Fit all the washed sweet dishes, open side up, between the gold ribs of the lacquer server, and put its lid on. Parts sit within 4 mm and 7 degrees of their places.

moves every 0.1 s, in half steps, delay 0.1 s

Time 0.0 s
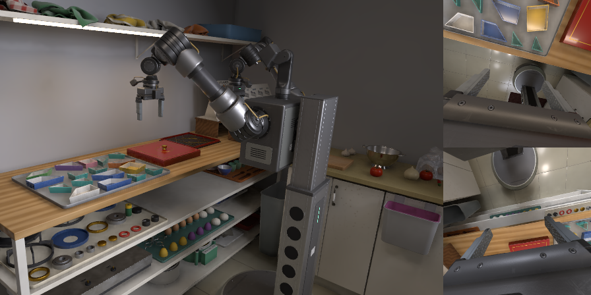C516 R521566660500600500443500418110e558489713 L430570611500600500557500582110e460495556

hold
R500496500 L500496500
R500484500e500484500 L500484500e500484500
R500468500e500466500 L500466500e500466500
R500450500e500452500 L500450500e500452500
R503442500e504448499 L501442499e504448501
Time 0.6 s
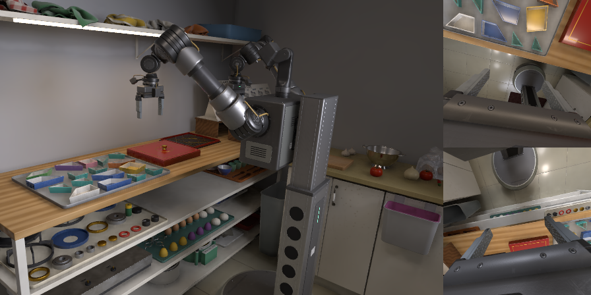C516 R521563660500600500443500418110e558486713 L430567611500600500557500582110e460492556

R503442500e506448497 L503442500e504448501
R500450500e503452500 L501450501e501452501
R500454500e500454500 L500454500e500454500
R500456500e497456500 L499456501e500454500
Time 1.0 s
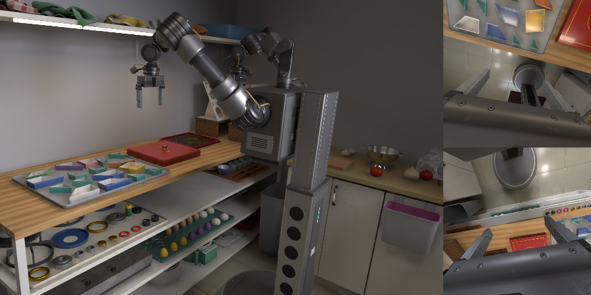C516 R521552660500600500443500418110e559476712 L430556611500600500557500582110e461482556

R500454500e500454500 L500454500e500454500
R500456500e500456500 L501456499e499456499
R500456500e500456500 L501458499e499456499
R500468500e494460503 L500468500e494460497
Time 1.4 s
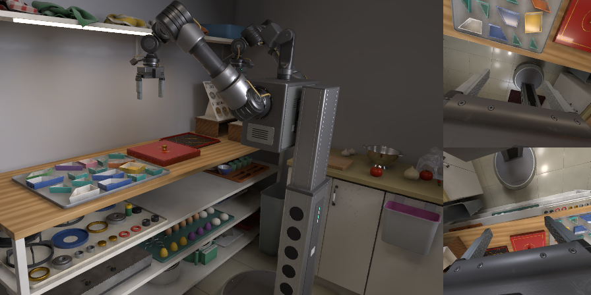C516 R521543660500600500443500418110e559468712 L430547611500600500557500582110e461473556

R500482500e492474503 L500482500e493474499
hold
hold
hold
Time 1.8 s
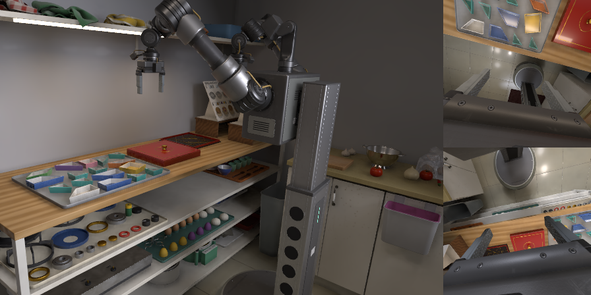C516 R521539660500600500443500418110e558462713 L430543611500600500557500582110e460468556

hold
hold
B502500502
B512500512
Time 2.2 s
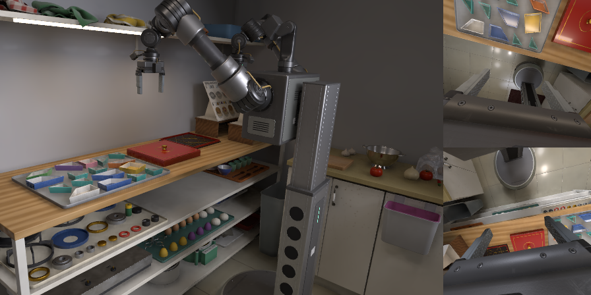C516 R521539660500600500443500418110e558462713 L430543611500600500557500582110e460468556

B528501528
R493502501 B544502544
R483504503 L484508502 B554502552
B559503556
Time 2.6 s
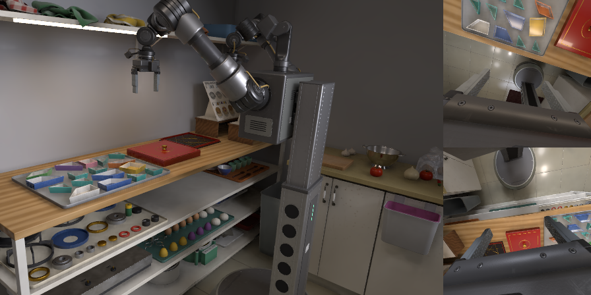C516 R511539661499600500449500414110e542462716 L424542606499600500551500586110e456468553

B557503555
B548502548
L510494496 B536501534
B520501520
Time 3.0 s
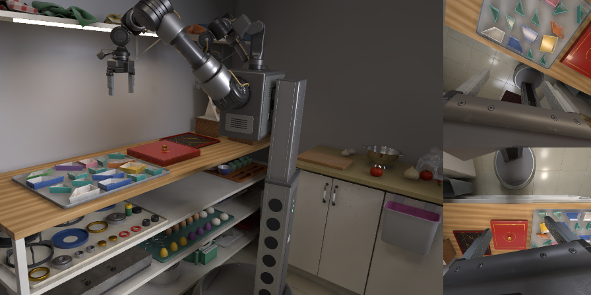C516 R480540662501600500462500407110e506462721 L403544594501600500538500593110e446468546

B506500509
L507496504 B499500509
R510498501 L509494503 B499500518
B500500529
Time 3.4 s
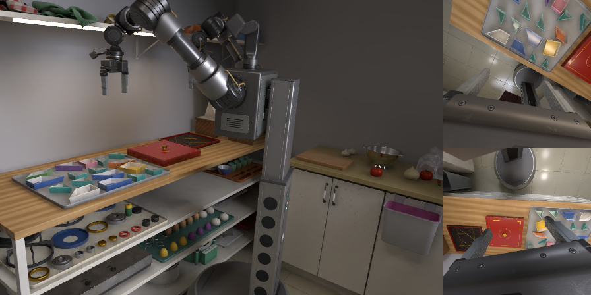C516 R475539660500600500466500406110e497462721 L400543590500600500534500594110e444468543

L496502496 B500500538
L494504494 B500500547
B500500555
R504498499 L506498497 B500500563
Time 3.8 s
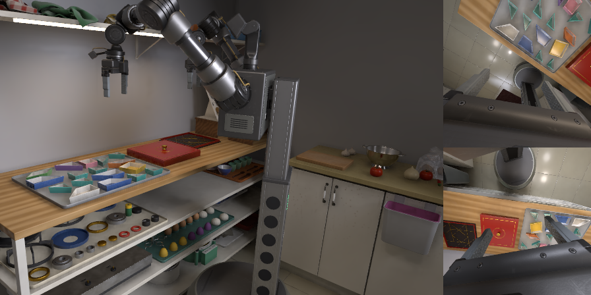C516 R472539653500600500476500403110e488462715 L404543575500600500524500597110e453468534

R504498499 B500500569
B500500574
B500500579
R499500499 B500500583
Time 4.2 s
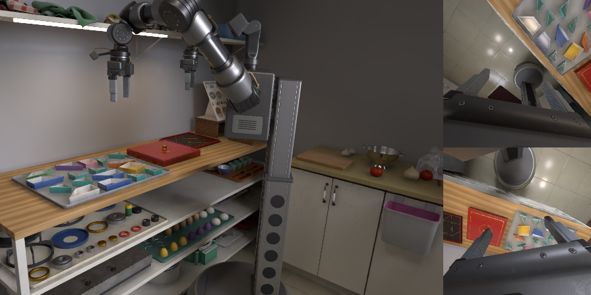C516 R468539638500600500495500400110e471462702 L417543549500600500505500600110e472468517

L501500499 B500500584
B500500585
B500500586
B500500587
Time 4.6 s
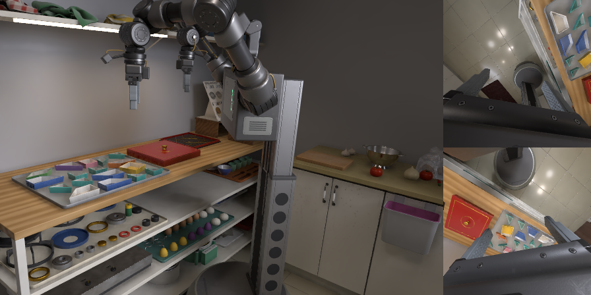C516 R466539619500600500519500402110e454462682 L438543520500600500481500598110e499468503

B500500584
B500500581
B500500575
B500500571
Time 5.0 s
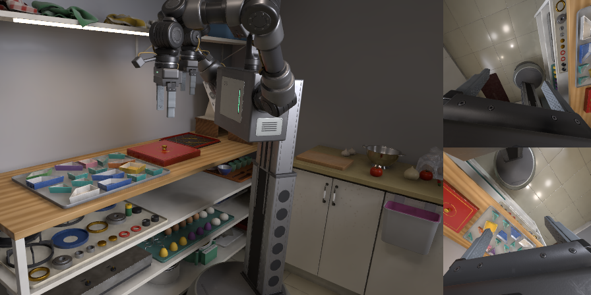C516 R470539600500600500542500409110e443462659 L466543497500600500458500591110e529468495

B500500565
B500500559
B500500550
R499500501 B500500541
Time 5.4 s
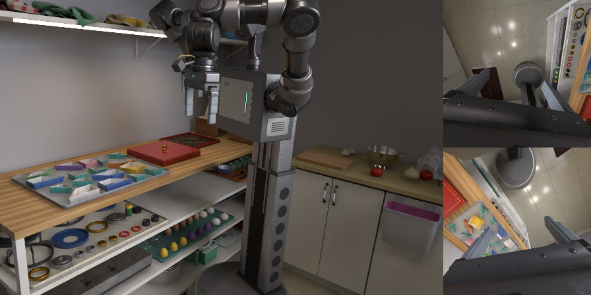C516 R476539586500600500558500419110e438462638 L492543485500600500442500581110e554468494

L496500501 B500500532
B500500523
B500500514
R497500503 L497498503
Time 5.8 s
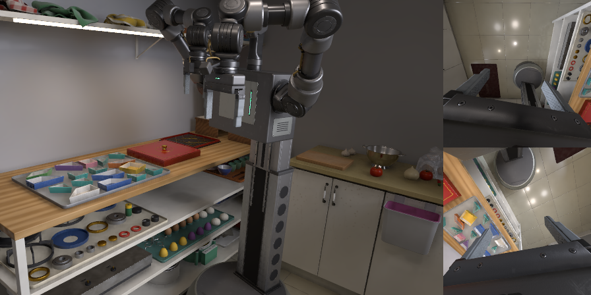C516 R480539579500600500566500425110e437462628 L505543480500600500434500575110e566468495

hold
hold
hold
hold
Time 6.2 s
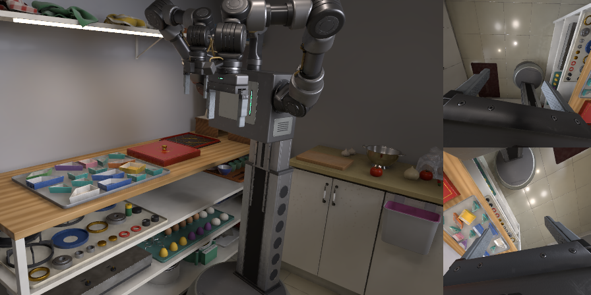C516 R480539579500600500567500425110e437462627 L506543480500600500433500575110e568468496

hold
hold
R499500499500502500500
R499500496499508499500
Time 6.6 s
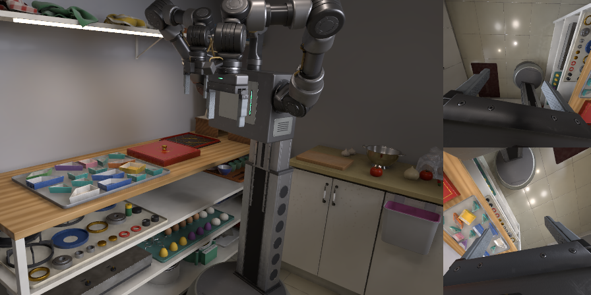C516 R480539579500600500567500425110e437462627 L506543480500600500433500575110e567468496

R499500490500514497500
R497500486499522496500
R496502479499528496500
R494502475497536494500
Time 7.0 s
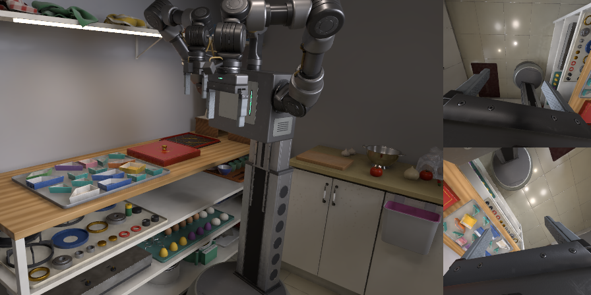C516 R479539578502600500560499420110e436463626 L506543480500600500433500575110e567468496

R491502472499542493500
R488502466499550490500
R486504463499556490500
R483506458500562489500
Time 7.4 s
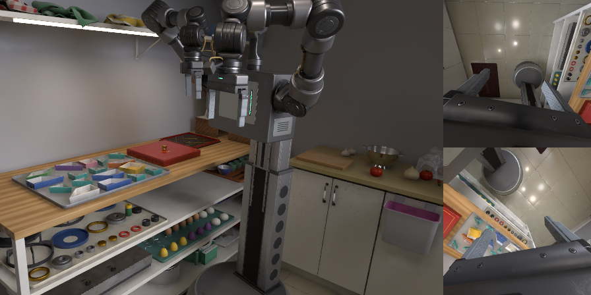C516 R477540571507600497531495405110e434466624 L506543480500600500433500575110e567468496

R480508455500568489500e484520487
R476510451501574487500e484522487
R471512449503578486500e483526486
R467514448504584484500e480532483
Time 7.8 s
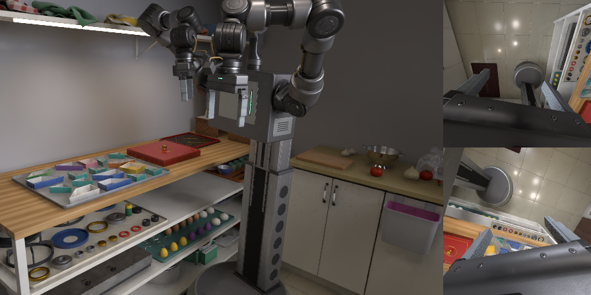C516 R473541562512599493484495401110e431470621 L506543480500600500433500575110e567468496

R460518447507590484500e479534482
R456520445507596484500e479534482
R450526445510598484500e477538480
R446530447511602483500e479540482
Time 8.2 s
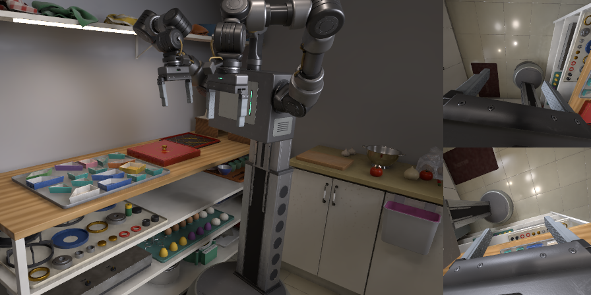C516 R465545552518598488430504429110e427477618 L506543480500600500433500575110e567468496

R439536448513606482500e479542482
R433540451514610483500e479544482
R429544455515610481500e479546482
R426550458517612483500e480548483
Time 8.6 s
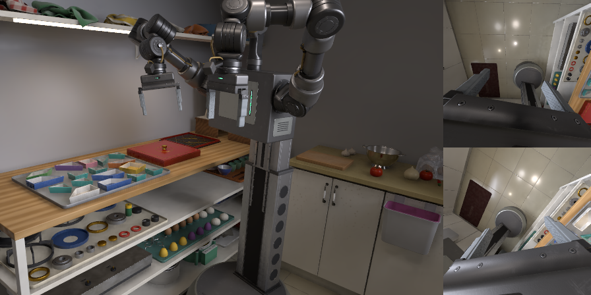C516 R453552542520597484402519493110e422485614 L506543480500600500433500575110e567468496

R422556462518616481500e480550483
R419558468520616483500e481548485
R416562477518616484500e482548487
R416566482518616484500e483548489
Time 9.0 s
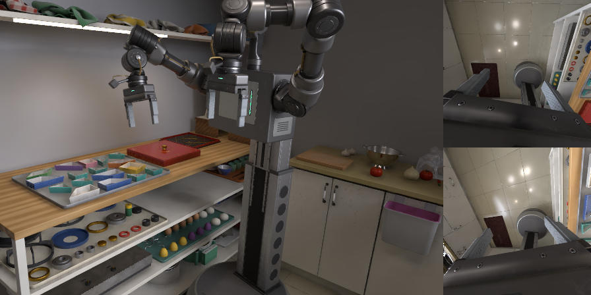C516 R439561536519596481422526557110e419494611 L506543480500600500433500575110e567468496

R415570489520614486500e486552486
R415572495520614486500e487552487
R415574501520612489500e489552489
R417574508517610491500e487550493
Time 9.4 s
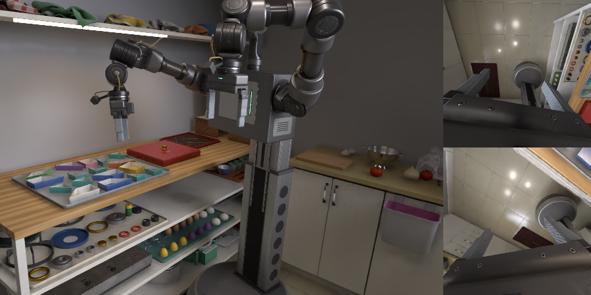C516 R421577534514597482498519598110e416504608 L506543480500600500433500575110e567468496

R420574516517608491500e487550493
R424574520515604493500e490548493
R427572526516602496500e493546493
R430570529514598497500e493546496
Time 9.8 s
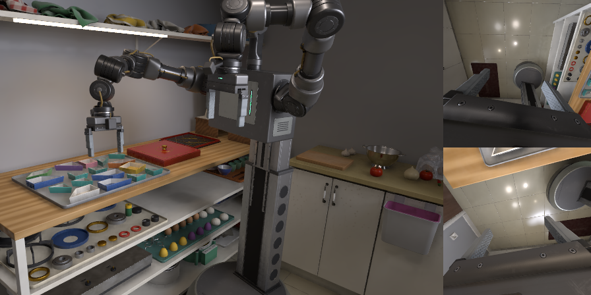C516 R405591537508599485565506576110e413514607 L506543480500600500433500575110e567468496

R434566533513594498500e494544494
R439562536511588500500e494542497
R444558537511582503500e496536499
R451554539511576503500
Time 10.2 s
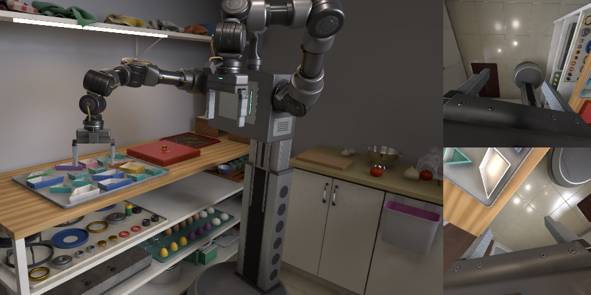C516 R393604544502600492597500524110e412523606 L506543480500600500433500575110e567468496

R454550539510570504500
R459546536507566504500
R464540534507558504500
R468534533506552506500e499520501
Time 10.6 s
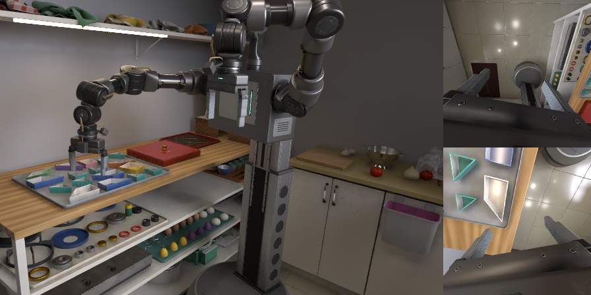C516 R384614551497600498597503477110e412530606 L506543480500600500433500575110e567468496

R472530531506546506500e499516501
R478526526504538504500e499514499
R483522523504532504500
R486516517503524503500
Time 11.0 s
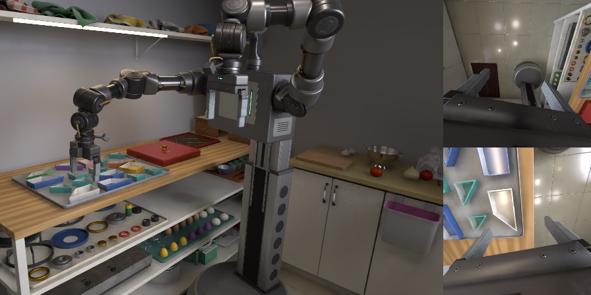C516 R379620557494600503586506450110e412534606 L506543480500600500433500575110e567468496

R490512513503518503500
R493506507501510501500
R497502503
hold
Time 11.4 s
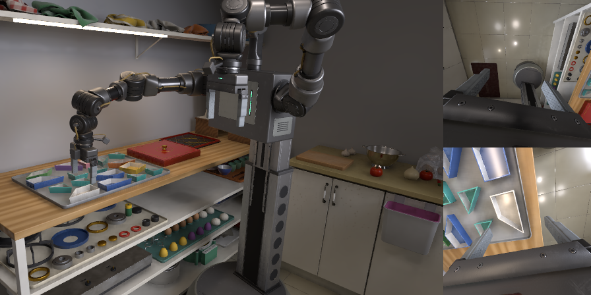C516 R377622559493600505580509441110e412536605 L506543480500600500433500575110e567468496

hold
R500508500499500501460
R500520500499500501460
R501534501500500500460e503512497
R500542500500500500460e507516493
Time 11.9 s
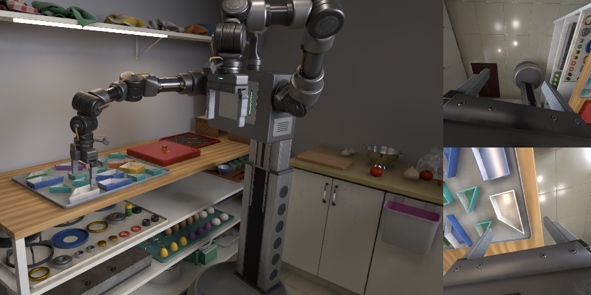C516 R377623559493600505580509441099e412537606 L506543480500600500433500575110e567468496

R500536500500500500460
R501528499500500500460
R500520500500500500460
R500520500499500501460
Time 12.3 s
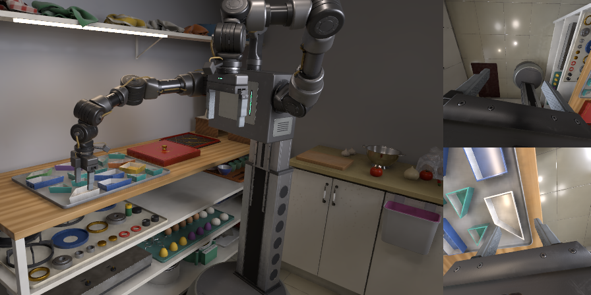C516 R377630559493600505580509441070e413541604 L506543480500600500433500575110e567468496

R499512501499500501460
R500504500500500500469
hold
hold
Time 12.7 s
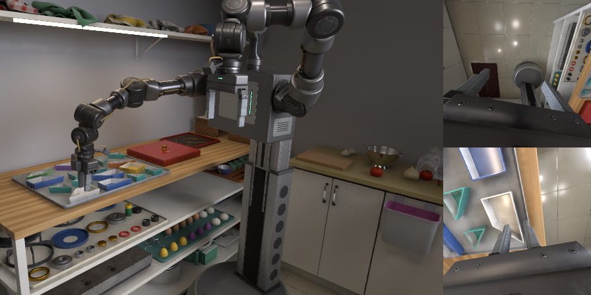C516 R377633559492600505580509441020e413543604 L506543480500600500433500575110e567468496

R501500501
hold
hold
hold
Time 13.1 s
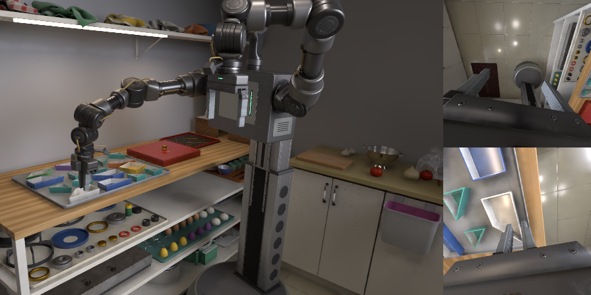C516 R377633559493600505580509441018e413543604 L506543480500600500433500575110e567468496

R500512500
R501524501500498500500
R501532501
R500530500
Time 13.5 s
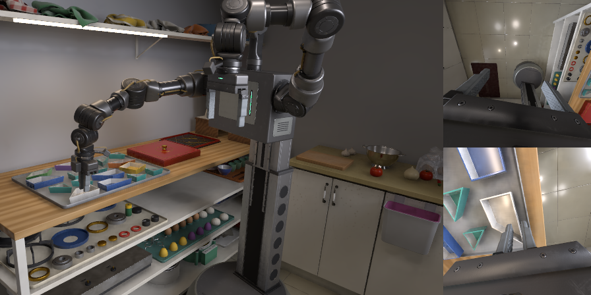C516 R377634559493600505580509441018e414544603 L506543480500600500433500575110e567468496

R500522500
R500514500
hold
R500502500
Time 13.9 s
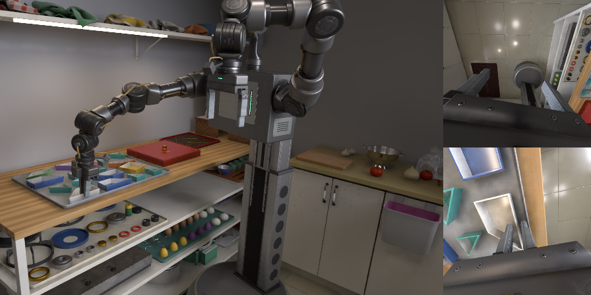C516 R377640559493600505581509441018e415548602 L506543480500600500433500575110e567468496

R500500500
R500500500500500500482
hold
hold
hold
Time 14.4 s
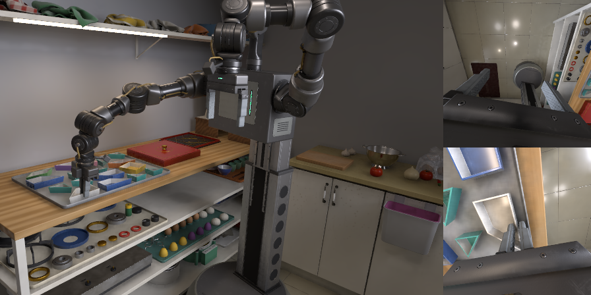C516 R377640559493600505581509441011e415548602 L506543480500600500433500575110e567468496

hold
hold
R500478500
R500456503
R500436517
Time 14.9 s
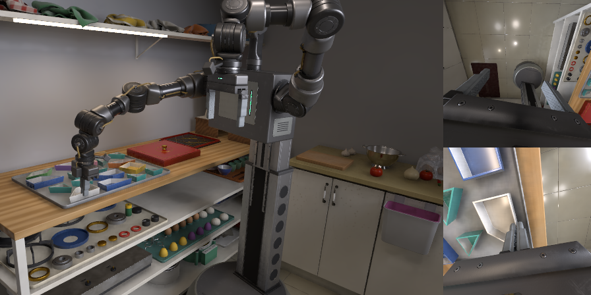C516 R377638559493600505581509441002e415547602 L506543480500600500433500575110e567468496

R506434540
R506428571e437424598
R509430596e436412616
R514446626e442422633
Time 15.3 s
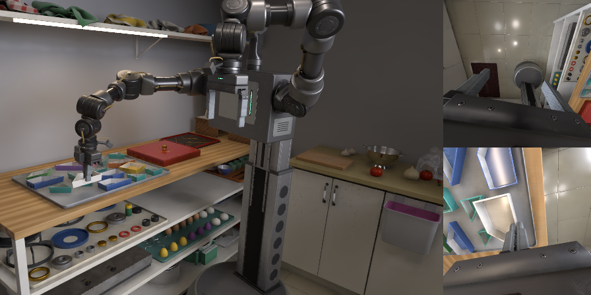C516 R378625568492600505581509442002e406536614 L506543480500600500433500575110e567468496

R517468643501498499500e450450645
R517484651e460474652
R515492653501498499500e472488652
R514496651e484492647
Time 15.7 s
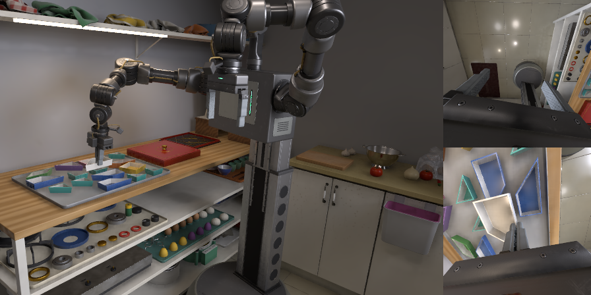C516 R381618595492600505581509442002e397525642 L506543480500600500433500575110e567468496

R514498651e495496644
R515502650501498499500e505504648
R517504651e517508648
R515506650e528510645
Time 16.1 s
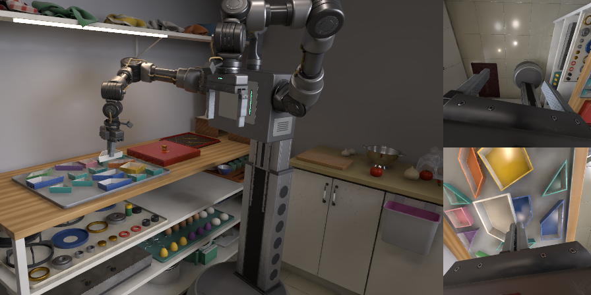C516 R384618620492600505582509443002e396524671 L506543480500600500433500575110e567468496

R514506648
R514508643500498500500
R514508634
R512510619
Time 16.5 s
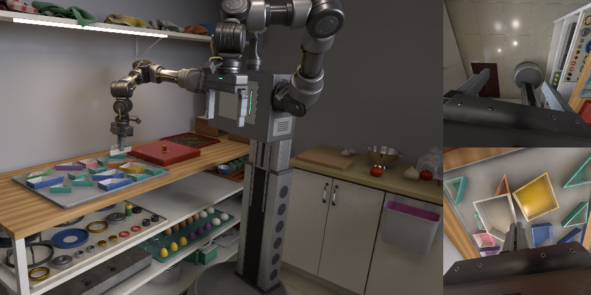C516 R388620649492600504582509444002e403527700 L506543480500600500433500575110e567468496

R511508597
R505504569
R505502544
R500500520
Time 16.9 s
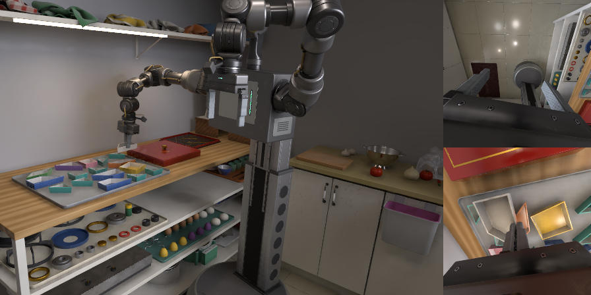C516 R390621670492600504583509444002e415533719 L506543480500600500433500575110e567468496

hold
hold
hold
B496500495
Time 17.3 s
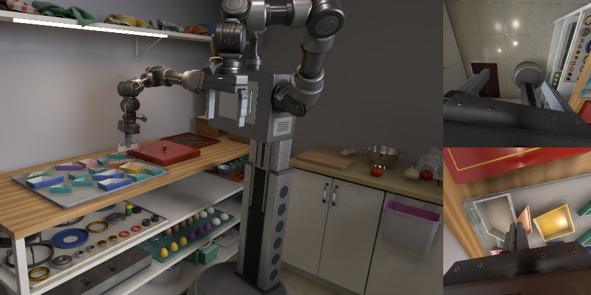C516 R390621671492600504582509444002e416534721 L506543480500600500433500575110e567468496

B486500481
R503500503 B473501462
R507498510 L503496508 B462502446
B456502439
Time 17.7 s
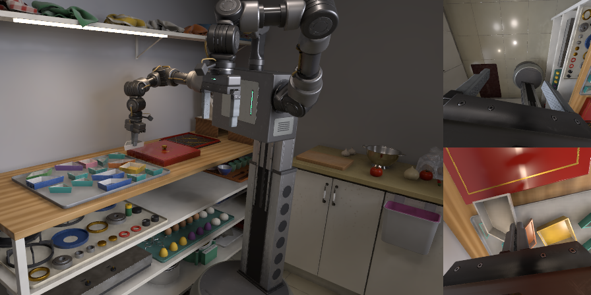C516 R399622685493600506578509439002e425534730 L501544486500600501439500579110e565468498

B458502443
B465502453
L499504490 B479501471
hold
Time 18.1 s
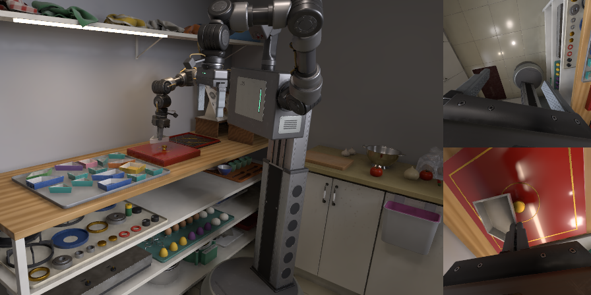C516 R425621719493600505568509427002e458534759 L495542507500600499452500588110e557468507

R491500489 L496506490
hold
hold
hold
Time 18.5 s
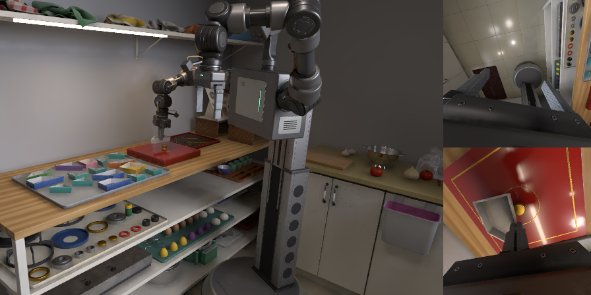C516 R424622718494600506568509427002e461534761 L494544506500600500452500588110e557468508

hold
R501498501
hold
hold
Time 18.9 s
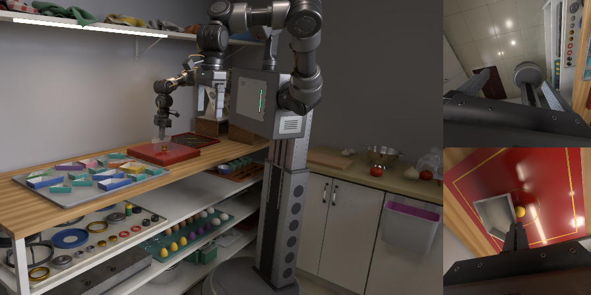C516 R425621719493600506568509427002e461534761 L494543507500600500452500588110e557468508

R500500500
hold
R504498507
R506496520
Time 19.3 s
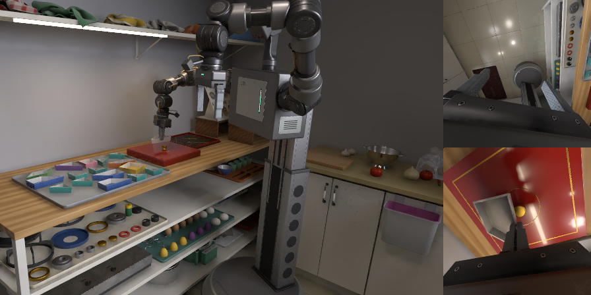C516 R425622719494600506568509427002e461534761 L494543507500600500452500588110e557468508

R512496542500498500500
R519494569500496500500
R528494595500496500500
R533492617500494500500e599514556
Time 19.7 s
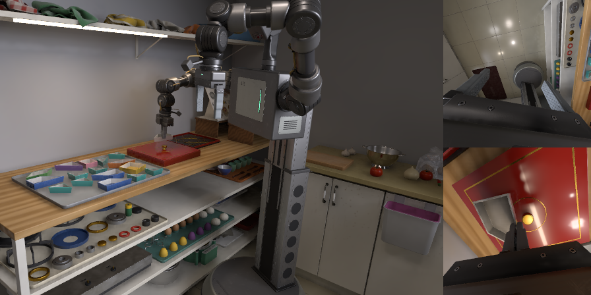C516 R427621728494600506569509428002e468536766 L494543506500600500452500588110e557468508

R536492628500494500500e602490550 Le500498497
R536492634503494500500e597466542 Le500500497
R535494630503494500500e585452530 Le500504500
R535494630501494501500e577440522
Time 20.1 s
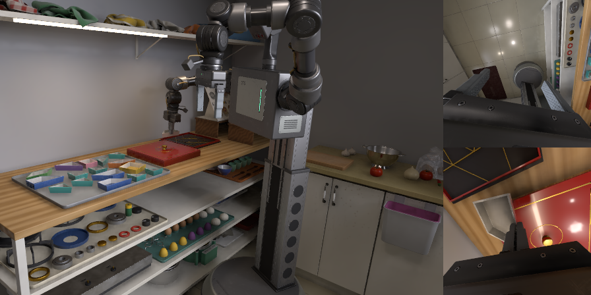C516 R434620750494600505571508430002e488536775 L494543507500600500452500588110e557468507

R535494633501494501500e567442515
R535496633501494501500e557464511
R535500633501494501500
R536504631501494501500
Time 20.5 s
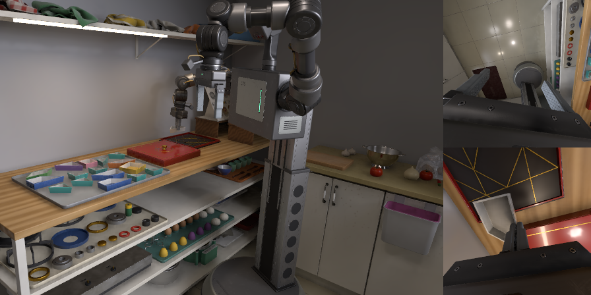C516 R442619778493600505575509434002e501526779 L494543506500600500452500588110e557468508

R536506631503494500500
R535506630503494500500
R535508627501494499500
R535508624501494499500
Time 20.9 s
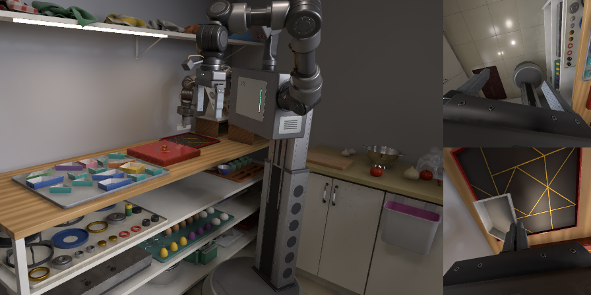C516 R449620804493600505577509437002e506524779 L494543506500600500452500588110e557468508

R531514614501494501500
R526526596501494501500
R520534573
R512536551
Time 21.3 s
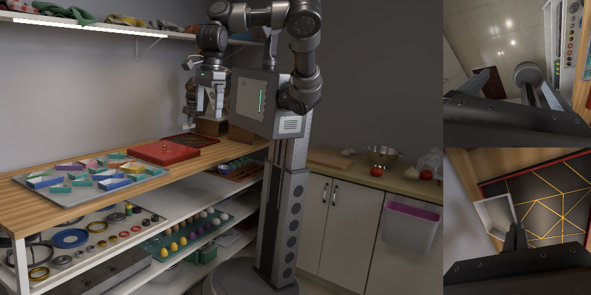C516 R456624825492600504580509440002e500526779 L494543507500600500452500588110e557468508

R506530531501498499500
R502526513
R501520501
R500514497
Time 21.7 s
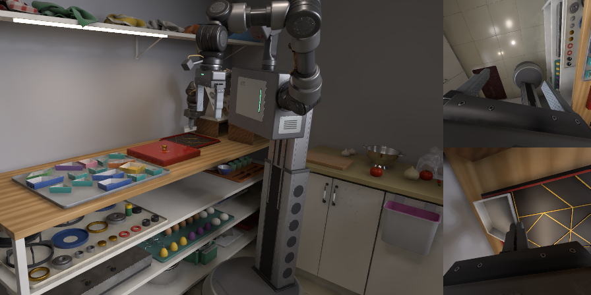C516 R457630831493600505581509441002e494532777 L494543507500600500452500588110e557468508

R501508499
hold
hold
hold
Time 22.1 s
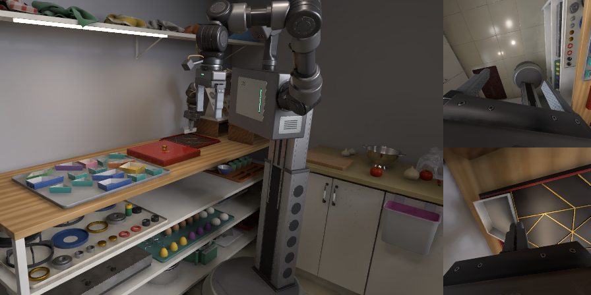C516 R457631830493600505580509441002e493534777 L494543507500600500452500588110e557468508

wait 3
R496488501501500501500
R492478503
R493486504
R496504501
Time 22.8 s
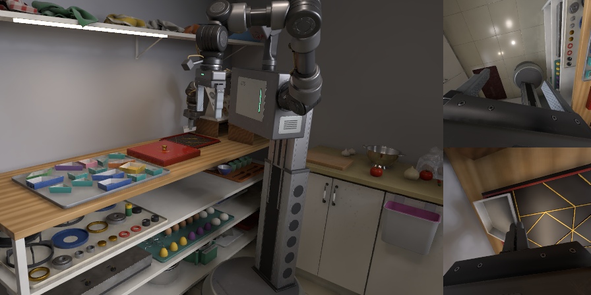C516 R456629831492600506580510441002e494533777 L494543507500600500452500588110e557468508

R500514500
R500512500
R500506500
hold
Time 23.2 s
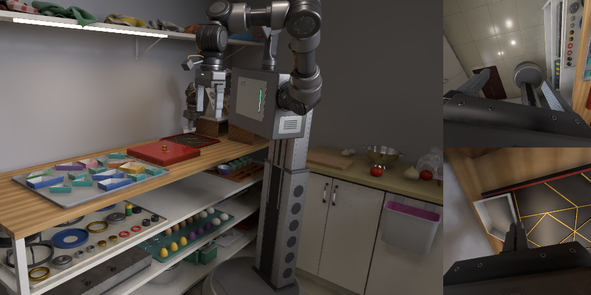C516 R456631831492600505580509441002e493534777 L494543507500600500452500588110e557468508

hold
hold
hold
R500508500501500501500
R499518499
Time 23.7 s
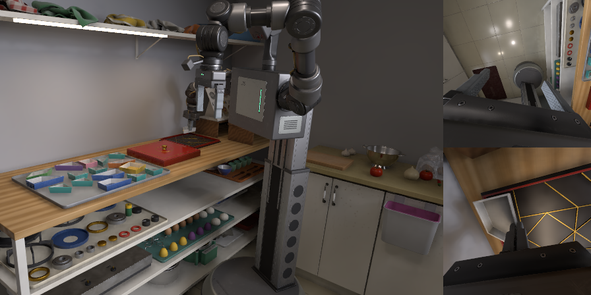C516 R456631831492600506580510441002e492534777 L494543507500600500452500588110e557468508

R499528499
R497532500501500501500
R500530500
R500524500
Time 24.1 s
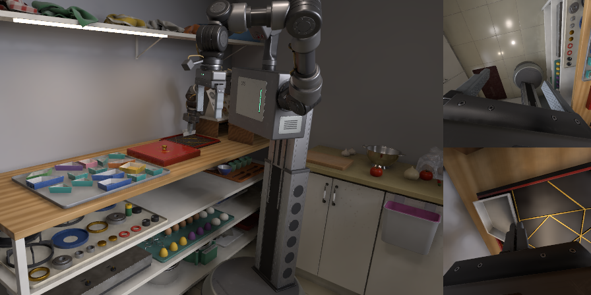C516 R455637831491599506580511441002e492537777 L494543507500600500452500588110e557468508

R503514500
R500506500500500500516
hold
hold
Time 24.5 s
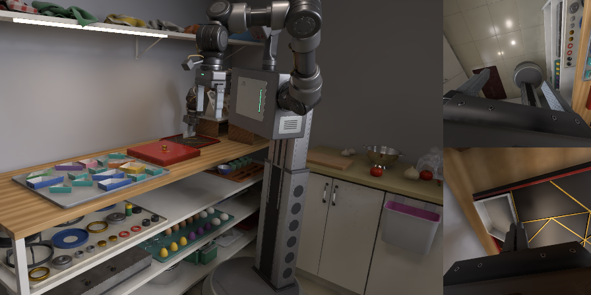C516 R456639831491599506580511441002e491539776 L494543506500600500452500588110e557468508

hold
hold
hold
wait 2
R500476500
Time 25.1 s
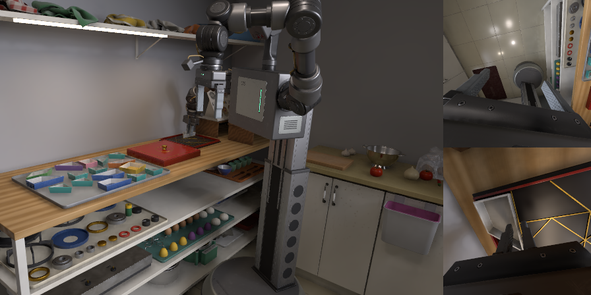C516 R456640831491599506580511441018e491539776 L494543506500600500452500588110e557468508

R500454497
R498436484500494500500
R495438465499488499500e537454511
R488452435499476499500 Le500498503
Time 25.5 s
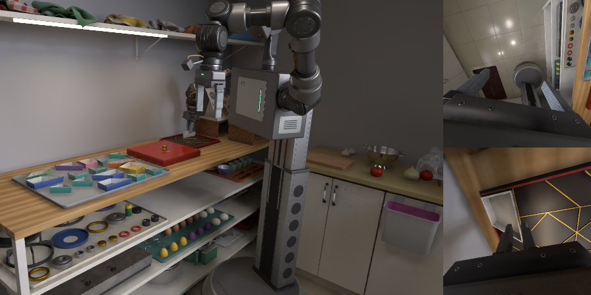C516 R455631829491599506582511443018e494534777 L494543507500600500452500588110e557468508

R481470408499466499500e547460510
R475484383499456499500
R472496369497450497500
R471496359499448496500
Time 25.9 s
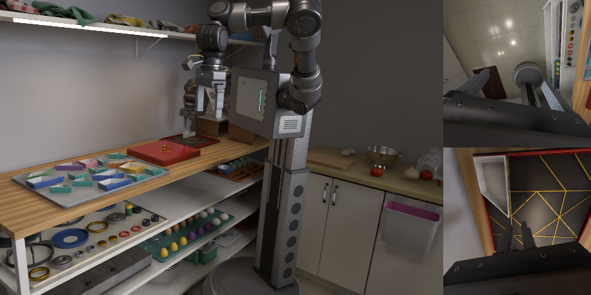C516 R451625811491600504593509464018e502526779 L494543507500600500452500588110e557467508

R472494360499448496500
R473496359499448496500
R472496360497448497500e479504496
R472498360497448497500
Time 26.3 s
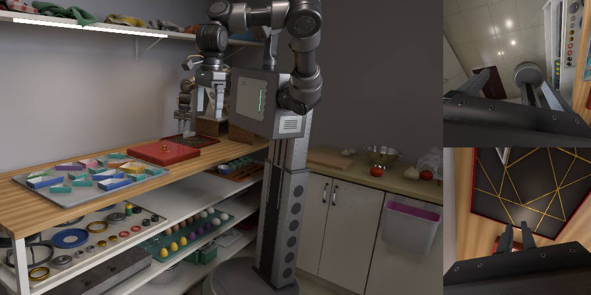C516 R445624784493600501600507498018e502522778 L494543506500600500452500588110e557467508

R471496362500448497500
R472496360500448497500
R471496359500448497500
R473498362500448497500
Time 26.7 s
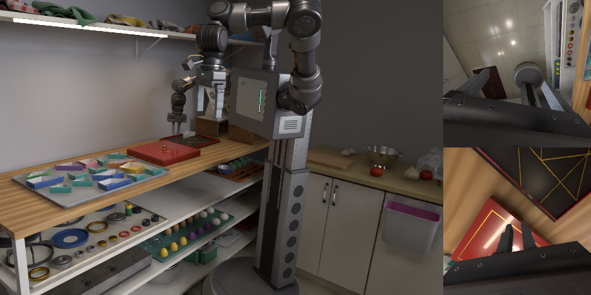C516 R439624757495600499594505533018e494524777 L494543507500600500452500588110e557468508

R473500362501448496500
R473500364501448496500
R471498362501448496500
R472498360503448497500
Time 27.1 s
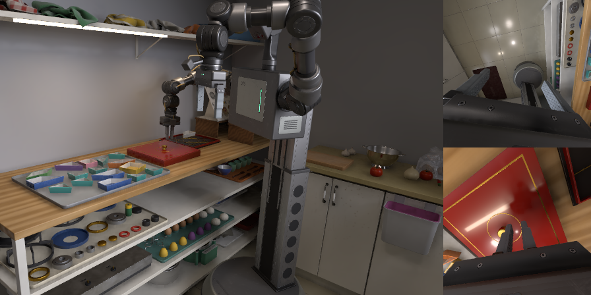C516 R433623730498600499577502564018e477530771 L494543507500600500452500588110e557468508

R472498360501448499500
R473500362501448499500e395544410
R473502362503448497500e395524399
R473502362504448499500e394506382
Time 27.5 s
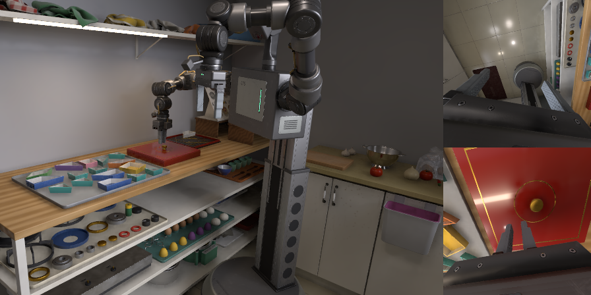C516 R427623703500600500550500587018e457540757 L494543506500600500452500588110e557467508

R471500362503448500500e403484376
R473500362503448500500e413466369
R472502363503448500500e423452359
R473500364503450500500e435442349 Le501498499
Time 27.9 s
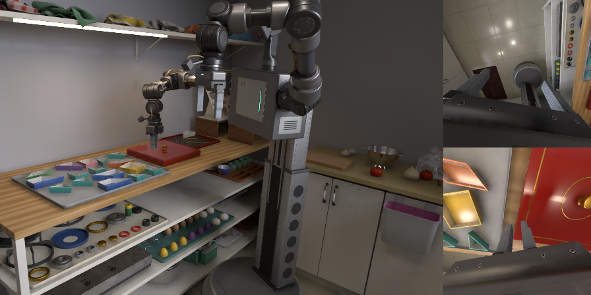C516 R421624677500600502517498599018e437538734 L494543506500600500452500588110e557468508

R472502363503450500500e449442343
R471502364503448500500
R469502363503448500500
R471504362501448501500
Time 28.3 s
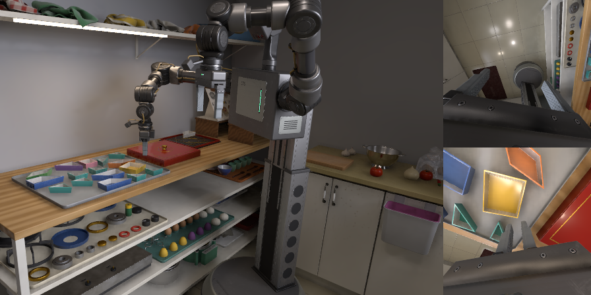C516 R415624650499600505482495598018e426529704 L494543506500600500452500588110e557468508

R472506363503448503500
R473504364503448503500
R472504363503448503500
R473504367501450501500
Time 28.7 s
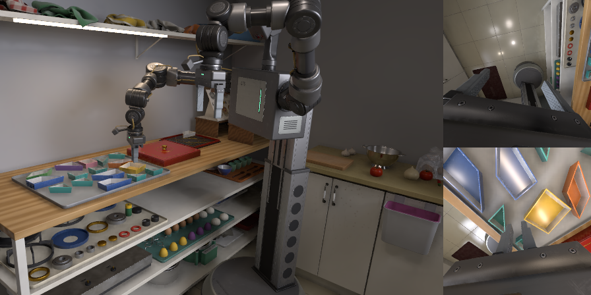C516 R409625624497600506449493586018e424529676 L494543507500600500452500588110e557468508

R474506373501452501500
R477512393500460503500
R479522412500466503500
R485528438500476503500
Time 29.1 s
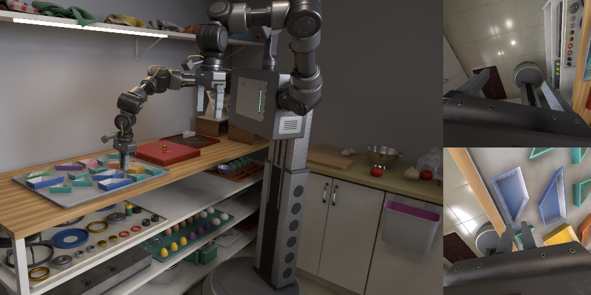C516 R403627600494600506426492567018e431531649 L494543506500600500452500588110e557468508

R490526459500484503500
R496524482
R497522494
R499514501500500500500
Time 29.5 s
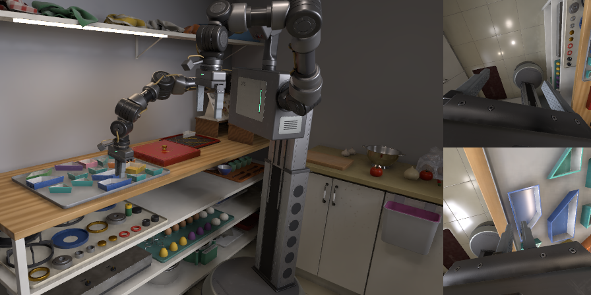C516 R402632593492600506420491559018e437537637 L494543506500600500452500588110e557468508

hold
hold
hold
R501512501
R503524503
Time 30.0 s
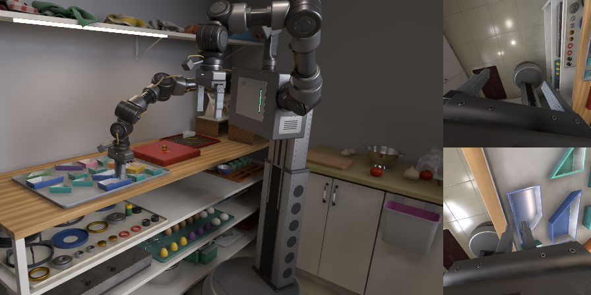C516 R402633593492600506420491559018e438538636 L494543506500600500452500588110e557468508

R503532503500498500500
R500528500
R500522500
R500514500
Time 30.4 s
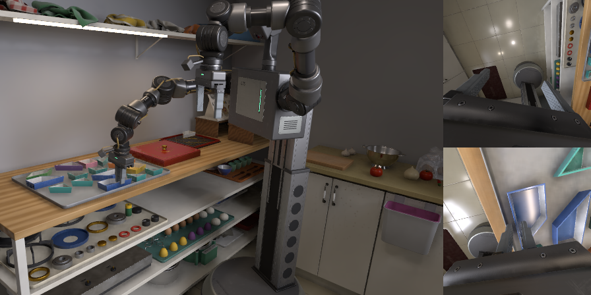C516 R402639593493600506419491558018e438542636 L494543506500600500452500588110e557468508

hold
hold
hold
R501500501500500500482
hold
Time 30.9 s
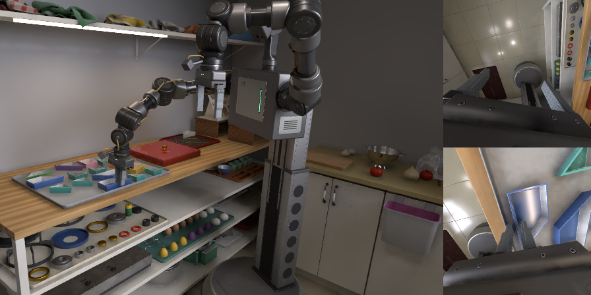C516 R402640593492600505419491558018e439543635 L494543506500600500452500588110e557468508

hold
hold
hold
hold
hold
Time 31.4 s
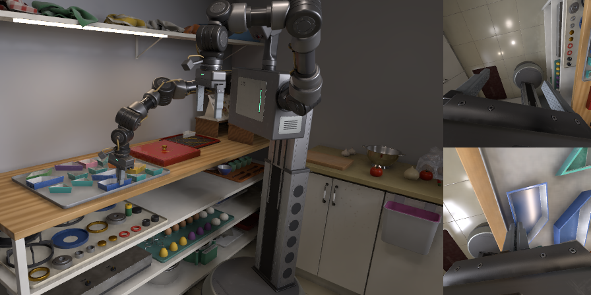C516 R402640593492600505419491558002e439543635 L494543506500600500452500588110e557468508

hold
R500478500
R500456503
R499436516500504500500
R502436538500508500500
R503440568500514500500
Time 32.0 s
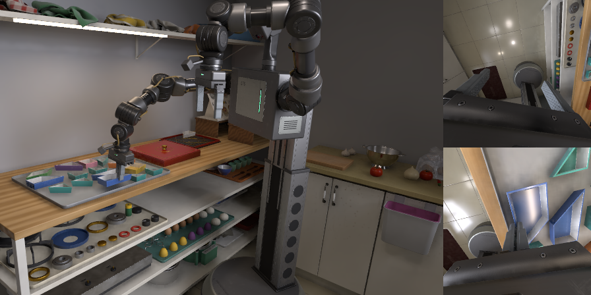C516 R402635593492600505419491558002e437538638 L494543506500600500452500588110e557468508

R505450598500518500500
R507468624499522499500
R508484640499526499500
R513492650500528497500
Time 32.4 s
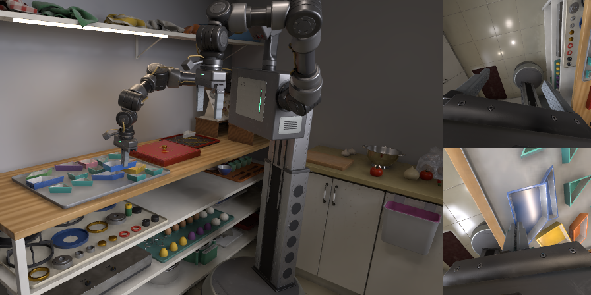C516 R403624611492600506427490567002e428529658 L494543506500600500452500588110e557468508

R515494650501528499500
R517494648501528499500e493488639
R518496647501528499500e503490637
R521496647501528499500e512494636
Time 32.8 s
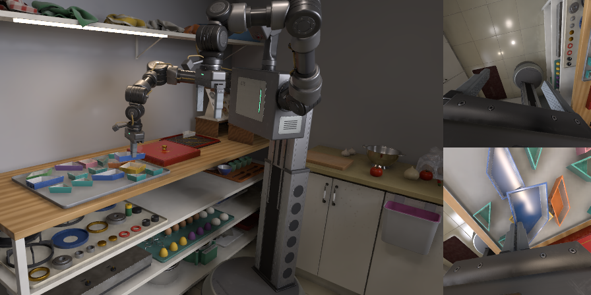C516 R406622639494600507441491580002e424527687 L494543506500600500452500588110e557468508

R522496648500528500500e524496641
R525496645500526500500
R527496644500526500500
R529496644501528499500
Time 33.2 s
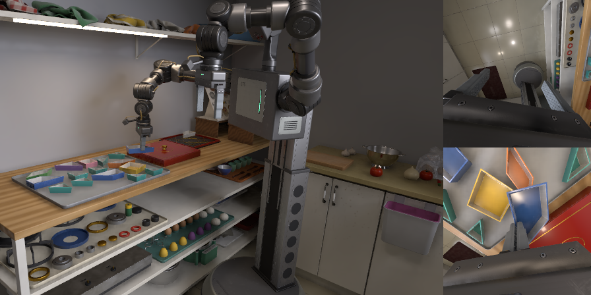C516 R411622668496600507456491590002e429526715 L494543506500600500452500588110e557468508

R531496645501528499500
R534498645501528499500
R536498643501528501500
R538500644501528501500e594520615
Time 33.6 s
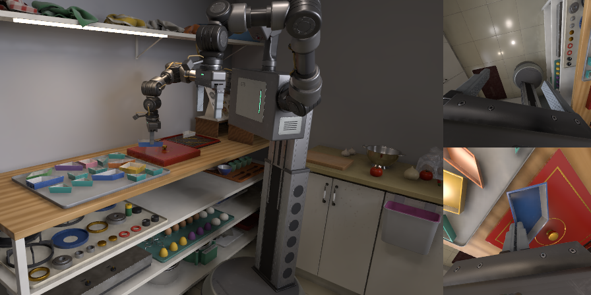C516 R417621696498600508473492596002e441528740 L494543506500600500452500588110e557468508

R539500634500526500500
R529500602501520499500
R520500565503512500500
R512498542503508500500
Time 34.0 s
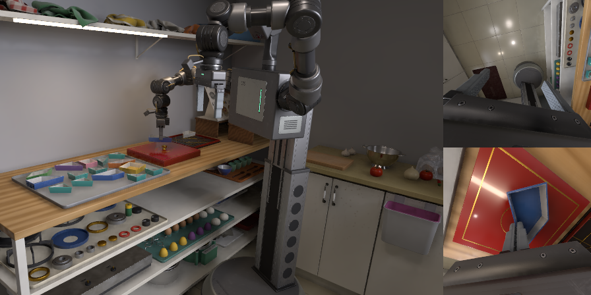C516 R425621721499600508491492599002e460533760 L494543507500600500452500588110e557468508

R510498535500508500500
R512500537500508500500
R513500538500506500500
R514500542500508500500
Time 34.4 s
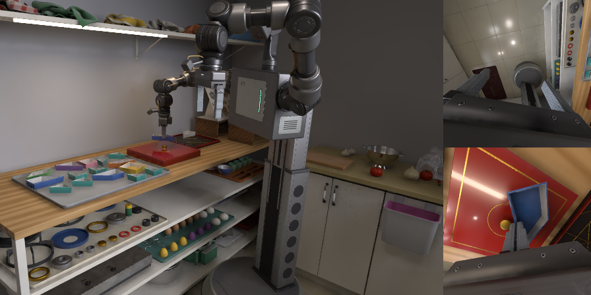C516 R428621729500600509496491600002e466535765 L494543506500600500452500588110e557468508

R525500569500514500500e554500534 Le500500500
R538502604501522501500e581490546
R552502638503528500500e601470552 Le500500497
R555500649501530501500e604454543
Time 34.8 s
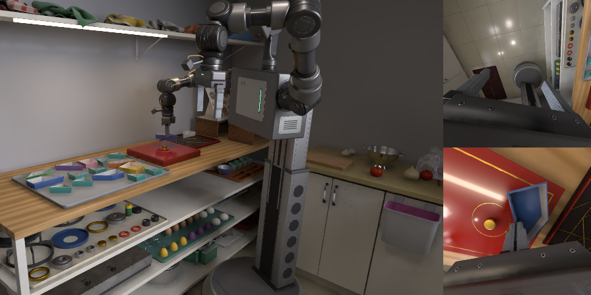C516 R432622741501600509504491600002e476536770 L494543506500600500452500588110e557468508

R555500641500526500500e584442529
R555500635501526501500e577446522
R558502635501528501500e571460516
R560504632501528501500e565478514
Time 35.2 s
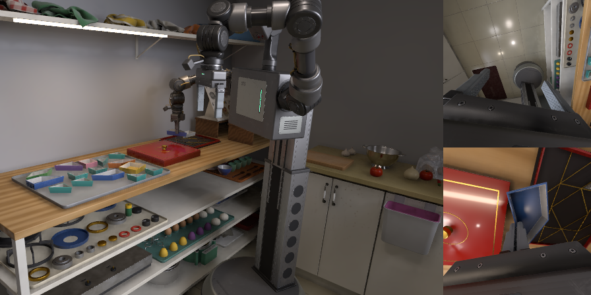C516 R443622769502600508523491597002e494527777 L494543507500600500452500588110e557468508

R565504634501528499500e557490511
R565504631500526500500
R565506628500526500500
R563504621503526500500
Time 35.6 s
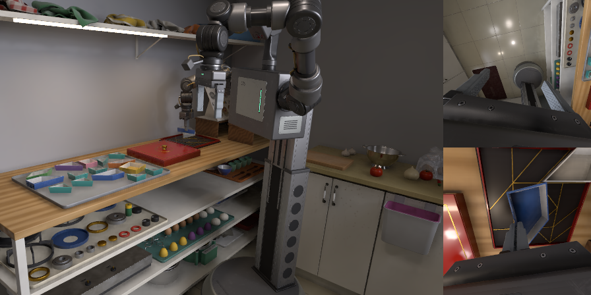C516 R456623794504600508541492591002e505523779 L494543507500600500452500588110e557468508

R556508606503522500500
R549516587503518500500
R536522563500514500500
R524522544500510500500
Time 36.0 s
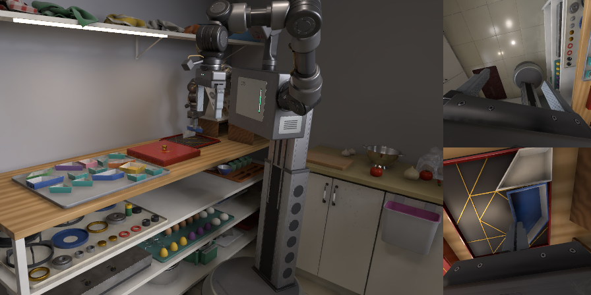C516 R467625815505600507554491584002e508524779 L494543506500600500452500588110e557468508

R510520521e492522500
R504518507e499518501
R500516500
R501512499
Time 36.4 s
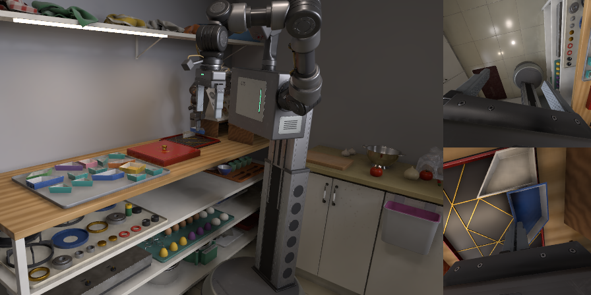C516 R471629821505600507558492581002e506528780 L494543507500600500452500588110e557468508

hold
R500502500
hold
hold
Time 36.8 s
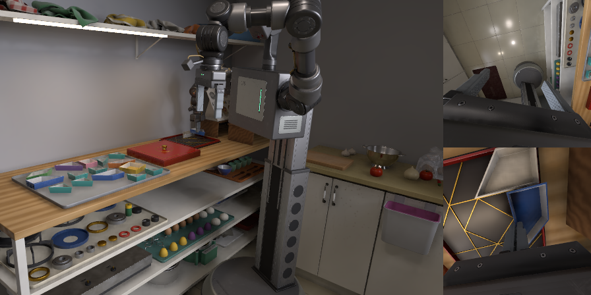C516 R471631821505600507558491581002e506529780 L494543507500600500452500588110e557468508

hold
R501498499501502499500
hold
R501506499503500500500
R501516499
R501528499
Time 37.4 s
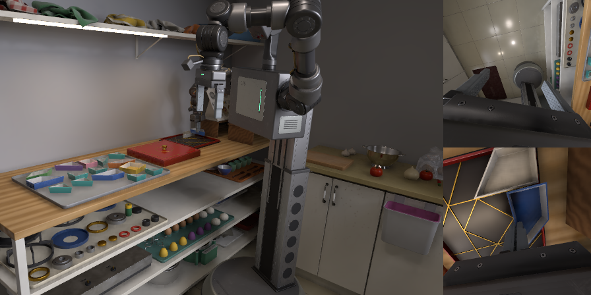C516 R471631821505600508558490581002e506529780 L494543507500600500452500588110e557468508

R500534500
R500532500
R500524500
R500514500
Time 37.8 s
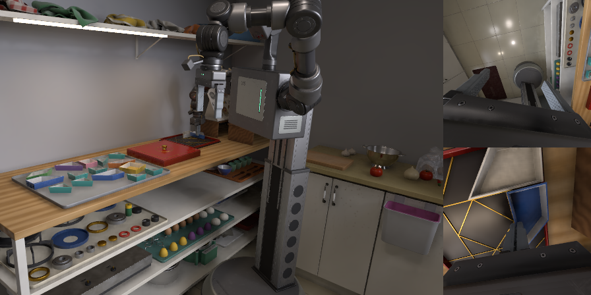C516 R471638821505600508558490581002e504532779 L494543507500600500452500588110e557468508

R500506500500500500516
hold
hold
hold
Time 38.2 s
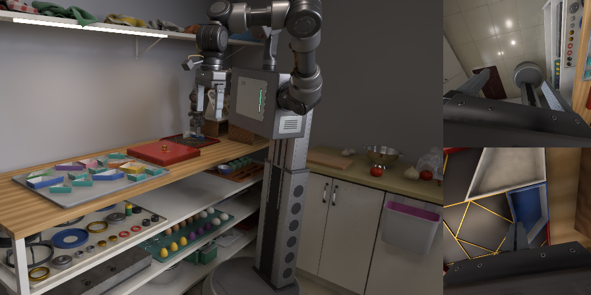C516 R471639821505600508558490581006e503534779 L494543506500600500452500588110e557468508

hold
hold
R501474499
R500450497
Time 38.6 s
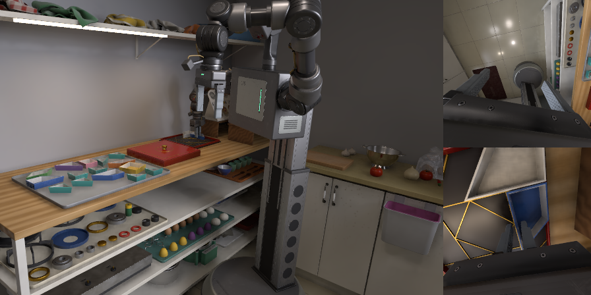C516 R471639821505600508558490581018e503534779 L494543507500600500452500588110e557468508

R494434486500498500500
R486436469500496500500e524464501
R470452442497492500500
R458474420497488500500
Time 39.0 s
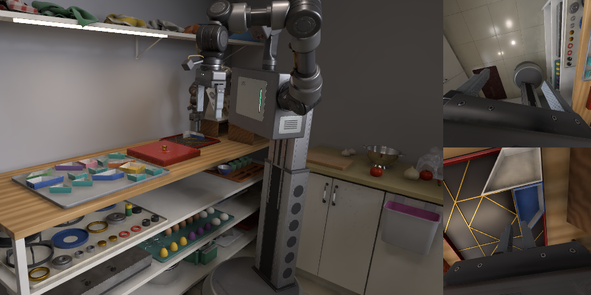C516 R469627817505600509557490582018e507526780 L494543506500600500452500588110e557468508

R445488396496484501500
R440494385496484501500
R435494377494482503500e477508497
R437494376496482501500e467514496
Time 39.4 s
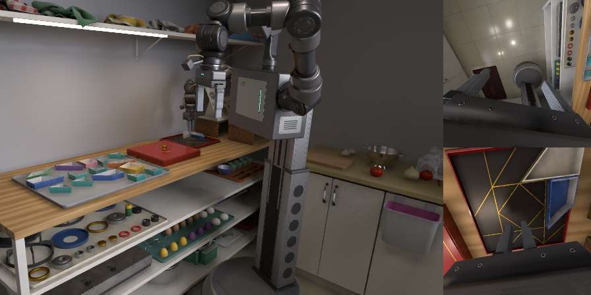C516 R458625798503600507548493587018e507524779 L494543507500600500452500588110e557468508

R435494375496482501500e456514493
R437496376496482501500e443514489
R437496379494482500500e439518488
R437496379494482500500e431522482
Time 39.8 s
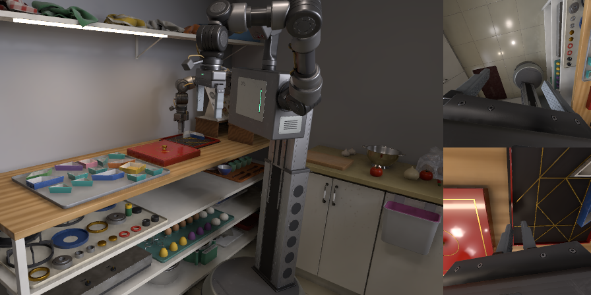C516 R445624774501600505537495593018e499526778 L494543506500600500452500588110e557468508

R435498377494482503500
R437500376496482501500
R437500376496482501500
R435500375494482500500
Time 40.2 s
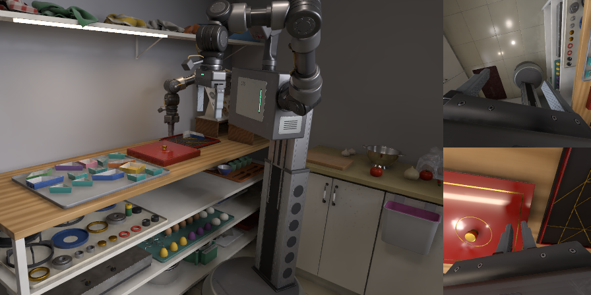C516 R432623750500600502526498597018e485530774 L494543507500600500452500588110e557468508

R437500376494482500500
R437500376494482500500
R437502376496482501500
R437504376496484501500
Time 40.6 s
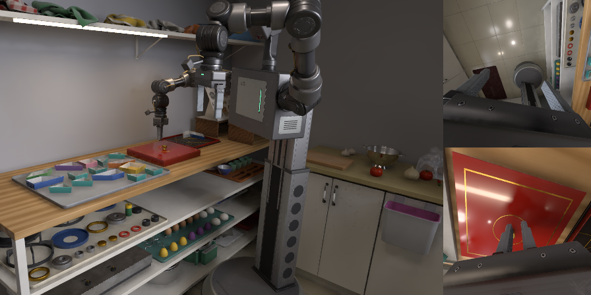C516 R421623729500600499515501599018e466536765 L494543506500600500452500588110e557468508

R438504377496484501500e413520420
R440506376494482500500e417512413
R437506376494482500500e414494402
R438506377494482500500e421486397
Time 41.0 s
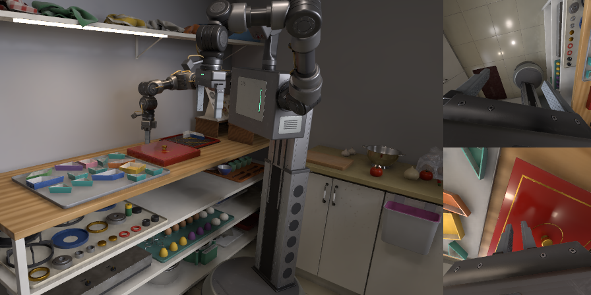C516 R407624703500600495502505600018e449540750 L494543507500600500452500588110e557468508

R438504383496482501500e427482395
R444504389497484500500
R451512404497486500500
R460520418497488500500
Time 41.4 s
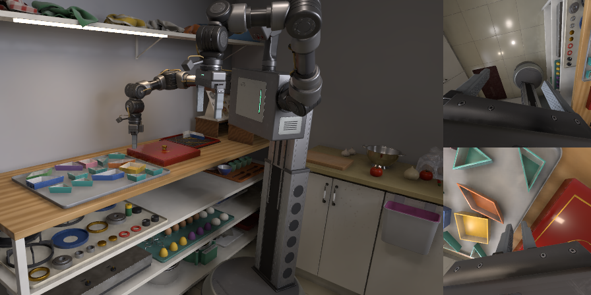C516 R395626680501600493491507599018e434538730 L494543506500600500452500588110e557468508

R471528444497492500500
R480526463499494501500
R491524483
R500520494
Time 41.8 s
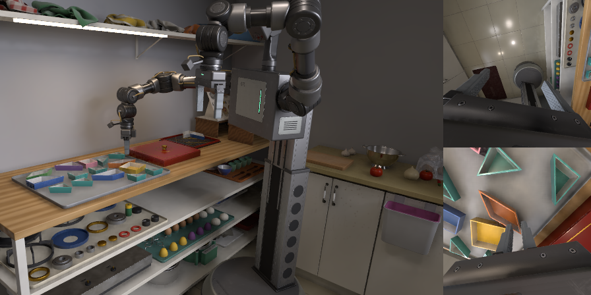C516 R389631670502600492485508599018e429540716 L494543506500600500452500588110e557468508

R501512501
hold
hold
hold
R500512500
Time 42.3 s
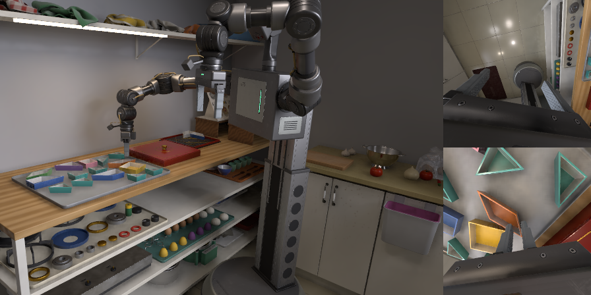C516 R389633670501600492485508598018e429542715 L494543506500600500452500588110e557468508

R500524500
R501532501500498500500
R499530501
R500522500
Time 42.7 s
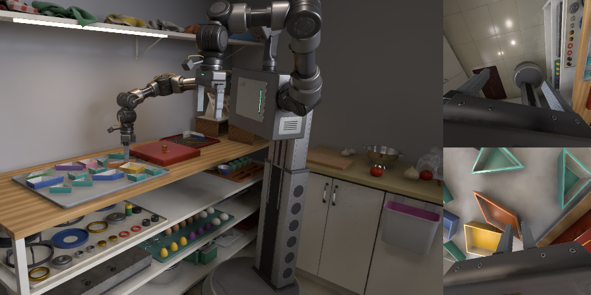C516 R389637670501600492484509598018e429544714 L494543506500600500452500588110e557468508

R500514500
hold
hold
hold
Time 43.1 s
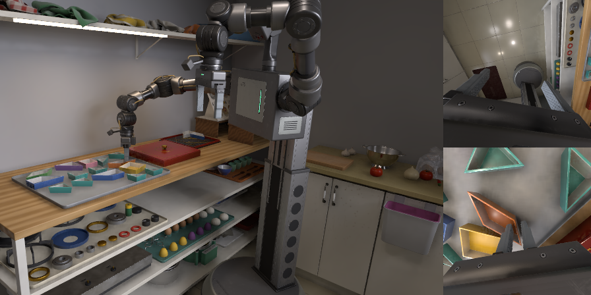C516 R389640670501600492484509598018e429546714 L494543506500600500452500588110e557468508

R500500500500500500482
hold
hold
hold
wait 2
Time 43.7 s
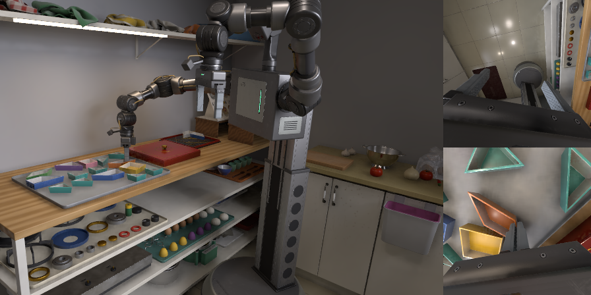C516 R389640670501600492484509598002e429546714 L494543506500600500452500588110e557468508

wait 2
R500478500
R501456501500502500500
R506436514500508500500
R514434534500516500500
R522430563500530500500e529458576
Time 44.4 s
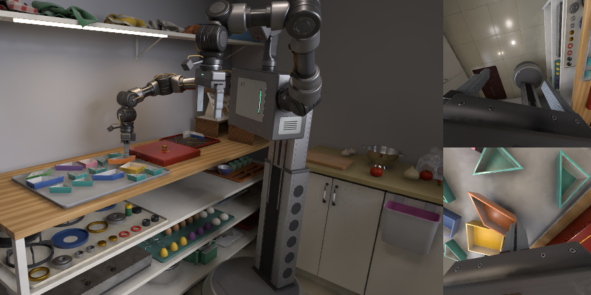C516 R389633670501600492486508599002e429542716 L494543506500600500452500588110e557468508

R532434590499542499500e539454597
R541454616499552499500e555466613
R546478630499560499500
R548490637500564500500
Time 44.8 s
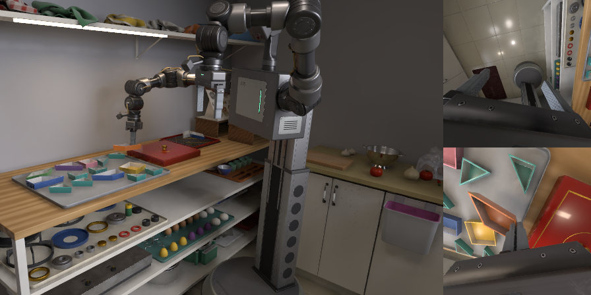C516 R395621686499600491511509599002e437535733 L494543506500600500452500588110e557468508

R549494638500564500500
R548494637500564500500
R546494635500564500500
R549496635501564499500
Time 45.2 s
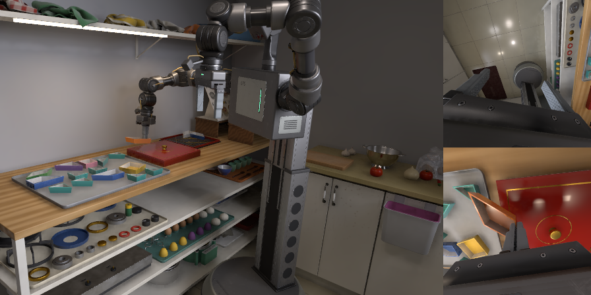C516 R405620713495600492552509585002e454535755 L494543507500600500452500588110e557468508

R548496637501564499500
R549498638500564500500
R548500637500562500500
R549502638500564500500
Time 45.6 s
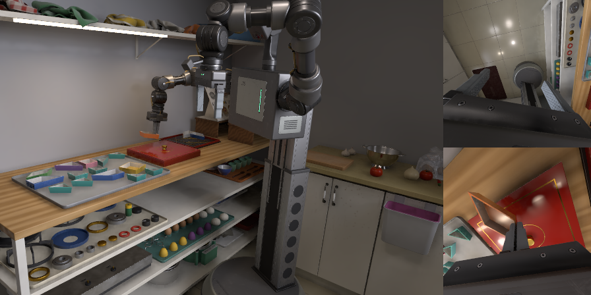C516 R415619739493600495583509555002e472535768 L494543506500600500452500588110e557468508

R549502638500564500500
R548502637500564500500e571474528
R548502637501564501500
R549504638503564500500
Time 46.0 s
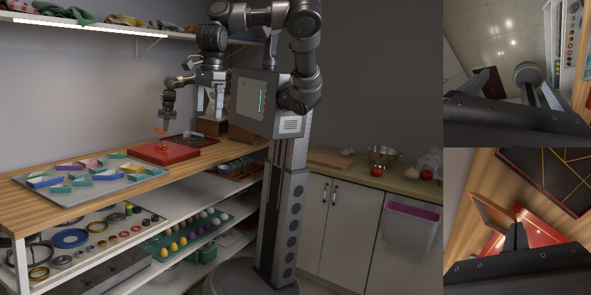C516 R425620766491600498599509515002e488533776 L494543507500600500452500588110e557468508

R548506637503564500500
R546506633500562500500
R545510626500558500500
R539518609500550500500
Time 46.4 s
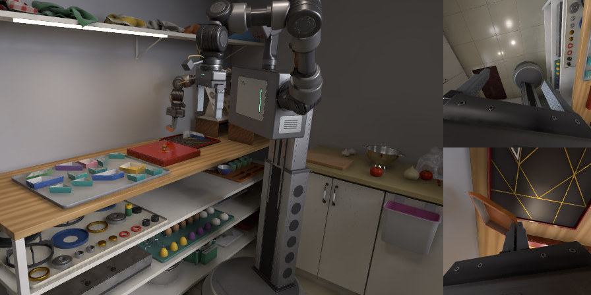C516 R435621792492600502596509472002e496530778 L494543506500600500452500588110e557468507

R532526590503542500500e494518500
R522532563503530500500
R514532539503520500500
R509528520
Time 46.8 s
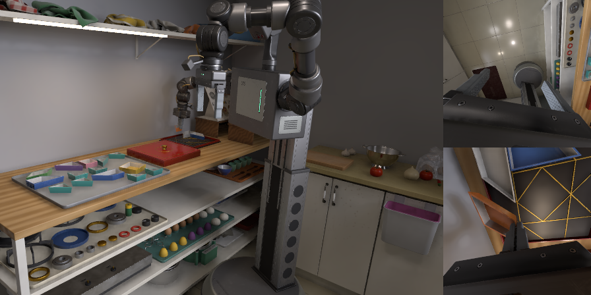C516 R442625811492600505583509445002e496533778 L494543507500600500452500588110e557468508

R503522506
R500516500500500500500
R500510500
R500504500
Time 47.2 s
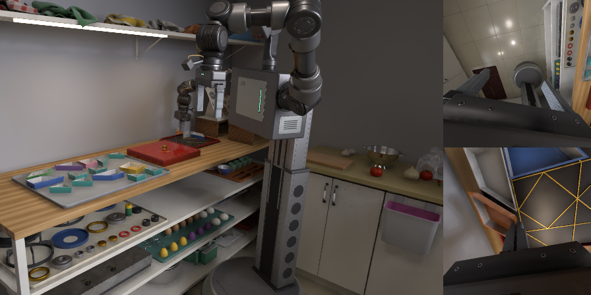C516 R443630813493600506581509442002e494535777 L494543507500600500452500588110e557468508

hold
hold
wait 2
R499500499501500501500
R499502499503502500500
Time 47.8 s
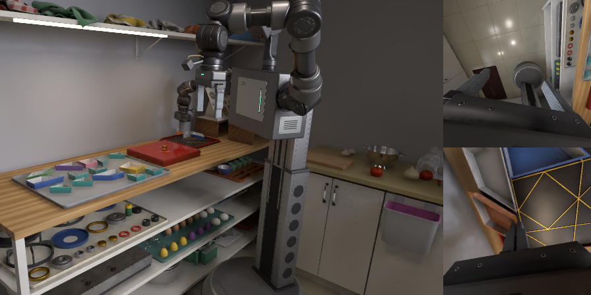C516 R443631813493600505581509442002e493535777 L494543506500600500452500588110e557468508

R500508500
R501516499
R501526499
R500532500
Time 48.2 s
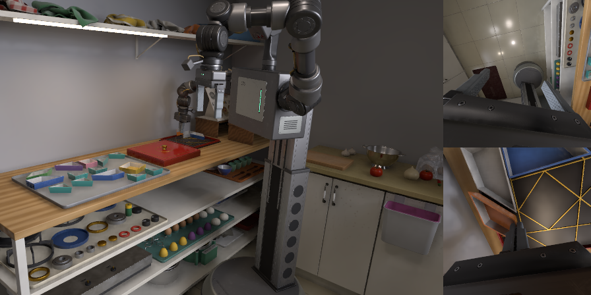C516 R443632813493600507580509441002e493535777 L494543506500600500452500588110e557468508

R500530500
R500524500
R500514500
R500506500501500501516
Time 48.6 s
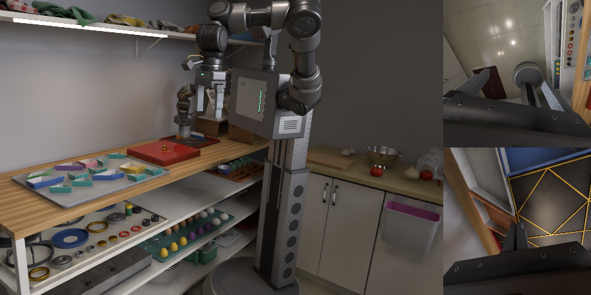C516 R443638813493600507580509441002e491538776 L494543507500600500452500588110e557468508

hold
hold
hold
hold
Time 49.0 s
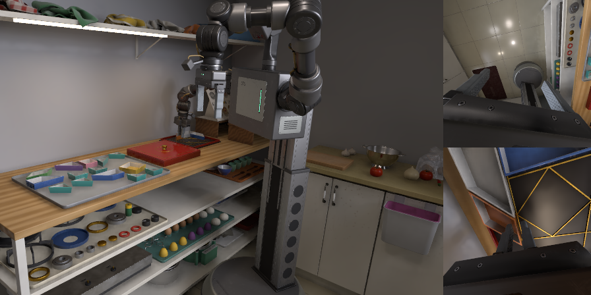C516 R443639813493599507580510441018e491538776 L494543506500600500452500588110e557468508

hold
hold
R503476500
R500456497
R493450485500498500500
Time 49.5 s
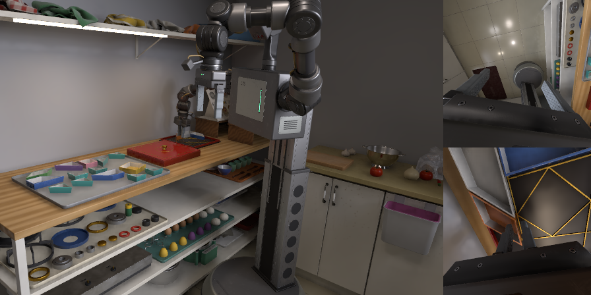C516 R443638813493599507580510441018e492537777 L494543506500600500452500588110e557468508

R483460466500494500500
R470474439499492499500
R455486414499490499500e490502499
R444494389500486500500e482506496
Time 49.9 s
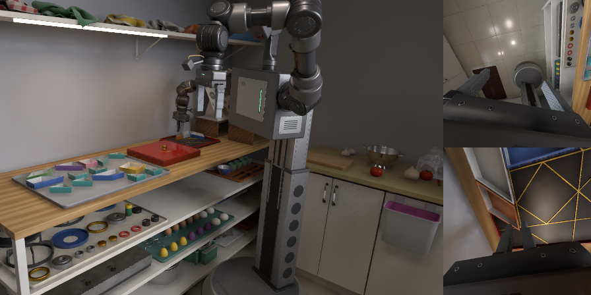C516 R440630807493599507582510443018e494534777 L494543506500600500452500588110e557468508

R435494375500484500500e469508489
R434492368500484500500
R435494366499484499500
R435494366497484500500
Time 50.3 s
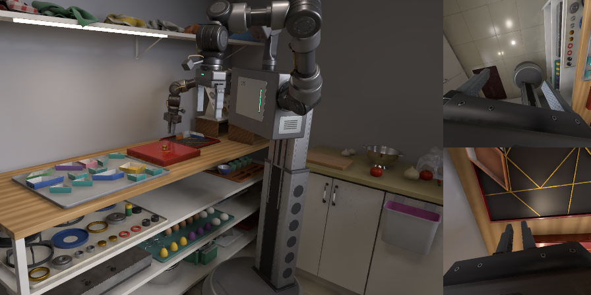C516 R428629785492599506587510452018e488535776 L494543507500600500452500588110e557468508

R434496368497484500500
R432496366500484500500
R434496368500484500500
R434496368500484500500
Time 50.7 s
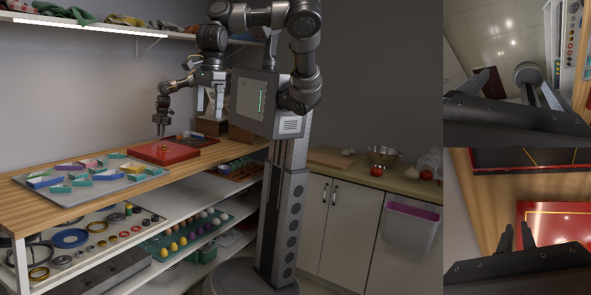C516 R414628759492600505592509461018e474536770 L494543507500600500452500588110e557468508

R435498369499484499500
R434500368499484499500e410504426
R435502369500484500500e414500419
R435502369499484501500e416500412
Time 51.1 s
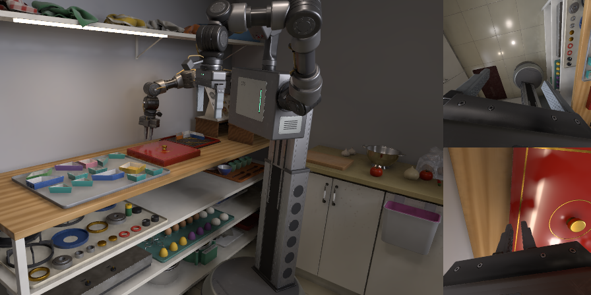C516 R401627734492600503595509471018e456537757 L494543506500600500452500588110e557468508

R435502369499484501500
R435502366499484499500
R434504365500482500500
R434506368500482500500
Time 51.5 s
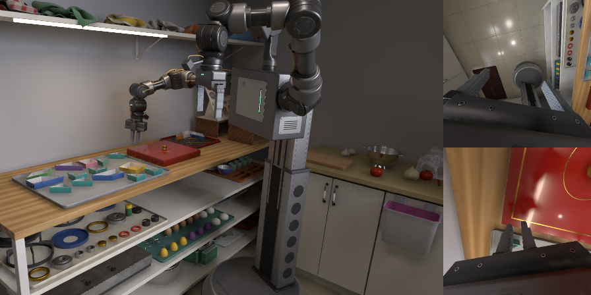C516 R388628708491600502598509482018e440538739 L494543507500600500452500588110e557468508

R435506369499484501500
R437506373499486501500
R442506379500486500500
R448506396500486500500
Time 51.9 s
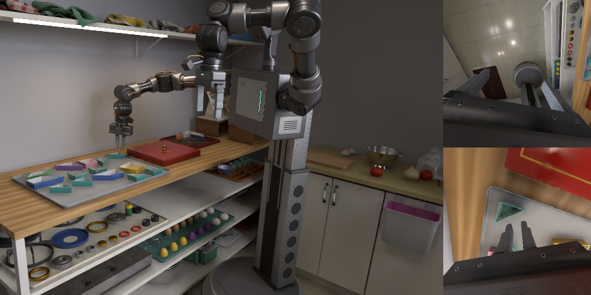C516 R376629686491600501599509492018e428540714 L494543506500600500452500588110e557468508

R457506413500488500500
R468506441
R480506461500496503500
R490510482
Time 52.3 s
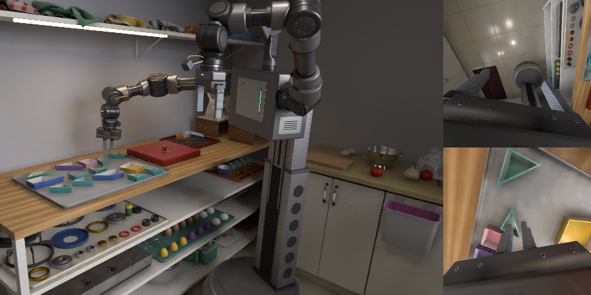C516 R365631665492600500600508501018e424543688 L494543506500600500452500588110e557468508

R496514496
R499512501
hold
hold
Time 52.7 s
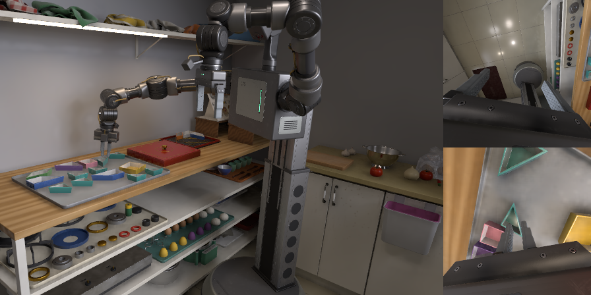C516 R364633663491600500600509501018e424545684 L494543507500600500452500588110e557468508

hold
hold
R500512500
R500524500500498500500
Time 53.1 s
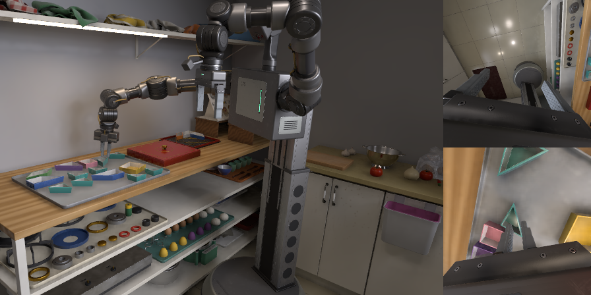C516 R364633663491600500600509501018e424545684 L494543506500600500452500588110e557468508

R500532500
R500528500
R500522500
R500514500
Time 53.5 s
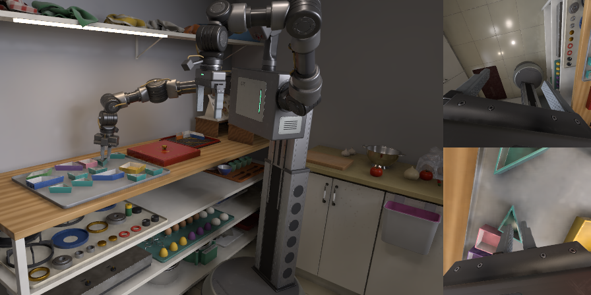C516 R364639663491600500600509502018e425548682 L494543506500600500452500588110e557468508

hold
hold
hold
R500500500500500500482
hold
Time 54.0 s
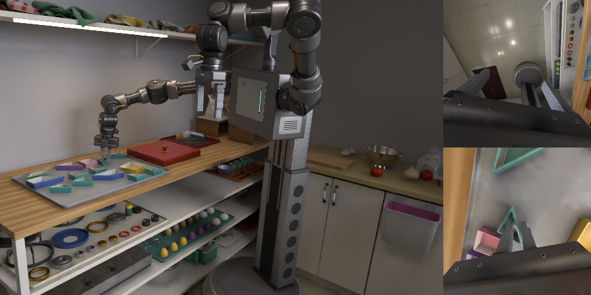C516 R364640663491600500600509502018e425550681 L494543506500600500452500588110e557468508

hold
hold
hold
hold
R500478500
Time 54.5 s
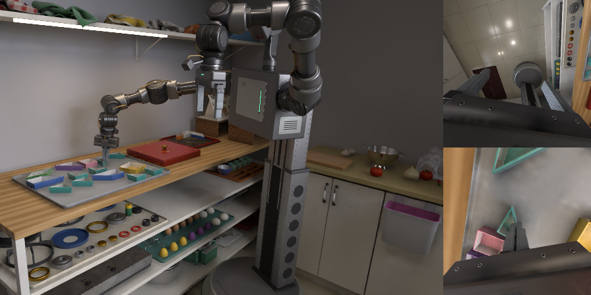C516 R364640663491600500600509502002e425550681 L494543506500600500452500588110e557468508

R503456503
R509436514500504500500e493448555
R520436531500508500500e494446578
R534452559499516499500e505458609
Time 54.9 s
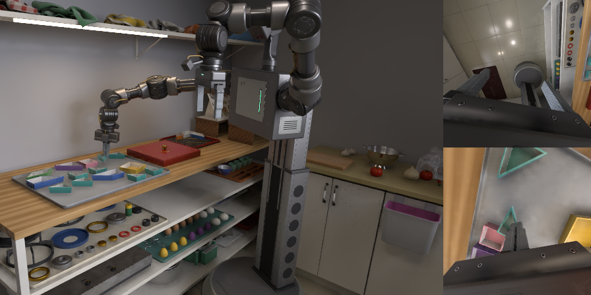C516 R365632664491600500600509501002e424545686 L494543506500600500452500588110e557468508

R549472584499522499500e512476630
R560486610499528499500e522488645
R567490620500530500500e539492648
R573492628500532500500e551494645
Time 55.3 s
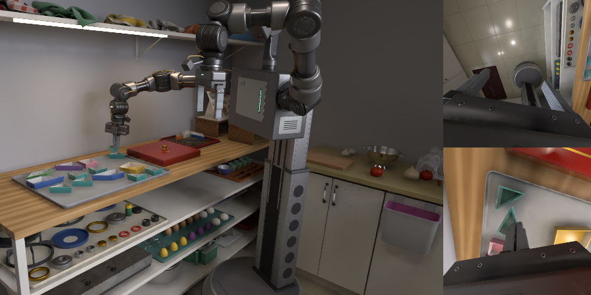C516 R375626681491600501599509485002e427538710 L494543506500600500452500588110e557468508

R576492628500532500500e556492634
R575494627500534497500
R575494627500534497500
R573496628499534499500
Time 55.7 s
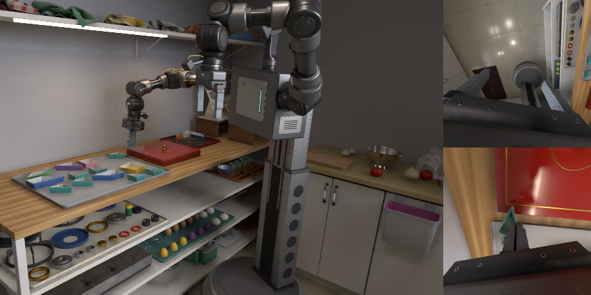C516 R389625706491600503593509464002e438537736 L494543506500600500452500588110e557468508

R573498628500532500500
R575498630500532500500
R575498627501532499500
R575498627501534499500
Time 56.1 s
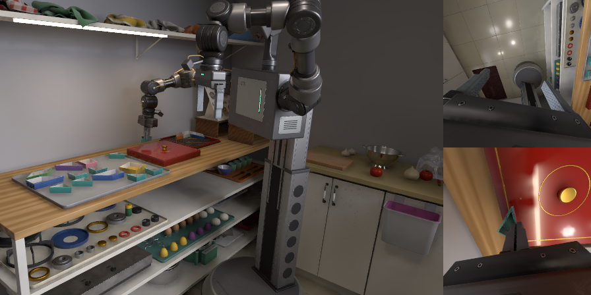C516 R404624730492600505583509444002e455537756 L494543507500600500452500588110e557468508

R573500628500534500500
R572500627500532500500
R573500628500532500500e594494553
R575502627500532500500e591498545
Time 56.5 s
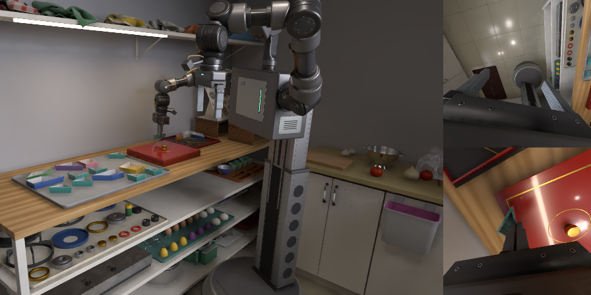C516 R419624755494600506568509428002e474535769 L494543506500600500452500588110e557468508

R575504627500534500500e588498539
R575504627500534500500e582494528
R573504628501534499500e571496522
R572504627501532499500e561498518
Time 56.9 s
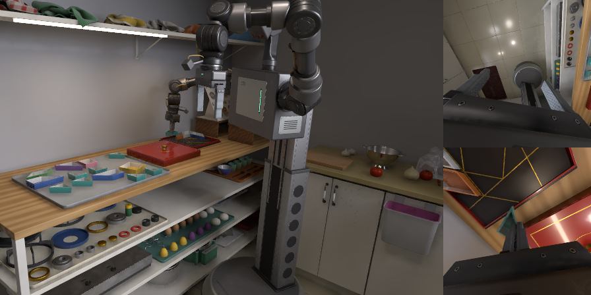C516 R432625776495600507553508415002e491534777 L494543507500600500452500588110e557468508

R573506628503532500500
R572506624501532501500
R567506614501530501500
R559506600500526500500
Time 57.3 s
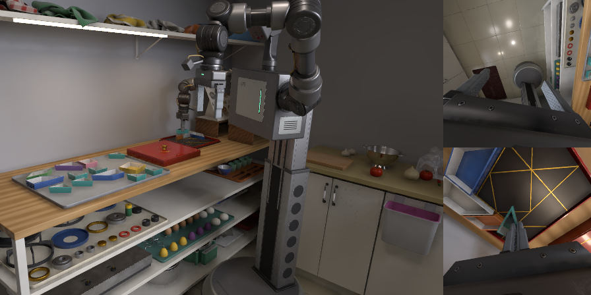C516 R448626803497600508530509405002e502533779 L494543507500600500452500588110e557468508

R546506582500522500500
R532508559500516500500
R522508538503510500500
R510512518
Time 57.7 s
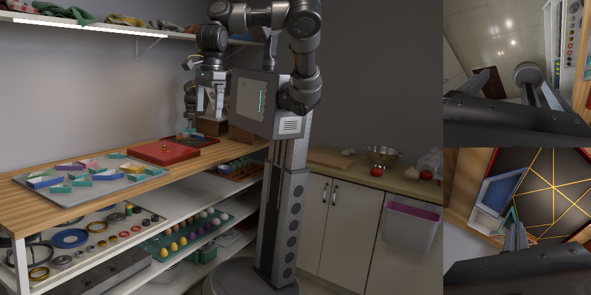C516 R457628817498600508518508402002e504534779 L494543507500600500452500588110e557468508

R504514507
R501514499500500500500
R499512499
hold
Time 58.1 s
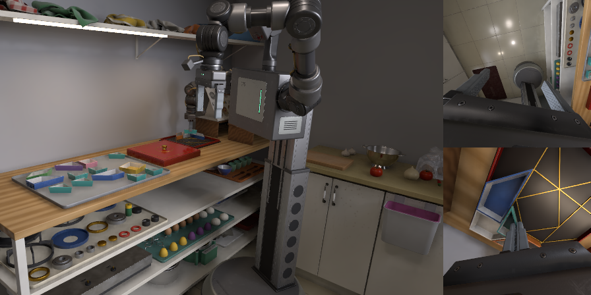C516 R458630820499600509516509402002e503535779 L494543506500600500452500588110e557468508

hold
hold
R501506499501500501500
R500516497
R500528500501500501500
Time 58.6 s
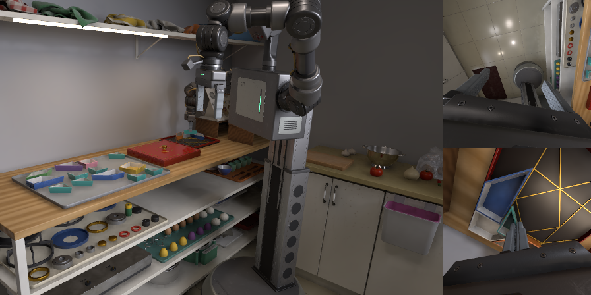C516 R458631820498600509516509402002e503535779 L494543506500600500452500588110e557468508

R499532501e493524499
R500532500
R499524499
R501514499
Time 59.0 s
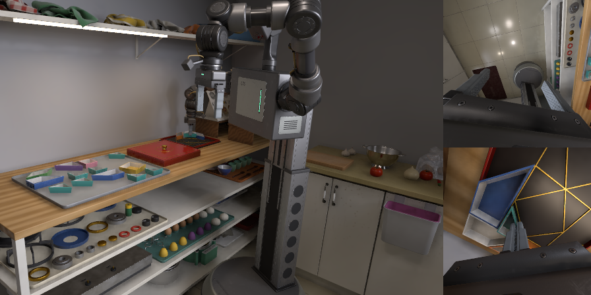C516 R458637820498599510516510402002e502539779 L494543507500600500452500588110e557468508

R501504499500500500516
hold
R500500500
hold
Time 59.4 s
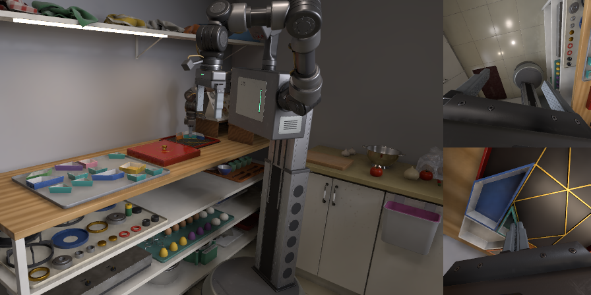C516 R458639819498599510516510402002e502540779 L494543506500600500452500588110e557468508

hold
hold
hold
hold
R501476501
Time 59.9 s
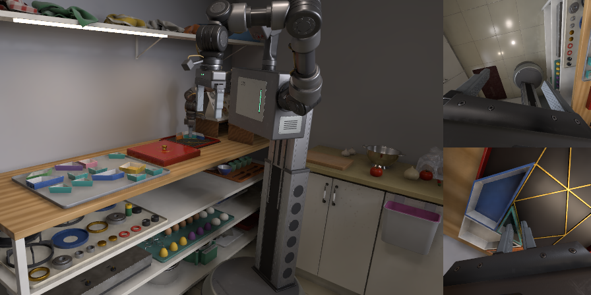C516 R458639819498599510516510402018e502540779 L494543506500600500452500588110e557468508

R500452497
R498436484500498500500
R494438463500496500500
R490454434500492500500
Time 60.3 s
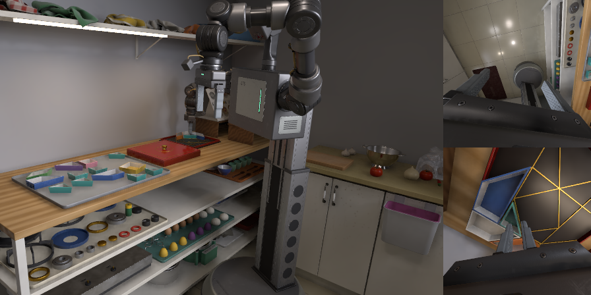C516 R458632819498599510516510402018e504536779 L494543507500600500452500588110e557468508

R485474407500488500500
R479488381500486500500
R475492366500484500500
R475494357499482499500e487488499
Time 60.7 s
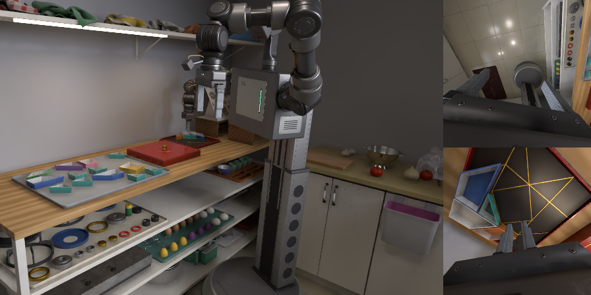C516 R454625799497599510524511404018e510533780 L494543507500600500452500588110e557468508

R476496353499482499500
R476496356499482499500e452484492
R475496355499482499500e438488489
R475498355497482500500
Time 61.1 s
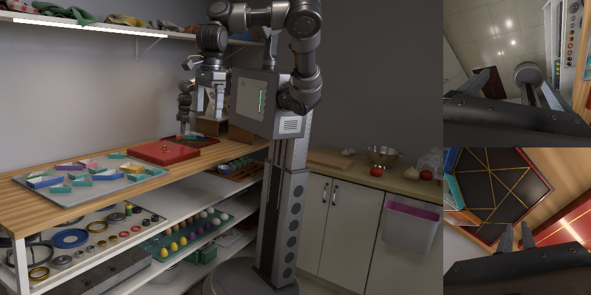C516 R449624771496599510536511407018e506531780 L494543506500600500452500588110e557468508

R473496353497484500500e414498477
R476498356499484499500e401506470
R478498355499482499500
R475498355499482499500
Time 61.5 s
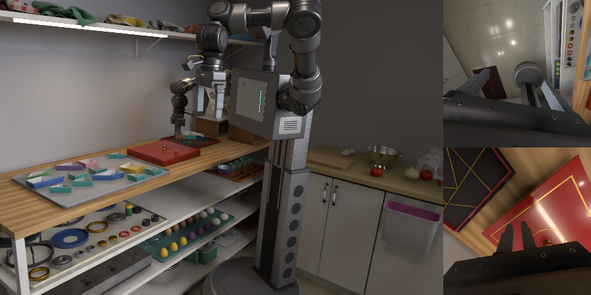C516 R443623743495599509546510412018e489530776 L494543506500600500452500588110e557468508

R475500355499482499500
R475500357499482499500
R476500356500482500500e376532409
R478502355500482500500e375514391
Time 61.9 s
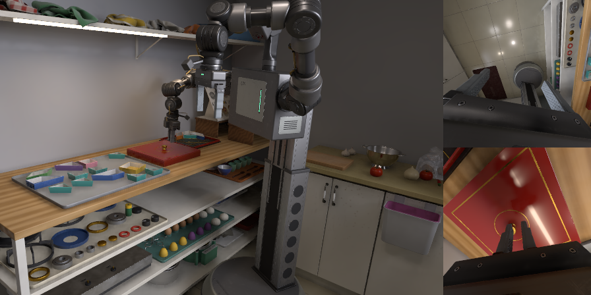C516 R438623715494600508557510418018e466536765 L494543507500600500452500588110e557468508

R476500353500482500500e380494379
R475500357499484499500e391472368
R475502355499484499500e401458352 Le501500499
R475502357500482500500e415442341
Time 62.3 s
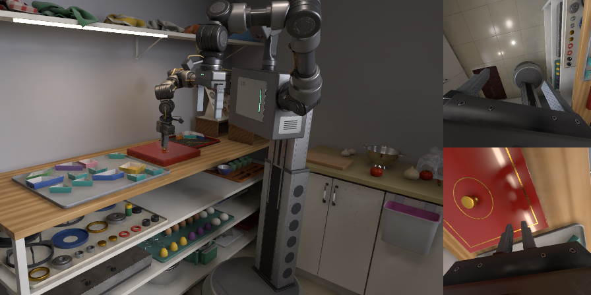C516 R433624691494600507565509424018e442537742 L494543506500600500452500588110e557468508

R476502356500482500500e432446338
R475502357500482500500e451468348
R476504356499482499500e466490357
R478506357497482500500e478500366
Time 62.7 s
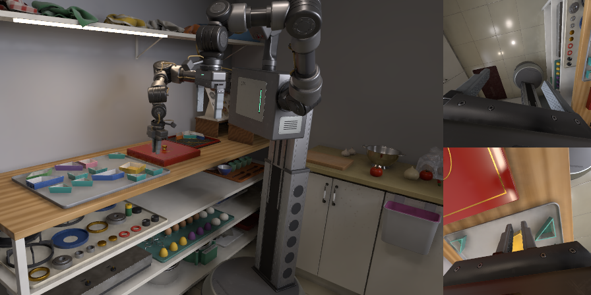C516 R427624659493600507574510434018e427527711 L494543506500600500452500588110e557468508

R478506357497482500500
R478504360499484501500
R479508370500484500500
R481512386500486500500
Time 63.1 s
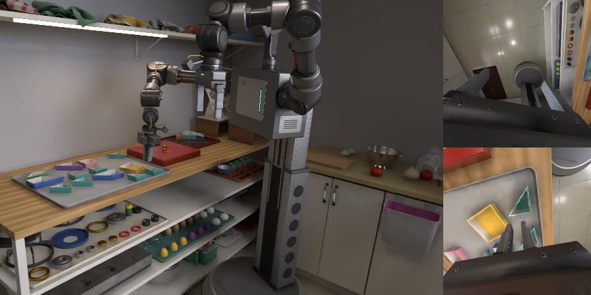C516 R422626632493600506581509443018e424528685 L494543507500600500452500588110e557468507

R485520407500488500500
R488524435499492501500
R493526459
R496524482499498501500
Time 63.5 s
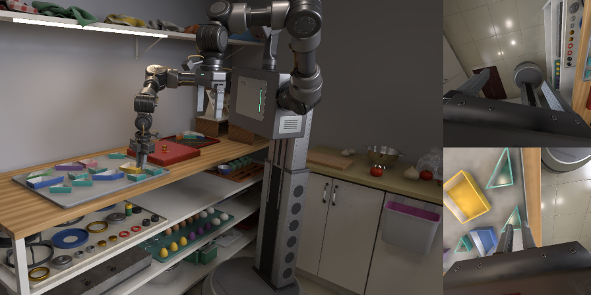C516 R419630615493600505585509449018e426531666 L494543506500600500452500588110e557468507

R499520493
R500512500
hold
hold
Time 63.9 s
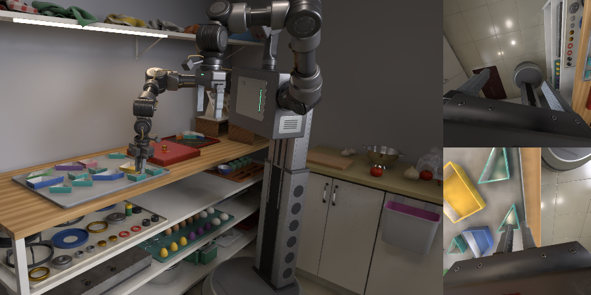C516 R418633614492600505586509449018e426535663 L494543506500600500452500588110e557468507

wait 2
R500512500e501502496
R499524499e503512494
R500532500e503516491
R499530501e501522496
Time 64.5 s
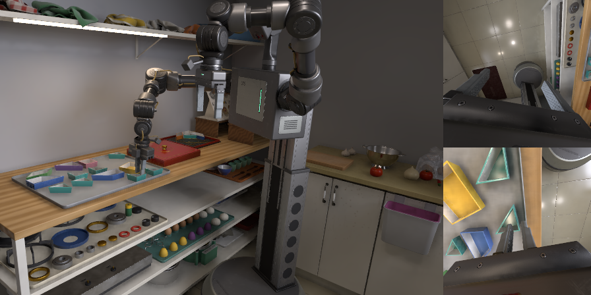C516 R418635614492600505586509449018e426535663 L494543506500600500452500588110e557468508

R499522501e501514496
R500514500
hold
hold
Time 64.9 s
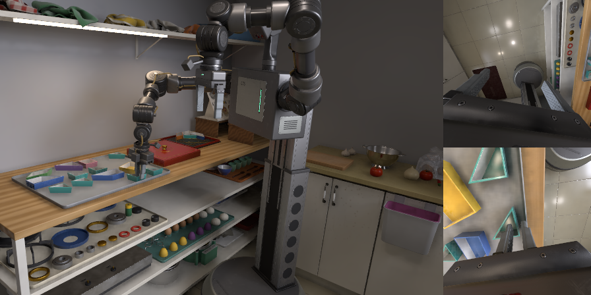C516 R418640614492600505586509449018e427538662 L494543506500600500452500588110e557468508

R500500500500500500482
hold
hold
hold
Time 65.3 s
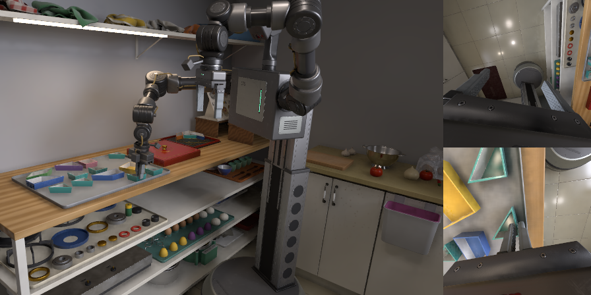C516 R418640614492600505586509449003e427538662 L494543506500600500452500588110e557468508

hold
hold
R500478500
R500456503
R502438516500504500500
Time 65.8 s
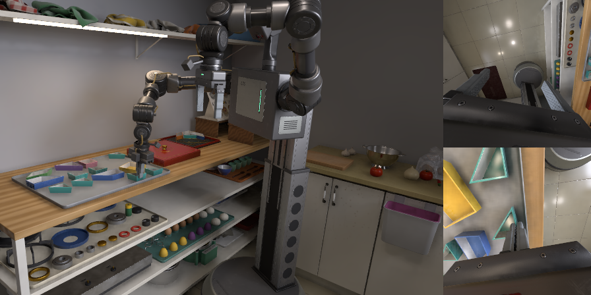C516 R418638613492600505586509449002e427538662 L494543506500600500452500588110e557468508

R503436540500510500500
R502438569500518500500
R501444596500524500500e487456596
R501462624501528499500
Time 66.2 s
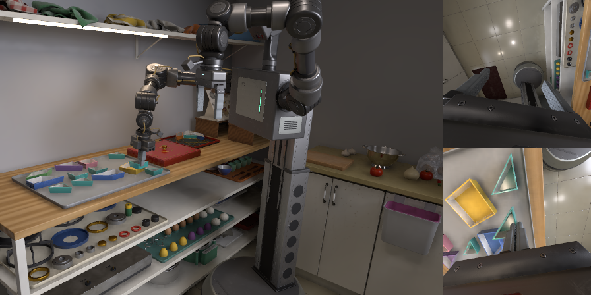C516 R419626622492600505581509442002e425530671 L494543506500600500452500588110e557468508

R504480641500532497500
R505492648500536497500
R504494650500536500500e515496638
R503494646501536501500
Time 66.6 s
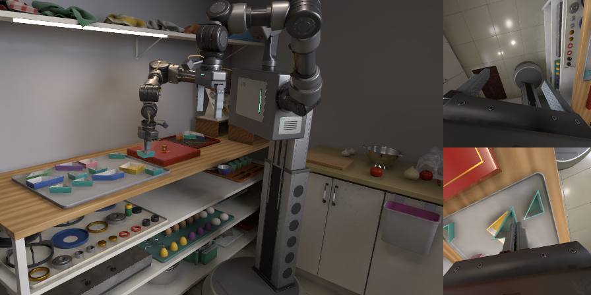C516 R420621649494600506567508426002e425526696 L494543506500600500452500588110e557468508

R504496647501536499500
R505496648501536499500
R504496647500534500500
R504496647500534500500e567506628
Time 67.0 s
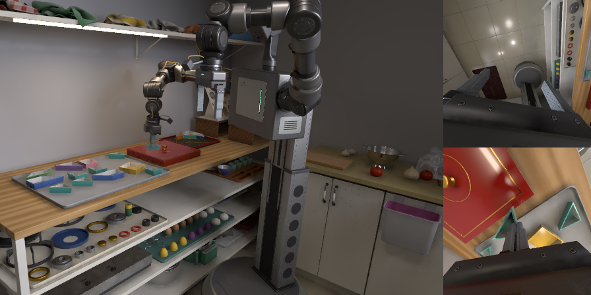C516 R421621674496600507549508413002e432527723 L494543506500600500452500588110e557468508

R504498647500536500500
R503498646503536500500
R504500647503536500500
R504498644501534501500
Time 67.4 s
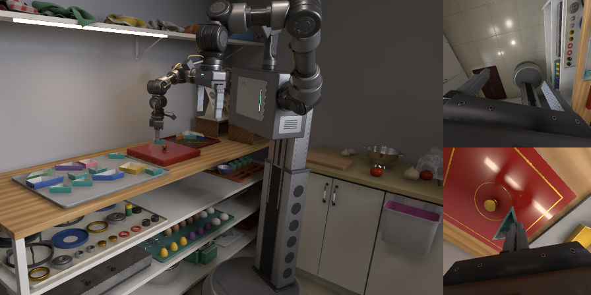C516 R422620707498600508525509403002e447529748 L494543507500600500452500588110e557468507

R504500641500534500500
R504500619500528500500
R504502588501522499500
R501500565503516500500
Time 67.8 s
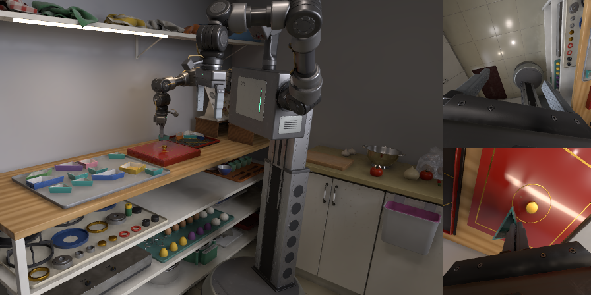C516 R424620732500600508504508400002e465535764 L494543507500600500452500588110e557468507

R499500561503514500500
R501500579501520501500
R502502612501528501500e548498528 Le500502500
R505506637500532500500e548486528
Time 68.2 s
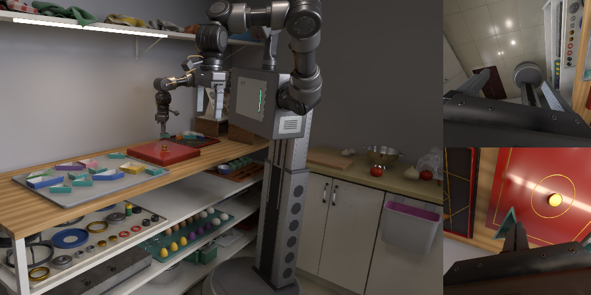C516 R424621746501600509492509401002e472537768 L494543506500600500452500588110e557468508

R505506651500534500500e538474521 Le499502499
R504504650501536501500e527474513 Le497502500
R503504646501536501500e511480503
R501504641501534501500
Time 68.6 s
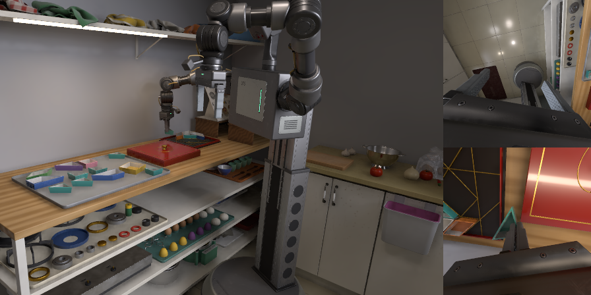C516 R426622771503600508472508404002e480533772 L494543507500600500452500588110e557468507

R501504636501534501500
R502512623503530500500
R502522606501526499500
R499528581501520501500
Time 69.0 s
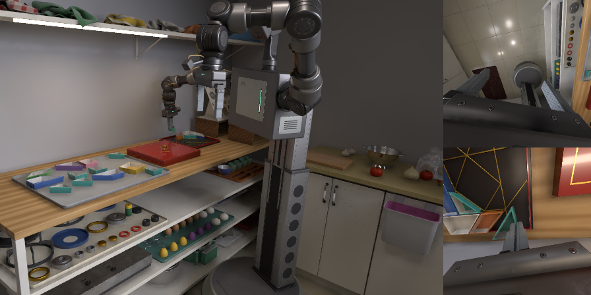C516 R427623798505600507451508413002e476533771 L494543507500600500452500588110e557468507

R499528555501514501500
R499526530
R499524513
R500520503
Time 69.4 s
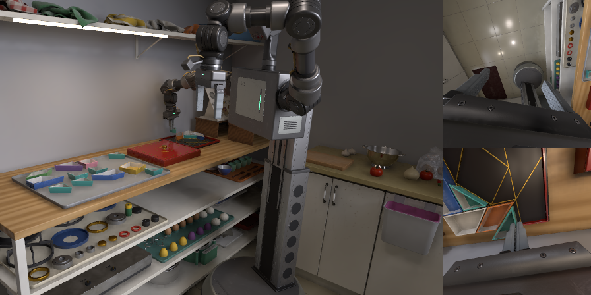C516 R427629810505600507442509419002e467539765 L494543506500600500452500588110e557468507

R500514500
R500508497
hold
hold
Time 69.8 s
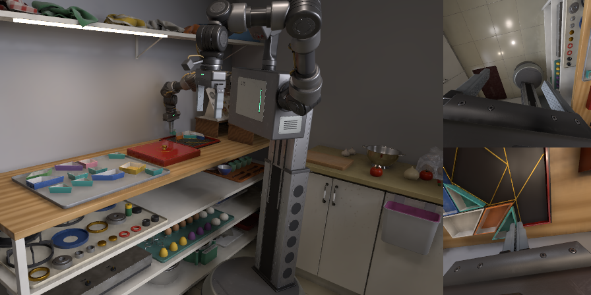C516 R427631811505600507442509419002e466540765 L494543507500600500452500588110e557468507

hold
R499508501
R499518501
R499528501
R500532500
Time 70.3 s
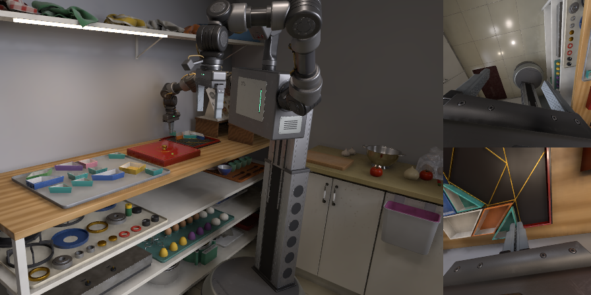C516 R427633811505600507442509419002e465541764 L494543506500600500452500588110e557468507

R500532500
R500526500
R500514500
R500504500500502500516
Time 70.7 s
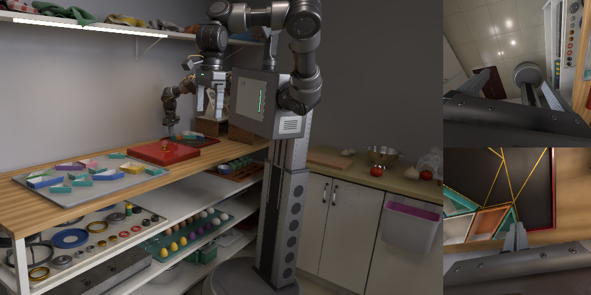C516 R427639811505600507442509419002e464544763 L494543507500600500452500588110e557468507

hold
hold
hold
hold
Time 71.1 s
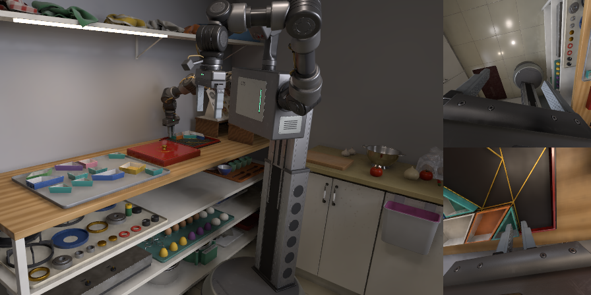C516 R427640811505600507442509419018e464545762 L494543507500600500452500588110e557468507

hold
R500476500
R500454497
R497448483500494500500
R494462463500488500500
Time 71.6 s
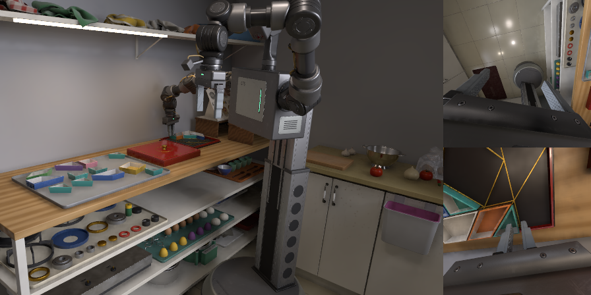C516 R427637811505600507442509419018e465543763 L494543507500600500452500588110e557468507

R487476434499478501500
R482486407497470500500
R474492379496460501500
R471492364496456501500
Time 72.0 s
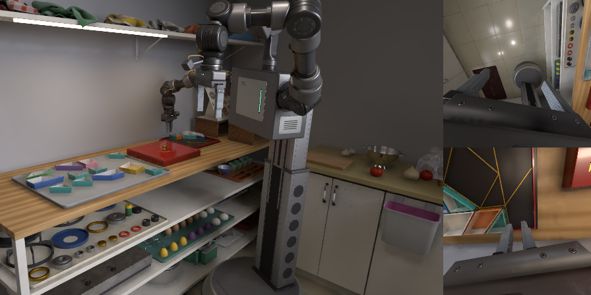C516 R424630799504600507453508412018e472536768 L494543507500600500452500588110e557468507

R468492356496454501500
R471492353494452500500
R471494353494452500500
R472496357494454500500
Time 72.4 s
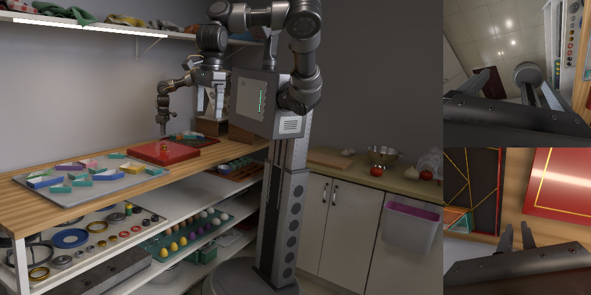C516 R418628772501600506482506402018e473534769 L494543506500600500452500588110e557468507

R469498355494454500500
R469498355493452499500
R471498353494452497500
R472498355494452497500e433518445
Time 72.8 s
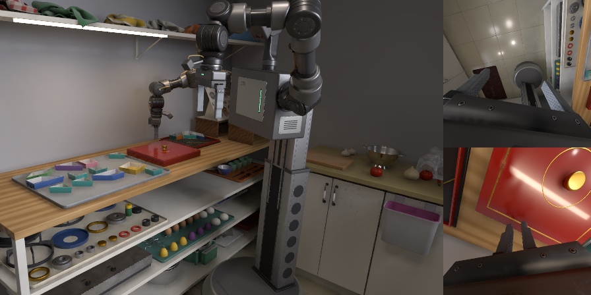C516 R412628745499600502513502401018e464537764 L494543507500600500452500588110e557468507

R472500355496454499500e427518434
R471500356496454499500e429514427
R472504357496454499500e429512419
R472504355494452497500e426494407
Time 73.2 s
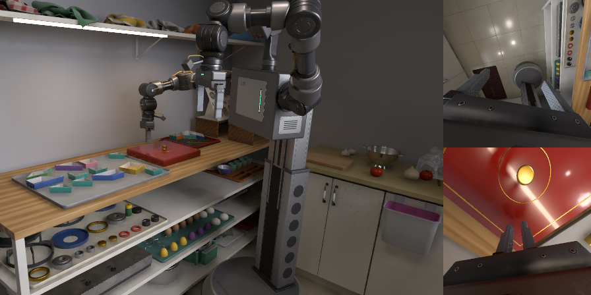C516 R405628717500600499543499410018e451541752 L494543506500600500452500588110e557468507

R472504355496452496500e427482395
R471502356497452497500e426472382
R472504355497452497500e435480375
R473506359497454497500e442492370
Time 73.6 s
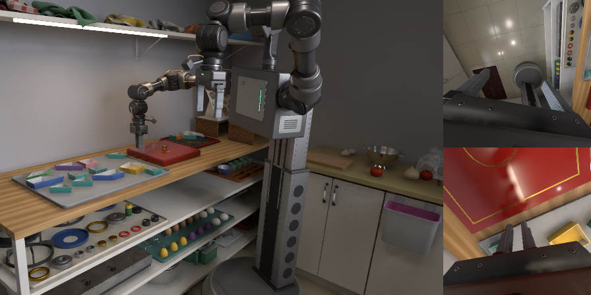C516 R400628692503600497567496426018e436538732 L494543507500600500452500588110e557468507

R473506362497456497500
R475506372497458497500
R478506388497462497500
R482506407497468497500
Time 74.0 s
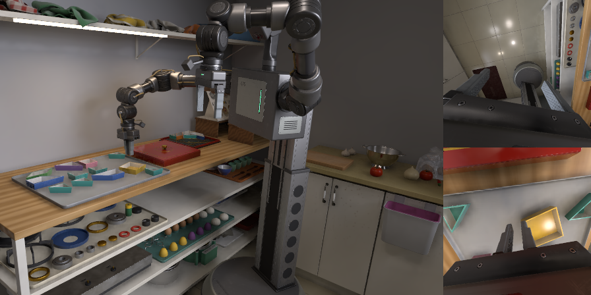C516 R393630662506600497588493453018e426538707 L494543506500600500452500588110e557468508

R490506434499478499500
R494506458500486500500
R497512480
R497516494
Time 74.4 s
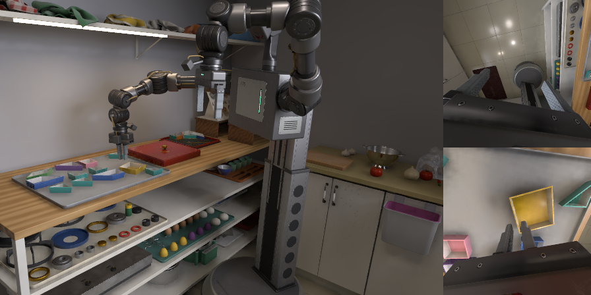C516 R390631648509600497595491469018e424539690 L494543506500600500452500588110e557468508

hold
R499504501
hold
hold
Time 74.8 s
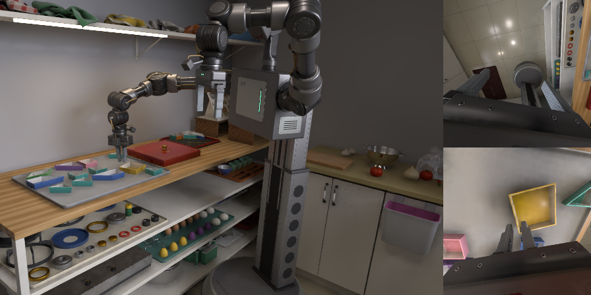C516 R390633647508600497595491469018e424540689 L494543506500600500452500588110e557468507

R500512500
R500524500
R501532501500498500500
R500530500
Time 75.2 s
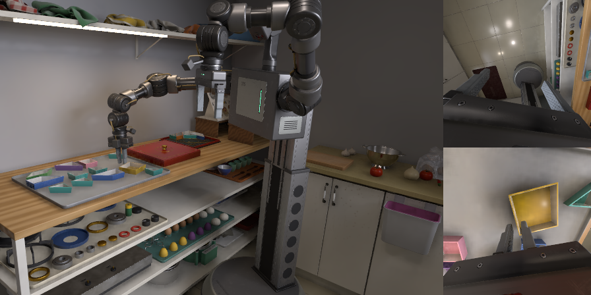C516 R390635647508600497595491469018e424542688 L494543506500600500452500588110e557468507

R500522500
R500514500
hold
hold
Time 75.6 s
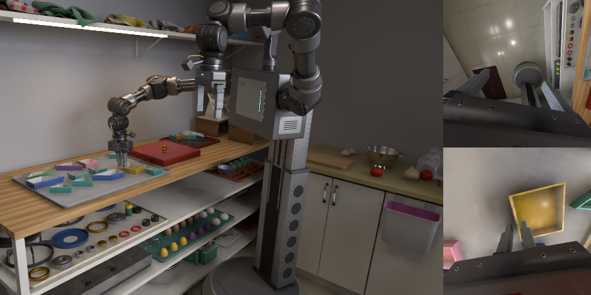C516 R390640647508600497595491470018e424545687 L494543506500600500452500588110e557468507

hold
R500500500500500500482
hold
hold
hold
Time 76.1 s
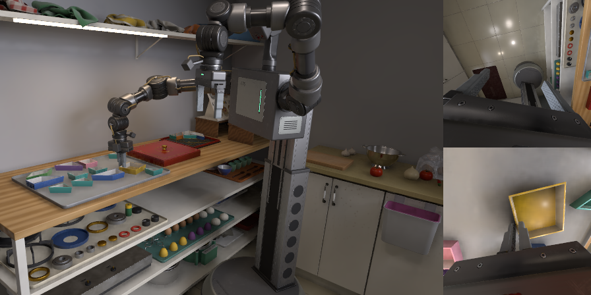C516 R390640647508600497595491470008e424545687 L494543506500600500452500588110e557468507

hold
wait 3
R500478500
R500456503
R497436517500496500500
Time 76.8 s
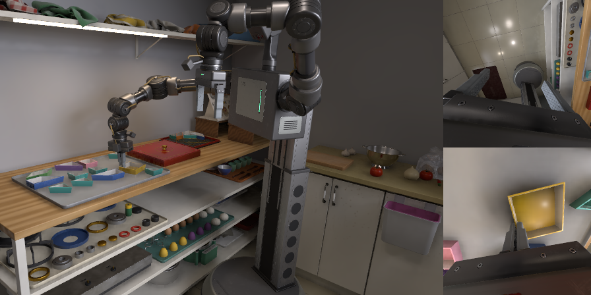C516 R390639647508600497595491470002e424544687 L494543506500600500452500588110e557468507

R495434537500488500500e496450535
R489434568500478500500e502444555
R487442593499470499500e505440564
R485462623500462497500e511452578 Le500496503
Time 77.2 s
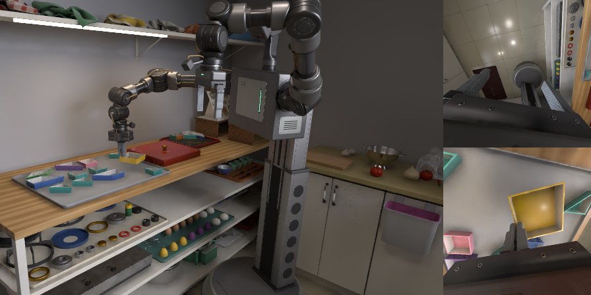C516 R389627653508600498597492477002e424535694 L494543506500600500452500588110e557468507

R486480637501456499500e515466579
R493494650501454499500
R497488649500454500500
R505492648500454500500
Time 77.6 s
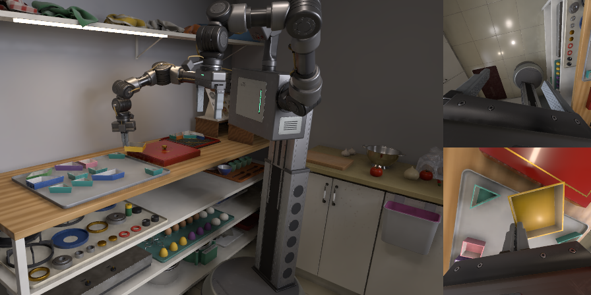C516 R387622679509600500599491505002e427528710 L494543506500600500452500588110e557468508

R514494646500452500500
R522496645500452500500
R529496644501452501500
R538496641503454500500
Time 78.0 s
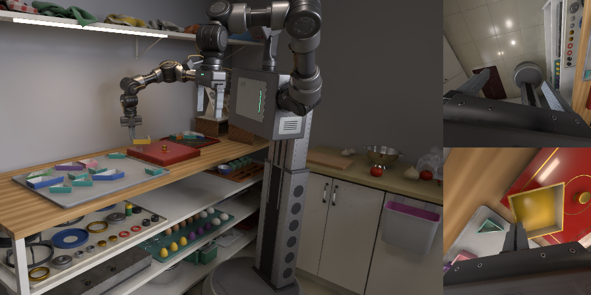C516 R389621708508600502593491536002e435526729 L494543506500600500452500588110e557468508

R546496641503454500500
R555498635501452499500
R565500634500452500500
R572500627500452500500
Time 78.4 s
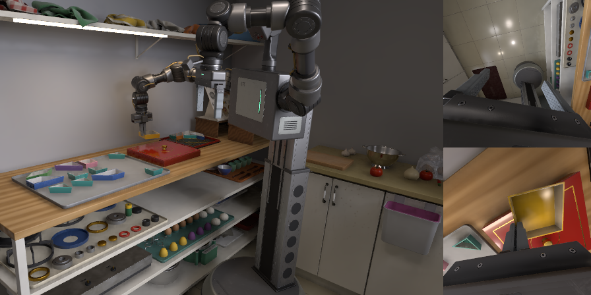C516 R399620735507600506577491563002e447527748 L494543506500600500452500588110e557468508

R577502618500454500500
R567502591501462499500
R554502567501472499500e564530546
R544500549501478499500e551516534
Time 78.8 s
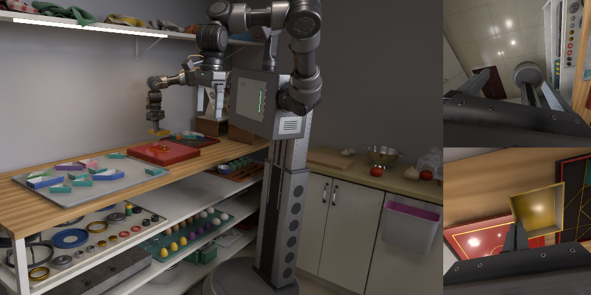C516 R413621757505600507555492583002e466536765 L494543507500600500452500588110e557468508

R543500548501480499500e551506531
R560502562503472500500e565490536 Le500502500
R584502580500464500500e591474547
R608502595500454500500e615454549
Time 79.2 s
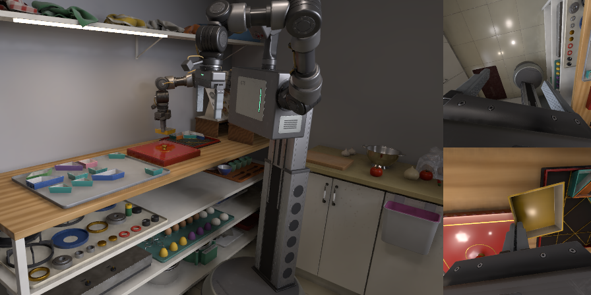C516 R422621767504600508541491591002e476538770 L494543506500600500452500588110e557468507

R622500601500452500500e621436543
R618502585501454501500e609440529
R615502574501456501500e610454522
R602510561500460500500e598474515
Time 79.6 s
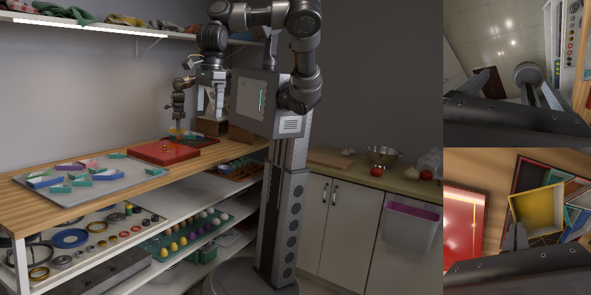C516 R444622785501600508512491599002e498527778 L494543507500600500452500588110e557468508

R592520552501466499500
R571528539501474499500
R548528525500484500500
R526524514500490500500
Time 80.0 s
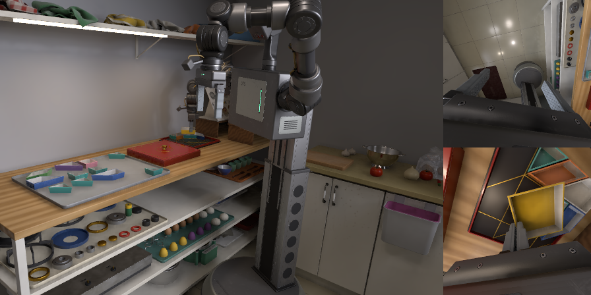C516 R462626795499600509488491599002e514523780 L494543506500600500452500588110e557468508

R511522506
R501518501
R499514499
hold
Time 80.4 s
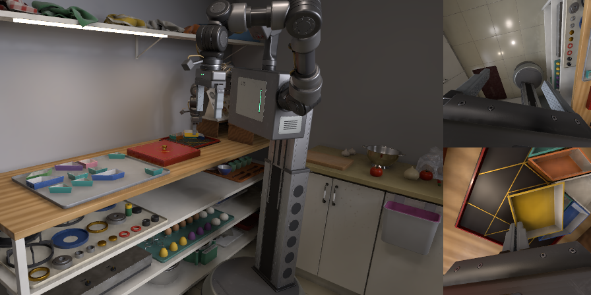C516 R466630796499600509484491598002e515524780 L494543506500600500452500588110e557468508

R501502499
hold
hold
R500498500
R500500500
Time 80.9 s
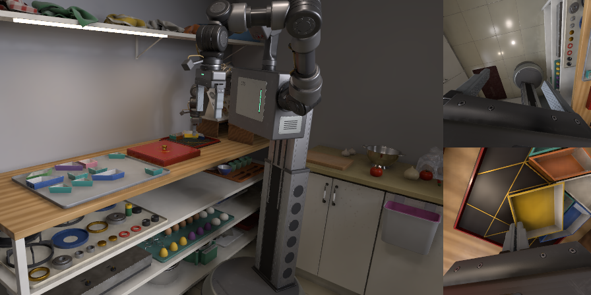C516 R466631796499600509484491598002e515525780 L494543507500600500452500588110e557468508

R501508501501500501500
R501518501
R500528500e496520501
R500532500
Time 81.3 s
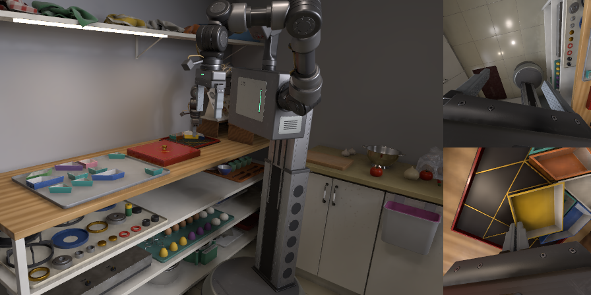C516 R466634797498600509484491598002e515526780 L494543506500600500452500588110e557468508

R500532500
R500524500
R501512499
R500504500501500501516
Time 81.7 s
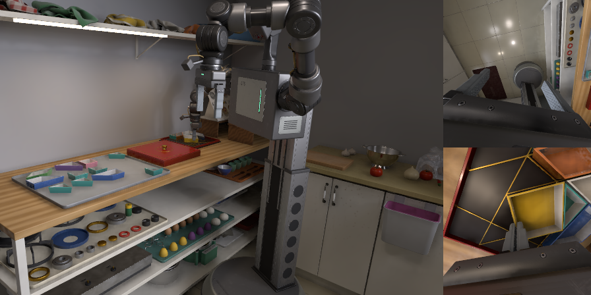C516 R466640797499600509484491598002e513529780 L494543507500600500452500588110e557468508

hold
R500502500
hold
hold
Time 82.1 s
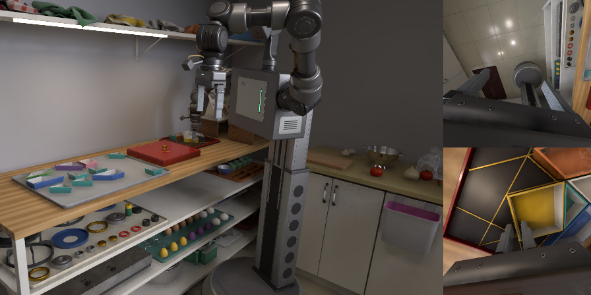C516 R466640797498600510484490598018e513530780 L494543506500600500452500588110e557468508

hold
R501498499
hold
hold
hold
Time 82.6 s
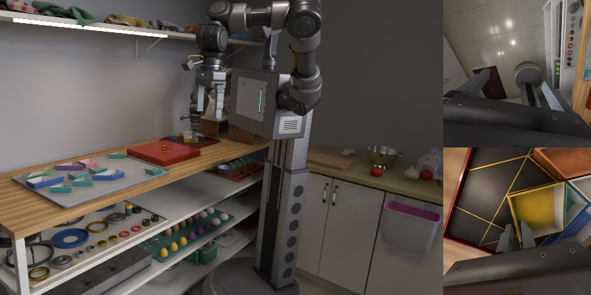C516 R466640796498599510484490598018e513530780 L494543506500600500452500588110e557468508

R500476500
R500450497
R494434486500498500500e516470498
R486436466500496500500e513474498
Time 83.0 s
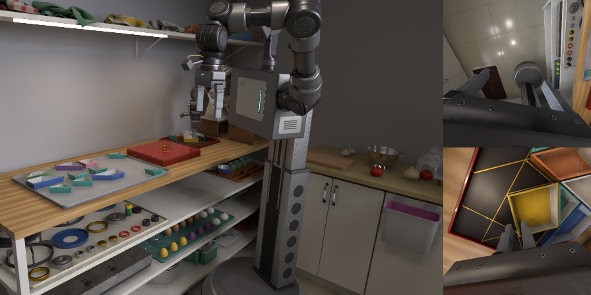C516 R466634796498599510484490598018e514527780 L494543507500600500452500588110e557468508

R473454439500492500500e496486499
R460472415499488499500e472494497
R451490390499482499500e453502496
R447492375499480499500e441510495
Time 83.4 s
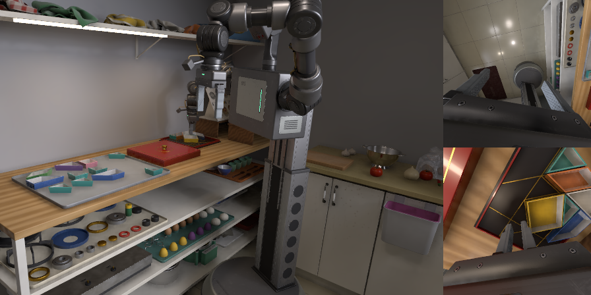C516 R460626784498600509478490597018e514523780 L494543506500600500452500588110e557468508

R449494363500480500500e428516491
R451492362500480500500e414520485
R456494362500480500500e404522478
R458494360499482499500e398528473
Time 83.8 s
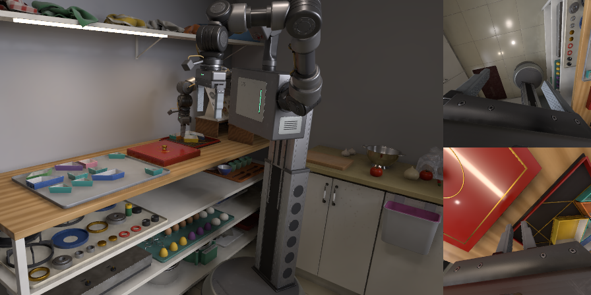C516 R451625761496599509466490594018e500526778 L494543506500600500452500588110e557468508

R461498360499482499500
R464498360499480499500
R468498359500480500500
R473498356500480500500
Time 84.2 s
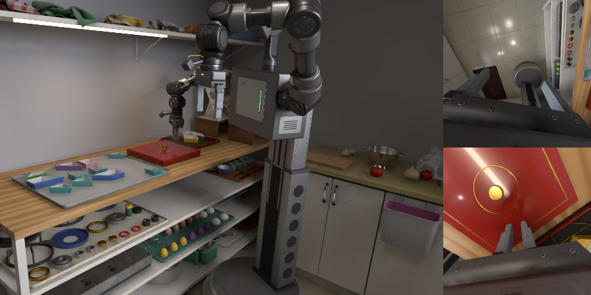C516 R441624731496600508453491588018e479532772 L494543507500600500452500588110e557468508

R476500356500480500500
R479502356499480499500e379520401
R480502354499480499500e382502384
R483500357500480500500e387478369
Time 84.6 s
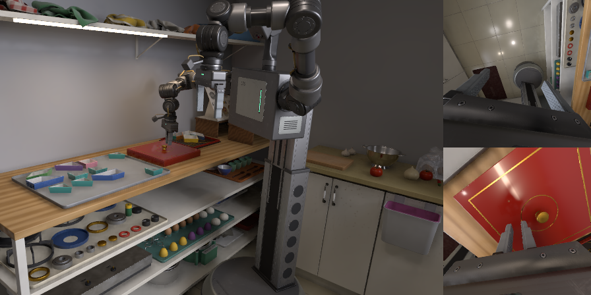C516 R437624707495600508443491582018e455539756 L494543506500600500452500588110e557468508

R489504354500480500500e396468355
R492504354500480500500e411452345 Le500500497
R495504354500480500500e425448337
R497506357500480500500e444466338
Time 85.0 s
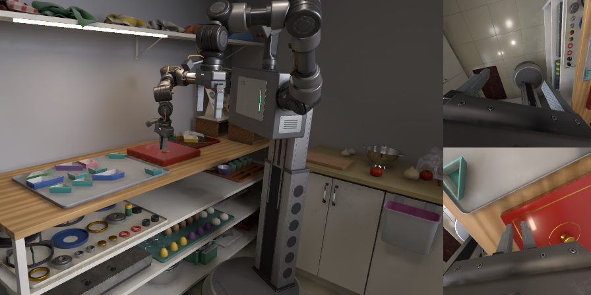C516 R433625675494600507431491572018e434533729 L494543506500600500452500588110e557468507

R500506363499482499500e462484356
R503508368497482500500
R505514387497484500500
R505522404499486501500
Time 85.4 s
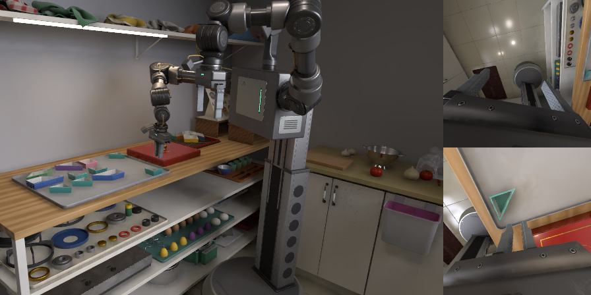C516 R433626649493600506423491563018e425529699 L494543506500600500452500588110e557468507

R505526432500492500500
R504526456500494500500
R503524480
R501518493
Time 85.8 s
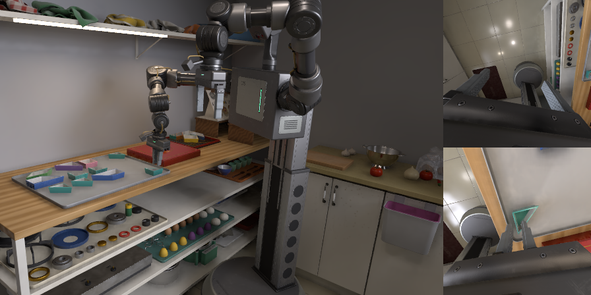C516 R433630637493600506420491559018e424533684 L494543506500600500452500588110e557468507

R499512501
hold
hold
hold
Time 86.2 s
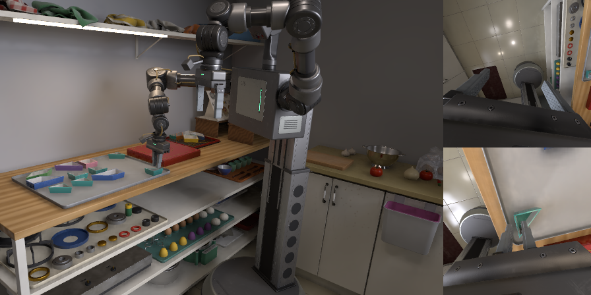C516 R433633636493600506419491558018e424535683 L494543506500600500452500588110e557468507

R500512500
R500524500
R501532501
R500528500
R500522500
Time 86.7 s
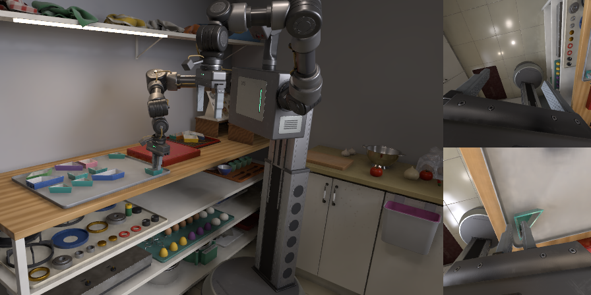C516 R433637636493600506419491558018e424538683 L494543506500600500452500588110e557468507

R500512500
R501506501
hold
R500500500
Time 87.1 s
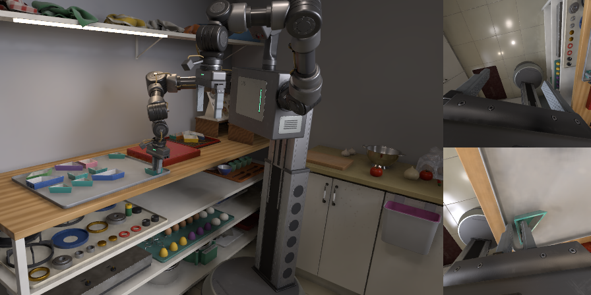C516 R433640636493600506419491558018e424540682 L494543506500600500452500588110e557468507

R499500499500500500482
hold
hold
hold
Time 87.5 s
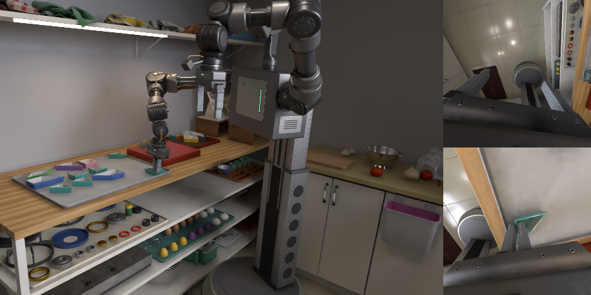C516 R433640636493600506419491558003e424540682 L494543506500600500452500588110e557468507

hold
hold
R501478501
R500456503e497464509
R493438516500504500500e496450524
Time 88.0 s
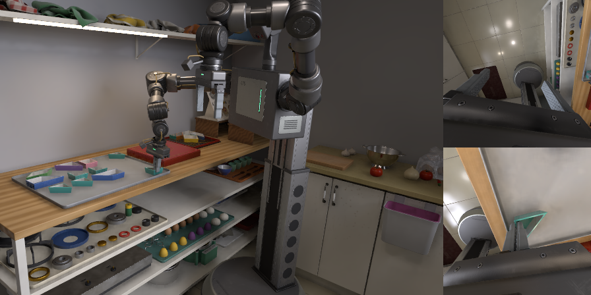C516 R433638636493600505419491558002e424539682 L494543506500600500452500588110e557468507

R485434535500510500500e499450547
R474436564500520500500e502452575
R464444591500526500500
R457462618500532500500
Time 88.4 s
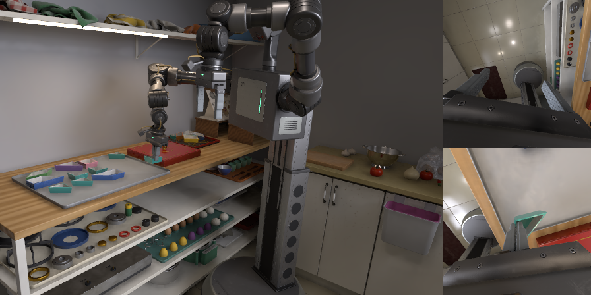C516 R431627642493600505423491563002e424530691 L494543506500600500452500588110e557468508

R454480635500536500500
R456492645501540499500
R462492645500540500500e546496633
R469494646500540500500
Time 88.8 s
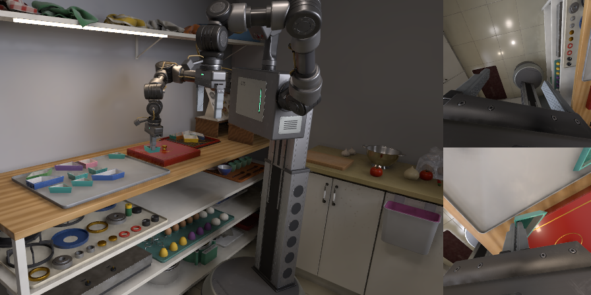C516 R422621670495600507443492582002e429527716 L494543507500600500452500588110e557468508

R474494646501538501500
R480496646503538500500
R484496650503538500500
R491498649500540500500
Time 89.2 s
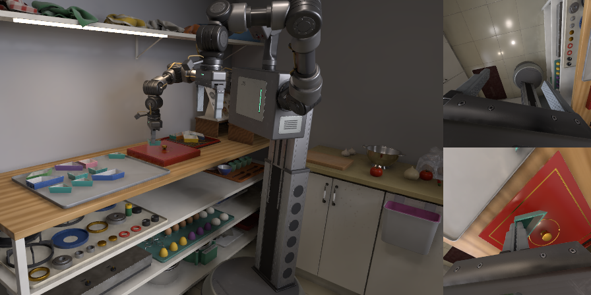C516 R417620699497600508466491594002e441528741 L494543506500600500452500588110e557468507

R498500650500540500500
R504500647501540501500
R510500647501538501500
R518502647501538501500
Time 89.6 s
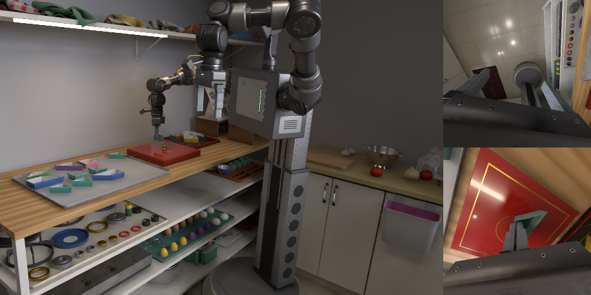C516 R418620728499600508492492599002e458533759 L494543507500600500452500588110e557468507

R522504645501538499500
R529504644501540499500e572512546
R534504643503540500500e567494538 Le501500501
R542504643503540500500e562478533
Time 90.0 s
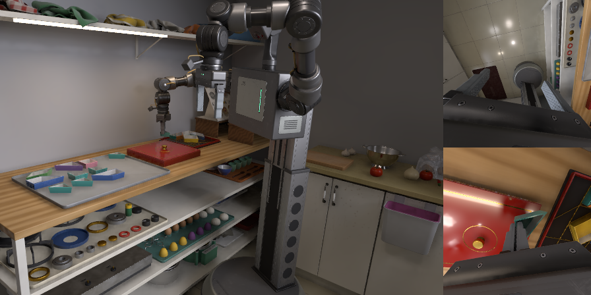C516 R422621753502600508515492599002e474537769 L494543507500600500452500588110e557468507

R545504640501538501500e553466524 Le500500500
R548506634501536501500e544460518
R548508625501534501500e535466512
R545514609501532501500
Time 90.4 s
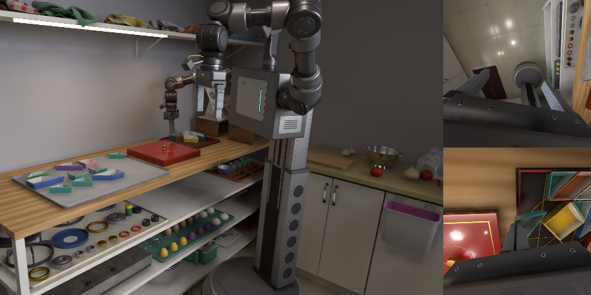C516 R433622783504600508543491590002e485531774 L494543507500600500452500588110e557468507

R540522587500526500500
R529526562501518499500
R520528539501512499500
R510526518
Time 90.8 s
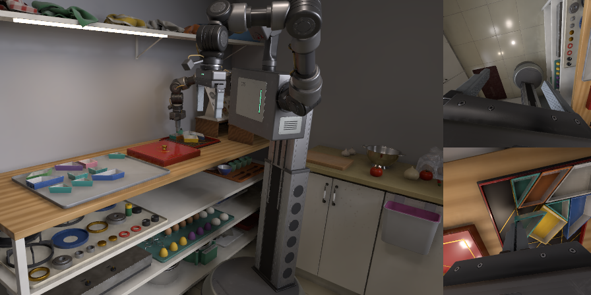C516 R440627799506600507557491582002e488529775 L494543507500600500452500588110e557468508

R506522506
R500516500
R500510500
hold
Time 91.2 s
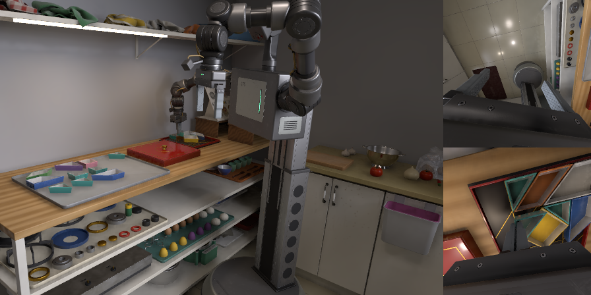C516 R441631800506600507558491581002e486530775 L494543506500600500452500588110e557468508

hold
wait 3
R500508500501500501500
R500518500503500503500
R500528500
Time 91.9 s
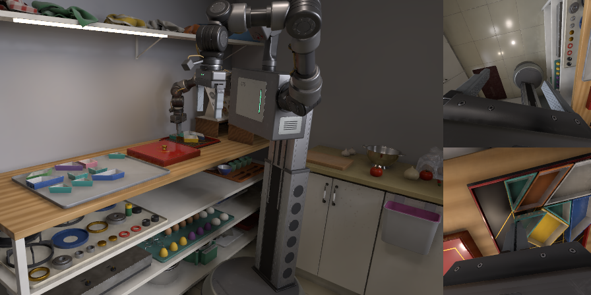C516 R441632801506600507558491581002e486531775 L494543506500600500452500588110e557468508

R500532500
R500532500
R500526500
R500514500
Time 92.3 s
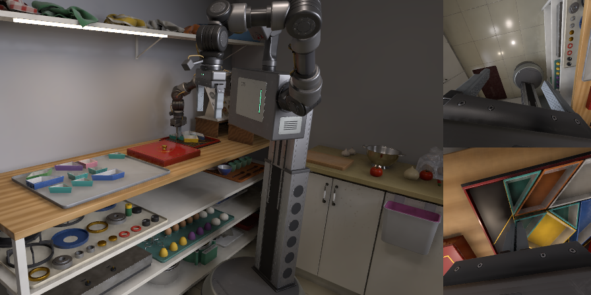C516 R441637801505600508558491581002e484532774 L494543506500600500452500588110e557468508

R500504500500500500516
hold
hold
hold
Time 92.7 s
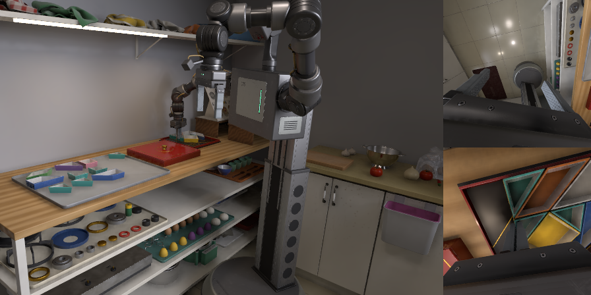C516 R441639801505600508558491581003e483533774 L494543506500600500452500588110e557468508

hold
hold
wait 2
R500476500
R500456497
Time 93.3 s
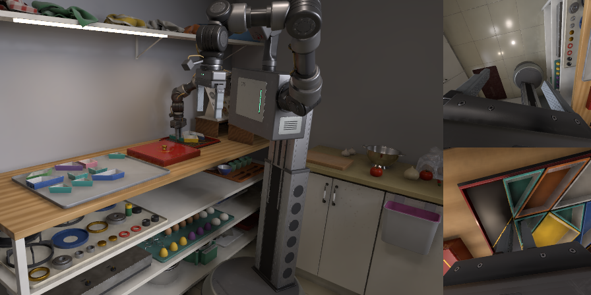C516 R441639801505600508558491581018e483533774 L494543506500600500452500588110e557468508

R493448487500498500500
R484458470500494500500
R467474445500488500500
R453486423500484500500
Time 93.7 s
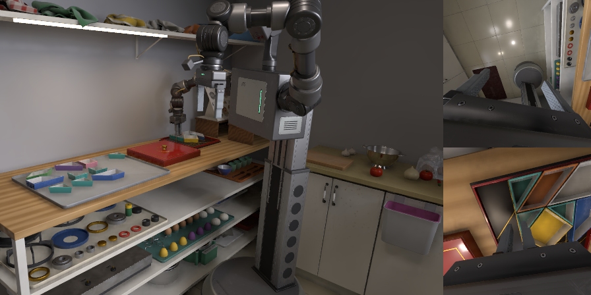C516 R440631798504600508557491582018e486530775 L494543507500600500452500588110e557468508

R438494400499480499500
R433494389499478499500
R430494380500478500500
R430492380500476500500
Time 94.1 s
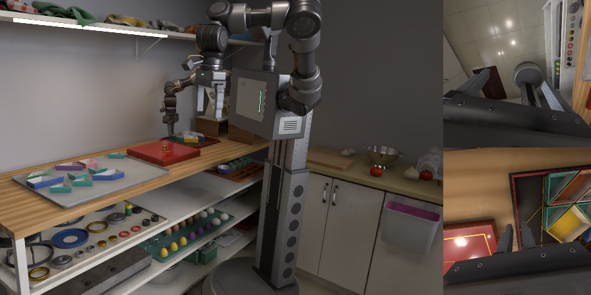C516 R428629781504600508546491588018e480532772 L494543507500600500452500588110e557468508

R430494380500476500500
R428496382499476499500
R428498379499476499500e420522447
R427498380500478500500e420516436
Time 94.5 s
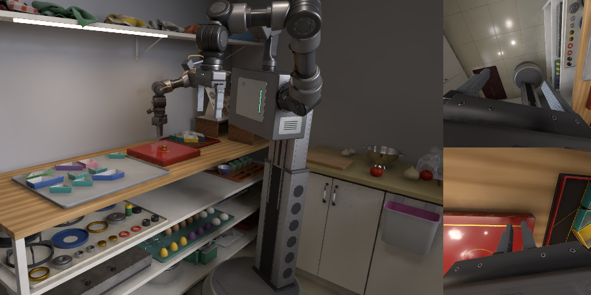C516 R416628761502600509533491594018e467537765 L494543506500600500452500588110e557468508

R427498380500478500500
R430502380500476500500
R430504380500476500500e422506412
R430504380500476500500e423486402
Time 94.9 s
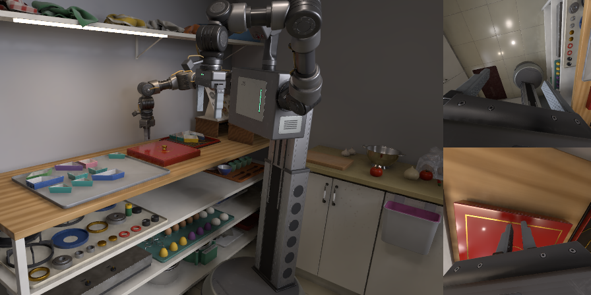C516 R402628738502600509518491598018e451540752 L494543507500600500452500588110e557468508

R428504382500476500500e421474389
R430504383500478500500e428480382
R433506386500478500500
R437506393500478500500
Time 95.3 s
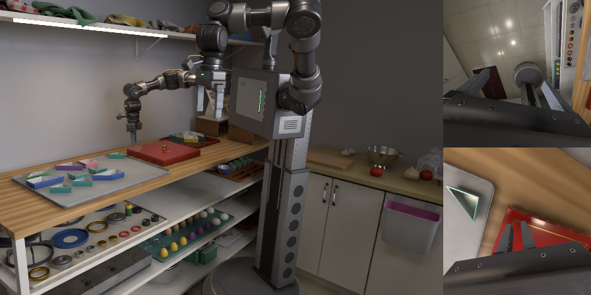C516 R385629712500600509500491600018e435537731 L494543507500600500452500588110e557468508

R443508407500480500500
R453508423499484501500
R467508445499490501500
R481506465500494500500
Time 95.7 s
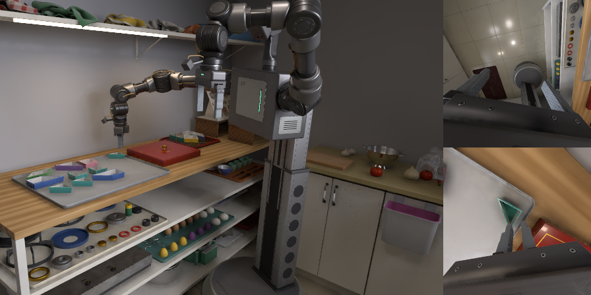C516 R373630694499600509487491599018e427539708 L494543506500600500452500588110e557468508

R490510485
R497514494
R500514503
hold
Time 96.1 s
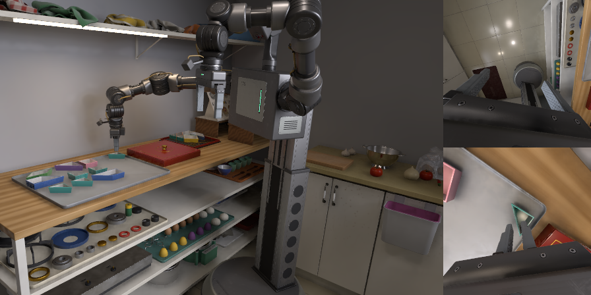C516 R371632689499600509484491598018e425541701 L494543506500600500452500588110e557468508

hold
R500498500
hold
R500506500
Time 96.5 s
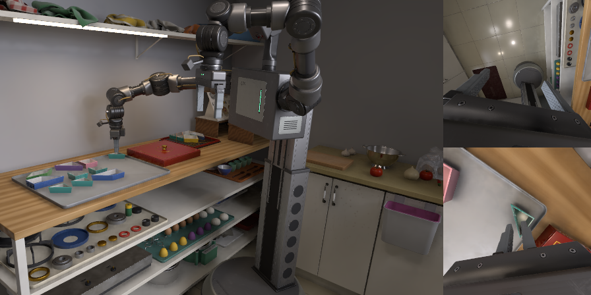C516 R371633689499600509485491598018e425542701 L494543506500600500452500588110e557468508

R500518500
R501528501
R500530500
R500526500
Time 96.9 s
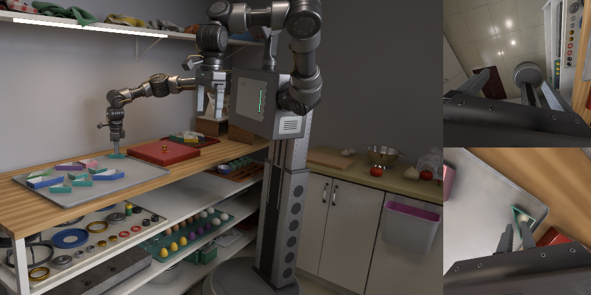C516 R371637689499600509485491598018e425544700 L494543506500600500452500588110e557468508

R501518499
R500510500
hold
hold
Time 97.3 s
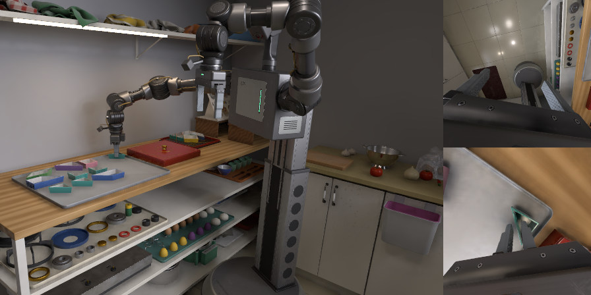C516 R371640689499600509485491598018e425546699 L494543506500600500452500588110e557468508

hold
R501498501500498500482
hold
hold
R500500500
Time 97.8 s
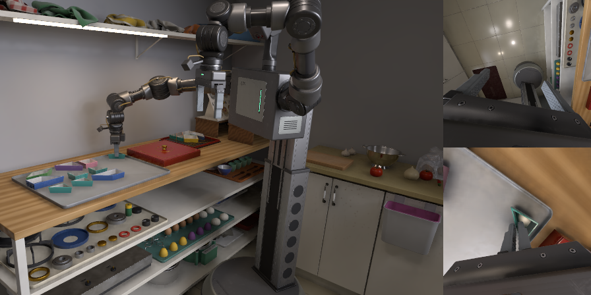C516 R371640689499600509484491598007e425546699 L494543506500600500452500588110e557468508

hold
hold
R501478499
R501456501500502500500
R509438514499506501500
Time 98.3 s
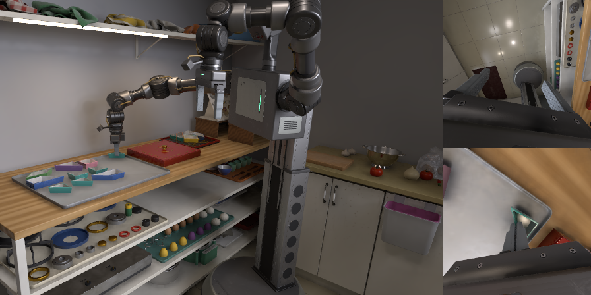C516 R371638689499600509484491598002e425546699 L494543506500600500452500588110e557468508

R517436531500510500500e508450558
R536450558500516500500e516450586
R550470580500522500500
R564486603500530500500
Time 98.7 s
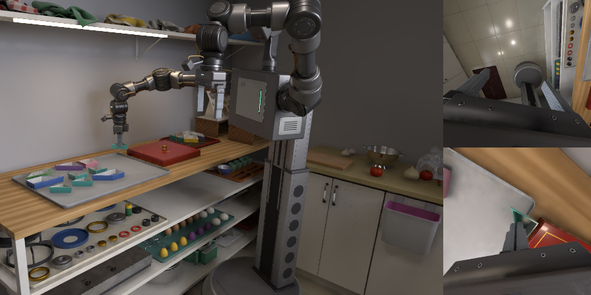C516 R375627697499600509492491599002e427537710 L494543506500600500452500588110e557468508

R573494614500534500500
R580494618499536499500
R583492618499536499500
R586492615501536499500
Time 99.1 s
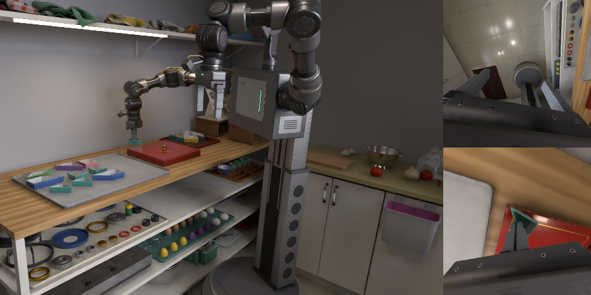C516 R390626718501600508514492599002e437534735 L494543507500600500452500588110e557468507

R586494612501536499500
R590496611501536499500
R593498611499536499500
R596498608500536500500
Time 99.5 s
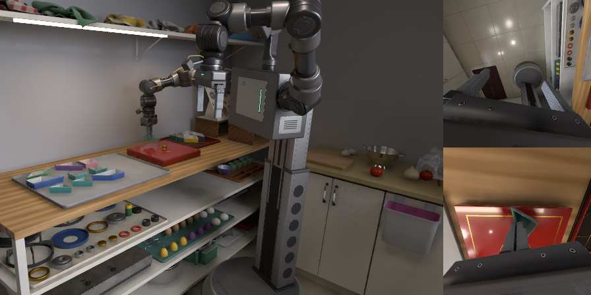C516 R405625737503600508535491593002e454535755 L494543506500600500452500588110e557468507

R597498607500536500500
R598498602500536500500
R600500601500536500500
R603502601501536499500e601474546 Le501500501
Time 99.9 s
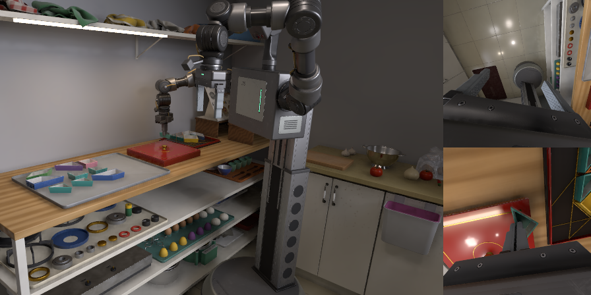C516 R427624760505600507559492580002e475536770 L494543507500600500452500588110e557468507

R604502600501536499500e592448535
R607500597501536499500e586434526
R607500594500536500500
R610502591500536500500
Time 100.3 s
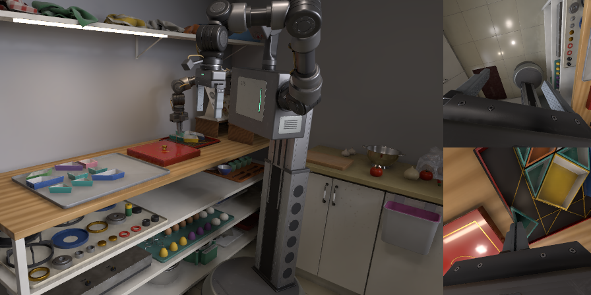C516 R445625777507600506575491566002e494528777 L494543507500600500452500588110e557468508

R611504590500536500500
R614506587500536500500e591486511
R614506584500536500500e588496508
R611506578500534500500
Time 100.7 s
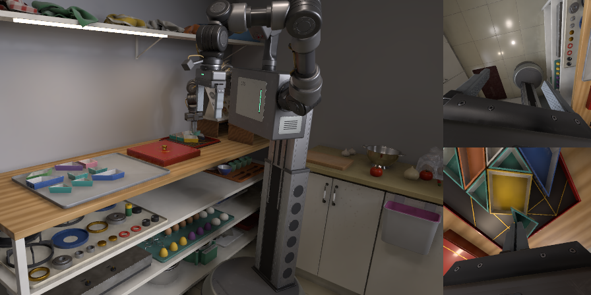C516 R470626796508600504590491543002e511523780 L494543507500600500452500588110e557468508

R607506574500532500500
R595506563500528500500
R580508550500524500500
R557508536501518499500
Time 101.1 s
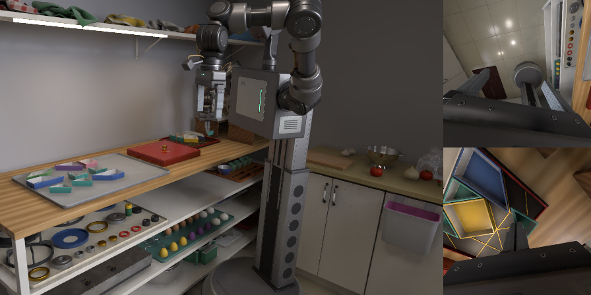C516 R490627809508600502597491523002e525522780 L494543506500600500452500588110e557468508

R537508522501512499500
R517510511
R506516503
R500516500
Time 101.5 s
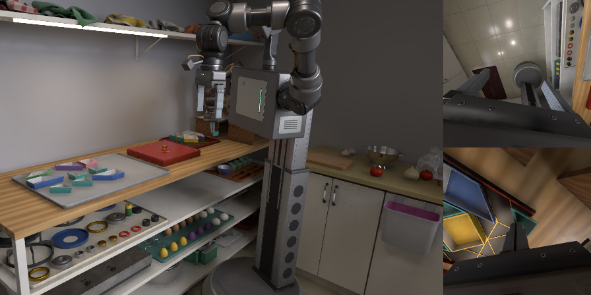C516 R496629813509600501598491516002e529523779 L494543506500600500452500588110e557468508

R500512500
hold
hold
hold
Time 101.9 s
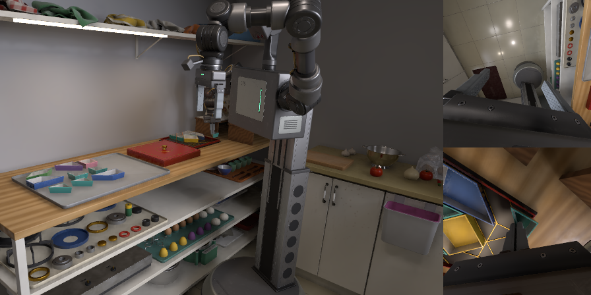C516 R496631813509600502598491516002e528525780 L494543507500600500452500588110e557468508

R501508499
R501518499499502501500
R501528499e499526501
R500532500e499532501
R500532500e496528501
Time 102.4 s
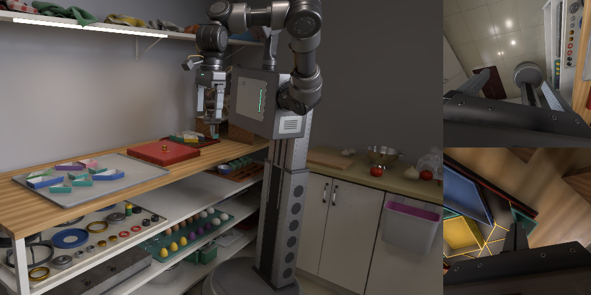C516 R497634813509600501598491516002e528527780 L494543506500600500452500588110e557468508

R500524500
R501514499
R499506499500498500516
hold
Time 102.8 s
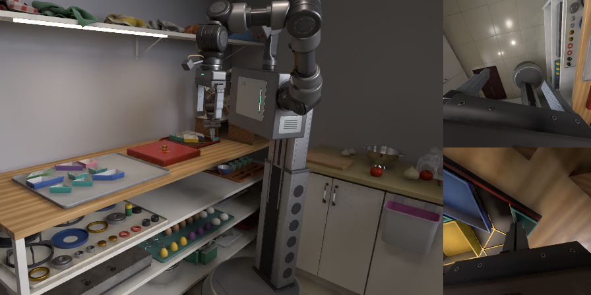C516 R496639813508600501598492516002e527532780 L494543507500600500452500588110e557468508

R500500500500500500500
hold
R500500500
hold
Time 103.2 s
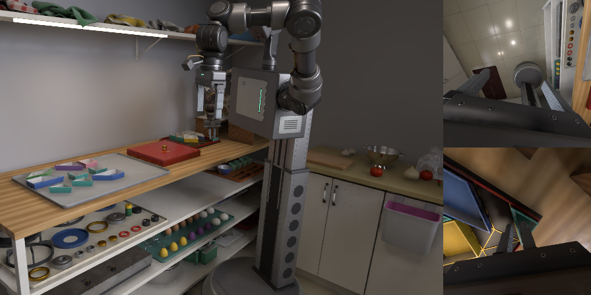C516 R496639813509600501598491516018e527532780 L494543507500600500452500588110e557468508

hold
R500476500
R500452500
R500432500
R501428499
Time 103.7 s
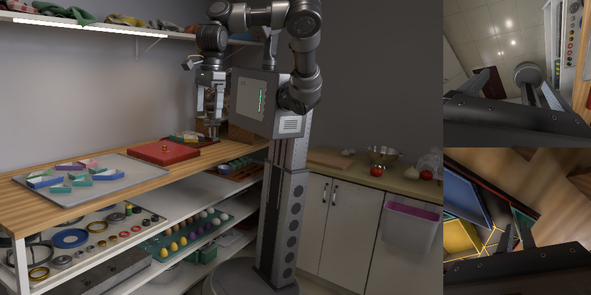C516 R496635813509600501598491516018e528528780 L494543507500600500452500588110e557468508

R501438499
R501456499
R500478500
hold
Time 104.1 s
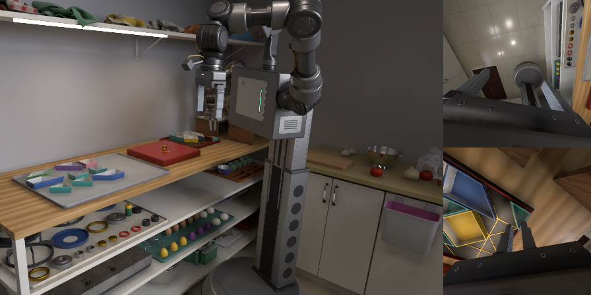C516 R497623812509600501598491516018e530520779 L494543506500600500452500588110e557468508

hold
hold
hold
B500500504
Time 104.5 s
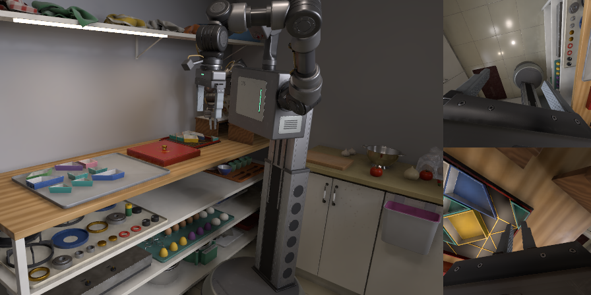C516 R496622813509600501598491516018e530519779 L494543507500600500452500588110e557468508

B500500515
B500500532
R496500499 L503500497 B500500549
R496498496 B500500561
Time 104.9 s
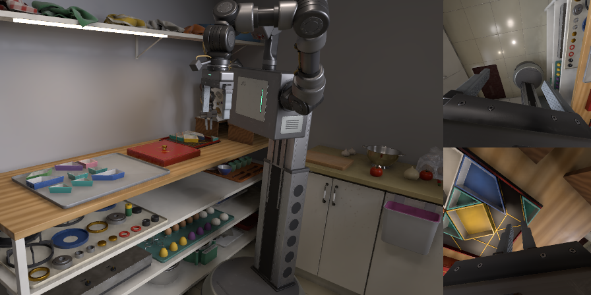C516 R486623809508600501597492522018e525519777 L502543503500600500447500585110e562468507

B500500569
R500498497 B500500572
L503500500 B499500572
B499500566
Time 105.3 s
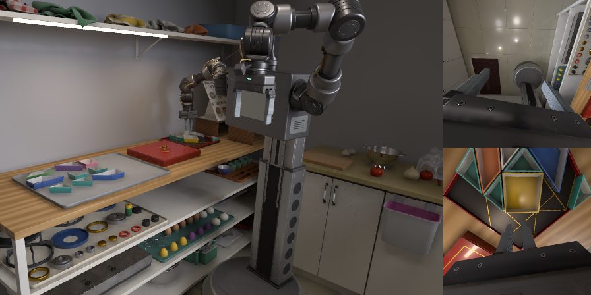C516 R454622789508600503591491540018e498519767 L529543492500600500431500573110e587468509

B499500557
B499500543
R501500501 L497500500 B499500527
R501500504 L496500501 B501500510
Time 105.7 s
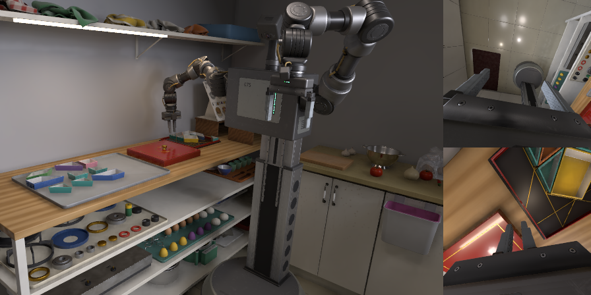C516 R434622772508600504585491553018e478519754 L550543489500600500422500563110e608468514

R503502506 L494498503 B509500494
B522500481
B536499468
R496498493 L491508489 B548498455
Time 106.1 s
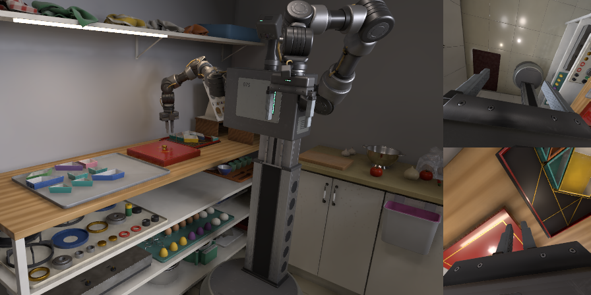C516 R430623768507600504584492553018e474519750 L548542486499600499422500562110e607468512

R497498494 L490508490 B558497448
B564496445
R500500503 L496498501 B565495445
B563496448
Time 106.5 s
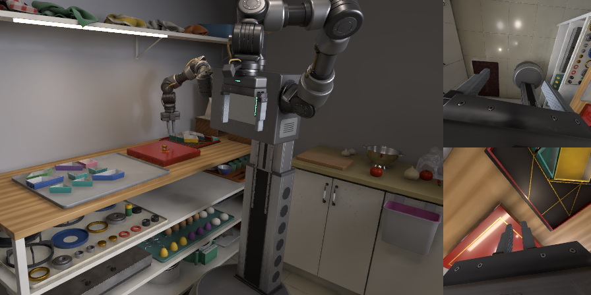C516 R433622766508600503591491541018e475519743 L511543470500600500431500572110e577468491

R500502503 B558496455
B548497463
B536497471
R503500503 B523498484
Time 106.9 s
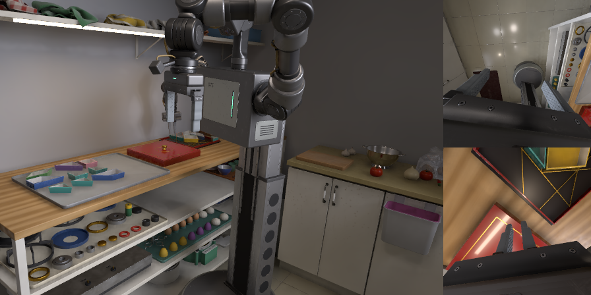C516 R435623764509600502595491530018e474519736 L476544460501600500440500580110e542468472

R503500503 L510496504
hold
hold
hold
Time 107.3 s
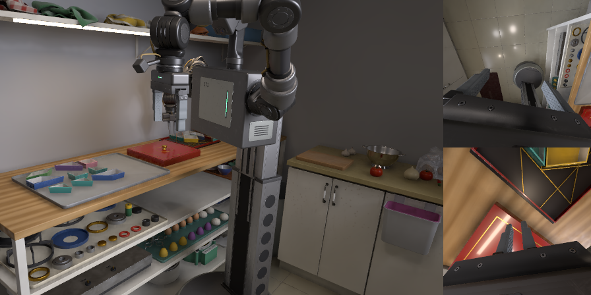C516 R435623764508600502596491528018e473519734 L472543460500600500441500581110e534468469

hold
hold
hold
hold
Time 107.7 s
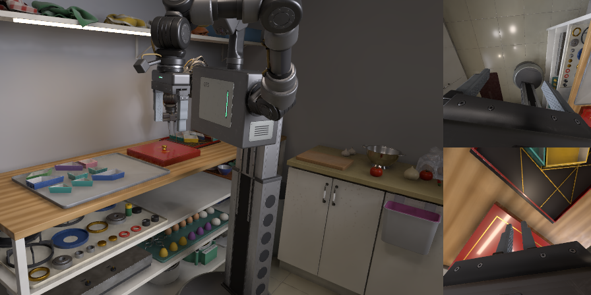C516 R435623763509600502596491528018e473519734 L471543459500600500441500581110e534468469

R494500486500502500500 B500500500
R483498469500504500500
R466498441499508501500
R454498418500512503500
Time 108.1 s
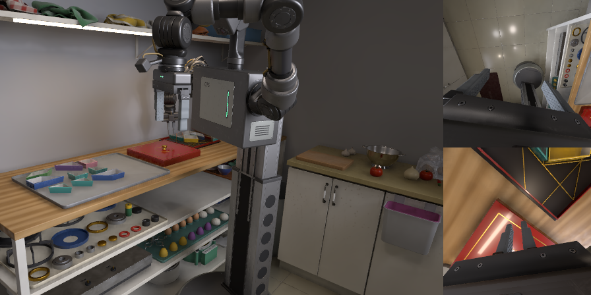C516 R433622760508600502596491527018e473519734 L472543460500600500441500581110e534468469

R440500396499514504500
R434500385499516504500e469518500
R430500375499518504500e460524500
R430500375500518503500e446524498
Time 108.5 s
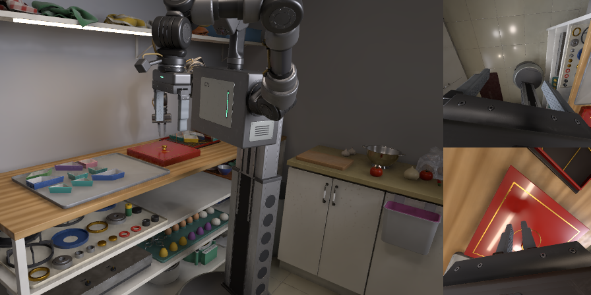C516 R421622740506600501598494517018e470520734 L472543460500600500441500581110e534468469

R430500375499518501500e431524493
R428500376497518503500e419526488
R428500376499518504500e411514482
R430500378499518504500e398504473
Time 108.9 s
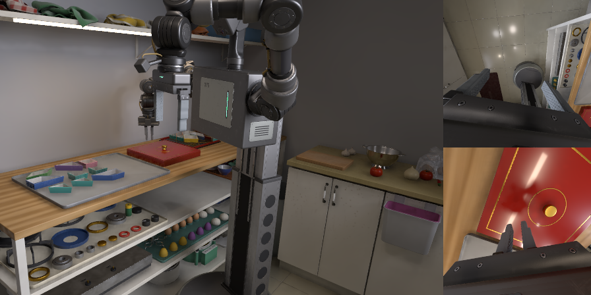C516 R407622716504600500600496505018e457525734 L472543460500600500441500581110e534468469

R431502376500518503500e392510467
R431502376500518503500e392526458
R430504375499518504500
R430504378499518504500
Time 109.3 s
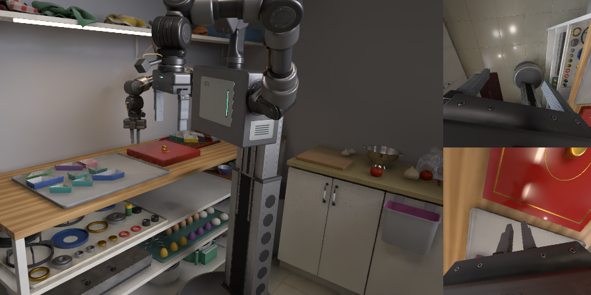C516 R393623692502600500600498493018e437528728 L472543460500600500441500581110e534467468

R428504376499518504500
R430506378500518503500
R430506375500518503500
R430506375501518504500
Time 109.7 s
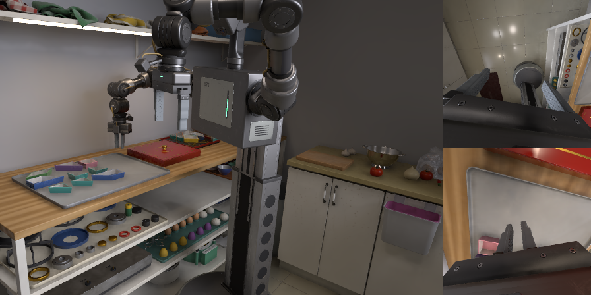C516 R378624669499600500598501481018e416534716 L472543460500600500441500581110e534468469

R430506375501518504500e406522396
R430508375501518504500e414508390
R430508378501516504500e421492383
R430508378501516504500e427488372
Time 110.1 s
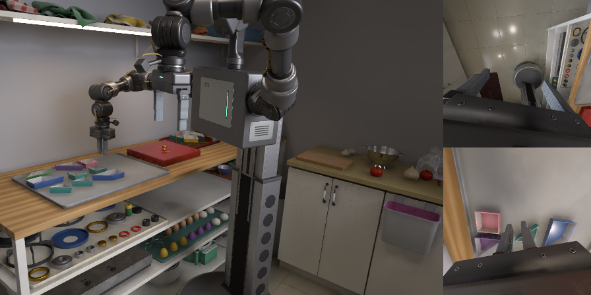C516 R364625645497600501595503469018e397539696 L472543460500600500441500581110e534468469

R430506378501518504500e440484370
R431508376501518504500e447490360
R428510376501518504500e459496356
R430508378501516504500
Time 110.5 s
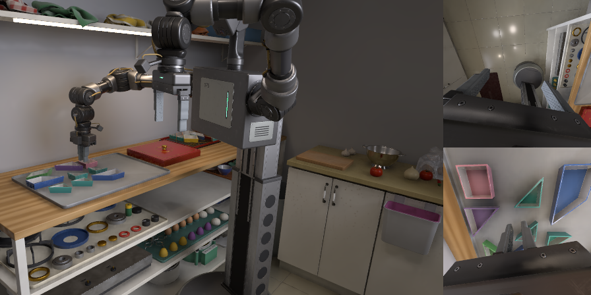C516 R350627621495600503591505458018e383537671 L472543459500600500441500581110e534468469

R433512383501516504500
R438512389501516504500
R447512403500514503500
R456510420500512503500
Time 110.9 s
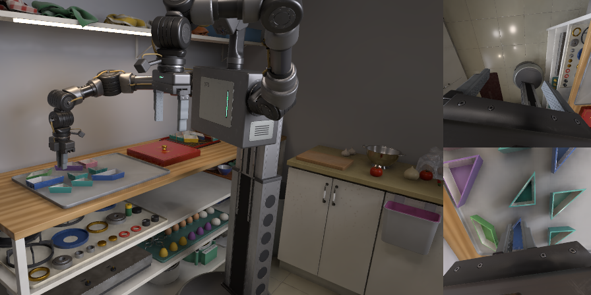C516 R336629598494600504585508449018e379538641 L472543459500600500441500581110e534468468

R467508445500508503500
R480508466
R491512486501502501500
R496516496
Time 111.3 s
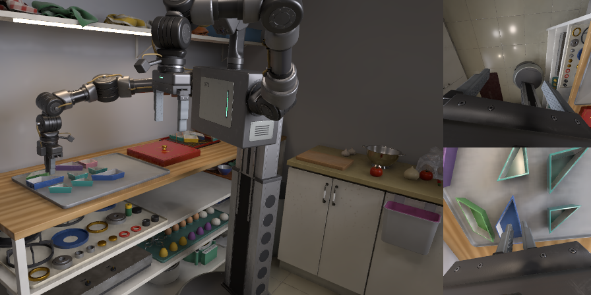C516 R330631588493600505583509445018e381542621 L472543459500600500441500581110e534468468

hold
R500506500
hold
hold
R500512500
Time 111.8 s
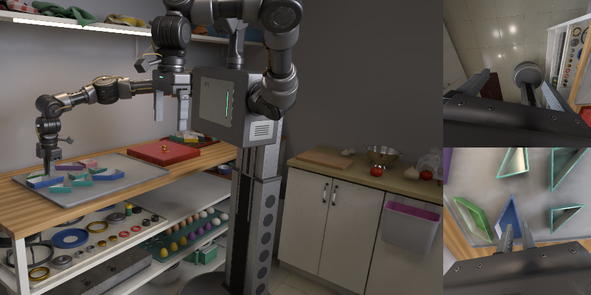C516 R330633588492600505583509444018e382544618 L472543459500600500441500581110e534468468

R501526499
R501536499
R500532500
R500524500
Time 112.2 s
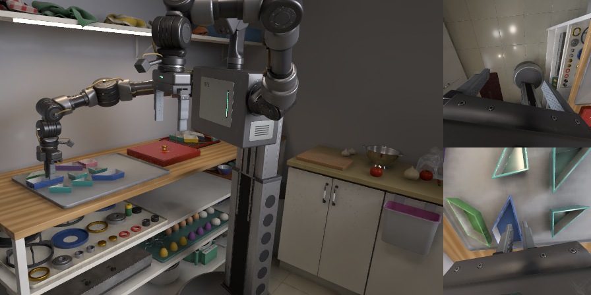C516 R330637588493600505583509444018e382546617 L472543460500600500441500581110e534468468

R500514500
hold
hold
R500500500
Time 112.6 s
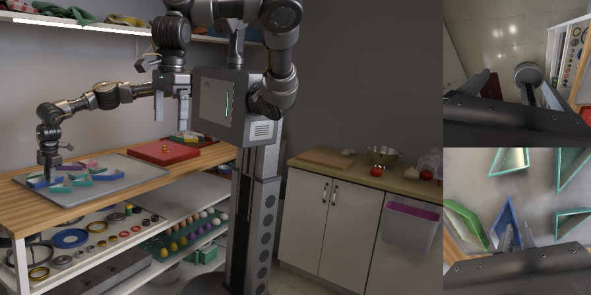C516 R330640588492600505583509444018e383549615 L472543459500600500441500581110e534468468

R500500500500500500482
hold
hold
hold
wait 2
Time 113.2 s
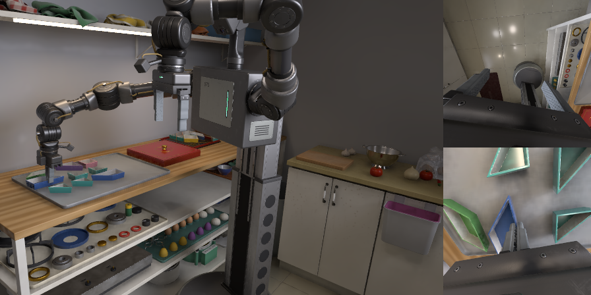C516 R330640588492600505583509444002e383549615 L472543459500600500441500581110e534468468

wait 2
R500478500
R501456504
R507438515500502500500
R516438532500506500500e478444574
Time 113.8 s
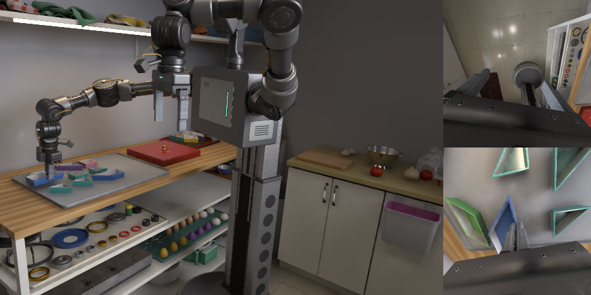C516 R330635588492600505583509444002e382546617 L472543459500600500441500581110e534468468

R527450561500514500500e478444602
R539470589499520499500e481452625
R550486614499526499500e490464644
R559494628499528499500
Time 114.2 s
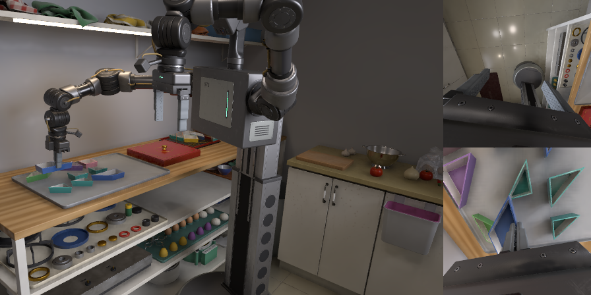C516 R336627600493600506577509436002e379536635 L472543459500600500441500581110e534468469

R563494635501530499500
R563494635501530499500
R560494635500530500500
R560496635500530500500
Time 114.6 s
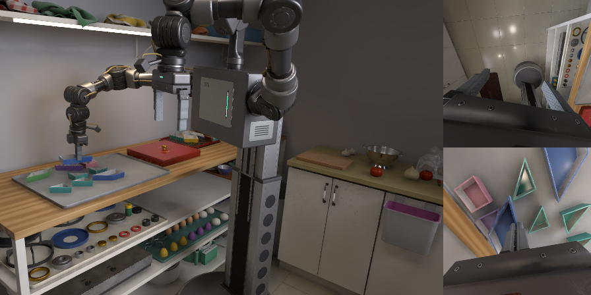C516 R348626626494600507563509423002e381534664 L472543460500600500441500581110e534468468

R562496634500530500500e555498630
R562496634500530497500e562498623
R560496632500530497500e570500617
R562496634501530499500
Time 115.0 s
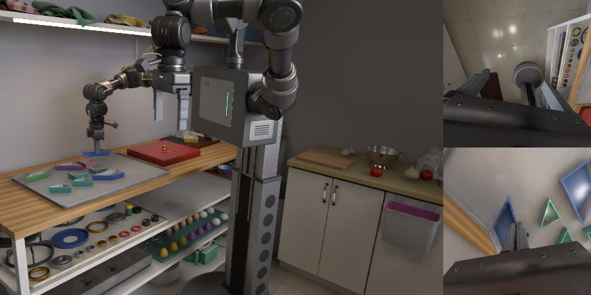C516 R361625652496600508546509412002e392534690 L472543460500600500441500581110e534468468

R560496632500530500500
R562498634500530500500
R562498634500532500500
R562500634501530499500
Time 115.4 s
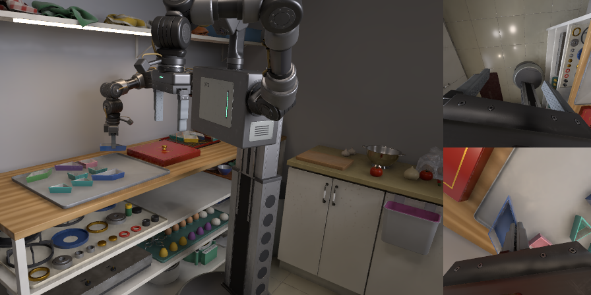C516 R371624674497600508529508405002e410535711 L472543460500600500441500581110e534468469

R560500632500530500500e602484570 Le500500500
R562502631500530500500e595460557 Le500500500
R560498632503530500500e589444546
R559498634503530500500e588454539
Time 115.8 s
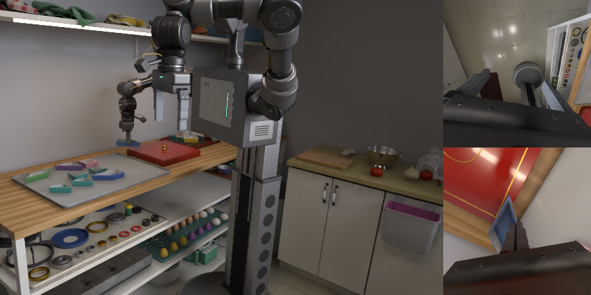C516 R384625700500600508509508401002e430533725 L472543460500600500441500581110e534468469

R559498631501530501500
R560502632501530501500
R560504632500530500500
R562504634500530500500
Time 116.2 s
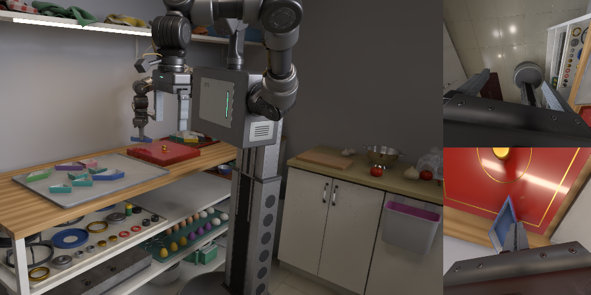C516 R398625728501600509487509401002e447526731 L472543460500600500441500581110e534468469

R560502632501530501500e552496512
R562502631503530500500e541504510
R560504630501530499500
R562506631500530500500
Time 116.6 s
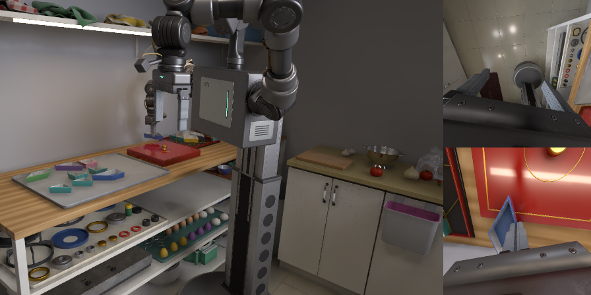C516 R410626754503600508467509406002e457524733 L472543460500600500441500581110e534468468

R558504627501528501500
R555504621503528500500
R546506604503524500500
R539508586501520499500
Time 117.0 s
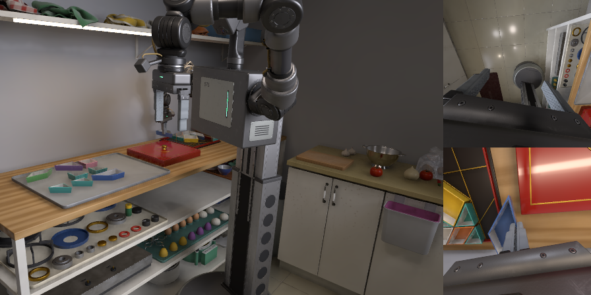C516 R422627778504600507449509414002e458527734 L472543460500600500441500581110e534468468

R526506559501514499500
R517506539501510499500
R507510518
R504514507
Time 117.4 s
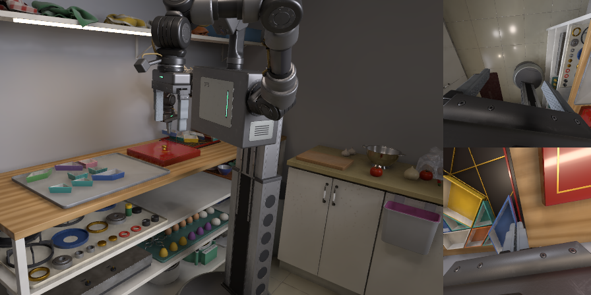C516 R427628789506600507442509419002e452533733 L472543460500600500441500581110e534468468

R500514500
R500512500
hold
hold
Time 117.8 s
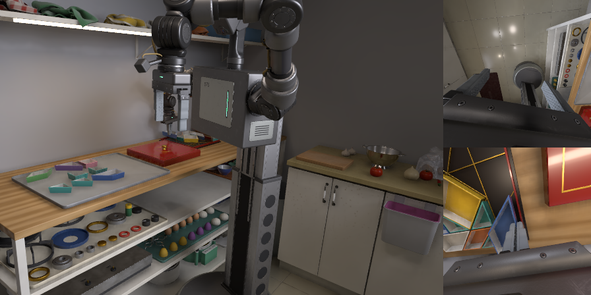C516 R427631790506600507442509419002e451536732 L472543460500600500441500581110e534468468

hold
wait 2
R497500500
R497508500501500499500
R497516500
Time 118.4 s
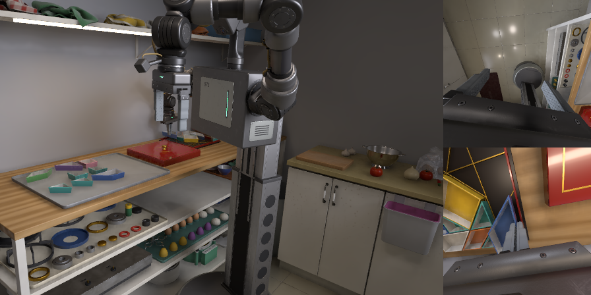C516 R427631790506600507442509419002e450536732 L472543460500600500441500581110e534468468

R500526500
R501532501
R503532500e490540496
R500524500
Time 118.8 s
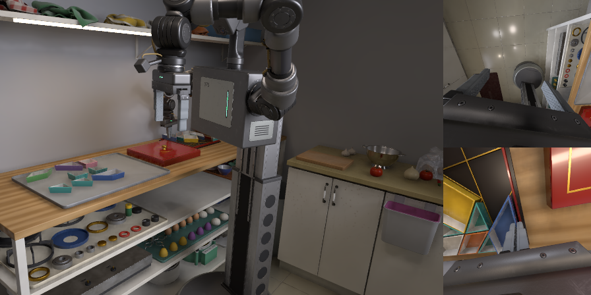C516 R427636790506599508442510419002e448540732 L472543460500600500441500581110e534468468

R499514499
R500506500500500500516
R501500499
hold
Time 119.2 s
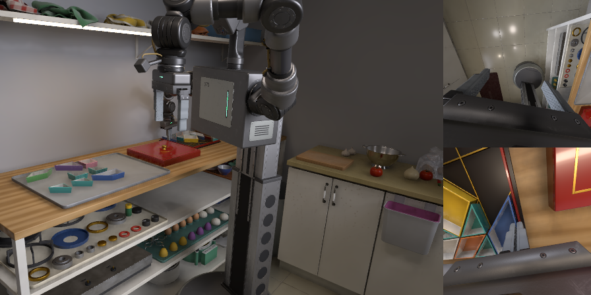C516 R427639790506600508442510419002e447545731 L472543460500600500441500581110e534468468

hold
hold
hold
hold
R500476500
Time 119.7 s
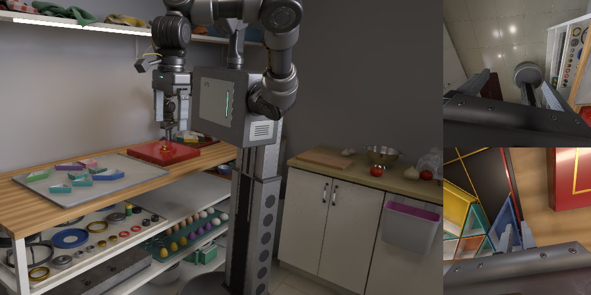C516 R427640790506600508442510419018e448545731 L472543460500600500441500581110e534468468

R499456499
R493448487500494500500
R484460468499488499500
R467476442500478500500
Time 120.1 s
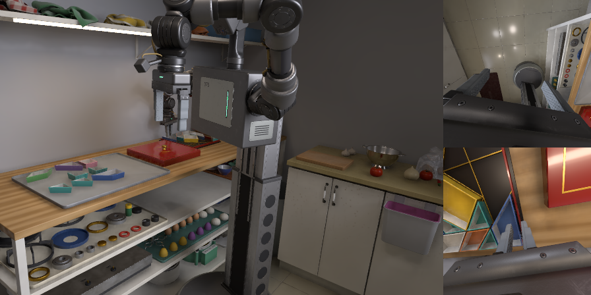C516 R426632788506600508443510418018e450539732 L472543460500600500441500581110e534468468

R451488418500470500500
R437492396500462500500e530474507
R428492385500456500500e514486503
R425494376499454501500e499490499
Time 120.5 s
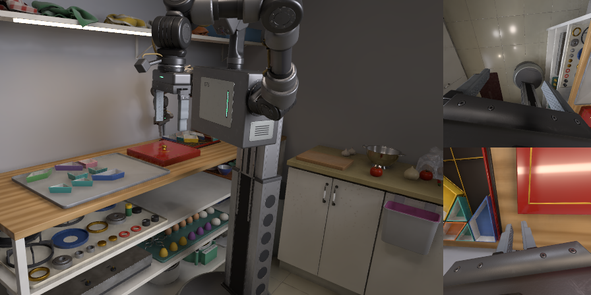C516 R416629772505599509462510408018e456532734 L472543460500600500441500581110e534468468

R425496373497452500500
R427496375497454500500
R425496376500452500500
R424496375500454500500
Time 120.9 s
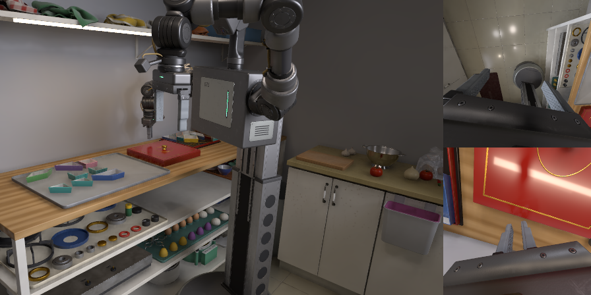C516 R401628748501599510492510401018e454530733 L472543460500600500441500581110e534468469

R425496373500452500500e433506479
R428496376497454500500e433514476
R425496373497452500500
R427498375499454499500
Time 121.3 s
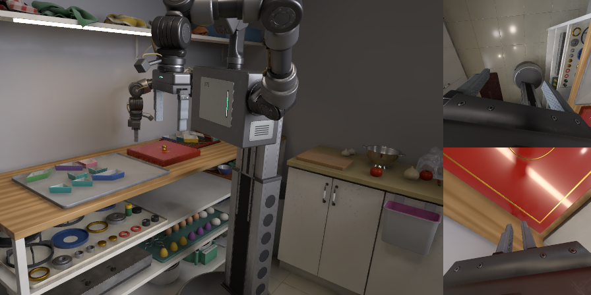C516 R386628724498600510524510403018e442530730 L472543460500600500441500581110e534468468

R425500373500454500500
R425500373500454500500
R425500376500454500500
R427500375500452500500
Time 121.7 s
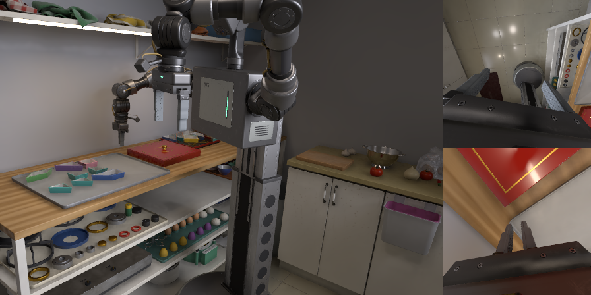C516 R371627700496600508553510416018e425533722 L472543460500600500441500581110e534468469

R427502378500454500500
R427502375499454501500
R425502373499454501500e416510414
R425502373500452500500e421510403
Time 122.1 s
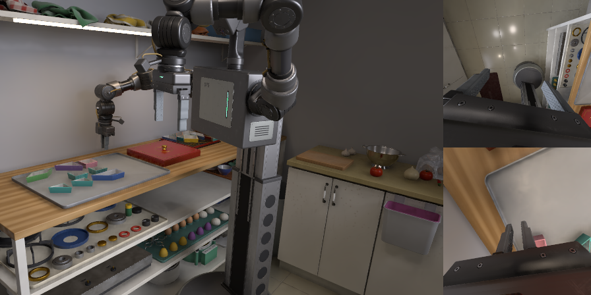C516 R356628676493600506576509436018e407537708 L472543460500600500441500581110e534468469

R424500375500454500500e426508396
R430506375500454500500e433512392
R428506373500454500500
R427504375500452500500
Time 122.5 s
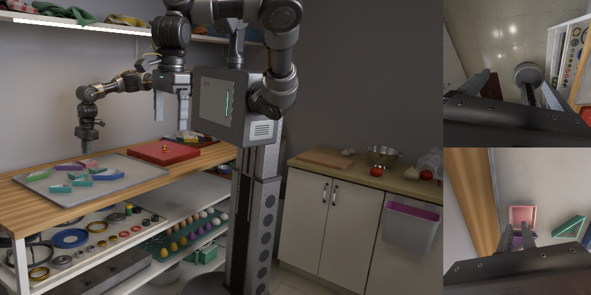C516 R343629655492600504591509459018e392539689 L472543460500600500441500581110e534468468

R428504376500454500500
R428504379499456501500
R434506385499458501500
R443506401500464503500
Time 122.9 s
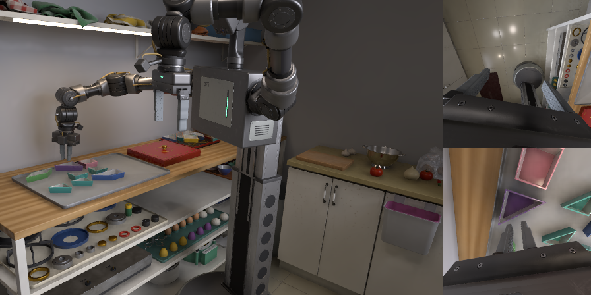C516 R327630628492600501599508493018e381541663 L472543460500600500441500581110e534468468

R451506418501468501500
R466504444501478501500
R477504463499486501500
R487510485499494501500
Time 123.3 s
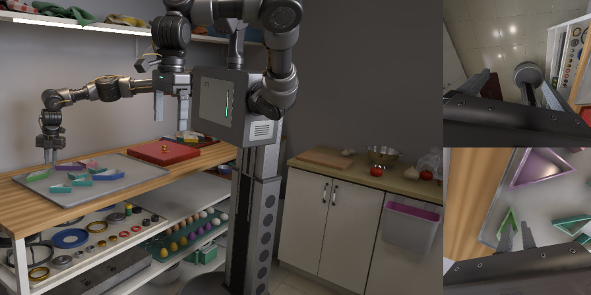C516 R318631614492600499599508512018e379544635 L472543459500600500441500581110e534468468

R494514497e503512480
R499512501e501506496
hold
hold
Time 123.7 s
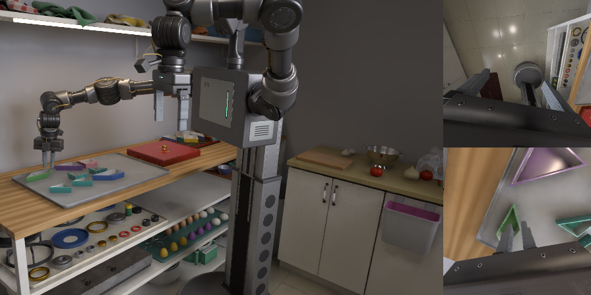C516 R317633613491600499599509514018e380546630 L472543460500600500441500581110e534468468

hold
R500512500
R499524499500498500500
R499534499
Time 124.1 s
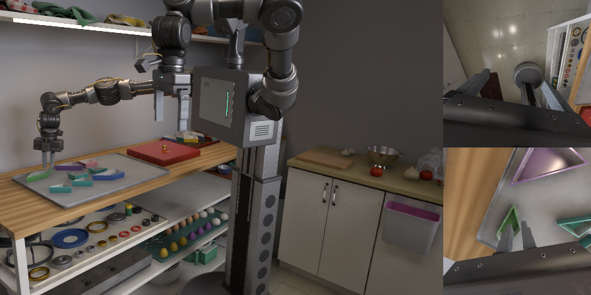C516 R317633612491600499599509514018e380546629 L472543459500600500441500581110e534468468

R499530499
R500522500
R500512500
R500504500
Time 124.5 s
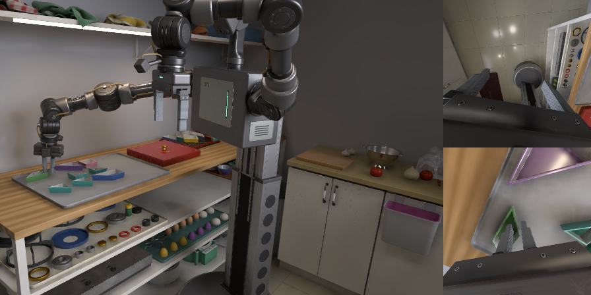C516 R317639612491600499598509515018e382552624 L472543459500600500441500581110e534468468

hold
hold
R500500500500500500482
hold
hold
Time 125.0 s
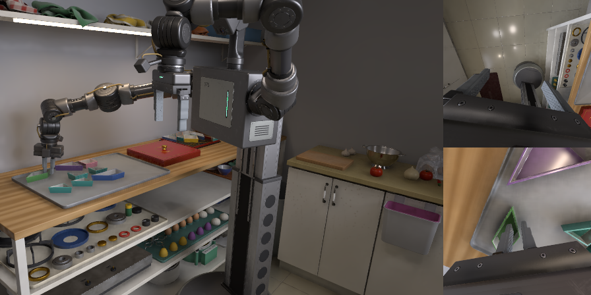C516 R317640612491600498598509515018e382552624 L472543459500600500441500581110e534468468

hold
hold
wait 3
R500480500
R503458503
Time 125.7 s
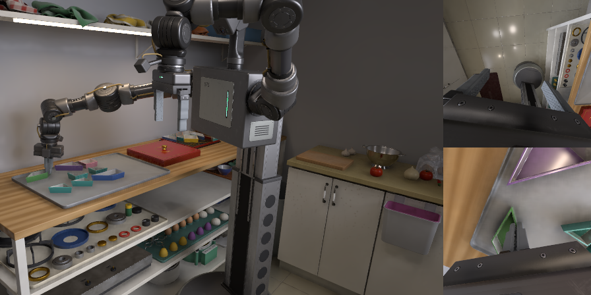C516 R317640612491600498598509515002e382552624 L472543459500600500441500581110e534468468

R510438513500504500500
R524432527500508500500
R541428546500514500500
R556430566500520500500e501442650
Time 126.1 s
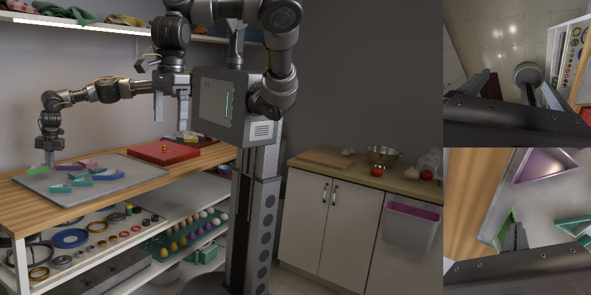C516 R319631614491600499599509513002e379544637 L472543459500600500441500581110e534468468

R571446587500526500500e518440655
R584470600499530499500e528448651
R591488610499532496500
R590494614499534496500
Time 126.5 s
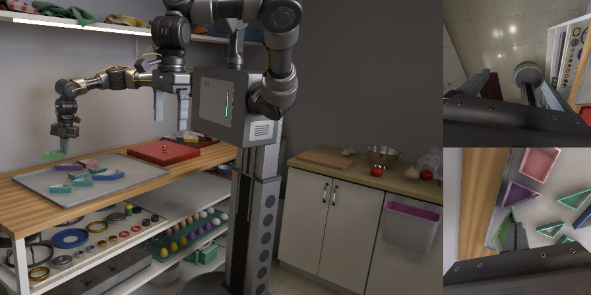C516 R331620629490599501599510497002e382533666 L472543460500600500441500581110e534468468

R583496618500534497500
R580498618500534500500
R576498620500534500500
R575498621500534497500
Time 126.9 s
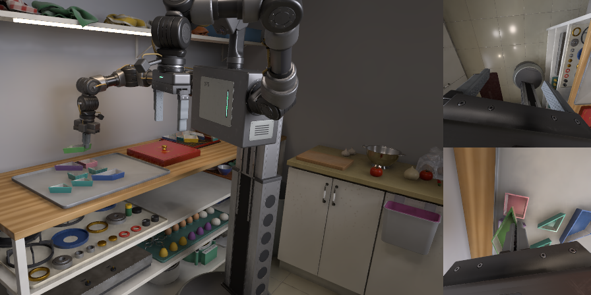C516 R348618651490600502596510475002e393533691 L472543460500600500441500581110e534468468

R569498624500534497500
R566500624499534499500
R563502627500534500500
R560502627500532500500e593512574
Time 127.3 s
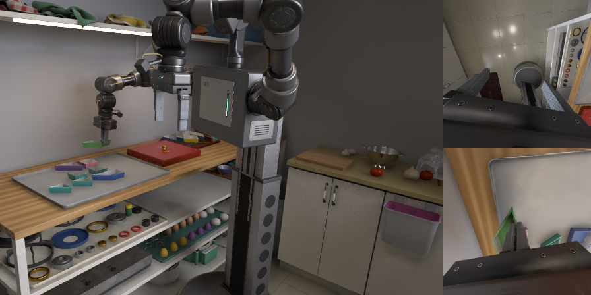C516 R362618674492600504588509454002e410534711 L472543459500600500441500581110e534468468

R558504627501532499500e592502566
R559506625500532500500e588480556 Le500502500
R560506627500534500500e585452545
R559504625501534501500e582452539
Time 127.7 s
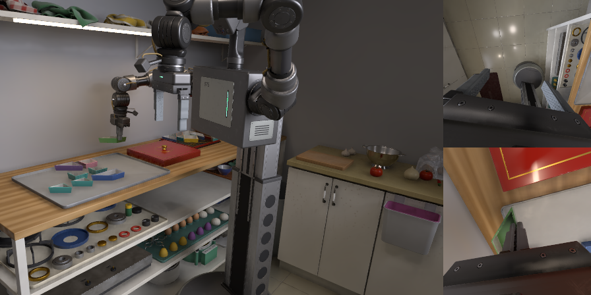C516 R374619699493600505576509435002e428534724 L472543460500600500441500581110e534468468

R559502620501532501500
R559504614501530501500
R555506599500526500500
R549506582500522500500
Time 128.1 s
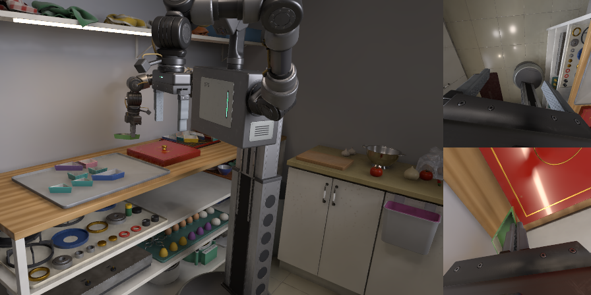C516 R386620722494600507560509421002e444526730 L472543459500600500441500581110e534468468

R536504558500516500500
R524502538500512500500
R511500517
hold
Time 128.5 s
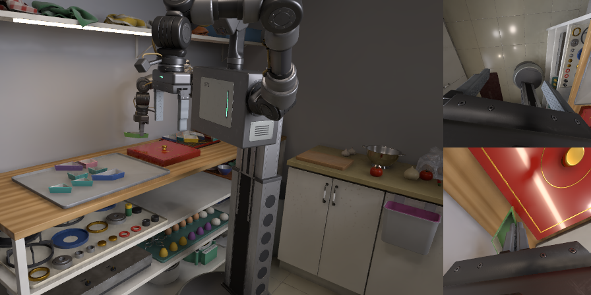C516 R394621735495600507550509414002e451525732 L472543460500600500441500581110e534468468

hold
R500500500
hold
B500500497
B502500487
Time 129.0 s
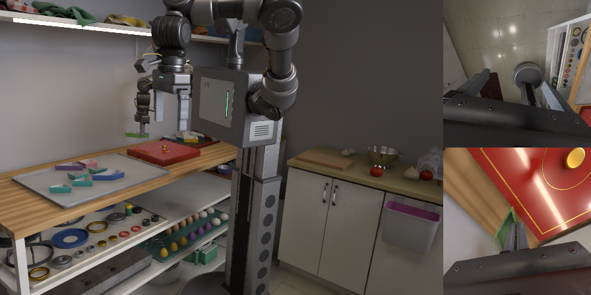C516 R394621735495600508549509413002e452525732 L472543460500600500441500581110e534468468

B505500471
R501500501 L497500500 B508500454
R500502503 L494500503 B510499440
R501502504 L494500503 B511499431
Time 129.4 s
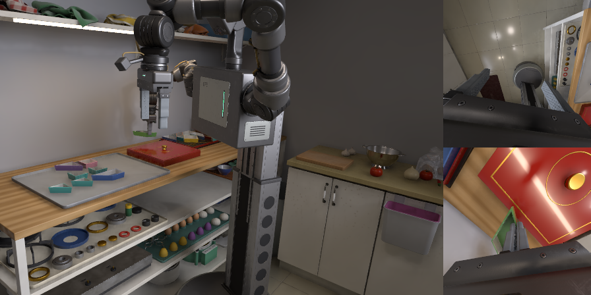C516 R403621743496600508543509410002e460525736 L461543463500600500447500585110e524468467

B512499427
B512499427
B512499430
B510499436
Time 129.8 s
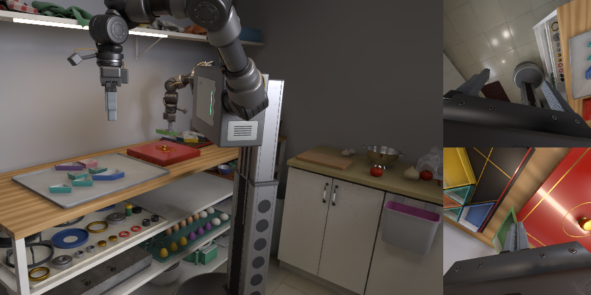C516 R435621765498600509522509403002e486524744 L427543479500600500468500595110e493468468

B508499448
R499498499 B506500463
B504500480
L504500496
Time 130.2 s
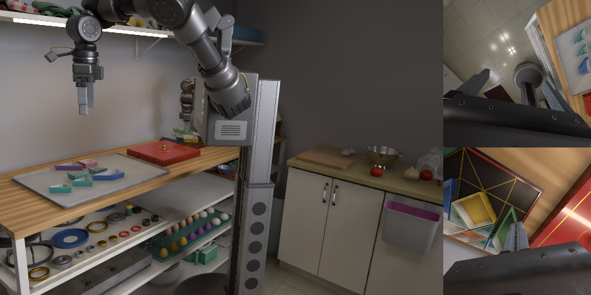C516 R456621774499600509508509401002e506524747 L408543492500600500481500598110e470468473

R497498497
R497498497e496508501
hold
hold
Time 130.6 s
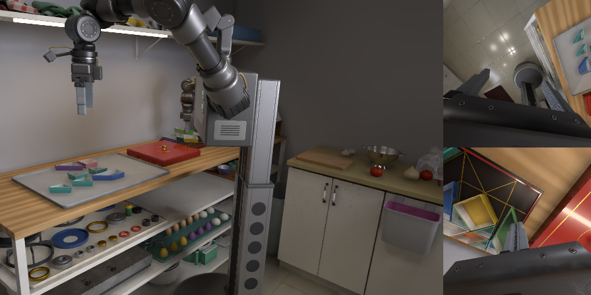C516 R456621774499600509508509401002e507525747 L408543491500600500481500598110e468468473

hold
hold
hold
R510498510500506500500
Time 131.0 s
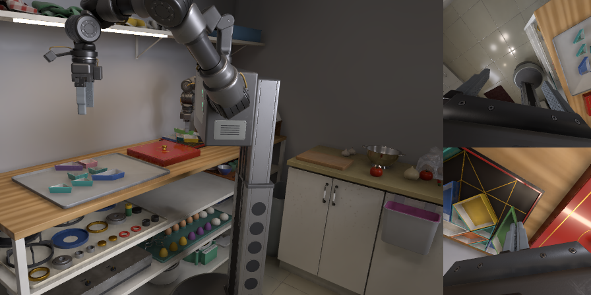C516 R456621774499600509508509401002e507525747 L408543492500600500481500598110e468468473

R521500524500514500500
R543502545500526500500
R557504562500536500500
R573506580501546501500
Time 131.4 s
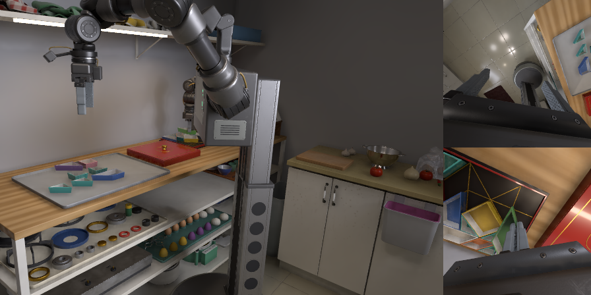C516 R461622780500600509496509400002e508525747 L408543492500600500481500598110e468468473

R580510587501550501500
R583514590501552499500
R578516586501550499500
R567518574501542499500
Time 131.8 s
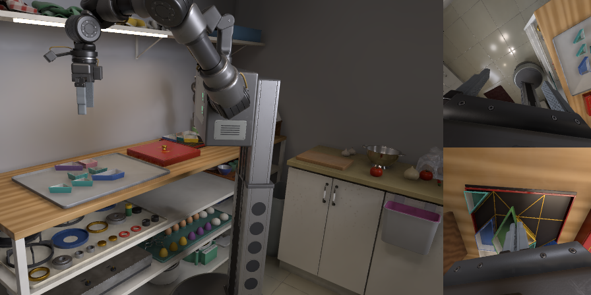C516 R477624796503600508463508407002e509527747 L408543492500600500481500598110e468468473

R557520562501536499500
R539518544501526501500
R526512528501516501500
R513512513501508499500
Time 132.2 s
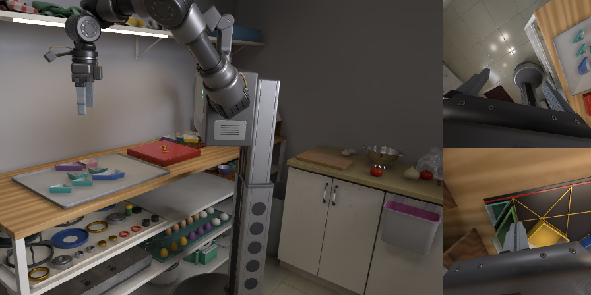C516 R487628807504600507443508418002e503532748 L408543492500600500481500598110e468468473

R504514504
R500516500
R500512500
R500506500
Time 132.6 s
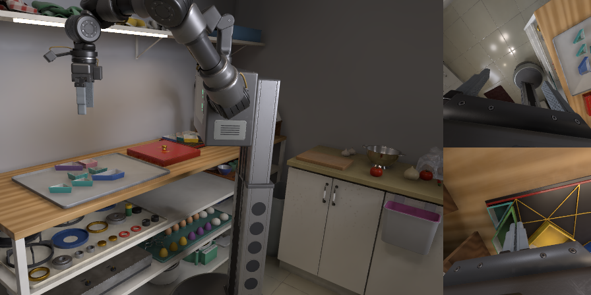C516 R488631808505600507442509419002e500535748 L408543492500600500481500598110e468468473

hold
hold
hold
R500508500
R499516501
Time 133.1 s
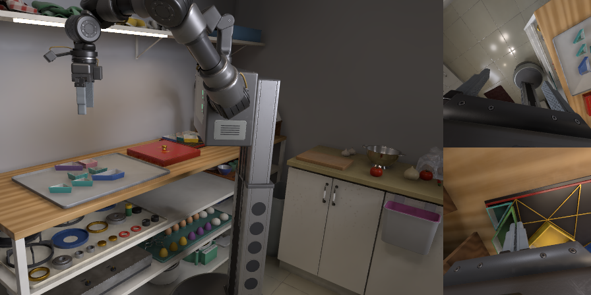C516 R488631808505600507442509419002e500535748 L408543492500600500481500598110e468468473

R499528501
R499532501
R500532500
R499524499
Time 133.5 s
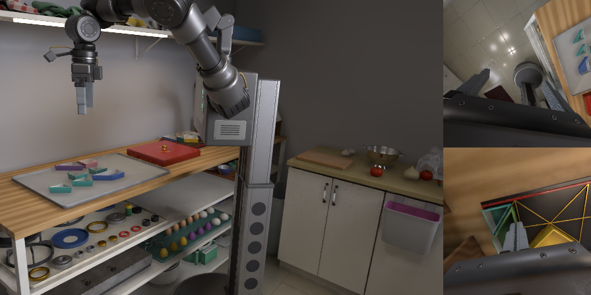C516 R488637809505600507442509419002e498539749 L408543492500600500481500598110e468468473

R501514499
R500506500500500500516
hold
hold
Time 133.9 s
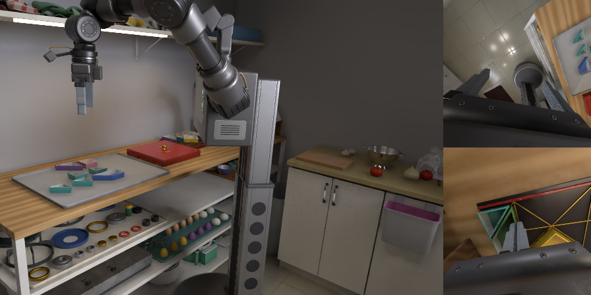C516 R488639808506600507442509419010e497541749 L408543492500600500481500598110e468468473

R500500500
hold
hold
R501476499
R499452496
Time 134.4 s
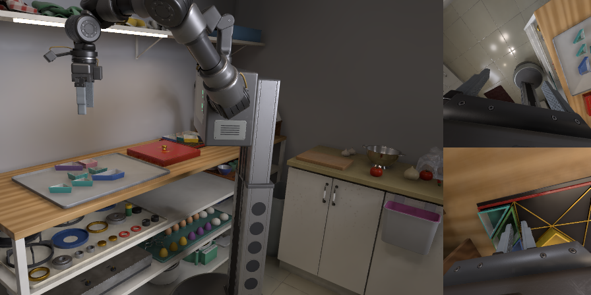C516 R488639808505600507442509419018e497541749 L408543492500600500481500598110e468468473

R493436485500496500500
R481438468500492500500
R464452442500488500500e558460492
R448472418500482500500e561474490
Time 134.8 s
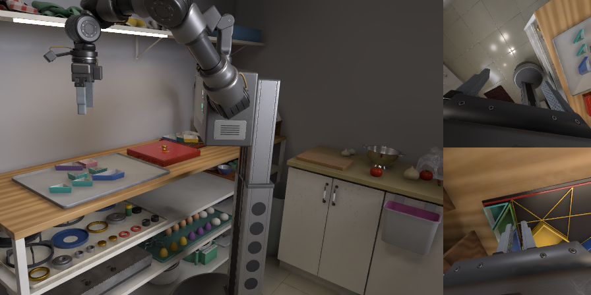C516 R486628805505600508444509417018e503533748 L408543492500600500481500598110e468468473

R433488394499478501500
R426494382499474501500
R420496373499472501500
R418496372500472500500
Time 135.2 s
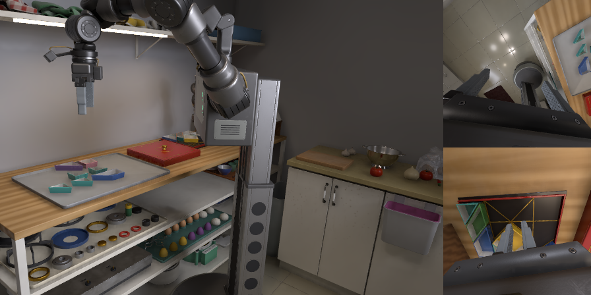C516 R473625785504600509458510410018e513529746 L408543492500600500481500598110e468468473

R418496372499472499500
R418496372497472500500
R420498373497472500500e444490512
R421498372497474500500e424496512
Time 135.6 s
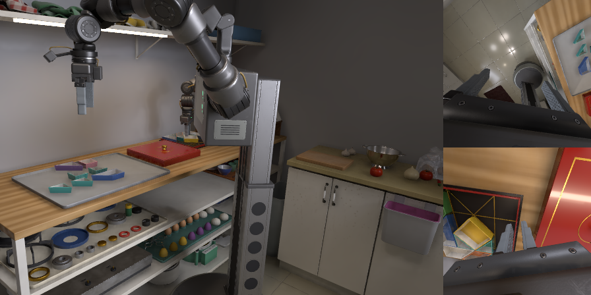C516 R456624761502600510475510404018e510528747 L408543492500600500481500598110e468468473

R418498369499472499500e404494512
R421498372500472500500e394506508
R420500371499472501500
R420498373497474500500
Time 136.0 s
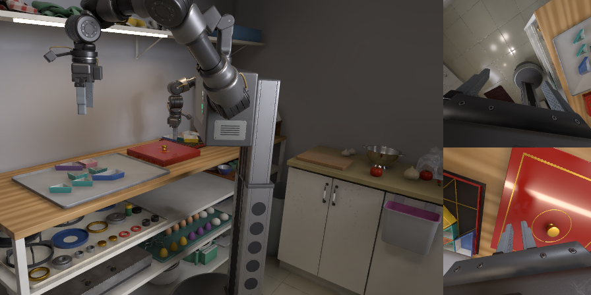C516 R440623736500599510494510401018e493528749 L408543492500600500481500598110e468468473

R420500373499474499500
R418498372499472499500
R420500373500472500500
R421500372499472501500e350530447
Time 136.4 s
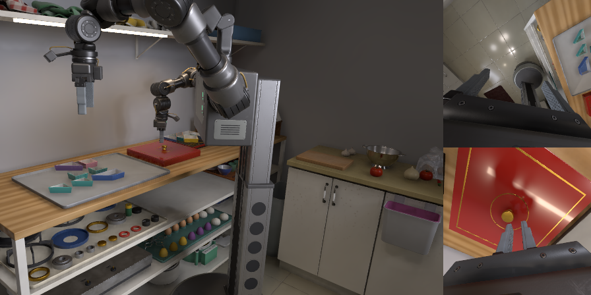C516 R426623715499600509510509401018e467534747 L408543492500600500481500598110e468468473

R421500372499472501500e350518430
R420498373500472500500e348496415
R423502373499472499500e354474401
R421502375500474500500e363452388 Le499502499
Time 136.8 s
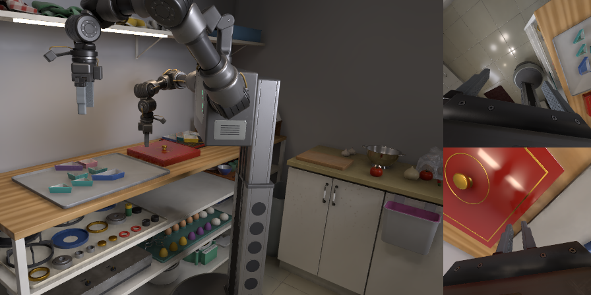C516 R410623690497600509528509404018e437538735 L408543492500600500481500598110e468468473

R420500373500472500500e375442374
R421500375500472500500e394456374
R421502375500472500500e411478373
R423504373499472501500e427492378
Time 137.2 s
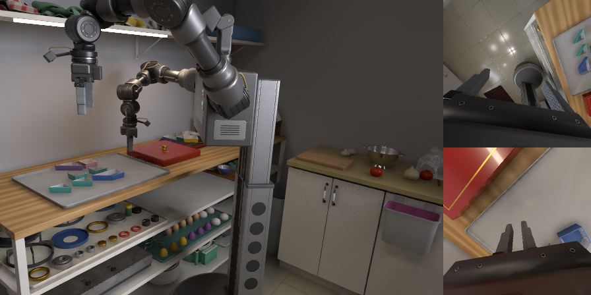C516 R392624663496600508547509412018e412528712 L408543492500600500481500598110e468468473

R421504372499472501500
R423506373499472501500
R421504372500474500500
R421504372500474500500
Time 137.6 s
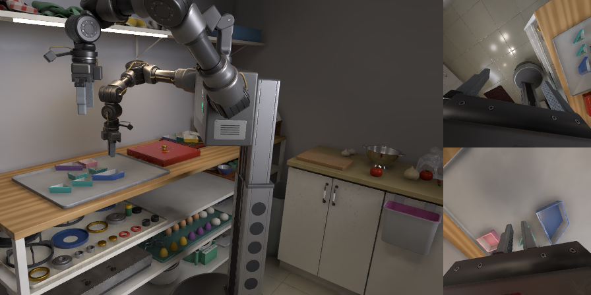C516 R376625639494600507563509423018e398528688 L408543492500600500481500598110e468468473

R424504378499474501500
R430506386499474501500e486508374
R437512402499478501500e493508384
R448520418499482501500
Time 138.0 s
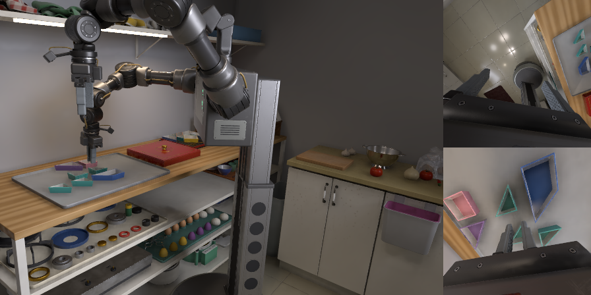C516 R361626616494600506575509435018e392530663 L408543492500600500481500598110e468468473

R463524444499486501500
R476526465
R487524485500496500500
R496522496
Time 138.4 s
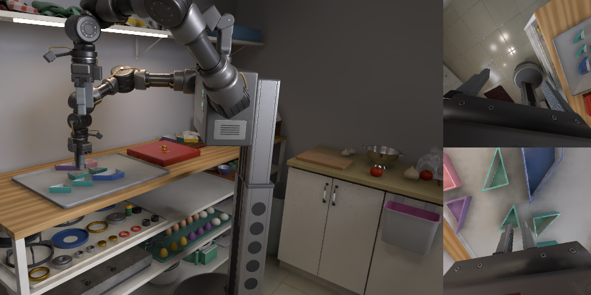C516 R354631605493600505580509441018e392534646 L408543491500600500481500598110e468468473

hold
hold
hold
R499512501
R496526504
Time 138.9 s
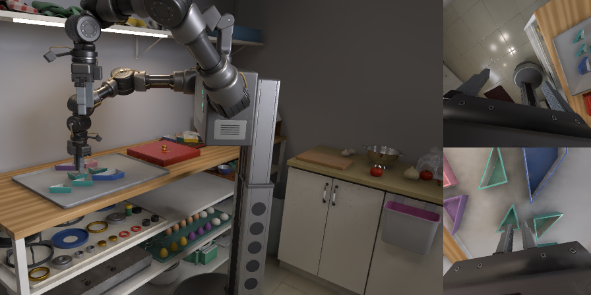C516 R354633605493600505581509441018e393536644 L408543492500600500481500598110e468468473

R497534503
R499532501
R500522500
R501514501
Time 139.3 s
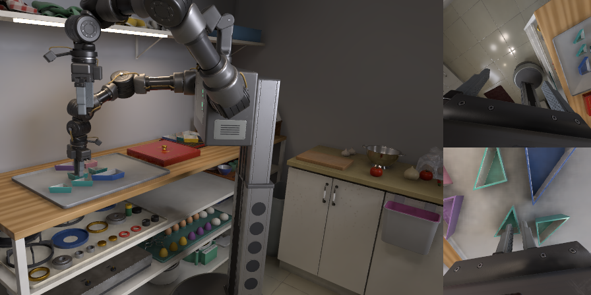C516 R353638605493600505581509441018e393540643 L408543492500600500481500598110e468468473

R500504500
hold
hold
R500500500500500500482
hold
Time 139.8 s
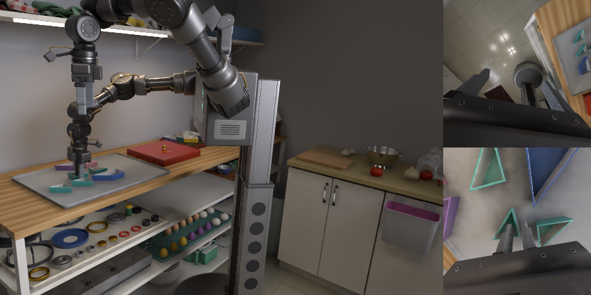C516 R354640605493600505581509441018e393541643 L408543492500600500481500598110e468468473

hold
hold
hold
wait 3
R500478500
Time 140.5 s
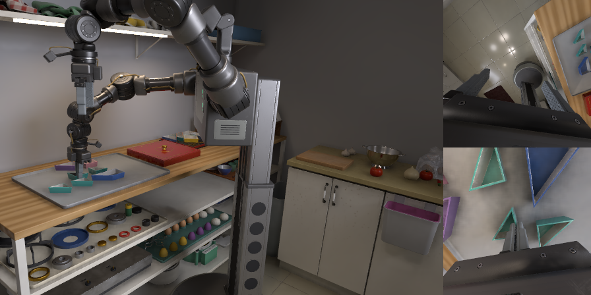C516 R354640605493600505581509441002e393541643 L408543492500600500481500598110e468468473

R501456501
R506438514
R520436531
R534432556500500500500
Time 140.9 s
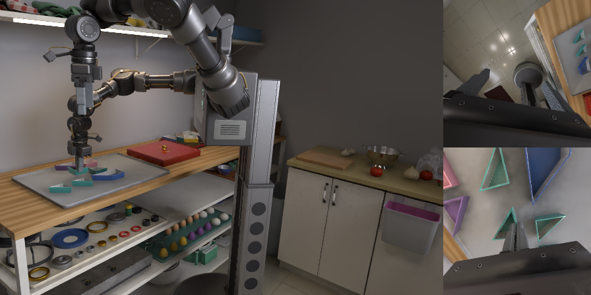C516 R354633606493600505581509441002e392537645 L408543492500600500481500598110e468468473

R547436580
R559456603
R567478614
R572494621
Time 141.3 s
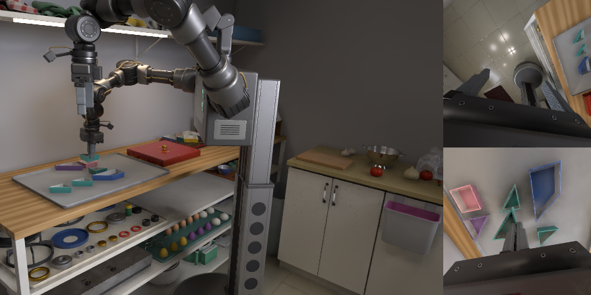C516 R364621622492600505581509442002e393527665 L408543492500600500481500598110e468468473

R572496621e534492628
R573496622e542488623
R572494621
R573496622
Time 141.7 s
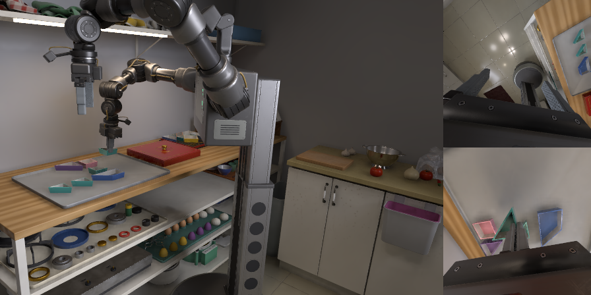C516 R378620645492600505581509442002e399525690 L408543492500600500481500598110e468468473

R573496622
R573498622
R572498621
R570498620
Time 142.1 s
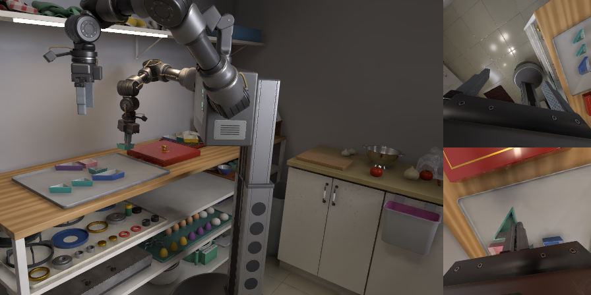C516 R393620669493600505581509442002e414526714 L408543492500600500481500598110e468468473

R570498620
R572498618
R570498620
R570500620
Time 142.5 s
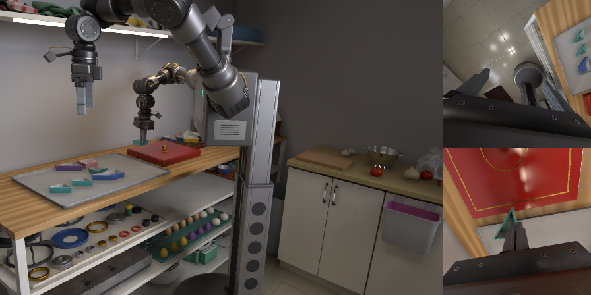C516 R407619692493600505581509442002e437529735 L408543492500600500481500598110e468468473

R572502621
R572502618
R573502620e654526534
R572502618e643502520
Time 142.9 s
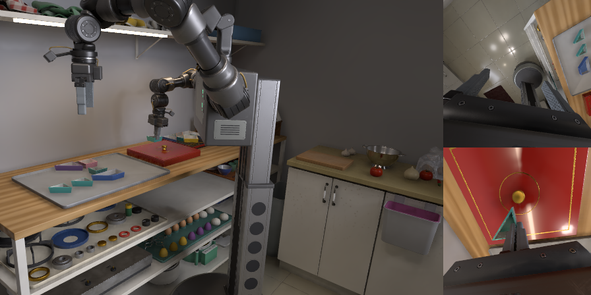C516 R421619715493600505581509442002e467536747 L408543492500600500481500598110e468468473

R572502621e630474510
R570502620e612450501 Le500498500
R570502620e593442494
R569502621
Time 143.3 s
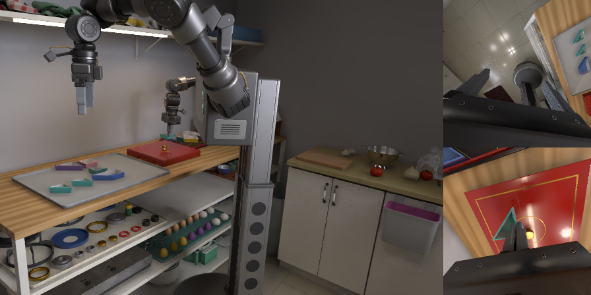C516 R436620738493600505581508441002e493533749 L408543492500600500481500598110e468468472

R569502621
R570504620
R572506618
R569506615e537494491
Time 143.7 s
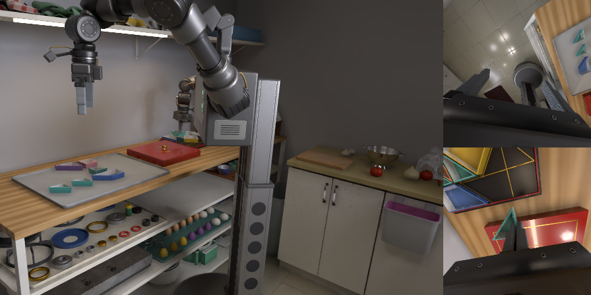C516 R450621761493600505581509441002e508526747 L408543492500600500481500598110e468468473

R566508610e525500494
R554516593
R546526579
R532532556
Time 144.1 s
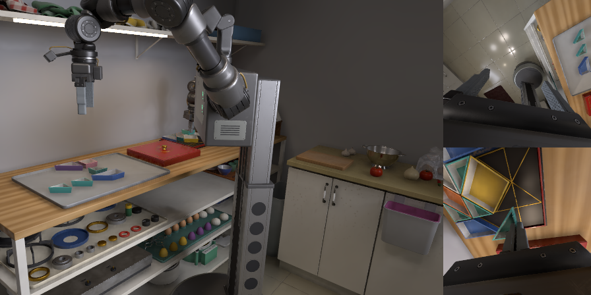C516 R461622779493600505581509441002e512526746 L408543492500600500481500598110e468468473

R520530537
R510526515
R504522504
R500516500
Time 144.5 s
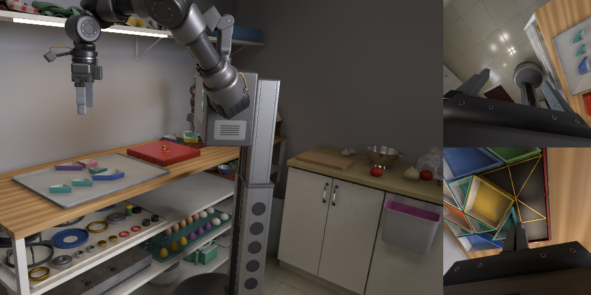C516 R466629788493600505581509441002e510528746 L408543492500600500481500598110e468468473

R500512500
hold
hold
hold
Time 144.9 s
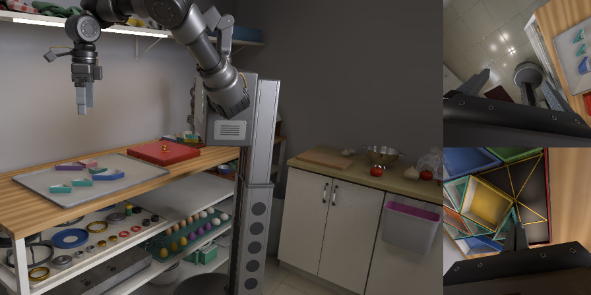C516 R467631788493600505581509441002e509530747 L408543492500600500481500598110e468468473

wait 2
R499508499501500501500
R499518499503500503500
R499528499
R500534500
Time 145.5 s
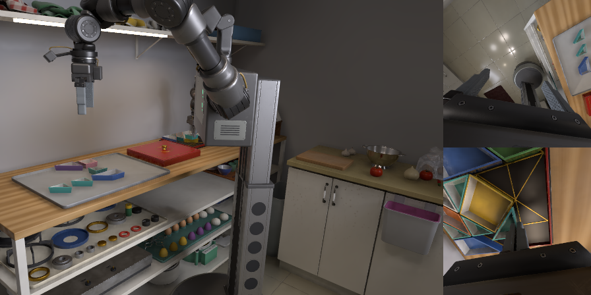C516 R466633788492600506581510442002e509530747 L408543492500600500481500598110e468468473

R500532500
R500526500
R500514500
R500506500499500501516
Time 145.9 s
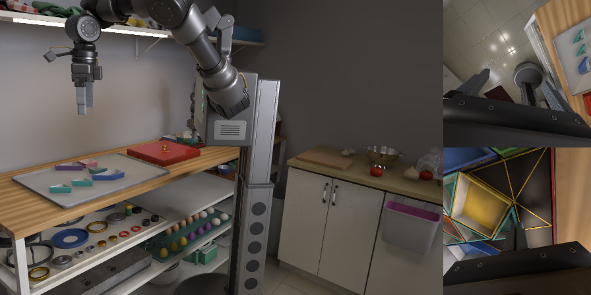C516 R466638788492599506581510442002e508533747 L408543492500600500481500598110e468468473

hold
hold
hold
hold
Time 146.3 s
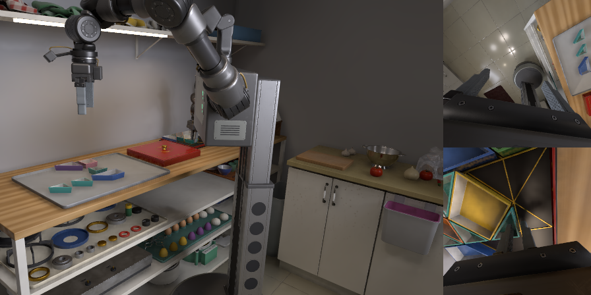C516 R466640788491599506580511442018e507534747 L408543492500600500481500598110e468468473

hold
R500474500
R500450497e520476497
R493434485e528470494
R484438468
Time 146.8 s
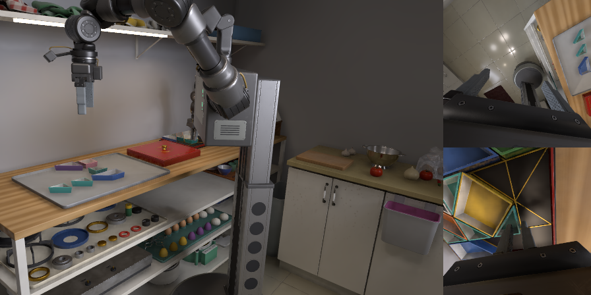C516 R466635788491599506580511442018e509532747 L408543492500600500481500598110e468468473

R468454441500500497500
R457474418
R441490394497500497500
R437494382497500497500
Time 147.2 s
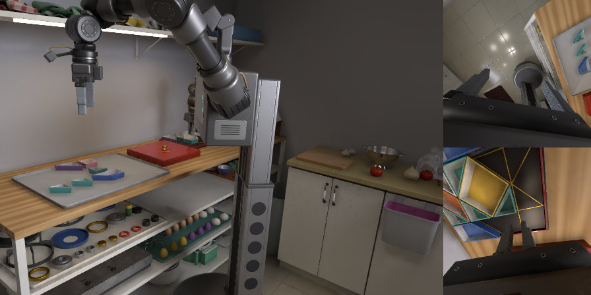C516 R461626778492599506580510441018e512527746 L408543492500600500481500598110e468468473

R433494375497500497500e466510509
R433494372497500497500e448514510
R431496373497500497500e432514512
R433496372496498496500e418514512
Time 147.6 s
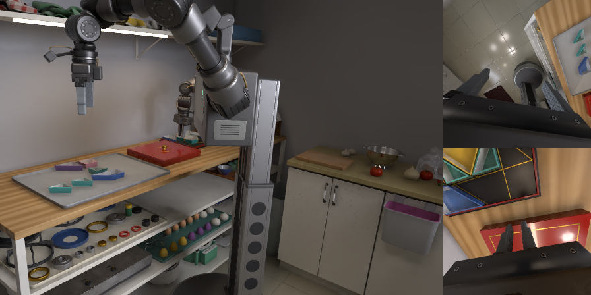C516 R448625755494600505580508441018e506529747 L408543492500600500481500598110e468468473

R434496373e405516508
R431496373497500497500e390518504
R433498372497502497500e377520497
R431498373497500497500
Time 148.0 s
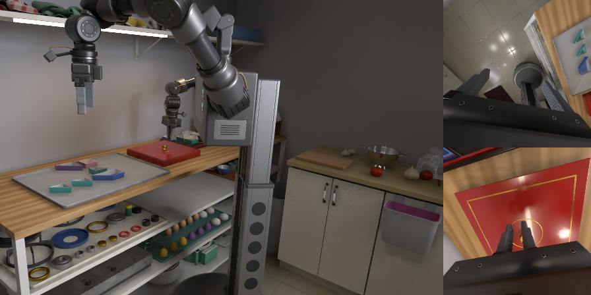C516 R434624730496600504581505442018e488532749 L408543492500600500481500598110e468468473

R434498373496500496500
R433498375
R434498373497500497500
R434500373497500497500
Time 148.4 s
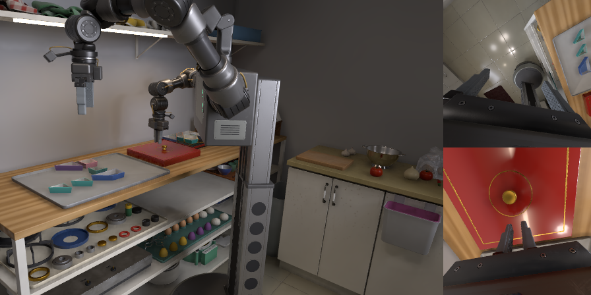C516 R420624706498600502581503441018e461536746 L408543492500600500481500598110e468468473

R434500373496500496500e357502423
R433500372e356478409
R431498373497500497500e365456398 Le500502500
R433500375e380466391
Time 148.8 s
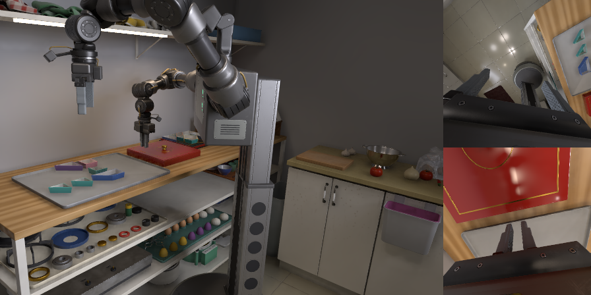C516 R407624681500600500581500441018e432536732 L408543492500600500481500598110e468468473

R433500375497500497500e396480386
R434502373e409496385
R434502373497500497500e420500385
R434504373497500497500e431504379
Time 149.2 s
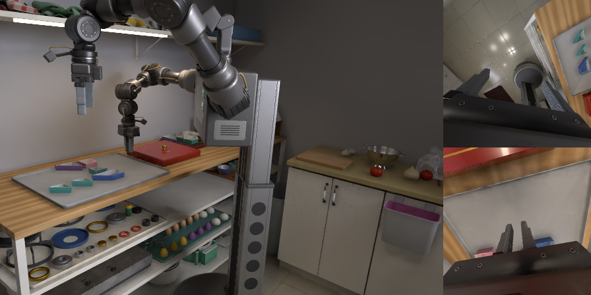C516 R395624660502600499581498441018e410531711 L408543492500600500481500598110e468468473

R434504373497500497500e441504377
R434504373497500497500
R434504373
R434506376499500499500
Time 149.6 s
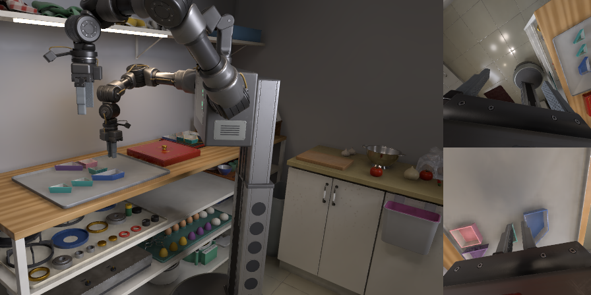C516 R381625636504600497581495441018e397532686 L408543492500600500481500598110e468468473

R434506379499500499500
R440506387497500497500
R447512400
R457520418497500500500
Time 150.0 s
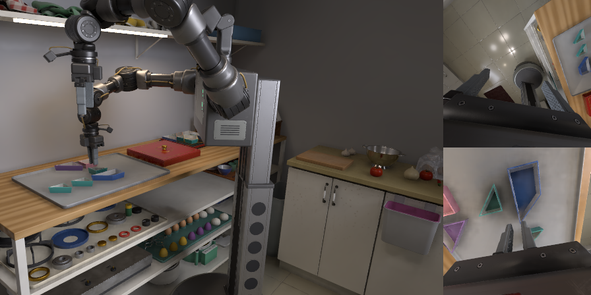C516 R366626610507600496581492441018e392535660 L408543492500600500481500598110e468468473

R468526444
R479526465
R487524485
R496520496
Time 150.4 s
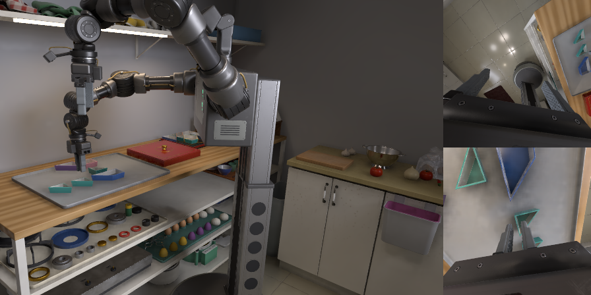C516 R360630597507600495581491441018e393539642 L408543491500600500481500598110e468468473

R499512501
hold
hold
hold
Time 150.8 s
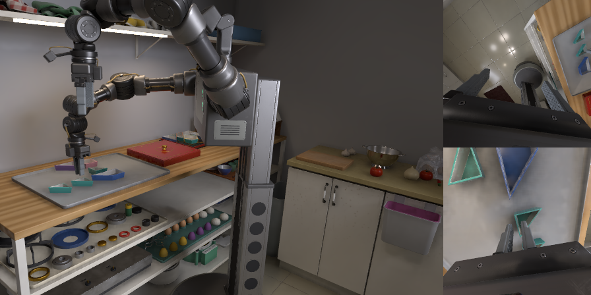C516 R359633596507600495581492441018e393541641 L408543492500600500481500598110e468468473

R500512500
R500524500
R500532500
R500530500
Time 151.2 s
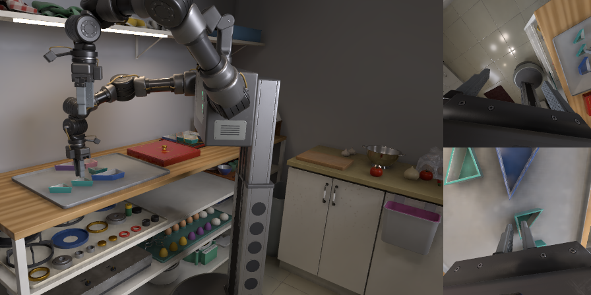C516 R359636596507600495581492441018e393542640 L408543492500600500481500598110e468468473

R500522500
R500514500
hold
hold
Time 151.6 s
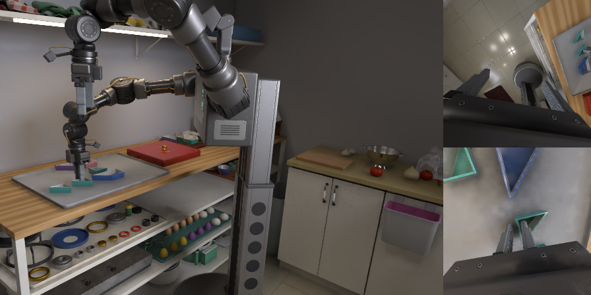C516 R359640596507600495581492441018e394546639 L408543492500600500481500598110e468468473

hold
R500500500500500500482
hold
hold
hold
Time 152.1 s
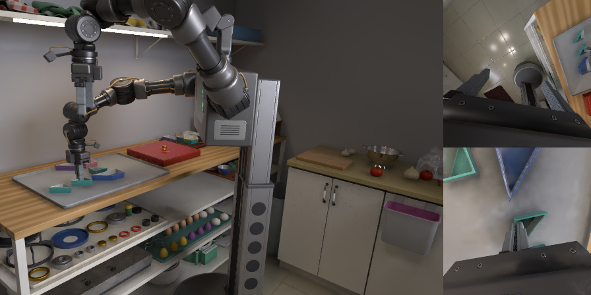C516 R359640596507600495581492441002e394546639 L408543492500600500481500598110e468468473

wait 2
R501478501e496478507
R503456503
R507438515500496500500
R517436534500492500500
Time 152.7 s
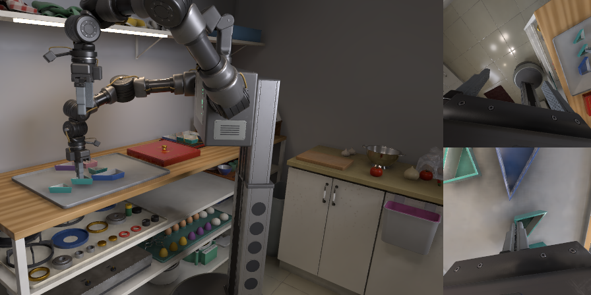C516 R359636596507600495581492442002e393542640 L408543492500600500481500598110e468468473

R530444563499486499500
R543456590500480497500
R556474614500474497500e502468632
R562486625500470500500e512472638
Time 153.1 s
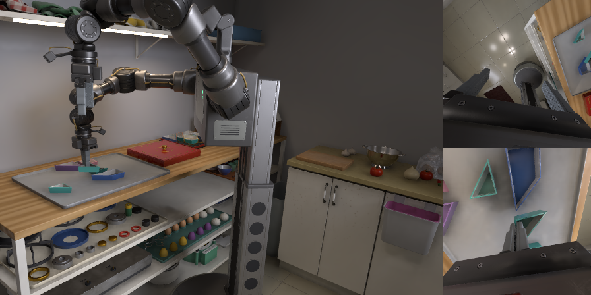C516 R363627604507600495584492447002e392534656 L408543491500600500481500598110e468468473

R568494634500468500500
R569494635501468499500
R570494637501468499500
R570496634500468497500
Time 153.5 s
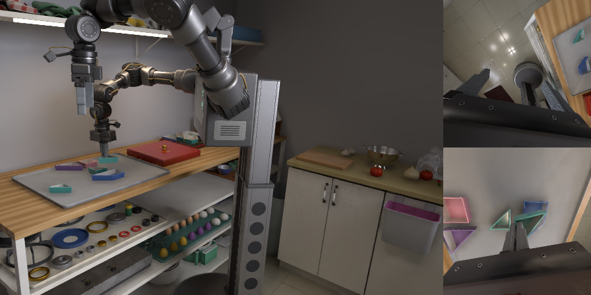C516 R377623631507600497594492467002e396530683 L408543492500600500481500598110e468468473

R572498635500468497500e560488627
R572498632501468499500e567486620
R572496632501470499500
R575496632501468499500
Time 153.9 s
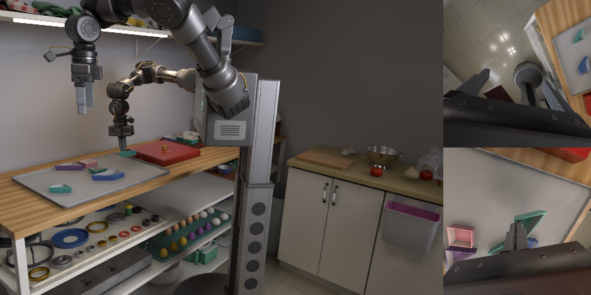C516 R391623657508600499599492488002e408528707 L408543492500600500481500598110e468468473

R572498632500468500500
R573500631500468500500
R573500631501470499500
R575498630501470499500
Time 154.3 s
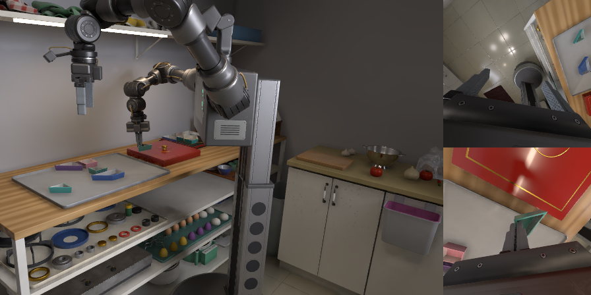C516 R406622682508600500599492509002e428529729 L408543492500600500481500598110e468468473

R575500630503468500500
R572500624501470501500
R563502604500474500500
R547502580501480499500
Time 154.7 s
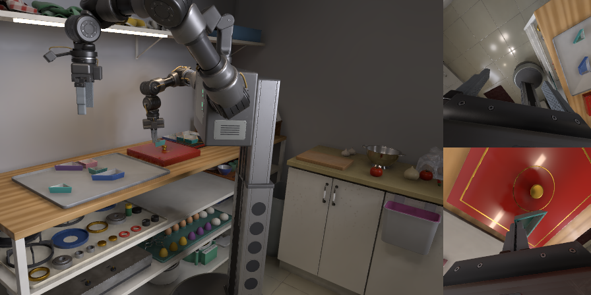C516 R421622707508600502595492529002e456534744 L408543492500600500481500598110e468468473

R537502565501482499500
R536502563503484500500e568502514 Le499500501
R550502583500480500500e588488516
R567502608500474500500e603470512 Le500500500
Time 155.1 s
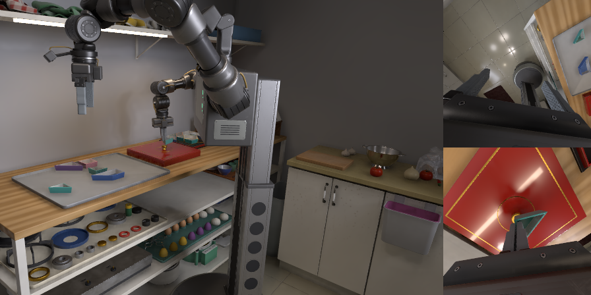C516 R430623721508600503591491541002e473537748 L408543492500600500481500598110e468468473

R577504624500470500500e609450506
R579504628501468501500e589436498
R577504627501468501500e582440494
R576502625501468501500e573458491
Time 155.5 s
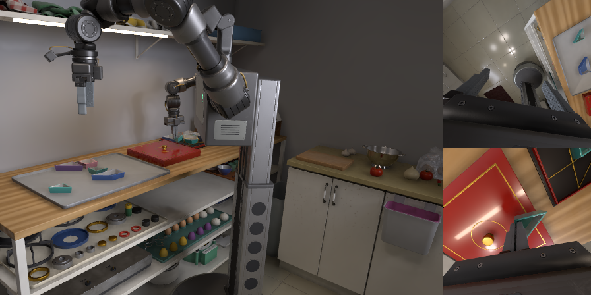C516 R444624743507600504581491557002e492529749 L409543492500600500481500598110e468468473

R576504622501468501500e564472490
R576506617503470500500e548482491
R567510603501474499500e531490494
R556514583500478500500
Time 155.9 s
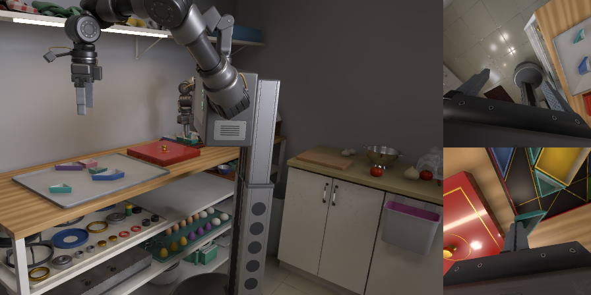C516 R459625767506600506568491573002e504522747 L408543492500600500481500598110e468468473

R539518561500484500500
R526518539501490499500
R513518518501494499500
R506518506
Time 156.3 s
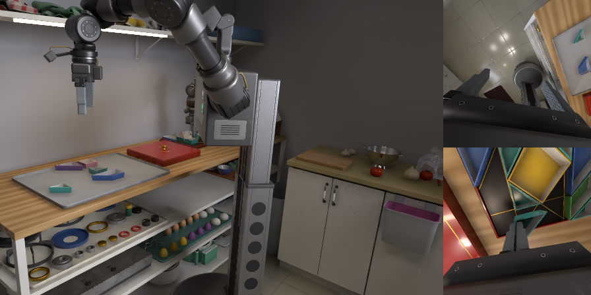C516 R468628780505600507559491580002e505522747 L408543492500600500481500598110e468468473

R500516500
R499512499
R499506499
hold
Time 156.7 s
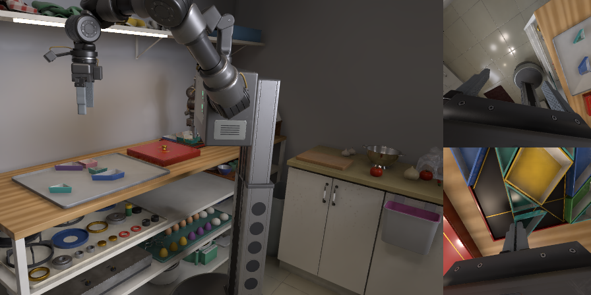C516 R469631781506600507558491581002e504523747 L408543492500600500481500598110e468468473

hold
hold
hold
R500508500
R500518500
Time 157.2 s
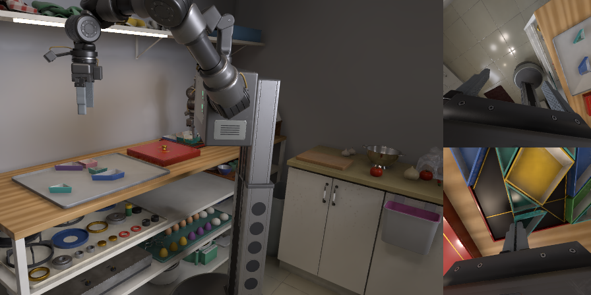C516 R469631781505600507558491581002e504523747 L408543492500600500481500598110e468468473

R500528500
R500532500
R501532499
R500524500
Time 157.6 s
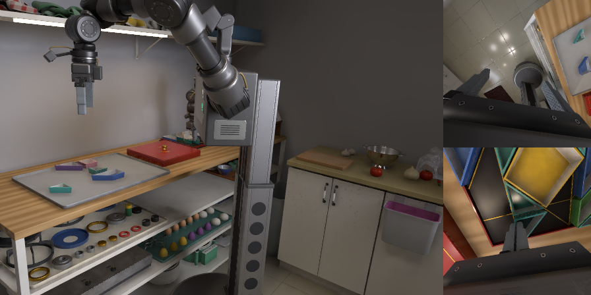C516 R469637781506600507558491581002e502526748 L408543492500600500481500598110e468468473

R500514500
R500506500500500500516
hold
hold
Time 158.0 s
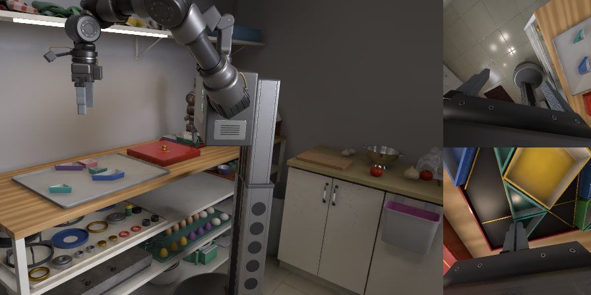C516 R469640781506600507558491581009e500527748 L408543492500600500481500598110e468468473

hold
hold
hold
R501474499e517492497
R500452497e524484496
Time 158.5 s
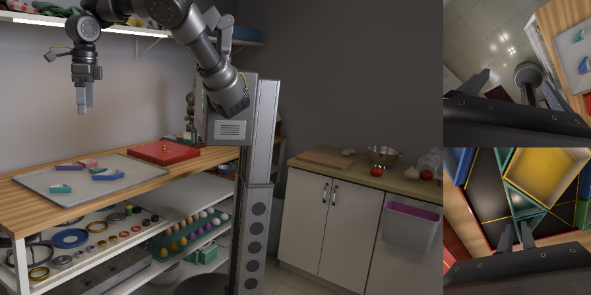C516 R469640781506600507558491581018e500527748 L408543492500600500481500598110e468468473

R491436486
R480438469
R460452444499502501500
R444472420497502503500
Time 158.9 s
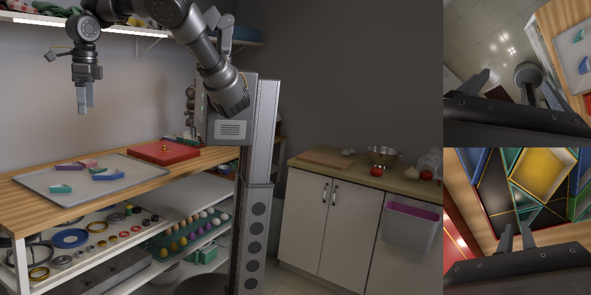C516 R467629778505600507558491581018e505523747 L408543492500600500481500598110e468468473

R428488396496500501500
R421492383496500501500e465518507
R420494376496500501500
R420494373496500504500
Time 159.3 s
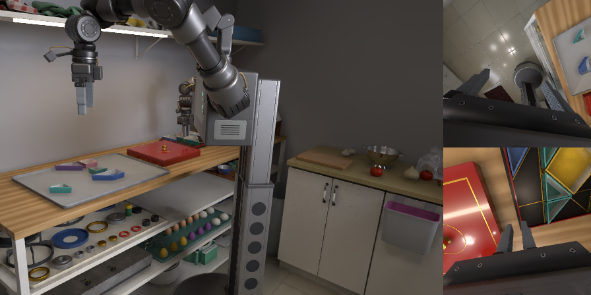C516 R454625760504600505559493581018e501523748 L408543492500600500481500598110e468468473

R423494371494500503500
R424494369494500503500
R427496369
R428498370496500501500
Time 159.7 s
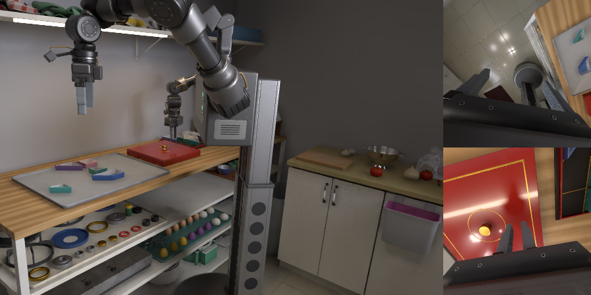C516 R438624735502600503559497581018e488527749 L408543492500600500481500598110e468468473

R431500368494500503500
R431500365
R435500363496500504500
R435500363
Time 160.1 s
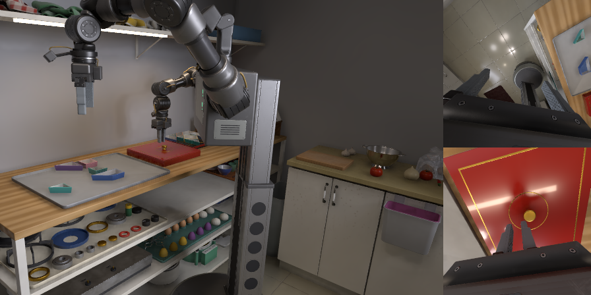C516 R424624710500600500559499581018e466534747 L408543492500600500481500598110e468468473

R438502363496502501500e362534437
R441502360494502503500e362512426
R444504360494500503500e362490409
R447504360e365474398
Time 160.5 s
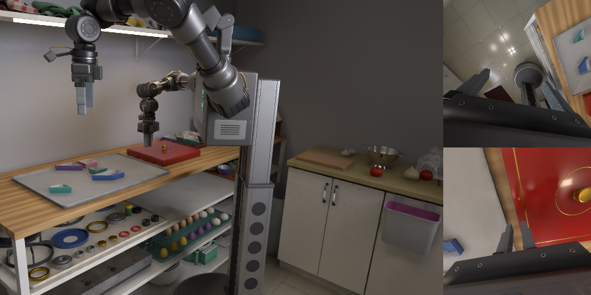C516 R411624684498600498559503581018e439540736 L408543492500600500481500598110e468468473

R447504360497500503500e372464385
R448504362496500504500e390472381
R452504366
R458508372496500501500
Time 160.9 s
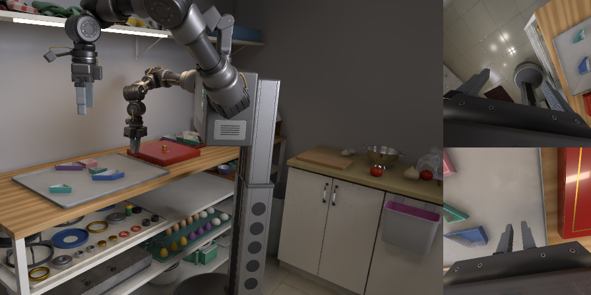C516 R402625660497600496559505581018e414535715 L408543492500600500481500598110e468468473

R465516387496500501500
R474522407496500501500
R481526434497500503500
R488524458
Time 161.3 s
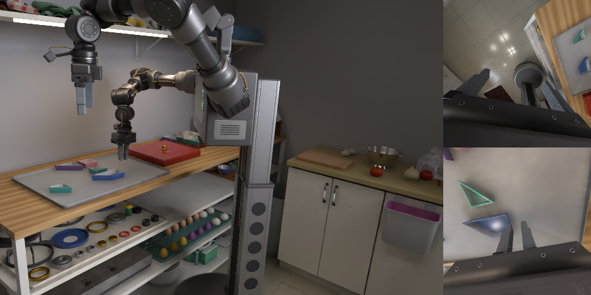C516 R393627637496600494559507581018e401537695 L408543492500600500481500598110e468468473

R494524480
R497520494
hold
hold
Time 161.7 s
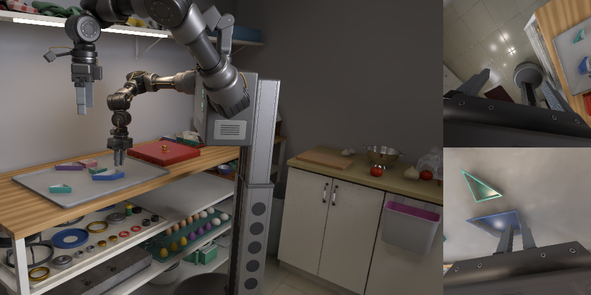C516 R391633629495600493559508580018e399541689 L408543492500600500481500598110e468468473

R500500500
hold
hold
R501512501
R503524500
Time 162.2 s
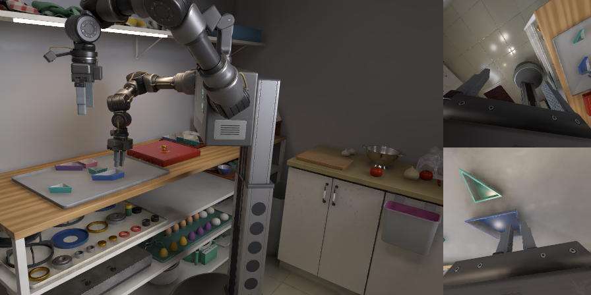C516 R391633629494600493559509580018e399542689 L408543492500600500481500598110e468468473

R503532500
R501530499
R500522500
R500514500
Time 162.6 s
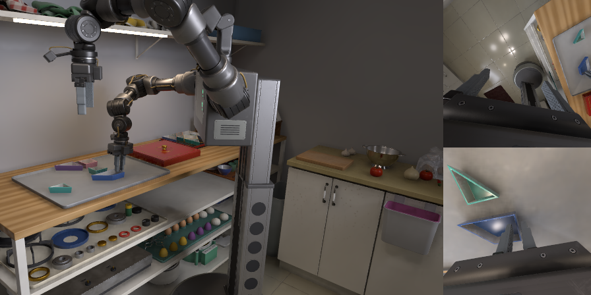C516 R391639629495600493559509580018e399545689 L408543492500600500481500598110e468468473

hold
hold
hold
R501500499500500500482
hold
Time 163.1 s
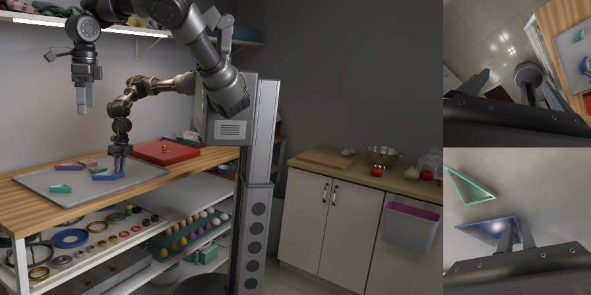C516 R391640629494600493559509580018e399547689 L408543492500600500481500598110e468468473

hold
hold
hold
hold
R501478501e497478503
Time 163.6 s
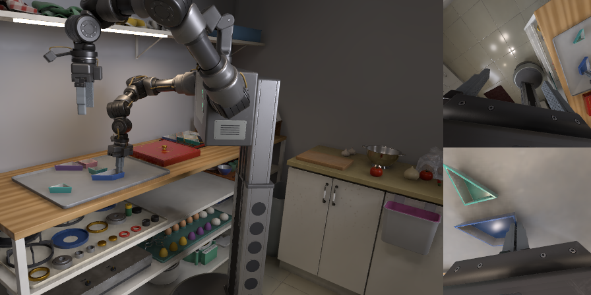C516 R391640629495600493559509580002e399547689 L408543492500600500481500598110e468468473

R501456504
R502436516500504500500
R509434534500510500500
R516432564500518500500
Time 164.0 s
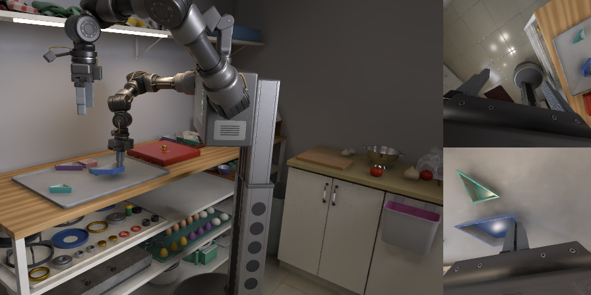C516 R392632630494600493560509579002e399541690 L408543492500600500481500598110e468468473

R526436590500524500500e540444587 Le499500499
R532456616500532500500e559448608
R538476630499536499500e577466618
R542492637499540499500
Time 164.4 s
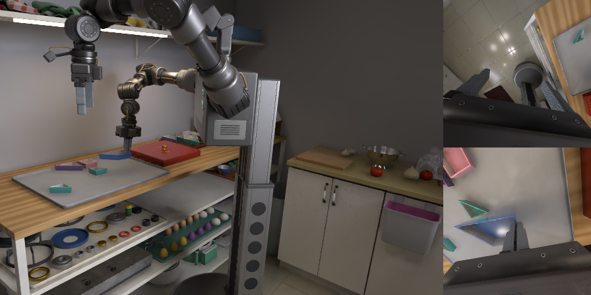C516 R396621645493600494571509570002e407531706 L408543492500600500481500598110e468468473

R544494638500540500500
R544494635500540500500
R546494635501538499500
R548494634500538500500
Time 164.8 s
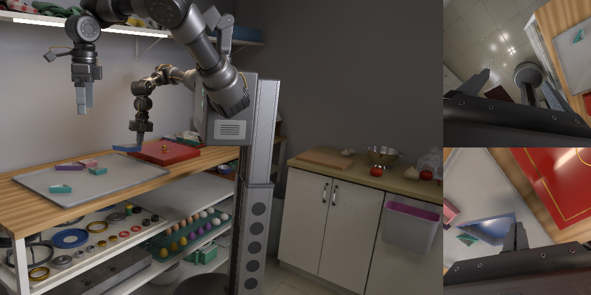C516 R406620675492600495589509546002e428531729 L408543492500600500481500598110e468468472

R551496634501538501500
R553498631501540501500
R555498633503540500500
R555500630500538500500
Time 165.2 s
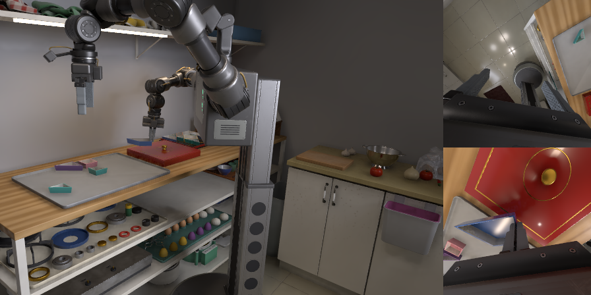C516 R415619698491600498597509524002e457534745 L408543492500600500481500598110e468468472

R558502630500538500500
R560502627500540500500e627486513 Le501500501
R563502630501540499500e609456503
R565502631503540500500e593450496
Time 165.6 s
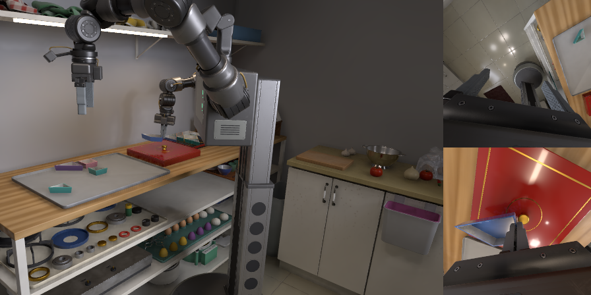C516 R426620722491600499600509498002e484536749 L408543492500600500481500598110e468468472

R565502628501540501500e590464494
R566504624501538501500e579480491
R567504623501538501500e566488490
R570508620501538501500e558494490
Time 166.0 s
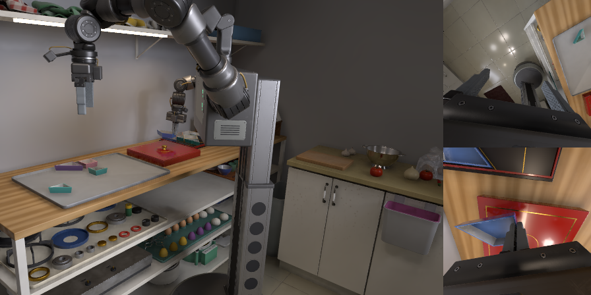C516 R441620750491600503595509469002e502528748 L408543492500600500481500598110e468468473

R567508611500536500500e542498491
R560516596500532500500
R550526577501526499500
R537532556503518500500
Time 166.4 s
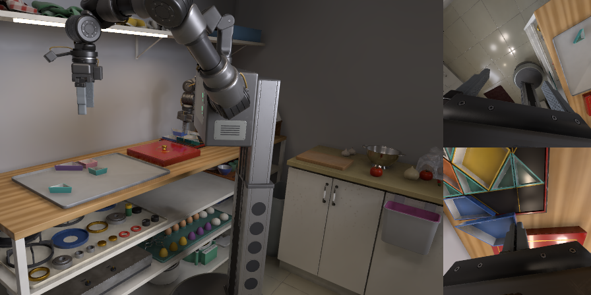C516 R455623771492600504585509448002e510528746 L408543492500600500481500598110e468468473

R523532537503510500500
R510528518501506501500
R503522506
R499514499
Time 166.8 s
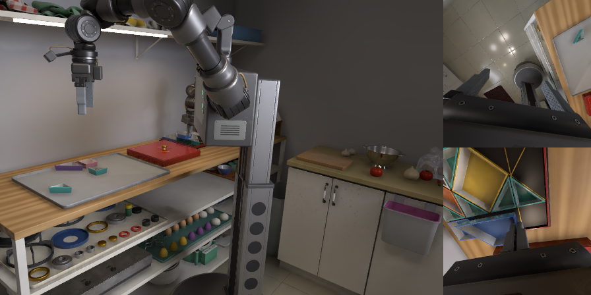C516 R459629778492600505581509442002e510530746 L408543492500600500481500598110e468468473

R500510497
hold
hold
hold
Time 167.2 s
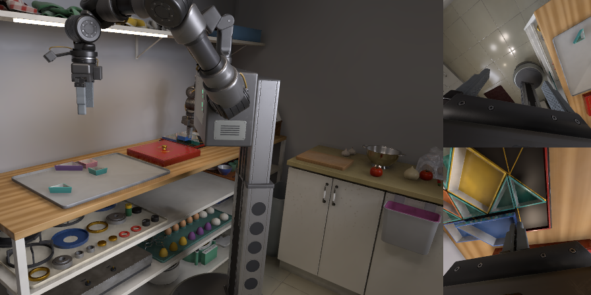C516 R459631777492600505581509442002e510531747 L408543492500600500481500598110e468468473

R500508500
R500518500501500501500
R499528499
R500534500
R500532500
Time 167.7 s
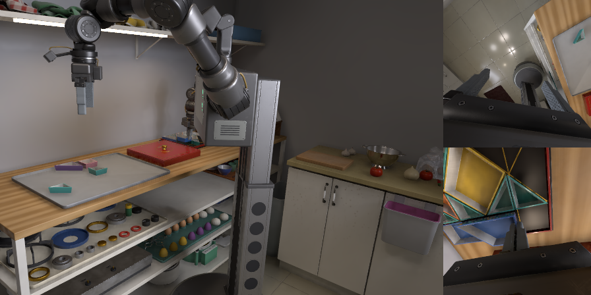C516 R459634777492600506581510442002e509532747 L408543492500600500481500598110e468468473

R500524500e496518501
R500512500
R500506500500500500516
hold
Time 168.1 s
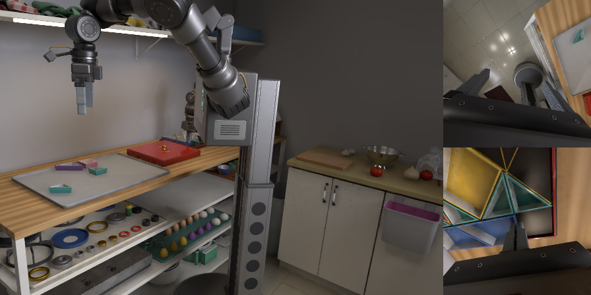C516 R459639777492600506581510442002e508535747 L408543492500600500481500598110e468468473

hold
hold
hold
hold
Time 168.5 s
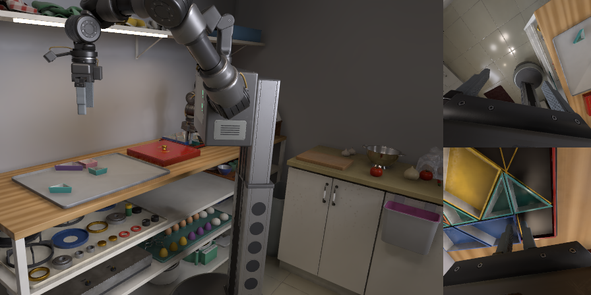C516 R459640777492600506581510442018e507535747 L408543492500600500481500598110e468468473

hold
hold
R501474499
R500450497
R491434486
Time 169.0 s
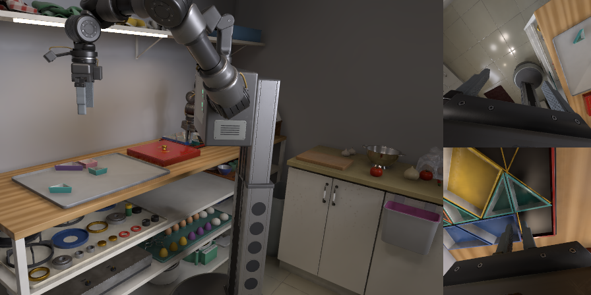C516 R459637777492600506581510442018e508535747 L408543492500600500481500598110e468468473

R477436472
R457452447
R440472427e479500504
R424488406e460510509
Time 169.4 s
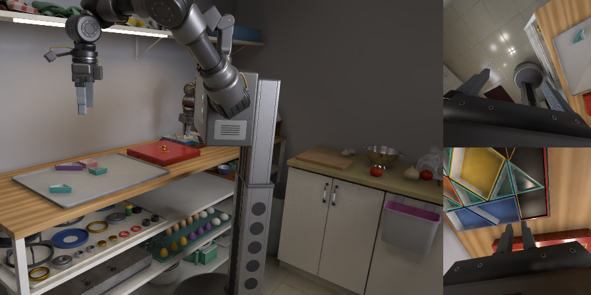C516 R453626770492599506581510442018e510529746 L408543492500600500481500598110e468468473

R413494395e439514510
R409494388e419510511
R407494386e405514508
R409492385e395516506
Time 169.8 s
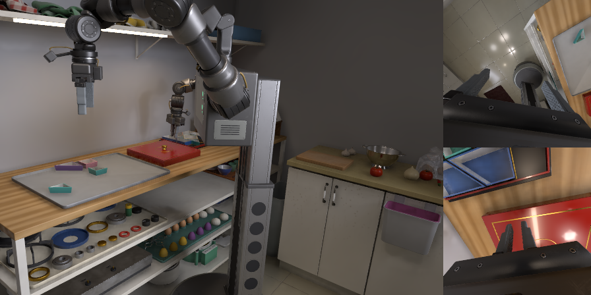C516 R438625753492599506581510442018e499531749 L408543492500600500481500598110e468468473

R410496386
R409496388
R409498388
R409498385
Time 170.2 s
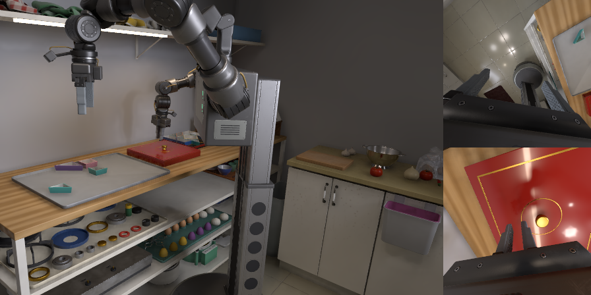C516 R420624731492599506581510442018e478534749 L408543492500600500481500598110e468468473

R409498385
R409500385
R407500386
R410502386499502499500e368500426
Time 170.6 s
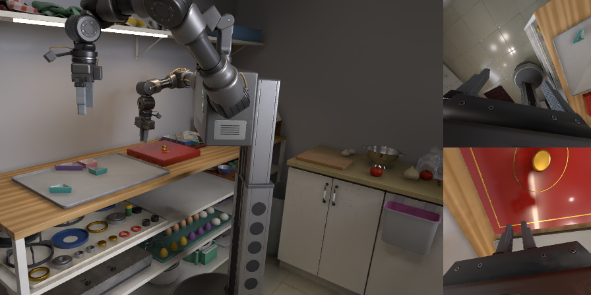C516 R402624709492599506581510442018e451536742 L408543492500600500481500598110e468468473

R409502385e371482415
R409502388e378468405
R407504386e387472395
R409504385e397486391
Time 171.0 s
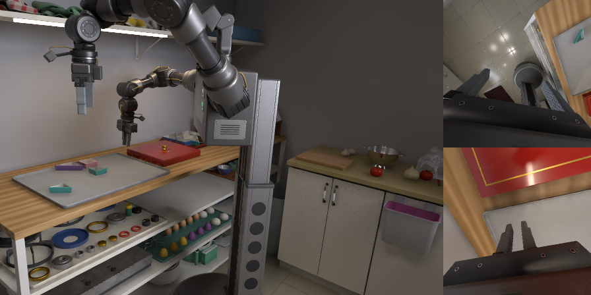C516 R381624685493600506580509441018e425534727 L408543492500600500481500598110e468468473

R410506386e410500386
R413506392e423502385
R419508397e434510387
R429514410e448514396
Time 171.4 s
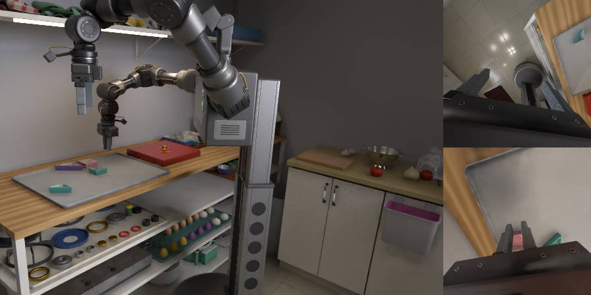C516 R365625666493600506580509441018e406533705 L408543492500600500481500598110e468468473

R441522426
R459526448
R473526468
R487522485
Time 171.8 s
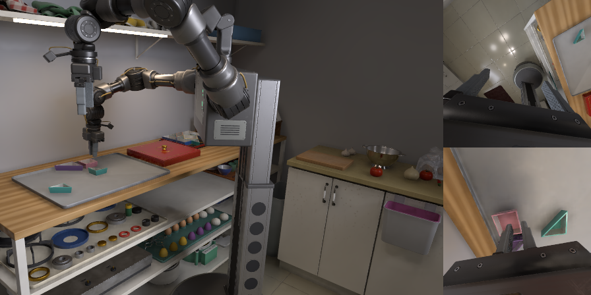C516 R353630651493600506580509441018e397536686 L408543491500600500481500598110e468468473

R494518494
R500512500
R501506501
hold
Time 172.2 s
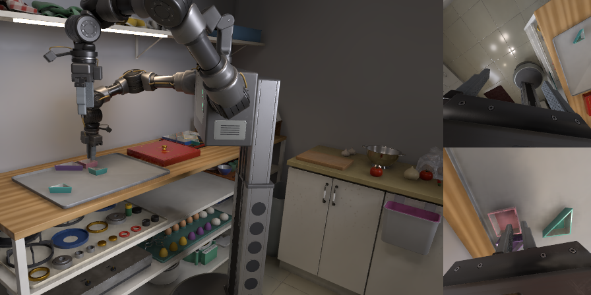C516 R351633649493600505580509441018e396539683 L408543492500600500481500598110e468468473

hold
R501512501
R501524501500498500500
R501532501
R500530500
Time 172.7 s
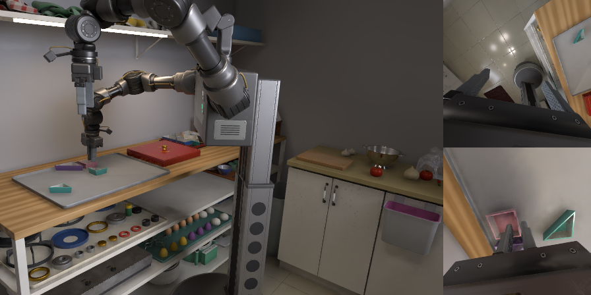C516 R352636650493600505581509442018e397540683 L408543492500600500481500598110e468468473

R501522501
R500514500
hold
hold
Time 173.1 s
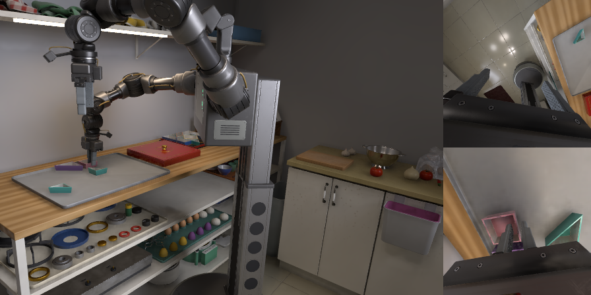C516 R351640650493600506581509442018e397543682 L408543492500600500481500598110e468468473

hold
R500500500500500500482
hold
hold
hold
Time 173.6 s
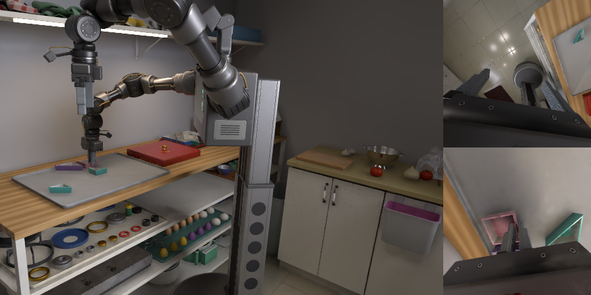C516 R351640650493600505581509442003e397543682 L408543492500600500481500598110e468468473

hold
hold
R503478500
R504456501
R511436511
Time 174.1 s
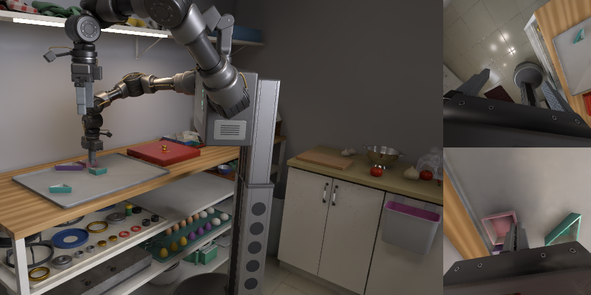C516 R352638650493600505581509442002e397543682 L408543492500600500481500598110e468468473

R526434525
R547432549e527450575
R567436569e539442592
R586454590e555448610
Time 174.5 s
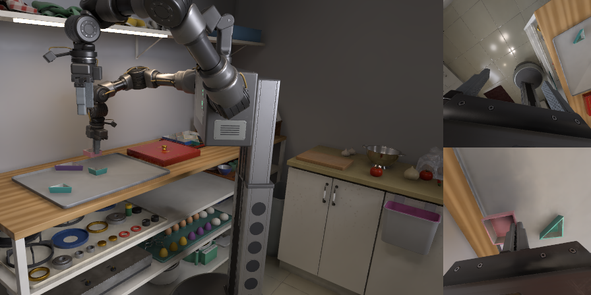C516 R356627654492600506581509442002e399535691 L408543491500600500481500598110e468468473

R598476600e566470613
R604492605
R604494605
R606496607
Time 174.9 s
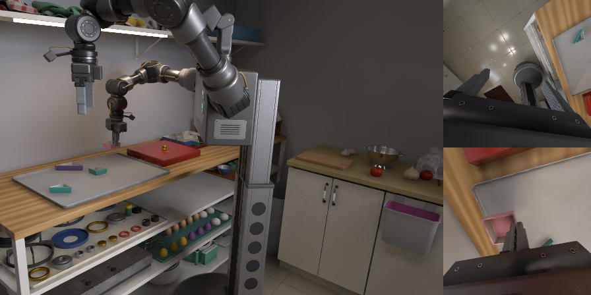C516 R377620674492600505581510442002e412528713 L408543492500600500481500598110e468468472

R604494605
R604496605
R603496604
R604498602
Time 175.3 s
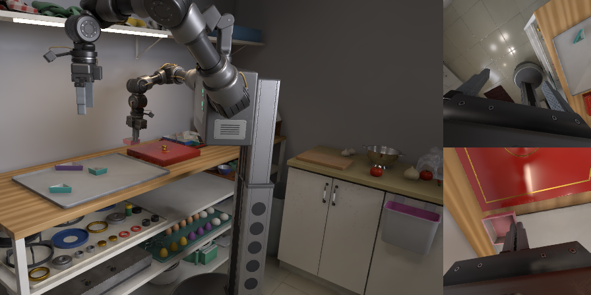C516 R397619694492600505581509442002e434530733 L408543492500600500481500598110e468468472

R604500605
R603500604
R603502604
R603502601e661512527 Le501500501
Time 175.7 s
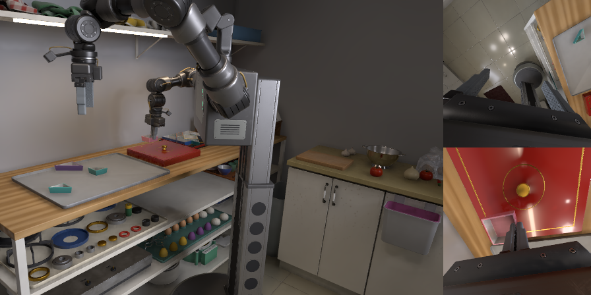C516 R415619712493600505581509442002e463535746 L408543492500600500481500598110e468468472

R604504602e657484514 Le503500503
R604504605e646452500
R603502607e633442490
R601502605e621454482
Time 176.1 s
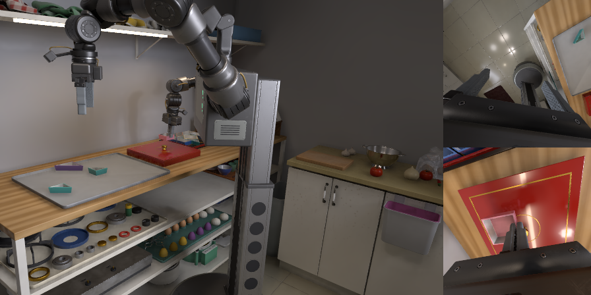C516 R436620731493600505581509442002e494533749 L408543492500600500481500598110e468468473

R601504605
R600506601
R594508593
R580518581
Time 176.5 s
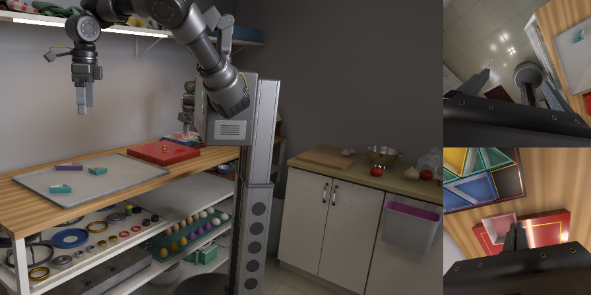C516 R458621754493600505581509442002e516525745 L408543492500600500481500598110e468468473

R568528567e539510486
R548532548
R531532531
R514528517
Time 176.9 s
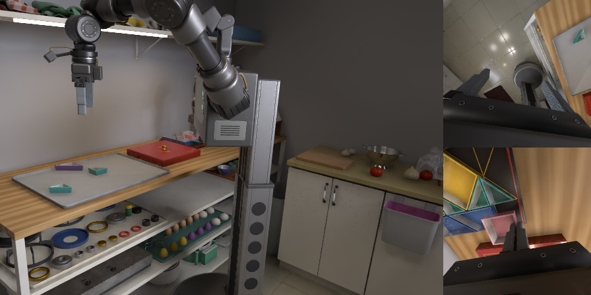C516 R471626765493600505581509442002e525526741 L408543492500600500481500598110e468468473

R504522504
R499516499
R500510497
R500506500
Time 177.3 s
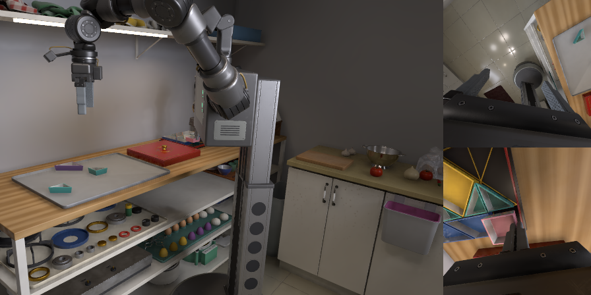C516 R472631767493600505581509442002e524528742 L408543492500600500481500598110e469468473

hold
R500500500
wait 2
R500506500
R500516500
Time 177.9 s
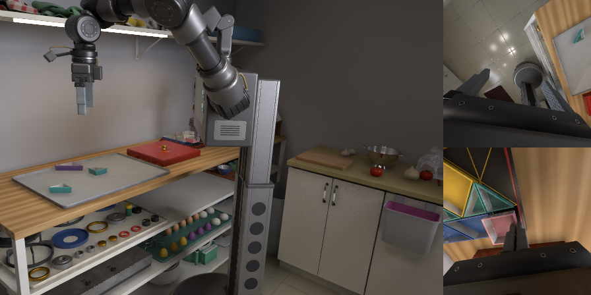C516 R472631767493600505581509442002e524529742 L408543492500600500481500598110e468468473

R500528500
R497532500
R499530499
R500524500
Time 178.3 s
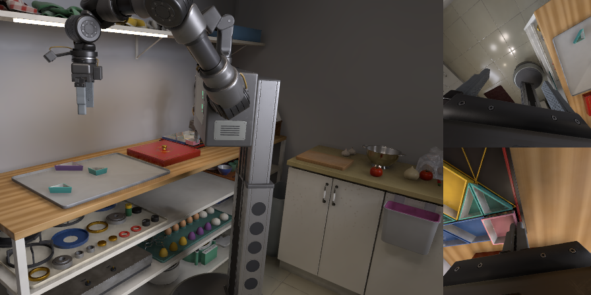C516 R472636767493600505581509442002e523531742 L408543492500600500481500598110e469468473

R503514500
R500506500501500501516
hold
hold
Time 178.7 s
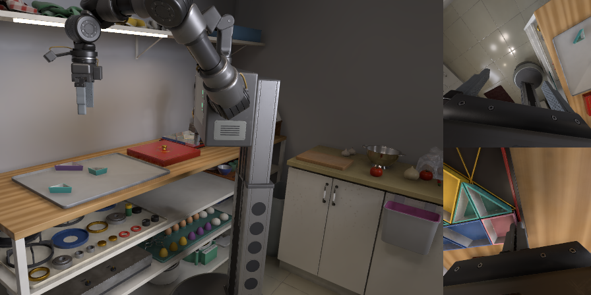C516 R472639767493600505581509442002e522533743 L408543492500600500481500598110e469468473

hold
hold
hold
R500476500e510494496
R500452497
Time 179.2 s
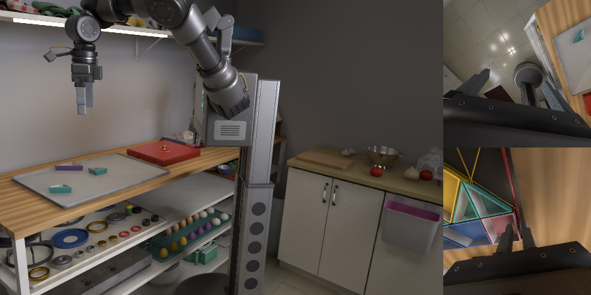C516 R472639767492600506581510442018e522533743 L408543492500600500481500598110e469468473

R490436487500498500500
R476438470500492500500
R453450448500486500500
R434468430499480499500
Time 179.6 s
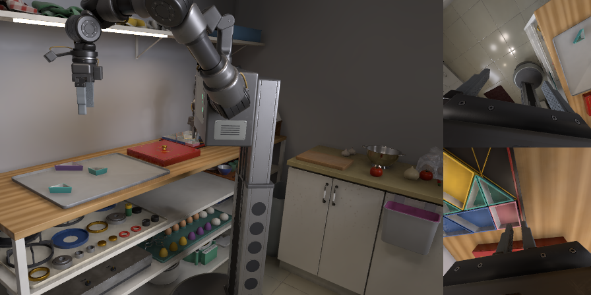C516 R469628763492600506583510444018e524528742 L408543492500600500481500598110e468468473

R417484410499476499500e444500520
R407492398500472500500e427514523
R403494388499470501500
R406494385500470500500
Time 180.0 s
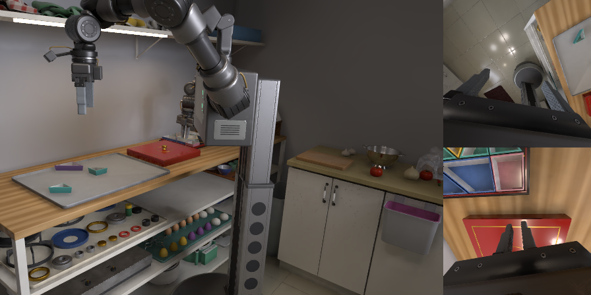C516 R453624746492600504591510459018e515527745 L408543492500600500481500598110e468468473

R407494383499470499500
R409496385500472500500
R409496385497472500500
R410496383500470500500
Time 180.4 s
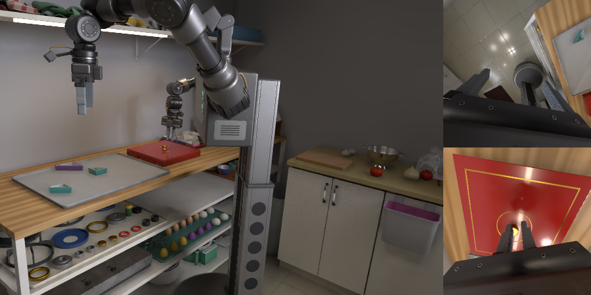C516 R434623724491600503597509477018e492530749 L408543492500600500481500598110e468468473

R413496380500470500500
R414496379500470500500
R417498379499472499500
R416498378500472500500e348516440
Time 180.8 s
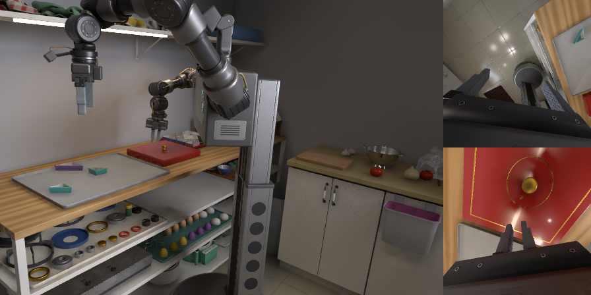C516 R417623701491600501600509497018e463535746 L408543492500600500481500598110e468468473

R420500376500472500500e352506425
R420498376499470501500e358482411
R424500375500470500500e366470402
R423498376500470500500e380474393
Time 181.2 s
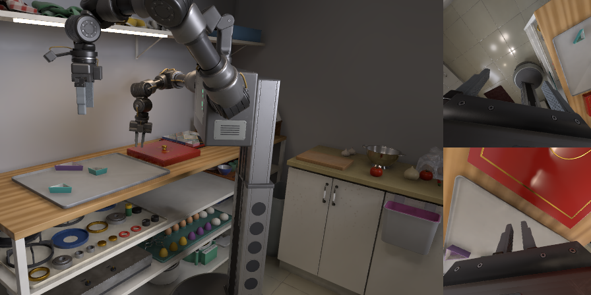C516 R400623678491600499598509517018e433537733 L408543492500600500481500598110e468468473

R425500373500470500500e392488388
R428500370499470501500
R431502370499470501500
R434502370500472500500
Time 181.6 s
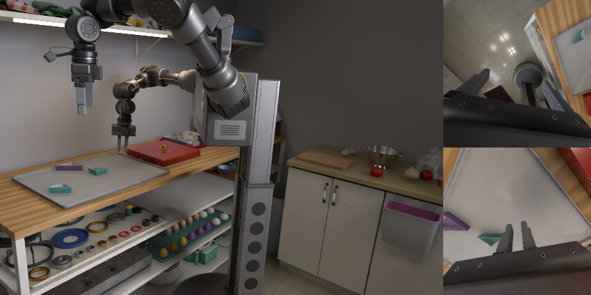C516 R385623653492600497593509536018e411534712 L408543492500600500481500598110e468468473

R435504369500472500500
R435502366499470501500
R438504366499470501500e458500369
R440504368499470501500e468496364
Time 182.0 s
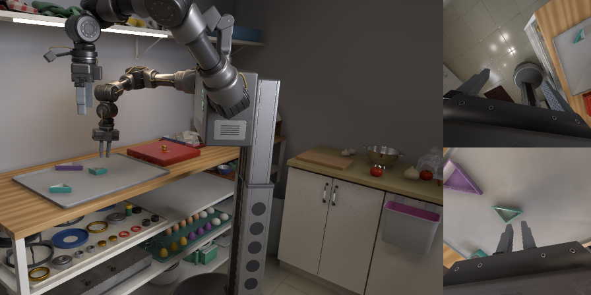C516 R372624628493600495584509554018e398535687 L408543492500600500481500598110e468468473

R442504368500472500500
R445504367500472500500
R448504367500472503500
R452508377500474503500
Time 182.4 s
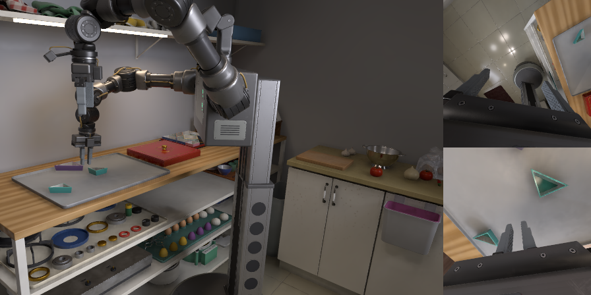C516 R360625602495600494572508569018e392535659 L408543492500600500481500598110e468468473

R460516393499476501500
R467526411500480500500
R475530437499486501500
R484528459500492503500
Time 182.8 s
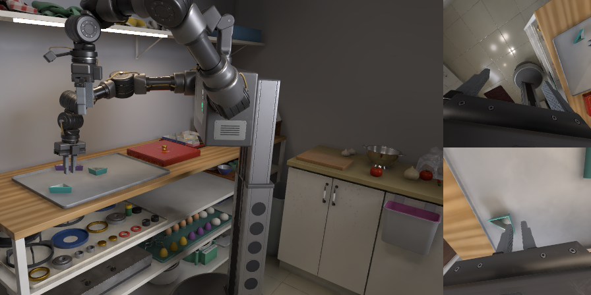C516 R353627583495600493562508578018e395538631 L408543492500600500481500598110e468468473

R491526483
R496522496
R499514504
hold
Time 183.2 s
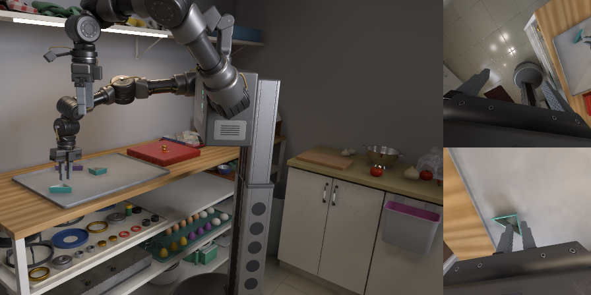C516 R351633578495600493558509581018e399543621 L408543492500600500481500598110e468468473

hold
hold
R500512497
R500524497
R500532497
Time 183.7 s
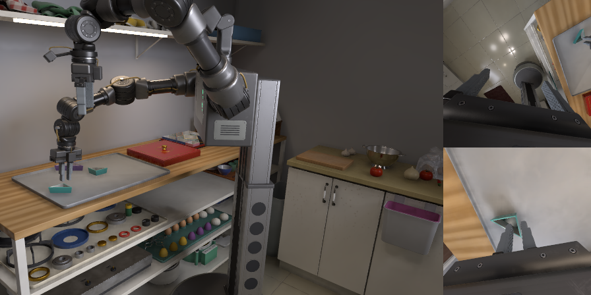C516 R351634578494600493559509581018e399544621 L408543492500600500481500598110e468468473

R500530500
R500522500
R500514500
hold
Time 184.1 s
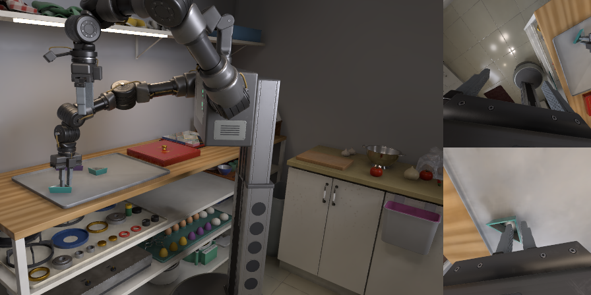C516 R351639578495600493559509581018e400548618 L408543492500600500481500598110e468468473

hold
hold
R500500500500500500482
hold
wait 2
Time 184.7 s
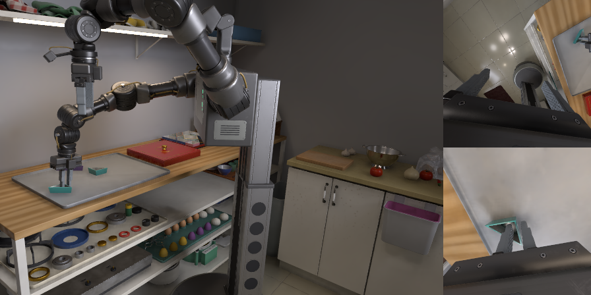C516 R351640577495600493559509581018e401549617 L408543492500600500481500598110e468468473

hold
hold
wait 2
R500478500
R501456504
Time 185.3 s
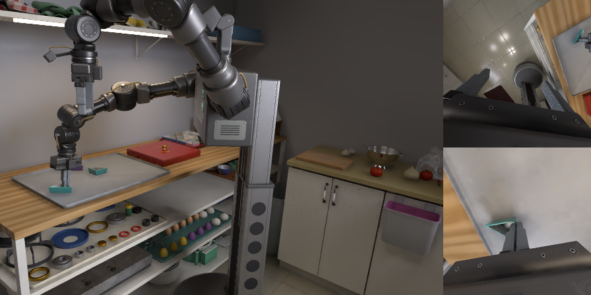C516 R351640577495600493559509581002e401549617 L408543492500600500481500598110e468468473

R506438517500504500500
R514436534500506500500
R526434562499512499500
R535436587499516499500
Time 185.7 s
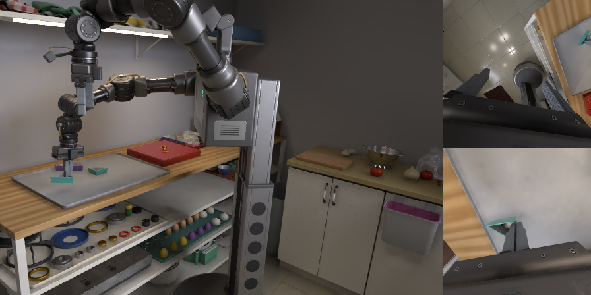C516 R353629581494600493561509579002e396541626 L408543491500600500481500598110e468468473

R543456613499520499500e476454653
R552478627501522499500e486466651
R560494635501524499500e500482651
R562496634500526497500e511494648
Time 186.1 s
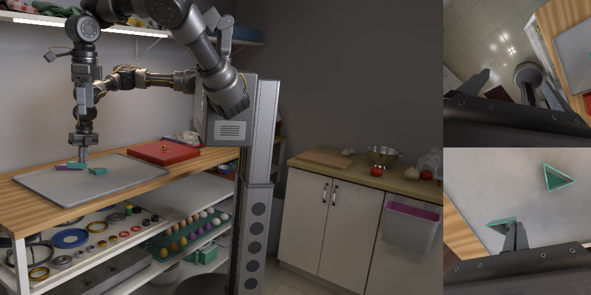C516 R362621603493600494571510570002e392532655 L408543492500600500481500598110e468468473

R559496634500526497500e522498640
R560498635500526497500e532500638
R560498635501524499500e541498633
R562498634501524499500e549494627
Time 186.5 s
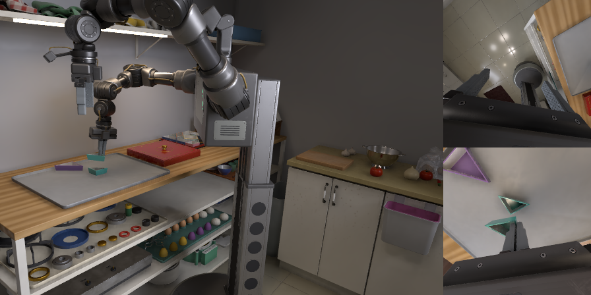C516 R374620628492600495582510557002e396532683 L408543492500600500481500598110e468468473

R562496634501524499500e558482618
R563498630501524499500e566480618
R563498630500524500500e579492617
R563498630499526499500e591498618
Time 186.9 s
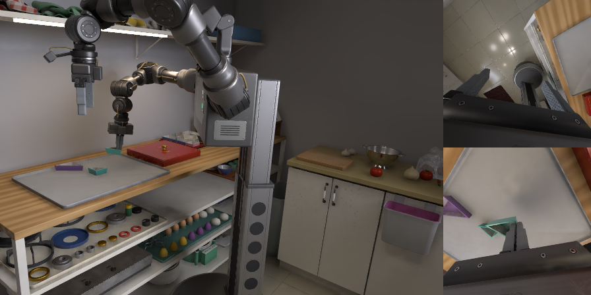C516 R386620654491600496590509543002e408529707 L408543492500600500481500598110e468468473

R565500631499526499500
R566498630501524499500
R566498627501524499500
R567498628501524499500
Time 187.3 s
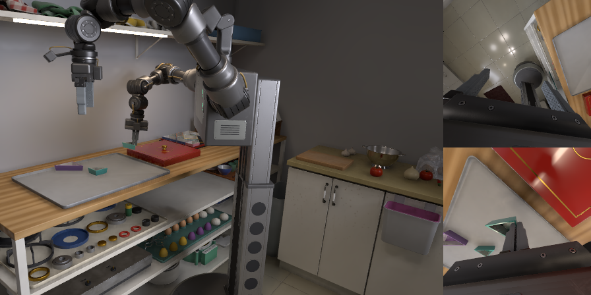C516 R399619679491600497596509527002e428530729 L408543492500600500481500598110e468468473

R567500625500524500500
R567500625500524500500
R569500627500526500500
R570500625501526499500
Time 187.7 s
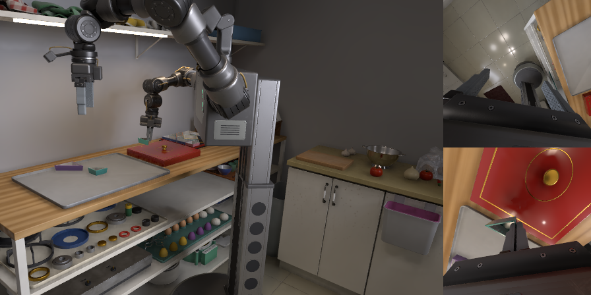C516 R413619703491600498599509511002e456534744 L408543492500600500481500598110e468468473

R572502627503524500500e642508527
R572502624501524501500e630484516
R573502625500524500500e617456506 Le500498500
R573502625500526500500e603452498
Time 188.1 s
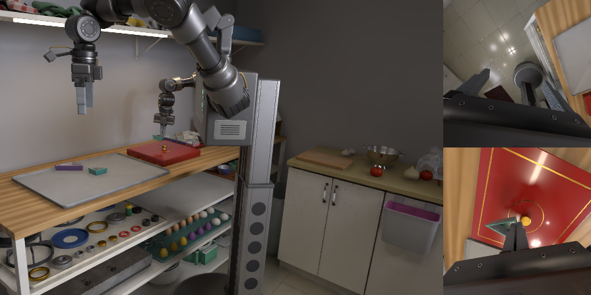C516 R427620727491600500599509494002e484536749 L408543492500600500481500598110e468468473

R573502625503524500500e589468492
R573502625503524500500e581484489
R575502624501524501500e573490488
R576504622500526500500e559494488
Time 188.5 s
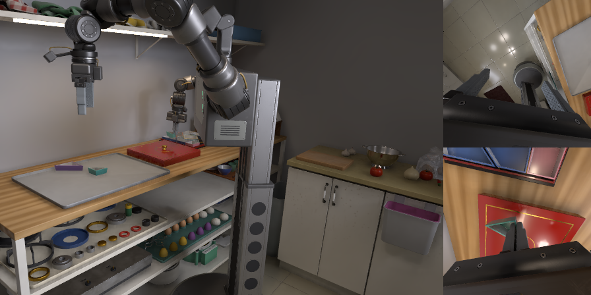C516 R440620748491600502598509480002e502529748 L408543492500600500481500598110e469468473

R577504621500526500500
R577506621501524499500
R577502621501524499500
R576504620501524501500
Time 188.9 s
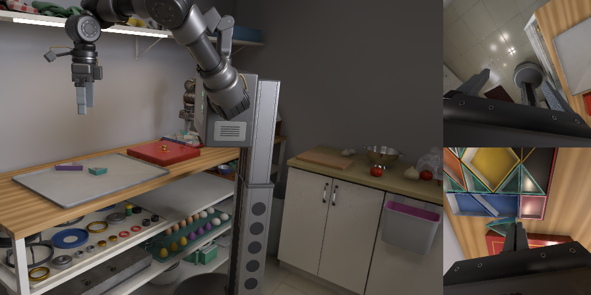C516 R456621772492600502593509464002e512527746 L408543492500600500481500598110e469468473

R576504617501524501500
R573506608503522500500
R564516594501520499500
R550528577501516499500
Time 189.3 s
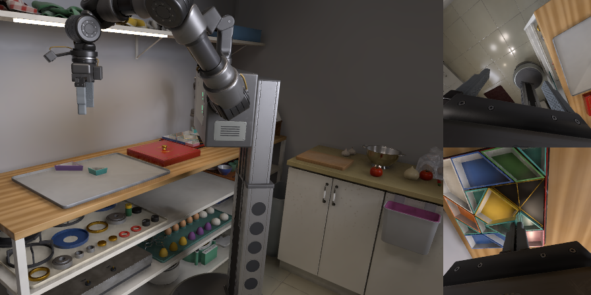C516 R473622797492600504585509448002e511527746 L408543492500600500481500598110e469468473

R533532555501512499500
R521532535501508499500
R510528515e482530504
R503522506e490530501
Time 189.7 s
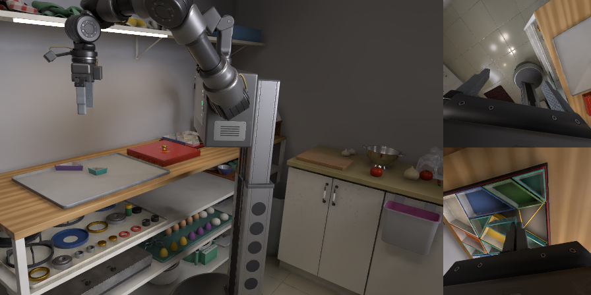C516 R480628807493600505581509442002e503532748 L408543492500600500481500598110e469468473

R499516499e496518501
R500514497
R499506499
hold
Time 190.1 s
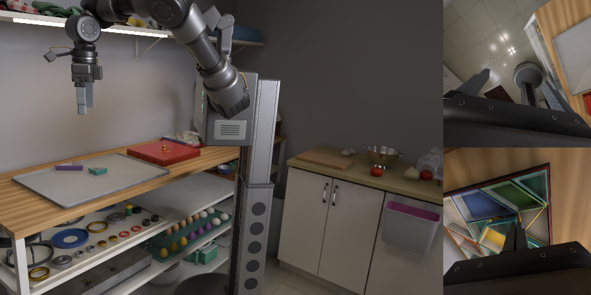C516 R480631807493600505581509442002e502536748 L408543492500600500481500598110e468468473

hold
hold
R500506500
R500516500501500501500
R500528500
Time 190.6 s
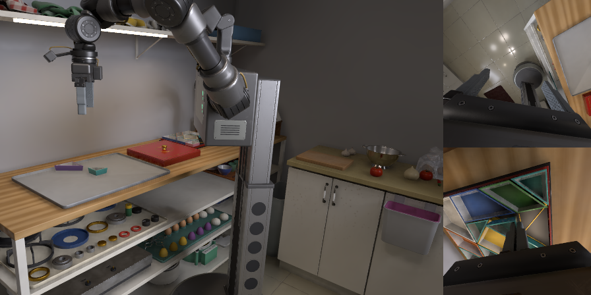C516 R480632807493600505581509442002e502537748 L408543492500600500481500598110e468468473

R500534500
R500530500
R499524501
R500514500
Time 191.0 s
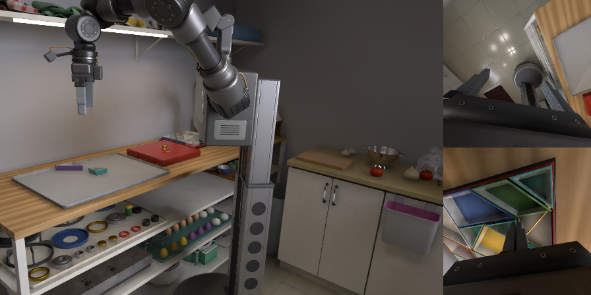C516 R480638807492600506581510442002e501540748 L408543492500600500481500598110e468468473

R500506500500500500516
hold
hold
hold
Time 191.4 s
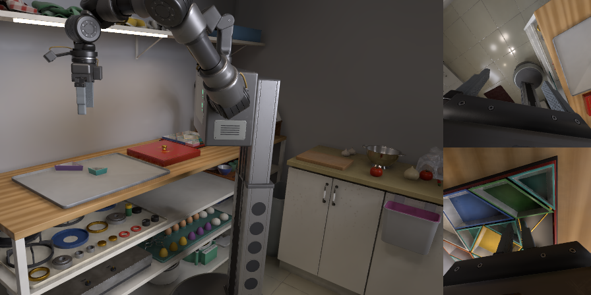C516 R480640807492600506581510442018e500542748 L408543492500600500481500598110e468468473

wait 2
R501476499
R500452497
R494436486500496500500
R481438468500490500500
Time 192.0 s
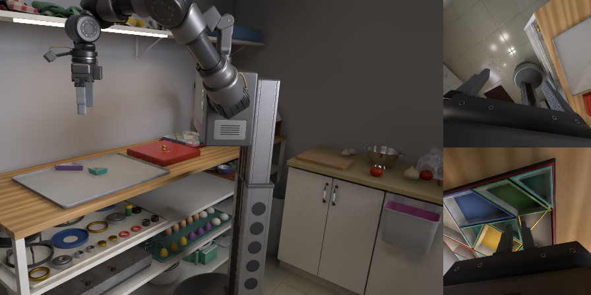C516 R480636807492600506581510442018e502539748 L408543492500600500481500598110e468468473

R464454442500478500500
R447472420500468500500
R433486397500460500500e538486490
R426492385500458500500
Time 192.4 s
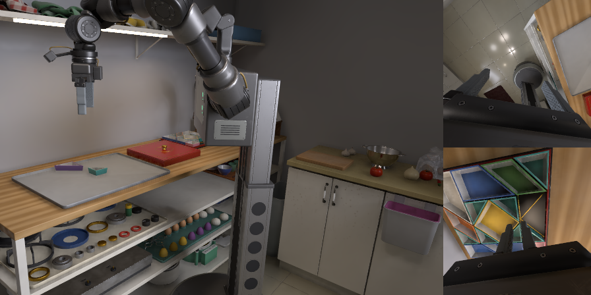C516 R474626797492600505588510453018e510530747 L408543492500600500481500598110e468468473

R421494378499454501500
R421496375497452500500
R423496376497452500500
R423496376499454499500
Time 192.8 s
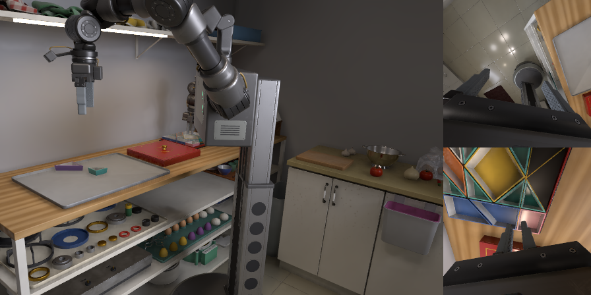C516 R458625775491600503598510481018e513528746 L408543492500600500481500598110e468468473

R420496373499452501500e452510509
R421498375497454500500e444516512
R421496375499452501500
R423496376500452500500
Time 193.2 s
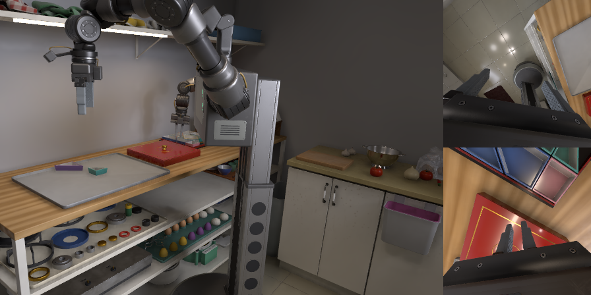C516 R443624751491600500599509513018e504529748 L408543492500600500481500598110e468468473

R423498376500452500500
R423498376499454499500
R423500376499454499500
R423500376499454499500
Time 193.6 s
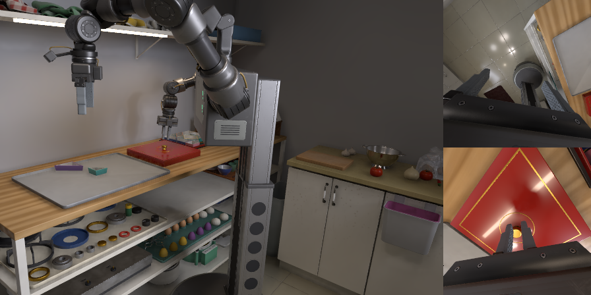C516 R427623727491600497590509543018e485531749 L408543492500600500481500598110e468468473

R423502376500454500500
R424500378500454500500
R423500376499452501500
R423502376499452501500e364516439
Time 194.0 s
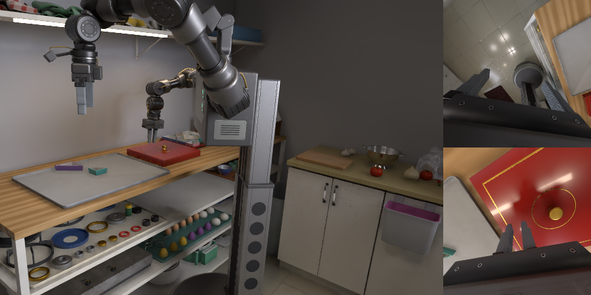C516 R412624704493600495572509569018e459536745 L408543492500600500481500598110e468468473

R423504376500454500500
R421502378500454500500
R423504376499454499500e378502405
R424504378500452500500e385492398
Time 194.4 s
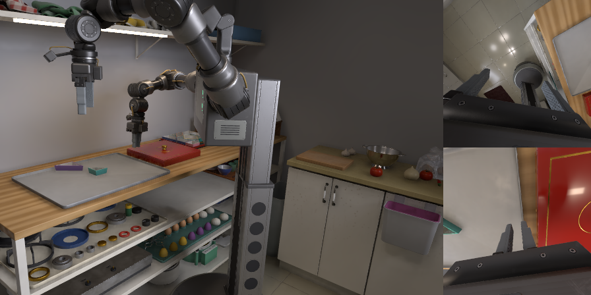C516 R396624680496600492547509588018e433539732 L408543492500600500481500598110e468468473

R425504379500454500500e394492391
R425504379500454500500e409500385
R426502382499456501500
R433508389499458501500
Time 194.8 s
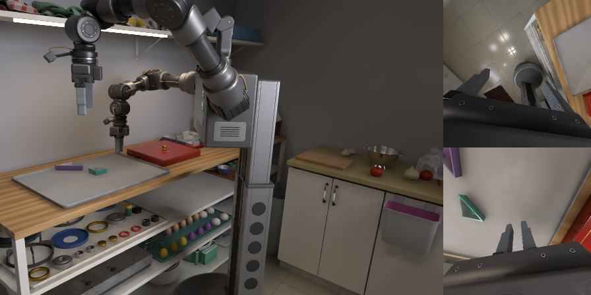C516 R380625656499600491517509598018e411538711 L408543492500600500481500598110e469468473

R443518404500464500500e447502394
R451520421500470500500e457492404
R463524444500478503500e471492427
R476522465500486503500e484504453 Le500500500
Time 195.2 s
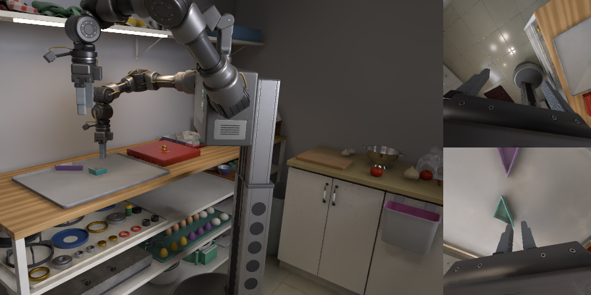C516 R368628637502600491491509599018e399538690 L408544492500600500481500598110e468468473

R490524485
R497522497
R499510501
R500506500
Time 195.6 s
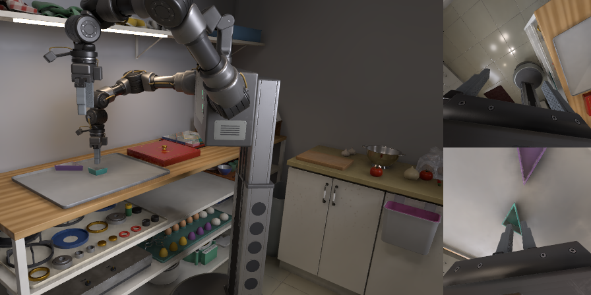C516 R365632632501600492485509598018e397539684 L408543492500600500481500598110e468468473

hold
hold
hold
R501512501500498500500
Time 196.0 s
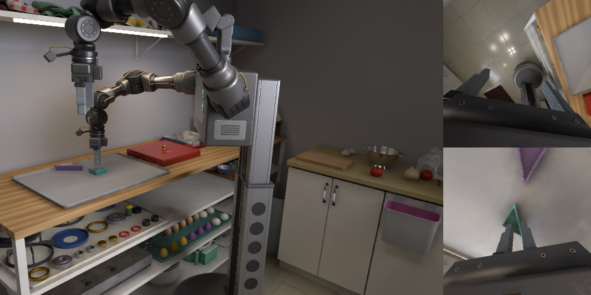C516 R365633632501600491485509599018e397540683 L408543492500600500481500598110e468468473

R501524501
R503532500
R501530499
R501522499
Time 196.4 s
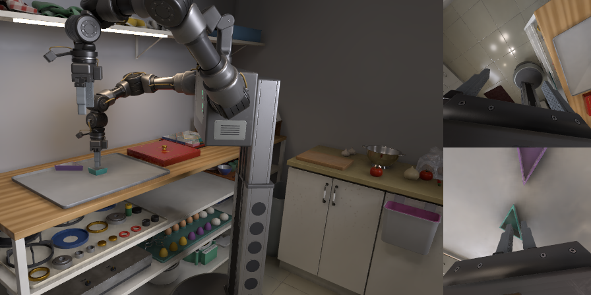C516 R365636632501600492484509598018e397542683 L408543492500600500481500598110e468468473

R500514500
hold
hold
R500500500
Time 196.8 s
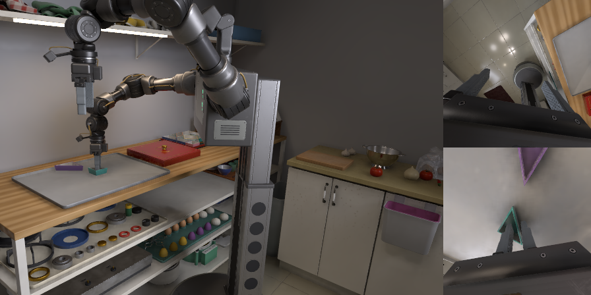C516 R365640632501600491484509598018e397544682 L408543492500600500481500598110e468468473

R500500500500500500482
hold
hold
hold
hold
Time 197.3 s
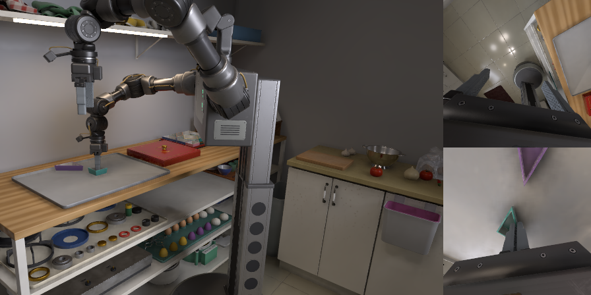C516 R365640632501600491484509598002e397544682 L408543492500600500481500598110e468468473

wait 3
R500478500
R503456503500502500500
R510438513500508500500
R523436528500516500500
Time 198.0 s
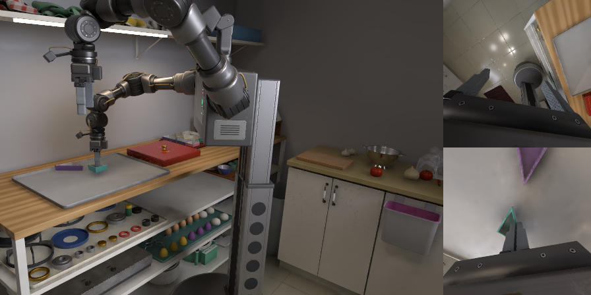C516 R365635632501600491485509598002e397542683 L408543492500600500481500598110e468468473

R539432555500528500500
R550436577499540499500e538450596
R567458600499550499500e553456608 Le500500500
R577478613499558499500
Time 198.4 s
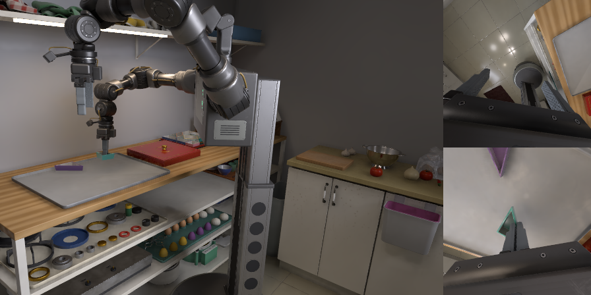C516 R373622643499600491506509599002e402535696 L408543492500600500481500598110e468468473

R583492618501562499500
R580494618501564499500
R579496617501564499500
R582496620499564499500
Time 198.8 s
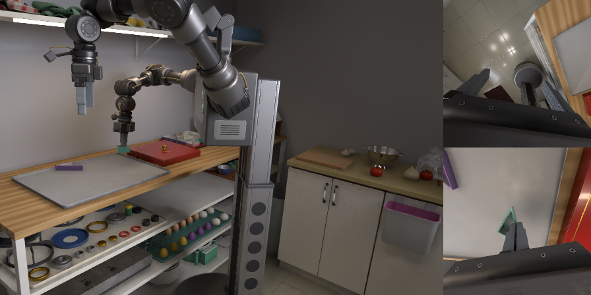C516 R389620666495600492545509589002e417532718 L408543492500600500481500598110e468468473

R583496618499562499500
R582496620500562500500
R582496620501562499500
R580498618501562499500
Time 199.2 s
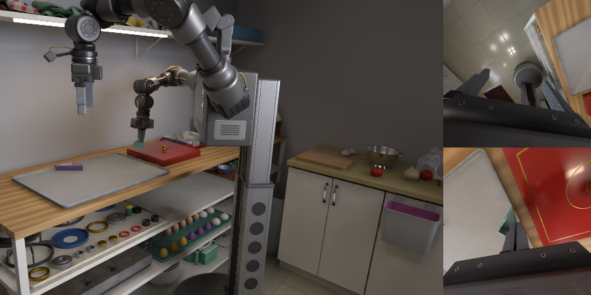C516 R405620689493600494578509562002e441534737 L408543492500600500481500598110e468468473

R582498617501562499500
R582500617500562500500
R582500617500562500500
R582500617500562500500e639478516 Le500500500
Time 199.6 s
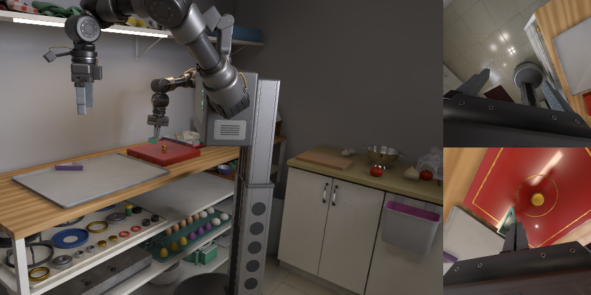C516 R419619708491600497595509529002e470535748 L408543492500600500481500598110e468468473

R582500617500562500500e626456503
R582498620501562499500
R580500621501562499500
R580502618501562501500
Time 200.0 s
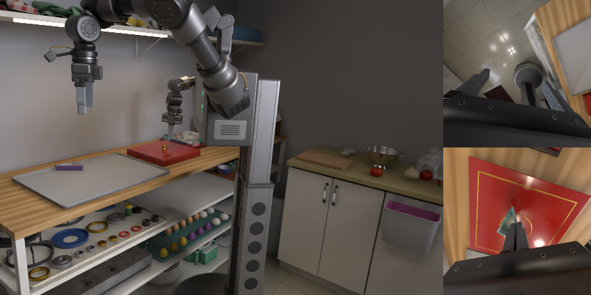C516 R438619734491600501598509482002e495529749 L408543492500600500481500598110e468468473

R582504617501562501500
R583504618500564500500e576494482
R582504617500562500500e558502484
R582504617501562499500e544504487
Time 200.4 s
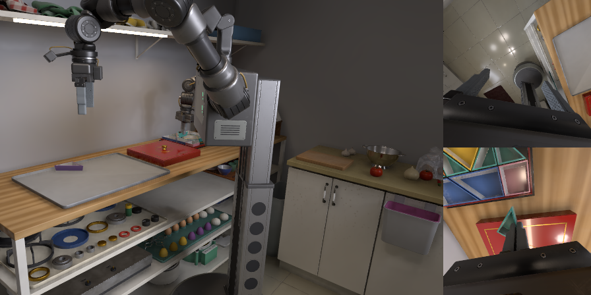C516 R454620757492600504582509443002e513526746 L408543492500600500481500598110e468468473

R583504618501562499500e532502490
R582506617500562500500e517506494
R579506614500560500500e507510499
R574508607503558500500
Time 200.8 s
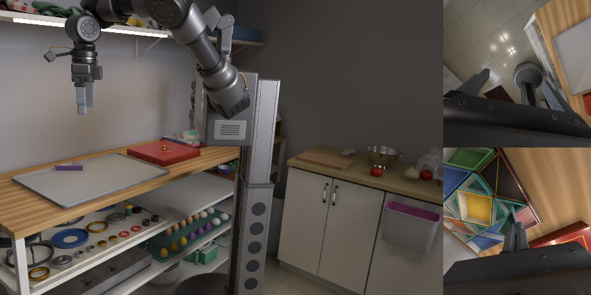C516 R469621776495600506556508418002e520527743 L408543492500600500481500598110e468468473

R564516591503550500500
R553526577501542499500
R536530555501528499500
R523530537501518499500
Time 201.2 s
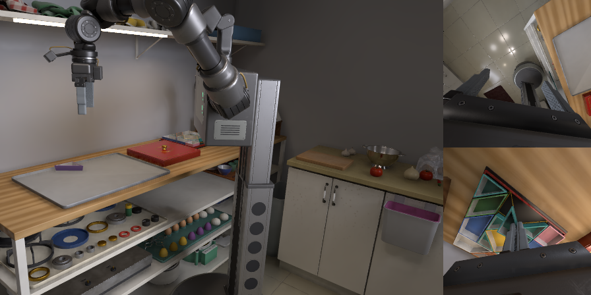C516 R484625796498600508522508403002e518530744 L408543492500600500481500598110e468468473

R511528517
R503522506
R499516499500500500500
R499510499
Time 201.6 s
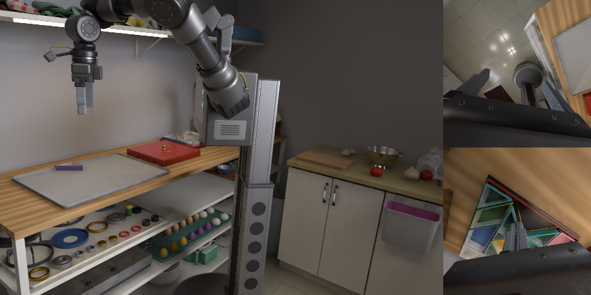C516 R486630800499600509516509402002e515534745 L408543492500600500481500598110e468468473

R499506499
hold
hold
hold
R500508500503500500500
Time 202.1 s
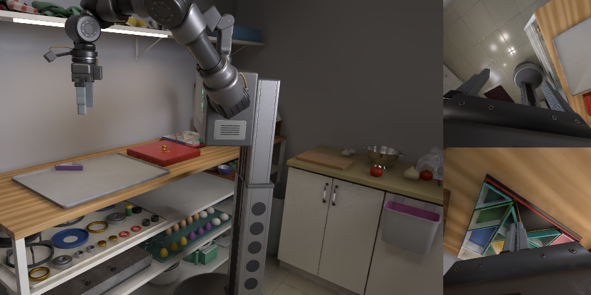C516 R486631799499600509516509402002e514535745 L408543492500600500481500598110e468468473

R499516499504500501500
R499528499
R500532500
R499532501
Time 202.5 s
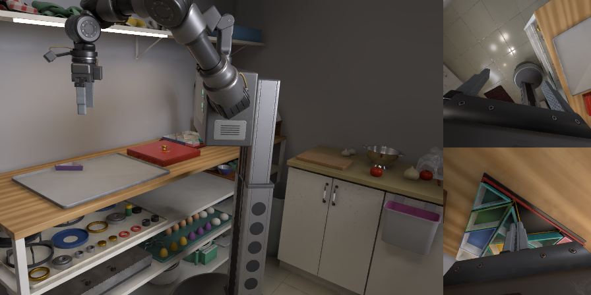C516 R486635799498599510516511402002e515537745 L408543492500600500481500598110e468468473

R500524500
R500514500
R503506500500500500516
hold
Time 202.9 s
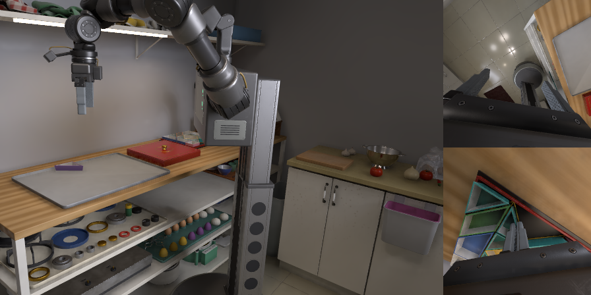C516 R485639799498599510516511402002e514540745 L408543492500600500481500598110e468468473

hold
hold
hold
hold
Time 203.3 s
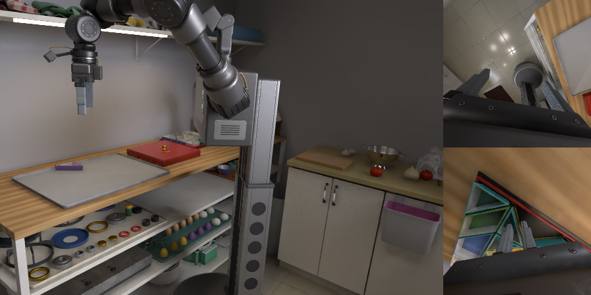C516 R486640800498599510516510402018e513540745 L408543492500600500481500598110e468468473

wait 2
R500476500
R497452497
R490436487
R476436470
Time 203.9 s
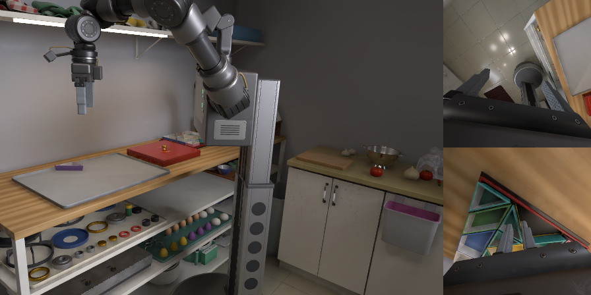C516 R485636800498599510516510402018e515537745 L408543492500600500481500598110e468468473

R454454449
R437474430
R419490409e503504500
R410494397e490512504
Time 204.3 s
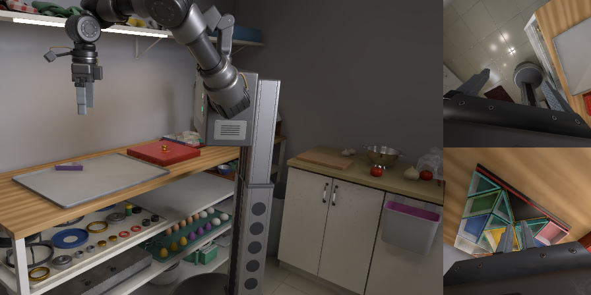C516 R478626791498599511516511402018e518532744 L408543492500600500481500598110e468468473

R402494392
R403494390e449490515 Le500500500
R402494389
R404494389e417482516 Le500500503
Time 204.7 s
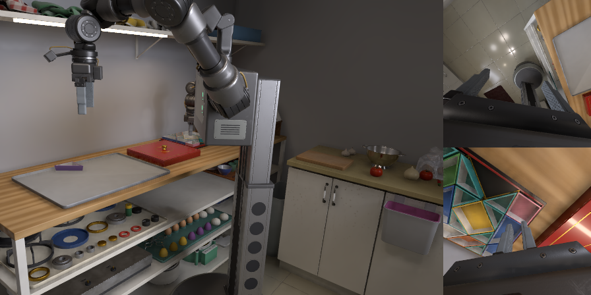C516 R459625771498599511516511402018e513533746 L408543492500600500481500598110e468468473

R403496390e407488515
R403498390e394496511
R403498390e385500505
R404498389
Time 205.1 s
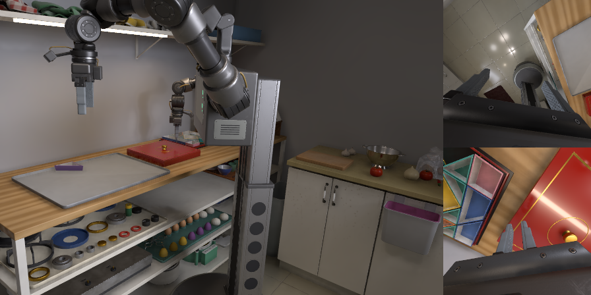C516 R442624753498599511516511402018e496530749 L408543492500600500481500598110e468468473

R403498388
R403498390497502500500
R403498390
R404498392
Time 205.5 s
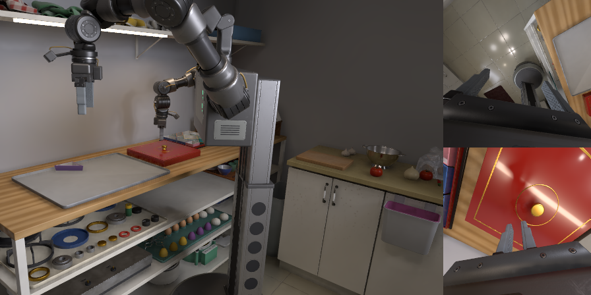C516 R421624729498599510516510402018e471533748 L408543492500600500481500598110e468468473

R403500390e361522450
R403500390e364508439
R404500389e366490428
R406500390e371472418
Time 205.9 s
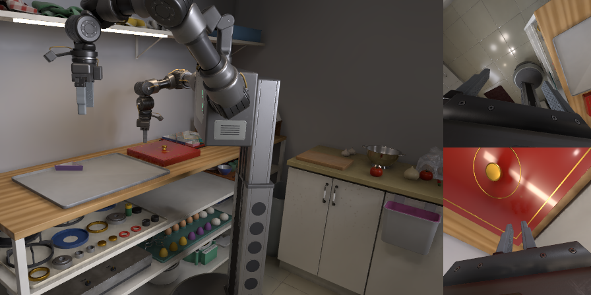C516 R401624708498600510515510402018e445537740 L408543492500600500481500598110e468468473

R406502390e376456403 Le499500501
R404502392e386456396
R404500392e397474388
R404502392e410490386
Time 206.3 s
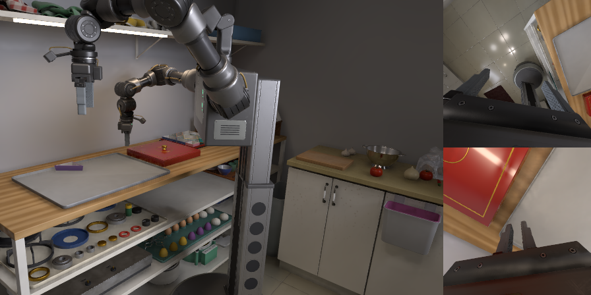C516 R382624687498600510515510402018e420531722 L408543492500600500481500598110e468468473

R404504392
R403506390
R406506390
R406504390
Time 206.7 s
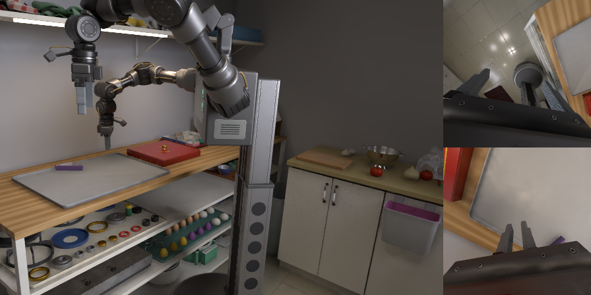C516 R363625667499600510515510402018e403530699 L408543492500600500481500598110e468467473

R409504393
R414506402
R426514416500500500500
R436522431
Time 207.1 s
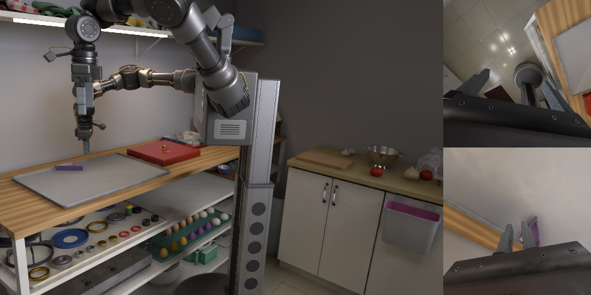C516 R345626646499600509515509402018e393534670 L408543492500600500481500598110e468467473

R454526452e507542373
R470526468e511542401
R484524487499500501500e509534448
R493520496e507526476
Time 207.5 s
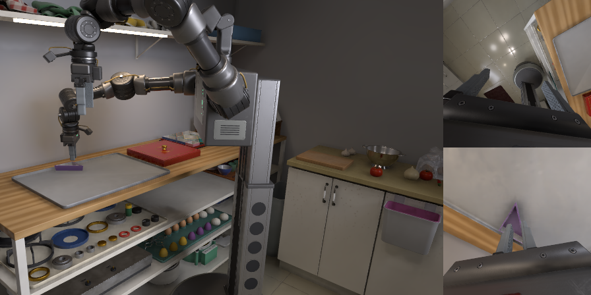C516 R335630635499600509515509402018e393542644 L408543491500600500481500598110e468468473

Re503512494
hold
hold
hold
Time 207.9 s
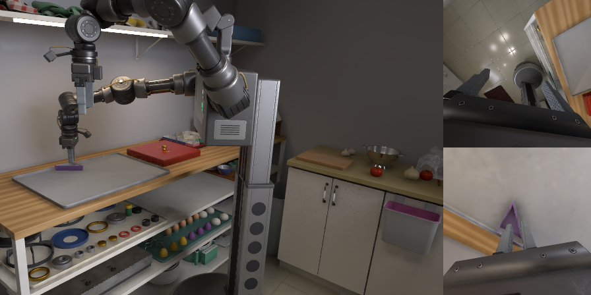C516 R334633635499600508515509402018e394545640 L408543492500600500481500598110e468468473

R500500500
hold
hold
R501512501
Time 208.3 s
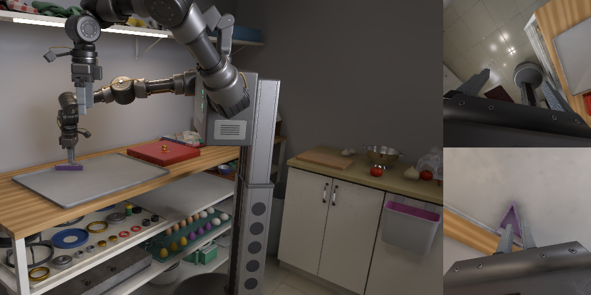C516 R334633635499600509515509402018e394546640 L408543492500600500481500598110e468468473

R503524500
R503534500
R500532500
R499524501
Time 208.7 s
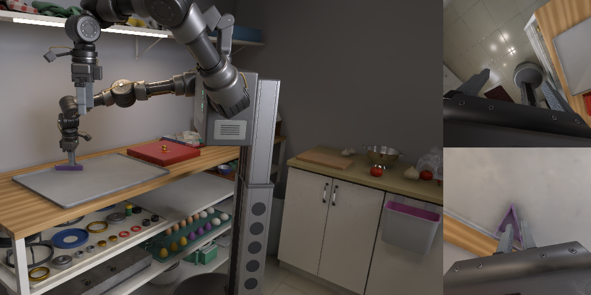C516 R334637635499600508515509402018e395549639 L408543492500600500481500598110e468468473

R500514500
hold
hold
hold
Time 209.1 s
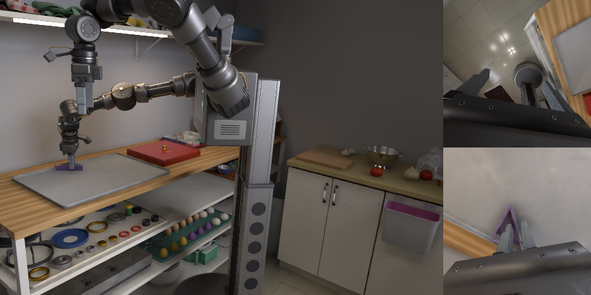C516 R334640635499600508515509402018e395552637 L408543492500600500481500598110e468468473

R499500501500500500482
hold
hold
hold
hold
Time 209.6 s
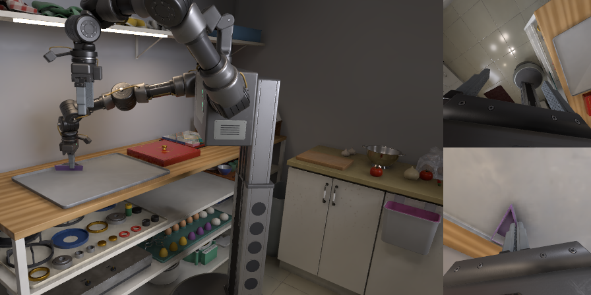C516 R334640635499600509515509402002e396552637 L408543492500600500481500598110e468468473

hold
R500478500
R503458503
R511438514500498500500e478428577
R527436527501496499500e478414610
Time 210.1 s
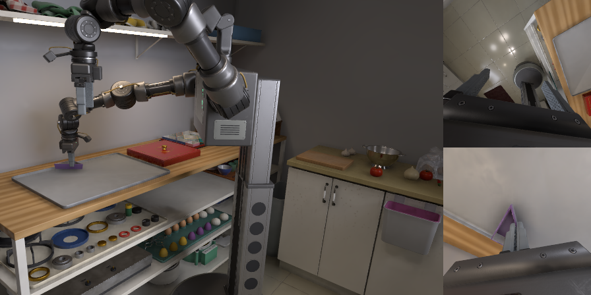C516 R334636635498600508515509402002e395549639 L408543492500600500481500598110e468468473

R543432545500494500500
R557438559500492500500
R573452577500490500500e515436653
R590474591499486499500e530448653
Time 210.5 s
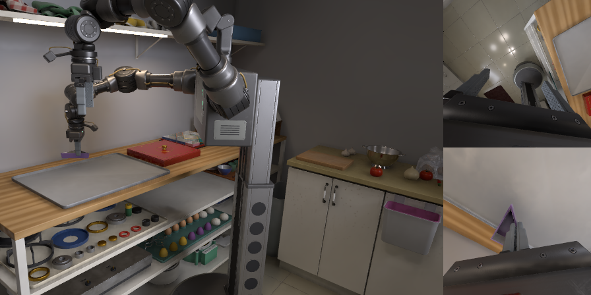C516 R341624642498600509519509402002e392534664 L408543492500600500481500598110e468468473

R601492602500486497500e542466654
R604496605500486497500e552482644
R601496605500486497500e560488635
R603498607500486497500e569490627
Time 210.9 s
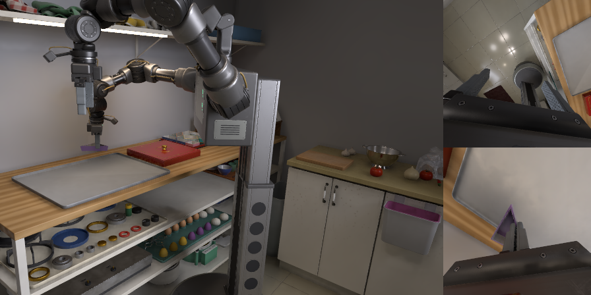C516 R359620660497600509528509404002e400526693 L408543492500600500481500598110e468468473

R603496607500486497500
R603498607501486499500
R601496605500484500500
R600498604500484500500
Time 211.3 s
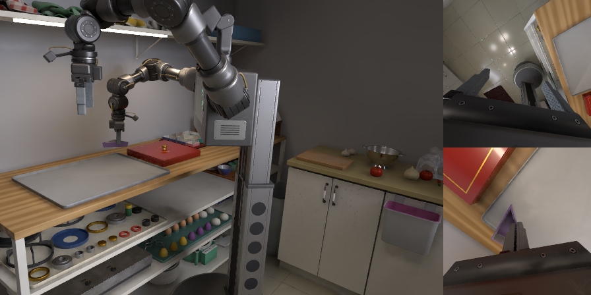C516 R379620680496600508537509408002e416525717 L408543492500600500481500598110e468468473

R601498605501486499500
R600500604501486499500
R600498604501486499500
R600498604500486500500
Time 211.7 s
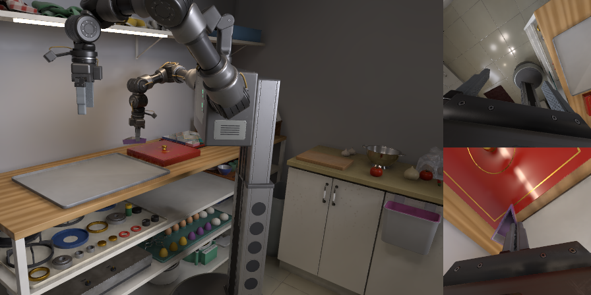C516 R399619700496600508546509412002e439529736 L408543492500600500481500598110e468468473

R600500601500486500500
R598502602500486500500
R600502601501484499500e654524528 Le500500500
R598502602501486499500e649494517
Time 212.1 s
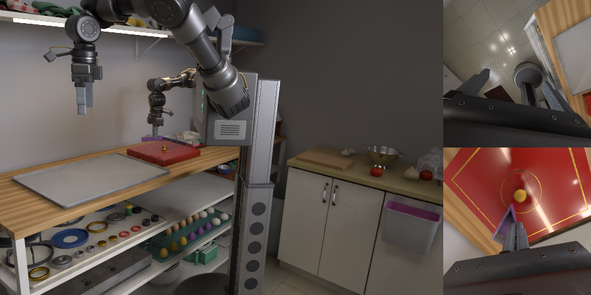C516 R416619717495600507554509416002e470537748 L408543492500600500481500598110e468468473

R600502604501486499500e639462507
R598502602500486500500e629440495
R600500604501484501500e617432486
R598500605501484501500
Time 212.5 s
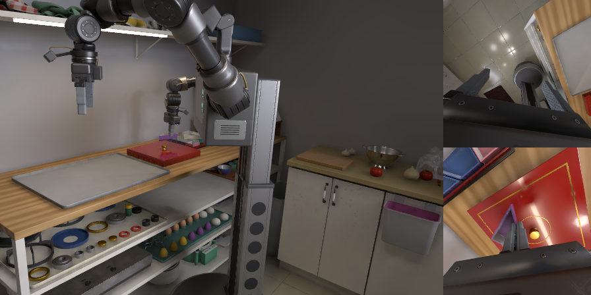C516 R438620739495600506563508423002e497532749 L408543492500600500481500598110e468468473

R597502604501484501500
R597504604500486500500
R600506604501486499500
R598506602501486499500e555494481
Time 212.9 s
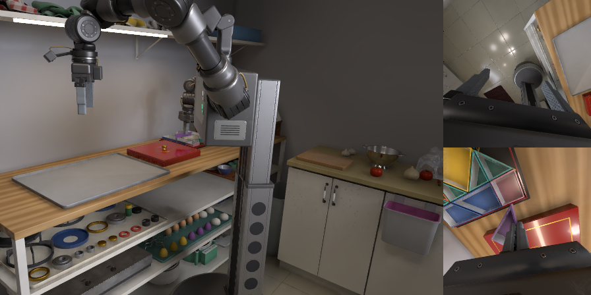C516 R458620759494600506571509430002e516524744 L408543492500600500481500598110e468468473

R596506600501484501500e545494483
R593504597501486501500e528496488
R583512584501488499500
R570522572501490499500
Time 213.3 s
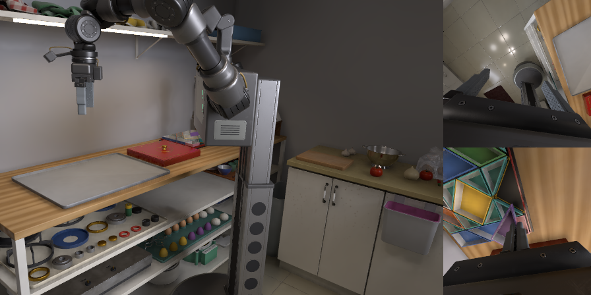C516 R477622778493600505577509437002e524523741 L408543492500600500481500598110e468468473

R550532552501490499500
R534532536
R517528520
R507524507
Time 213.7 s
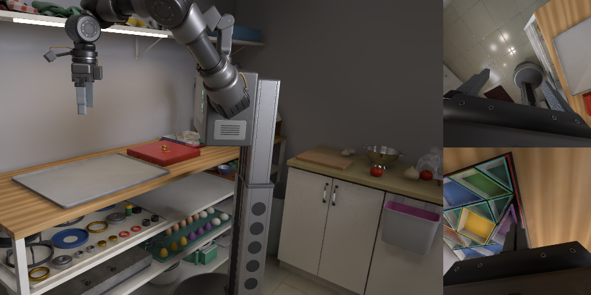C516 R488627789493600505581508442002e523525742 L408543492500600500481500598110e468468473

R500518500501500501500
R499512499
R500506500
hold
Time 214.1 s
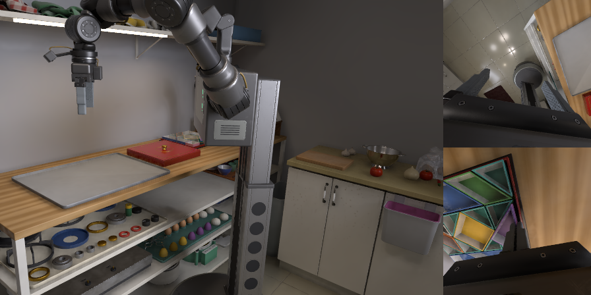C516 R489631790493600506581509442002e523528742 L408543492500600500481500598110e468468473

hold
hold
R500508497500500503500
R500516497
R499528499
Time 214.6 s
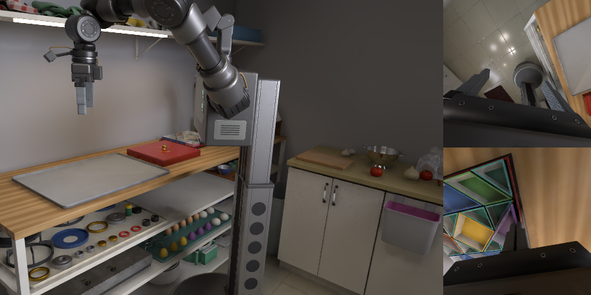C516 R489631791493600506581509442002e523528742 L408543492500600500481500598110e468468473

R499532501501498501500
R500532500
R500524500
R500514497
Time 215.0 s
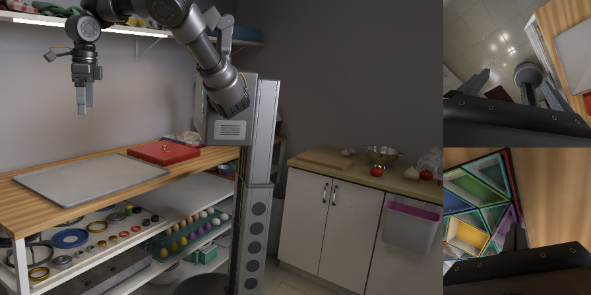C516 R489637790491599506581511442002e522532743 L408543492500600500481500598110e468468473

R501506499500502500516
hold
hold
hold
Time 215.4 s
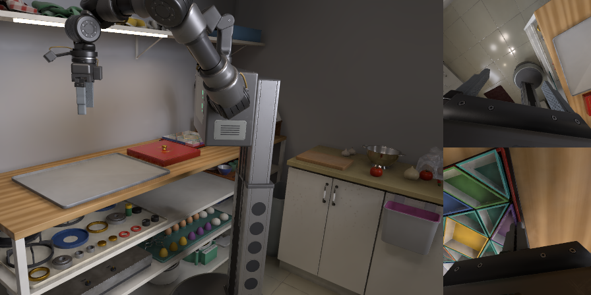C516 R489639790491599506581511442007e522534743 L408543492500600500481500598110e468468473

hold
hold
hold
hold
R499476501
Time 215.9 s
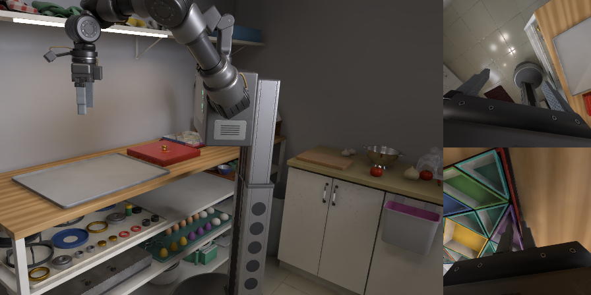C516 R489640790491599506581511442018e522534743 L408543492500600500481500598110e468468473

R499452499
R490434487
R480432472e518458490
R460440449499498499500e514466491
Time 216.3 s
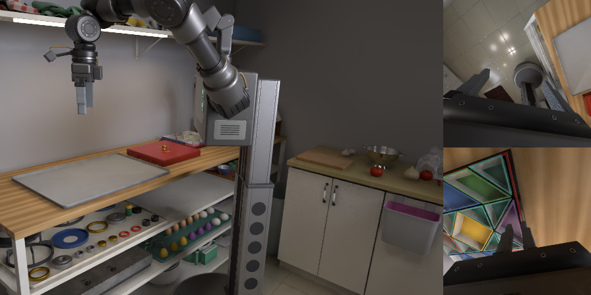C516 R488631789491599506580511442018e524528742 L408543492500600500481500598110e468468473

R443454430497500497500
R424472412496500496500
R414484399496500496538
R410492392
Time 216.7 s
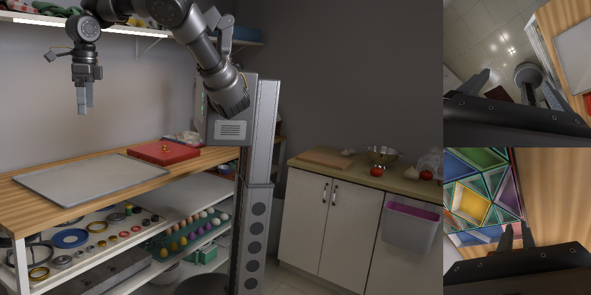C516 R476622775493600505581508442018e525523741 L408543492500600500481500598110e468468473

R409494390499500496500e451510519
R410498392497500494500e438514523
R410500392496500496500e425516525
R411504393496500496500e413516523
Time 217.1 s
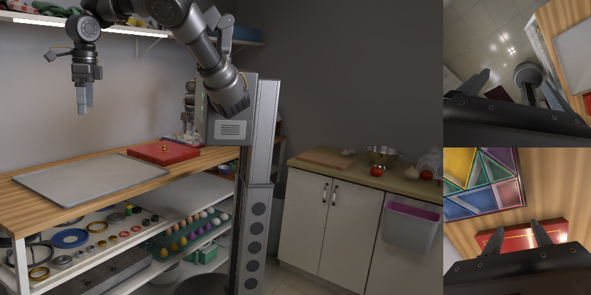C516 R460621757496600504581506442056e516524744 L408543492500600500481500598110e468468473

R410506392e401522521
R414508396496500496500
R421508403
R430508414497500497500
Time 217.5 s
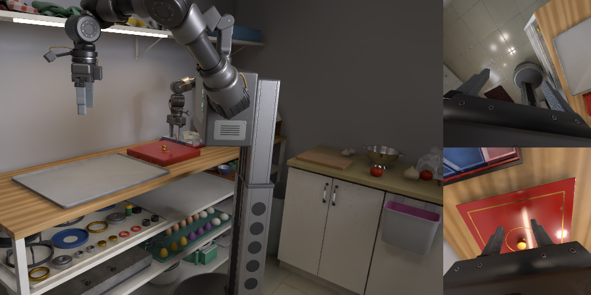C516 R441623734498600501581502442056e497528749 L408543492500600500481500598110e468468473

R441508428497500497500
R460506449
R474504466
R487508485
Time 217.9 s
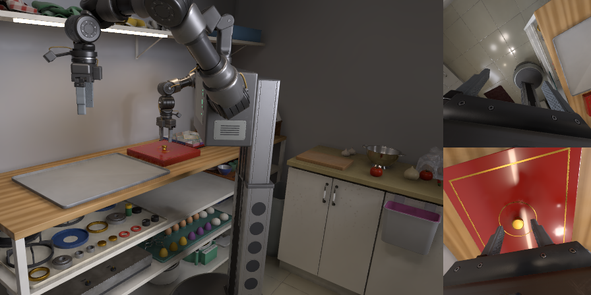C516 R431624723500600500581500442056e479531749 L408543492500600500481500598110e469468473

R496514496
R500512500
R500506500
hold
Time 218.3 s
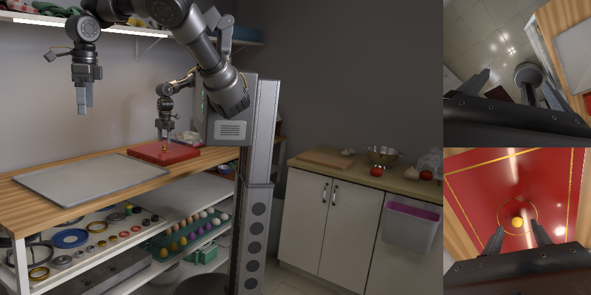C516 R429626721500600500581500441056e476532749 L408543492500600500481500598110e468468473

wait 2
R503514500
R501528501
R501538501
R499538501
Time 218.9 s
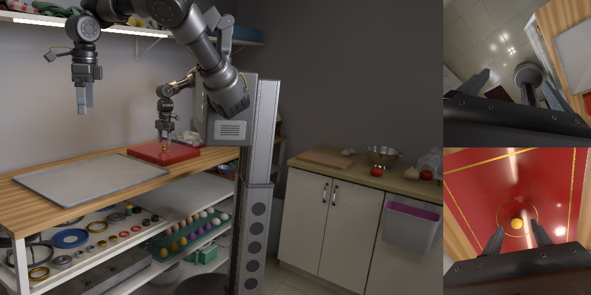C516 R429629721500600500581500442056e476532749 L408543492500600500481500598110e469468473

R501530501
R501518499
R501508499
hold
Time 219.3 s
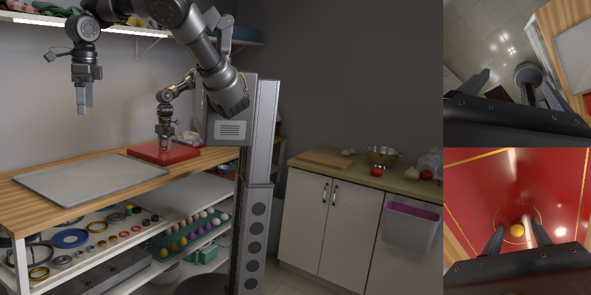C516 R429635721500600500581500442056e473533748 L408543492500600500481500598110e469468473

hold
R500500500500500500460
R500500500500500500460
R500500500500500500460
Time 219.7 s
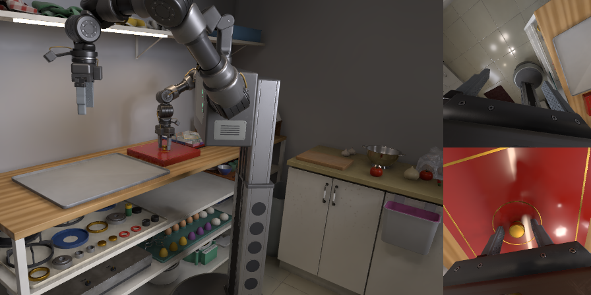C516 R429635721500600500581500442055e473534748 L408543492500600500481500598110e469468473

R500500500500500500460
R500500500500500500466
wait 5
R500488500
R500474500
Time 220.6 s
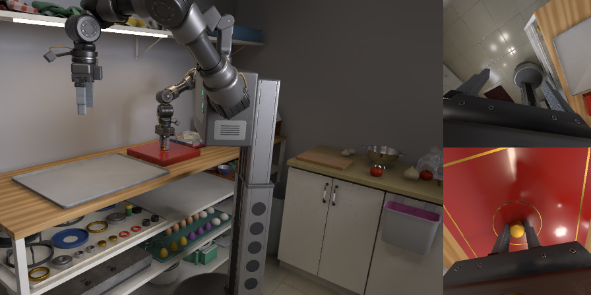C516 R429635721500600500581500442029e473534748 L408543492500600500481500598110e468468473

R500454500
R501444501
R506436511
R510442527
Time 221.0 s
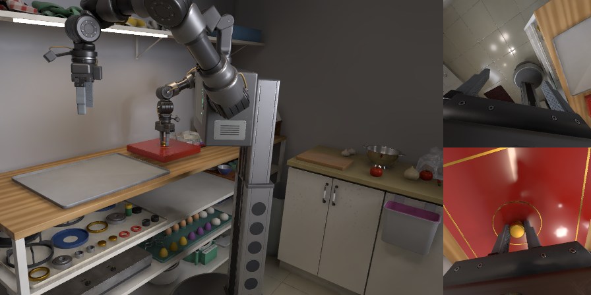C516 R429628721500600500581500442029e476532749 L408543492500600500481500598110e468468473

R519458552
R525478575
R532488596500500500500
R536490606
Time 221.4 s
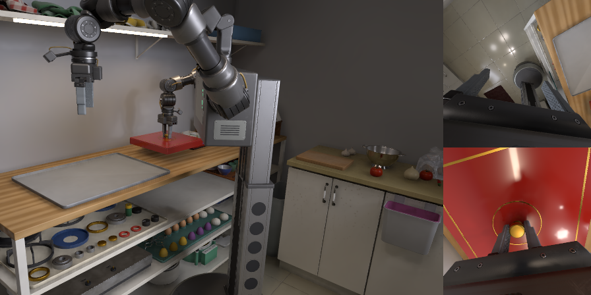C516 R432620730500600500581500442029e485529749 L408543492500600500481500598110e468468473

R541488613
R541490613
R538492613e531492497
R536494614
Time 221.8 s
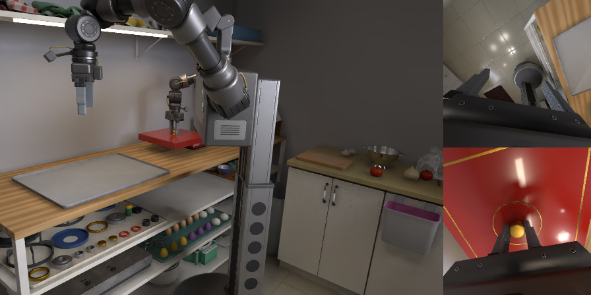C516 R440619751500600499582500442029e495525749 L408543492500600500481500598110e468468473

R538498613
R541500616
R538502613
R538502610503500500500
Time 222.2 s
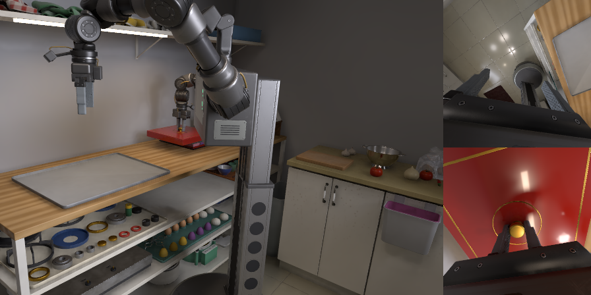C516 R448619773500600499582500442029e497523748 L408543492500600500481500598110e469468473

R536504609
R535506604
R530510592
R525512575
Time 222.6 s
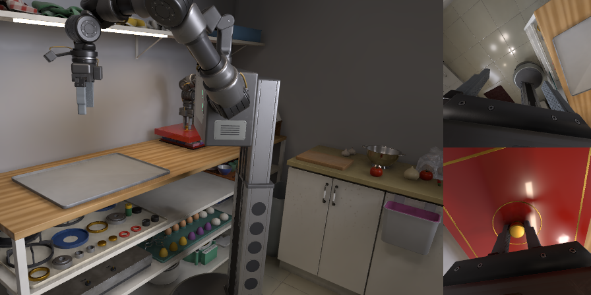C516 R456620794499600499582500443029e490525749 L408543492500600500481500598110e469468473

R517512551
R510510532
R506510514
R501510504500500500500
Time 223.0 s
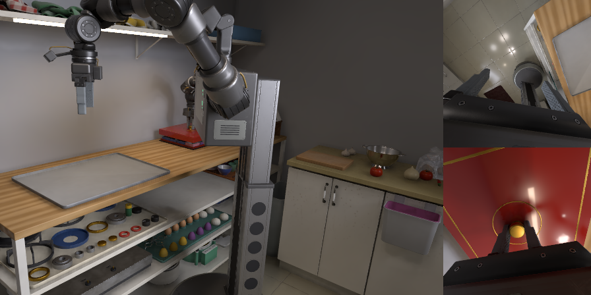C516 R460623806499600500582500442029e480530749 L408543492500600500481500598110e468468473

R501506499
hold
hold
hold
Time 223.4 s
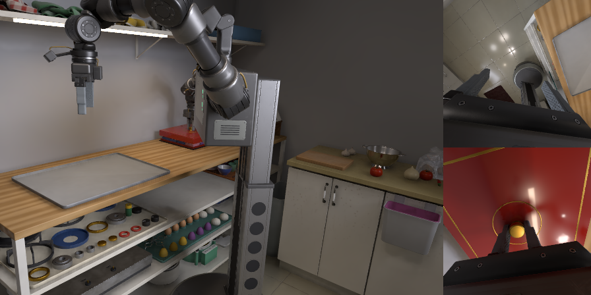C516 R460625807500600500582500442029e479531749 L408543492500600500481500598110e468468473

hold
hold
R500496497
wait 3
R501508499499500501500
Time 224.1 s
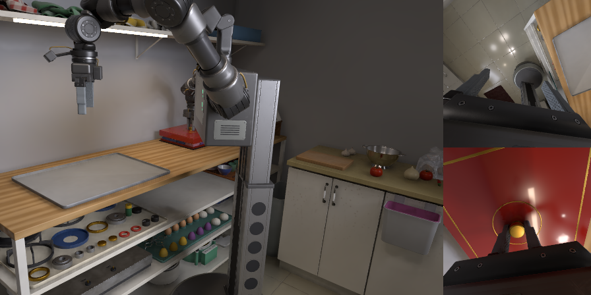C516 R460625806499600500582500442029e479531749 L408543492500600500481500598110e468468473

R501518499497498503500
R499524499497498503500
R500522500
R501518499
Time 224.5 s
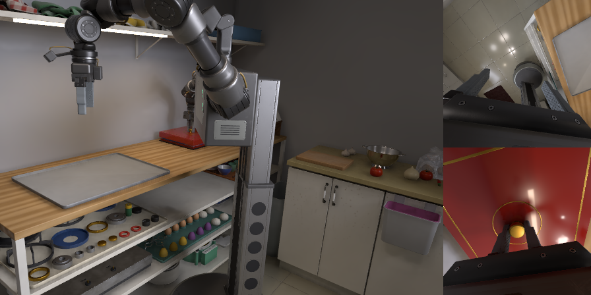C516 R460629806498600498582501443029e478533749 L408543492500600500481500598110e468468473

R501516499
R501512499
R500512500
R501508499
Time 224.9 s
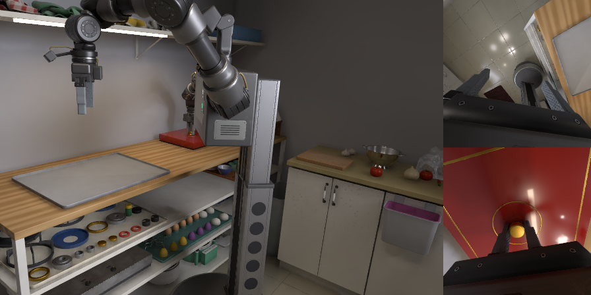C516 R460632806498600498582501443029e478535749 L408543492500600500481500598110e468468473

R500504500
hold
hold
hold
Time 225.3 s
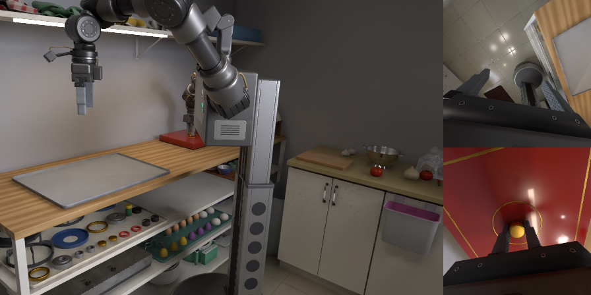C516 R460634806498600498582500443029e477535749 L408543492500600500481500598110e468468473

R500502500500500500540
R500502500500500500540
R500502500500500500540
R500500500500500500535
hold
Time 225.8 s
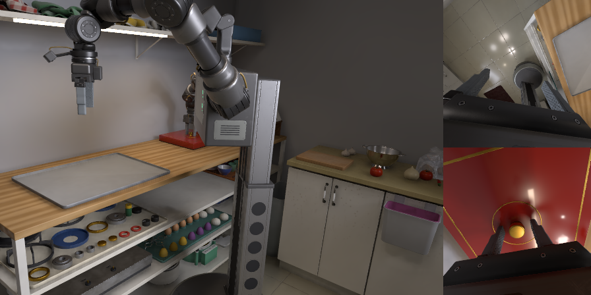C516 R460634806498600498582500443054e477536749 L408543492500600500481500598110e468468473

hold
R500496500
R500484500
R500468500
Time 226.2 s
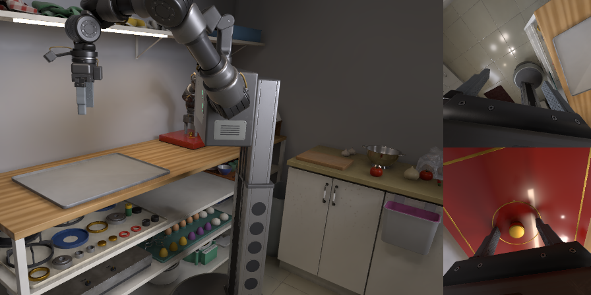C516 R460633806498600498582500443075e477536749 L408543492500600500481500598110e468468473

R501440499
R501414499e513470501
R501398499
R501400499
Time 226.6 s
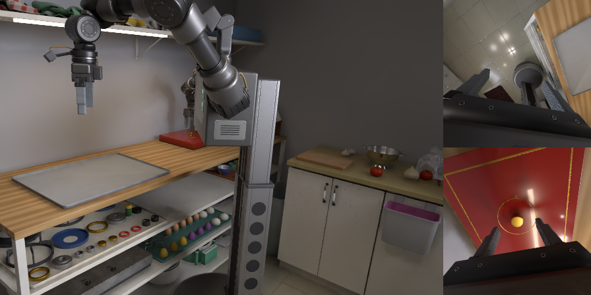C516 R460621806498600498582501443075e479531749 L408543492500600500481500598110e468468473

R500422500
R499448499e501466499
R499474499
hold
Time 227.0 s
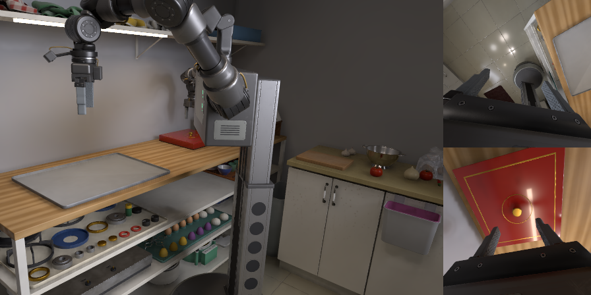C516 R460608806498600498582501443075e479524749 L408543492500600500481500598110e468468473

hold
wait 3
R501500501
hold
hold
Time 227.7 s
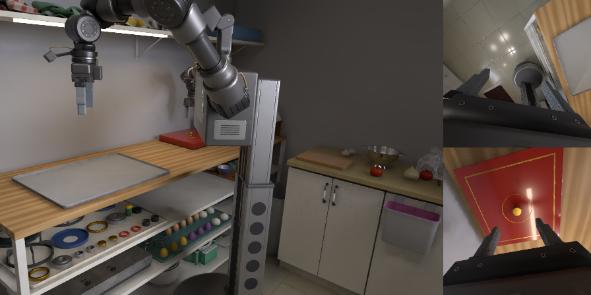C516 R460606806498600498582500443075e479523749 L408543492500600500481500598110e468468473

R500500500
hold
hold
hold
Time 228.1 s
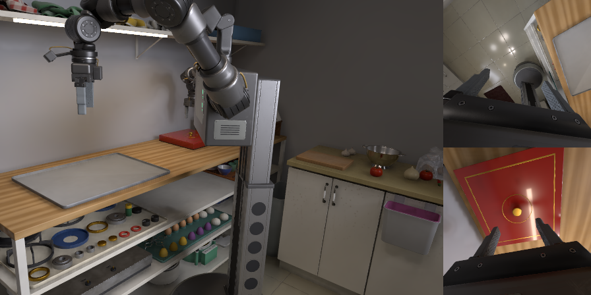C516 R460606806498600498582500443075e479523749 L408543492500600500481500598110e468468473

hold
hold
hold
hold
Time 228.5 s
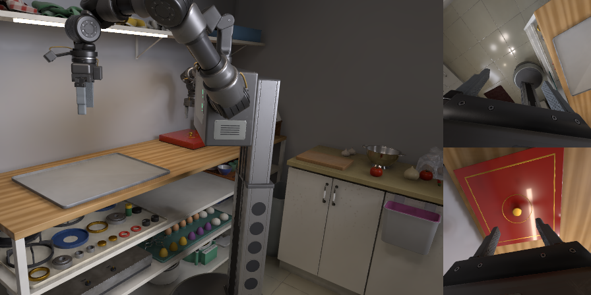C516 R460606806498600498582500443075e479523749 L408543492500600500481500598110e468468473

done
